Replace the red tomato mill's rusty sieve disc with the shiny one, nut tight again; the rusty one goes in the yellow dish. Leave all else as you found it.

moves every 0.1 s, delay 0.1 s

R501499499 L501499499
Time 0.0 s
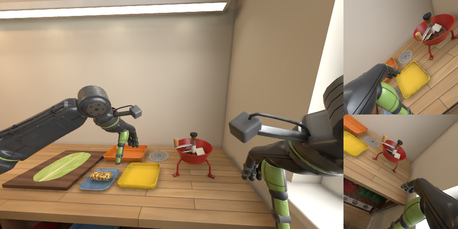C511 R545551297500600500518500598096t515488623i521606624m504606625r487607622l472604602e595498218 L459555346500600500482500402096t515512623i521394624m504394625r487393622l472396602e393543294 E510511

E500510
E500536
E500567
R500500500 L500499500 E501591
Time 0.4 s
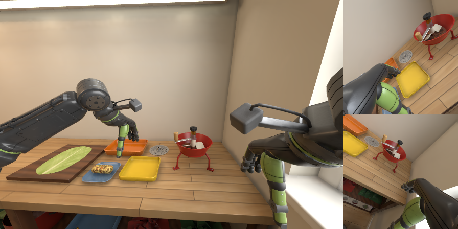C516 R545549297500600500518500598096t515488623i521606624m504606625r487607622l472604602e595496218 L459553345500600500482500402096t515512623i521394624m504394625r487393622l472396602e393541294 E510516

E501596
E501579
hold
hold
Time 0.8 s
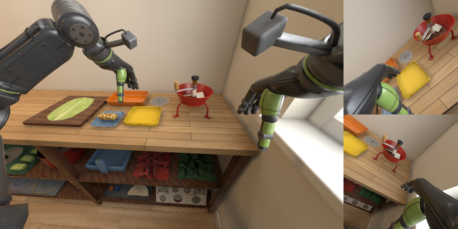C537 R545540299500600500518500598096t515488623i521606624m504606625r487607622l472604602e595487220 L459544348500600500482500402096t515512623i521394624m504394625r487393622l472396602e393532297 E510537

hold
hold
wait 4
Ri501500500r500495501
Rm501500500r500472499l501485506
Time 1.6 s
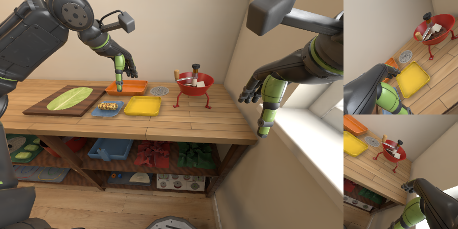C540 R545539300500600500518500598096t515488623i521606624m504606625r487607622l472604602e595486221 L459543348500600500482500402096t515512623i521394624m504394625r487393622l472396602e393531297 E510540

Ri502500500m502500500r501440477l505454502
Rm502500500r502442452l507437477
Rr505467448l506453454
Rr502492472l504483460
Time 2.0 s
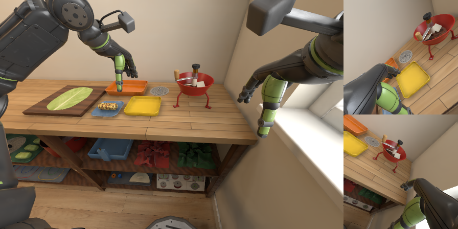C540 R545539300500600500518500598096t515488623i523605624m506606625r490542587l477545593e595486221 L459543348500600500482500402096t515512623i521394624m504394625r487393622l472396602e393531297 E510540

Rr500499491l500499479
Rr500500498l501500496
Rr500501496l501500496
Li501500500r500505501
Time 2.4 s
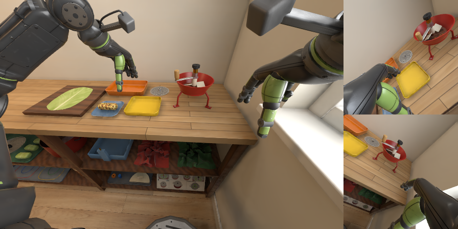C540 R545539300500600500518500598096t515488623i523606624m506606625r490540569l479538562e595486221 L459543348500600500482500402096t515512623i521394624m504394625r487393622l472396602e393531297 E510540

Rr500500498l500500498 Lm501500500r500528499l501515506
Rl500500499 Li502500500m502500500r501560478l505546502
Lr502558452l507563477
Lr504534448l506547454
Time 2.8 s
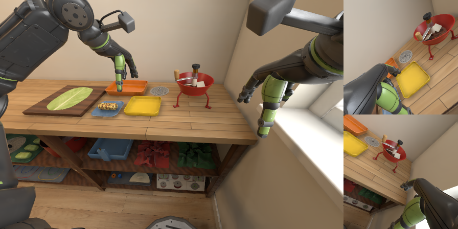C540 R545539300500600500518500598096t515488623i523606624m506606625r490540566l479539560e595486221 L459543348500600500482500402096t515512623i523395624m505394625r486441611l474429608e393531297 E510540

Ll503518458
Ll500500480
Lr500499497l501500496
R501498499 L501498499l501500498
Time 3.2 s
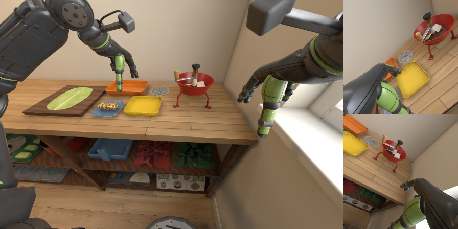C540 R545539300500600500518500598096t515488623i523606624m506606625r490540566l479539559e595486221 L459543348500600500482500402096t515512623i523394624m506394625r490460567l478461562e393531297 E510540

R501494499e500496500 L501495499r500500499e500495500
R500489499e500489500 L501489499e500489500
R500483500e500482500 L500482500l500500499e500483500
R501478500e500479500 L500478500e500479500
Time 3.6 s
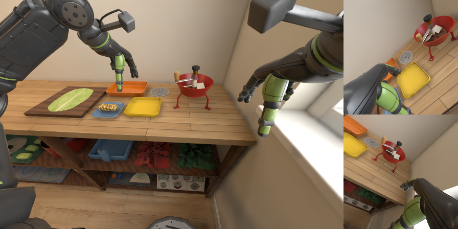C540 R545538300500600500518500598096t515488623i523606624m506606625r490540566l479539559e595487221 L459542348500600500482500402096t515512623i523394624m506394625r490460566l479461561e393532297 E510540

R501474500e500478499 L501473499e501477501
R501473499e500479499 L501472499e502476501
R500477499e500479500 L501477499e500479500
R500479499e500479500 L500480499e499480500
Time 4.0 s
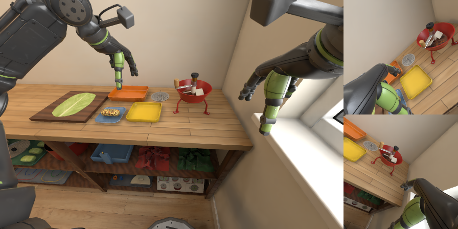C540 R545537300500600500518500598096t515488623i523606624m506606625r490540566l479539559e595487220 L459540348500600500482500402096t515512623i523394624m506394625r490460566l479461560e394531297 E510540

R500479499e500479500 L500479500e499480500
R501478499e500479500 L500478500e500479500
R501478499e500479500 L501478499e500479500
R501478499e500479500 L501478499e500479500
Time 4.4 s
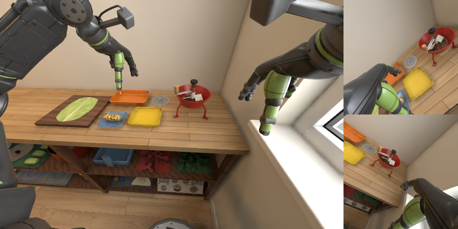C540 R545537300500600499518500598096t515488623i523606624m506606625r490540566l479539559e595487220 L459541348500600500482500402096t515512623i523394624m506394625r490460566l479461560e394531297 E510540

R500479499e500479500 L501478499e500479500
R500480499e500479500 L500479499e500479500
R500479499e500479500 L500478498e500479500
R501478499e500479500 L500478498e500479500
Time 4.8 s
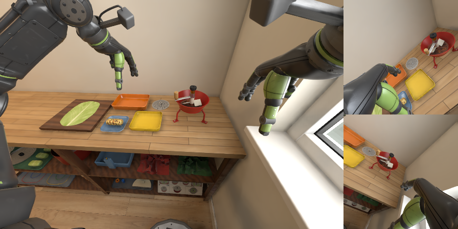C540 R545537300500600500518500598096t515488623i523606624m506606625r490540566l479539559e594487220 L459541348500600500482500402096t515512623i523394624m506394625r490460566l479461560e394531297 E510540

R501479499e500479500 L501478499e500479500
R501480498e500479500 L501479499e500480500
R500483498e500479500 L501482499e498481499
R500488498e500483501 L500488498e498486499
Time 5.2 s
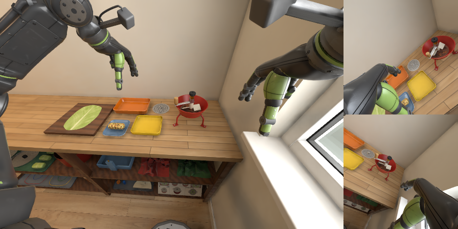C540 R545538300500600499518500598096t515488623i523606624m506606625r490540566l479539559e594487220 L459541348500600500482500402096t515512623i523394624m506394625r490460566l479461560e394531297 E510540

R501494499 L500494498e498493499
hold
hold
R500498498
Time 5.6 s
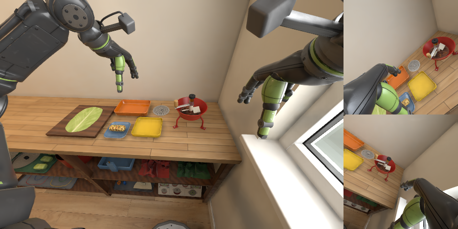C540 R545539300500600499518501598096t515488623i523606624m506606625r490540566l479539559e595485220 L459543348500600500482500402096t515512623i523394624m506394625r490460566l479461560e393531297 E510540

hold
hold
B500505500
B500514499
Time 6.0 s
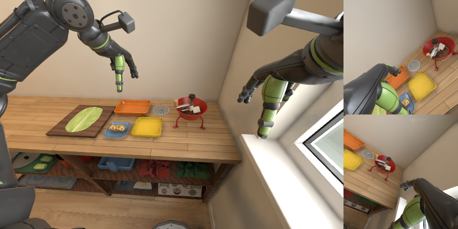C540 R545539300500600500518500598096t515488623i523606624m506606625r490540566l479539559e595486220 L459543348500600500482500402096t515512623i523394624m506394625r490460566l479461560e393531297 E510540

B500524499
B501534498
B501543498
B501550497
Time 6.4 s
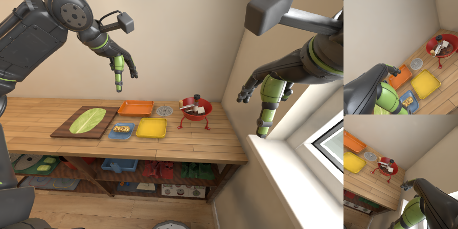C540 R544539300500600500518500598096t515488623i523606624m506606625r490540566l479539559e595485221 L458542348500600500482500402096t515512623i523394624m506394625r490460566l479461560e393531296 E510540

B501555498
B501558497
B501559497
B501557497
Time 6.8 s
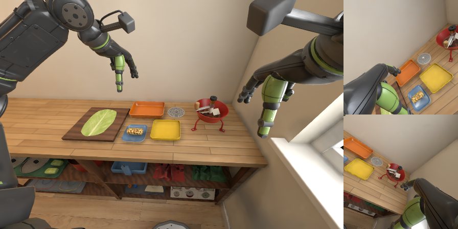C540 R545539300500600499518500598096t515488623i523606624m506606625r490540566l479539559e598486220 L459543348500600500482500402096t515512623i523394624m506394625r490460566l479461560e396531296 E510540

B501554498
B501549498
B501542498
B500534498
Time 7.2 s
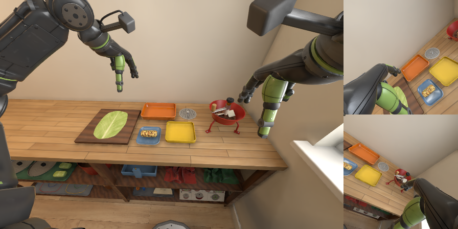C540 R545539300501600499518500598096t515488623i523606624m506606625r490540566l479539559e598486220 L459543348501600500482500402096t515512623i523394624m506394625r490460566l479461560e397531296 E510540

B500524498
B500513499
hold
hold
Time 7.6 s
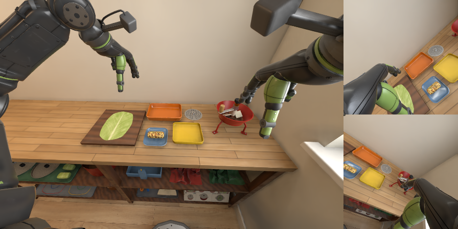C540 R546539300501600499518500598096t515488623i523606624m506606625r490540566l479539559e597486220 L460543348501600500482500402096t515512623i523394624m506394625r490460566l479461560e396531297 E510540

hold
hold
hold
hold
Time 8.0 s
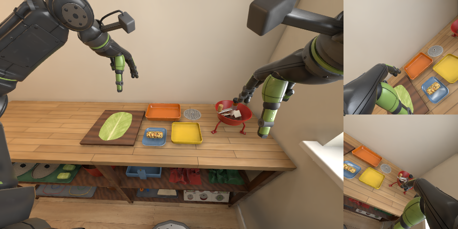C540 R545539300500600500518500598096t515488623i523606624m506606625r490540566l479539559e594486220 L459543348500600500482500402096t515512623i523394624m506394625r490460566l479461560e392531297 E510540

hold
hold
hold
hold
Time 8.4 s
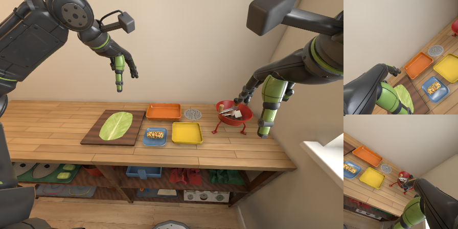C540 R545539300500600499518500598096t515488623i523606624m506606625r490540566l479539559e595486220 L459543348500600500482500402096t515512623i523394624m506394625r490460566l479461560e393531297 E510540

R503498499501501500500
R506496499501502501500
R511493498502503501500
R517491498503505502500e505504488
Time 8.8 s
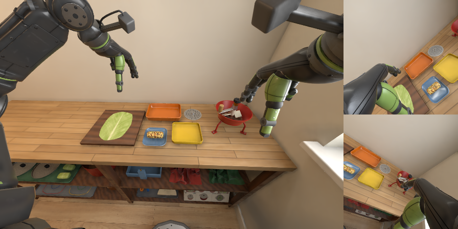C540 R547538300500600500520500598096t515488623i523606624m506606625r490540566l479539559e595486219 L459543348500600500482500402096t515512623i523394624m506394625r490460566l479461560e393531297 E510540

R522490498504507502500e506505484
R526488497504508503500e508508483
R529487495504509504500e511511480
R533486494505510505500e512513478
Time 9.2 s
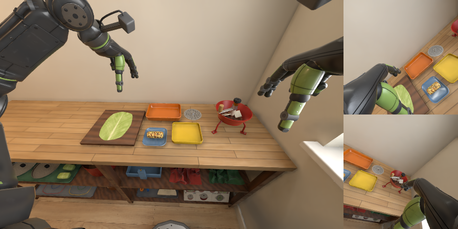C540 R556534300496600506530495595096t515488623i523606624m506606625r490540566l479539559e598489213 L459543348500600500482500402096t515512623i523394624m506394625r490460566l479461560e393531297 E510540

R537487492506511505500e513515476
R539488490506512506500e514519475
R540490488505512507500e515522476
R542492487505512509500e516526477
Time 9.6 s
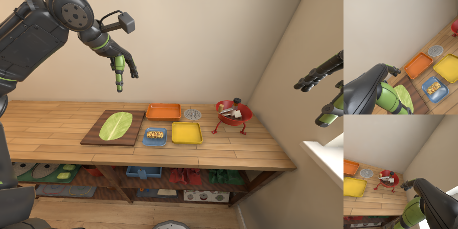C540 R572529297489598516546491588096t515488623i523606624m506606625r490540566l479539559e604496203 L459543348500600500482500402096t515512623i523394624m506394625r490460566l479461560e393531297 E510540

R542496486505512510500e517529477
R540500486505511510500e518532480
R538504487504510511500e518535484
R535509488503509512500e518537488
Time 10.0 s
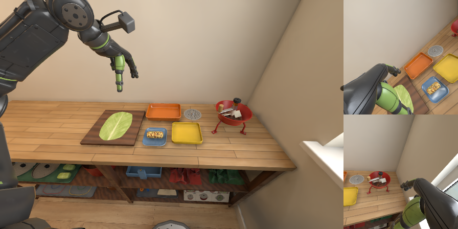C540 R589528292477594526561494579096t515488623i523606624m506606625r490540566l479539559e612509194 L459543348500600500482500402096t515512623i523394624m506394625r490460566l479461560e393531297 E510540

R531514490502507513500
R525517494501505512500
R519520499501503512500e518540504
R513521503500502511500e518540509
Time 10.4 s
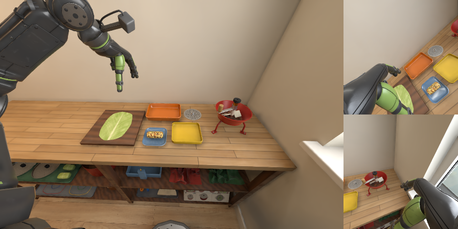C540 R601534289462587531569504572096t515488623i523606624m506606625r490540566l479539559e620526190 L459542348500600500482500402096t515512623i523394624m506394625r490460566l479461560e393531297 E510540

R507522507499500510500e516535517
R500522511497498509500e516534522
R494520514497496508500e514528530
R488518517497495505500e513524533
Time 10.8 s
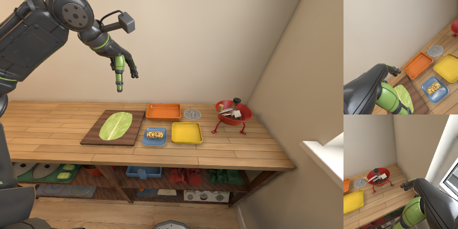C540 R603544293448581529566516573096t515488623i523606624m506606625r490540566l479539559e627542196 L459543348500600500482500402096t515512623i523394624m506394625r490460566l479461560e393531297 E510540

R483516519496494503500e511518536
R479514520496493501500
R476510519496492498500e505508539
R475507518495492496500e503501540 Le499498499
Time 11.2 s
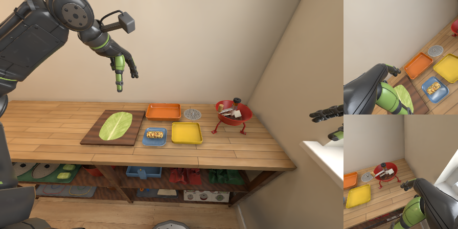C540 R595551301443580519558523578096t515488623i523606624m506606625r490540566l479539559e632550211 L459543348500600500482500402096t515512623i523394624m506394625r490460566l479461560e393531297 E510540

R474505517495493494500e500494537
R474503516496493492500e498489538
R475500514496494490500e497484534
R479499512497495489500e494481532
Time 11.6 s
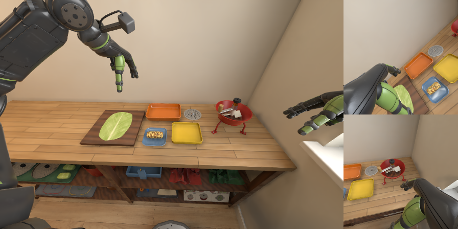C540 R585554308449586507552524582096t515488623i523606624m506606625r490540566l479539559e632548227 L459543348500600500482500402096t515512623i523394624m506394625r490460566l479461560e393531296 E510540

R481498510497496488500e493477527
R484498508498498487500e492477523
R487495506498499487500e491475520
R490495505498499487500e490475517
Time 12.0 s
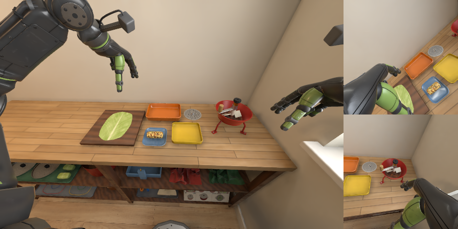C540 R579553312466594501552518584096t515488623i523606624m506606625r490540566l479539559e630539239 L459543348500600500482500402096t515512623i523394624m506394625r490460566l479461560e393531296 E510540

R493494504499500487500e490476513
R495494503500501488500e490478510
R497493502500501489500e490479508
R499493502500501490500e491480506
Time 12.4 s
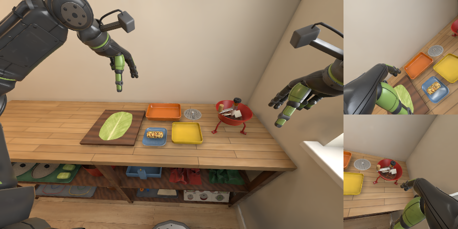C540 R577551314484599499554509583096t515488623i523606624m506606625r490540566l479539559e625529245 L459542348500600500482500402096t515512623i523394624m506394625r490460566l479461560e393531296 E510540

R499494501500501491500e492483504
R500494500500501492500e493486503
R500495499500501494500e494489502
R501496499501501496500e495491501
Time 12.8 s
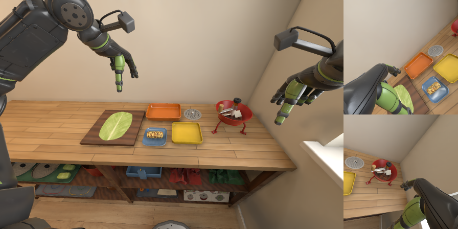C540 R577549315496600499557503582096t515488623i523606624m506606625r490540566l479539559e622521246 L459543348500600500482500402096t515512623i523394624m506394625r490460566l479461560e393531296 E510540

R501497499501501497500
R500498499
hold
hold
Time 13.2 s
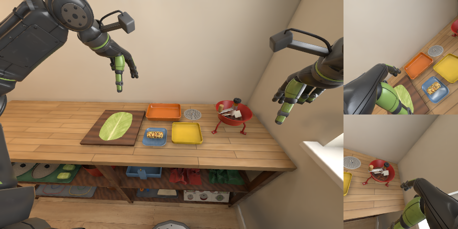C540 R577548315500600500557500582096t515488623i523606624m506606625r490540566l479539559e621519247 L459543348500600500482500402096t515512623i523394624m506394625r490460566l479461560e393531296 E510540

hold
hold
hold
R500498498
R500498497
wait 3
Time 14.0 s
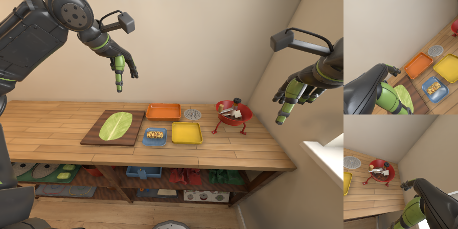C540 R577548315500600500557500582096t515488623i523606624m506606625r490540566l479539559e621519246 L459543348500600500482500402096t515512623i523394624m506394625r490460566l479461560e393531296 E510540

R495502508500504500500t500511501i500485501m500488500 L503504498500499497500t500489501i500515501m500512500
R490505519500507500500 L506509498499497494500
R483508531500511500500t500514501i501487500m500488500 L509516499499496491500t500486501i501513500m500512500
R479510539500514500500t500512500i501489500m500488500 L512520498499495489500t500488500i501511500m500512500
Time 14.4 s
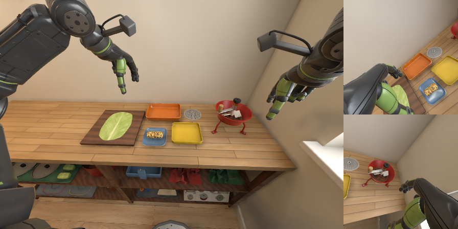C540 R574550321500600500563500578080t515498624i523591625m506596625r490540566l479539559e618517251 L461545348506600499485500401081t515502624i523409625m506405625r490460566l479461560e392532297 E510540

R477511544500516500500t500512500i500488500m500488500 L513522497499495488500t500488500i500512500m500512500
R476511545500517500500t500512500i500488500m500488500 L513520497499495489500t500488500i500512500m500512500
R476511545500517499500t500511500i500495500m500489500e453495543 L510514497499496491500t500489500i500505500m500511500
R477511545501517499500t500503500i500496500m500495500 L508509497500498494500t500497500i500504500m500505500
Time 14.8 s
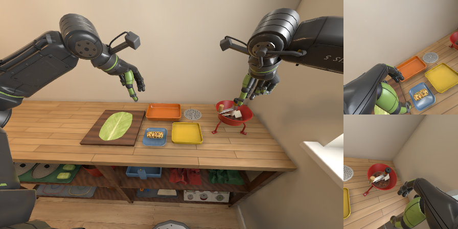C540 R565555339500600499580501560052t515512624i524578625m506581625r490540566l479539559e603513269 L468555347522598498492500400052t515488624i524422625m506419625r490460566l479461560e390538295 E510540

R477511545501517500500t500502500m500496500 L504504497500499497500t500498500m500504500
R478511544501517500500t500499500i500499500m500499500 L502501498t500501500i500501500m500501500
R480510541501515500500t500507499i500496499m500495499r500500499 Lt500493499i500504499m500504499r500500499l500499498
R482509537501514500500t500503500i500499500m500499500r500501500 Lt500497500i500501500m500501500r500499500l500500499
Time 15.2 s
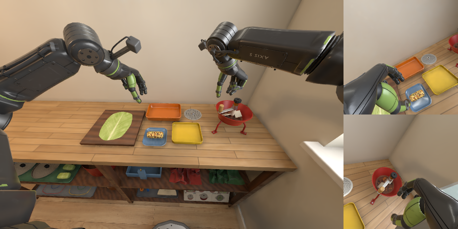C540 R555560359500600499592500538045t515516624i524576625m506576625r490540566l479539559e581515286 L469557346526597498494500400045t515484624i524424625m506424625r490460566l479461560e389539295 E510540

R486507530501511500500t500507499i500496499m500496499r500500499 Lt500493499i500504499m500504499r500500499l500500499
R490505522502508500500t500499500i500502500m500502500r500500501 Lt500501500i500498500m501499500r500500501l500500501
R495502512502505499500
hold
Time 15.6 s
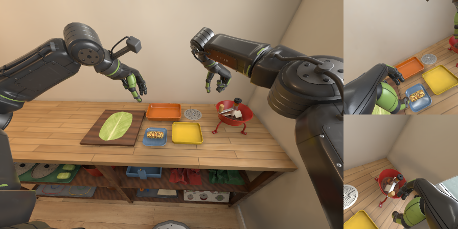C540 R549563371500600499597500524038t515520624i524574625m506574625r490540566l479539559e560523295 L469557346526597498494500400038t515480624i524426625m506426625r490460566l478461559e389539295 E510540

Ll501500500
hold
hold
hold
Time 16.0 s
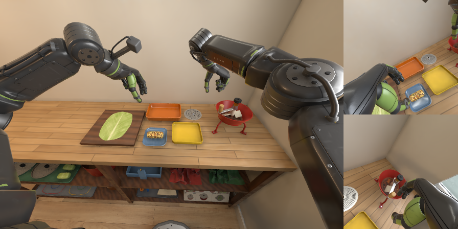C540 R549563372501600500597499523042t515519624i524575625m506576625r490540567l479539559e556524296 L469556346526597498493500400042t515481624i524425625m507425625r490460566l479461560e389539295 E510540

hold
hold
hold
R502499498
hold
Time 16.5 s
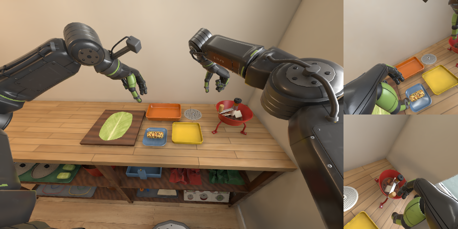C540 R548563372501600500597499523042t515519624i524575625m506576625r490540567l479539559e556524296 L469557346526597498494500400042t515481624i524425625m507425625r490460566l479461560e389539295 E510540

hold
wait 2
L501498498
R502499497 L502497498
hold
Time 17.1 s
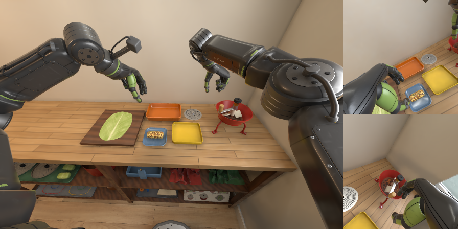C540 R549563372501600500597499523042t515519624i524575625m506576625r490540567l479539559e556524296 L469556346526597498494500400042t515481624i524425625m507425625r490460566l479461560e389539295 E510540

hold
L501499498
hold
B501498500
B506490498
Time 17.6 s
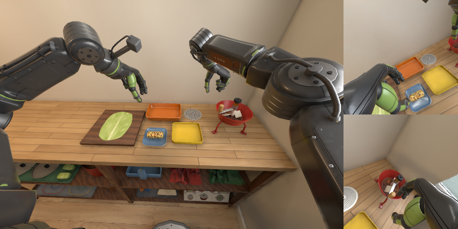C540 R549563371501600500597499523042t515519624i524575625m506576625r490540567l479539559e557524296 L469556346526597498493500400042t515481624i524425625m507425625r490460566l479461560e389539295 E510540

R502500498 B513478496
B521465494
B526456492
B528452491
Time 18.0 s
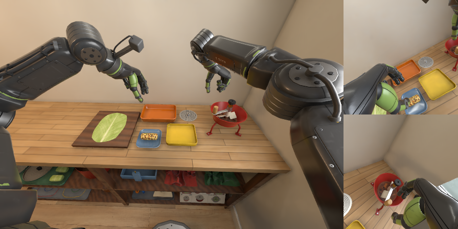C540 R551563372501600500597499523042t515518624i524575625m506576625r490540567l479539559e557524296 L471556347526596498494500400042t515481624i524425625m507425625r490460566l479461560e390539296 E510540

R502499499500500501500 B526454492
R495497496 B522462494
B515475496
B507489498
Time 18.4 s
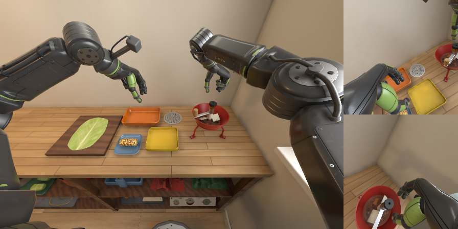C540 R548564371499600500597501523042t515519624i524575625m506576625r490540567l479539559e553524294 L469556345525597498493499400042t515481624i524425625m507425625r490460566l479461560e385539293 E510540

hold
hold
hold
hold
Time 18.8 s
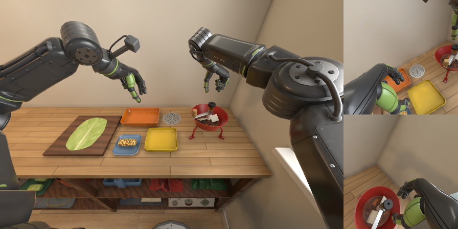C540 R548563371501600500597499524042t515518624i524575625m506576625r490540567l479539559e558524296 L469556346526596498494500400042t515482624i524425625m507425625r490460566l479461560e390539295 E510540

hold
hold
hold
hold
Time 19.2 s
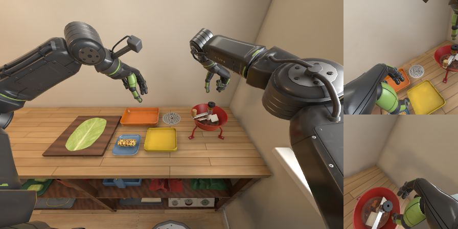C540 R549564371500600500597500523042t515519624i524575625m506576625r490540567l479539559e557524295 L469556346526597498493500400042t515482624i524425625m507425625r490460566l479461560e389539295 E510540

hold
R501499498 E498500
E483502
E457504
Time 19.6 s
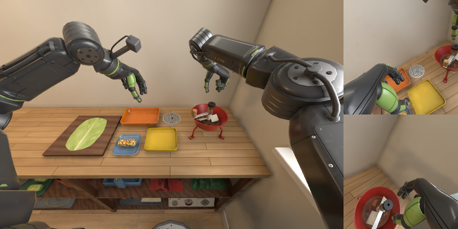C540 R548563372500600500597500524042t515519624i524575625m506576625r490540567l479539559e557524296 L469556346526597498494500400042t515482624i524425625m507425625r490460566l479461560e389539294 E510540

E433507
E424507
E439506
hold
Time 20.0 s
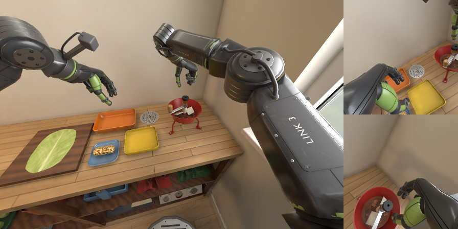C541 R509563380500600500588500548042t515519624i524575625m506576625r490540567l479539559e537523309 L439556334526597505520500402042t515481624i524425625m507425625r490460566l479461560e376539264 E495541

hold
hold
hold
hold
hold
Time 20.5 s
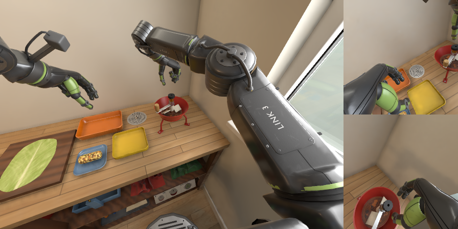C542 R496563380500600500583500555042t515519624i524575625m506576625r490540567l479539559e530523312 L430555329525597507528500404042t515481624i524425625m507425625r490460566l479461560e373538254 E490542

R502501498
R503509499
R505519501
R507528503
R507531503500501501500
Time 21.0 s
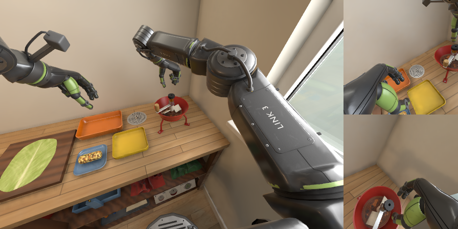C542 R497567381500600500583500555042t515518624i524575625m506576625r490540567l479539559e532525313 L430555329525597507528500404042t515482624i524425625m507425625r490460566l479461560e373538254 E490542

R505528501
R504523499t500505500i500496500m500496500
R502519498
R501516498i500496500m500496500
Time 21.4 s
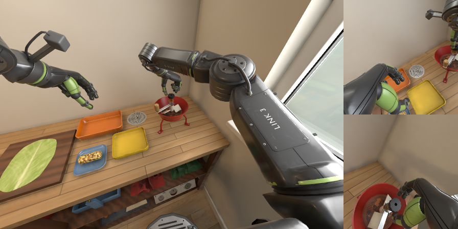C542 R498579382500600500584500555040t515519624i524575625m506575625r490540567l479539559e535530315 L430555329525597507528500404042t515482624i524425625m507425625r490460566l479461560e373538253 E490542

R502508499t500503500i500496500m500496500
Rt500503500i500501500m500501500
hold
Rt500503500
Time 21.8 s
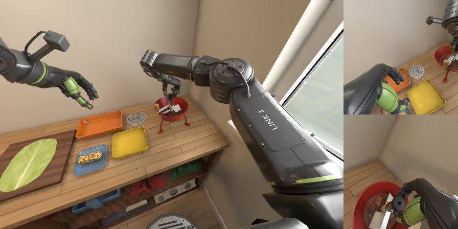C542 R499584382500600500584500555032t515524624i524571625m506571625r490540567l479539559e536532316 L430555329525597507528500404042t515482624i524425625m507425625r490460566l479461560e373538253 E490542

Rt500503500
Rt500503500
Rt500506499i499497500m500497500r500500499
Rt502522493i499488498m500489497r500500497l500501498
Rt504536484i498481495m500482493l501500497
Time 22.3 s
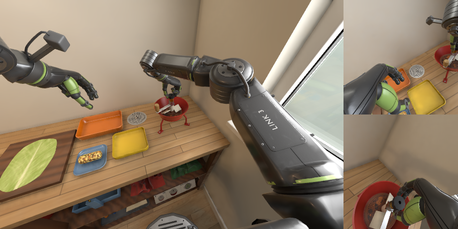C542 R498584382500600500584500555030t515527624i524573625m506572625r490540566l479539559e536532316 L430555329525597507528500404042t515482624i524425625m507425625r490460566l479461560e373538254 E490542

R503499500t505540480i498479494m499480492r500500497l501500497
Rt505540480i497478493m499480492r500500497l501501498
Rr500500497l500500498
Rr500500497l500500498
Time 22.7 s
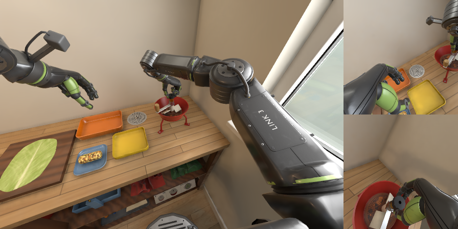C542 R499584382500600500584500555026t515529624i524571625m505570624r490540562l479540556e536532317 L430555329525597507528500404042t515482624i524425625m507425625r490460566l479461560e373538254 E490542

Rr500500497l500500498
R503499500500489500500
R503499500500469500500r500501497l500501498e535495505
R502498500500453500500
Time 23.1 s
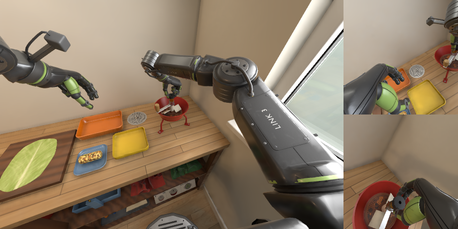C542 R499584382500600500577500564026t517529624i523571625m504570624r491540559l479540553e538531317 L431555329525597507528500404042t515481624i524425625m507425625r490460566l479461560e373538254 E490542

R501498501501446500500
R500498501501443501500t497540480m502484493r499501499l500501499
R499498500501442501500
R498497500501444500500t497540480r499501499l500501499
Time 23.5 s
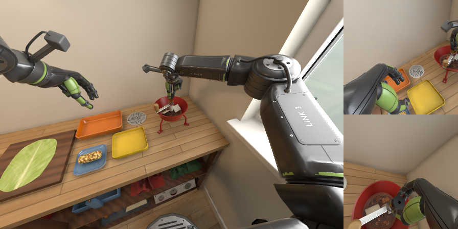C542 R499584383500600499509501600026t519529624i523571625m505569625r490541557l478541552e560530318 L430555329525597507528500404042t515481624i524425625m507425625r490460566l479461560e372539254 E490542

R498497500502449500500
R499497500502454501500t502536484i498481495r500501499
R499497500501469502500t503518494i499492498m500492497
R499497500501486501500t503500500i500502500m499500500r500500501
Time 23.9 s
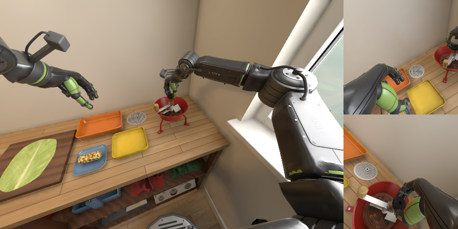C542 R499584382501600499443501582026t512529624i525569625m506570625r490542556l478542551e573536317 L430555329525597507528500404042t515481624i524425625m507425625r490460566l479461560e372539254 E490542

Rt503498500i499504500m499503500r500499501
R498497499t502497500i499506500m500505500
Rt502491500i500508500m501508500r500500502l501498502
Rt502491500i500504501m501504501r500500504l501497503
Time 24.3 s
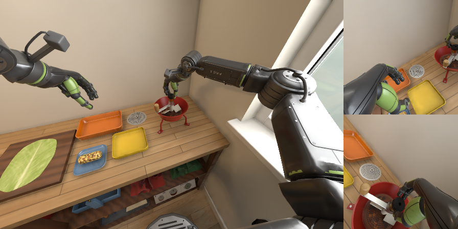C542 R499584383500600500437500578036t514523624i524574625m505574625r490541557l478542551e574538316 L430555329525597507528500404042t515482624i524425625m507425625r490460566l479461560e373538254 E490542

Ri500500501m501500500r500499503l500498505
Rt500499500i500498500m500498500r500499506
Rl500500503
Rr500500504
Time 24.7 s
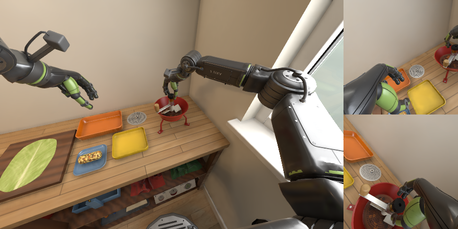C542 R498584383500600500437500578045t516516624i524576625m506576625r490540563l478539556e574538316 L430555329525597507528500404042t515482624i524425625m507425625r490460566l479461560e373538253 E490542

Rr500500502l501500502
hold
Rr500500501l501500502
hold
R501499498500505500500l500500501
R501500498499521500500
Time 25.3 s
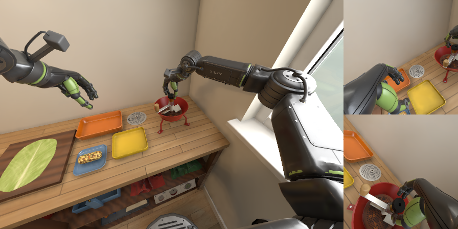C542 R498584383500600500437500578044t515517624i524576625m506576625r490540566l479539559e574538316 L430555329525597507528500404042t515481624i524425625m507425625r490460566l479461560e373538253 E490542

R501500498499535500500
R501499498500545500500
R501500499500551500500
R500500500500555500500
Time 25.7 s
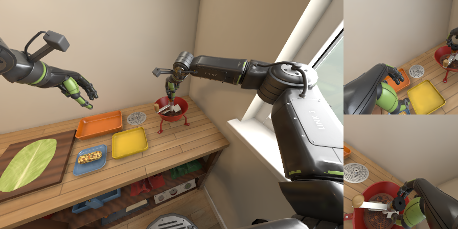C542 R499584382500600499478501598044t515517624i524576625m506576625r490540566l479539559e569532316 L430555329525597507528500404042t515482624i524425625m507425625r490460566l479461560e372538253 E490542

R500499501500556500500t500501500i500499500
R500498500500554500500t500505500i500495500m500496500
R500499499499550500500
R500499499499542500500i500495500m500496500
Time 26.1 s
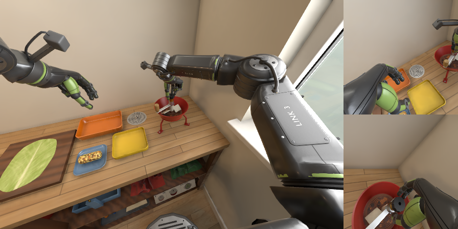C542 R499584383499600500555500583041t515518624i524574625m506575625r490540566l479539559e550530318 L430555329525597507528500404042t515481624i524425625m507425625r490460566l479461560e373538254 E490542

R501499499500525500500t499504500i500496500m500496500
R501499498500504500500m500496500
R502500497500479500500t500501500i499500500m501500500
R502500497500461500500t500503499i499498499m500498499
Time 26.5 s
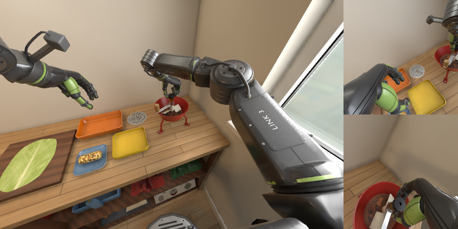C542 R499583383500600500582500557032t515523624i524570625m506571625r490540566l479539559e537533317 L430556329525597507528500404042t515482624i524425625m507425625r490460566l479461560e373538253 E490542

R502500497500450500500t501509498i499495499m500495498r500500497l500500498
R501499497500446500500t501513497i499493499m500493498l501500497e553495498
R501499497500444500500t500513497i499492498r500500497
R501498498501444500500t500513497i499491498m500493498r500500497l501501497
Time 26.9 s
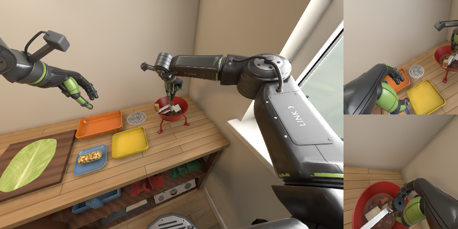C542 R499584383500600500529500596029t516526624i523570625m506570625r490540564l479539558e557529317 L430555329525597507528500404042t515482624i524425625m507425625r490460566l479461560e373538253 E490542

R502498498501448501500r500500497
R502498498501453501500r500500497l500500498
R502498499501462501500t500508498i500494499m500495499r500500499l500500499
R501498499500479501500t500502500i500498500m500499500r500500501l500500501
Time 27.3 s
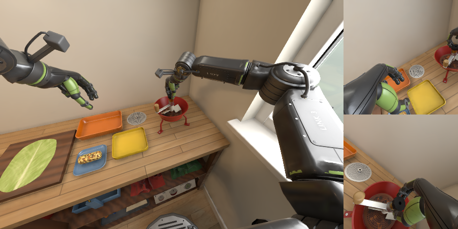C542 R499584382501600500454500589029t516526624i523570625m506571625r490540560l479540555e573535316 L430556329525597507528500404042t515482624i524425625m507425625r490460566l479461560e372539253 E490542

R501498499500499501500t500498500i500502500m500501500
R500499498500521500500t500496500i499503500m500504500
R500499498499536500500
R500499499499545500500i500502500
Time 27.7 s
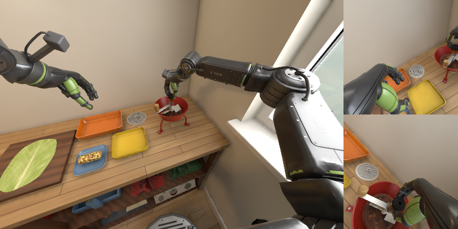C542 R499584382500600500449500586033t516524624i524572625m506573625r490540561l479540555e574535316 L430556329525597507528500404042t515481624i524425625m507425625r490460566l479461560e372539253 E490542

R500499499499551500500m500499500
R500499500500554500500
R499499501500555500500t499500501i500499500r500500503l500499502
R499499500500553500500t499503501i500495500m500495500r500500505l500499504
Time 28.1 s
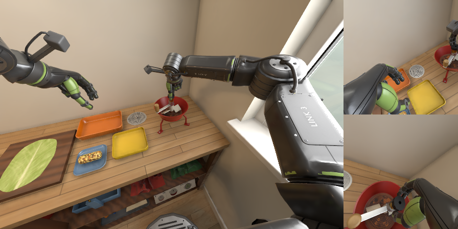C542 R499584382500600500519500598037t516522624i523574625m506574625r490540562l479540555e561529317 L430556329525597507528500404042t515482624i524425625m507425625r490460566l479461560e373539254 E490542

R500499499500550500500t499504500i500495500m500495500
R501499499499542500500t500502500i500499500m500499500
R501499499499525500500t501506499i500499500m500498499r500500499
R502499498500504500500t502512497i499495499m500495498r500500497l501501498
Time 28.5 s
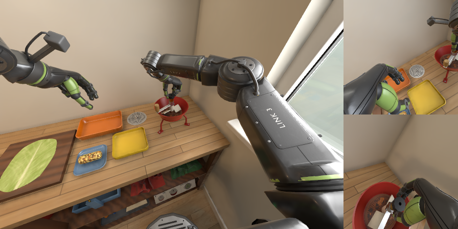C542 R499583383500600500579500562032t514524625i524570626m507571626r490540566l479539559e539532317 L430556329525597507528500404042t515481624i524425625m507425625r490460566l479461560e373539253 E490542

R502500497500479500500t502516496i499492498m499492497
R503500497500461500500t501514496m499491497r500500497l501501497
R503499497500451500500t500515496i499491498m500490497r500500497
R503499497500446500500t499515496r500500497l500500498
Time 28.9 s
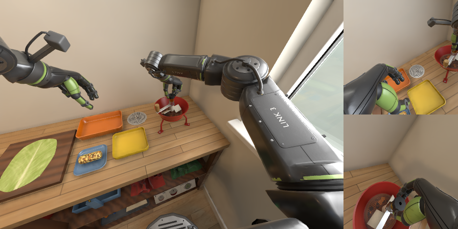C542 R499584383500600500563500577028t517527624i523570625m506571625r490540563l479540557e547530317 L431556329525597507528500404042t515482624i524425625m507425625r490460566l479461560e373538254 E490542

R503499497500444500500t498515496r500500497l500500498e551503497
R502499498501444500500r500500497l500500498
R502499498501447500500
R503499499501452501500t498514496i500492498m499491498r500501498l500501498
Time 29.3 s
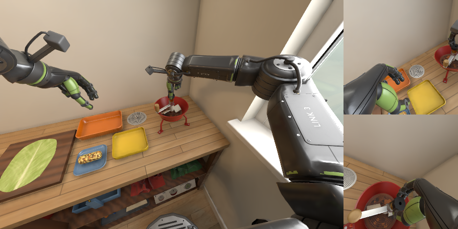C542 R499584382500600500488500599028t516527624i523569625m507571625r491540560l479540554e568530316 L430556329525597507528500404042t515481624i524425625m507425625r490460566l479461560e373538253 E490542

R503499500501462501500t499509498i500495499m500494499l500500499
R503499500501479501500t500502500i500499500m500498500r500500501l500500501
R502499500500499500500t500499500i499502500m500501500 L501499499
R501500499499521500500t500497500i499504500m500504499
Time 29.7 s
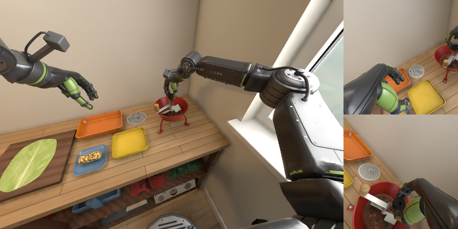C542 R499584382500600500439500579029t516526624i524570625m507571626r491541558l479540553e575537316 L430556329525597507528500404042t515482624i524425625m507425625r490460566l479461560e372539253 E490542

R501500499499536500500t500496500i499504500m500504499
R500499499500544500500i500503500
R499499499500550500500m500499500
R499499499500554501500t500498500m500499500r500500502l500500502
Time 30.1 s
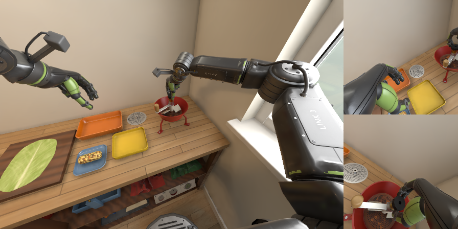C542 R499584382500600500479501598037t516523624i523574626m507575625r491540560l478540554e569531316 L430556329525597507528500404042t515481624i524425625m507425625r490460566l479461560e372539253 E490542

R499499500500556500500t499501500i501499500r500500504l500499504
R500498500499554500500t499504500i500495500m500495500r499500506l500499505
R500498500499550500500
R500499499500542500500i500495500
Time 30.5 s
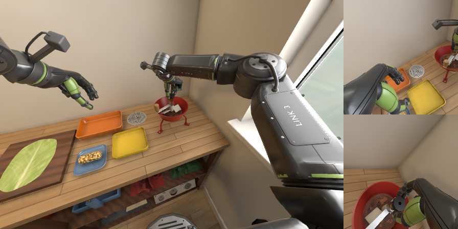C542 R499584383499600500556500583035t515523624i524573626m507573625r490540564l478539558e549529317 L430556329525597507528500404042t515482624i524425625m507425625r490460566l479461560e373539254 E490542

R500499498500524500500i500499500m499500500
R501500498499503500500t501509498i500497499m499497499r500500499l501500498
R502500497499479500500t502514496i499494498m500493497r500500497
R503499497500461500500t502515496i499492498m500492497l501501497
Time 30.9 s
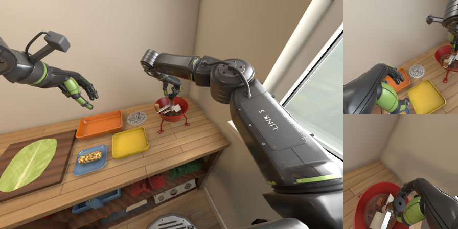C542 R499583382500600500582500557030t515525624i524570625m506572625r490540566l478539559e537532316 L431556329525597507528500404042t515482624i524425625m507425625r490460566l479461560e373538253 E490542

R503499497501451500500t500515496i499491498m500491498r500500497e552489500
R502499497500446500500r500500497l501500498
R502499497500444500500t498515496l500500498
R502499498501443500500r500500497l500500498
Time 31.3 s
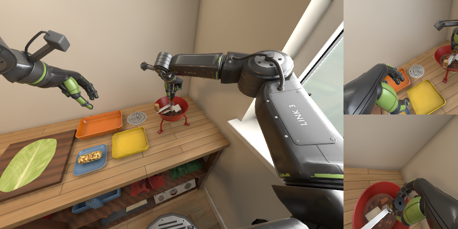C542 R499583382500600500529500596028t517527624i524570625m506571625r490540562l479540556e557528317 L431555329525597507528500404042t515482624i524425625m507425625r490460566l479461560e373538254 E490542

R503499498501447501500
R503499499501453501500t498514496r500501497l500501498
R503499500501461501500
R502499500501478501500
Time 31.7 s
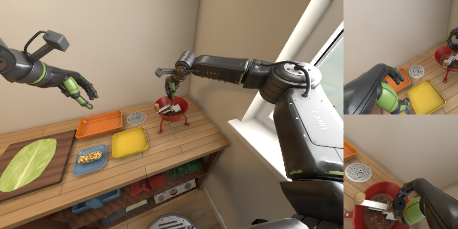C542 R499583382500600500454500589028t516527624i524569625m506571625r490540559l478540554e573534316 L430555329525597507528500404042t515482624i524425625m507425625r490460566l479461560e373538253 E490542

Rt499513497i499492499m500492498r500501498l500501498
R502499500500499500500t499512497i499493499m500493498
Rt498508498i499496499m500495498r500501499
R502499500r500502499
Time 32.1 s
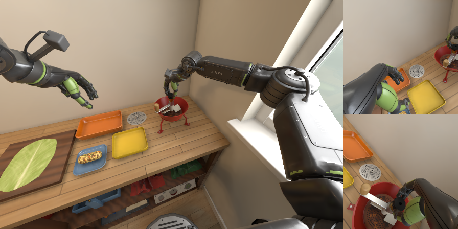C542 R499584382500600500438500578028t515527624i524569626m506571625r490541557l478542551e575537316 L430555329525597507528500404042t515482624i524425625m507425625r490460566l479461560e373538254 E490542

Rt499505499i500497499m500497499r500501500
R502499500500501500500t500502500i500499500m500499500r500499500
R502499500500507500500t500499500i500501500m500501500
R502499499500522500500t500497500i500504500m500504500
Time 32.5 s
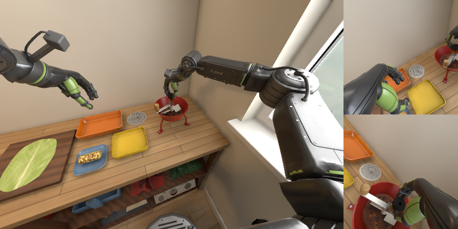C542 R499584383500600500439500579030t515525624i524570625m506571625r490542556l478542551e575537316 L430555329525597507528500404042t515481624i524425625m507425625r490460566l479461560e373538254 E490542

R501500498499535500500t500496500i500505500m500505500
R499500497499544500500m500503500
R499499498499551500500
R499498499500554500500t500498500m500499500r500498503l501498504e453486503
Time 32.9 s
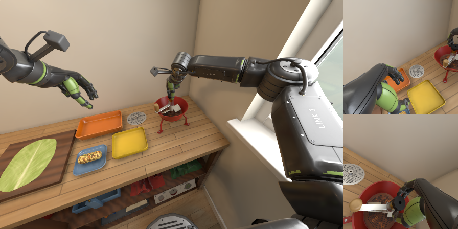C542 R499584382500600499489501599039t515521624i524575625m506576625r490541556l478542551e569531316 L430555329525597507528500404042t515481624i524425625m507425625r490460566l479461560e372538254 E490542

R499498500500555500500t500501500i500499500r500499506l501497508
R499498500500553500500t500505500i500495500m500495500r500500509l501498508
R500500499500550500500t500505500m500495500
R500500499499542500500i500495500m500495500
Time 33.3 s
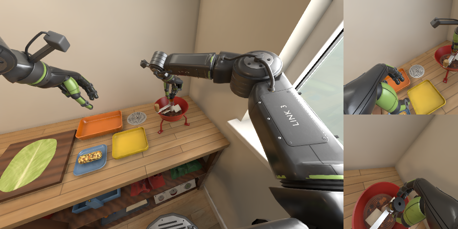C542 R499583383499600500563500578034t515523624i524572625m506573625r490540564l479539559e549528317 L430556329525597507528500404042t515482624i524425625m507425625r490460566l479461560e373538254 E490542

R500499499499525500500i500499500m500499500
R501500498499504500500t501508498i499497499m500497498r500500499l500500498
R502500497500479500500t501514496i499494498m500493497r500500497
R503499496500461500500t501515496i499493498m500491497l501500497
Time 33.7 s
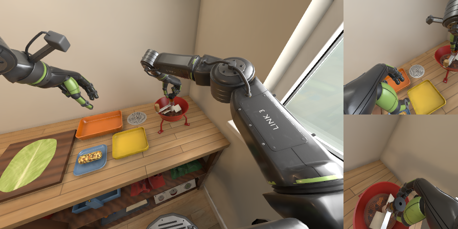C542 R499583383500600500580500560029t515526624i524569625m506571625r490540565l479539559e536531316 L431556329525597507528500404042t515482624i524425625m507425625r490460566l479461560e373538253 E490542

R503499496500450500500t500515496i499492498r500500497
R503499497500445500500r500500497l501501497
R502499497501444500500
R502499497501444500500t498514496r500500497l500500498
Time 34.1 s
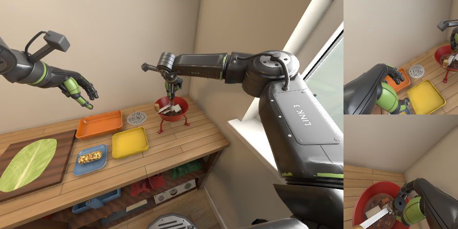C542 R499583382500600500519500598028t517527624i524569625m507571625r490540561l479540555e557527317 L431555329525597507528500404042t515481624i524425625m507425625r490460566l479461560e373538253 E490542

R503499498501447500500r500500497l500500498
R503499499501452501500
R503499500501462501500t499509498i500494499m500494498
R503499500501479501500t500502500i500499500m500499500r500500501l500500501
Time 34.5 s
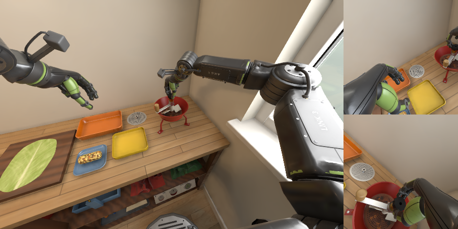C542 R499584382500600500448500585028t516527624i524569625m507571625r491540558l479540553e573534316 L430555329525597507528500404042t515481624i524425625m507425625r490460566l479461560e373538253 E490542

R502499500500499501500t500499500i500502500m500502500
R501499499499520500500t500497500i499504500m500504500
R501499499499535500500
R500499499499545500500t500498500i500502500e474479500
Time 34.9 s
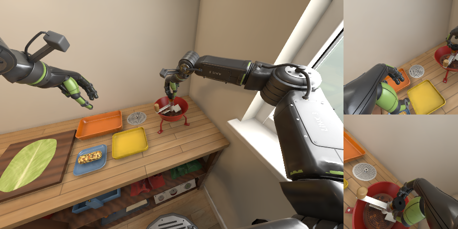C542 R499584382500600499456501590034t516525624i524573625m507574625r491540559l479540554e574535316 L430555329525597507528500404042t515481624i524425625m507425625r490460566l479461560e372539253 E490542

R499499499499551500500m500499500
R499499499500554500500t500498500i500499500r500500501l501500501
R499499500500555500500t499499500r499500506l500499504
R500498500500554500500t499503500i500496500m500495500r499500506l500499505
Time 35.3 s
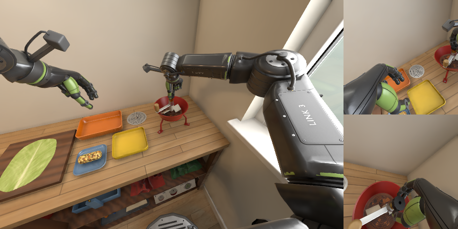C542 R499583382499600500529500596036t516523624i524573625m507574625r491540560l479540555e560527316 L430555329525597507528500404042t515481624i524425625m507425625r490460566l479461560e373538254 E490542

R500499500500550500500i500496500
R500499499499542500500i500496500m500495500
R501499499499525500500i500499500m499499500
R501500498500504500500t501509498i500497499m499496498r500501498l500501498
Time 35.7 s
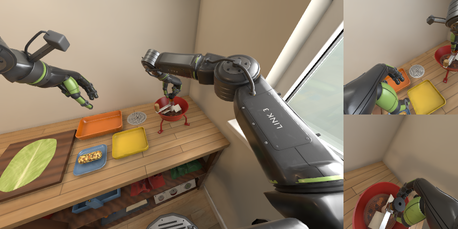C542 R499583383499600500582500558031t515524624i524570625m507571626r490540566l479539559e538530316 L430555329525597507528500404042t515482624i524425625m507425625r490460566l479461560e373538254 E490542

R502500497500479499500t502513497i499495499m499493497r500500497l501500497
R503500496500461500500t501509498i499497499m500494498l501501497
R503499496500451500500t500511498i499495499m500493498r500500497l501501498
R502499497500445500500t498512497i500493498m500493498r500500497l501501498
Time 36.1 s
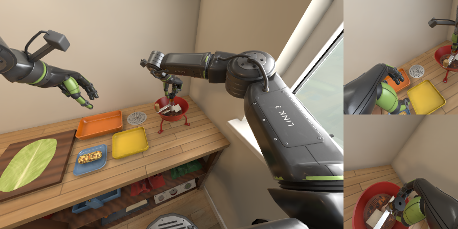C542 R499583382500600500556500583029t518526624i523570625m506570625r490540563l479540556e546528317 L431555329525597507528500404042t515481624i524425625m507425625r490460566l479461560e373538254 E490542

R502500497500443500500t497513497i500492499m500492498l500500498
R502499498500444500500t497514496i499491498r500501497l500500498
R503499498501448500500m500491497l500500498
R503499499501452501500r500501497l500501498
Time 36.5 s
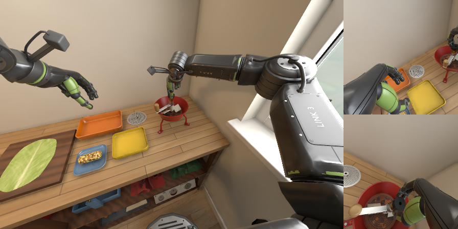C542 R499583382501600499479501598028t516527624i524570625m506571625r490541559l479540554e567529316 L430555329525597507528500404042t515482624i524425625m507425625r490460566l479461560e373538253 E490542

R503499500501461501500t499509498i499495499m500494498r500500499l500500499
R503499500501479501500t500502500i500499500m500498500r500500501l500500501
R502499500500499501500t500499500i500502500m500502500
R501500499499521501500t500497500i500504500m500504500r500500501
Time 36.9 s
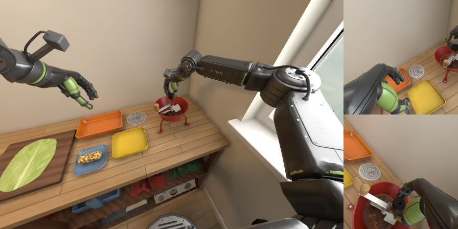C542 R499583382500600500439500579030t517526624i524570625m506571625r490541559l478540553e575536316 L430555329525597507528500404042t515482624i524425625m507425625r490460566l479461560e373538253 E490542

R501500499499535500500t500497500m500504500e484479499
R500499499500544500500
R499498499500551500500m500499500
R499499499499555500500t500498500m500499500r500499502l500500501
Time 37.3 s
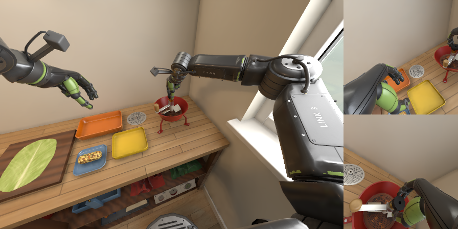C542 R499584382500600500489500599036t517523624i524574625m506575625r490541559l478541554e569529315 L430555329525597507528500404042t515482624i524425625m507425625r490460566l479461560e372538254 E490542

R499498500499555500500t498500500i500499500r500499505l501499504
R499499500500553500500t498503500i500495500m500495500r500499507l501499506
R500499500500550500500r500500505
R500499499500542500500i500495500m500495500
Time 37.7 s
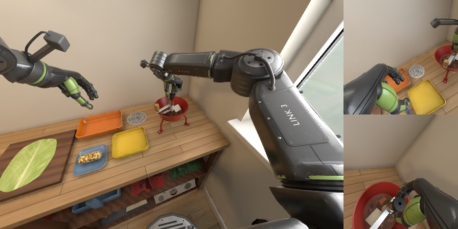C542 R499583383499600500563500578033t515524624i524571625m506572625r490540565l479539559e549527317 L430555329525597507528500404042t515481624i524425625m507425625r490460566l479461560e373538254 E490542

R501499498499525500500t501504499i500500499m500499499
R501500498499504500500t502510498i499497499m500496498r500500497l500500498
R502500497500479500500t503514496i499495498m499493497
R503499497500461500500t502509498i499496499m499494498r500500497l501500497
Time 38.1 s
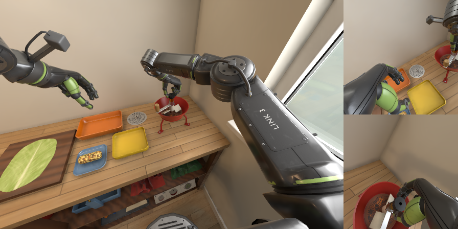C542 R499583383500600500580500560030t515526624i523570625m506571625r490540565l479539559e536530316 L431556329525597507528500404042t515481624i524425625m507425625r490460566l479461560e373538253 E490542

R503499497500451500500t500510498i500494499m500494498r500500497l501500497
R502499497500446500500t498512497i500493499m500493498r500500497
R502499497500443500500t498513497i499492499r500500497l500500498
R502499498501443500500t498514497m500492498r500500497l500500498
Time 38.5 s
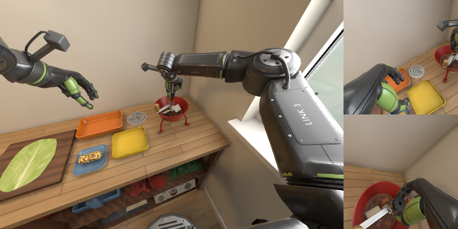C542 R499583382500600500519500598029t517527624i524570625m506571625r490540561l479540555e557526316 L430555329525597507528500404042t515482624i524425625m507425625r490460566l479461560e373538254 E490542

R503499498501448501500l500500498
R503499499501454501500t498514496r500501497l500501498
R502499500501461501500
R502499501501477501500t498512496l500501498
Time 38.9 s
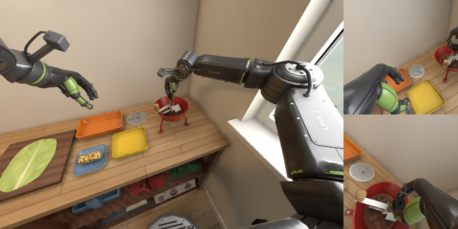C542 R499583382500600500449500586028t516527624i523570625m506571625r490540558l479540553e573532316 L430555329525597507528500404042t515481624i524425625m507425625r490460566l479461560e373538253 E490542

hold
R502499500500499500500t498513497m500493498r499501499l500501499
hold
hold
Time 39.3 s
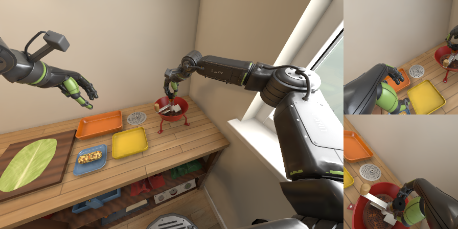C542 R499583382500600500438500578029t515526624i523569625m506570625r490541557l478541551e575536316 L430555329525597507528500404042t515481624i524425625m507425625r490460566l479461560e373538254 E490542

R503500500500501500500t499510498i500495499m500495499r500501500
R503500500500504500500t500503499i500499499m500498499r501500500
R503500499500519500500t500499500i500501500m500501500
R502501499499534500500t500496500i499504500m500503500r500499500
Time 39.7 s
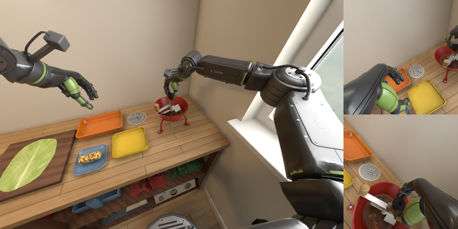C542 R499583383500600500442500581030t515526624i524570625m506571625r490542556l478542551e575536316 L430555329525597507528500404042t515482624i524425625m507425625r490460566l479461560e373538254 E490542

R501501498499543500500t500496500i499504500m500503500e476478500
R500500498499549500500
R500498499500554500500m500501500
R499498500500555500500t500498500r500500502l500499501
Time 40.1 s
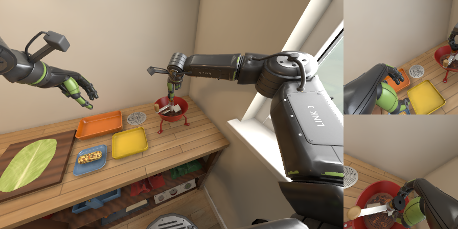C542 R499584382500600499505501600037t515522624i523574625m507575625r490541557l478542551e566528316 L430555329525597507528500404042t515482624i524425625m507425625r490460566l479461560e372538254 E490542

R499498500500554500500t500504501i501496501m500495500r500499510l501497508
R499499500500552500500
R499499500499545500500t500504500i501495500m500495500
R500499498499528500500i500499499m500499499r500501501
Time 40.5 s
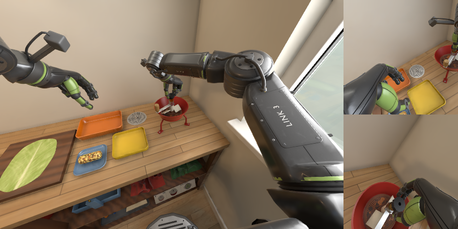C542 R499583383500600501573500568032t514523625i524571626m507571626r490540565l479539559e544527316 L430556329525597507528500404042t515482624i524425625m507425625r490460566l479461560e373539254 E490542

R502500498500506500500i500497499m500497499r500501500
R503500498500480500500t501503499m500497499
R503499497500461500500t501508498i499495499m500495499r500500499l500501499
R502499496500450500500t500515497i499493499m500494499r500500497l500500498
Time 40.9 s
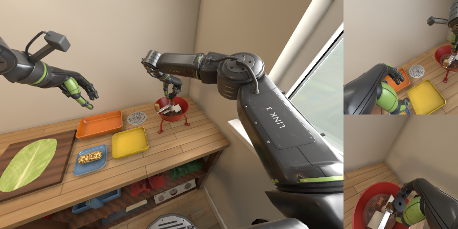C542 R499583383500600500570500571031t516524624i524569625m507570625r490540566l479539559e540529316 L431556329525597507528500404042t515481624i524425625m507425625r490460566l479461560e373538254 E490542

R502500497500445500500t499519495i499491498m499492497l501500497
R502500497500443500500r500500497l501500497
R502500497500443500500t498515496r500500497
R502499498501448501500t497513497m500493498l500500498
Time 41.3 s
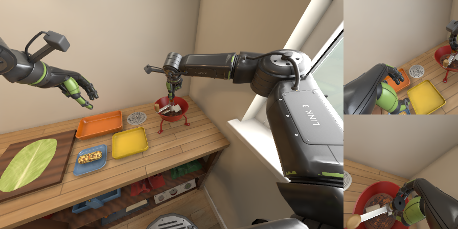C542 R499584382501600500498500600028t517527624i524570625m506570625r490540562l479539556e563527316 L430555329525597507528500404042t515482624i524425625m507425625r490460566l479461560e373538253 E490542

R502499499501454501500r500500497l500500498
R502499499501461501500t498509498i499494499m500494499r500500498
R502499499501478501500t500503500i500498500m500498500r500500501l500500501
R502499499500497500500t501499500i500502500m500501500
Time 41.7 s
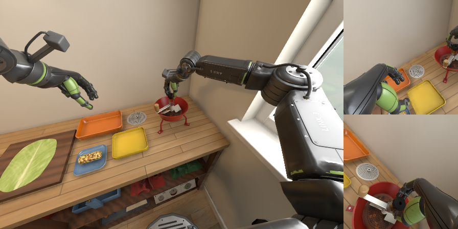C542 R499584382500600500440500580029t515526624i524570625m506570625r491540560l479539554e574534316 L430556329525597507528500404042t515481624i524425625m507425625r490460566l479461560e373539253 E490542

R502500499499519500500t501497500i500504500m500503500
R501500498499534500500t500496499i500504499m500504499e485481499
R500499498499544500500t500497500i500502500
R499498499500550500500i500501500
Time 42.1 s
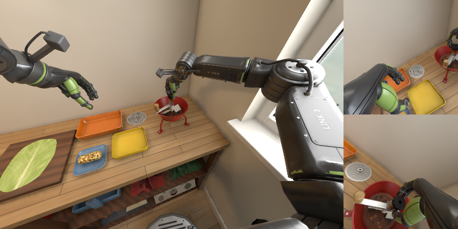C542 R499584382500600499469501595036t516523624i525574625m506574625r491540561l479539555e572531315 L430555329525597507528500404042t515481624i524425625m507425625r490460566l479461560e372538253 E490542

R499499500500554500500m500499500
R499498500500556500500t500499500m500499500r500500501l500500501
R499499500500554500500t499504500i499494500m501496500r499500505l500500504
R499499500500551500500m501496500
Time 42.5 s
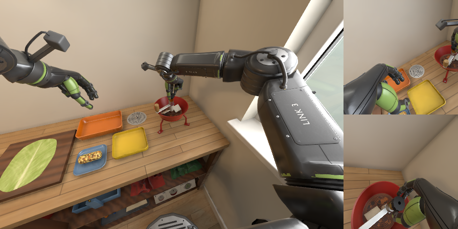C542 R499583383500600500546500589038t516521624i525575625m506574625r491540562l479539556e555526316 L430555329525597507528500404042t515482624i524425625m507425625r490460566l479461560e373538254 E490542

R500499500499543500500i499495500m500496500r500500503
R501499499499526500500t500501500i500499500m500501500
R502500498500504500500t501506498i499498499m500498499r500500499
R502500497500478500500t502513497i499494498m500495498r500500497l500500497
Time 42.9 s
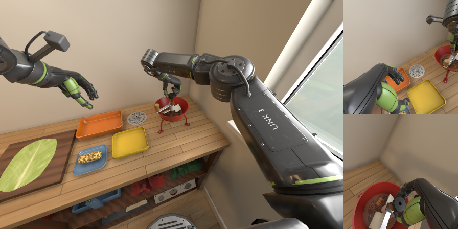C542 R499583383500600500583500556032t514524624i524570626m506572625r490540566l479539559e536530316 L431556329525597507528500404042t515482624i524425625m507425625r490460566l479461560e373538253 E490542

R503499497500459500500t502511498l501500497
R503499497500449500500r500500497
R503499497500445500500t499512497i499493499m500495499r500500497l501501498
R502499497500444501500t498514497i499492499m500495499l501500498e552503497
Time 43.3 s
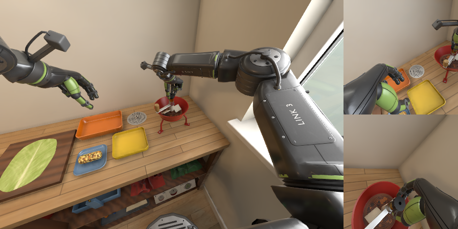C542 R499583383500600500537500593029t518526624i524570625m506570624r490540563l479539556e552526316 L431555329525597507528500404042t515482624i524425625m507425625r490460566l479461560e373538254 E490542

R502499498500444501500t497514496i499491498m500494498r500500497l500500498
R502499498501448500500r500500497l500500498
R502499499502454501500t498512497m500493498l500500498
R502499500501463501500t499508498i499494499m500495499
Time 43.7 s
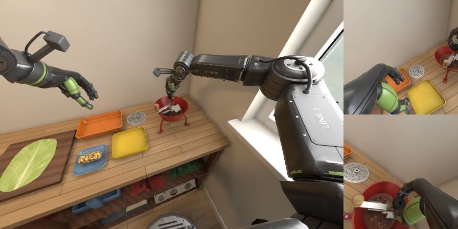C542 R499584382501600500460500592028t516527624i524570625m506571625r490540559l479540554e571529315 L430556329525597507528500404042t515482624i524425625m507425625r490460566l479461560e373538253 E490542

R502499500501480501500t501502500i500499500m500499500r500500501l500500501
R502499500500499501500t501499500i500502500m500501500
R501499499499520500500t500497500i500504500m500504500
R500500498499536500500t500497500i500504500m500504500
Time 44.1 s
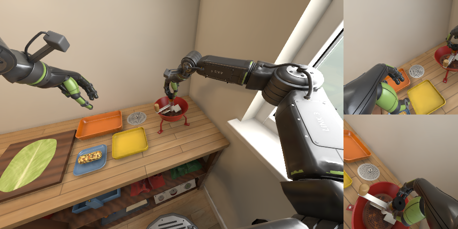C542 R499584383500600500444500583032t517525624i524572625m506572625r490540560l479540554e575534316 L430555329525597507528500404042t515482624i524425625m507425625r490460566l479461560e373539253 E490542

R500500498499545500500
R500499499499551500500t500497500i500501500m500499500r500500502l501500501
R499498500500554500500t499497500m500499500r500500503l500500502
R499498500500555500500t498500500i499498500r500500504l500499505e444493502
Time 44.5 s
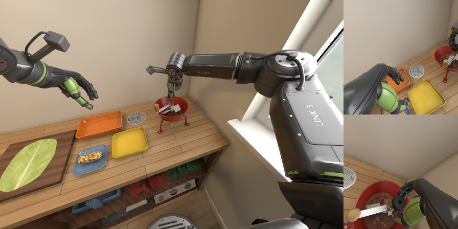C542 R499584382500600499509501600038t517522624i524575626m506575625r491540561l479540555e565527316 L430555329525597507528500404042t515481624i524425625m507425625r490460566l479461560e372539254 E490542

R499499500500554500500t499504500i499494500m500496500r500500505
R500498500500551499500
R500499499499542499500t500499500i500495500m500496500
R501499498499524500500t500501500i500499500m500501500
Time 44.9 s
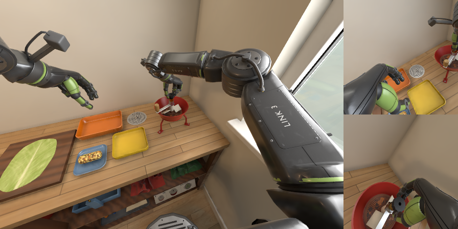C542 R499583383500600500575500566032t515523624i523570626m506571625r491540566l479539559e542527316 L430555329525597507528500404042t515481624i524425625m507425625r490460566l479461560e373538254 E490542

R501500498500501500500t501507498i500497499m500498499r499501498l500501499
R502500497500476500500t501514497i499494498m500494498r500500497l501500497
R503499496500458500500t501514497r500500497l501501497
R503499496500449500500i499493498r500500497
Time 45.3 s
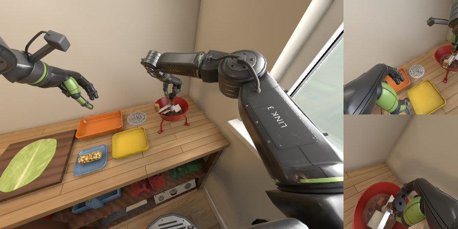C542 R499583382500600500568500574029t516526624i524569625m506570625r490540564l479539557e541527316 L431555329525597507528500404042t515482624i524425625m507425625r490460566l479461560e373538254 E490542

R503499497500445500500t499514496i499492498m500494498r500500497l501501498
R502499497500443501500t497513496r500500497l500500498
R502499498500444501500i499491498r500500497l500500498
R503499498501449500500t497512497m500493498r500500497l500500498
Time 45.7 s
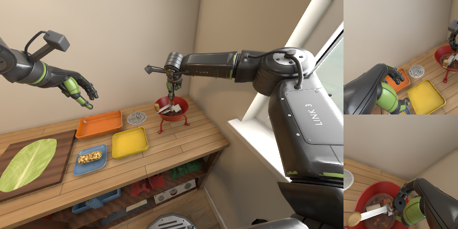C542 R499583382500600499494501600028t517527623i524570625m506571625r490540561l479540555e563526315 L430555329525597507528500404042t515482624i524425625m507425625r490460566l479461560e373538253 E490542

R503498499501455500500
R503498500501464501500m500492498r500501498l500501498
R502498500501480501500
hold
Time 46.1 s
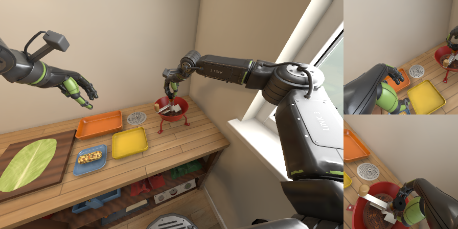C542 R499584382500600500439500579028t515527624i524569625m506571625r491540558l479540552e574534315 L430555329525597507528500404042t515482624i524425625m507425625r490460566l479461560e373538253 E490542

Rr499501499l500501499
R502498500500500501500
hold
Rt499511497i499493498m500494498r500501499
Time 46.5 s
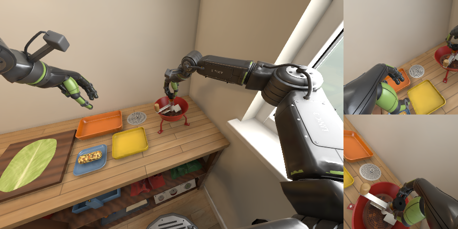C542 R499584382500600500438500578028t515526624i524569625m506571625r490541557l478542551e575535316 L430555329525597507528500404042t515482624i524425625m507425625r490460566l479461560e373538253 E490542

Rt499507499i499496499m500496499
R502499499500501500500t500501500i500499500m500499500r500500501
R502499499500508500500t500498500i500502500m500502500r500499501
R502499498500524500500t500497500i500504500m500504500
R501499498499537500500t500497500e483478498
R500499498499545500500
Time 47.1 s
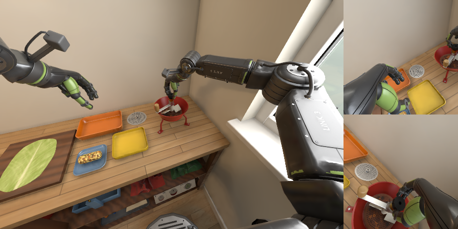C542 R499584382500600500451500587033t515524624i524572625m506573625r490541557l478542551e574532315 L430555329525597507528500404042t515481624i524425625m507425625r490460566l479461560e373538253 E490542

R499499499499551500500m500499500
R499500499499554500500m500499500
R499499500500555500500t500502500i500498500m500498500r500499505l500498505
R500498500500553499500t500504500i500495500m500495500r500499509l501497508
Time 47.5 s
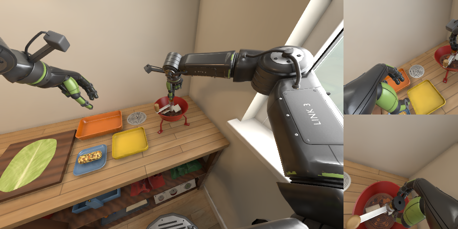C542 R499583383499600500521501598037t515522624i524574625m506574625r490541557l478542551e559525316 L430555329525597507528500404042t515482624i524425625m507425625r490460566l479461560e373538254 E490542

R500499499499550500500
R500500499499540500500t500499500i500499500m500499500
R501500499500523500500t501504499i499500499m500500499r500501500
R501500498500501500500t501510498i499497499m500496498r500500497l500501498
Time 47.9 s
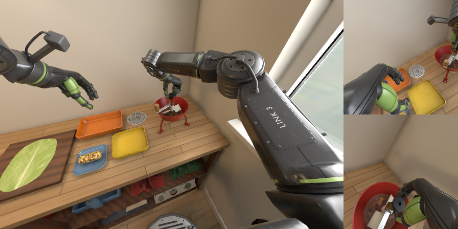C542 R499583383500600500579500561032t515523624i524570625m506571625r490540566l479539559e537528316 L430556329525597507528500404042t515481624i524425625m507425625r490460566l479461560e373538254 E490542

R502500497500476500500t502517496i499493499m500493498l501500497
R503499497500457500500t501515496r500500497l501500497
R503499497500448500500t500515496i499492498m500492498r500500497l501501498
R503500497500445500500i499492498r500500497l500500498
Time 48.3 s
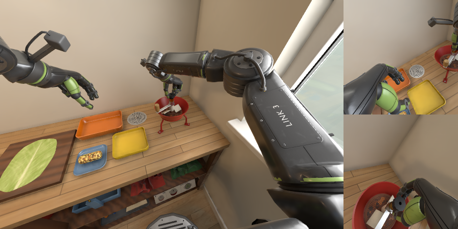C542 R499583383500600500561500579029t517526624i524569625m506570625r490540563l479539556e546526316 L431555329525597507528500404042t515481624i524425625m507425625r490460566l479461560e373538254 E490542

R502500497500444500500r500500497l500500498e551504497
R502499498500444500500t498514497r500500497l500500498
R502499498501449501500
R503499499501454501500r500501498l500501498
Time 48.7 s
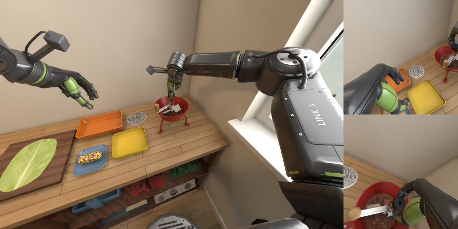C542 R499583382501600499484501599028t517527624i524570625m506570625r490540559l479539554e567526315 L430555329525597507528500404042t515481624i524425625m507425625r490460566l479461560e373538253 E490542

R503499499501464501500t499508498i499495499m500495499l500500499
R502499500501481501500t500501500i500499500m500499500r500500501l500500501
R502499499500502500500t500498500i500502500m500501500
R501500498499523500500t500496500i500504500m500504500
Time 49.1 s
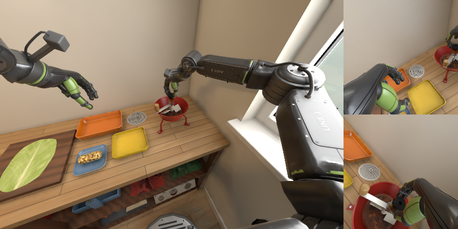C542 R499583382500600500439500579029t517526624i524570625m506571625r490541558l479540553e575534315 L430555329525597507528500404042t515482624i524425625m507425625r490460566l479461560e373538253 E490542

R501500498499536500500
R500499499499545500500
R499499499500551500500
R499499500500555500500m500499500e450487502
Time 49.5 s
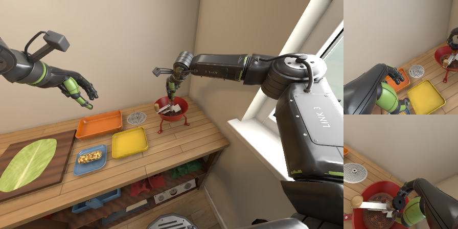C542 R499583382500600499481501598037t516522624i524574625m506575625r490540559l479540554e568527315 L430555329525597507528500404042t515482624i524425625m507425625r490460566l479461560e372538254 E490542

R500499500500556500500t499502500i500498500m500498500r500500504l500499504
R500498500500553500500t499504500i500495500m500495500r500500507l500499506
R500499500500549500500m500495500
R500498500499540500500t500499500i500498500m500498500
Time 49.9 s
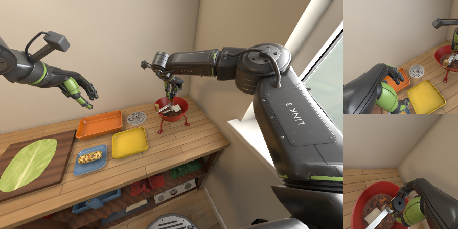C542 R499583383500600500557500582034t515523624i524572625m506573625r491540563l478539557e548525316 L430556329525597507528500404042t515482624i524425625m507425625r490460566l479461560e373539254 E490542

R500499499499523500500t501504499m500499499r499500500
R501500498500501500500t501511497i499497499m500496498r500500497l501501498
R502500497500476500500t501513497i499496499m500495498
R503499497500458500500t501510498r500500497l501501497
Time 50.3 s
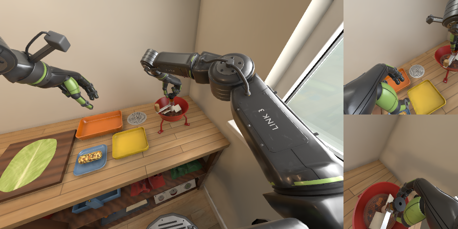C542 R499583383500600500582500558030t515525624i524570625m506571625r490540565l479539559e536528315 L431556329525597507528500404042t515481624i524425625m507425625r490460566l479461560e373538254 E490542

R503499497500448500500t500511498i500495499m500494499r500500497l501500497
R503500497500444500500t499512498i499494499r500500497
R502500497500443500500t498514497i499493499m500493498r500500497l500500498
R502500498500445501500i499492498m500492497r500500497l500500498
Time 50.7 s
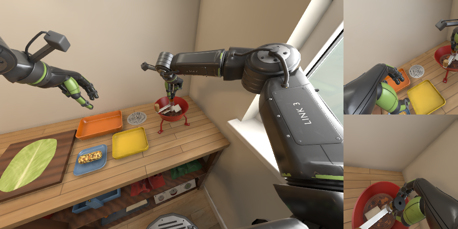C542 R499583383500600500525500597029t517527624i524570625m506571625r490540561l479540555e558524316 L431555329525597507528500404042t515482624i524425625m507425625r490460566l479461560e373538254 E490542

R502499499501450501500t497513496l500500498
R502499499501455501500r500501497l500501498
R502499500501464500500t499508498i499495499m500495499r500500499l500500499
R502499500501481501500t501501500i500499500m500499500r500500501l500500501
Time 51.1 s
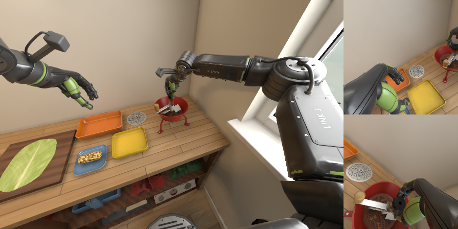C542 R499583382500600500453501588028t516527624i524570625m506571625r491540558l479540553e573531315 L430555329525597507528500404042t515482624i524425625m507425625r490460566l479461560e372539253 E490542

R502499499500501501500t501499500i500502500m500502500e499496499
R502500498499522501500t500497500i500504500m500504500e492485498
R501500498499537500500t500497500i500504500
R500500499499546500500m500502500
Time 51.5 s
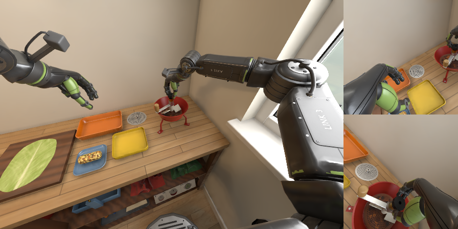C542 R499583382500600499450500587033t516525624i524573625m506573625r491540559l479540554e573530315 L430555329525597507528500404042t515482624i524425625m507425625r490460566l479461560e373538253 E490542

R499499499500551500500m500499500
R499499500500554500500t500497500i500499500m500499500r500500502l500500502
R499498500500556499500t499501500i499498500m500498500r499500507l500499506
R500498500499553499500t499503500i499495500m500495500
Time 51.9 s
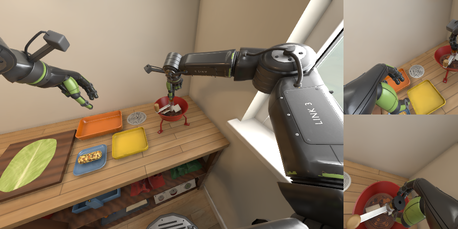C542 R499583383499600500521500598037t516522624i524575625m506574625r491540560l479540554e559523315 L430555329525597507528500404042t515482624i524425625m507425625r490460566l479461560e373538254 E490542

R500499500499549500500
R500499499500540500500t499499500i500495500m500495500
R501499498500523500500t500503500i500500499m500500499
R501500498500501500500t501510498i500498499m500496498r500501498l501500498
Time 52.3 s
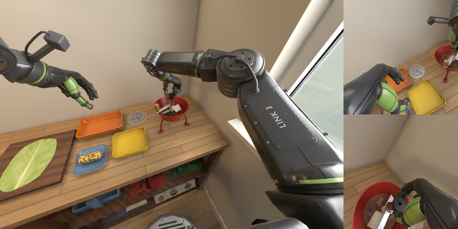C542 R499583383500600500579500561032t515523624i523570625m506570626r490540566l478539560e537528315 L430555329525597507528500404042t515482624i524425625m507425625r490460566l479461560e373538254 E490542

R502500497500476500500t502516496i499495498m500493497r500500497
R503499497500458500500t501515496i499493499l501500497
R503499497500449500500i499492499m500492498r500500497
R502499498500445500500r500500497l501500497
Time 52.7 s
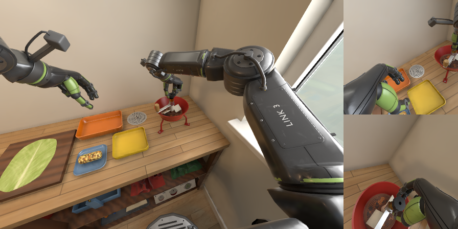C542 R499583382500600500561500579029t517526624i523570625m506570625r490540564l479539558e546525316 L431555329525597507528500404042t515482624i524425625m507425625r490460566l479461560e373538254 E490542

R502499498500443500500t498514497e552505498
R502499497500444500500r500500497l500501498
R502499498501449501500l500500498
R502499499501454501500
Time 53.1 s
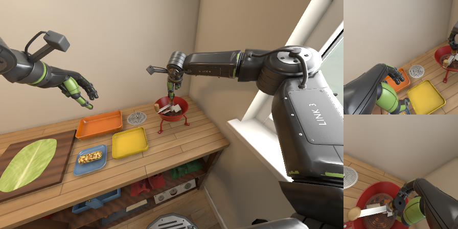C542 R499583382501600499484501599028t517527624i524570625m506571625r490540560l479539555e567526315 L430555329525597507528500404042t515482624i524425625m507425625r490460566l479461560e373538253 E490542

R502499500501464501500t498511497r500501498l500501498
R502499500501480501500i499493498r500501498
Rt498510497l500501498
Rm500493498r500501499l500501499
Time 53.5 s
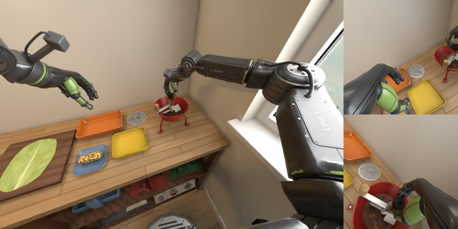C542 R499583382500600500438500578028t516526624i524569625m506570625r490541558l478540552e574533315 L430556329525597507528500404042t515482624i524425625m507425625r490460566l479461560e372539253 E490542

R502499499t499511497r500501499l500501499
Rt499507499i500496500m500496499
R502499499500501500500t500501500i500499500m500499500r500499500l500499500
R502499499500508500500t500498500i500502500m500502500r500499501
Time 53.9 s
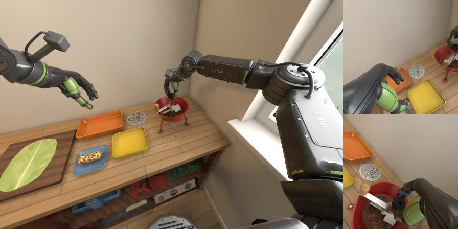C542 R499583383500600500438500578029t515526624i524569625m506570625r490542557l478542551e575534315 L430556329525597507528500404042t515482624i524425625m507425625r490460566l479461560e373539253 E490542

R502500498499524500500t500496500i500504500m500504500
R501500498499537500500e482478498
R499499498499545500500
R499498498499551500500
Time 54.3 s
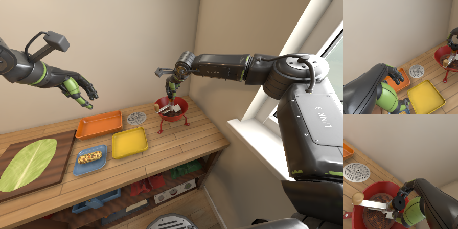C542 R499584382500600500473500596037t515522624i524573625m506574625r490541557l478540551e571528315 L430555329525597507528500404042t515482624i524425625m507425625r490460566l479461560e372539253 E490542

R499499499500554500500
R499499500500555500500t500502500i500498500m500497500r500500504l501499504
R500498500500553500500t500504500i500495500m500495500r500500509l501499508
R500499500499549500500i500495500m500495500
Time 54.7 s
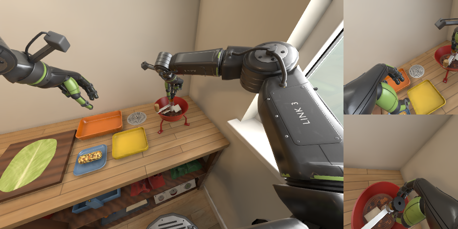C542 R499583383499600500549500587035t515523624i524573625m506573625r490540560l478540554e553523315 L430556329525597507528500404042t515482624i524425625m507425625r490460566l479461560e373539254 E490542

R500499499499540500500t500501500i499500500m500499500
R500500498499523500500t501507499i499499500m500499499r499500500l501500500
R501500498500501500500t501513497i499496499m500495498r500500497l500500497
R503500498500476500500t501513497i499494499l501500497
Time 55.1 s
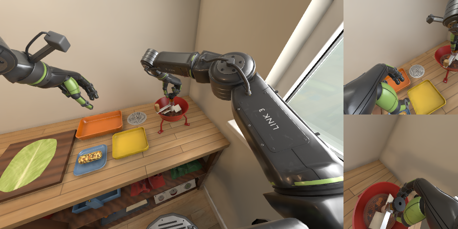C542 R499583382500600500583500556031t515525624i523570625m506571625r490540566l479539559e535528315 L431556329525597507528500404042t515481624i524425625m507425625r490460566l479461560e373538253 E490542

R503500497500458500500t501514497i500493498m500492498r500500497
R503500497500449500500r500500497l501501498e552487499
R502500497500445500500t499516496i499492498m500492498l500500498
R502500497500444500500r500500497l500500498
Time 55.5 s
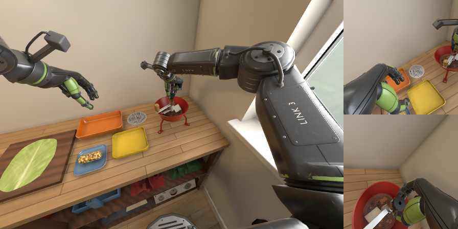C542 R499583383500600500535500594028t517527624i524570625m507570625r490540562l479540555e551523315 L431555329525597507528500404042t515482624i524425625m507425625r490460566l479461560e373538254 E490542

R502499498501445500500t498514496r500500497l500500498
R502499498501450501500l500501498
R502499499501455501500t498513496r500501497l500501498
R502499500501463501500t499508498i499495499m500494498r500500499l500500499
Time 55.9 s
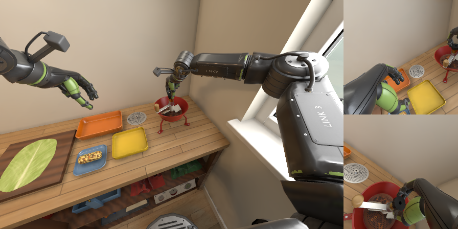C542 R499583382500600500461500592028t516527624i524570625m506571625r490540559l479540553e570527314 L430556329525597507528500404042t515482624i524425625m507425625r490460566l479461560e373539253 E490542

R502499499501479501500t500502500i500499500m500499500r500500501l500499501
R502499499500499500500t501499500i500502500m500502500
R501499499500520500500t500497500i500504500m500504500
R501500498499535500500t500496500i500504500
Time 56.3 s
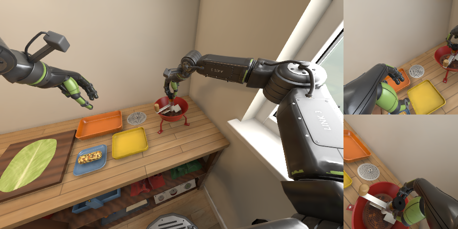C542 R499583382500600500444500583032t516525624i524572625m506572626r490540559l478540553e574532315 L430556329525597507528500404042t515481624i524425625m507425625r490460566l479461560e373539253 E490542

R500500498499545500500e471477499
R499499499499551500500t500497500i500500499r500500501l500500501
R499498500500554500500i500499500r500500502
R499499500500555500500t499501500m500498500r500500504l501500505
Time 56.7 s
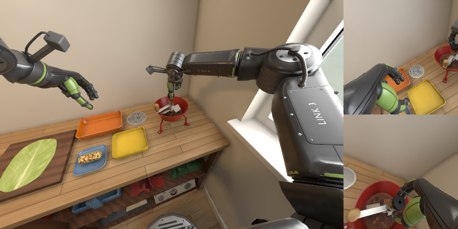C542 R499583382500600499509501600038t516522624i524574625m506575626r490540560l478539554e564524315 L430555329525597507528500404042t515482624i524425625m507425625r490460566l479461560e373539254 E490542

R499498500500553500500t499504501i500496501m500494500r500500506l501500505
R500499500500550500500t499504500i500495500
R501499499500542500500i500495500m500495500l500500502
R501499498499525500500t501504499i500499499m500499499
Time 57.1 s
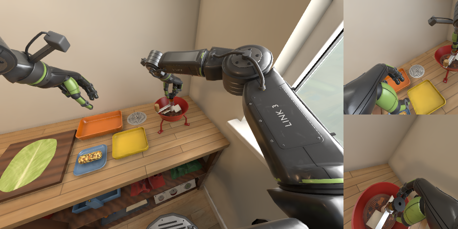C542 R499583383500600501575500567032t514523625i524570626m506570626r490540566l479539559e542525315 L430556329525597507528500404042t515482624i524425625m507425625r490460566l479461560e373539254 E490542

R501499498499504500500t502510498i499497499m500496498r500500498l500500498
R502500498500478500500t502516496i499494498m499493497r500500497
R503499497500459500500m499492497l501500497
R503499497500449500500t501516496i499492498m500491497r500500497l501501497
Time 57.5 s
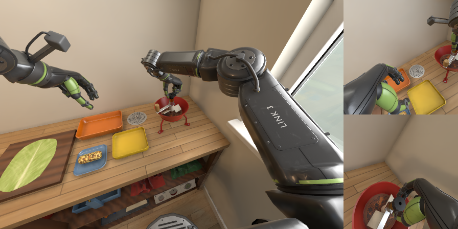C542 R499583382500600500569500572029t516526624i524569625m506570625r490540564l479539557e540526315 L431556329525597507528500404042t515482624i524425625m507425625r490460566l479461560e373538254 E490542

R502499498500445500500t499515496r500500497e554495498
R502499497501444500500l500500498
R502499497501445501500r500500497l500500498
R502499498501450501500
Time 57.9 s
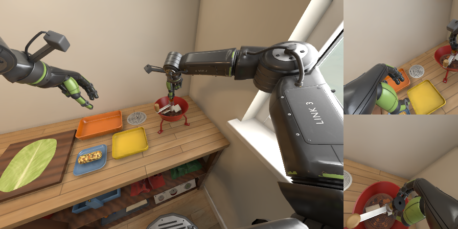C542 R499583382501600500497500600028t517527624i524570625m506570625r491540561l479540555e562523314 L430555329525597507528500404042t515481624i524425625m507425625r490460566l479461560e373538253 E490542

R502499499501455501500t498514496r500501497l500501498
R502498499501461500500t499510498i499494499m500494498r500500499l500500499
R502498499501477500500t500503500i500498500m500498500r500500501l500500501
R501499499500497501500t501499500i500501500m500501500
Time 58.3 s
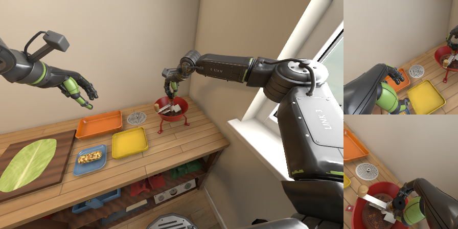C542 R499583382500600500440500580029t516527624i524570625m506570625r491540558l479540553e574531315 L430555329525597507528500404042t515482624i524425625m507425625r490460566l479461560e373538253 E490542

R501499498499519501500t500497500i500503500m500503500
R500499498499534500500t500497500i500503500m500503500e482478498
R500500498499544500500
R500500499500550500500
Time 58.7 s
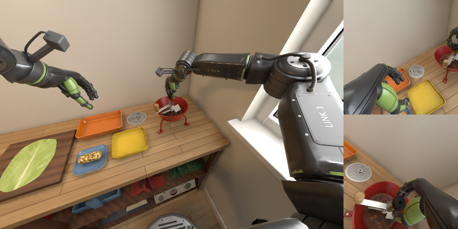C542 R499583382500600499469501595035t516524624i524574625m506574625r491540560l479540554e571528315 L430555329525597507528500404042t515482624i524425625m507425625r490460566l479461560e372539253 E490542

R500499500500554500500t500498500r500500501
R500498500500556500500
R500498500499554500500t499503500i500495500m500495500r499500506l500499506
R500499500499550500500
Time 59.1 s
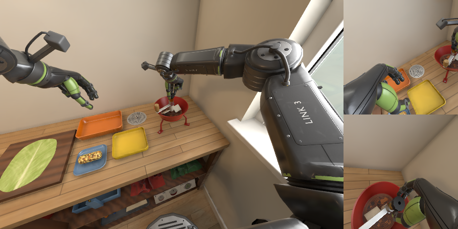C542 R499583383499600500546500589037t516522624i524574625m506574625r491540560l479540554e554522315 L430556329525597507528500404042t515481624i524425625m507425625r490460566l479461560e373539254 E490542

R500499500500543500500i500495500m500495500
R500500499500527499500i499500500m500500499l500500501
R501500498499506499500t501508498i499498499m500497498r500500499l500500498
R502500497499481500500t502514496i499495498m500493497r500500497l501500497
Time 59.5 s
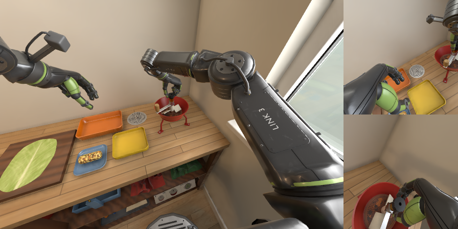C542 R499583383500600500583500556031t515524624i524570625m506571625r490540566l478539560e535528315 L430556329525597507528500404042t515482624i524425625m507425625r490460566l479461560e373538254 E490542

R503500497500462501500t501512497
R503499497500452501500t500513497i500494499m500492498r500500497l501501497
R503499497500446500500t499514497i499493499m500492498r500500497e552491498
R502499497500444500500t498514497l500500498
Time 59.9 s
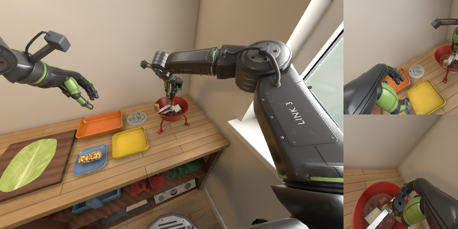C542 R499583383500600500541500591028t517526624i524569625m506570625r490540562l479540556e549523315 L431555329525597507528500404042t515482624i524425625m507425625r490460566l479461560e373538254 E490542

R502499497501445500500r500501497l500500498
R502499498501449501500t497513496i499492498m500491497l500500498
R502499498501454501500
R503499499501459501500r500501497l500501498
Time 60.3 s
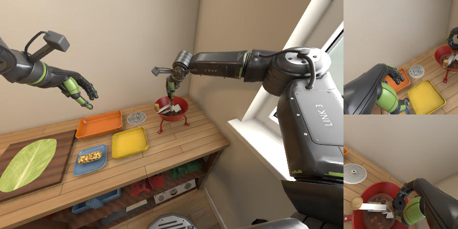C542 R499583382500600500465500594028t516527624i524570625m506571625r490541559l479540553e569525314 L430555329525597507528500404042t515481624i524425625m507425625r490460566l479461560e373538253 E490542

R503499500501473501500
hold
hold
R502499499500500500500r500501499l500501499
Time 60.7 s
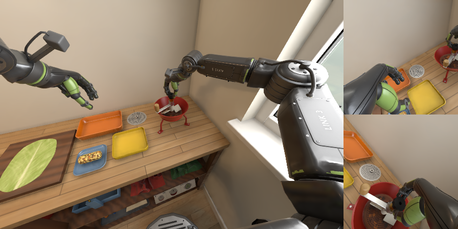C542 R499583382500600500437500578028t516527624i524569625m506570625r490542557l478541552e575532315 L430555329525597507528500404042t515482624i524425625m507425625r490460566l479461560e373538253 E490542

Rt499511498i499494499m500492498
R502499499500501500500t499504499i500498499m500497499
R502499499500504500500t500499500i500501500m500501500r500499501l500499501
R502499499499517500500t500497500i500503500m500503500
R501499498499532500500t500497500i500503500m500503500
R500499498499542500500
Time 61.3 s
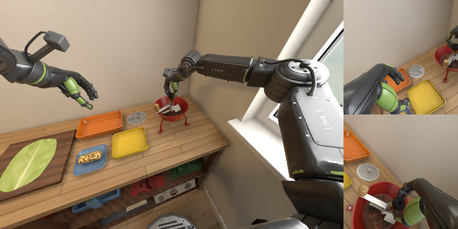C542 R499583383500600500446500584032t515525624i524572625m506572625r490542557l478541552e573530315 L430555329525597507528500404042t515481624i524425625m507425625r490460566l479461560e373539253 E490542

R500499498499549500500e463478499
R499499499500553500500t500499500
R499499500500555500500i499500500
R500499500500554500500t500503501i500501501m500495500r500499509l501498508
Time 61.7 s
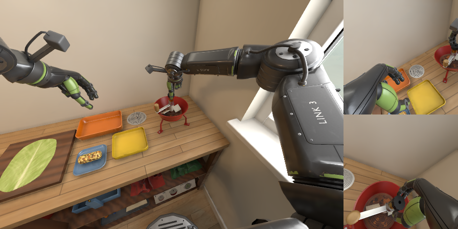C542 R499583382500600500513500599036t515523624i524574625m506574625r490541557l478541552e560521314 L430555329525597507528500404042t515482624i524425625m507425625r490460566l479461560e373538254 E490542

R500499500499551500500
R499499500499546500500i500501500m500495500e446524501
R500499499500530500500t501503499i500498499m500500499
Rt501509497i499495499m500497498r500500499l501500499
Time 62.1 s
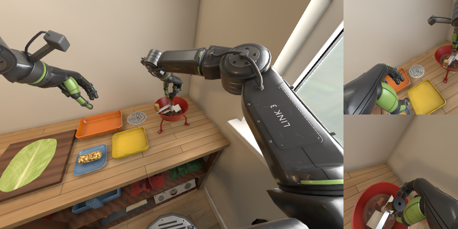C542 R499582383499600500577500564034t515523625i524575626m506571626r490540565l478539559e538526315 L430555329525597507528500404042t515482624i524425625m507425625r490460566l479461560e373538254 E490542

R502500498500486500500t501514496i499492499m500493497r500500497l501500497
R503500497500465500500t502515496i499493499m500492498
R503499497500453500500t501514497i500494499m500491498r500500497l501500497
R503499497500447500500r500500497
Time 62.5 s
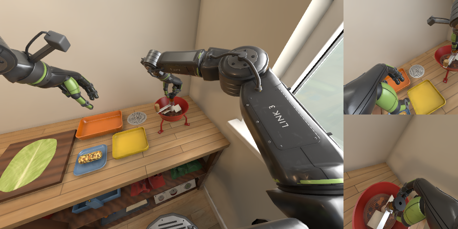C542 R499583383500600500567500574029t516526624i523570625m506570625r490540563l479539557e543524315 L431556329525597507528500404042t515482624i524425625m507425625r490460566l479461560e373538254 E490542

R502499498500444500500t498514497l501500498
R502499498500443500500i499494499r500500497l500500498
R502498498501446500500
R502498499501452501500m500491497r500501497l500500498
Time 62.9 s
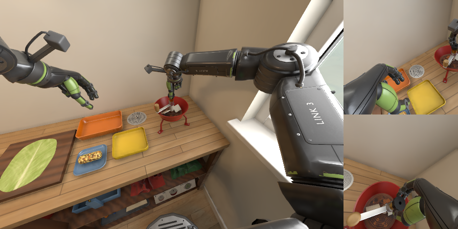C542 R499583382501600500494501600028t516527624i524570625m506571625r490540560l480539555e565524315 L430555329525597507528500404042t515481624i524425625m507425625r490460566l479461560e373538254 E490542

R502498500501457501500
R502497500501472501500t499512497l500501498
R502495500501488501500i499495499r499501498
Rt499510497i499496499m500492497l500501499
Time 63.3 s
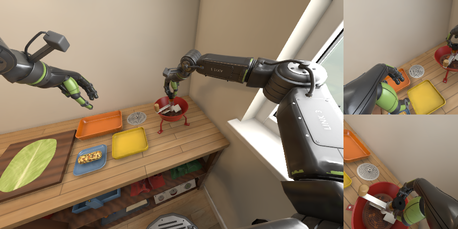C542 R499583382500600500439500580028t515527624i524570625m507571625r491541558l479539552e574532315 L430555329525597507528500404042t515482624i524425625m507425625r490460566l479461560e372538253 E490542

R501497499t500507498i499498499m500494498r499501499l500501499
Rr500502499
Rt500509498l500501500
Rt500510498l500501500
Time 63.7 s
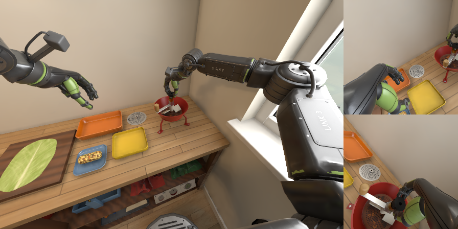C542 R499582383500600500437500578029t514526624i523570624m507570625r490542556l478541551e574533315 L430555329525597507528500404042t515481624i524425625m507425625r490460566l479461560e373538254 E490542

hold
R500499498
hold
R500499499
hold
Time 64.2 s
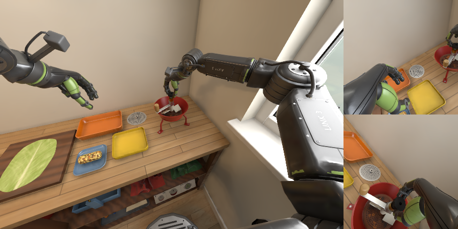C542 R499582383500600500437500578029t514526624i523570624m507571625r490543556l478542551e574533315 L430555329525597507528500404042t515482624i524425625m507425625r490460566l479461560e373538253 E490542

hold
R502490497500501500500
R505482493500502500500
R512482484500505500500
R519490474499508500500
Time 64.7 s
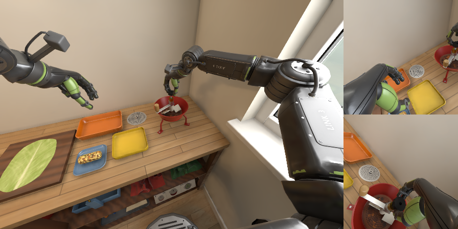C542 R500578382500600500438500579029t514526624i523570624m507571625r490543556l478542551e575531314 L430556329525597507528500404042t515481624i524425625m507425625r490460566l479461560e373538253 E490542

R526496465499512500500t501510498i500497500m499493498
R532500459499514500500t501512497i500496499m499492498
R534503456500515500500t501514496i499495499m500491497
R533507457499516500500i499494499e532494477
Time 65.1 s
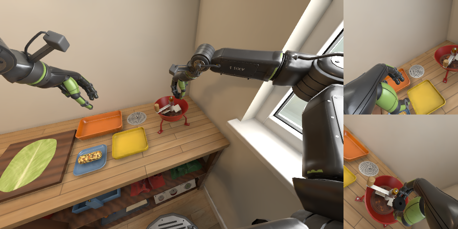C542 R510576368500600500452500588029t515526624i524570625m506571625r490543556l478542551e588526307 L430555329525597507528500404042t515481624i524425625m507425625r490460566l479461560e373539253 E490542

R530515460499517500500t501515496i499494499m500490497
R527524464499518500500
R522535471499519499500
R517542478498518499500
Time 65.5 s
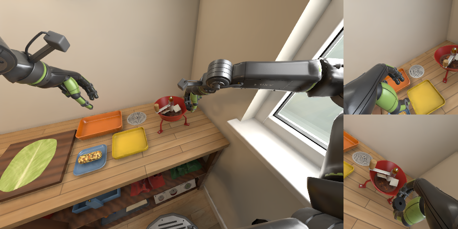C542 R523582352499600501476499597028t515527624i524569625m506570625r490543556l478542551e601526299 L430555329525597507528500404042t515482624i524425625m507425625r490460566l479461560e372539254 E490542

R511545484498516500500
R507544489499514500500t500510498i500496499m500493498e491514512
R505546492500513500500e489515514
R505550493500512500500
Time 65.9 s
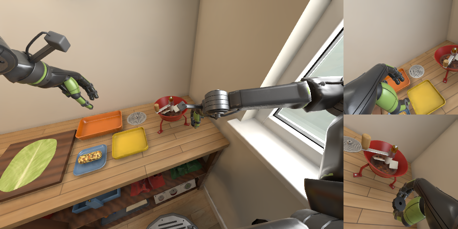C542 R528601345500600500500500600028t515526624i524569625m506570625r490543556l478542551e601532301 L430556329525597507528500404042t515482624i524425625m507425625r490460566l479461560e372539254 E490542

R504552494499510500500
R503550496500507500500
R501541497500503500500
R500532498500501500500t501512497i499496499m500492498
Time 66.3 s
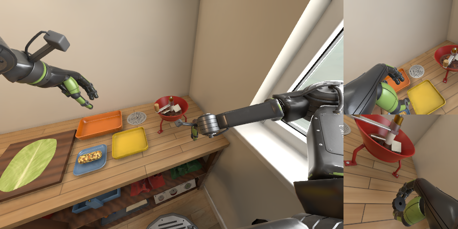C542 R530623343500600500515500599029t514526624i524569625m506570625r490543556l478542551e596542307 L430555329525597507528500404042t515481624i524425625m507425625r490460566l479461560e373538254 E490542

R500521499t501514497i499495499m500491498
R501512498t501509498i499497499m500494498
R501505498t500503500i500499500m500498500
Rt500499500i500501500m500501500e496497502
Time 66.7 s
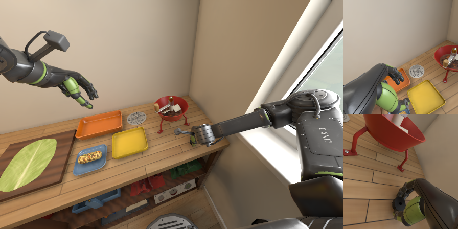C542 R530633342500600500516500599029t515526624i524569625m506570625r490543556l478542551e594549309 L430555329525597507528500404042t515481624i524425625m507425625r490460566l479461560e373538254 E490542

R501500499t500497500i500503500m500504500
Rt500495500i500505500m500505500
hold
Rt500496500i500502500m500501500r500499502l500499501
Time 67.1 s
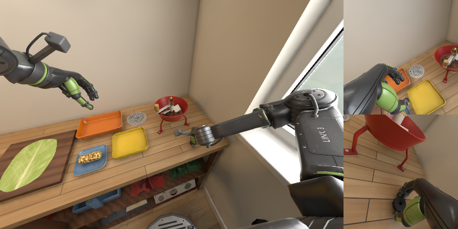C542 R530634343500600500515500599035t515523624i524572625m506574625r490543556l478542551e593548310 L430556329525597507528500404042t515482624i524425625m507425625r490460566l479461560e372539254 E490542

Rr500498506l501498505
Ri500501501r500499504l500499504
Rr500497504l500499503
Rm500501500r500498504l501498503
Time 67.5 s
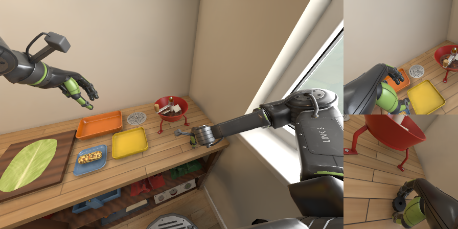C542 R530634343500600500515500599041t514519624i524575625m506575625r490542560l478540555e593548310 L430556329525597507528500404042t515481624i524425625m507425625r490460566l479461560e372539254 E490542

Rl501499503
hold
R500497499r500500502l500500502
R500488499
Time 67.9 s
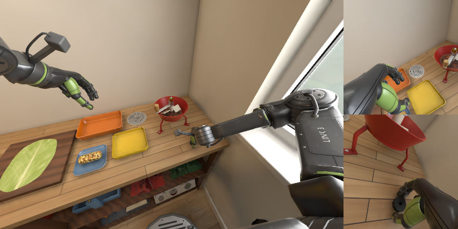C542 R530634343500600500515500599042t514519624i524575626m506576625r490540564l479539558e593548310 L430556329525597507528500404042t515481624i524425625m507425625r490460566l479461560e372539254 E490542

R500475499r500501501l500500501
R500461500r500501501
R500451501t501505500i500494500m500495500
R498445503
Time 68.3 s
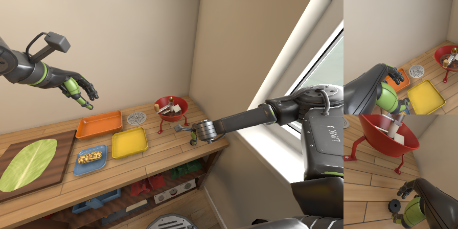C542 R529624343500600500516500599042t514519624i524575626m506576625r490540566l478539559e595543308 L430556329525597507528500404042t515482624i524425625m507425625r490460566l479461560e372539254 E490542

R496444505m500495500
R495444506500499499500t500504499i499498499m500498499
R494445508t500499500m501500500
R489447513500499500500t499500500i500501500m501500500e491474496
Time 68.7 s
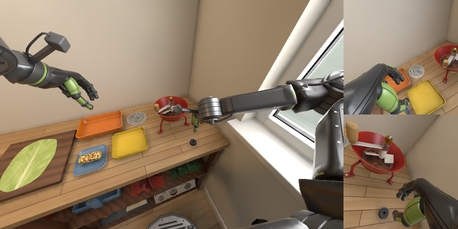C542 R528601345500600500515500599031t515524624i524569625m506570625r490540566l478539559e597532304 L430556329525597507528500404042t515481624i524425625m507425625r490460566l479461560e372539254 E490542

R484451519t500499501m500500501
R478460528501499500500
R473470535
R469482540
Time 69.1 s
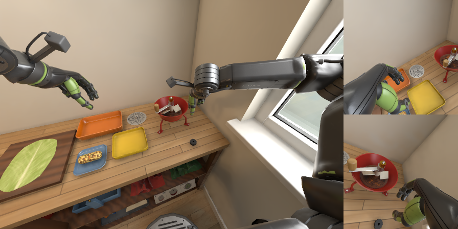C542 R521580353500600500514500599032t515524625i524570625m506570626r490540566l478539559e591522304 L430556329525597507528500404042t515482624i524425625m507425625r490460566l479461560e372539254 E490542

R467491543
R466496543501499500500
R468498541
R475505533
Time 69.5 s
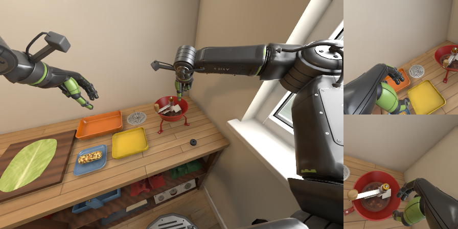C542 R507576371500600499513501599031t515524625i524570625m506570626r490540566l478539559e574522312 L430556329525597507528500404042t515481624i524425625m507425625r490460566l479461560e373539254 E490542

R483513523
R492521512
R498527504t500507500i500495500m500494500
R501524501e497509503
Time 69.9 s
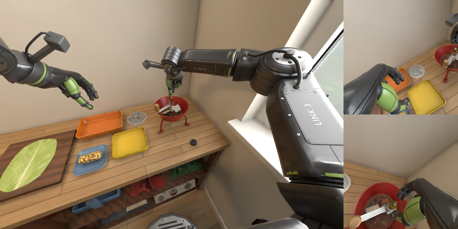C542 R499581382500600499513501599031t515524625i524570625m506570626r490540566l478539559e562526316 L430556329525597507528500404042t515481624i524425625m507425625r490460566l479461560e373539253 E490542

R501516499t500507500i500495500m500494500
R501507499t500506500i500495500m500494500
Rt500506499i500495500m500499499
Rt500502499i500499500m500498499
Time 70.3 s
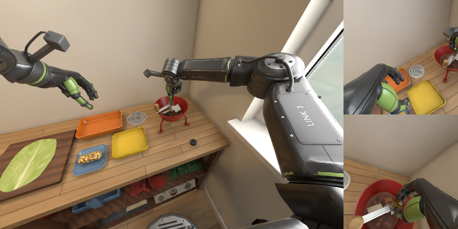C542 R498588382500600500513500599018t515531625i524564626m506565626r490540566l478539559e561529317 L430555329525597507528500404042t515482624i524425625m507425625r490460566l479461560e373538253 E490542

Rt500507498i499498499m500496498r500500499
Rt501511496i499496498m500492497r500500497l501501498
Rt501511497
R501497499m500493498r500500497l501501497
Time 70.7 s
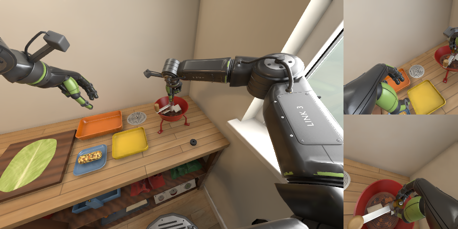C542 R499588383500600500513500599016t515533624i524563625m506564625r490540564l479539558e561529317 L430555329525597507528500404042t515482624i524425625m507425625r490460566l479461560e373538254 E490542

R501488499i499496499r500500497
R501478498r500500497l500500498
R501471496r500500497l500500498
R500470493
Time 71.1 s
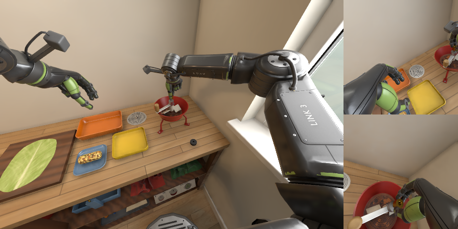C542 R499583382500600500513500599016t515533624i524563625m506564626r490540561l479540555e561527316 L430556329525597507528500404042t515482624i524425625m507425625r490460566l479461560e373538253 E490542

R497478482t500511496i499495498m500493497r500501497l500501498
R493488470t500513496i499494498m500492497l500501498
R490496459t501514495i499493498r500501498l500501498
R488499451t501513496i499494499r499501498l500501498
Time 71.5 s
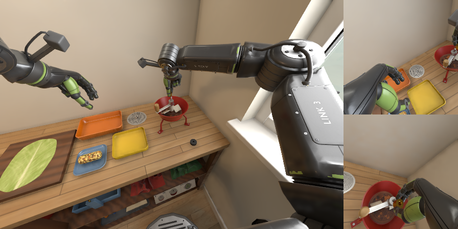C542 R496575373500600500513500599015t515533624i524563625m506564626r490541558l479541553e563522314 L430555329525597507528500404042t515481624i524425625m507425625r490460566l479461560e373538253 E490542

R488502447499501500500t500511497i499495499m500493497
R488506447t500512497m500492497r500501499
R488514450499501500500t500514496i499494498r500501499
R489524455e487498501
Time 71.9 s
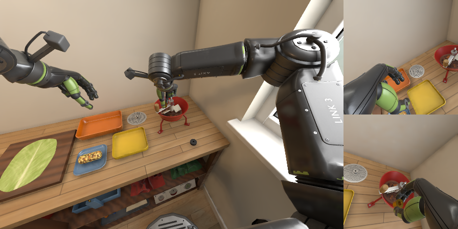C542 R490577352500600501514499599016t516533624i524563625m506564626r490542556l478542551e563518312 L430555329525597507528500404042t515482624i524425625m507425625r490460566l479461560e373539254 E490542

R492535463
R494542472499501500500
R497545482t500512496r500501500
R499545488t500510497i499496499m500494498
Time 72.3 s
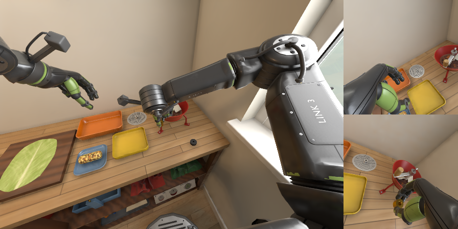C542 R486593338500600501515499599015t515533624i524563625m506564626r490543556l478542551e557520314 L430556329525597507528500404042t515481624i524425625m507425625r490460566l479461560e373539254 E490542

R500547491499500500500
R499550491
R499551493
R500549495t501512497m499493497e492542509
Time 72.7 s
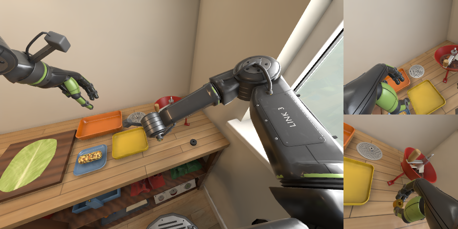C542 R485614334500600500515500599016t515533624i524563625m507564626r490543556l478542551e551531318 L430556329525597507528500404042t515482624i524425625m507425625r490460566l479461560e373539254 E490542

R501541497500501501500t501513496i499494498m499492497e497540507
R501531498t501514495m500491496e499533504
R501520499e501524502
R501512499t500509498i499496499m500494498e502518501
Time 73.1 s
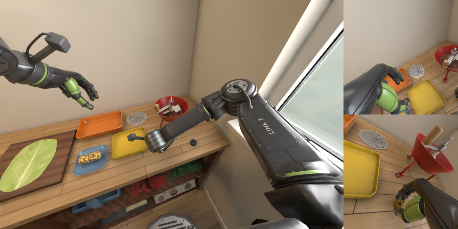C542 R485631333500600499516501599015t516533624i524563625m506563626r490543556l478542551e549547321 L430556329525597507528500404042t515481624i524425625m507425625r490460566l479461560e373539254 E490542

R501505499t500503500i500499500m499498500e500511500
R501500499t500499500i500501500m499501500
Rt500497500i500503500m500503500
Rt500495500i500505500m500505500
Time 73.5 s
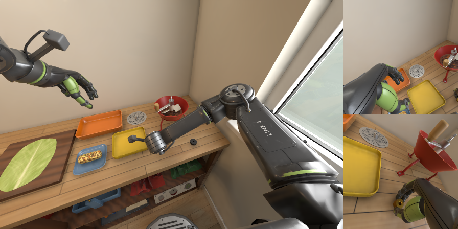C542 R485632334500600500516500599018t515531625i524564625m505565626r490543556l478542551e550551321 L430555329525597507528500404042t515482624i524425625m507425625r490460566l479461560e373538254 E490542

Rt500492500i500508500m501507500r500498503l501498502
Rt500494500i500505500m501504500r500499503l501497503
Ri500502500r500498506l500499504
Rr500499504l500499503
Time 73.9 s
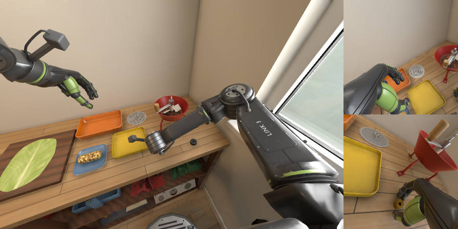C542 R485632333500600500516500599032t515524625i524571625m506571626r490542559l479539553e550551321 L430555329525597507528500404042t515481624i524425625m507425625r490460566l479461560e373538254 E490542

R501499499
Rr500500502l500500502
Rm500499500r500500502l500500502
Rr500500502
R501497499r500500502l501500502
R501488499r500500502
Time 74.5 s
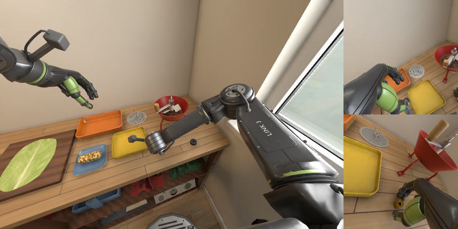C542 R485632333500600500516500599032t515523625i524570625m507570626r490541564l478539558e550551321 L430555329525597507528500404042t515482624i524425625m507425625r490460566l479461560e373538254 E490542

R501477500l501500502
R502464500l500500501
R502453501500502500500
R502448503500504500500
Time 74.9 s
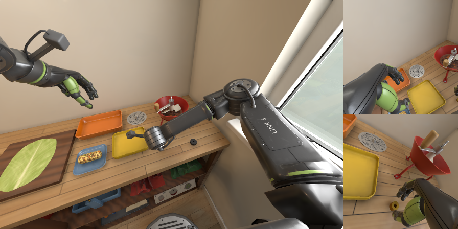C542 R485624334499600500516500599032t515523625i524570625m507570626r490541566l479539560e551545321 L430555329525597507528500404042t515481624i524425625m507425625r490460566l479461560e373538254 E490542

R502447505500507500500t500498500i500502500m500503500
R503446507500509499500
R504446510500510499500
R505448515500511500500
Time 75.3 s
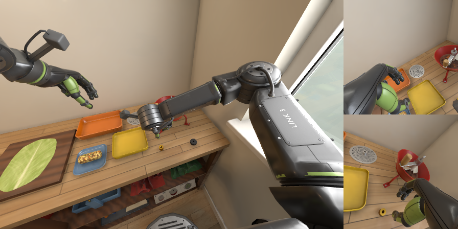C542 R486601336500600500525500597035t515522625i524572625m507572626r490541566l479539560e554532319 L430555329525597507528500404042t515482624i524425625m507425625r490460566l479461560e373538254 E490542

R507452520501512500500
R509459530501513500500
R511467539500513500500
R513479546500512500500
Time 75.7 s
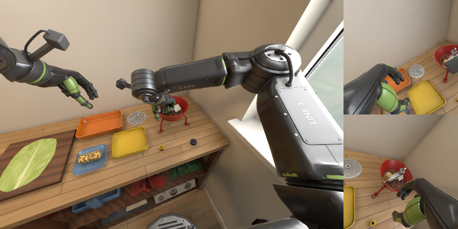C542 R488581345500600500542500591036t515522625i524572625m507573626r490541566l479539560e554523316 L430555329525597507528500404042t515482624i524425625m507425625r490460566l479461560e373538254 E490542

R514488549501511500500
R515495551501511500500
R515497550501511500500
R514501544501509500500
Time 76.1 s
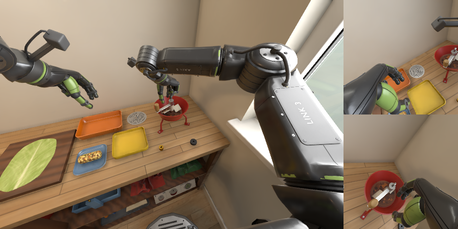C542 R494575366500600499557501582036t515522625i524572625m507573626r490541566l479539560e551524316 L430555329525597507528500404042t515482624i524425625m507425625r490460566l479461560e373538254 E490542

R512506536501507500500
R508516523501505500500
R504526512
R502531504501501500500
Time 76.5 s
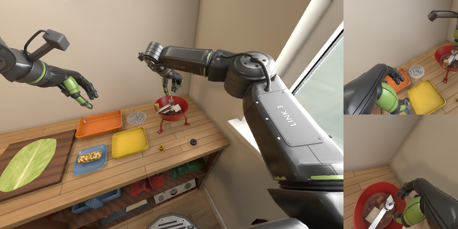C542 R498578381500600499566501575036t515522625i524572625m507573626r490541566l479539560e545529317 L430555329525597507528500404042t515482624i524425625m507425625r490460566l479461560e373538254 E490542

R501530500t500506500i500495500m500494500
R502523499
R502515499t500506500i500495500m500494500
Rt500505500i500495500m500494499
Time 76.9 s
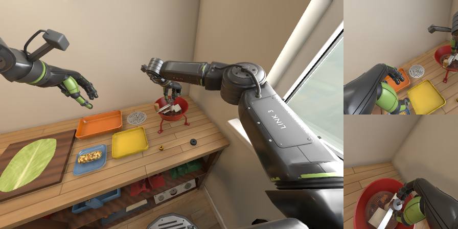C542 R498590382500600499567500575028t515526625i524569625m507568626r490541566l479539560e545535319 L430555329525597507528500404042t515482624i524425625m507425625r490460566l479461560e373538254 E490542

Rt500500499i500495500m500499499
Rt500506498i499498499m500496498
Rt502517495i498494498m499492497r500500498l500500498
R500499498t502521493i498492497m499490496r500500497l501500497
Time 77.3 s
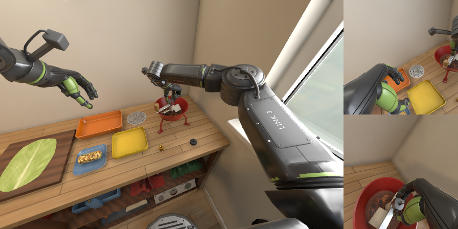C542 R499592382500600500567500574024t515527624i524566626m507567625r490541566l479539560e545536319 L430555329525597507528500404042t515481624i524425625m507425625r490460566l479461560e373538254 E490542

Rt502520494
Rt502518494i499490497m500490496r500500497l501501497
R501493499r500500497
R501483499l500500498
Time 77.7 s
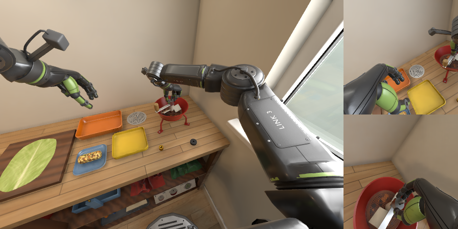C542 R499592382500600500567500574021t515530624i524566625m506566625r490541563l479539556e545536319 L430555329525597507528500404042t515482624i524425625m507425625r490460566l479461560e373538253 E490542

R501472499t502519494m500489496r500500497l500500498
R501466499t502522493i498489497m500488496l500500498
R501465497t503525491i498487496m500487495r500501497l500501498
R502466495l500501498
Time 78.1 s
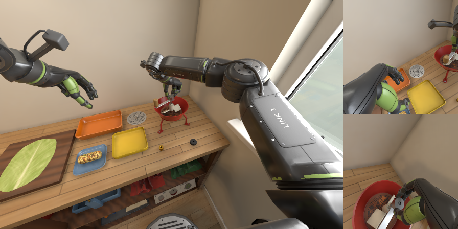C542 R498583382500600500567500575021t515529624i524566625m506566625r490541559l479540553e545531318 L430555329525597507528500404042t515482624i524425625m507425625r490460566l479461560e373538253 E490542

R503473486t503526490m499486494r499501498
R504484474l500501499
R505494462
R506498452i498487496r500501499
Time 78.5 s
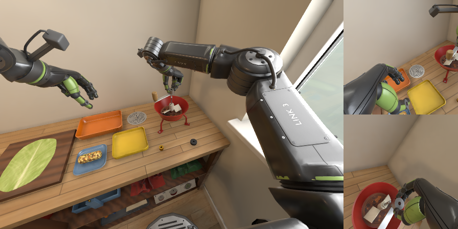C542 R499572377500600500567500574021t515530624i524566625m506565625r490542557l478541552e548525316 L430555329525597507528500404042t515482624i524425625m507425625r490460566l479461560e373538254 E490542

R506501446e521482493
R506503445e515475489
R505510447e510478489
R505520450e507492495
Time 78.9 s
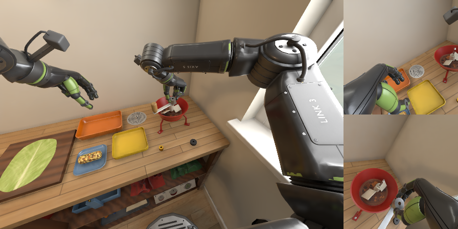C542 R500573356500600501566499575021t515530624i523566625m506565625r490542556l478541551e557518313 L430555329525597507528500404042t515482624i524425625m507425625r490460566l479461560e373538253 E490542

R505530457e503504502
R504540467498500500500e499513507
R503545477
R502544485
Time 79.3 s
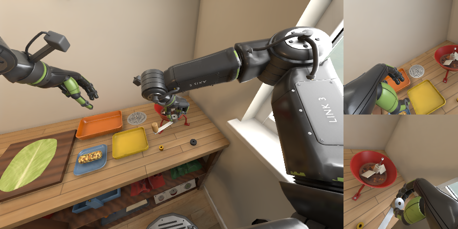C542 R502585338500600501566499575021t515530624i523566625m506565625r490542556l478541551e559518313 L430556329525597507528500404042t515482624i524425625m507425625r490460566l479461560e373539254 E490542

R502544489
R502548490
R502551491
R502551494t502526491m500487495
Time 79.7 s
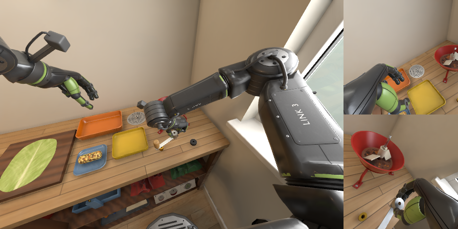C542 R502606333500600500566499575021t515530624i523566625m506565625r490542556l478541551e555528317 L430556329525597507528500404042t515482624i524425625m507425625r490460566l479461560e373539254 E490542

R501545496e494533508
R501535498
R501525499
R501516499500500501500
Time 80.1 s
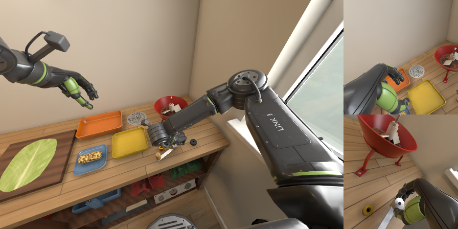C542 R502625332501600500566499575021t515530624i523566625m506566625r490542556l478541551e551541320 L430556329525597507528500404042t515481624i524425625m507425625r490460566l479461560e373539254 E490542

R501508498t501513496i499493498m500493498
R502502499t500499500i500499500m500499500
Rt500497500i500502500m500502500
Rt500496500i500504500m500504500
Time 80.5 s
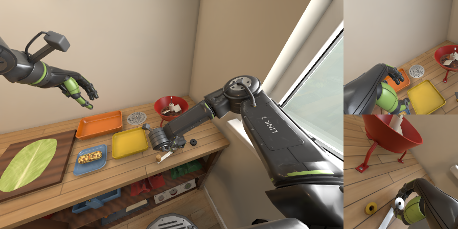C542 R502630332500600500566500575022t515529624i524566625m506566626r490542556l478541551e551544321 L430555329525597507528500404042t515482624i524425625m507425625r490460566l479461560e373538254 E490542

Rt500493500i500507500m500507500r500499502l500499502
Rm500505500r500497503l500499504
Ri500502500r500498506l500499503
Rt500499500r500499504l501499505
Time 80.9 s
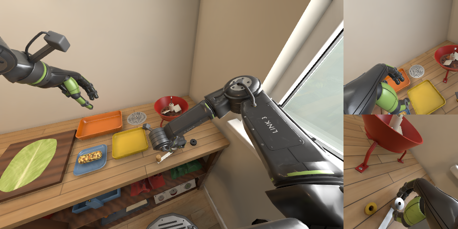C542 R502630332500600500566500575035t515522624i524573625m506572626r490541558l478541553e551544321 L430556329525597507528500404042t515482624i524425625m507425625r490460566l479461560e373539254 E490542

Rl501499504
Rr500500502l501499504
Rr500500502l500500502
Rr500500502
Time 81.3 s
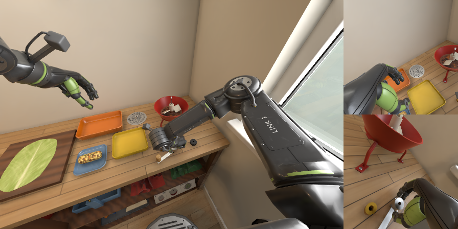C542 R502630332500600500566500575036t514521624i524573625m506573626r490540563l479539559e551544321 L430556329525597507528500404042t515481624i524425625m507425625r490460566l479461560e373539254 E490542

Rr500500502l500500501
R501493499r500500502
R501484499
R501471500
R501459500500498500500
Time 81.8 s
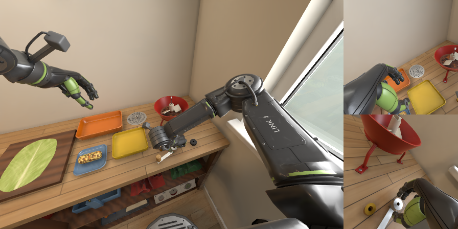C542 R502627332500600500566500575036t514521624i524573625m506573626r490540566l478539560e552542320 L430556329525597507528500404042t515481624i524425625m507425625r490460566l479461560e373539254 E490542

R501451502500496500500
R501448504500493500500
R500448507500491500500t501503500i500499500m500498499
R500448509500488500500t501508499i500496500m500495499r500501498l500500498
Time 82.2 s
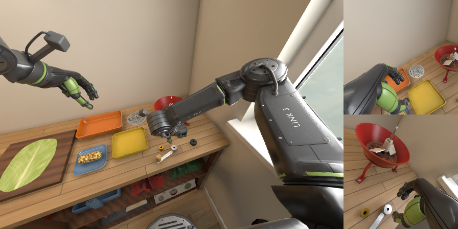C542 R502608333500600500562500579036t514521624i524573625m506573626r490540566l479539560e557530318 L430556329525597507528500404042t515481624i524425625m507425625r490460566l479461560e373539254 E490542

R500449514500486500500t501503500i500499500m500498500r500501500l501500500
R500451520501485500500t501508498i500496499m500496499r500500498l501500498
R499458529501484500500t500496500i500501500m500502500r500500501l500500501
R498466538500484500500t499496501
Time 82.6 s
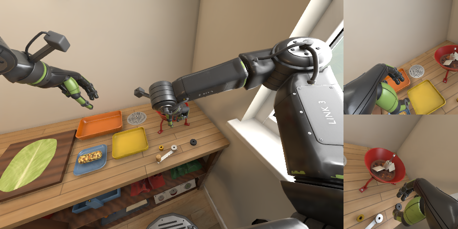C542 R502586339500600500545500589028t516527624i524570625m506569625r490541565l479539559e565520313 L430556329525597507528500404042t515482624i524425625m507425625r490460566l479461560e373539254 E490542

R498476545500484500500l500500501e508499498
R498486549501485500500r500500501e503504501
R498493551502486500500
R497497552501487501500
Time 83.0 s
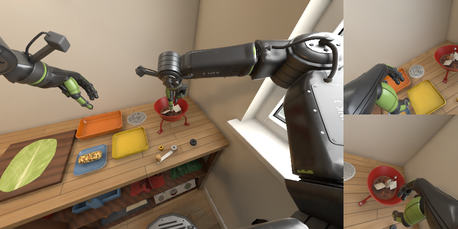C542 R500576358500600499524501597033t515523625i524571625m506571625r490541566l479539560e569519312 L430556329525597507528500404042t515482624i524425625m507425625r490460566l479461560e373539254 E490542

R497500547501488501500
R499505540501490500500
R499512528501493500500
R499522515501496501500
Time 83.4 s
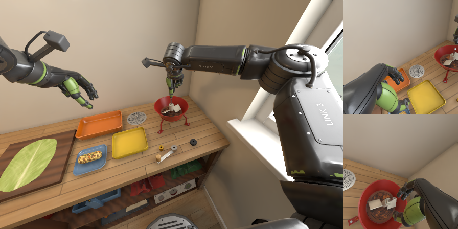C542 R499576378500600499506501600033t515523625i524571625m506571625r490540566l479539560e566525315 L430555329525597507528500404042t515481624i524425625m507425625r490460566l479461560e373538254 E490542

R500531506501498501500
R501534501
R501534499
R501531498
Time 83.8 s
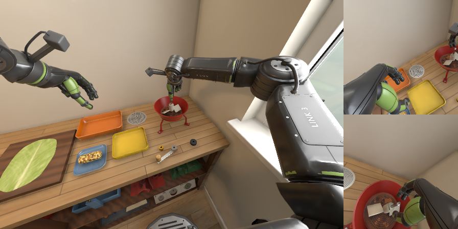C542 R499588382500600500502500600033t515523625i524571625m506571625r490540566l479539560e565531317 L430555329525597507528500404042t515482624i524425625m507425625r490460566l479461560e373538253 E490542

R501526498t500506499i500496500m500496500
R501519499
R501510499t500506500i500496500m500496500
R501503499i500496500m500496500
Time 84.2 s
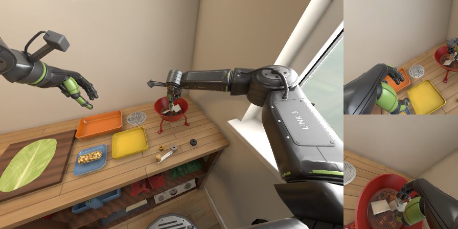C542 R499599382500600500502500600026t515527624i524568625m506568625r490540566l479539560e565537318 L430555329525597507528500404042t515481624i524425625m507425625r490460566l479461560e373538253 E490542

Rt500503500i500496500m500496500
Rt501500500i499500500m500501500
Rt501507498i499498499m500498499r500500499l500500499
Rt501513496i499495498m500495498r500500497l500500497
Rt501517495i499492498m500492497l501500497
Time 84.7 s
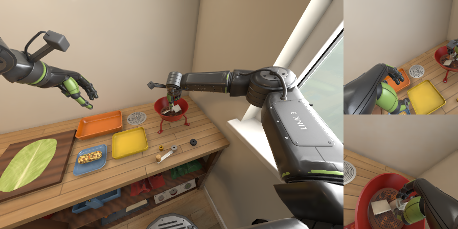C542 R499600382500600500503500600023t515529624i523566625m506567625r490540566l479539559e565537318 L430555329525597507528500404042t515482624i524425625m507425625r490460566l479461560e373538253 E490542

R501493499t501515495r500500497
R501483499i499491498r500500497l501501498
R501472499l500500498
R501464499t501514496r500500497l500500498
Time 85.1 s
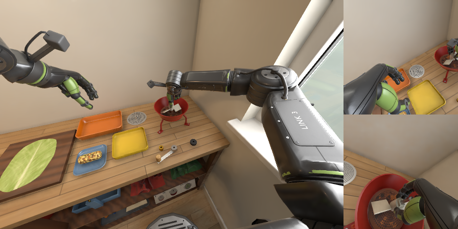C542 R499597382500600500503500600020t515531624i523566625m506566625r490540562l479539556e565536318 L430555329525597507528500404042t515481624i524425625m507425625r490460566l479461560e373538253 E490542

R502460498r500500497l500500498
R501459499
R501459499r500501497l500501498 L505500502t500496500i500504500m500504500
R501460499 L513502508
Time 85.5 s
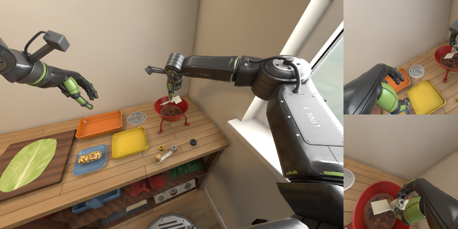C542 R499582382499600500503500600020t515531624i523565625m506566625r490540559l479540553e565529316 L430555329525597507528500404042t515482624i524425625m507425625r490460566l479461560e373538253 E490542

R505466496e499483494 L524506516t500496500m500504500
R512476492i499492498r499501499l500501499 L533508524t500496500r500500499
R523487486 L539510528t501487497i499505499m499505498r500500497l500500498
R533497479 L542511530t500497500i500501500m499502500r500500499l500500499
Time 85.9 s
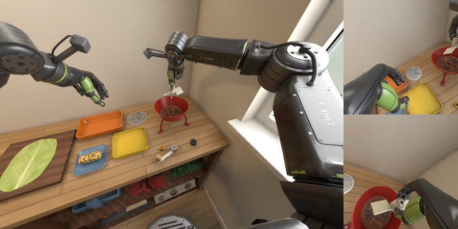C542 R501568381500600500502500600020t515531624i523565625m506566625r490541557l478541552e566522314 L439558336525597507528499404033t515477624i524429625m507429625r490460566l479461560e378538263 E490542

R540502473r500502499 L543511530t501491498i500505499m500506499r500500498l500500498
R543504470 L543510529t499507502i501498501m500497502r500500502l500500501e534496535
R544504468 L542510529m500497501
R544504468 L541510530m500496501
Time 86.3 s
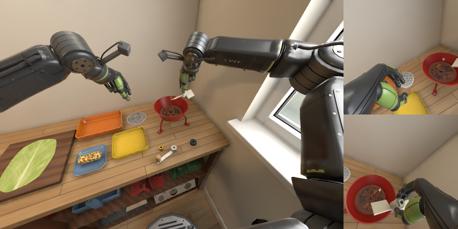C542 R516568371499600500503500600020t515531624i524565625m506566625r490543556l478541551e584522307 L456563349525597506528499404021t516469623i524432624m506434624r490460564l479461558e390537278 E490542

R542504470 L540511530
R540504472 L540511530
R534503475 L540511530
R525502481 L540512530e545503520
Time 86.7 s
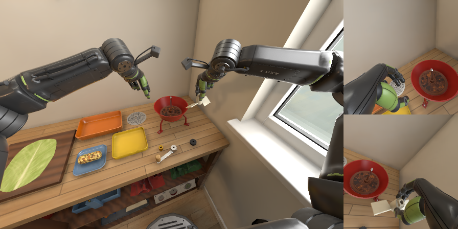C542 R534570358499600500503500600020t515531624i524565625m506566625r490543556l478541551e602526297 L474568362525597506528499404032t515476625i524430625m506430625r490460566l479461559e407537291 E490542

R514501489 L537513529501500500500
R504500495 L534514527
L527515522
L519512515501500500500
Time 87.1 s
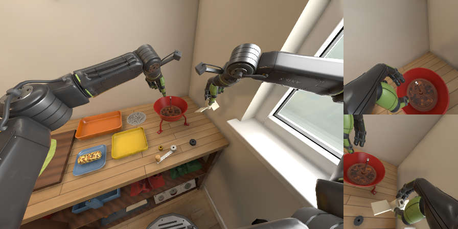C542 R541572353499600500503500600020t515531624i524565625m506566625r490543556l478541551e608529291 L490574375525597506528499404032t515477625i524430625m506430625r490460566l479461559e426540299 E490542

L510507508
hold
hold
R499498498
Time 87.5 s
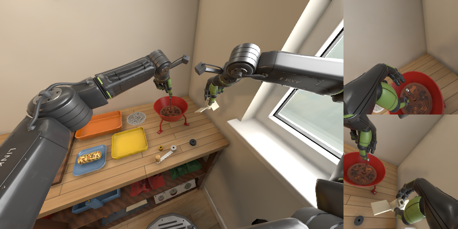C542 R541572353499600500503500600020t515531624i524565625m506566625r490543556l478541551e608529291 L496578380524597506528499404032t515477625i524430625m506430625r490460566l479461559e434542300 E490542

hold
hold
hold
L498499498
hold
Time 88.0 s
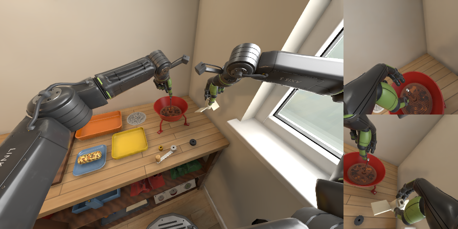C542 R541571353499600500503500600020t515531624i524565625m506566625r490543556l478541551e608529291 L496578380525597507528500404032t515477625i524430625m506430625r490460566l479461559e434542300 E490542

R498498499
hold
R499499499
L500500499t500499500i500501500m500501500
L502506501
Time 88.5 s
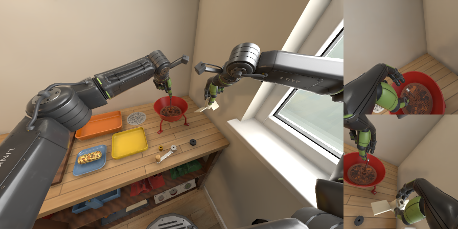C542 R541571353499600500503500600020t515531624i524565625m506566625r490543556l478541551e608529291 L496578380525597507528500404032t515477625i524430625m506430625r490460566l479461559e434542300 E490542

L504515503
L503525502
L501533500e501516501
L499538499e500517501
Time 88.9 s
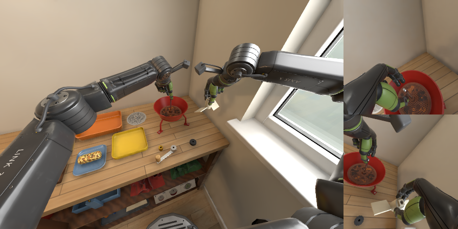C542 R541572353499600500503500600020t515531624i524565625m506566625r490543556l478541551e608529291 L497585381525597507528500404030t515476625i524430625m506431625r490460566l479461559e436546301 E490542

Re499498500 L499539498
L499536498501501500500
L499532499t500494500i500505500m500505500
L498526499500500500500
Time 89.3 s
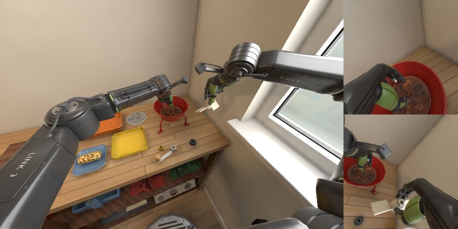C542 R541571353499600500503500600020t515531624i524565625m506566625r490543556l478541551e608528291 L498601381525597507527500404030t515476625i524430625m506431625r490460566l479461559e435553301 E490542

L499516498t500494500i500505500m500505500
L499506498t500495500i500505500m500505500
Lt500495500i500505500m500505500
Lt500497500i499500500m500505500
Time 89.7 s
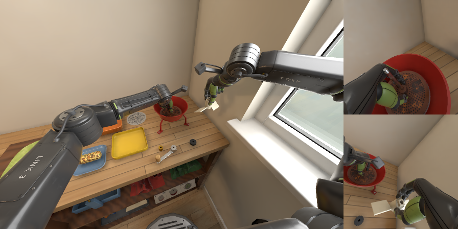C542 R541572353499600500503500600020t515531624i524565625m506566625r490543556l478541551e608528291 L497609381525597507527500404018t515469625i524436626m506437625r490460566l479461559e435557301 E490542

Lt501493498i499503499m500503499r500500499
Lt501485495i498507498m500506497r500500497l500500498
Lt502482494i499509497m500507496l501500497
Lt501487496i499507498m500506497r500500497
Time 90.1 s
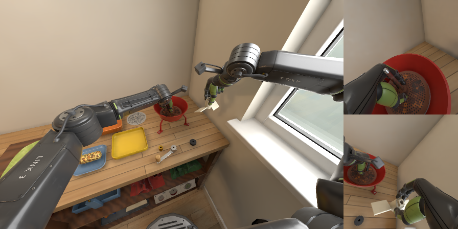C542 R541571353499600500503500600020t515531624i524565625m506566625r490543556l478541551e608528291 L497609381525597507527500404014t515467625i524437626m506439626r490460564l478461558e435558301 E490542

L499493499r500500497l501499497
L499485499t501487495r500500497
L499474498t501486495i499507497m499506497r500500497l500500498
L499467498r500500497l500500498
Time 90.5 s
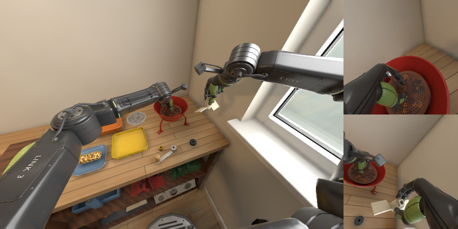C542 R541571353499600500503500600020t515531624i524565625m506566625r490543556l478541551e608528291 L497606381525597507527500404014t515467624i524437626m507439625r490460561l479460555e435556301 E490542

R499498498 L500461498t502484495i499509498m499507497l500500498
L500460498t502482494i498510498m500508497r500499498l500499498
L500459498i498510497r500499498l500499498e506478500
L499459498m500508496e506477499
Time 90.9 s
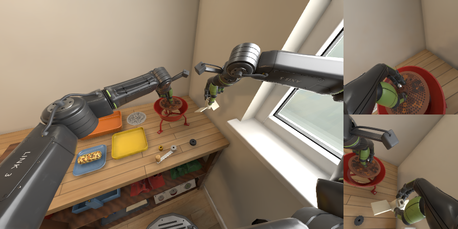C542 R541571353499600500502500600020t515531624i524565625m506566625r490543556l478541551e608528291 L498590381525597507527500404013t515466624i524437626m506439625r490460558l479460552e435549301 E490542

L497461497r499499499l500499499
L494467494
L484478488
L474489480r500498499
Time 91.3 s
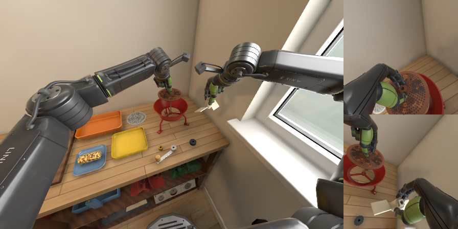C542 R541571353499600500503500600020t515531624i524565625m506566625r490543556l478541551e608528291 L496575380524597507527500404013t515466624i524438625m506439625r490459557l478458551e435541300 E490542

L463497474
L458501469e451499486
L456505467
L457507466
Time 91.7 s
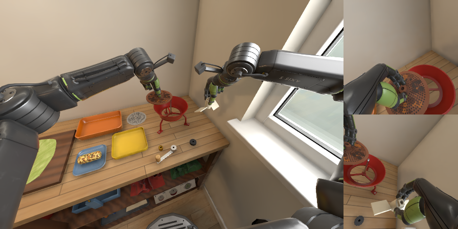C542 R541571353499600500503500600020t515531624i524565625m506566625r490543556l478541551e608528291 L481574369524597508528501404013t515466624i524438625m506439625r490457556l478458551e417540296 E490542

L458513467
L458518469
L460525471e460514472
L463530473e465516472
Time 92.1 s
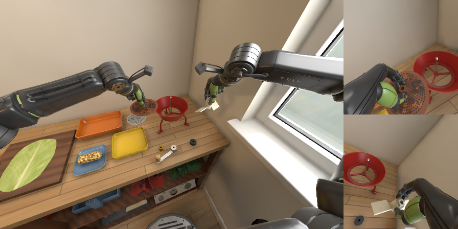C542 R541571353499600500503500600020t515531624i524565625m506566625r490543556l478541551e609528291 L463581356525597508528501404013t515466624i524438625m506439625r490457556l478458551e397544286 E490542

L469531477e471516474
L476530481
L484524487
L489519491
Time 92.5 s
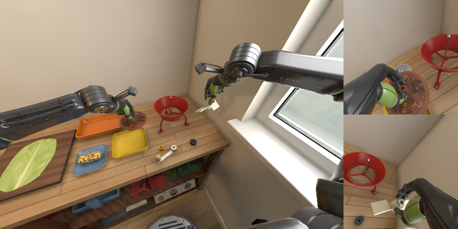C542 R541571353499600500503500600020t515531624i524565625m506566625r490543556l478541551e609528291 L451594347525597507527500404013t515466624i524438625m506439625r490457556l478458551e384550275 E490542

L489524491
L487531490
L486538490
L487541490e493517488
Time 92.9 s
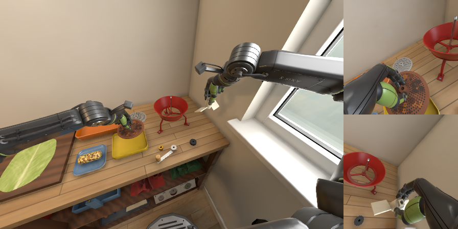C542 R541571353499600500503500600020t515531624i524565625m506566625r490543556l478541551e609528291 L446606344525597507527500404013t515466624i524438625m506439625r490457556l478458551e380556270 E490542

L491535492e496513492
L495523495e499510496
L497511497e500507498
Le500500500
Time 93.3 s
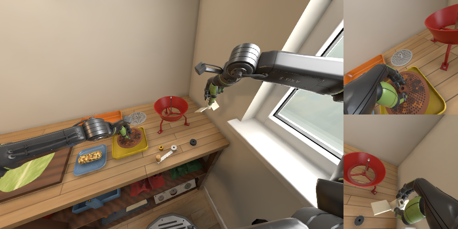C542 R541572353500600500503500600020t515531624i524565625m506566625r490543556l478541551e609528291 L443620341525597507527500404013t515466624i524438625m506439625r490457556l478458551e378563266 E490542

hold
hold
hold
L500499499
L498503499
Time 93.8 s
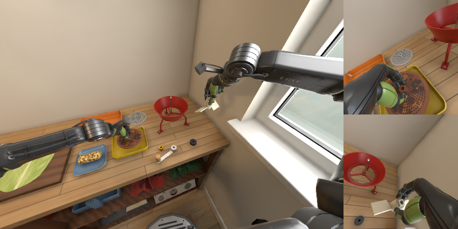C542 R541571353499600500503500600020t515531624i524565625m506566625r490543556l478541551e609528291 L443620341525597507527500404013t515466624i524438625m506439625r490457556l478458551e378562266 E490542

L494510499
L492516498
L495520498
L498518499
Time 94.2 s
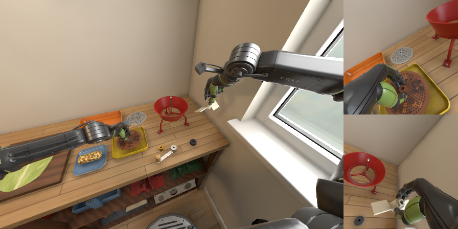C542 R541571353499600500503500600020t515531624i524565625m506566625r490543556l478541551e609528291 L441624341525597507527500404013t515466624i524438625m506439625r490457556l478458551e377564264 E490542

L500514499
Rt502514496i499491497 L500508499t501491497i499505498m500504498
Lt500499500i500501500m500501500
Lt500502500i500498500m500498500
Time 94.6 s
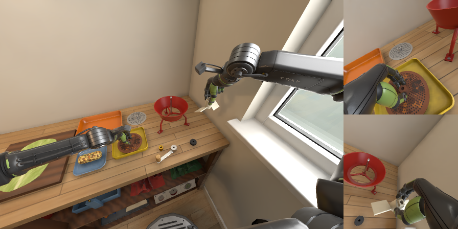C542 R541571353499600500503500600020t515531624i524565625m506566625r490543556l478541551e609528291 L440630341525597507527500404014t515466624i524437625m506439625r490457556l478458551e378568264 E490542

Lt500504500i500496500m500496500
Lt500508500i500492500m500492500r500501502l500501501
L500499499t500508500i500494500r500503503l501503503
Lt500505500i500497500r500502506l501502505
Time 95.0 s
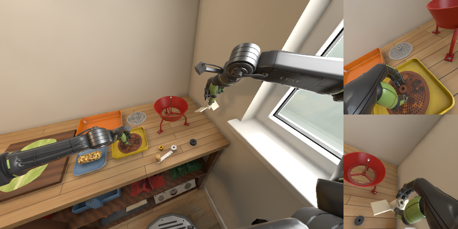C542 R541571353499600500503500600020t515530624i524565625m506566624r490543556l478541551e609528291 L440630341525597507527500404023t515471624i524433625m506434625r490457556l478459551e378568264 E490542

Lm500499500r500501504l500501503
Ll500500502
Lr500500502l500500502
hold
Lr500500502
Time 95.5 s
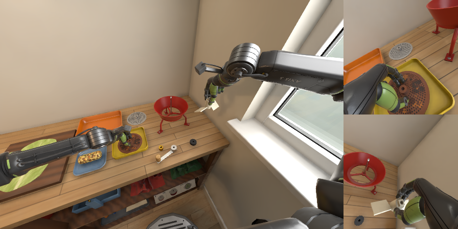C542 R541571353499600500503500600020t515530624i524565625m506566624r490543556l478541551e609528291 L440631341525597507528500404031t514476624i524430625m506430625r490460562l478461557e378568264 E490542

Lr500500502l501500502
L500493499r500500502
L500483499r500500502
L500470500l500500501
L500459502e498480502
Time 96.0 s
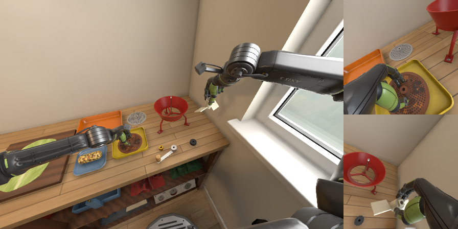C542 R541571353499600500503500600020t515530624i524565625m506566624r490543556l478541551e609528291 L440628341525597507527500404032t514476624i524430625m506430625r490460565l479461559e378566264 E490542

L500457508e501479506
L499463518e505481511
L498475531
L498486543
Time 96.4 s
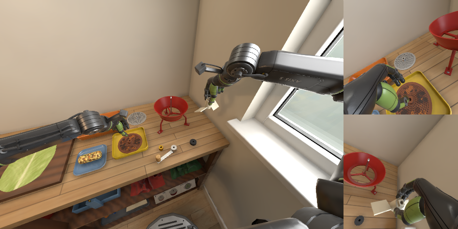C542 R541571353499600500503500600020t515530624i524565625m506566624r490543556l478541551e609528292 L440611345525597507528500404032t514476624i524430625m506430625r490460566l479461559e378558266 E490542

L498494550
L497498552
L496501551
L496506550e533503530
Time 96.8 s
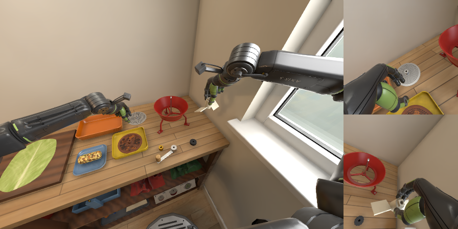C542 R541571353500600500503500600020t515530624i524565625m506566624r490543556l478541551e609528291 L439608366525597506527499404031t514476624i524430625m506430625r490460566l479461559e387557277 E490542

L497514545
L497522538
L498526528
L498522517
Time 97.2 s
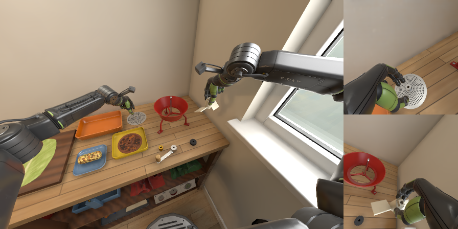C542 R541571353499600500503500600020t515530624i524565625m506566624r490543556l478541551e609528291 L438614386525597506527499404031t514476624i524430625m506430625r490460566l479461559e400560288 E490542

L498514508
hold
L500501499
hold
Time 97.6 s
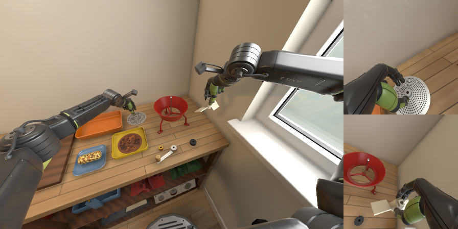C542 R541571353499600500503500600020t515530624i524565625m506566624r490543556l478541551e609528291 L438620391525597507527500404031t514476624i524430625m506430625r490460566l479461559e406564291 E490542

hold
hold
L500507500t501499500i500501500
L500515500
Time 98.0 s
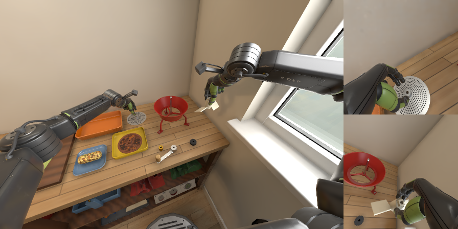C542 R541571353499600500503500600020t515530624i524565625m506566624r490543556l478541551e609528291 L438620391525597507527500404031t514476624i524430625m506430625r490460566l479461559e407564291 E490542

L500520500
L500520500t500495500i500505500m500505500
L500516499i500505500
L500511498t500496500i500505500m500505500
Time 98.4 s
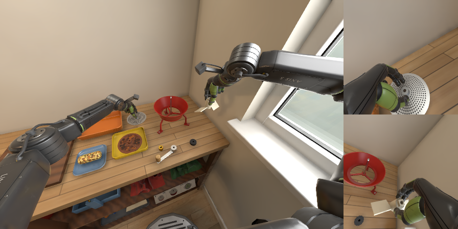C542 R541571353499600500503500600020t515530624i524565625m506566624r490543556l478541551e609528291 L438628392525597507527500404028t515475624i524432625m506431625r490460566l479461559e409569292 E490542

L499505498t500496500i500505500m500505500
Lt500496500i500505500m500505500
Lt500496500i500506500m500505500
Lt499500500i500502500m500501500
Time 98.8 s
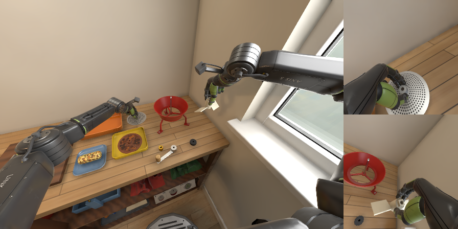C542 R541571353499600500502500600020t515530624i524565625m506566624r490543556l478541551e609528291 L438632392525597507528500404017t515470624i524438626m506438625r490460566l479461559e410571292 E490542

Lt500492497i499504498m500503498r500500499l500500499
Lt501484495i498507497m500506497r500500497l501500497
Lt502479493i498510496m500508496
Lr500500497l501499497
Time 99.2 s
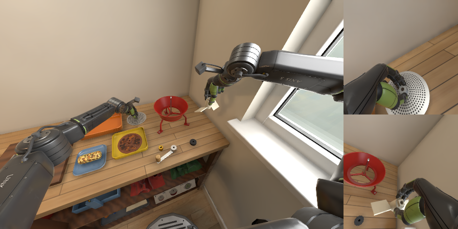C542 R541571353499600500503500600020t515530624i524565625m506566624r490543556l478541551e609528291 L438632392525597507528500404014t515468624i524439625m506439625r490460564l479461558e410571292 E490542

L500498498i498511497m499509497r500500497l501500498
L500497498t502487496i499508498m499506498l500500498
Lr500500497l500500498
Lt503487496l500500498
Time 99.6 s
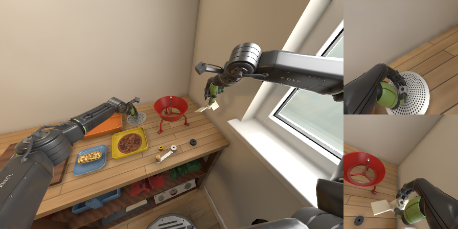C542 R541571353499600500503500600020t515530624i524565625m506566624r490543556l478541551e609528291 L438631392525597507527500404014t514468624i524439626m506440625r490460561l479461555e410570292 E490542

Lr500499497l500499498
hold
L499495498
L499488498t502485495r500499498l500499499
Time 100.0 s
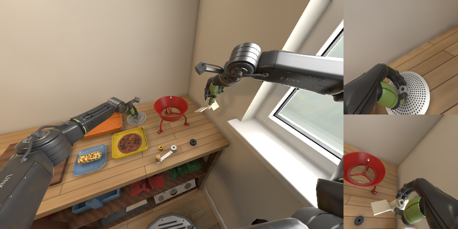C542 R541571353499600500503500600020t515530624i524565625m506566624r490543556l478541551e609528291 L438631392525597507527500404014t515468624i524439626m506440625r490459558l479460552e410570292 E490542

L500477498i498509497e497485503
L500466498m500506497l500499499e495481502
L500456498t502483495i498510497m500507497r499499499e495480502
L500449498t502481494i498511496m500508497e496477502
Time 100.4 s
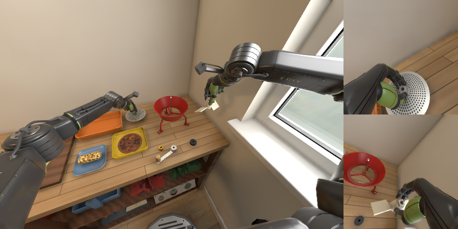C542 R541571353499600500503500600020t515530624i524565625m506566624r490543556l478541551e609528291 L438621392525597507528500404014t515468624i524439626m506440625r490458556l478459551e408565292 E490542

L500445498e498473503
L500444498r500499500
L502444498
L505445498
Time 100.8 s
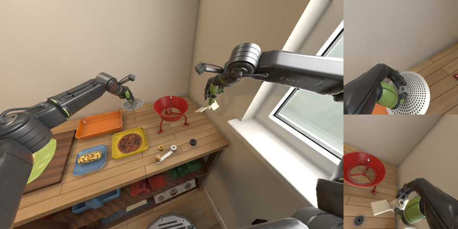C542 R541571353499600500503500600020t515530624i524565625m506566624r490543556l478541551e609528291 L438598392525597508528500404013t515468624i524439626m506440625r490457556l478458551e405554292 E490542

L511450497
L518460495
L521472495
L518483495
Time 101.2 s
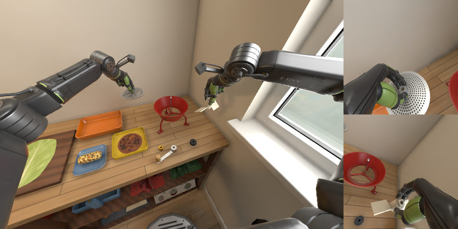C542 R541571353499600500503500600020t515530624i524565625m506566624r490543556l478541551e609528291 L444579391525597507527500404013t515468624i524439626m506440625r490457556l478458551e408545293 E490542

L520490495e511492505
L527492494e513492505
L537494492e517494507
L546496491e522495508
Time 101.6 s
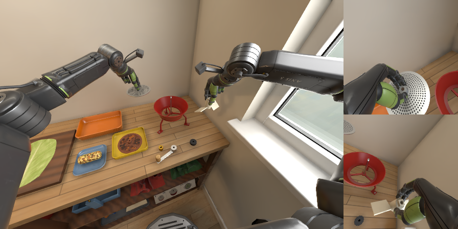C542 R541571353499600500503500600020t515530624i524565625m506566624r490543556l478541551e609528291 L455575389525597507527500404013t515468624i524439626m506440625r490457556l478458551e412541294 E490542

L552499490e526497509
L554500489e529498509
L553499489e531498508
L551499489e535496508
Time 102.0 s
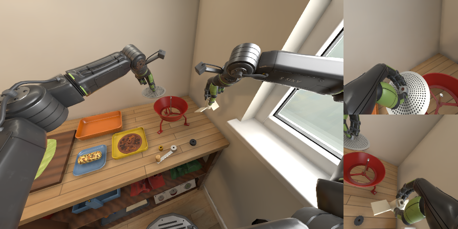C542 R541572353499600500503500600020t515530624i524565625m506566624r490543556l478541551e608528291 L477575385524597507527500404013t515468624i524439626m506440625r490457556l478458551e421539297 E490542

L546500491
L538501492
L525504494
L512508496
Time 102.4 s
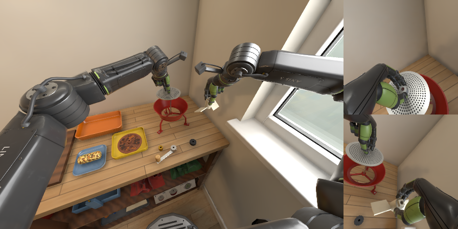C542 R541571353499600500503500600020t515530624i524565625m506566624r490543556l478541551e608528291 L495576382524597507527500404013t515468624i524439626m506440625r490457556l478458551e434538300 E490542

L503508498
L499504498
hold
hold
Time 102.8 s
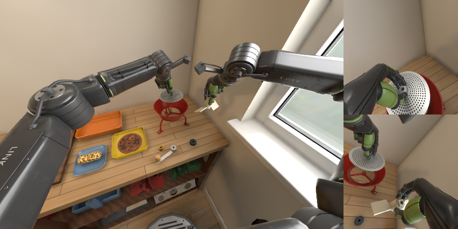C542 R541571353499600500503500600020t515530624i524565625m506566624r490543556l478541551e608528291 L498579382524597507527500404013t515468624i524439626m506440625r490457556l478458551e437540300 E490542

hold
L499499498
L498502499
L498504499
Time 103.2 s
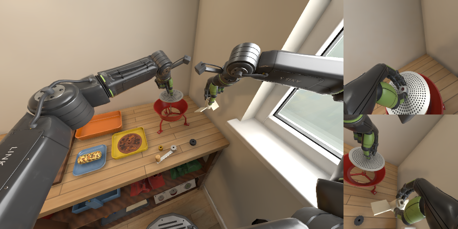C542 R541571353499600500503500600020t515530624i524565625m506566624r490543556l478541551e608528291 L498579382524597507527500404013t515468624i524439626m506440625r490457556l478458551e436540300 E490542

L498504498
L499503498
L499503498
L499503498
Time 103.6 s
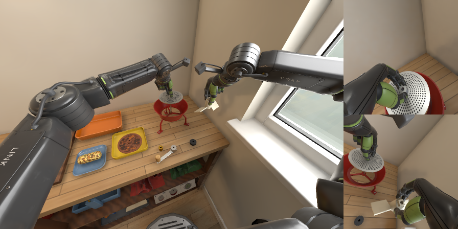C542 R541571353499600500503500600020t515530624i524565625m506566624r490543556l478541551e608528291 L497581382524597507527500404013t515468624i524439626m506440625r490457556l478458551e436541300 E490542

hold
hold
hold
L499508498
L500519498
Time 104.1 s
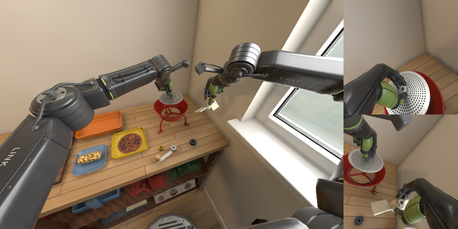C542 R541571353499600500503500600020t515530624i524565625m506566624r490543556l478541551e608528291 L497582381524597507527500404013t515468624i524439626m506440625r490457556l478458551e436542300 E490542

L500529498e500513501
L500532498
L499533498
L499532498
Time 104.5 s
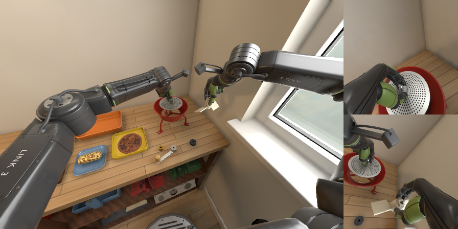C542 R541572353499600500503500600020t515530624i524565625m506566624r490543556l478541551e608528291 L497594381524597507527500404013t515468624i524439626m506440625r490457556l478458551e435547301 E490542

L500528498
L500522498
L499516498
L500510498t502486496i498509497m500506497
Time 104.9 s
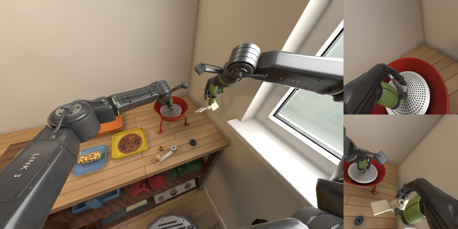C542 R541572353499600500503500600020t515530624i524565625m506566624r490543556l478541551e608528291 L497606381525597507528500404013t515468624i524439626m506440625r490457556l478458551e435554301 E490542

L500505498t501495499i499503499m500502499
Lt500501500i500499500m500499500
L499498498t500503500i500497500m500497500
Rt503514497m499493498 Lt500505500i500495500m500495500
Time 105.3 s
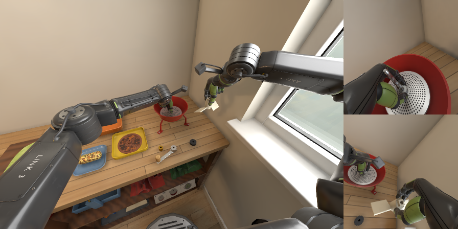C542 R541572353499600500503500600020t515530624i524565625m506566624r490543556l478541551e608528291 L498610381525597507527500404015t515469624i524438626m506439625r490457556l478458551e436556301 E490542

Lt500508500i500492500m500491500r500502503l500501501
Lt500505500i500494500m500493500r500503504l501502505
Li500497500m500497500r500502507l500501504
Rt501515495m500495498 Ll500501503
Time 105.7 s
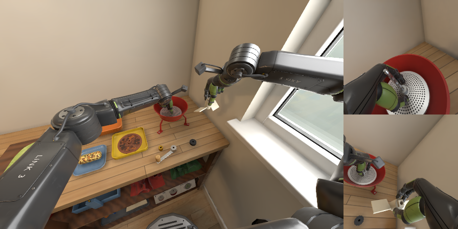C542 R541572353499600500503500600020t516530625i524565625m505564625r490543556l478541551e608528291 L498609381525597507527500404030t515476624i524430626m506430625r490459558l478460553e435556301 E490542

Li499501500r500501503l500500502
Lr500500502
Lr500500502l501500502
Lr500500502
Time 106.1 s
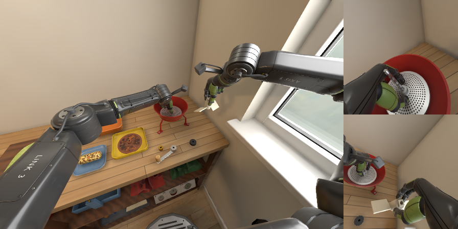C542 R541572353499600500503500600020t516530624i524565625m505565625r490543556l478541551e608528291 L498609381525597507527500404030t515476624i523431626m506430625r490460564l478460557e435556301 E490542

Ll500500502
Lr500500501
L499497498l500500501
L499488498
Re500500500 L499475498e501485500
L499463499e502479500
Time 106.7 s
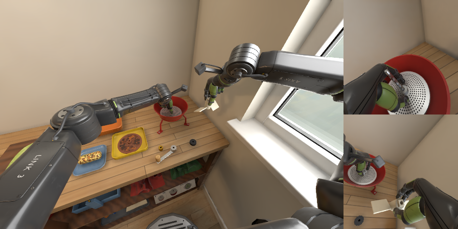C542 R541572353499600500503500600020t516530624i524565625m505565625r490543556l478541551e608528291 L497608381525597507527500404030t515476624i523431626m506430625r490460566l478460559e435555301 E490542

Rt500515495 L499456499e502479499
L500453498e503478498
L499453498e505476498
L497457497
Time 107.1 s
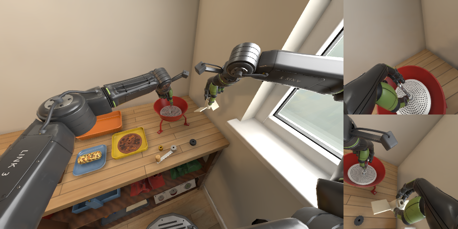C542 R541571353499600500503500600020t515530624i524565625m505565625r490543556l478541551e608528291 L497590381525597507527500404030t515476624i523431626m506430625r490460566l478460559e435545301 E490542

L494461494
L483472486
L472484478
L462491471
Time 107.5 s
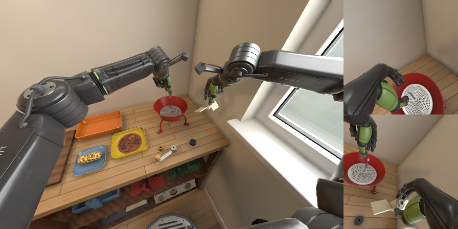C542 R541571353499600500503500600020t515530624i524565625m505565625r490543556l478541551e608528291 L494575379524597507527500404030t515476624i523431626m506431625r490460566l478460559e431537299 E490542

R497498499 L456492466e448496483
R490498504 L454493464e449495479
R481498511 L455493464e452497476
R470497519 L455495464e454500473
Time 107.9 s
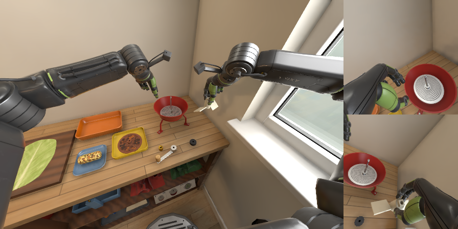C542 R539571354499600500502500600020t515530624i524565625m505565625r490543556l478541551e607527292 L477571366525597508528501404030t515476624i523431626m506431625r490460566l478460559e410535292 E490542

R462496525 L454494465e456501470
R456496528 L454494465e458501466
R455495529 L454493464
R455495529 L455494463
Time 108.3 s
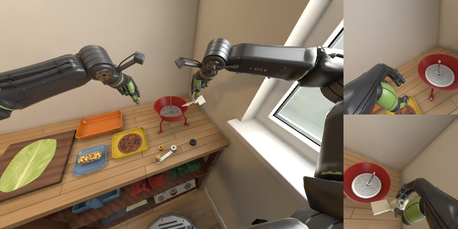C542 R525570365500600499502501600020t515530624i524565625m505565625r490543556l478541551e593523303 L459569351525597508528501404030t515476624i523431626m506431625r490460566l478460559e391535279 E490542

R456495529 L456493464
R460497526 L457494465
R466499523 L460494468
R476503516502500500500 L469495475
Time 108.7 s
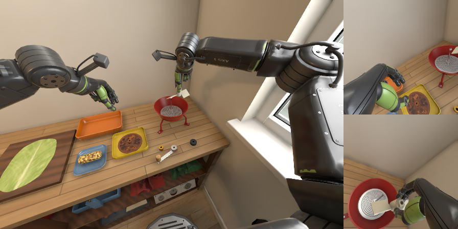C542 R506569377500600499502501600020t515530624i524565625m505565625r490543556l478541551e572522312 L440566337525597508528501404030t515476624i523431626m506431625r490460566l478460559e377538261 E490542

R487509509 L480496482
R496512505501500500500 L492498490
R501513502 L499498497
R502507500
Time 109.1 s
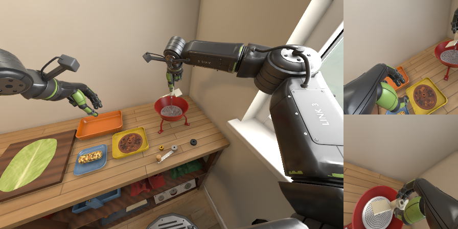C542 R499573382500600500502500600020t515530624i524565625m505565625r490543556l478541551e564525315 L430565329525597508527501404030t515476624i523431626m506431625r490460566l478460559e371540251 E490542

hold
R500499498
hold
hold
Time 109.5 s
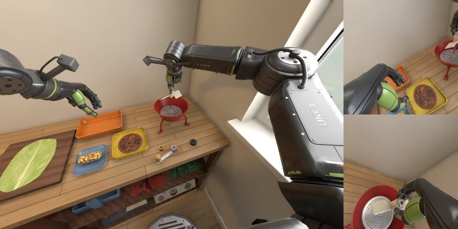C542 R498575383500600500502500600020t514530624i524565625m505565625r490543556l478541551e564526315 L430565329524597507527500404030t515476624i523431626m506431625r490460566l478460559e371540250 E490542

hold
R503499499 L503499500
hold
R503499499
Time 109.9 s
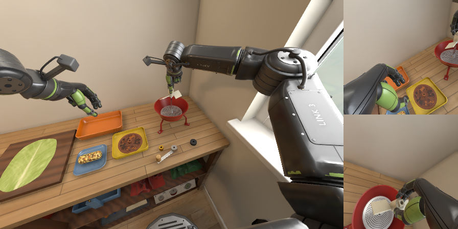C542 R499575382500600500502500600020t514530624i524565625m505565625r490543556l478541551e564526315 L430565329525597507527500404030t515476624i523431626m506431625r490460566l478460559e371540251 E490542

hold
hold
hold
R501500499
R501502498
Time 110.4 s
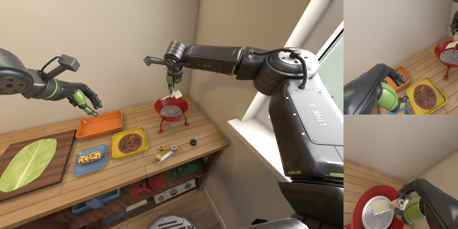C542 R499575383500600500502500600020t514530624i524565625m505565625r490543556l478541551e564526315 L430565329525597507527500404030t515476624i523431626m506431625r490460566l478460559e371540251 E490542

R501504498
R501504498
R501504499
R501504499
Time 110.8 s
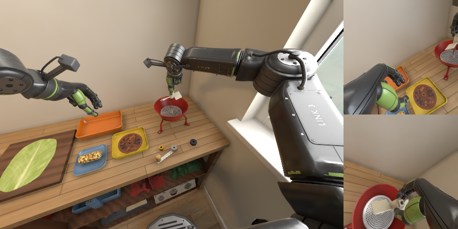C542 R499577382500600500502500600020t514530624i524565625m505565625r490543556l478541551e564526316 L430565329525597507527500404030t515476624i523431626m506431625r490460566l478460559e371540251 E490542

R502503499
R502501499 L502499499
hold
hold
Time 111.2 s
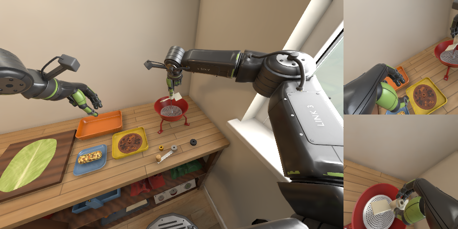C542 R499579382500600500502500600020t514530624i524565625m505565625r490543556l478541551e565527316 L430565329525597507527500404030t515476624i523431626m506431625r490460566l478460559e371540251 E490542

L501499499
R501504499
R501515499
R501525499
R501532499
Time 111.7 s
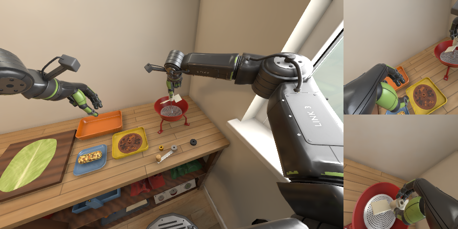C542 R499583382500600500502500600020t514530624i524565625m505565625r490543556l478541551e565528316 L430565329525597507527500404030t515476624i523431626m506431625r490460566l478460559e371540251 E490542

R501533498
R502531498
R501524498
R501517498
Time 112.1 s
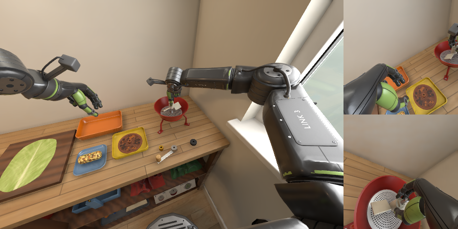C542 R499597382500600500502500600020t514530624i524565625m505565625r490543556l478541551e565535318 L430565329525597507527500404030t515476624i523431626m506431625r490460566l478460559e371540251 E490542

R501509498t501507499i499496499m500497499
Rt500499500i500499500m500499500
Rt500498500i500502500m500502500
R501500499499500500500t500496500i500504500m500504500
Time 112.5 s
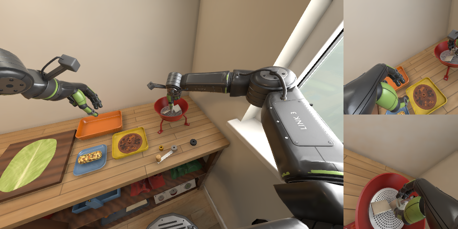C542 R499600382500600501502499600022t514529624i524566625m505566625r490543556l478541551e565537318 L430565329525597507527500404030t515476624i523431626m506431625r490460566l478460559e371540251 E490542

Rt500496500
R501499499
Rt500497500r500500503l500499503
Rt501498500i500501500r500498506
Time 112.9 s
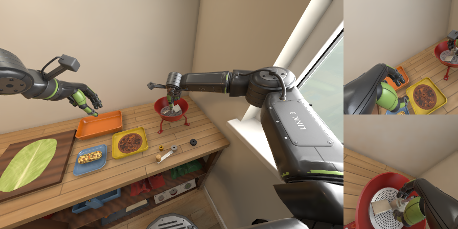C542 R499601382500600500502500600029t514525624i524570625m505570625r490543556l478541551e564537319 L430565329525597507527500404030t515476624i523431626m506431625r490460566l478460559e371540251 E490542

Rt501498500m501501500r500499504l501497504
Rr500498505l501499504
Rr500499504l501499504
Rr500498503
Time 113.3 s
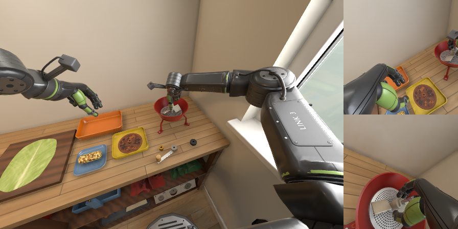C542 R499601382500600500502500600032t515523624i524570625m506571625r490541562l479539557e564537319 L430565329525597507527500404030t515476624i523431626m506431625r490460566l478460559e371540251 E490542

Rr500500502l500500502
R501493499r500500502
R501484499
R502472499
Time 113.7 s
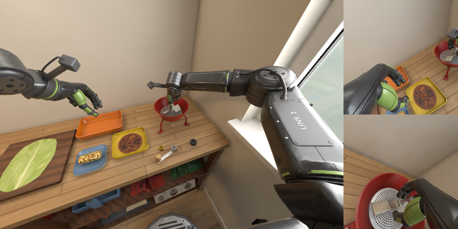C542 R499599382500600500502500600032t515523624i524570625m506571625r490541565l479539559e564537318 L430565329525597507527500404030t515476624i523431626m506431625r490460566l478460559e371540251 E490542

R502462499
R501458498
R501459498
R501466492500502500500e499482494
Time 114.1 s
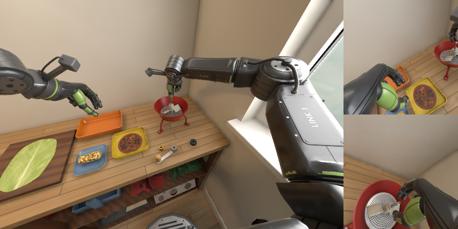C542 R499584382500600500502500600032t515523624i524570625m506571625r490541566l479539559e565531317 L430565329525597507527500404030t515476624i523431626m506431625r490460566l478460559e371540251 E490542

R502478482500504500500e502483494
R502489470500506500500t500497500i500503500m500502500
R504496458500509500500
R504500450500511500500
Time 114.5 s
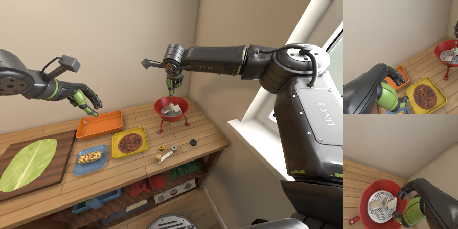C542 R499576373500600500509500600035t515522624i524572625m506572625r490541566l479539559e567524314 L430565329525597507527500404030t515476624i523431626m506431625r490460566l478460559e371540251 E490542

R504502447499512500500
R504506447499513500500
R504511448499514500500
R503519452499515500500
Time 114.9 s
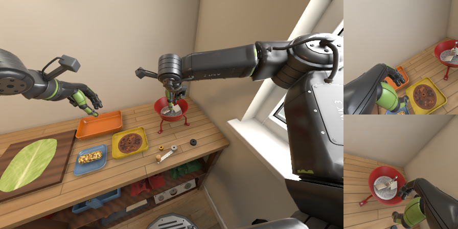C542 R500577351499600501527499596038t515520624i524573625m506573625r490541566l479539559e569519312 L430565329525597507527500404030t515476624i523431626m506431625r490460566l478460559e371540251 E490542

R503529457498515499500e484502504
R502533466498513499500e482506506
R502531476499510500500
R502526485500508500500
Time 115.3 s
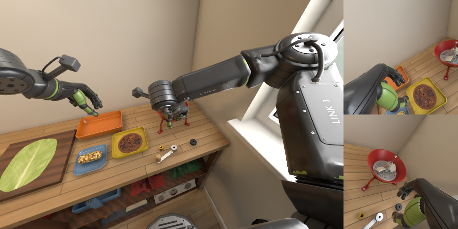C542 R501589335500600500546500589038t515520624i524573625m506573625r490541566l479539559e564519313 L430565330525597507527500404030t515476624i523431626m506431625r490460566l478460559e371540251 E490542

R502522490499506500500
R502524492499506500500
R502532491500508500500
R501540491500510500500
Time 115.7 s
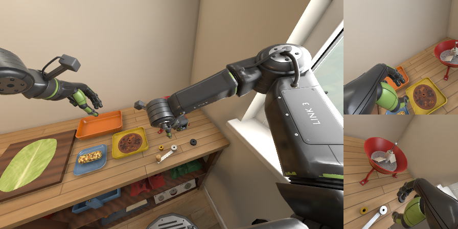C542 R501600331500600500555500584038t515520624i524573625m506573625r490541566l479539559e559524316 L430565330524597507527500404030t515476624i523431626m506431625r490460566l478460559e371540251 E490542

R501544494500511500500
R501539496500509500500
R501529497500507500500
R502517498500505500500
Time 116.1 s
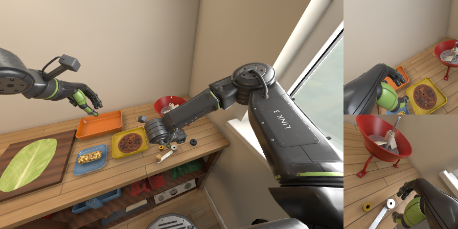C542 R501618329500600500566500575038t515520624i524573625m506573625r490541566l479539559e552535319 L430565329525597507527500404030t515476624i523431626m506431625r490460566l478460559e372540251 E490542

hold
hold
R501499499
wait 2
R502505504
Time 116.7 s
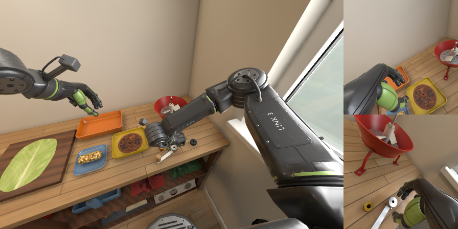C542 R501621329500600500568500573038t515520624i524573625m506573625r490541566l479539559e551538320 L430565329524597507527500404030t515476624i523431626m506431625r490460566l478460559e371540251 E490542

R503511508
R503516507
R502517503500500501500t500505500i500496500m500496500
R502514500
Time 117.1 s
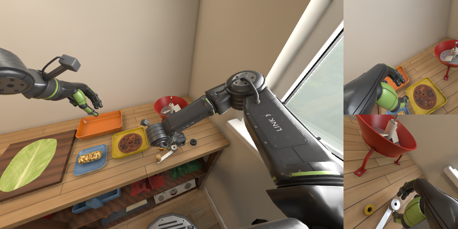C542 R502625331500600500568500573038t515520624i524573625m506573625r490541566l479539559e551541320 L430565329525597507527500404030t515476624i523431626m506431625r490460566l478460559e371540251 E490542

R501510500i500496500m500496500
R501505499t500503500i500496500m500496500
Rt500503500i500496500m500496500
R501499499t500503500i500496500m500501500
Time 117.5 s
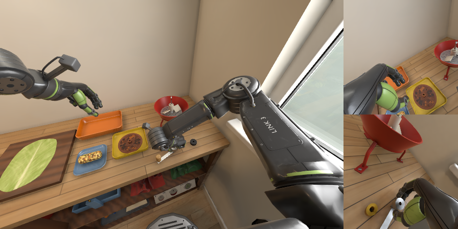C542 R502630332500600500568500573028t515525624i524569625m506568625r490541566l479539559e550544321 L430565329525597507527500404030t515476624i523431626m506431625r490460566l478460559e371540251 E490542

Rt500503500i500496500m500502500
Rt500503499i500498499m500497499
Rt501514496i499494498m500491498r500500498l500500498
R501498499t503524492i498489496m499487495r500500497l501500497
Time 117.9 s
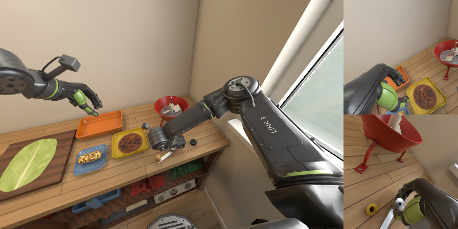C542 R502630332500600500568500573024t515527624i524566625m506567625r490541566l479539559e550544321 L430565329525597507527500404030t515476624i523431626m506431625r490460566l478460559e371540251 E490542

R501492499t503527490i498487496m499487495
R501483499t502519495i499490498m499491497r500500497l501501497
R501471500t502517495i499491498r500500497
R501461501l500500498
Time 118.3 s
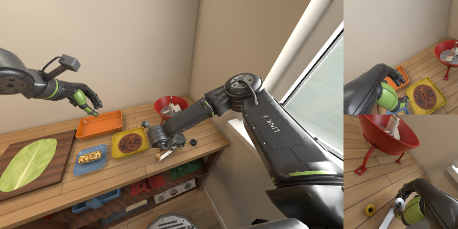C542 R502626331500600500568500573021t515529624i524565625m506565625r490540562l479540555e551542320 L430565329525597507527500404030t515476624i523431626m506431625r490460566l478460559e371540251 E490542

R502453502499500501500t502521493i498489497m500491497r500500497l500500498
R501448503t502524492i498488496m500490496l500501498e512468492
R501447506t502526490i498487495m500489495r500501497l500501498e510467490
R500447508l500501498e510472490
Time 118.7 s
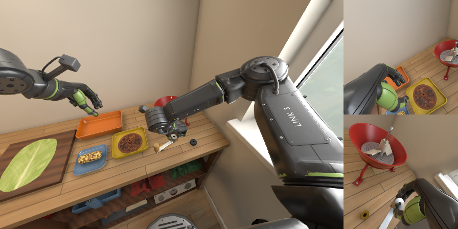C542 R502606333499600499568501573021t515529624i524565625m506565625r490540559l479540553e555531318 L430565329525597507527500404030t515476624i523431626m506431625r490460566l478460559e371540251 E490542

R500448512499500501500i498487496r500501498e510477490
R500450516l500501499 Le500497499
R500454524500500501500
R499461533500500501500r499501499
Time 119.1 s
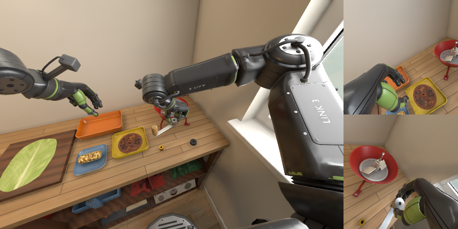C542 R501584339498600498568503573021t515529624i524565625m506565625r490542557l478541551e559520314 L430565329524597507527500404030t515476624i523431626m506431625r490460566l478460559e371540251 E490542

R499471542
R498481547500500501500
R498490551
R498495552
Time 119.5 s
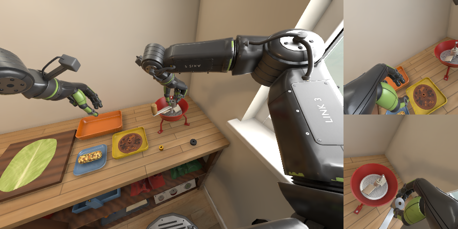C542 R500573357497600497568504573021t515529624i524565625m506565625r490542556l478542551e557518313 L430565330524597507527500404030t515476624i523431626m506431625r490460566l478460559e371539251 E490542

R498498550501500501500
R498499545
R499502534501500501500
R500506522
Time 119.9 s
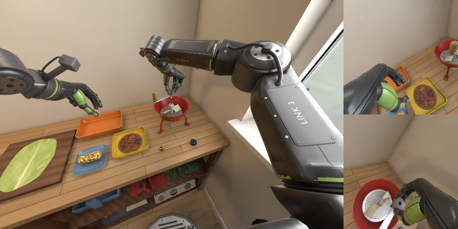C542 R499573378496600496569505573021t515529624i524565625m506565625r490542556l478542551e548523315 L430565329524597507527500404030t515476624i523431626m506431625r490460566l478460559e371539250 E490542

R501510511
R501512504
R501507501
R501502499
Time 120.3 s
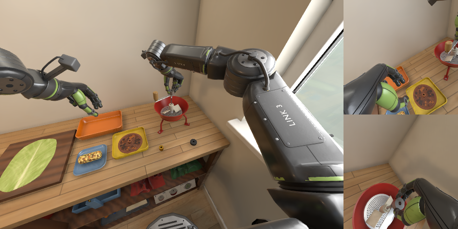C542 R499577383496600497569505573021t515529624i524565625m506565625r490542556l478542551e544527316 L430565329525597507527500404030t515476624i523431626m506431625r490460566l478460559e371539250 E490542

hold
hold
hold
R501501499500498501500
R500503500499497501500
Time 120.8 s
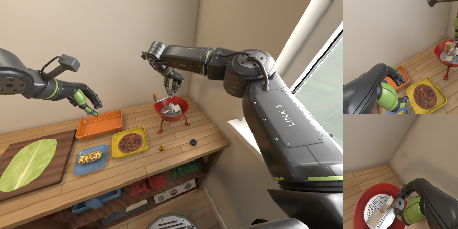C542 R499578383496600497568505573021t515529624i524565625m506565625r490542556l478542551e544527316 L430565329525597507527500404030t515476624i523431626m506431625r490460566l478460559e371539250 E490542

R500504499
R501504499
R501504499
R502504499
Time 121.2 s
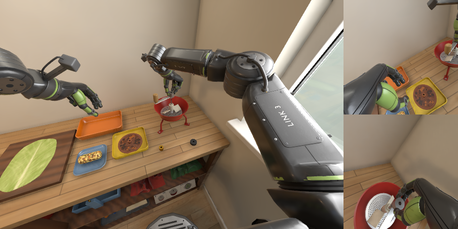C542 R499580383496600496567506574021t515529624i524565625m506565625r490542556l478542551e545528317 L430565329525597507527500404030t515476624i523431626m506431625r490460566l478460559e371539250 E490542

R501504498
R502504498
R502504499
R501505499500500500500
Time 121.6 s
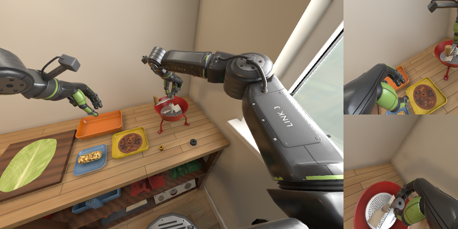C542 R499582383496600496567506574021t515529624i524565625m506565625r490542556l478542551e545529317 L430565329525597507527500404030t515476624i523431626m506431625r490460566l478460559e371539250 E490542

R501504499
R501505499
R501505499
R501504499
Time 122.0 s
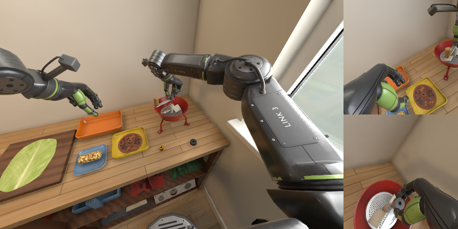C542 R498585383496600496567505574021t514529624i524565625m506565625r490542556l478542551e545530317 L430565329525597507527500404030t515476624i523431626m506431625r490460566l478460559e371539251 E490542

R501504499t503525491i498486495r500501499
R501504499
R501504499
R501504499
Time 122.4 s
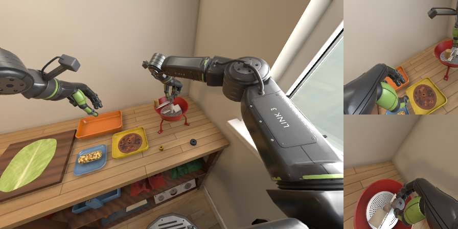C542 R498587383496600496567505574021t514529624i524565625m506565625r490543556l478542551e545531318 L430565329525597507527500404030t515476624i523431626m506431625r490460566l478460559e371539250 E490542

R501505499
R501505499
R501504499
R501504499
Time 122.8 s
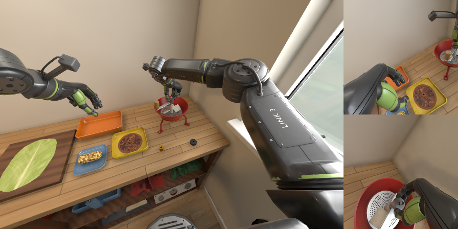C542 R498590383496600496567505574021t514529624i524565625m506565625r490543556l478542551e545532318 L430565329525597507527500404030t515476624i523431626m506431625r490460566l478460559e371539250 E490542

R501504499
R501505499
R501504499
R501504499t503519494i498489497m500491497
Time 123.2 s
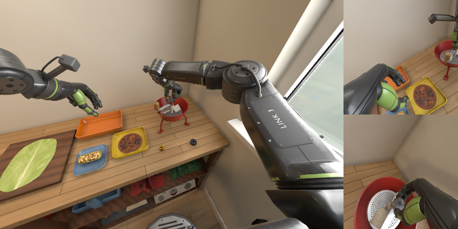C542 R498592383496600496567505574021t514529624i524565625m506565625r490543556l478542551e545533318 L430565329525597507527500404030t515476624i523431626m506431625r490460566l478460559e371539250 E490542

Rt501507498i499496499m500497499
Rt500499500i500501500m500501500
Rt500497500i500503500m500503500
Rt500496500i500505500m500505500
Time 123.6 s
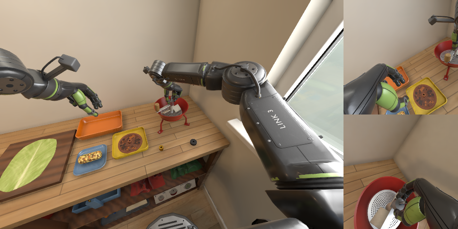C542 R498593383496600496567505574024t513527624i524566625m505566625r490543556l478542551e545534318 L430565329525597507527500404030t515476624i523431626m506431625r490460566l478460559e371539250 E490542

Rt501493500i500507500m500507500r500498504l500498504
Rt501495500i500504500m501506500r500499504l500499503
Rm501502500r500498507l501498506
Rt501500500l501500503
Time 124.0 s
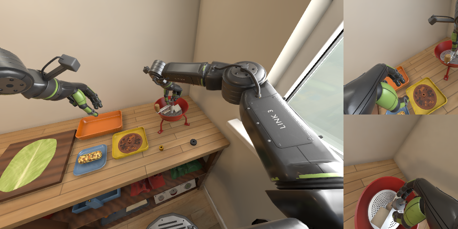C542 R498593383496600496567506574037t514521624i524572625m506574625r490542559l478540554e545534318 L430565329525597507527500404030t515476624i523431626m506431625r490460566l478460559e371539250 E490542

Rr500500504l500500503
Rr500500502l500500502
Rr500500502
hold
R501497499r500500502l501500501
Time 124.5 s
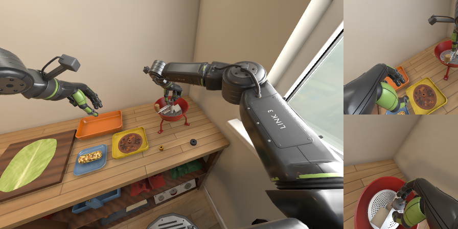C542 R498593383496600496567506574036t515521624i524572625m506573625r490541565l478540558e545534318 L430565329525597507527500404030t515476624i523431626m506431625r490460566l478460559e371539250 E490542

R501488499
R501477498
R502466498
R502462497
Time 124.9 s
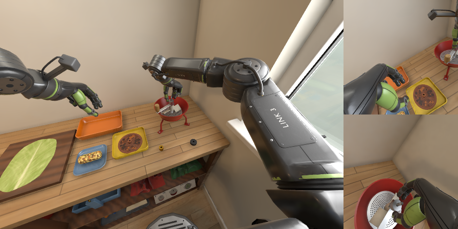C542 R498587383496600496567506574036t515521624i524572625m506573625r490541566l479540559e545532318 L430565329525597507527500404030t515476624i523431626m506431625r490460566l478460559e371539250 E490542

R499468489501498500500
R496479479501496500500t500499500i500501500m500501500
R494490466500494499500t501506500i500498500m500498500r500500499
R492498455500492499500t500501500r500499500
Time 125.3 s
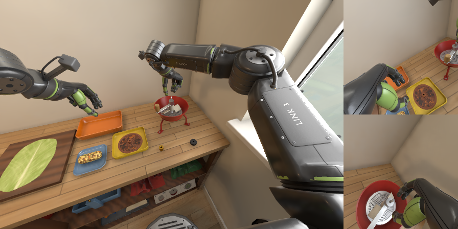C542 R497575377496600497564505577037t515521624i524573625m507573625r490541566l479540559e547525316 L430565329525597507527500404030t515476624i523431626m506431625r490460566l478460559e371539250 E490542

R490501448500491500500t501509499i500496500m500496500r500500499l500500499e515486495
R489502446500491500500t500499500i500501500m500501500r500499500l500499500
R489507446500490500500t500498501i500501501m500500501
R489515449500489499500l500500501
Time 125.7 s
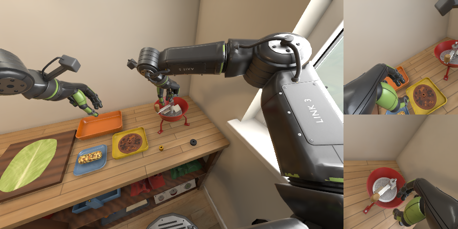C542 R492576356497600498553503585029t516526624i524570625m506571625r490540566l479539559e554519314 L430565329525597507527500404030t515476624i523431626m506431625r490460566l478460559e371539251 E490542

R490525454500489499500
R492533460500489500500i500499500r500501500
R495535471500490500500
R497531481499492500500
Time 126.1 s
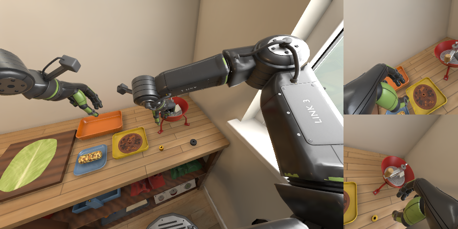C542 R488588338498600499538501592033t515523625i524571626m506571626r490540566l479539560e554520314 L430565330525597507527500404030t515476624i523431626m506431625r490460566l478460559e371540251 E490542

R499526488499494500500
R500523492500496500500
R500529492500495500500
R499538491500493500500
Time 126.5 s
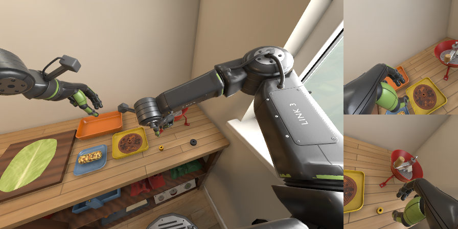C542 R487600333499600499530501595033t515523625i524571626m506571626r490540566l479539560e552525316 L430565329525597507527500404030t515476624i523431626m506431625r490460566l478460559e371539251 E490542

R499544492501491499500
R500545494501492500500
R501536496501494500500
R501524498501495500500
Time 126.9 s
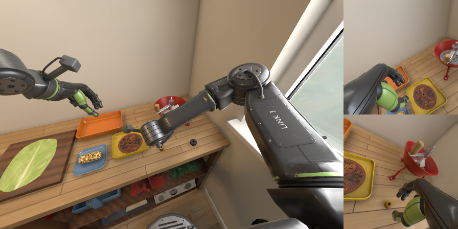C542 R486619331500600499519501598033t515523625i524571626m507571626r490540566l479539560e549535319 L430565329525597507527500404030t515476624i523431626m506431625r490460566l478460559e371539251 E490542

R501511499e501512502
hold
R501499499
hold
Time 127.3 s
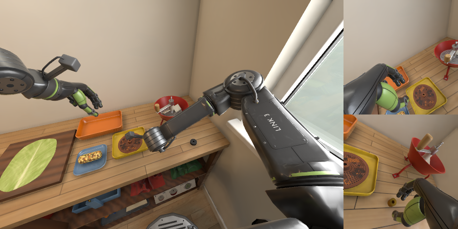C542 R486623331500600500516500599033t515523625i524571626m506571626r490540566l479539560e549540320 L430565329525597507527500404030t515476624i523431626m506431625r490460566l478460559e371539251 E490542

hold
hold
R500505504
R499512507
R499516506e499517502
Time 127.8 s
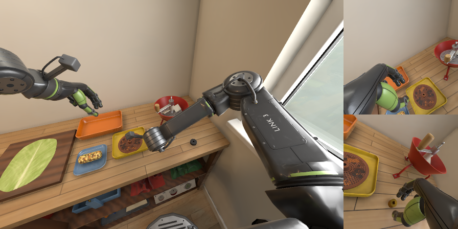C542 R485625332500600500516500599033t515523625i524571626m507571626r490540566l479539560e549541320 L430565330525597507527500404030t515476624i523431626m506431625r490460566l478460559e371539251 E490542

R500516503t500506500i500493500m500494500e504523503
R501514501e503520502
R501510500t500506500i500493500m500494500
R501506499t500506500i500493500m500494500
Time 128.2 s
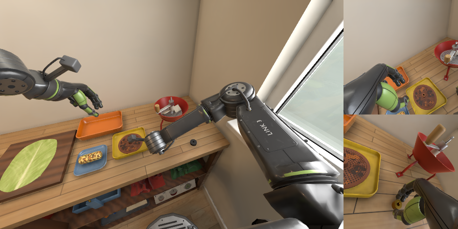C542 R485632333500600500516500599022t515528625i524565626m506566626r490540566l479539560e549549321 L430566329524597507527500404030t515476624i523431626m506431625r490460566l478460559e371539251 E490542

Rt500505500i500493500m500494500
Rt500501499i500496499m500498499
Rt500507498i499496498m500497498r500500499l500500499
Rt501514496i499495498m500495497r500500497l500500497
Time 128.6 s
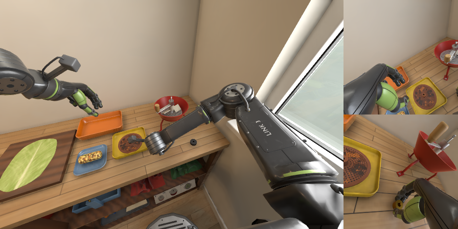C542 R485633333500600500516500599018t515528625i524560626m507562626r490540566l479539560e549550321 L430565329525597507527500404030t515476624i523431626m506431625r490460566l478460559e371539251 E490542

Rt501517495i499494498m499494498l501500497
R501497499m499494497r500500497
R501491499i498492497m499492497r500500497l501501498
R501483499m500492497l501500498
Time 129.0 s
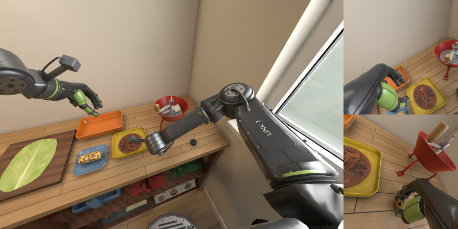C542 R485632333500600500516500599015t515532624i524560626m506563625r490540563l479539557e549550321 L430565329525597507527500404030t515476624i523431626m506431625r490460566l478460559e371539251 E490542

R502472500i498492497r500500497l500500498
R502461501500499500500r500500497l500500498
R502453502
R502448503t502515496r500501497l500501498
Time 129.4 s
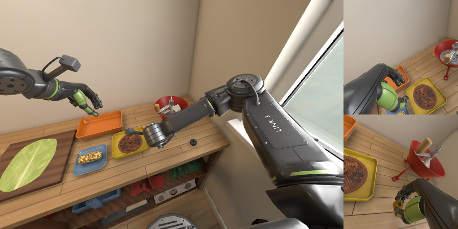C542 R485619334500600500515500599015t515531624i524560625m506562625r490540559l479540554e551543321 L430565329525597507527500404030t515476624i523431626m506431625r490460566l478460559e371539251 E490542

R503447505
R503447508500499500500
R504448512r500501499l500501499
R505449515
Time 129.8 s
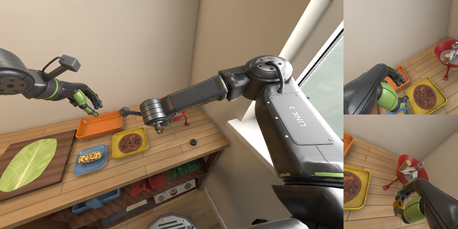C542 R486597337500600500514500599015t515531625i524560625m506562625r490541557l479541552e556530318 L430565329525597507527500404030t515476624i523431626m506431625r490460566l478460559e371539251 E490542

R508454523
R510461532501499500500r499501499
R512472541
R514482546
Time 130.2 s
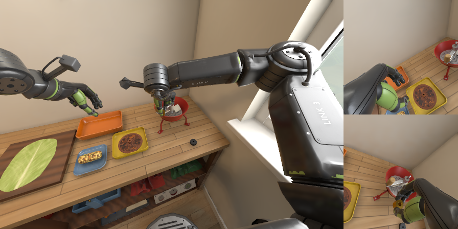C542 R489579348500600500514500599015t515531625i524560625m506562625r490542556l478542551e562523315 L430565330525597507527500404030t515476624i523431626m506431625r490460566l478460559e371539251 E490542

R515490549
R515495550
R514497548501499501500
R513498544
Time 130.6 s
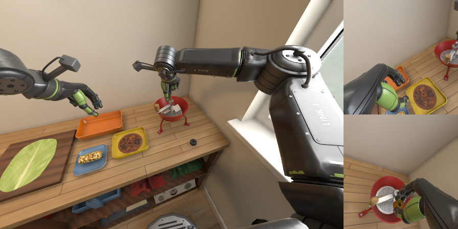C542 R495575369500600499513501599015t515531625i524560625m506562625r490542556l478542551e564525315 L430565329524597507527500404030t515476624i523431626m506431625r490460566l478460559e371539251 E490542

R510502533
R507507521
R504510511
R502511504
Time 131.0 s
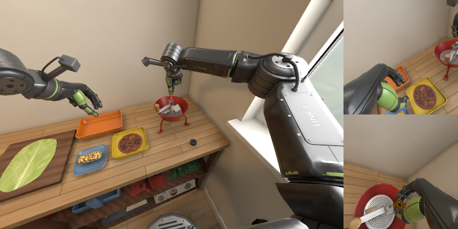C542 R499577382500600499513501599015t515531625i524560625m506562625r490542556l478542551e562528316 L430565329525597507527500404030t515476624i523431626m506431625r490460566l478460559e371539250 E490542

R501507500
hold
hold
hold
R501500499
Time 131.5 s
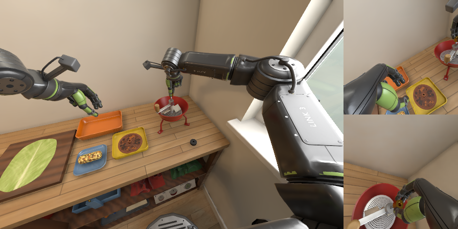C542 R499580383499600500513500599015t515531625i524560625m506562625r490542556l478542551e562530317 L430565329525597507527500404030t515476624i523431626m506431625r490460566l478460559e371539250 E490542

R501502499
R500504499
R501504499
R501504498
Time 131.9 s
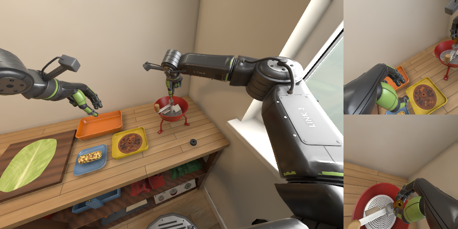C542 R499582383500600500513500599015t515531625i524560625m506562625r490542556l478542551e562531317 L430565329525597507527500404030t515476624i523431626m506431625r490460566l478460559e371539250 E490542

R501504498
R501505499
R501505499
R501504499
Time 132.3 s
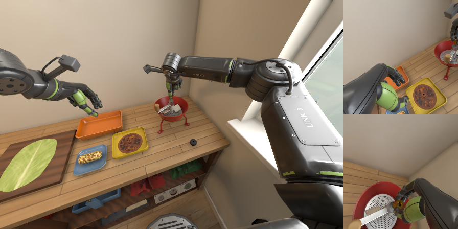C542 R499584383500600500513500599015t515531625i524560625m506562625r490542556l478542551e562532318 L430565329525597507527500404030t515476624i523431626m506431625r490460566l478460559e371539250 E490542

R501504499
R501504499
R501505499
R501504499
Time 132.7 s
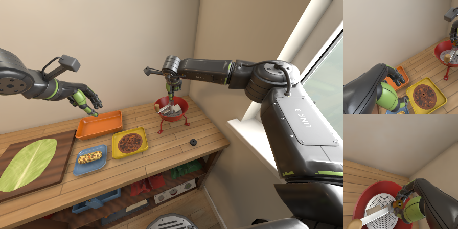C542 R499586383500600500513500599015t515531625i524560625m506562625r490542556l478542551e562533318 L430565329525597507527500404030t515476624i523431626m506431625r490460566l478460559e371539250 E490542

R501504499t501515495r500501500l500500499
R501503499t500508498i499496499m500496499
Rt501500500i500500501m500499500r500499500l500500501
Rt500498500i500502500m500502500r500499500l500500501
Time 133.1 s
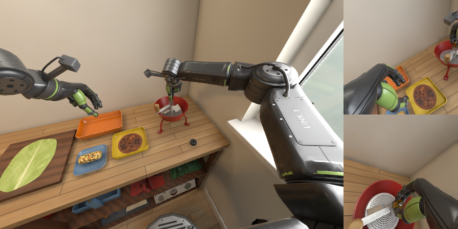C542 R499588383500600500513500599015t515531625i524560626m506562626r490543556l478542551e562534318 L430565329525597507527500404030t515476624i523431626m506431625r490460566l478460559e371539250 E490542

Rt500496500i500504500m500504500
Rt500493500i500510499m500509500r500499502l500500501
Rr500497503l501498505
Rt500497500i500505500m500503500r500499506l501499504
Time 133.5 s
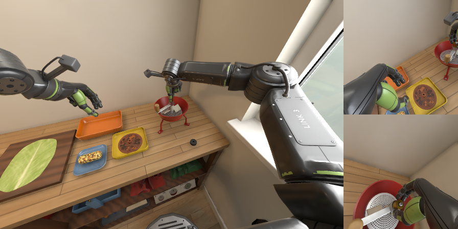C542 R499589383500600500513500599028t515525625i524567625m506569626r490541557l478542552e562534318 L430565329525597507527500404030t515476624i523431626m506431625r490460566l478460559e371539250 E490542

hold
Rr500499503l501499503
Rr500500502
Rr500500502l501499503
Rr500500502l500500502
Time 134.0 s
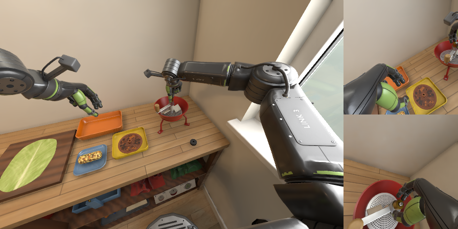C542 R498588383500600500513500599032t515523625i524570626m506570626r490540563l479539558e562534318 L430565329525597507527500404030t515476624i523431626m506431625r490460566l478460559e371539250 E490542

Rr500500502
R502492499
R502482499
R503473497
R504470493
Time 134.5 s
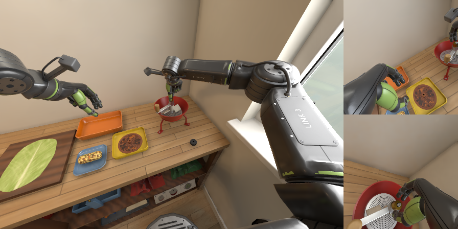C542 R499585383499600500513500599032t515523625i524570626m506570626r490540566l478539560e563533318 L430565329525597507527500404030t515476624i523431626m506431625r490460566l478460559e371539250 E490542

R511475485t500494500i500506500m500506500
R520487474
R528495464
R532499458500501500500e539492485
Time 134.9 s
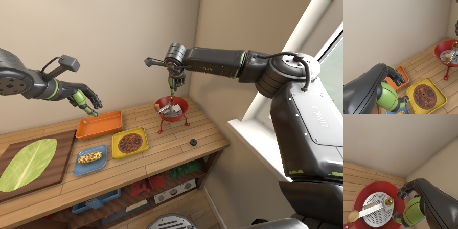C542 R503576377500600500513500599040t515519625i524574626m506574626r490540566l478539560e569527315 L430565329525597507527500404030t515476624i523431626m506431625r490460566l478460559e372539250 E490542

R534503455
R534507454
R533514456
R530525459498501500500
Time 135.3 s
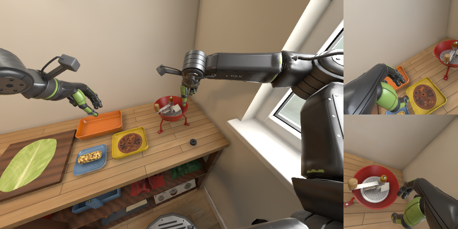C542 R516577359499600501514499599043t515518625i524576626m506576626r490540566l478539560e587526308 L430565329525597507527500404030t515476624i523431626m506431625r490460566l478460559e371539251 E490542

R525533466
R518537475
R512534483
R508528489
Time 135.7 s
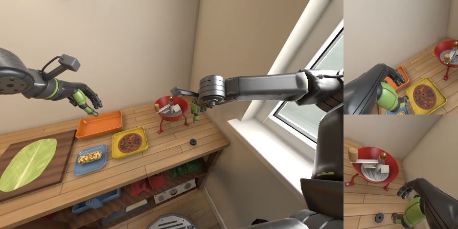C542 R527589345499600500514500599043t515518625i524576626m506576626r490540566l478539560e598532303 L430565330524597507527500404030t515476624i523431626m506431625r490460566l478460559e371539251 E490542

R505527492e503510501
R505535491e500513503
R505543491500501500500
R505548493
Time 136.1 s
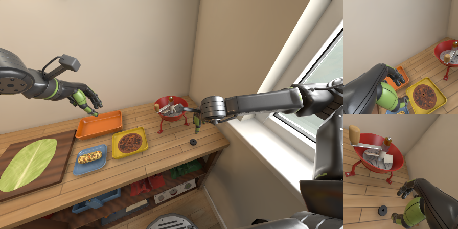C542 R529603341500600500514500599043t515518625i524576626m506576626r490540566l478539560e600538303 L430565330524597507527500404030t515476624i523431626m506431625r490460566l478460559e371539251 E490542

R503543496
R501532498
R500518499500500500500
R500507498
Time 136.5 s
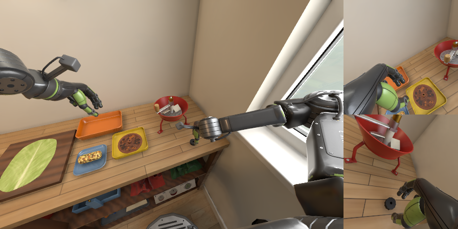C542 R531622340500600500515500599043t515518625i524576626m506576626r490540566l478539560e599547305 L430565330524597507527500404030t515476624i523431626m506431625r490460566l478460559e371539251 E490542

hold
R501499499
hold
hold
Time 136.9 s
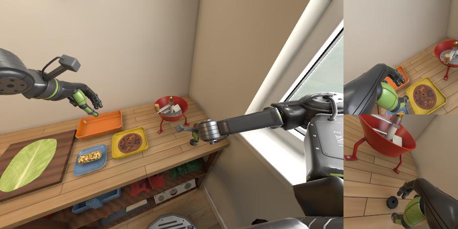C542 R531624340500600500515500599043t515518625i524576626m506576626r490540566l478539560e599548306 L430565330524597507527500404030t515476624i523431626m506431625r490460566l478460559e371539251 E490542

hold
R500499500
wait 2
R500499499
hold
R500500500
R499505503
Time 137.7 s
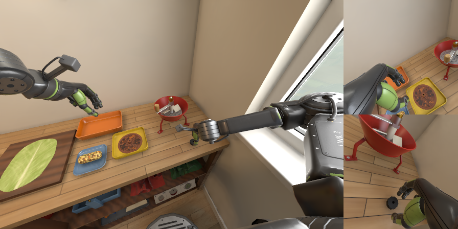C542 R531624340500600500515500599043t515518625i524576626m506576626r490540566l478539560e599548306 L430565330524597507527500404030t515476624i523431626m506431625r490460566l478460559e371539251 E490542

R498511506
R498515505
R499517503t500507500i500494500m500494500
R500514501
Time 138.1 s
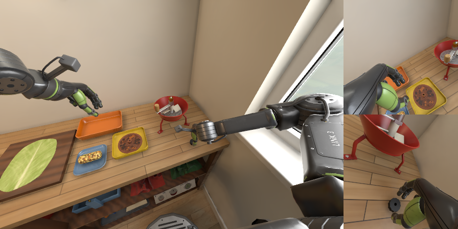C542 R530628342500600500515500599043t515518625i524576626m506576626r490540566l478539560e597550307 L430565330524597507527500404030t515476624i523431626m506431625r490460566l478460559e371539251 E490542

R500510499t500507500i500494500m500494500
R500504499t500506500i500494500m500494500
Rt500501500i500494500m501499500
Rt500504499i499497499m500498499
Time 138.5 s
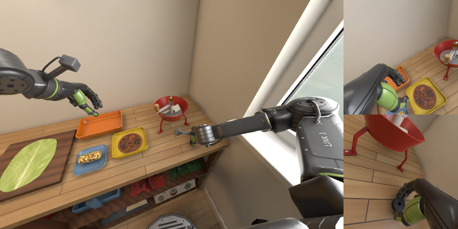C542 R530633343500600500515500599030t515524625i524569626m506570626r490540566l478539560e596553308 L430565329524597507527500404030t515476624i523431626m506431625r490460566l478460559e371539251 E490542

Rt501512497i499496498m500495498r500501498l501500498
Rt502518495i498494498m500493497r500500497
Rt501514497i499494499m500494498r500500497l501500497
R500498499t501512497r500500497
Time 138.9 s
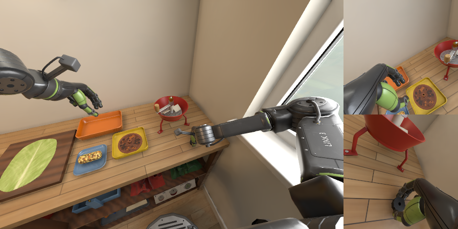C542 R530633343500600500515500599028t515525624i524568625m506569625r490540564l479539558e596553308 L430565330524597507527500404030t515476624i523431626m506431625r490460566l478460559e371539251 E490542

R500492499500499500500r500500497l501500498e501493499
R500484499500498500500r500500497l500500498e504487498
R501472499500495500500
R500461500500491500500r500501497l500500498
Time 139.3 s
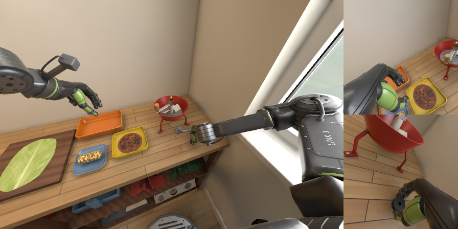C542 R530630342500600500514500599028t515525624i524568626m506569625r490540561l479539555e596550307 L430565329524597507527500404030t515476624i523431626m506431625r490460566l478460559e371539251 E490542

R499454501500489500500
R498449503501488500500r500501498l500501498
R496447505501487500500
R495447507500487500500
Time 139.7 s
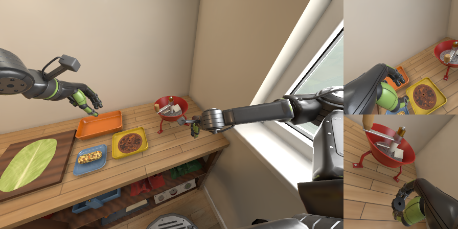C542 R529611343500600500499500600028t515525624i524568626m506569625r490541558l479540553e602541302 L430565329524597507527500404030t515476624i523431626m506431625r490460566l478460559e371539251 E490542

R493448509500487500500r500501499l500501499e504476490
R490450512500486500500
R485455520501485500500
R480462527501485500500r499501499l500501499
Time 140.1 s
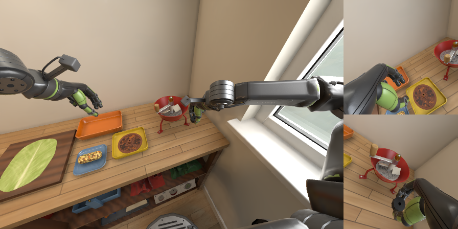C542 R526590348500600500479500598028t515525624i524568626m506569625r490542557l478541552e604532298 L430565330524597507527500404030t515476624i523431626m506431625r490460566l478460559e371539251 E490542

R475472533500485500500t501513497i499493498
R472482538500485500500t501515497i499492498m500493498r499501499
R470490540501486500500t501516496m500492498
R470495541502487500500t501517495i499491497m500492497r500501500
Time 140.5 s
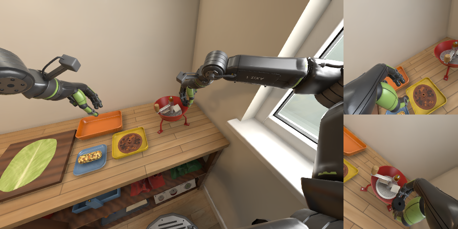C542 R515577361500600499457501591028t515525624i524568626m506569625r490542556l478542551e595528304 L430565330524597507527500404030t515476624i523431626m506431625r490460566l478460559e371539251 E490542

R471498539501488500500
R474499536501490501500
R480503527501492501500
R488507517501495500500
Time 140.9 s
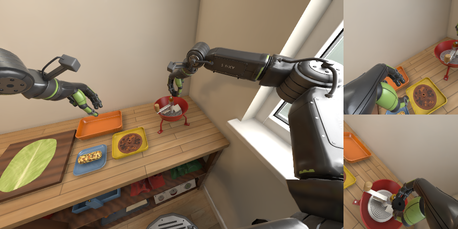C542 R503576378500600499442501581028t515525624i525568625m506569625r490543556l478542551e579531313 L430565329524597507527500404030t515476624i523431626m506431625r490460566l478460559e371539250 E490542

R495511509501497500500
R499511503
R501508500
hold
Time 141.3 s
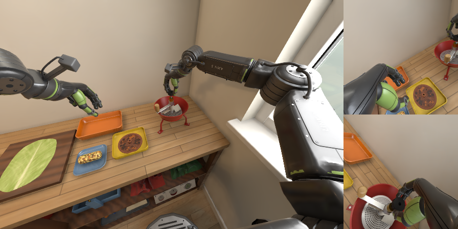C542 R499580383500600499437500578028t515525624i525568625m506569625r490543556l478542551e574535316 L430565329525597507527500404030t515476624i523431626m506431625r490460566l478460559e371539250 E490542

hold
hold
R501499498
R501499497e500497499
R501500497
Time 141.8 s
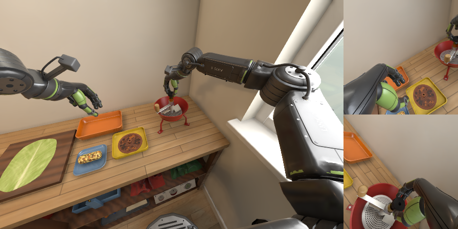C542 R499581383500600500437500578028t515525624i525568625m506569625r490543556l478542551e574535316 L430565329524597507527500404030t515476624i523431626m506431625r490460566l478460559e371539250 E490542

R501501497
R501503498t503517495i498492498
R501502499
R501502499
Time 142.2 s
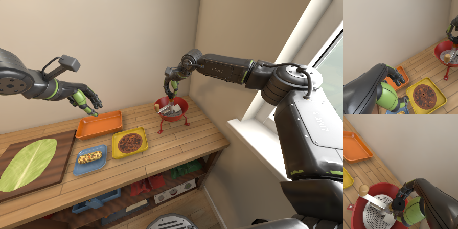C542 R499582383500600500437500578028t515525624i524568625m506569625r490543556l478542551e574534316 L430565329524597507527500404030t515476624i523431626m506431625r490460566l478460559e371539250 E490542

R501502499t501514497i499493499m500493498
Rt501512498i499494499m500495499
R501501499t501514497i499493498m500494498
R501499499t501516496i499491498m500492498
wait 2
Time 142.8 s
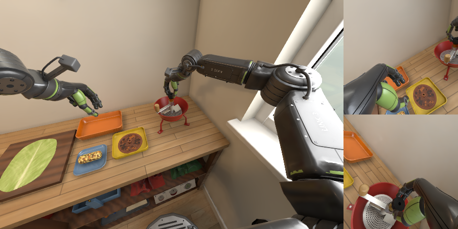C542 R499583383500600500437500578028t516525624i524568625m506569625r490543556l478542551e574535316 L430565329524597507527500404030t515476624i523431626m506431625r490460566l478460559e371539251 E490542

Ri498492498
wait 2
R501499498500518500500
R500499498499535500500
R500499498499545500500t501517496i499491498m500492497
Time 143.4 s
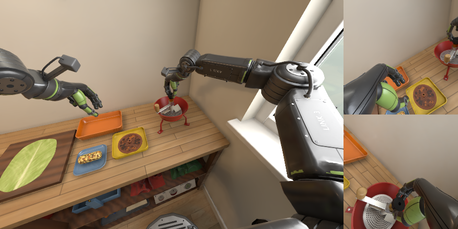C542 R499583383500600500452500588028t515526624i524568625m506569626r490543556l478542551e573533315 L430565329524597507527500404030t515476624i523431626m506431625r490460566l478460559e371539250 E490542

R500499498499551500500
R500499499500555500500
R500499499500556499500m500491497
R500499500500555499500
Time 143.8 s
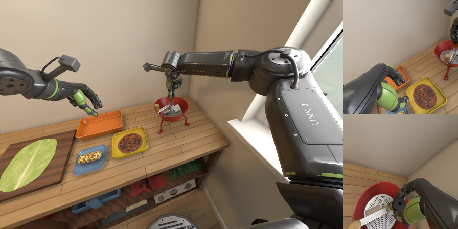C542 R499582383499600500525500597028t514526624i525568626m506569625r490543556l478542551e561525316 L430565329524597507527500404030t515476624i523431626m506431625r490460566l478460559e371539250 E490542

R500500500499552500500
R500500500500545500500t502513497i499494499m500493498
R501500500500527500500t502504499i500498499m500498499
R501500499500506500500t501499500i500502500m500501500
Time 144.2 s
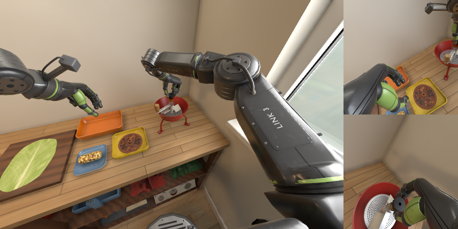C542 R499582383500600501581500558028t513525624i525567626m506570626r490543556l478542551e538529316 L430565329524597507527500404030t515476624i523431626m506431625r490460566l478460559e372539251 E490542

R501500498499481500500t502497500i500504500m500503500
R502500498499461500500t502495500i500506500m500505500
R502499497500451500500t501494500i500506500m500505500r500498503l501498502
R502498497501447500500t501497500i499503500m500502500l500499503
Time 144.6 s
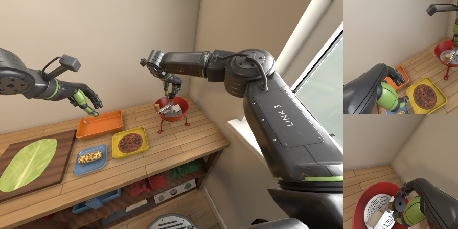C542 R499583383500600500557500582037t514521624i525572625m506574626r490543556l478542551e545527316 L431565329525597507527500404030t515476624i523431626m506431625r490460566l478460559e372539251 E490542

R502498497500445501500r500498507l500499504
R502499498500445501500t500504500i499497500m500497500r500499508l501498507
R502500499501449501500t500506500i500495500m500494500e537515498
R502500500501454501500i500495500
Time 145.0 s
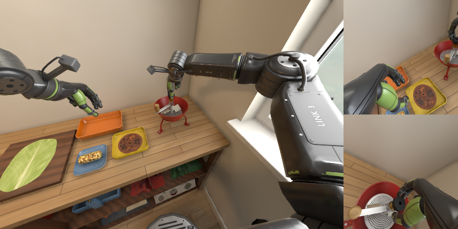C542 R499583383500600499481501598037t515521624i524573625m506574626r490540564l478539558e566528316 L430565329525597507527500404030t515476624i523431626m506431625r490460566l478460559e371539251 E490542

R502499501501460501500t500501500i500499500m500499500
R501499500501475501500t500504499i499498499m500498499r500500499l500501499
R501499499501494500500t501511498i499495499m500496498r500500497l501500498
R500499498500517500500t501516496i499493498m500493497l501500497
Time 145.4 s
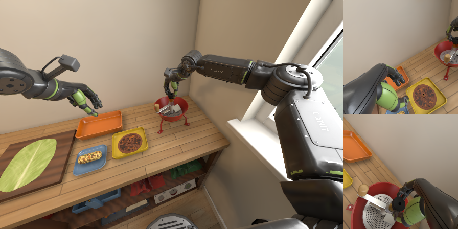C542 R499583383500600500438500579031t515524624i523570625m506570625r490540566l479539559e574534315 L430565329524597507527500404030t515476624i523431626m506431625r490460566l478460559e371539250 E490542

R500498498499533500500r500500497l501500497
R500498498499543500500t502516496i499491498m500492498r500500497
R500498499499550500500r500500497l500500498
R499498499500555500500t503515496i499490498r500500497l500500498
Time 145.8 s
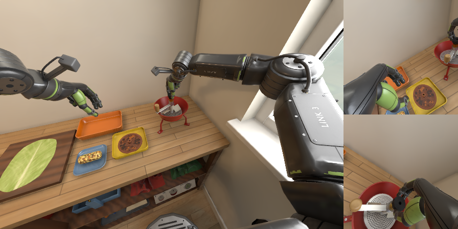C542 R499583383500600499484501599028t514526624i524570625m506570625r490540562l479539556e569528315 L430565329524597507527500404030t515476624i523431626m506431625r490460566l478460559e371539250 E490542

R499498499500557500500i499491498l500501498
R500498500500555500500t503515496r500501497l500501498
R500498500500551500500
R500499501500546499500t502511497i499495499m500495498l500500499
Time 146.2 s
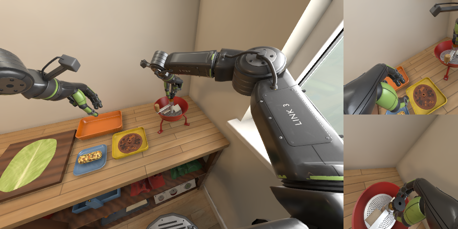C542 R499583383499600500560500580028t514525624i524569625m506569625r490541558l479540553e549526316 L430565329524597507527500404030t515476624i523431626m506431625r490460566l478460559e371539251 E490542

R500498500499528500500t501504500i500499500m500498500r500500501l500500501
R500498499500506500500t501500500i500502500m500501500
R501499499500480500500t502497500i500504500m500503500r500499501
R502499498500461500500t502496500i500504500m500504500
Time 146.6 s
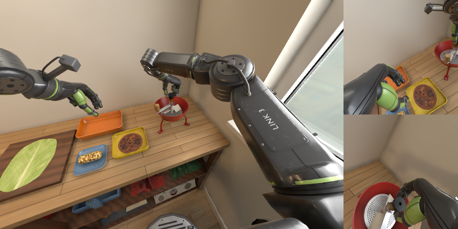C542 R499583383500600501580499560031t512524624i524570625m506571625r490541559l478540554e535530316 L430565329525597507527500404030t515476624i523431626m506431625r490460566l478460559e372539251 E490542

R503498497500451500500i500502500e552485500
R502498496500447500500t500497500i500501500r500500501l500499501
R502499497500445500500r500500503l500500502
R502499498500445501500t501503500i500498500m500497500r500500507l501499506
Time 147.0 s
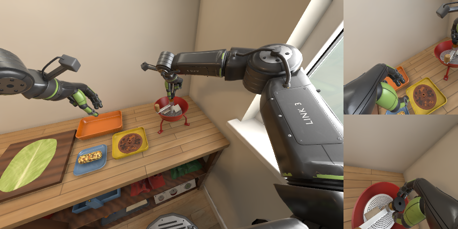C542 R499583383500600500521500598038t514520624i524573625m506574625r490540560l478540554e556524316 L430565329525597507527500404030t515476624i523431626m506431625r490460566l478460559e371539251 E490542

R502500499500448501500t501505500i500496500m500495500
R502500500501453501500i500496500m500495500
R502500501501461501500t501500500i500501500m500499500
R501499500501476500500t501504499i499499500m500498499r500500499l500500499
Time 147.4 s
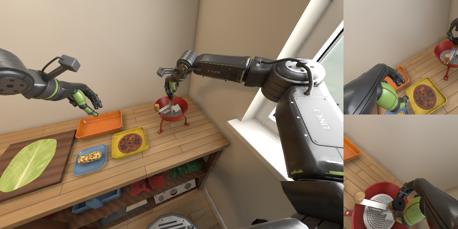C542 R499583383500600500450500587032t515524624i524570625m506570626r490540566l479539560e572531315 L430565329524597507527500404030t515476624i523431626m506431625r490460566l478460559e371539250 E490542

R501499499501494500500t500512497i499495499m500495498r500500497l500500497
R500499498500516500500t501516496i499492498m500493497l501500497
R500498498499533501500r500500497
R500498498499543501500t502515497i499492499m500492498r500500497l501501497
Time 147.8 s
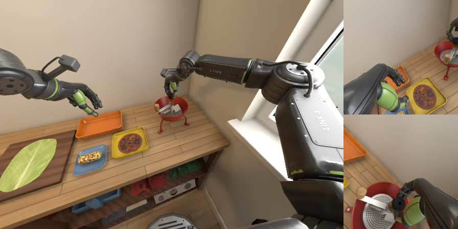C542 R499583383500600500452500588029t514526624i523570625m506569625r490540563l479539557e573533315 L430565329524597507527500404030t515476624i523431626m506431625r490460566l478460559e371539250 E490542

R500498498499550500500e463479501
R499498499499555499500r500500497l500500498
R499498499500557499500t503515496i499492498r500500497l500500498
R499499500500556500500t503513497i499493498m499493498l500500498
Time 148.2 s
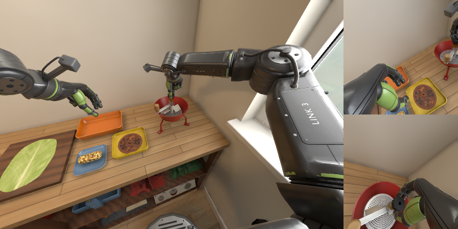C542 R499583383500600499525501597029t514526624i523569626m507569625r490540560l479539554e560525316 L430565329524597507527500404030t515476624i523431626m506431625r490460566l478460559e371539250 E490542

R500499500500552500500t504512497i499494498m499494498r500501498l500501498
R500499500500545500500t503509498i500497499m500496499
R500499500500527500500t501503500i500499500m501499500r500500501l500500501
R500499499500506500500t500499500i500501500m501501500
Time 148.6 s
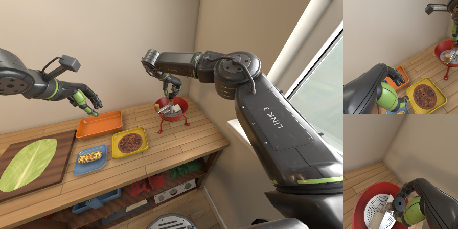C542 R499583383500600500581500558029t513525624i523569625m506569625r491541558l479540552e538528316 L430565329524597507527500404030t515476624i523431626m506431625r490460566l478460559e371539251 E490542

R501499499500481500500t501497500i500503500m500503500
R502499498500462500500t501496500i500505500m500504500
R502498497500452500500i500503500
R502498497500447500500t501497500r500500501l500500501
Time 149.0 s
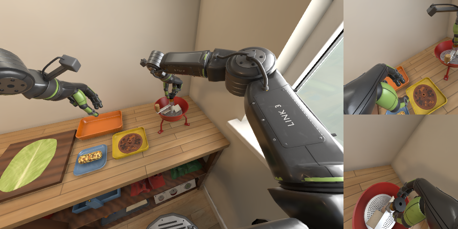C542 R499583383500600500557500582037t513521624i523573625m506573625r491540559l479540553e544526316 L430565329525597507527500404030t515476624i523431626m506431625r490460566l478460559e372539251 E490542

R502498497500445500500r500500503l500499503
R502499498501445500500t502503500i500498500m500497500r499500507l500499506
R502500499501448501500t501505500i500496500m500495500
R502500500501454501500i500496500m500495500
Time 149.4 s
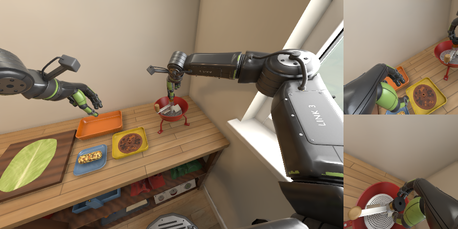C542 R499583383501600500481500598037t515521624i523573625m507573626r490540564l479539558e566527316 L430565329525597507527500404030t515476624i523431626m506431625r490460566l478460559e371539251 E490542

R502499501501461501500t500503500i500496500m500499500
R502499500501476500500i500499500m500498499r500500499
R502499499500494500500t500509498i500498499m500496498r500500497l501501498
R501499498499516500500t500516496i499494498m500493497e493488499
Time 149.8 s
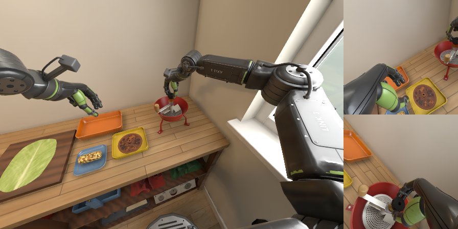C542 R499583383500600500439500579032t516523624i524570625m506570625r490540566l478539560e574534316 L430565329524597507527500404030t515476624i523431626m506431625r490460566l478460559e371539250 E490542

R500499498499533500500t500513497i499495499m500494498r500500497l501501497
R500498498499543500500t501510498r500500497
R500498498499550500500t502511497i500494499l501500498
R500498499500555500500t502512497i500493499m499492498r500500497l500500498
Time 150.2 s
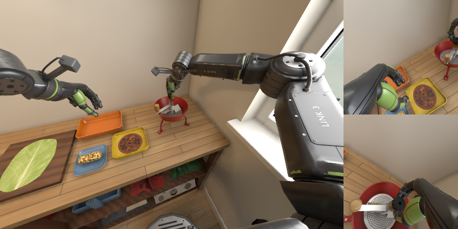C542 R499583383500600499484501599029t514526624i523570625m507570625r490540562l479540556e569528315 L430565329524597507527500404030t515476624i523431626m506431625r490460566l478460559e371539250 E490542

R500499499500557500500t502514497i499492499l500500498
R500499500500555500500t503516496r500501497l500500498
R500499500499551499500i499493498r500501497l500501498
R500499500499546499500t503516496i499494498l500501498
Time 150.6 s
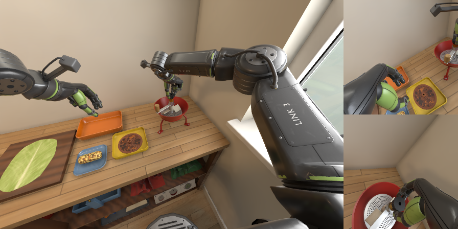C542 R499583383499600500560500580029t514525624i523569625m506569625r490540559l479540554e549525316 L430565329524597507527500404030t515476624i523431626m506431625r490460566l478460559e371539251 E490542

R500499500500529500500t503514496m500494498r500501498l500501498
hold
hold
Rt505516496m500492498r500501499l500501499
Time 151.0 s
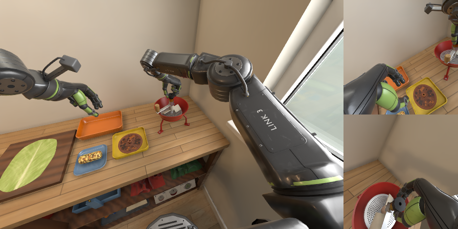C542 R499583383500600500584500554029t513525624i523569625m506569625r490541557l478541552e534530315 L430565329525597507527500404030t515476624i523431626m506431625r490460566l478460559e372539251 E490542

Rt504512497i500495499m500494498
R500498499499499500500t501504500i500498500m500498500l501500500
R500498498499495500500t500499500i500501500m500501500r500499501l500499501
R501498498500479500500t500497500i500503500m500503500
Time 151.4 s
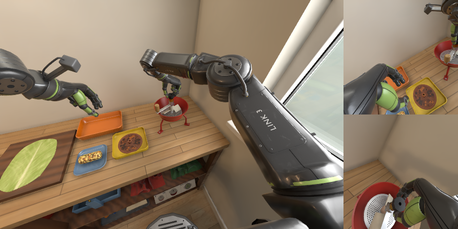C542 R498583383500600500583500555030t513524624i523569625m506569625r490542556l478542551e534530315 L430565329524597507527500404030t515476624i523431626m506431625r490460566l478460559e371539251 E490542

R501498497500461501500t500496500i500503500m500504500
R502498497500451501500
R503498497500447500500i500501500e553493498
R503499497500445500500r500500502l501500501
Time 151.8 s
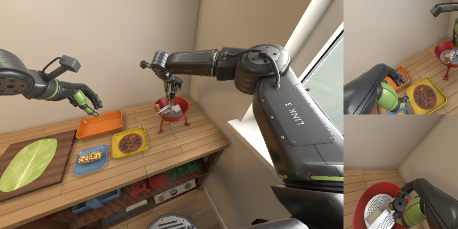C542 R499583383500600500540500592038t513520624i523573625m506574625r490541557l478541552e550524316 L430565329525597507527500404030t515476624i523431626m506431625r490460566l478460559e371539250 E490542

R502500498500445501500t502503500i500498500m501497500r500499506l501498506
R502500499500449501500t502505500i500496500m501495500r500499509l501498508
R502500500501454500500i500501500m500495500
R501500500501461501500i500499500m500498499r500500503l500500502
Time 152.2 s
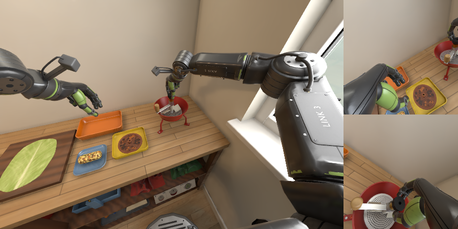C542 R499583382501600500464501593033t515523624i523572625m506572626r490540564l479539558e569527315 L430565329524597507527500404030t515476624i523431626m506431625r490460566l478460559e371539250 E490542

R500500499501476501500t501507498i500497499m500497498r500501498l500501498
R500499499500494501500t501513497i499493499m500495498r500500497l501500497
R500499498499516500500t501514497i499493499m500494498r500500497l501501497
R499498497499533500500t501511497i499495499r500500497l501501498
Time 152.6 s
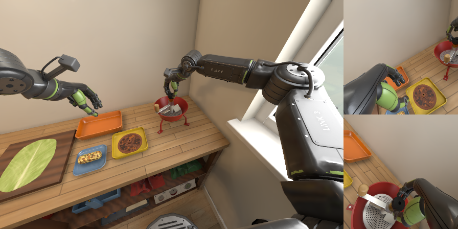C542 R499583383500600499442500582029t515526624i523570625m506570625r490540563l479539557e574533315 L430565329524597507527500404030t515476624i523431626m506431625r490460566l478460559e371539250 E490542

R499498498500543500500t502510498m500495499r500500497l501500498e475477499
R499498498500550500500t503511497i499494499m500494498r500500497l500500498
R500498499499555500500t503512497m500493498r500500497l500500498
R500498500499557500500l500500498
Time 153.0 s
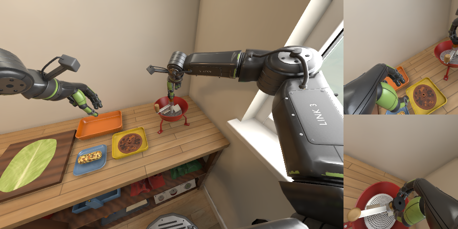C542 R499583382499600500504500600029t514527624i523571625m506571625r490540560l479540554e565525315 L430565329524597507527500404030t515476624i523431626m506431625r490460566l478460559e371539250 E490542

R500499500500556499500r500501497l500501498
R500499500500552499500t503515496i499491498m500491498l500501498
R500499501500546499500t502511498i500494499m500493499r500501499
R500499500500528500500t501504500i500498500m500498500r500500501l500499501
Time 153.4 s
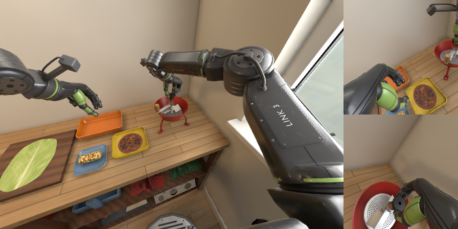C542 R499583383500600500573501568028t514526624i523570625m506570625r491541557l479541552e543526316 L430565329524597507527500404030t515476624i523431626m506431625r490460566l478460559e371539251 E490542

R501499499500506500500t501499500i500502500m500502500l500499501
R502499499500481500500t502497500i499504500m500503499r500499501
R502499498500462500500t501497500i500504500m500503500
R503498497500452500500i500502500m500502500e551484499
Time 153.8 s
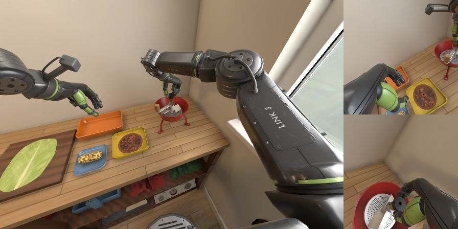C542 R499583383500600500570500571034t514524624i523572625m506572625r491540558l478540553e539527315 L430565329525597507527500404030t515476624i523431626m506431625r490460566l478460559e372539251 E490542

R503498497501447500500t500499500m500501500
R502498497501445501500t501498500r500500502l500500502
R502499498500445501500t501502500i500498500m501498500r499500506l501499506
R502499500501449500500t501504500i500495500m501496500r499500507l501499506
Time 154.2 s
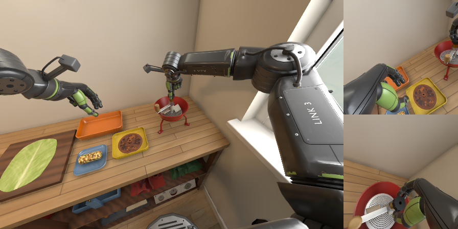C542 R499583382500600500500500600037t514522624i523574625m506574625r491540559l478540554e561523315 L430565329525597507527500404030t515476624i523431626m506431625r490460566l478460559e371539251 E490542

R502500500501454501500m500501500
R502500500501461501500t500499500i501500500m500499500l500500502
R502499500501476501500t500504499i500498499m500498499l500501500
R502499500501494500500t501511498i499495499m500494499r500500497l500500498
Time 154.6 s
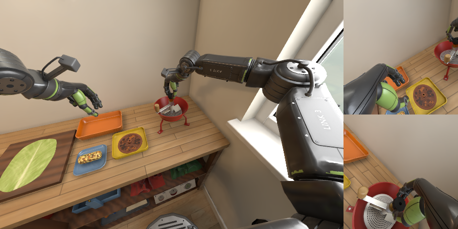C542 R499583382500600500441500581033t515524624i524571625m506573625r490540565l479539559e573532315 L430565329525597507527500404030t515476624i523431626m506431625r490460566l478460559e371539250 E490542

R501499499500516500500t501517496i499492499m500492498
R500499498499533500500i499493499l501500497
R500499498499543500500t501516496i499492498m500492498r500500497
R500499499499550500500i499491498m499491498l501501498e463479500
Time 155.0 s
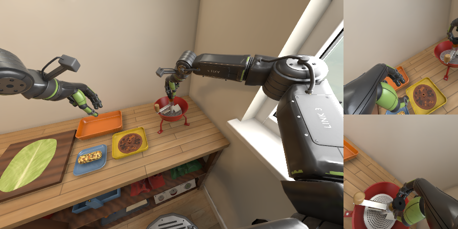C542 R499583383500600500467500594028t515527624i524570625m506571625r490540563l479539557e572529315 L430565329524597507527500404030t515476624i523431626m506431625r490460566l478460559e371539250 E490542

R500498499499555500500r500500497l500500498
R501499499500557500500t502515496i499492498r500501497l500500498
R501499500500556500500t502514496i499493498m500492497l500500498
R501499500499552500500t502512497m500494498r500501497l500501498
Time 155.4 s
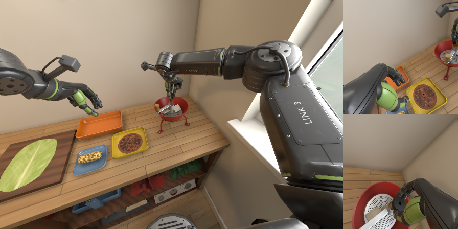C542 R499583383499600500544500590028t515527624i524569625m506570625r490540559l479540554e554523315 L430565329524597507527500404030t515476624i523431626m506431625r490460566l478460559e371539250 E490542

R501499500499545500500t502509498i499496499m500495499r500500499
R501499499500527500500t501504499i500499500m500499500l500500501
R501499499500505500500t500499500i500502500m500501500r500500501
R502499498500480500500t500497500i500503500m500503500r500500501
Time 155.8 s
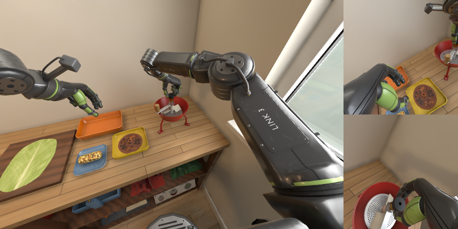C542 R499583383500600500583500556030t514525624i524569625m506571625r490541558l478540553e535528315 L430565329525597507527500404030t515476624i523431626m506431625r490460566l478460559e372539250 E490542

R502499497500462500500t500496500i500505500m500504500
R503499497500452500500t500497500
R502498497500447500500t500497500i500502500m500501500r500500502l501500501
R502498498500445501500t501498500l500500502e552501498
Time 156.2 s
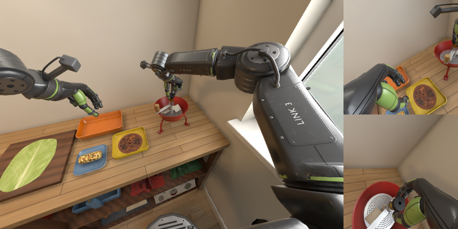C542 R499583382500600500540500592038t514522624i524574625m506575625r490541559l478540554e549524315 L430565329525597507527500404030t515476624i523431626m506431625r490460566l478460559e371539251 E490542

R501499499501444501500t501502500i499498500m501498500r500500506l501499506
R502499499501448501500t501505500i499496500m501495500r500500506
R502500500501454501500i500496500m500495500
R502499501501461501500t500503500i500496500m499500500
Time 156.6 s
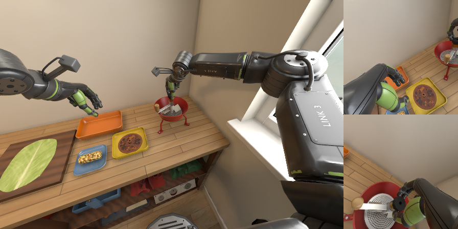C542 R499583382500600499464501593033t515524624i523572625m507573626r490540565l479539560e569527315 L430565329524597507527500404030t515476624i523431626m506431625r490460566l478460559e371539250 E490542

R501499500501476501500i500499500m500499499l500500499
R501499499501494500500t500508498i499498499m500496498r500500498l500500498
R501499498500516500500t501514497i499495499m500493498r500500497l501500497
R500499498499533500500t500507498i500498499m500497499
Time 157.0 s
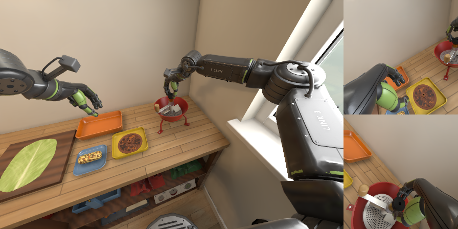C542 R499583383500600500442500581030t515526624i523570625m506571625r490540565l479539559e574533315 L430565329524597507527500404030t515476624i523431626m506431625r490460566l478460559e371539250 E490542

R500499498499543500500t501508498i500496499m500496499r500500497l501500497
R500498499499550500500t501509498m500495499r500500497e463478499
R500498499500555500500t502510497i499494499m500493498l500500498
R500499500500557499500t502512497r500500497l500500498
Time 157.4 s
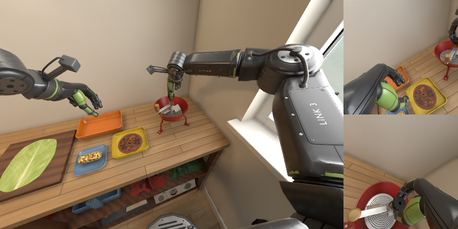C542 R499583382499600499504501600029t515527624i524570625m506571625r490540561l479539555e565524315 L430565329524597507527500404030t515476624i523431626m506431625r490460566l478460559e371539250 E490542

R500499500500555499500t502513497i499494499m500493498l500500498
R501499500500552500500t502515496i499493499m500492498r500501497l500501498
R501498500500545500500l500501498
R501498500499528500500
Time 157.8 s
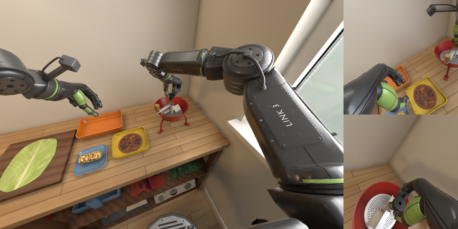C542 R499583383499600501574500568028t514526624i524569625m506570625r491541558l479540553e542525315 L430565329524597507527500404030t515476624i523431626m506431625r490460566l478460559e372539251 E490542

R501499499t503516496r499501498l500501499
R502499498500502500500
hold
R501499499t504516496r500502499l500501499
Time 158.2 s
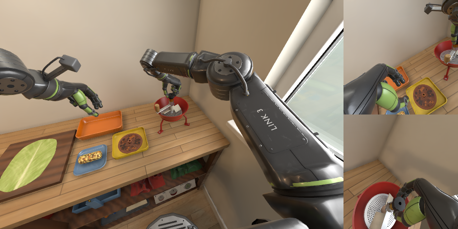C542 R498583383500600500584500555028t515526624i524569625m506570625r490542556l478541552e534528315 L430565329524597507527500404030t515476624i523431626m506431625r490460566l478460559e371539251 E490542

hold
hold
R501499500500499500500t502512497i499495499m500494498
R501499500500495500500t501504499i500498499m500498499r500499500
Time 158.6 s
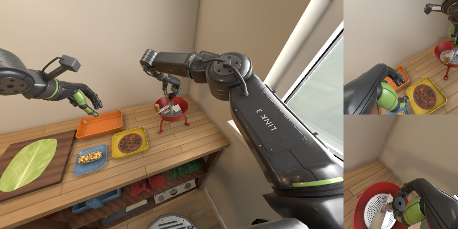C542 R498583383500600500584500555028t515526624i524569625m506570625r490543556l478542551e533528315 L430565329525597507527500404030t515476624i523431626m506431625r490460566l478460559e371539251 E490542

R501499500500479500500t500499500i500501500m500501500
R501499499500462501500t500497500i500503500m500503500
R502499498500451501500t500497500i500504500m500504500
R503499497500447500500
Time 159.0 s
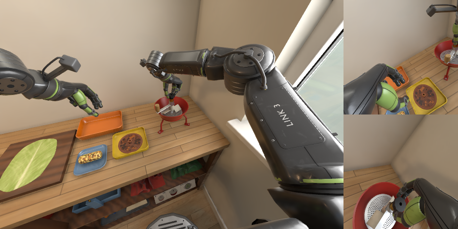C542 R498583383500600500557500582033t515524624i524571625m506572625r490542556l478542551e543525315 L430565329525597507527500404030t515476624i523431626m506431625r490460566l478460559e372539251 E490542

R503498497500445500500t500498500m500501500
R502499497501444501500t500502500i500499500m500498500r500498506l501498506
R502499498501448501500t500504500i500496500m500496500r500498510l501497509
R502500500501453501500m500496500
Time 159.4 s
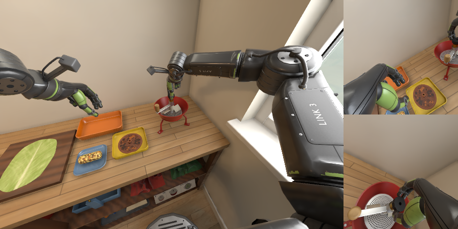C542 R499583383500600500481500598035t515523624i524573625m506573625r490541559l479540554e565525315 L430565329525597507527500404030t515476624i523431626m506431625r490460566l478460559e371539251 E490542

R502499501501460501500i500496500m500496500r500500505
R502499500501476501500i499500500m500499500
R502500500500494501500t499509498i499498500m500498499r500500498l500501498
R501499499500516500500t499516496i499495499m500495498r500500497l501500497
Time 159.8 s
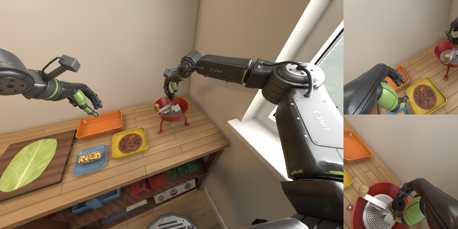C542 R499583383500600500439500579032t516524624i523570625m506570625r490540566l479539560e574533316 L430565329525597507527500404030t515476624i523431626m506431625r490460566l478460559e371539250 E490542

R501499498499533500500t499517496i500494499l501500497
R500499499499543500500t500514497m500494499r500500497l501500497
R500499500499550500500t501510498i500495499m500494499r500500497
R500499500500555500500t501511498i499495499l500500498
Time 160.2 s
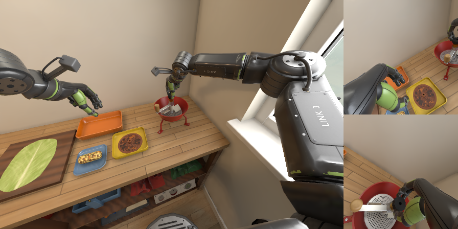C542 R499583383500600499484501599029t514526624i524569625m506571625r490540562l479539556e569527315 L430565329524597507527500404030t515476624i523431626m506431625r490460566l478460559e371539251 E490542

R501499500500557500500t502513497i499494499m499493498r500500497l500500498
R501499500499555500500t502515496l500500498
R501500500499552499500t503516496r500501497l500501498
R501499500500545499500t502512497i499496499m500495498
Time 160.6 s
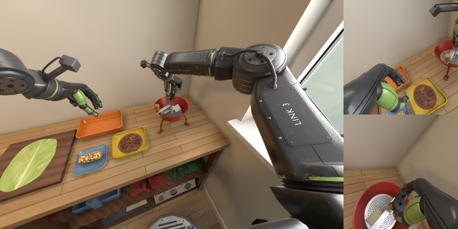C542 R499583383499600500561500580029t514525624i524568625m506570625r491540559l479539553e548524316 L430565329525597507527500404030t515476624i523431626m506431625r490460566l478460559e372539251 E490542

R501499499500527500500t501504500i500499500m500498500r500500501l500500501
R501499499500506500500t500499500i500501500m500501500
R502499498499481500500t501496500i500503500m500503500
R502499497500462500500t501496500i500505500m500504500
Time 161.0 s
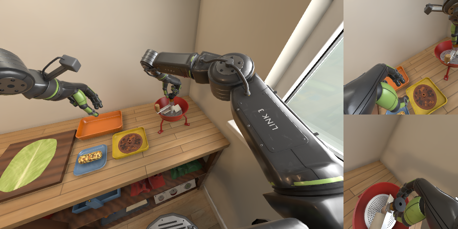C542 R498583383500600500580499560031t513524624i524569625m506571625r491540559l479540554e535529315 L431565329525597507527500404030t515476624i523431626m506431625r490460566l478460559e372539251 E490542

R503499497500451501500i500504500
R502499497500447501500t500497500i500502500m500501500r500500501l500500501
R502499497500445500500t501498500r500500502l500499503
R501500498500445500500t501504500i500498500m501498500r499500506l500500506
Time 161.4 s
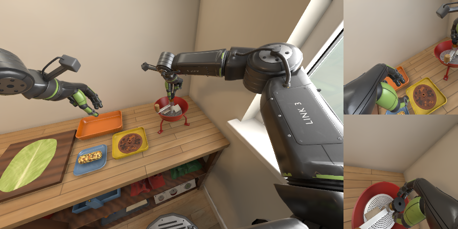C542 R499583383500600500521500598039t514520624i524574625m506574625r491540560l479539554e555524316 L430565329524597507527500404030t515476624i523431626m506431625r490460566l478460559e371539251 E490542

R501500499501448501500t501506500i500495500m501495500
R502499500501453501500m500495500r500500504
R502499500501461501500t501500500i500499500m500498500
R501499500501476501500t500506499i500498499m500498499l501500499
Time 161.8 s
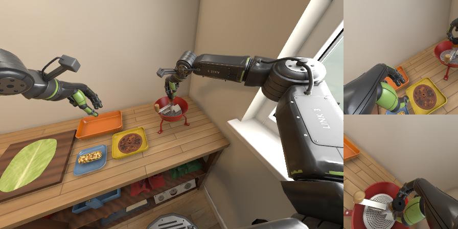C542 R499584383501600500450500587031t515524625i524570625m506571625r490540566l478539560e572530315 L430565329524597507527500404030t515476624i523431626m506431625r490460566l478460559e371539250 E490542

R501499499500494501500t500513497i499495499m500496498r500500497l501500497
R500499498499516500500t500518495i499493498m500494497
R500499498499533500500t499511497i499496499m500497499r500500497l501500497
R499499499500543500500t501511498i499495499m500495499r500500497l500500498
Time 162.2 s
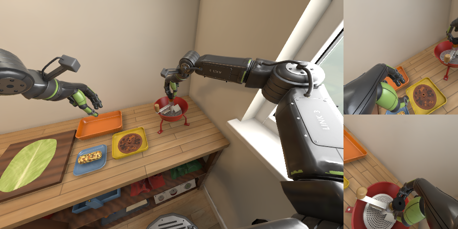C542 R499584383500600499453501588029t514526624i524569625m506571624r490540563l479540557e573532315 L430565329524597507527500404030t515476624i523431626m506431625r490460566l478460559e371539250 E490542

R500498499499550500500t502511498i499494499m500493499r500500497l500500498
R500498499499555500500r500500497l500500498e452484501
R500499500500557500500t503513497i499493499r500500497l500501498
R500499500500555499500t503515496m499493498l500501498
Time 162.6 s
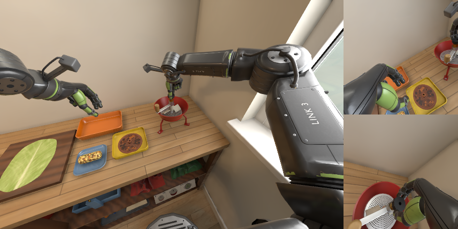C542 R499583383499600500525500597029t514526624i523569625m507570625r491540560l479540554e560524315 L430565329524597507527500404030t515476624i523431626m506431625r490460566l478460559e371539250 E490542

R500499500500552500500t503515496r500501498l500501498
R500499501500545500500t502511498i500496499m500496499
R501499500499527500500t501503500i500499500m501498500r500500501l500500501
R501499499499506500500t501499500i500501500m501501500
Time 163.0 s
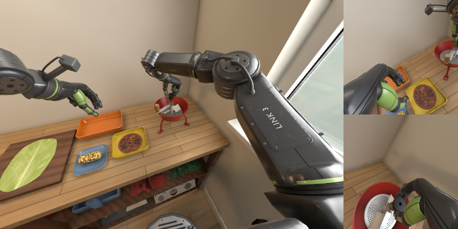C542 R498583383500600501581500558029t512525624i524568625m506570625r491541558l479541552e537528316 L430565329524597507527500404030t515476624i523431626m506431625r490460566l478460559e371539251 E490542

R501500498500481500500t502497500i500504500m500503500
R502499498500462500500t502495500i500505500m500504500
R503499497500451500500
R502498497500447501500m500501500r500500502l500499501
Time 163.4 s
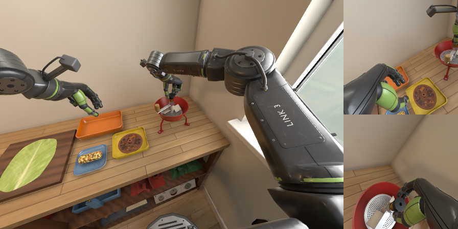C542 R499583383500600500557500582037t514521625i524573625m506574625r491540559l478541554e544525316 L431565329525597507527500404030t515476624i523431626m506431625r490460566l478460559e372539251 E490542

R502498497500445501500l500500502
R502499498500445500500t501504500i500498500m500497500r499500506l501499506
R502500499501448500500t501506500i500495500m500495500
R502500500501453501500m500495500
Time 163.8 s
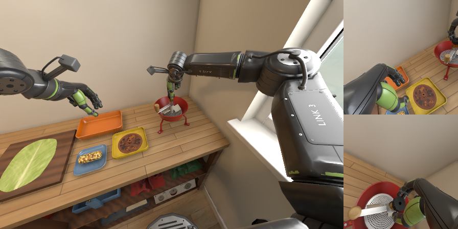C542 R499583383501600500481501598036t514521625i524573625m506573626r490540564l479540558e565526315 L430565329524597507527500404030t515476624i523431626m506431625r490460566l478460559e371539251 E490542

R502500500501461501500t501502500i500499500m500499500
R501500500501476501500t500507498i500498499m500497498r500500499l500500499
R501499499500494501500t500513497i499495499m500495498r500500497l500500497
R500499499499516500500t500517495i499493498m500493497e493488498
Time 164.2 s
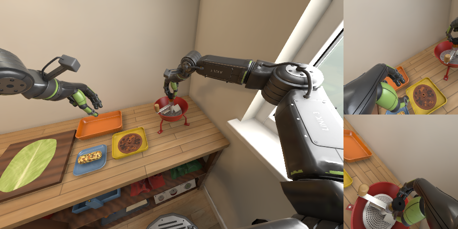C542 R499584383500600500438500579030t516525624i524570625m506570625r490540565l479539559e574534315 L430565329524597507527500404030t515476624i523431626m506431625r490460566l478460559e371539250 E490542

R500498498499533500500m500493498r500500497l501500497
R500498498499543500500t501516496i499492499m500492498r500500497
R500498499499550500500l501501498
R500498500500555500500r500500497l500500498
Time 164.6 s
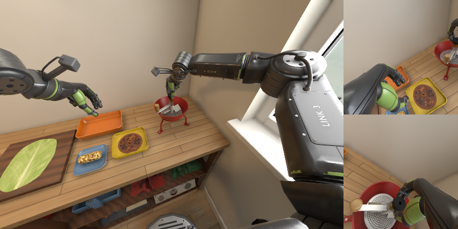C542 R499584383500600499484501599028t514526624i524569625m507570625r490540561l479539556e569527315 L430565329524597507527500404030t515476624i523431626m506431625r490460566l478460559e371539250 E490542

R500499500500557500500i499493498l500500498
R500499500500556500500t503514496i499495498m499493498r500501497l500500498
R500499500499552499500t503512497i499496499m499495499l500501498
R500498501499545500500t503511498l500501498
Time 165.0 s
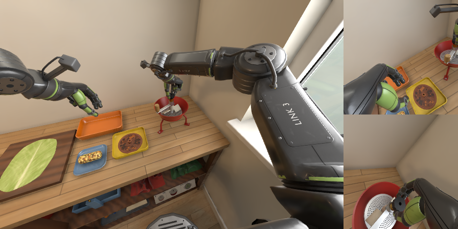C542 R499583383499600500561500579028t514525624i524568625m506570625r490540558l479540553e548524316 L430565329524597507527500404030t515476624i523431626m506431625r490460566l478460559e371539251 E490542

R500499500500528500500t503513497r500501499
R501499499500511500500t504513497r500501499l500501499
Rt505512497i500496499
Rt505511498r500501499
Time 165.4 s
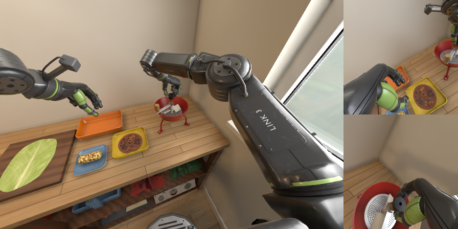C542 R498583383500600500584500554029t513525624i523569625m506570625r490541557l478541551e533529315 L430565329525597507527500404030t515476624i523431626m506431625r490460566l478460559e372539251 E490542

Rt503508499i500497500m500496499
R501499499500499500500t500503500i500499500m500499500
R501499499500495500500t499499500i500501500m500501500r500499500
R501499499499478501500t500497500i500503500m500503500
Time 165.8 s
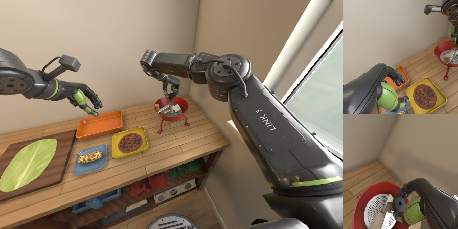C542 R498583383501600501583499555030t513525625i524569626m506570626r490542556l478542551e533529315 L430565329524597507527500404030t515476624i523431626m506431625r490460566l478460559e371539251 E490542

R501499498499461501500t500496500i499505500m500505500
R503499497500451500500i499503500
R503498496500447500500t500497500i500502500m500501500r500500503l500499502
R502498497500446501500t501498500r500499504l501498503
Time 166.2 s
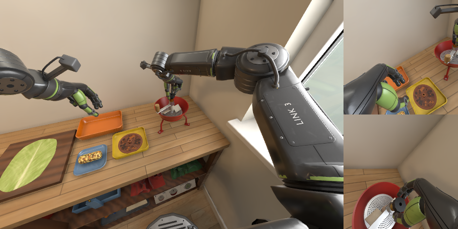C542 R499583383501600500539500592038t513521625i523573625m505575626r490541556l478542551e550524316 L430565329525597507527500404030t515476624i523431626m506431625r490460566l478460559e372539251 E490542

R502500498500445501500t502504500i501498500m501497500r500499508l501498507
R502501499501448501500t502506500i500495500m501494500r500500507l501499507
R502500500501454501500i500495500
R502499501501461500500t501504499i500498500m500498499l500500502
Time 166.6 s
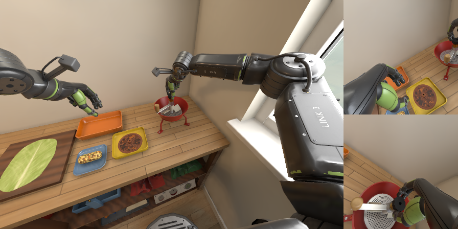C542 R499584383500600500464500593032t515524625i524571626m506571626r490540565l479539559e569528315 L430565329525597507527500404030t515476624i523431626m506431625r490460566l478460559e371539250 E490542

R501499500501476501500t500509498i500496499m500497498r500500499l500500498
R501499499500494501500t500516495i499494498m500495497r500500497
R500499499500516500500t499517495i499493498m500494498l501500497
R500499498499533500500r500500497l501501497
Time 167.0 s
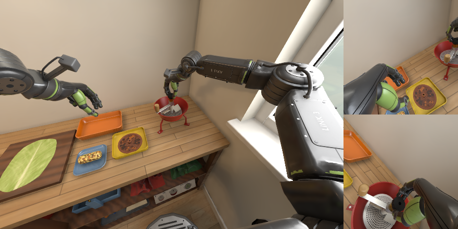C542 R499584383500600500442500581029t516525624i524570625m506570624r490541564l479539558e574534316 L430565329524597507527500404030t515476624i523431626m506431625r490460566l478460559e371539250 E490542

R500498499499543500500t501517496i499492499m500493499r500500497
R500498499499550500500t502516496m499492498l500500498
R500498500500555500500i499492498r500500497l500500498
R500499500500557500500
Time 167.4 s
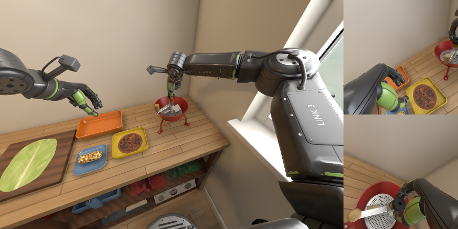C542 R499583383499600500504501600029t514526624i524569626m506570625r491540560l479540555e565526315 L430565329524597507527500404030t515476624i523431626m506431625r490460566l478460559e371539251 E490542

R501499500500555500500t503515496i499494498m500494498r499501497l500501498
R501499500499551500500t503514497i499495499l500501498
R501499500499546500500t502511498i499496499m500496499l500500499
R501499500500528500500t501504500i500499500m500498500r500500501l500499501
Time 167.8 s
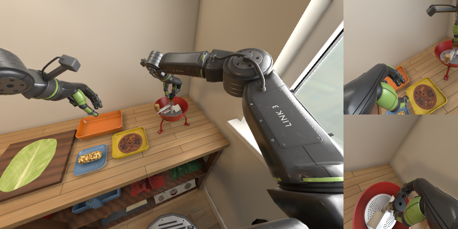C542 R498583383499600500573500568029t513525624i523569625m506570625r490541557l479541552e543527316 L430565329524597507527500404030t515476624i523431626m506431625r490460566l478460559e372539251 E490542

R501499499500506500500t500499500i500501500m500501500r501499501
R502499498499480500500t501497500i500503500m500503500
R502499497499461500500t501496500i500504500m500504500e541483501
R503499497500452500500
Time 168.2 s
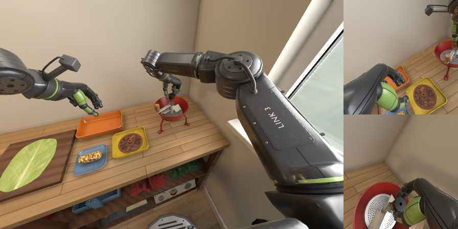C542 R499583383500600500570500571034t513523624i523571625m506572625r491540558l478540553e539528316 L431565329525597507527500404030t515476624i523431626m506431625r490460566l478460559e372539251 E490542

R502499497500447500500t500497500m500501500r500500502l501500502
R501499497500445501500t501498500i500501500r500500504l500500503
R502499498501445501500t502504500i500498500m500498500r499500507l500499506
R502500499501448501500t501506500i500496500m500495500
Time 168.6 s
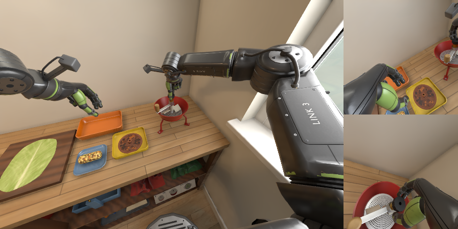C542 R499583383500600500500500600039t514520624i523573625m506574625r491540561l479540556e560524315 L430565329525597507527500404030t515476624i523431626m506431625r490460566l478460559e371539251 E490542

R502500500501453501500i500496500
R502500501501461501500t500501500i500501500m501500500
R501499500501476501500t500505499i500499500m500499499l501500499
R501499499500494500500t501512497i500496499m500496498r500500497l501500497
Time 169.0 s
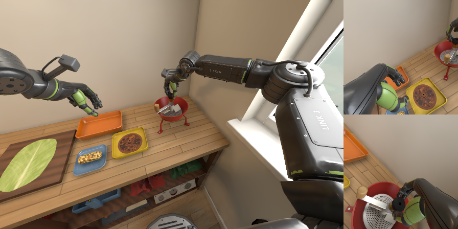C542 R499584383500600500441500581033t516523625i524571625m506571625r490540566l478539560e573532315 L430565329524597507527500404030t515476624i523431626m506431625r490460566l478460559e371539250 E490542

R501499499500516500500t501517495i499492498m499493497
R500499499499533500500r500500497l501500497
R500498499499543500500t500511497i499495499m500495499r500500497l501501497e474476499
R500498499499550500500m500494499
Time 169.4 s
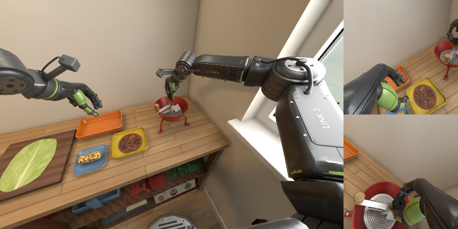C542 R499584383500600499467501594029t516526624i523569625m506570624r490540562l479539556e571530315 L430565329524597507527500404030t515476624i523431626m506431625r490460566l478460559e371539251 E490542

R500498499500555500500r500500497l500500498
R500498500500557500500t501513497i499494499r500501497l500500498
R501499500500556500500t502515497i499493499m500492498l500500498
R501499500500552500500t502516496r500501498l500501498
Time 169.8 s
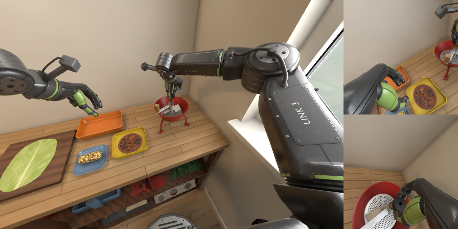C542 R498584383500600500544500590029t515525624i523569625m506570625r490540559l479540553e554524316 L430565329524597507527500404030t515476624i523431626m506431625r490460566l478460559e371539250 E490542

R501499500500545500500t502513497i500495499m500495499
R501499500499527500500t501504499i500499500m500498500r500499500l500500501
R501499499499506500500t501499500i500502500m500501500r500499501
R502499498500481500500t501497500i500504500m500503500r500500501
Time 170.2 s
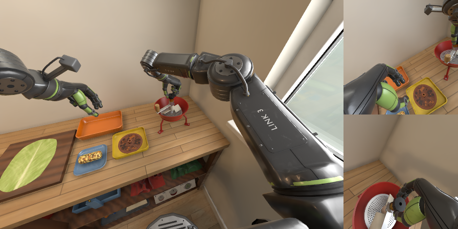C542 R499584383500600500583500556030t514525624i524569625m506570625r490540558l478540553e535529315 L430565329525597507527500404030t515476624i523431626m506431625r490460566l478460559e372539251 E490542

R502499497500462501500t501496500i500504500m500504500
R503499497499451501500i500502500
R502499497500446500500m500500499
R501499497500445500500t500498500i500501500m500499500r500500503l500500502
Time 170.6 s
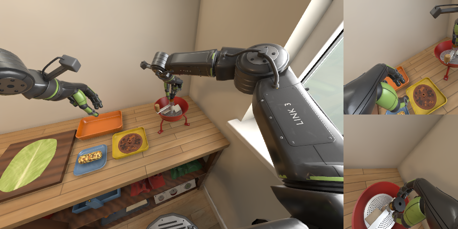C542 R499584383500600500540500592037t515521624i523572625m506574625r490541559l478540553e550524316 L430565329525597507527500404030t515476624i523431626m506431625r490460566l478460559e371539251 E490542

R501499498500445501500t500502500i500498500m500498500r500500507l500499506e546510498
R501500499500448501500t500505500i500496500m500496500
R502500500501453501500m500496500
R502499501501460501500t501500500i501500500m500501500
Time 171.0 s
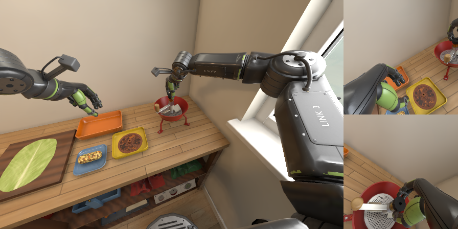C542 R499583383501600499464501593033t515523624i524571625m506571625r490540565l478539559e569527315 L430565329525597507527500404030t515476624i523431626m506431625r490460566l478460559e371539250 E490542

R502499500501476501500t501504499i500499499m500499499
R501499499501495501500t501511498i499495499m500496499r500500497l501501498
R500499498500516501500t501516496i499493498m500493498
R500499498499533500500t500510498i499496499m500496499l501501497
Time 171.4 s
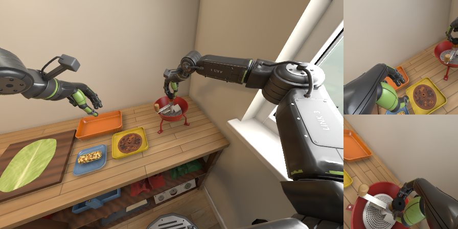C542 R499584383500600500442500582030t516525624i524569625m506570625r490541564l479539558e574533315 L430565329524597507527500404030t515476624i523431626m506431625r490460566l478460559e371539250 E490542

R500499498499543500500t501510498i499495499m500495499r500500497
R500498499499549500500t502510498i499494499m500494499l500500498
R500498499499553500500t502513497i499492499m500492498r500500497l500500498e454484501
R500499500500555500500t502515496r500500497l500500498
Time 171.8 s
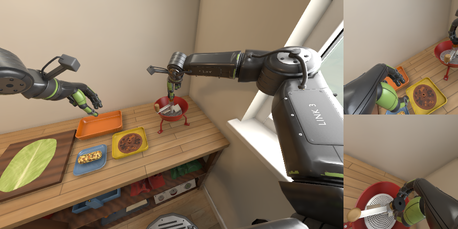C542 R499583383499600499503501600029t515526624i523569625m506570625r490541561l479540555e565525315 L430565329524597507527500404030t515476624i523431626m506431625r490460566l478460559e371539250 E490542

R500499500500555499500l500501498
R500499500500552499500t503516496r500501497l500501498
R500499501500547500500t503515496l500501498
R500499500500530500500
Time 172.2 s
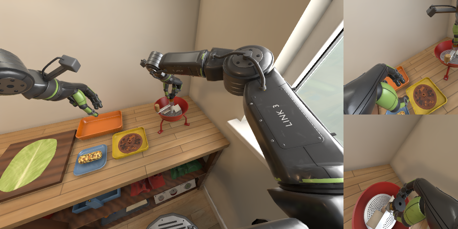C542 R499584383500600501572500569029t514525624i523568625m506570625r490541557l479541553e543525316 L430565329524597507527500404030t515476624i523431626m506431625r490460566l478460559e371539251 E490542

R501499499499512500500t505514497i500495499r499501499l500501499
hold
hold
R501499499500499500500t503511498i499496499m499495499r500501499
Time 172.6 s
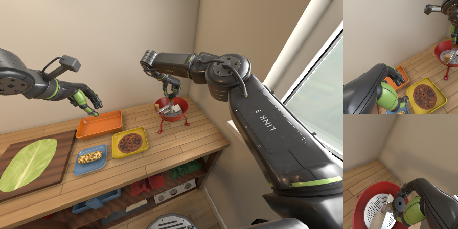C542 R498584383500600500584500555029t515525624i524568625m506570625r490542556l478542551e533529315 L430565329524597507527500404030t515476624i523431626m506431625r490460566l478460559e371539251 E490542

R501499499500495500500t501504499i500498499m500498499r500501500
R501498499500479501500t499499500i500501500m500501500r500499500
R501498498500462501500t499497500i500503500m501503500r500499500
R502498497500451500500t499496500i500504500m500504500
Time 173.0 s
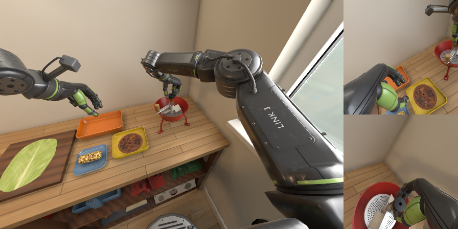C542 R499583383500600500571500571031t515524624i524569625m506571625r490542556l478542551e538527315 L430565329525597507527500404030t515476624i523431626m506431625r490460566l478460559e372539251 E490542

R503499496500447500500
R503499497500445501500t500497500i500503500r500500502l500499501
R502499498500444501500t501503500i500498500m500498500r500499509l501497508
R502500499501448500500t501505500i500496500m500496500r500499510
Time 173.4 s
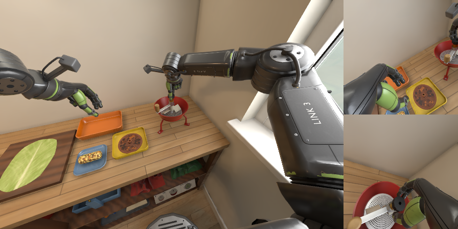C542 R499583383500600500501500600039t514520624i524573625m506574625r490541557l478541552e561524315 L430565329525597507527500404030t515476624i523431626m506431625r490460566l478460559e371539251 E490542

R502500500501454500500m500496500
R502500501501461501500i500501500m500496500l500500502
R501500500501475501500t501503500i499499500m500499500
R501499499500494501500t500510498i499496499m500497499r500500497l500500498
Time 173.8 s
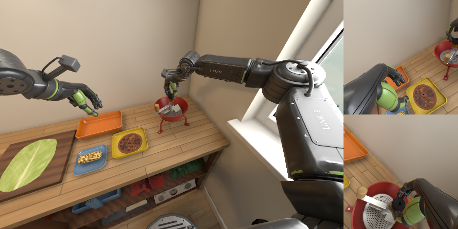C542 R499584383500600500441500581032t516524624i524571625m506570625r490541566l479539559e573532315 L430565329525597507527500404030t515476624i523431626m506431625r490460566l478460559e371539250 E490542

R501499498499516500500t500517495i499492498m500495498
R500499498499533500500t500514496i500494499r500500497l501500497
R500499498499543500500t501511497r500500497l501501497
R500498499499550500500i499494499m500493498r500500497
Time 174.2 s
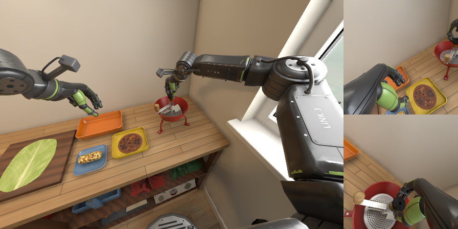C542 R499584383500600499467500594029t514527624i524570625m506571625r490540563l479539557e572530315 L430565329524597507527500404030t515476624i523431626m506431625r490460566l478460559e371539250 E490542

R500498499500555500500t502513497i499493499m500492498r500500497l501501498
R500498500500557499500t502515497i498492499r500500497l500500498
R500499500500555499500t503516496i499492498m500492498l500500498
R500499500499552500500i499493498r500501497l500500498
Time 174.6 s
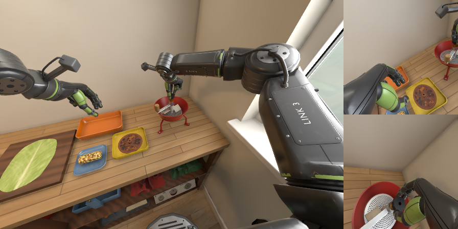C542 R499583383500600500544500590029t514526624i524568625m506570625r490540559l479540554e554524316 L430565329524597507527500404030t515476624i523431626m506431625r490460566l478460559e371539250 E490542

R501499500499546500500t503511498i499496499m500495499
R501499500500527500500t501504499i499499500m500498499r500500501l500500501
R501499499500505500500t500499500i500502500m500501500
R502499498500481500500t501497500i500503500m500503500
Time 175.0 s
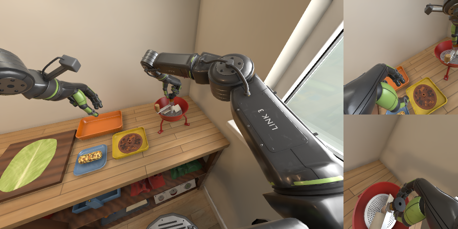C542 R499584383500600500583500556030t512525624i523569625m506571625r490541558l479540553e535529315 L430565329525597507527500404030t515476624i523431626m506431625r490460566l478460559e372539251 E490542

R502499498500462500500t501496500i500505500m500505500
R503499497500451500500
R502498497500447500500t500497500m500501500e553492498
R501499497500445500500t501498500m500499500r500500502l500500502
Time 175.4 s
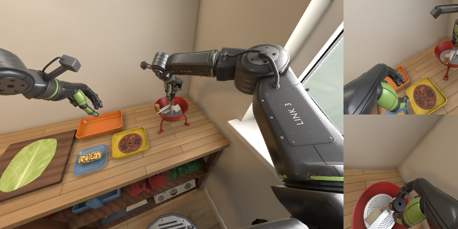C542 R499584383500600500540500592039t513521624i524574625m506575625r490541559l479540554e550525316 L430565329525597507527500404030t515476624i523431626m506431625r490460566l478460559e371539251 E490542

R501499498500444500500t502503500i500498500m500498500r500500507l500499506
R502500499500448501500t501506500i500495500m500495500
R503500500501454501500t501505500
R503500501501461501500t500503500i500496500m500495500
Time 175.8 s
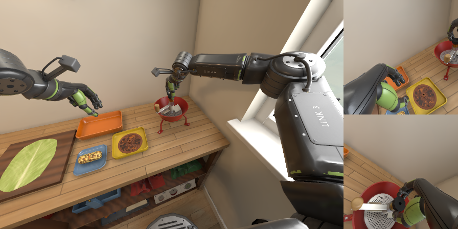C542 R499584383500600500464501593033t515524624i524571625m506572625r490540566l478539559e569528315 L430565329525597507527500404030t515476624i523431626m506431625r490460566l478460559e371539250 E490542

R501499500501475501500t500503499i500498499m500499499
R501499499500494501500t501510498i499495499m500498499r500500497l501500498
R500499497500516500500t501517496i499493498m500496498
R500499497499533500500m500495499l501500497
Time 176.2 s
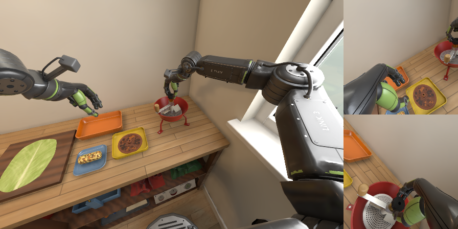C542 R499584383500600500442500581030t515525624i524570625m506570625r490541565l479539559e574533315 L430565329524597507527500404030t515476624i523431626m506431625r490460566l478460559e371539250 E490542

R499498498499543500500t502516496i499491498m500493498r500500497l501500497
R499498499499550500500i499490498m500492498e462479500
R500498499500555500500r500500497l500500498
R500498500500557500500r500500497l500500498
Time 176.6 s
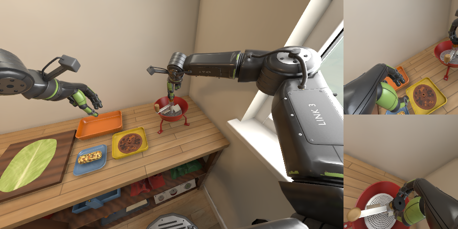C542 R499584383500600499504501600028t514527624i524570625m506570625r491540561l479539555e565525315 L430565329524597507527500404030t515476624i523431626m506431625r490460566l478460559e371539250 E490542

R500499500500556500500t503514496i498492498l500500498
R500499501500552500500t503514496m500494498r499501497l500501498
R500499501499545499500t503510498i499495499m500496499r500500498
R500499500499527499500t501504500i500499500m500499500r500500501l500500501
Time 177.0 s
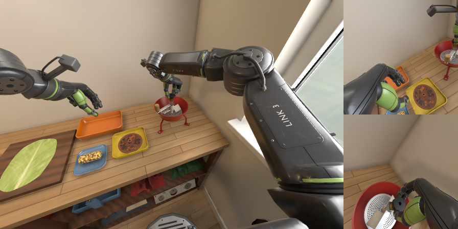C542 R499584383499600500573500568029t513525624i523569625m506569625r490541558l479540553e543525316 L430565329524597507527500404030t515476624i523431626m506431625r490460566l478460559e371539251 E490542

R501499499500506500500t501500500i501502500m500501500
R501499499500481500500t501497500i501504500m500503500
R502499498500462500500t501496500i500505500m500504500
R503498497500452501500t501497500i500503500m500503500
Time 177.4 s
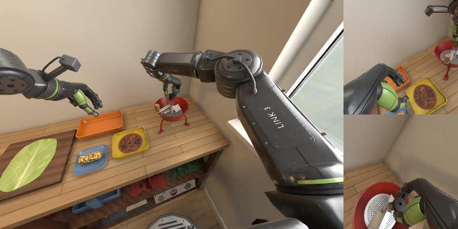C542 R499584383501600500570500571034t513523624i524572625m506572625r490540560l479539554e538527315 L430565329525597507527500404030t515476624i523431626m506431625r490460566l478460559e372539251 E490542

R503498497500447501500t501497500m500501500r500500501
R502498497500445501500r500500502l500500502e552501498
R501499498501445501500t501503500i500498500m500498500r500500506l500500506
R501499499501449501500t501506500i500496500m500495500
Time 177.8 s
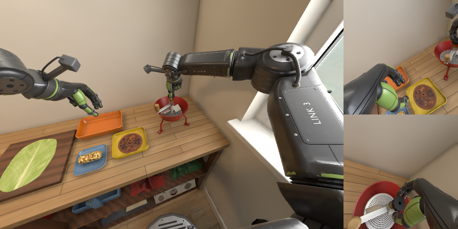C542 R499583383500600499500501600039t514520624i524574625m506574625r491540561l479539555e561524315 L430565329524597507527500404030t515476624i523431626m506431625r490460566l478460559e371539251 E490542

R502500500501453500500t501505500
R502500501501460501500i500496500m500501500
R502500500501476501500t500504499i499499500m500499499l500500499
R502499499501494501500t500511497i499497499m500496498r500500498l500500498
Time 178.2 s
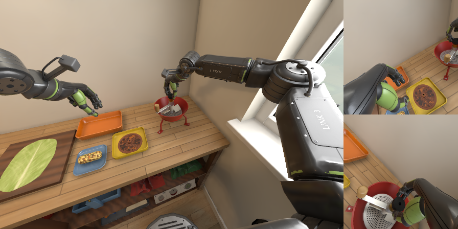C542 R499584383500600500441500581032t515524625i524570625m506572625r490540566l478539560e573532315 L430565329524597507527500404030t515476624i523431626m506431625r490460566l478460559e371539250 E490542

R501498498500516500500t500514496i499495499m500493498r500500497l501500497
R500498498499533500500t500508498i500497499m500497499
R499498499499543500500t500509498i499495499m500496499r500500497l501501497
R500498499499549500500t501509498m500495499r499500497e463479500
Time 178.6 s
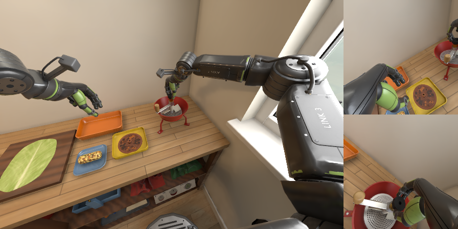C542 R499584383500600500466500594029t514526624i524571625m506571624r491540563l479540557e572529315 L430565329524597507527500404030t515476624i523431626m506431625r490460566l478460559e371539250 E490542

R500498499499553500500t502512497i499494499m500494499l500500498
R500498500500556500500t502514497i499493499r500500497l500500498
R500498500500555500500t502514496m499493498l500500498
R501499500500552499500t502516496i499492499m499492498r500501497l500501498
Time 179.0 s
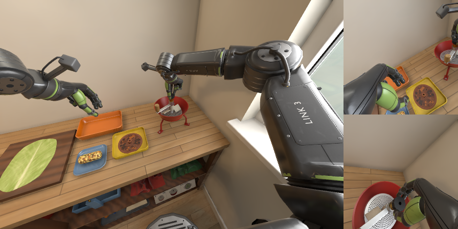C542 R499584383499600500543500590029t514526624i524569625m506570625r490540559l479540554e554523315 L430565329524597507527500404030t515476624i523431626m506431625r490460566l478460559e371539251 E490542

R501499501500547500500t502514497i499494499m500494498
R501499500500529500500t501505499i500498499m501498499r499500500
R501499499499508500500t501499500i500502500m501501500r500499502l500499501
R502499498499483500500t502497500i500504500m500503500
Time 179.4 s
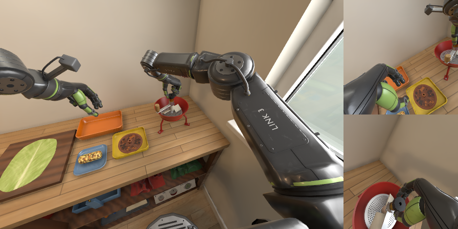C542 R499584383500600501583500556030t512525624i524569625m506570625r490541558l478541553e535528315 L430565329525597507527500404030t515476624i523431626m506431625r490460566l478460559e372539251 E490542

R502499498500462500500t501496500i500504500m500504500
R503500497500451501500
R502499497500447501500i500501500m500501500
R502499497500444500500t501498500r500500502l501500502
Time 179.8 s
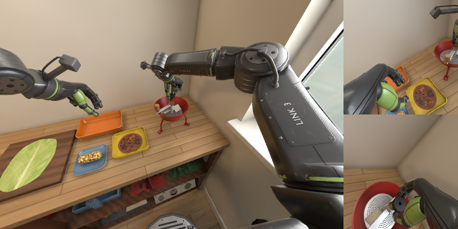C542 R499584383500600500541500591038t514521624i524573625m506574625r490540559l478540554e549523315 L430565329525597507527500404030t515476624i523431626m506431625r490460566l478460559e371539251 E490542

R501500498500444500500l501499504
R501500499501448501500i500501500r500500502
R502499500501454501500r500500502l500500504
R502499501501459501500r500500502l500500502
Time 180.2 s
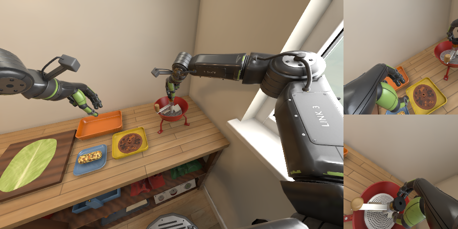C542 R499584382501600500465500594039t515520624i524574625m506574625r490540562l479539557e569527315 L430565329525597507527500404030t515476624i523431626m506431625r490460566l478460559e371539250 E490542

R502499501501474501500r500500502l500500502
R502500500501490501500r500500502
Rr500500502
hold
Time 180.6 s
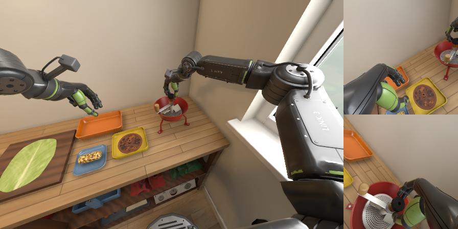C542 R499584383500600501437500578039t515520624i524574625m506574625r490540564l479539560e574533315 L430565329524597507527500404030t515476624i523431626m506431625r490460566l478460559e371539250 E490542

hold
R501499499
hold
R501499498
hold
R501499498
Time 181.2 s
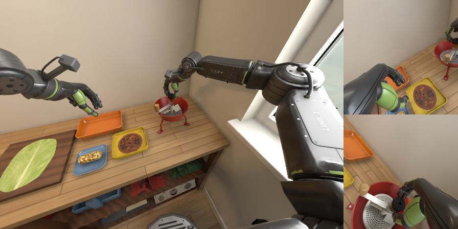C542 R499584383500600500438499578039t515520624i524574625m506574625r490540565l479539560e574534315 L430565329524597507527500404030t515476624i523431626m506431625r490460566l478460559e371539250 E490542

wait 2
Rt500504500i500496500m500496500
hold
Rt500504500i500496500m500496500
Rt500504500i500496500m500501500
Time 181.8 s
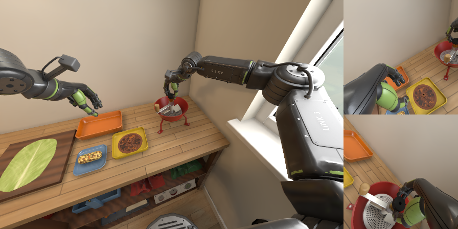C542 R499584383500600500438499578033t515523624i524571625m506571625r490540565l479539560e574534315 L430565329524597507527500404030t515476624i523431626m506431625r490460566l478460559e371539250 E490542

Ri500495500
Rt501504499i499498499m500497499
Rt502521494i498490497m500489497r500501498l500500498
Rt504535486i497482495m499482494r500500497l501500497
R501499499499504500500t505538483i498480494m499481493
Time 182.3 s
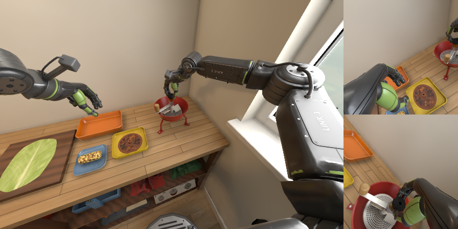C542 R499584383500600500438499578028t515526624i524569625m506570625r490540564l479539559e574534315 L430565329524597507527500404030t515476624i523431626m506431625r490460566l478460559e371539250 E490542

R501499499499514500500t504531488i498483495m499484494r500500497l501501497
R501499498500522500500t503528490i498485496m500486496r500500497
R501499498500525500500l500500498
R501499498499525500500m500486495r500500497l500500498
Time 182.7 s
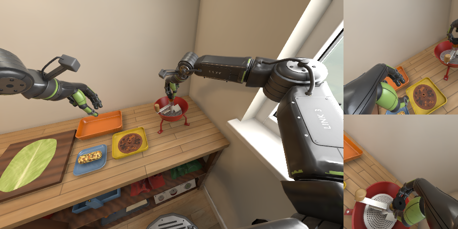C542 R499584383500600500457500590027t515527624i524569625m506569625r490540561l479540555e573531315 L430565329524597507527500404030t515476624i523431626m506431625r490460566l478460559e371539250 E490542

R501499498499525500500i498484495m500485494l500500498
R501498498499525500500t504530489i497483495m500484494r500501497l500501498
R501498498500525500500t505534486i497481494m500482493l500501498
R501498498500525500500t505538483i497479493m499480492e475491501
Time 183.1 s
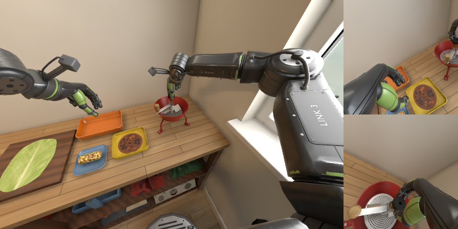C542 R499584382500600500493500600027t515527624i524569625m506569625r491540558l479540553e567526315 L430565329525597507527500404030t515476624i523431626m506431625r490460566l478460559e371539250 E490542

R501498498499526500500t505540481i497478492m499479491r499501499l500501499
R500499498499526500500t505538483i497479493m499481492l500501499
R501499499499525500500t504530488i497483495m500484494r499501499
R501499499500525500500t504534486i497481494m499482493r500502499
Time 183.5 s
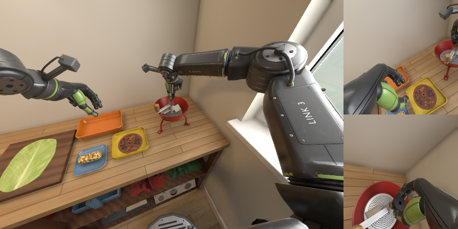C542 R499584382500600500530500595026t515527624i525568625m506569625r490541556l478542551e557523315 L430565329525597507527500404030t515476624i523431626m506431625r490460566l478460559e371539250 E490542

R501499499500525500500
R501499499499525500500t504528489i497485495m499486494
R501499499499525500500m500486495
R501499499500520500500t505530488i497484495m500485494
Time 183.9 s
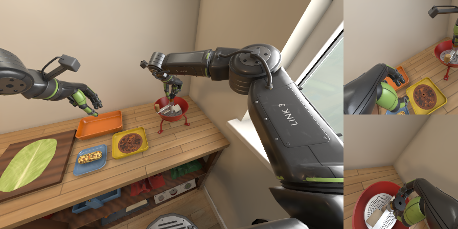C542 R499584382500600500563500578027t514527624i524568625m505569625r490543556l478542551e546524315 L430565329525597507527500404030t515476624i523431626m506431625r490460566l478460559e371539250 E490542

R501499498500510500500t506535485i497482494m500483493
R502499498500503500500t508538483i497480494m500480492
Rt508540481i497479493m500479491
Rt509540481
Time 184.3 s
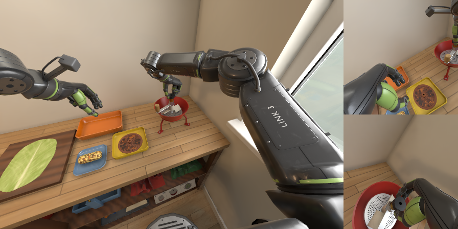C542 R499584382500600500573500568026t512527624i524568625m506569625r490543556l478542551e540526315 L430565329525597507527500404030t515476624i523431626m506431625r490460566l478460559e372539250 E490542

Rt505524492i498488497m499488496
R501499498t500502500i499499500m499499500
Rt499498500i499502500m499502500
Rt500496500i499504500m500504500
Rt501491500i499507500m500507500r500499502l500499501
Rt502492500i499508500m500507500r500498504l500498504
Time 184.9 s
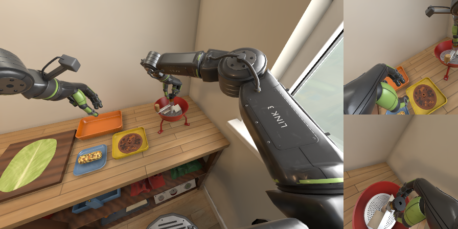C542 R498584382500600500573500568034t512524624i524572625m506573625r490543556l478542551e540526315 L430565329525597507527500404030t515476624i523431626m506431625r490460566l478460559e372539250 E490542

Rt502495500i499505500m500502500r500499503l501497504
Rt501500500i500499500m500498500r500499506l501499505
R502499499500493500500t501501500i500498500
R502499499500478500500i500498500m500499500l500500503
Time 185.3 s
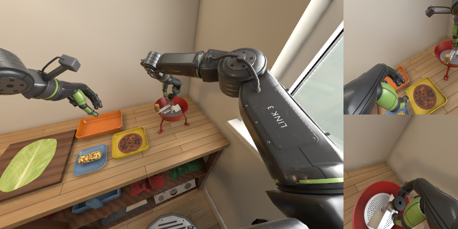C542 R498584382500600500572500569043t514518624i524576625m506576625r490541561l479539556e540526315 L430565329525597507527500404030t515476624i523431626m506431625r490460566l478460559e371539251 E490542

R503498499500467501500r500500502
R503498498500462501500r500500502l500500502
R502498498501461500500r500500502
R501498498501462500500
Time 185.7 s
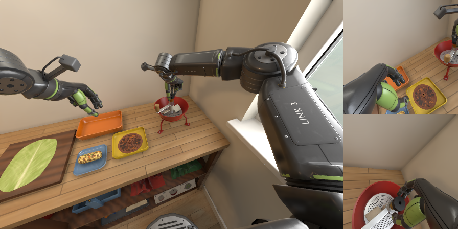C542 R499584382500600500531500595042t515518624i524575625m506575625r490541565l478539559e553524316 L430565329525597507527500404030t515476624i523431626m506431625r490460566l478460559e371539251 E490542

R501499498500469501500r500499501
R501499499500484501500
R501499499
hold
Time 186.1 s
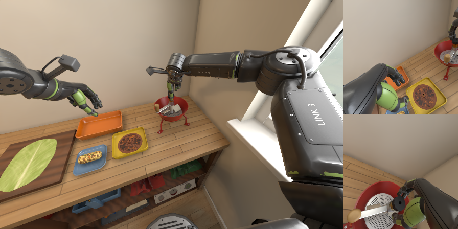C542 R499584382500600500496500600042t515518624i524575625m506575625r490540566l478539559e564525315 L430565329524597507527500404030t515476624i523431626m506431625r490460566l478460559e371539250 E490542

hold
Rt500504500i500495500m500495500
R502499499500500500500
Ri500495500m500495500
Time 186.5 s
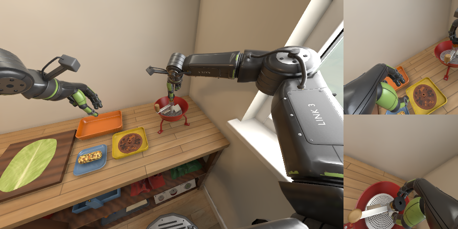C542 R499584382500600500497500600038t515520624i524573625m506573625r490540566l478539559e565525315 L430565329525597507527500404030t515476624i523431626m506431625r490460566l478460559e371539250 E490542

Rt500503500m500501500
Rt500503501i500500499
Ri500501500
Rt500504500
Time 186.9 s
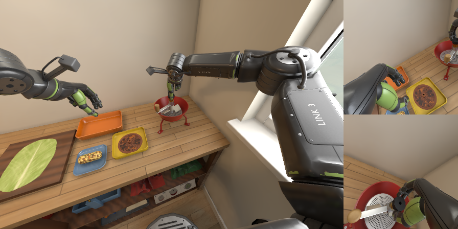C542 R499584382500600500496500600034t515524625i524572625m506574625r490540566l478539559e565525315 L430565329525597507527500404030t515476624i523431626m506431625r490460566l478460559e371539250 E490542

Rt500506500
Rt500506500
Rt500505498i500496499m500497499
Rt502519494i499489498m500490497r500501498l501500498
Rt503532486i498482495m499483494r500500497
R501499499500505500500t504538483i497480494m499482493r500500497l501500497
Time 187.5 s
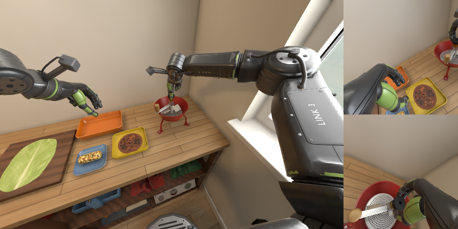C542 R499584382500600500496500600029t515528624i524571625m506573625r490540566l479539559e565525315 L430565329525597507527500404030t515476624i523431626m506431625r490460566l478460559e371539251 E490542

R501499499500516500500t504538482i497480494m499482493r500500497
R502498500500524500500t505540480i497479493m500480492r500500497l501500498
R502499500500527500500t508541480i497479493m500479492r500500497l500500498
R503499500500528500500r500500497l500500498e470496500
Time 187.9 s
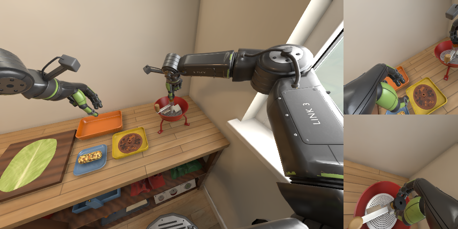C542 R498584382500600500516500599026t511529624i524569625m506572625r490540562l479539556e560524315 L430565329525597507527500404030t515476624i523431626m506431625r490460566l478460559e371539251 E490542

R503499499500529500500t513541480l500500498
R503499499499529500500t514541479r500501497l500501498
R504499499499529500500
R504499499500523500500
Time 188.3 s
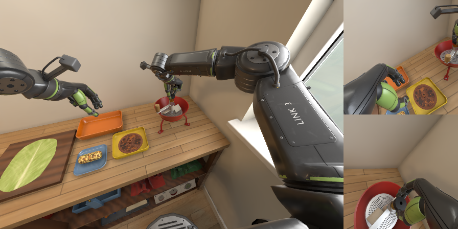C542 R498584382499600500554500584026t508529623i524568625m508572625r491540559l479540553e548524315 L431565329525597507527500404030t515476624i523431626m506431625r490460566l478460559e372539250 E490542

R504499498500513499500t518541479m497478491r499501499l500501499
Rt521541479m497477491
R503498498500499501500t523541479r499501499l500501499
hold
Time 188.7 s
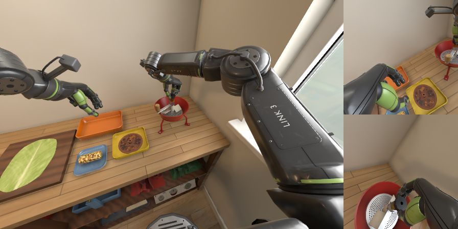C542 R498584382500600501570500572024t504530623i525566624m506572625r490541557l478541552e542525315 L431565329525597507527500404030t515476624i523431626m506431625r490460566l478460559e372539250 E490542

Rt524541478r500502499
hold
Rt525542478
R503499498500501500500t517529489i497488496m499485495
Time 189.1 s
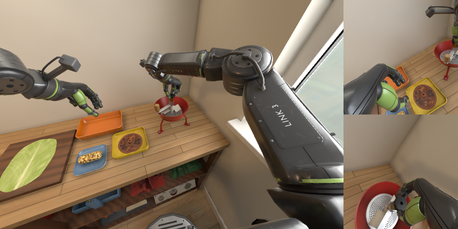C542 R498584383499600501568500574024t505530623i525566625m506572625r490543556l478542551e542525315 L431565329524597507527500404030t515476624i523431626m506431625r490460566l478460559e372539250 E490542

R504498498500499500500t504507499i499497499m500496499r500499500
R504498498500498500500t499499500i500501500m500501500
R505498498500497500500t499497500i500503500m500503500
R505498498499496500500t501492500i499507500m500506500r500500501l500500501
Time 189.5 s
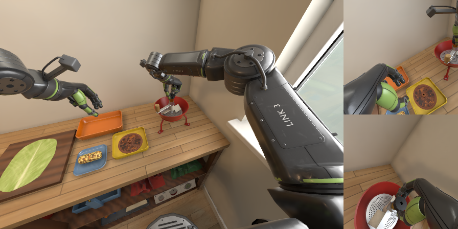C542 R498584382499600501566500575027t505528623i526568625m506573625r490542556l478542551e543525315 L431565329525597507527500404030t515476624i523431626m506431625r490460566l478460559e372539250 E490542

R503496498499495500500t506486500i499512500m500510500r500499504l501498503
R501492498500496500500t509488500i498510500m500504500l501497503
R500485499t507494501i499503501m500498500r500498507l500499504
R501477497500498500500t504500501r500499505l500500502
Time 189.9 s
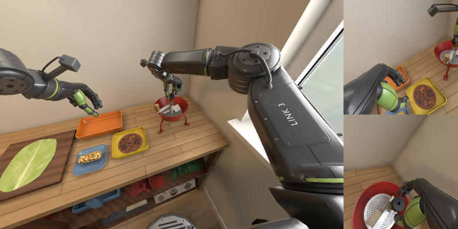C542 R499582382499600501561500579049t510516624i525579625m506582625r490541559l479540554e545524315 L430565329524597507527500404030t515476624i523431626m506431625r490460566l478460559e371539251 E490542

R505469491500497500500t502502501r500500504l500500502
R512466482500495500500r500500502l500500502
R520471471500492501500t501501500r500500502
R525478462500490501500l501500502
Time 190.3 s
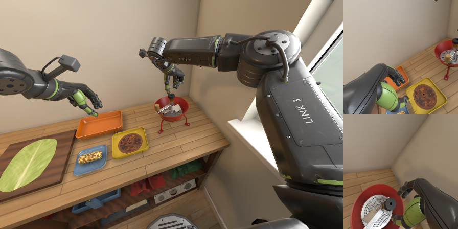C542 R501571379499600501558500582047t514516625i524578626m506577625r490540565l478539557e550517312 L430565329525597507527500404030t515476624i523431626m506431625r490460566l478460559e372539250 E490542

R527482457500488500500
R526483456499488500500
R525484458499488500500l500500501
R523486463499489500500e537492480
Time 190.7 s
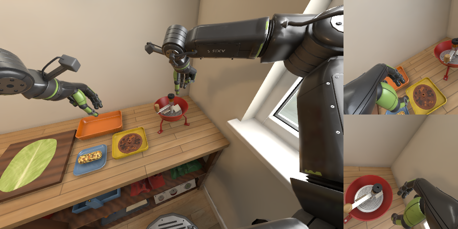C542 R511562362499600501543499590046t515516625i524578626m506577625r490540566l479539559e570509306 L430565329524597507527500404030t515476624i523431626m506431625r490460566l478460559e371539251 E490542

R518490471499492500500
R512493481499495500500
R505496491
hold
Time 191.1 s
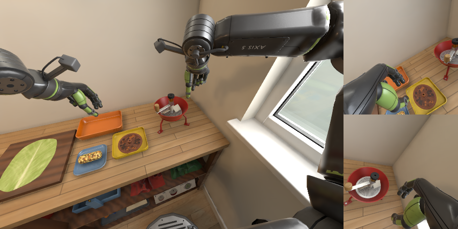C542 R518558350498600501532500595046t515516624i524578626m506577625r490540566l478539559e583507299 L430565330525597507527500404030t515476624i523431626m506431625r490460566l478460559e371539251 E490542

R500500499
hold
hold
hold
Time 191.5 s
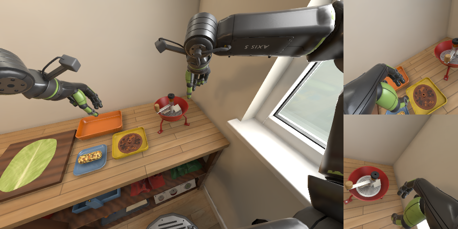C542 R518558350498600500532500595046t515516624i524578626m506577625r490540566l478539559e584507298 L430565330525597507527500404030t515476624i523431626m506431625r490460566l478460559e371539251 E490542

hold
hold
hold
hold
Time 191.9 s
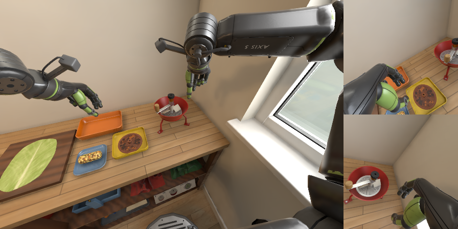C542 R518558350498600500532500595046t515516624i524578626m506577625r490540566l478539559e584507298 L430565330524597507527500404030t515476624i523431626m506431625r490460566l478460559e371539251 E490542

R501499499
hold
hold
hold
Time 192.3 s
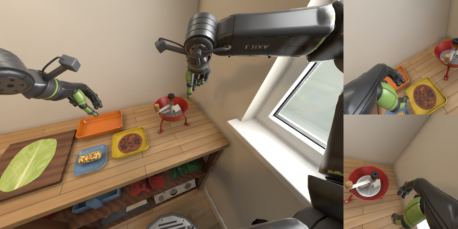C542 R518558350498600500532500595046t515516624i524578626m506577625r490540566l478539559e584507298 L430565330524597507527500404030t515476624i523431626m506431625r490460566l478460559e371539251 E490542

hold
hold
hold
hold
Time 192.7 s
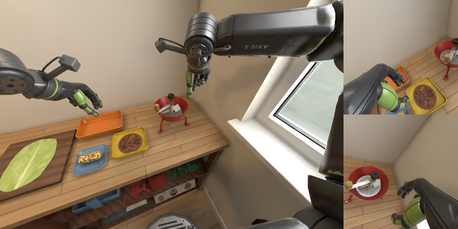C542 R518558350498600500532500595046t515516624i524578626m506577625r490540566l478539559e584507298 L430565330524597507527500404030t515476624i523431626m506431625r490460566l478460559e371539251 E490542

done
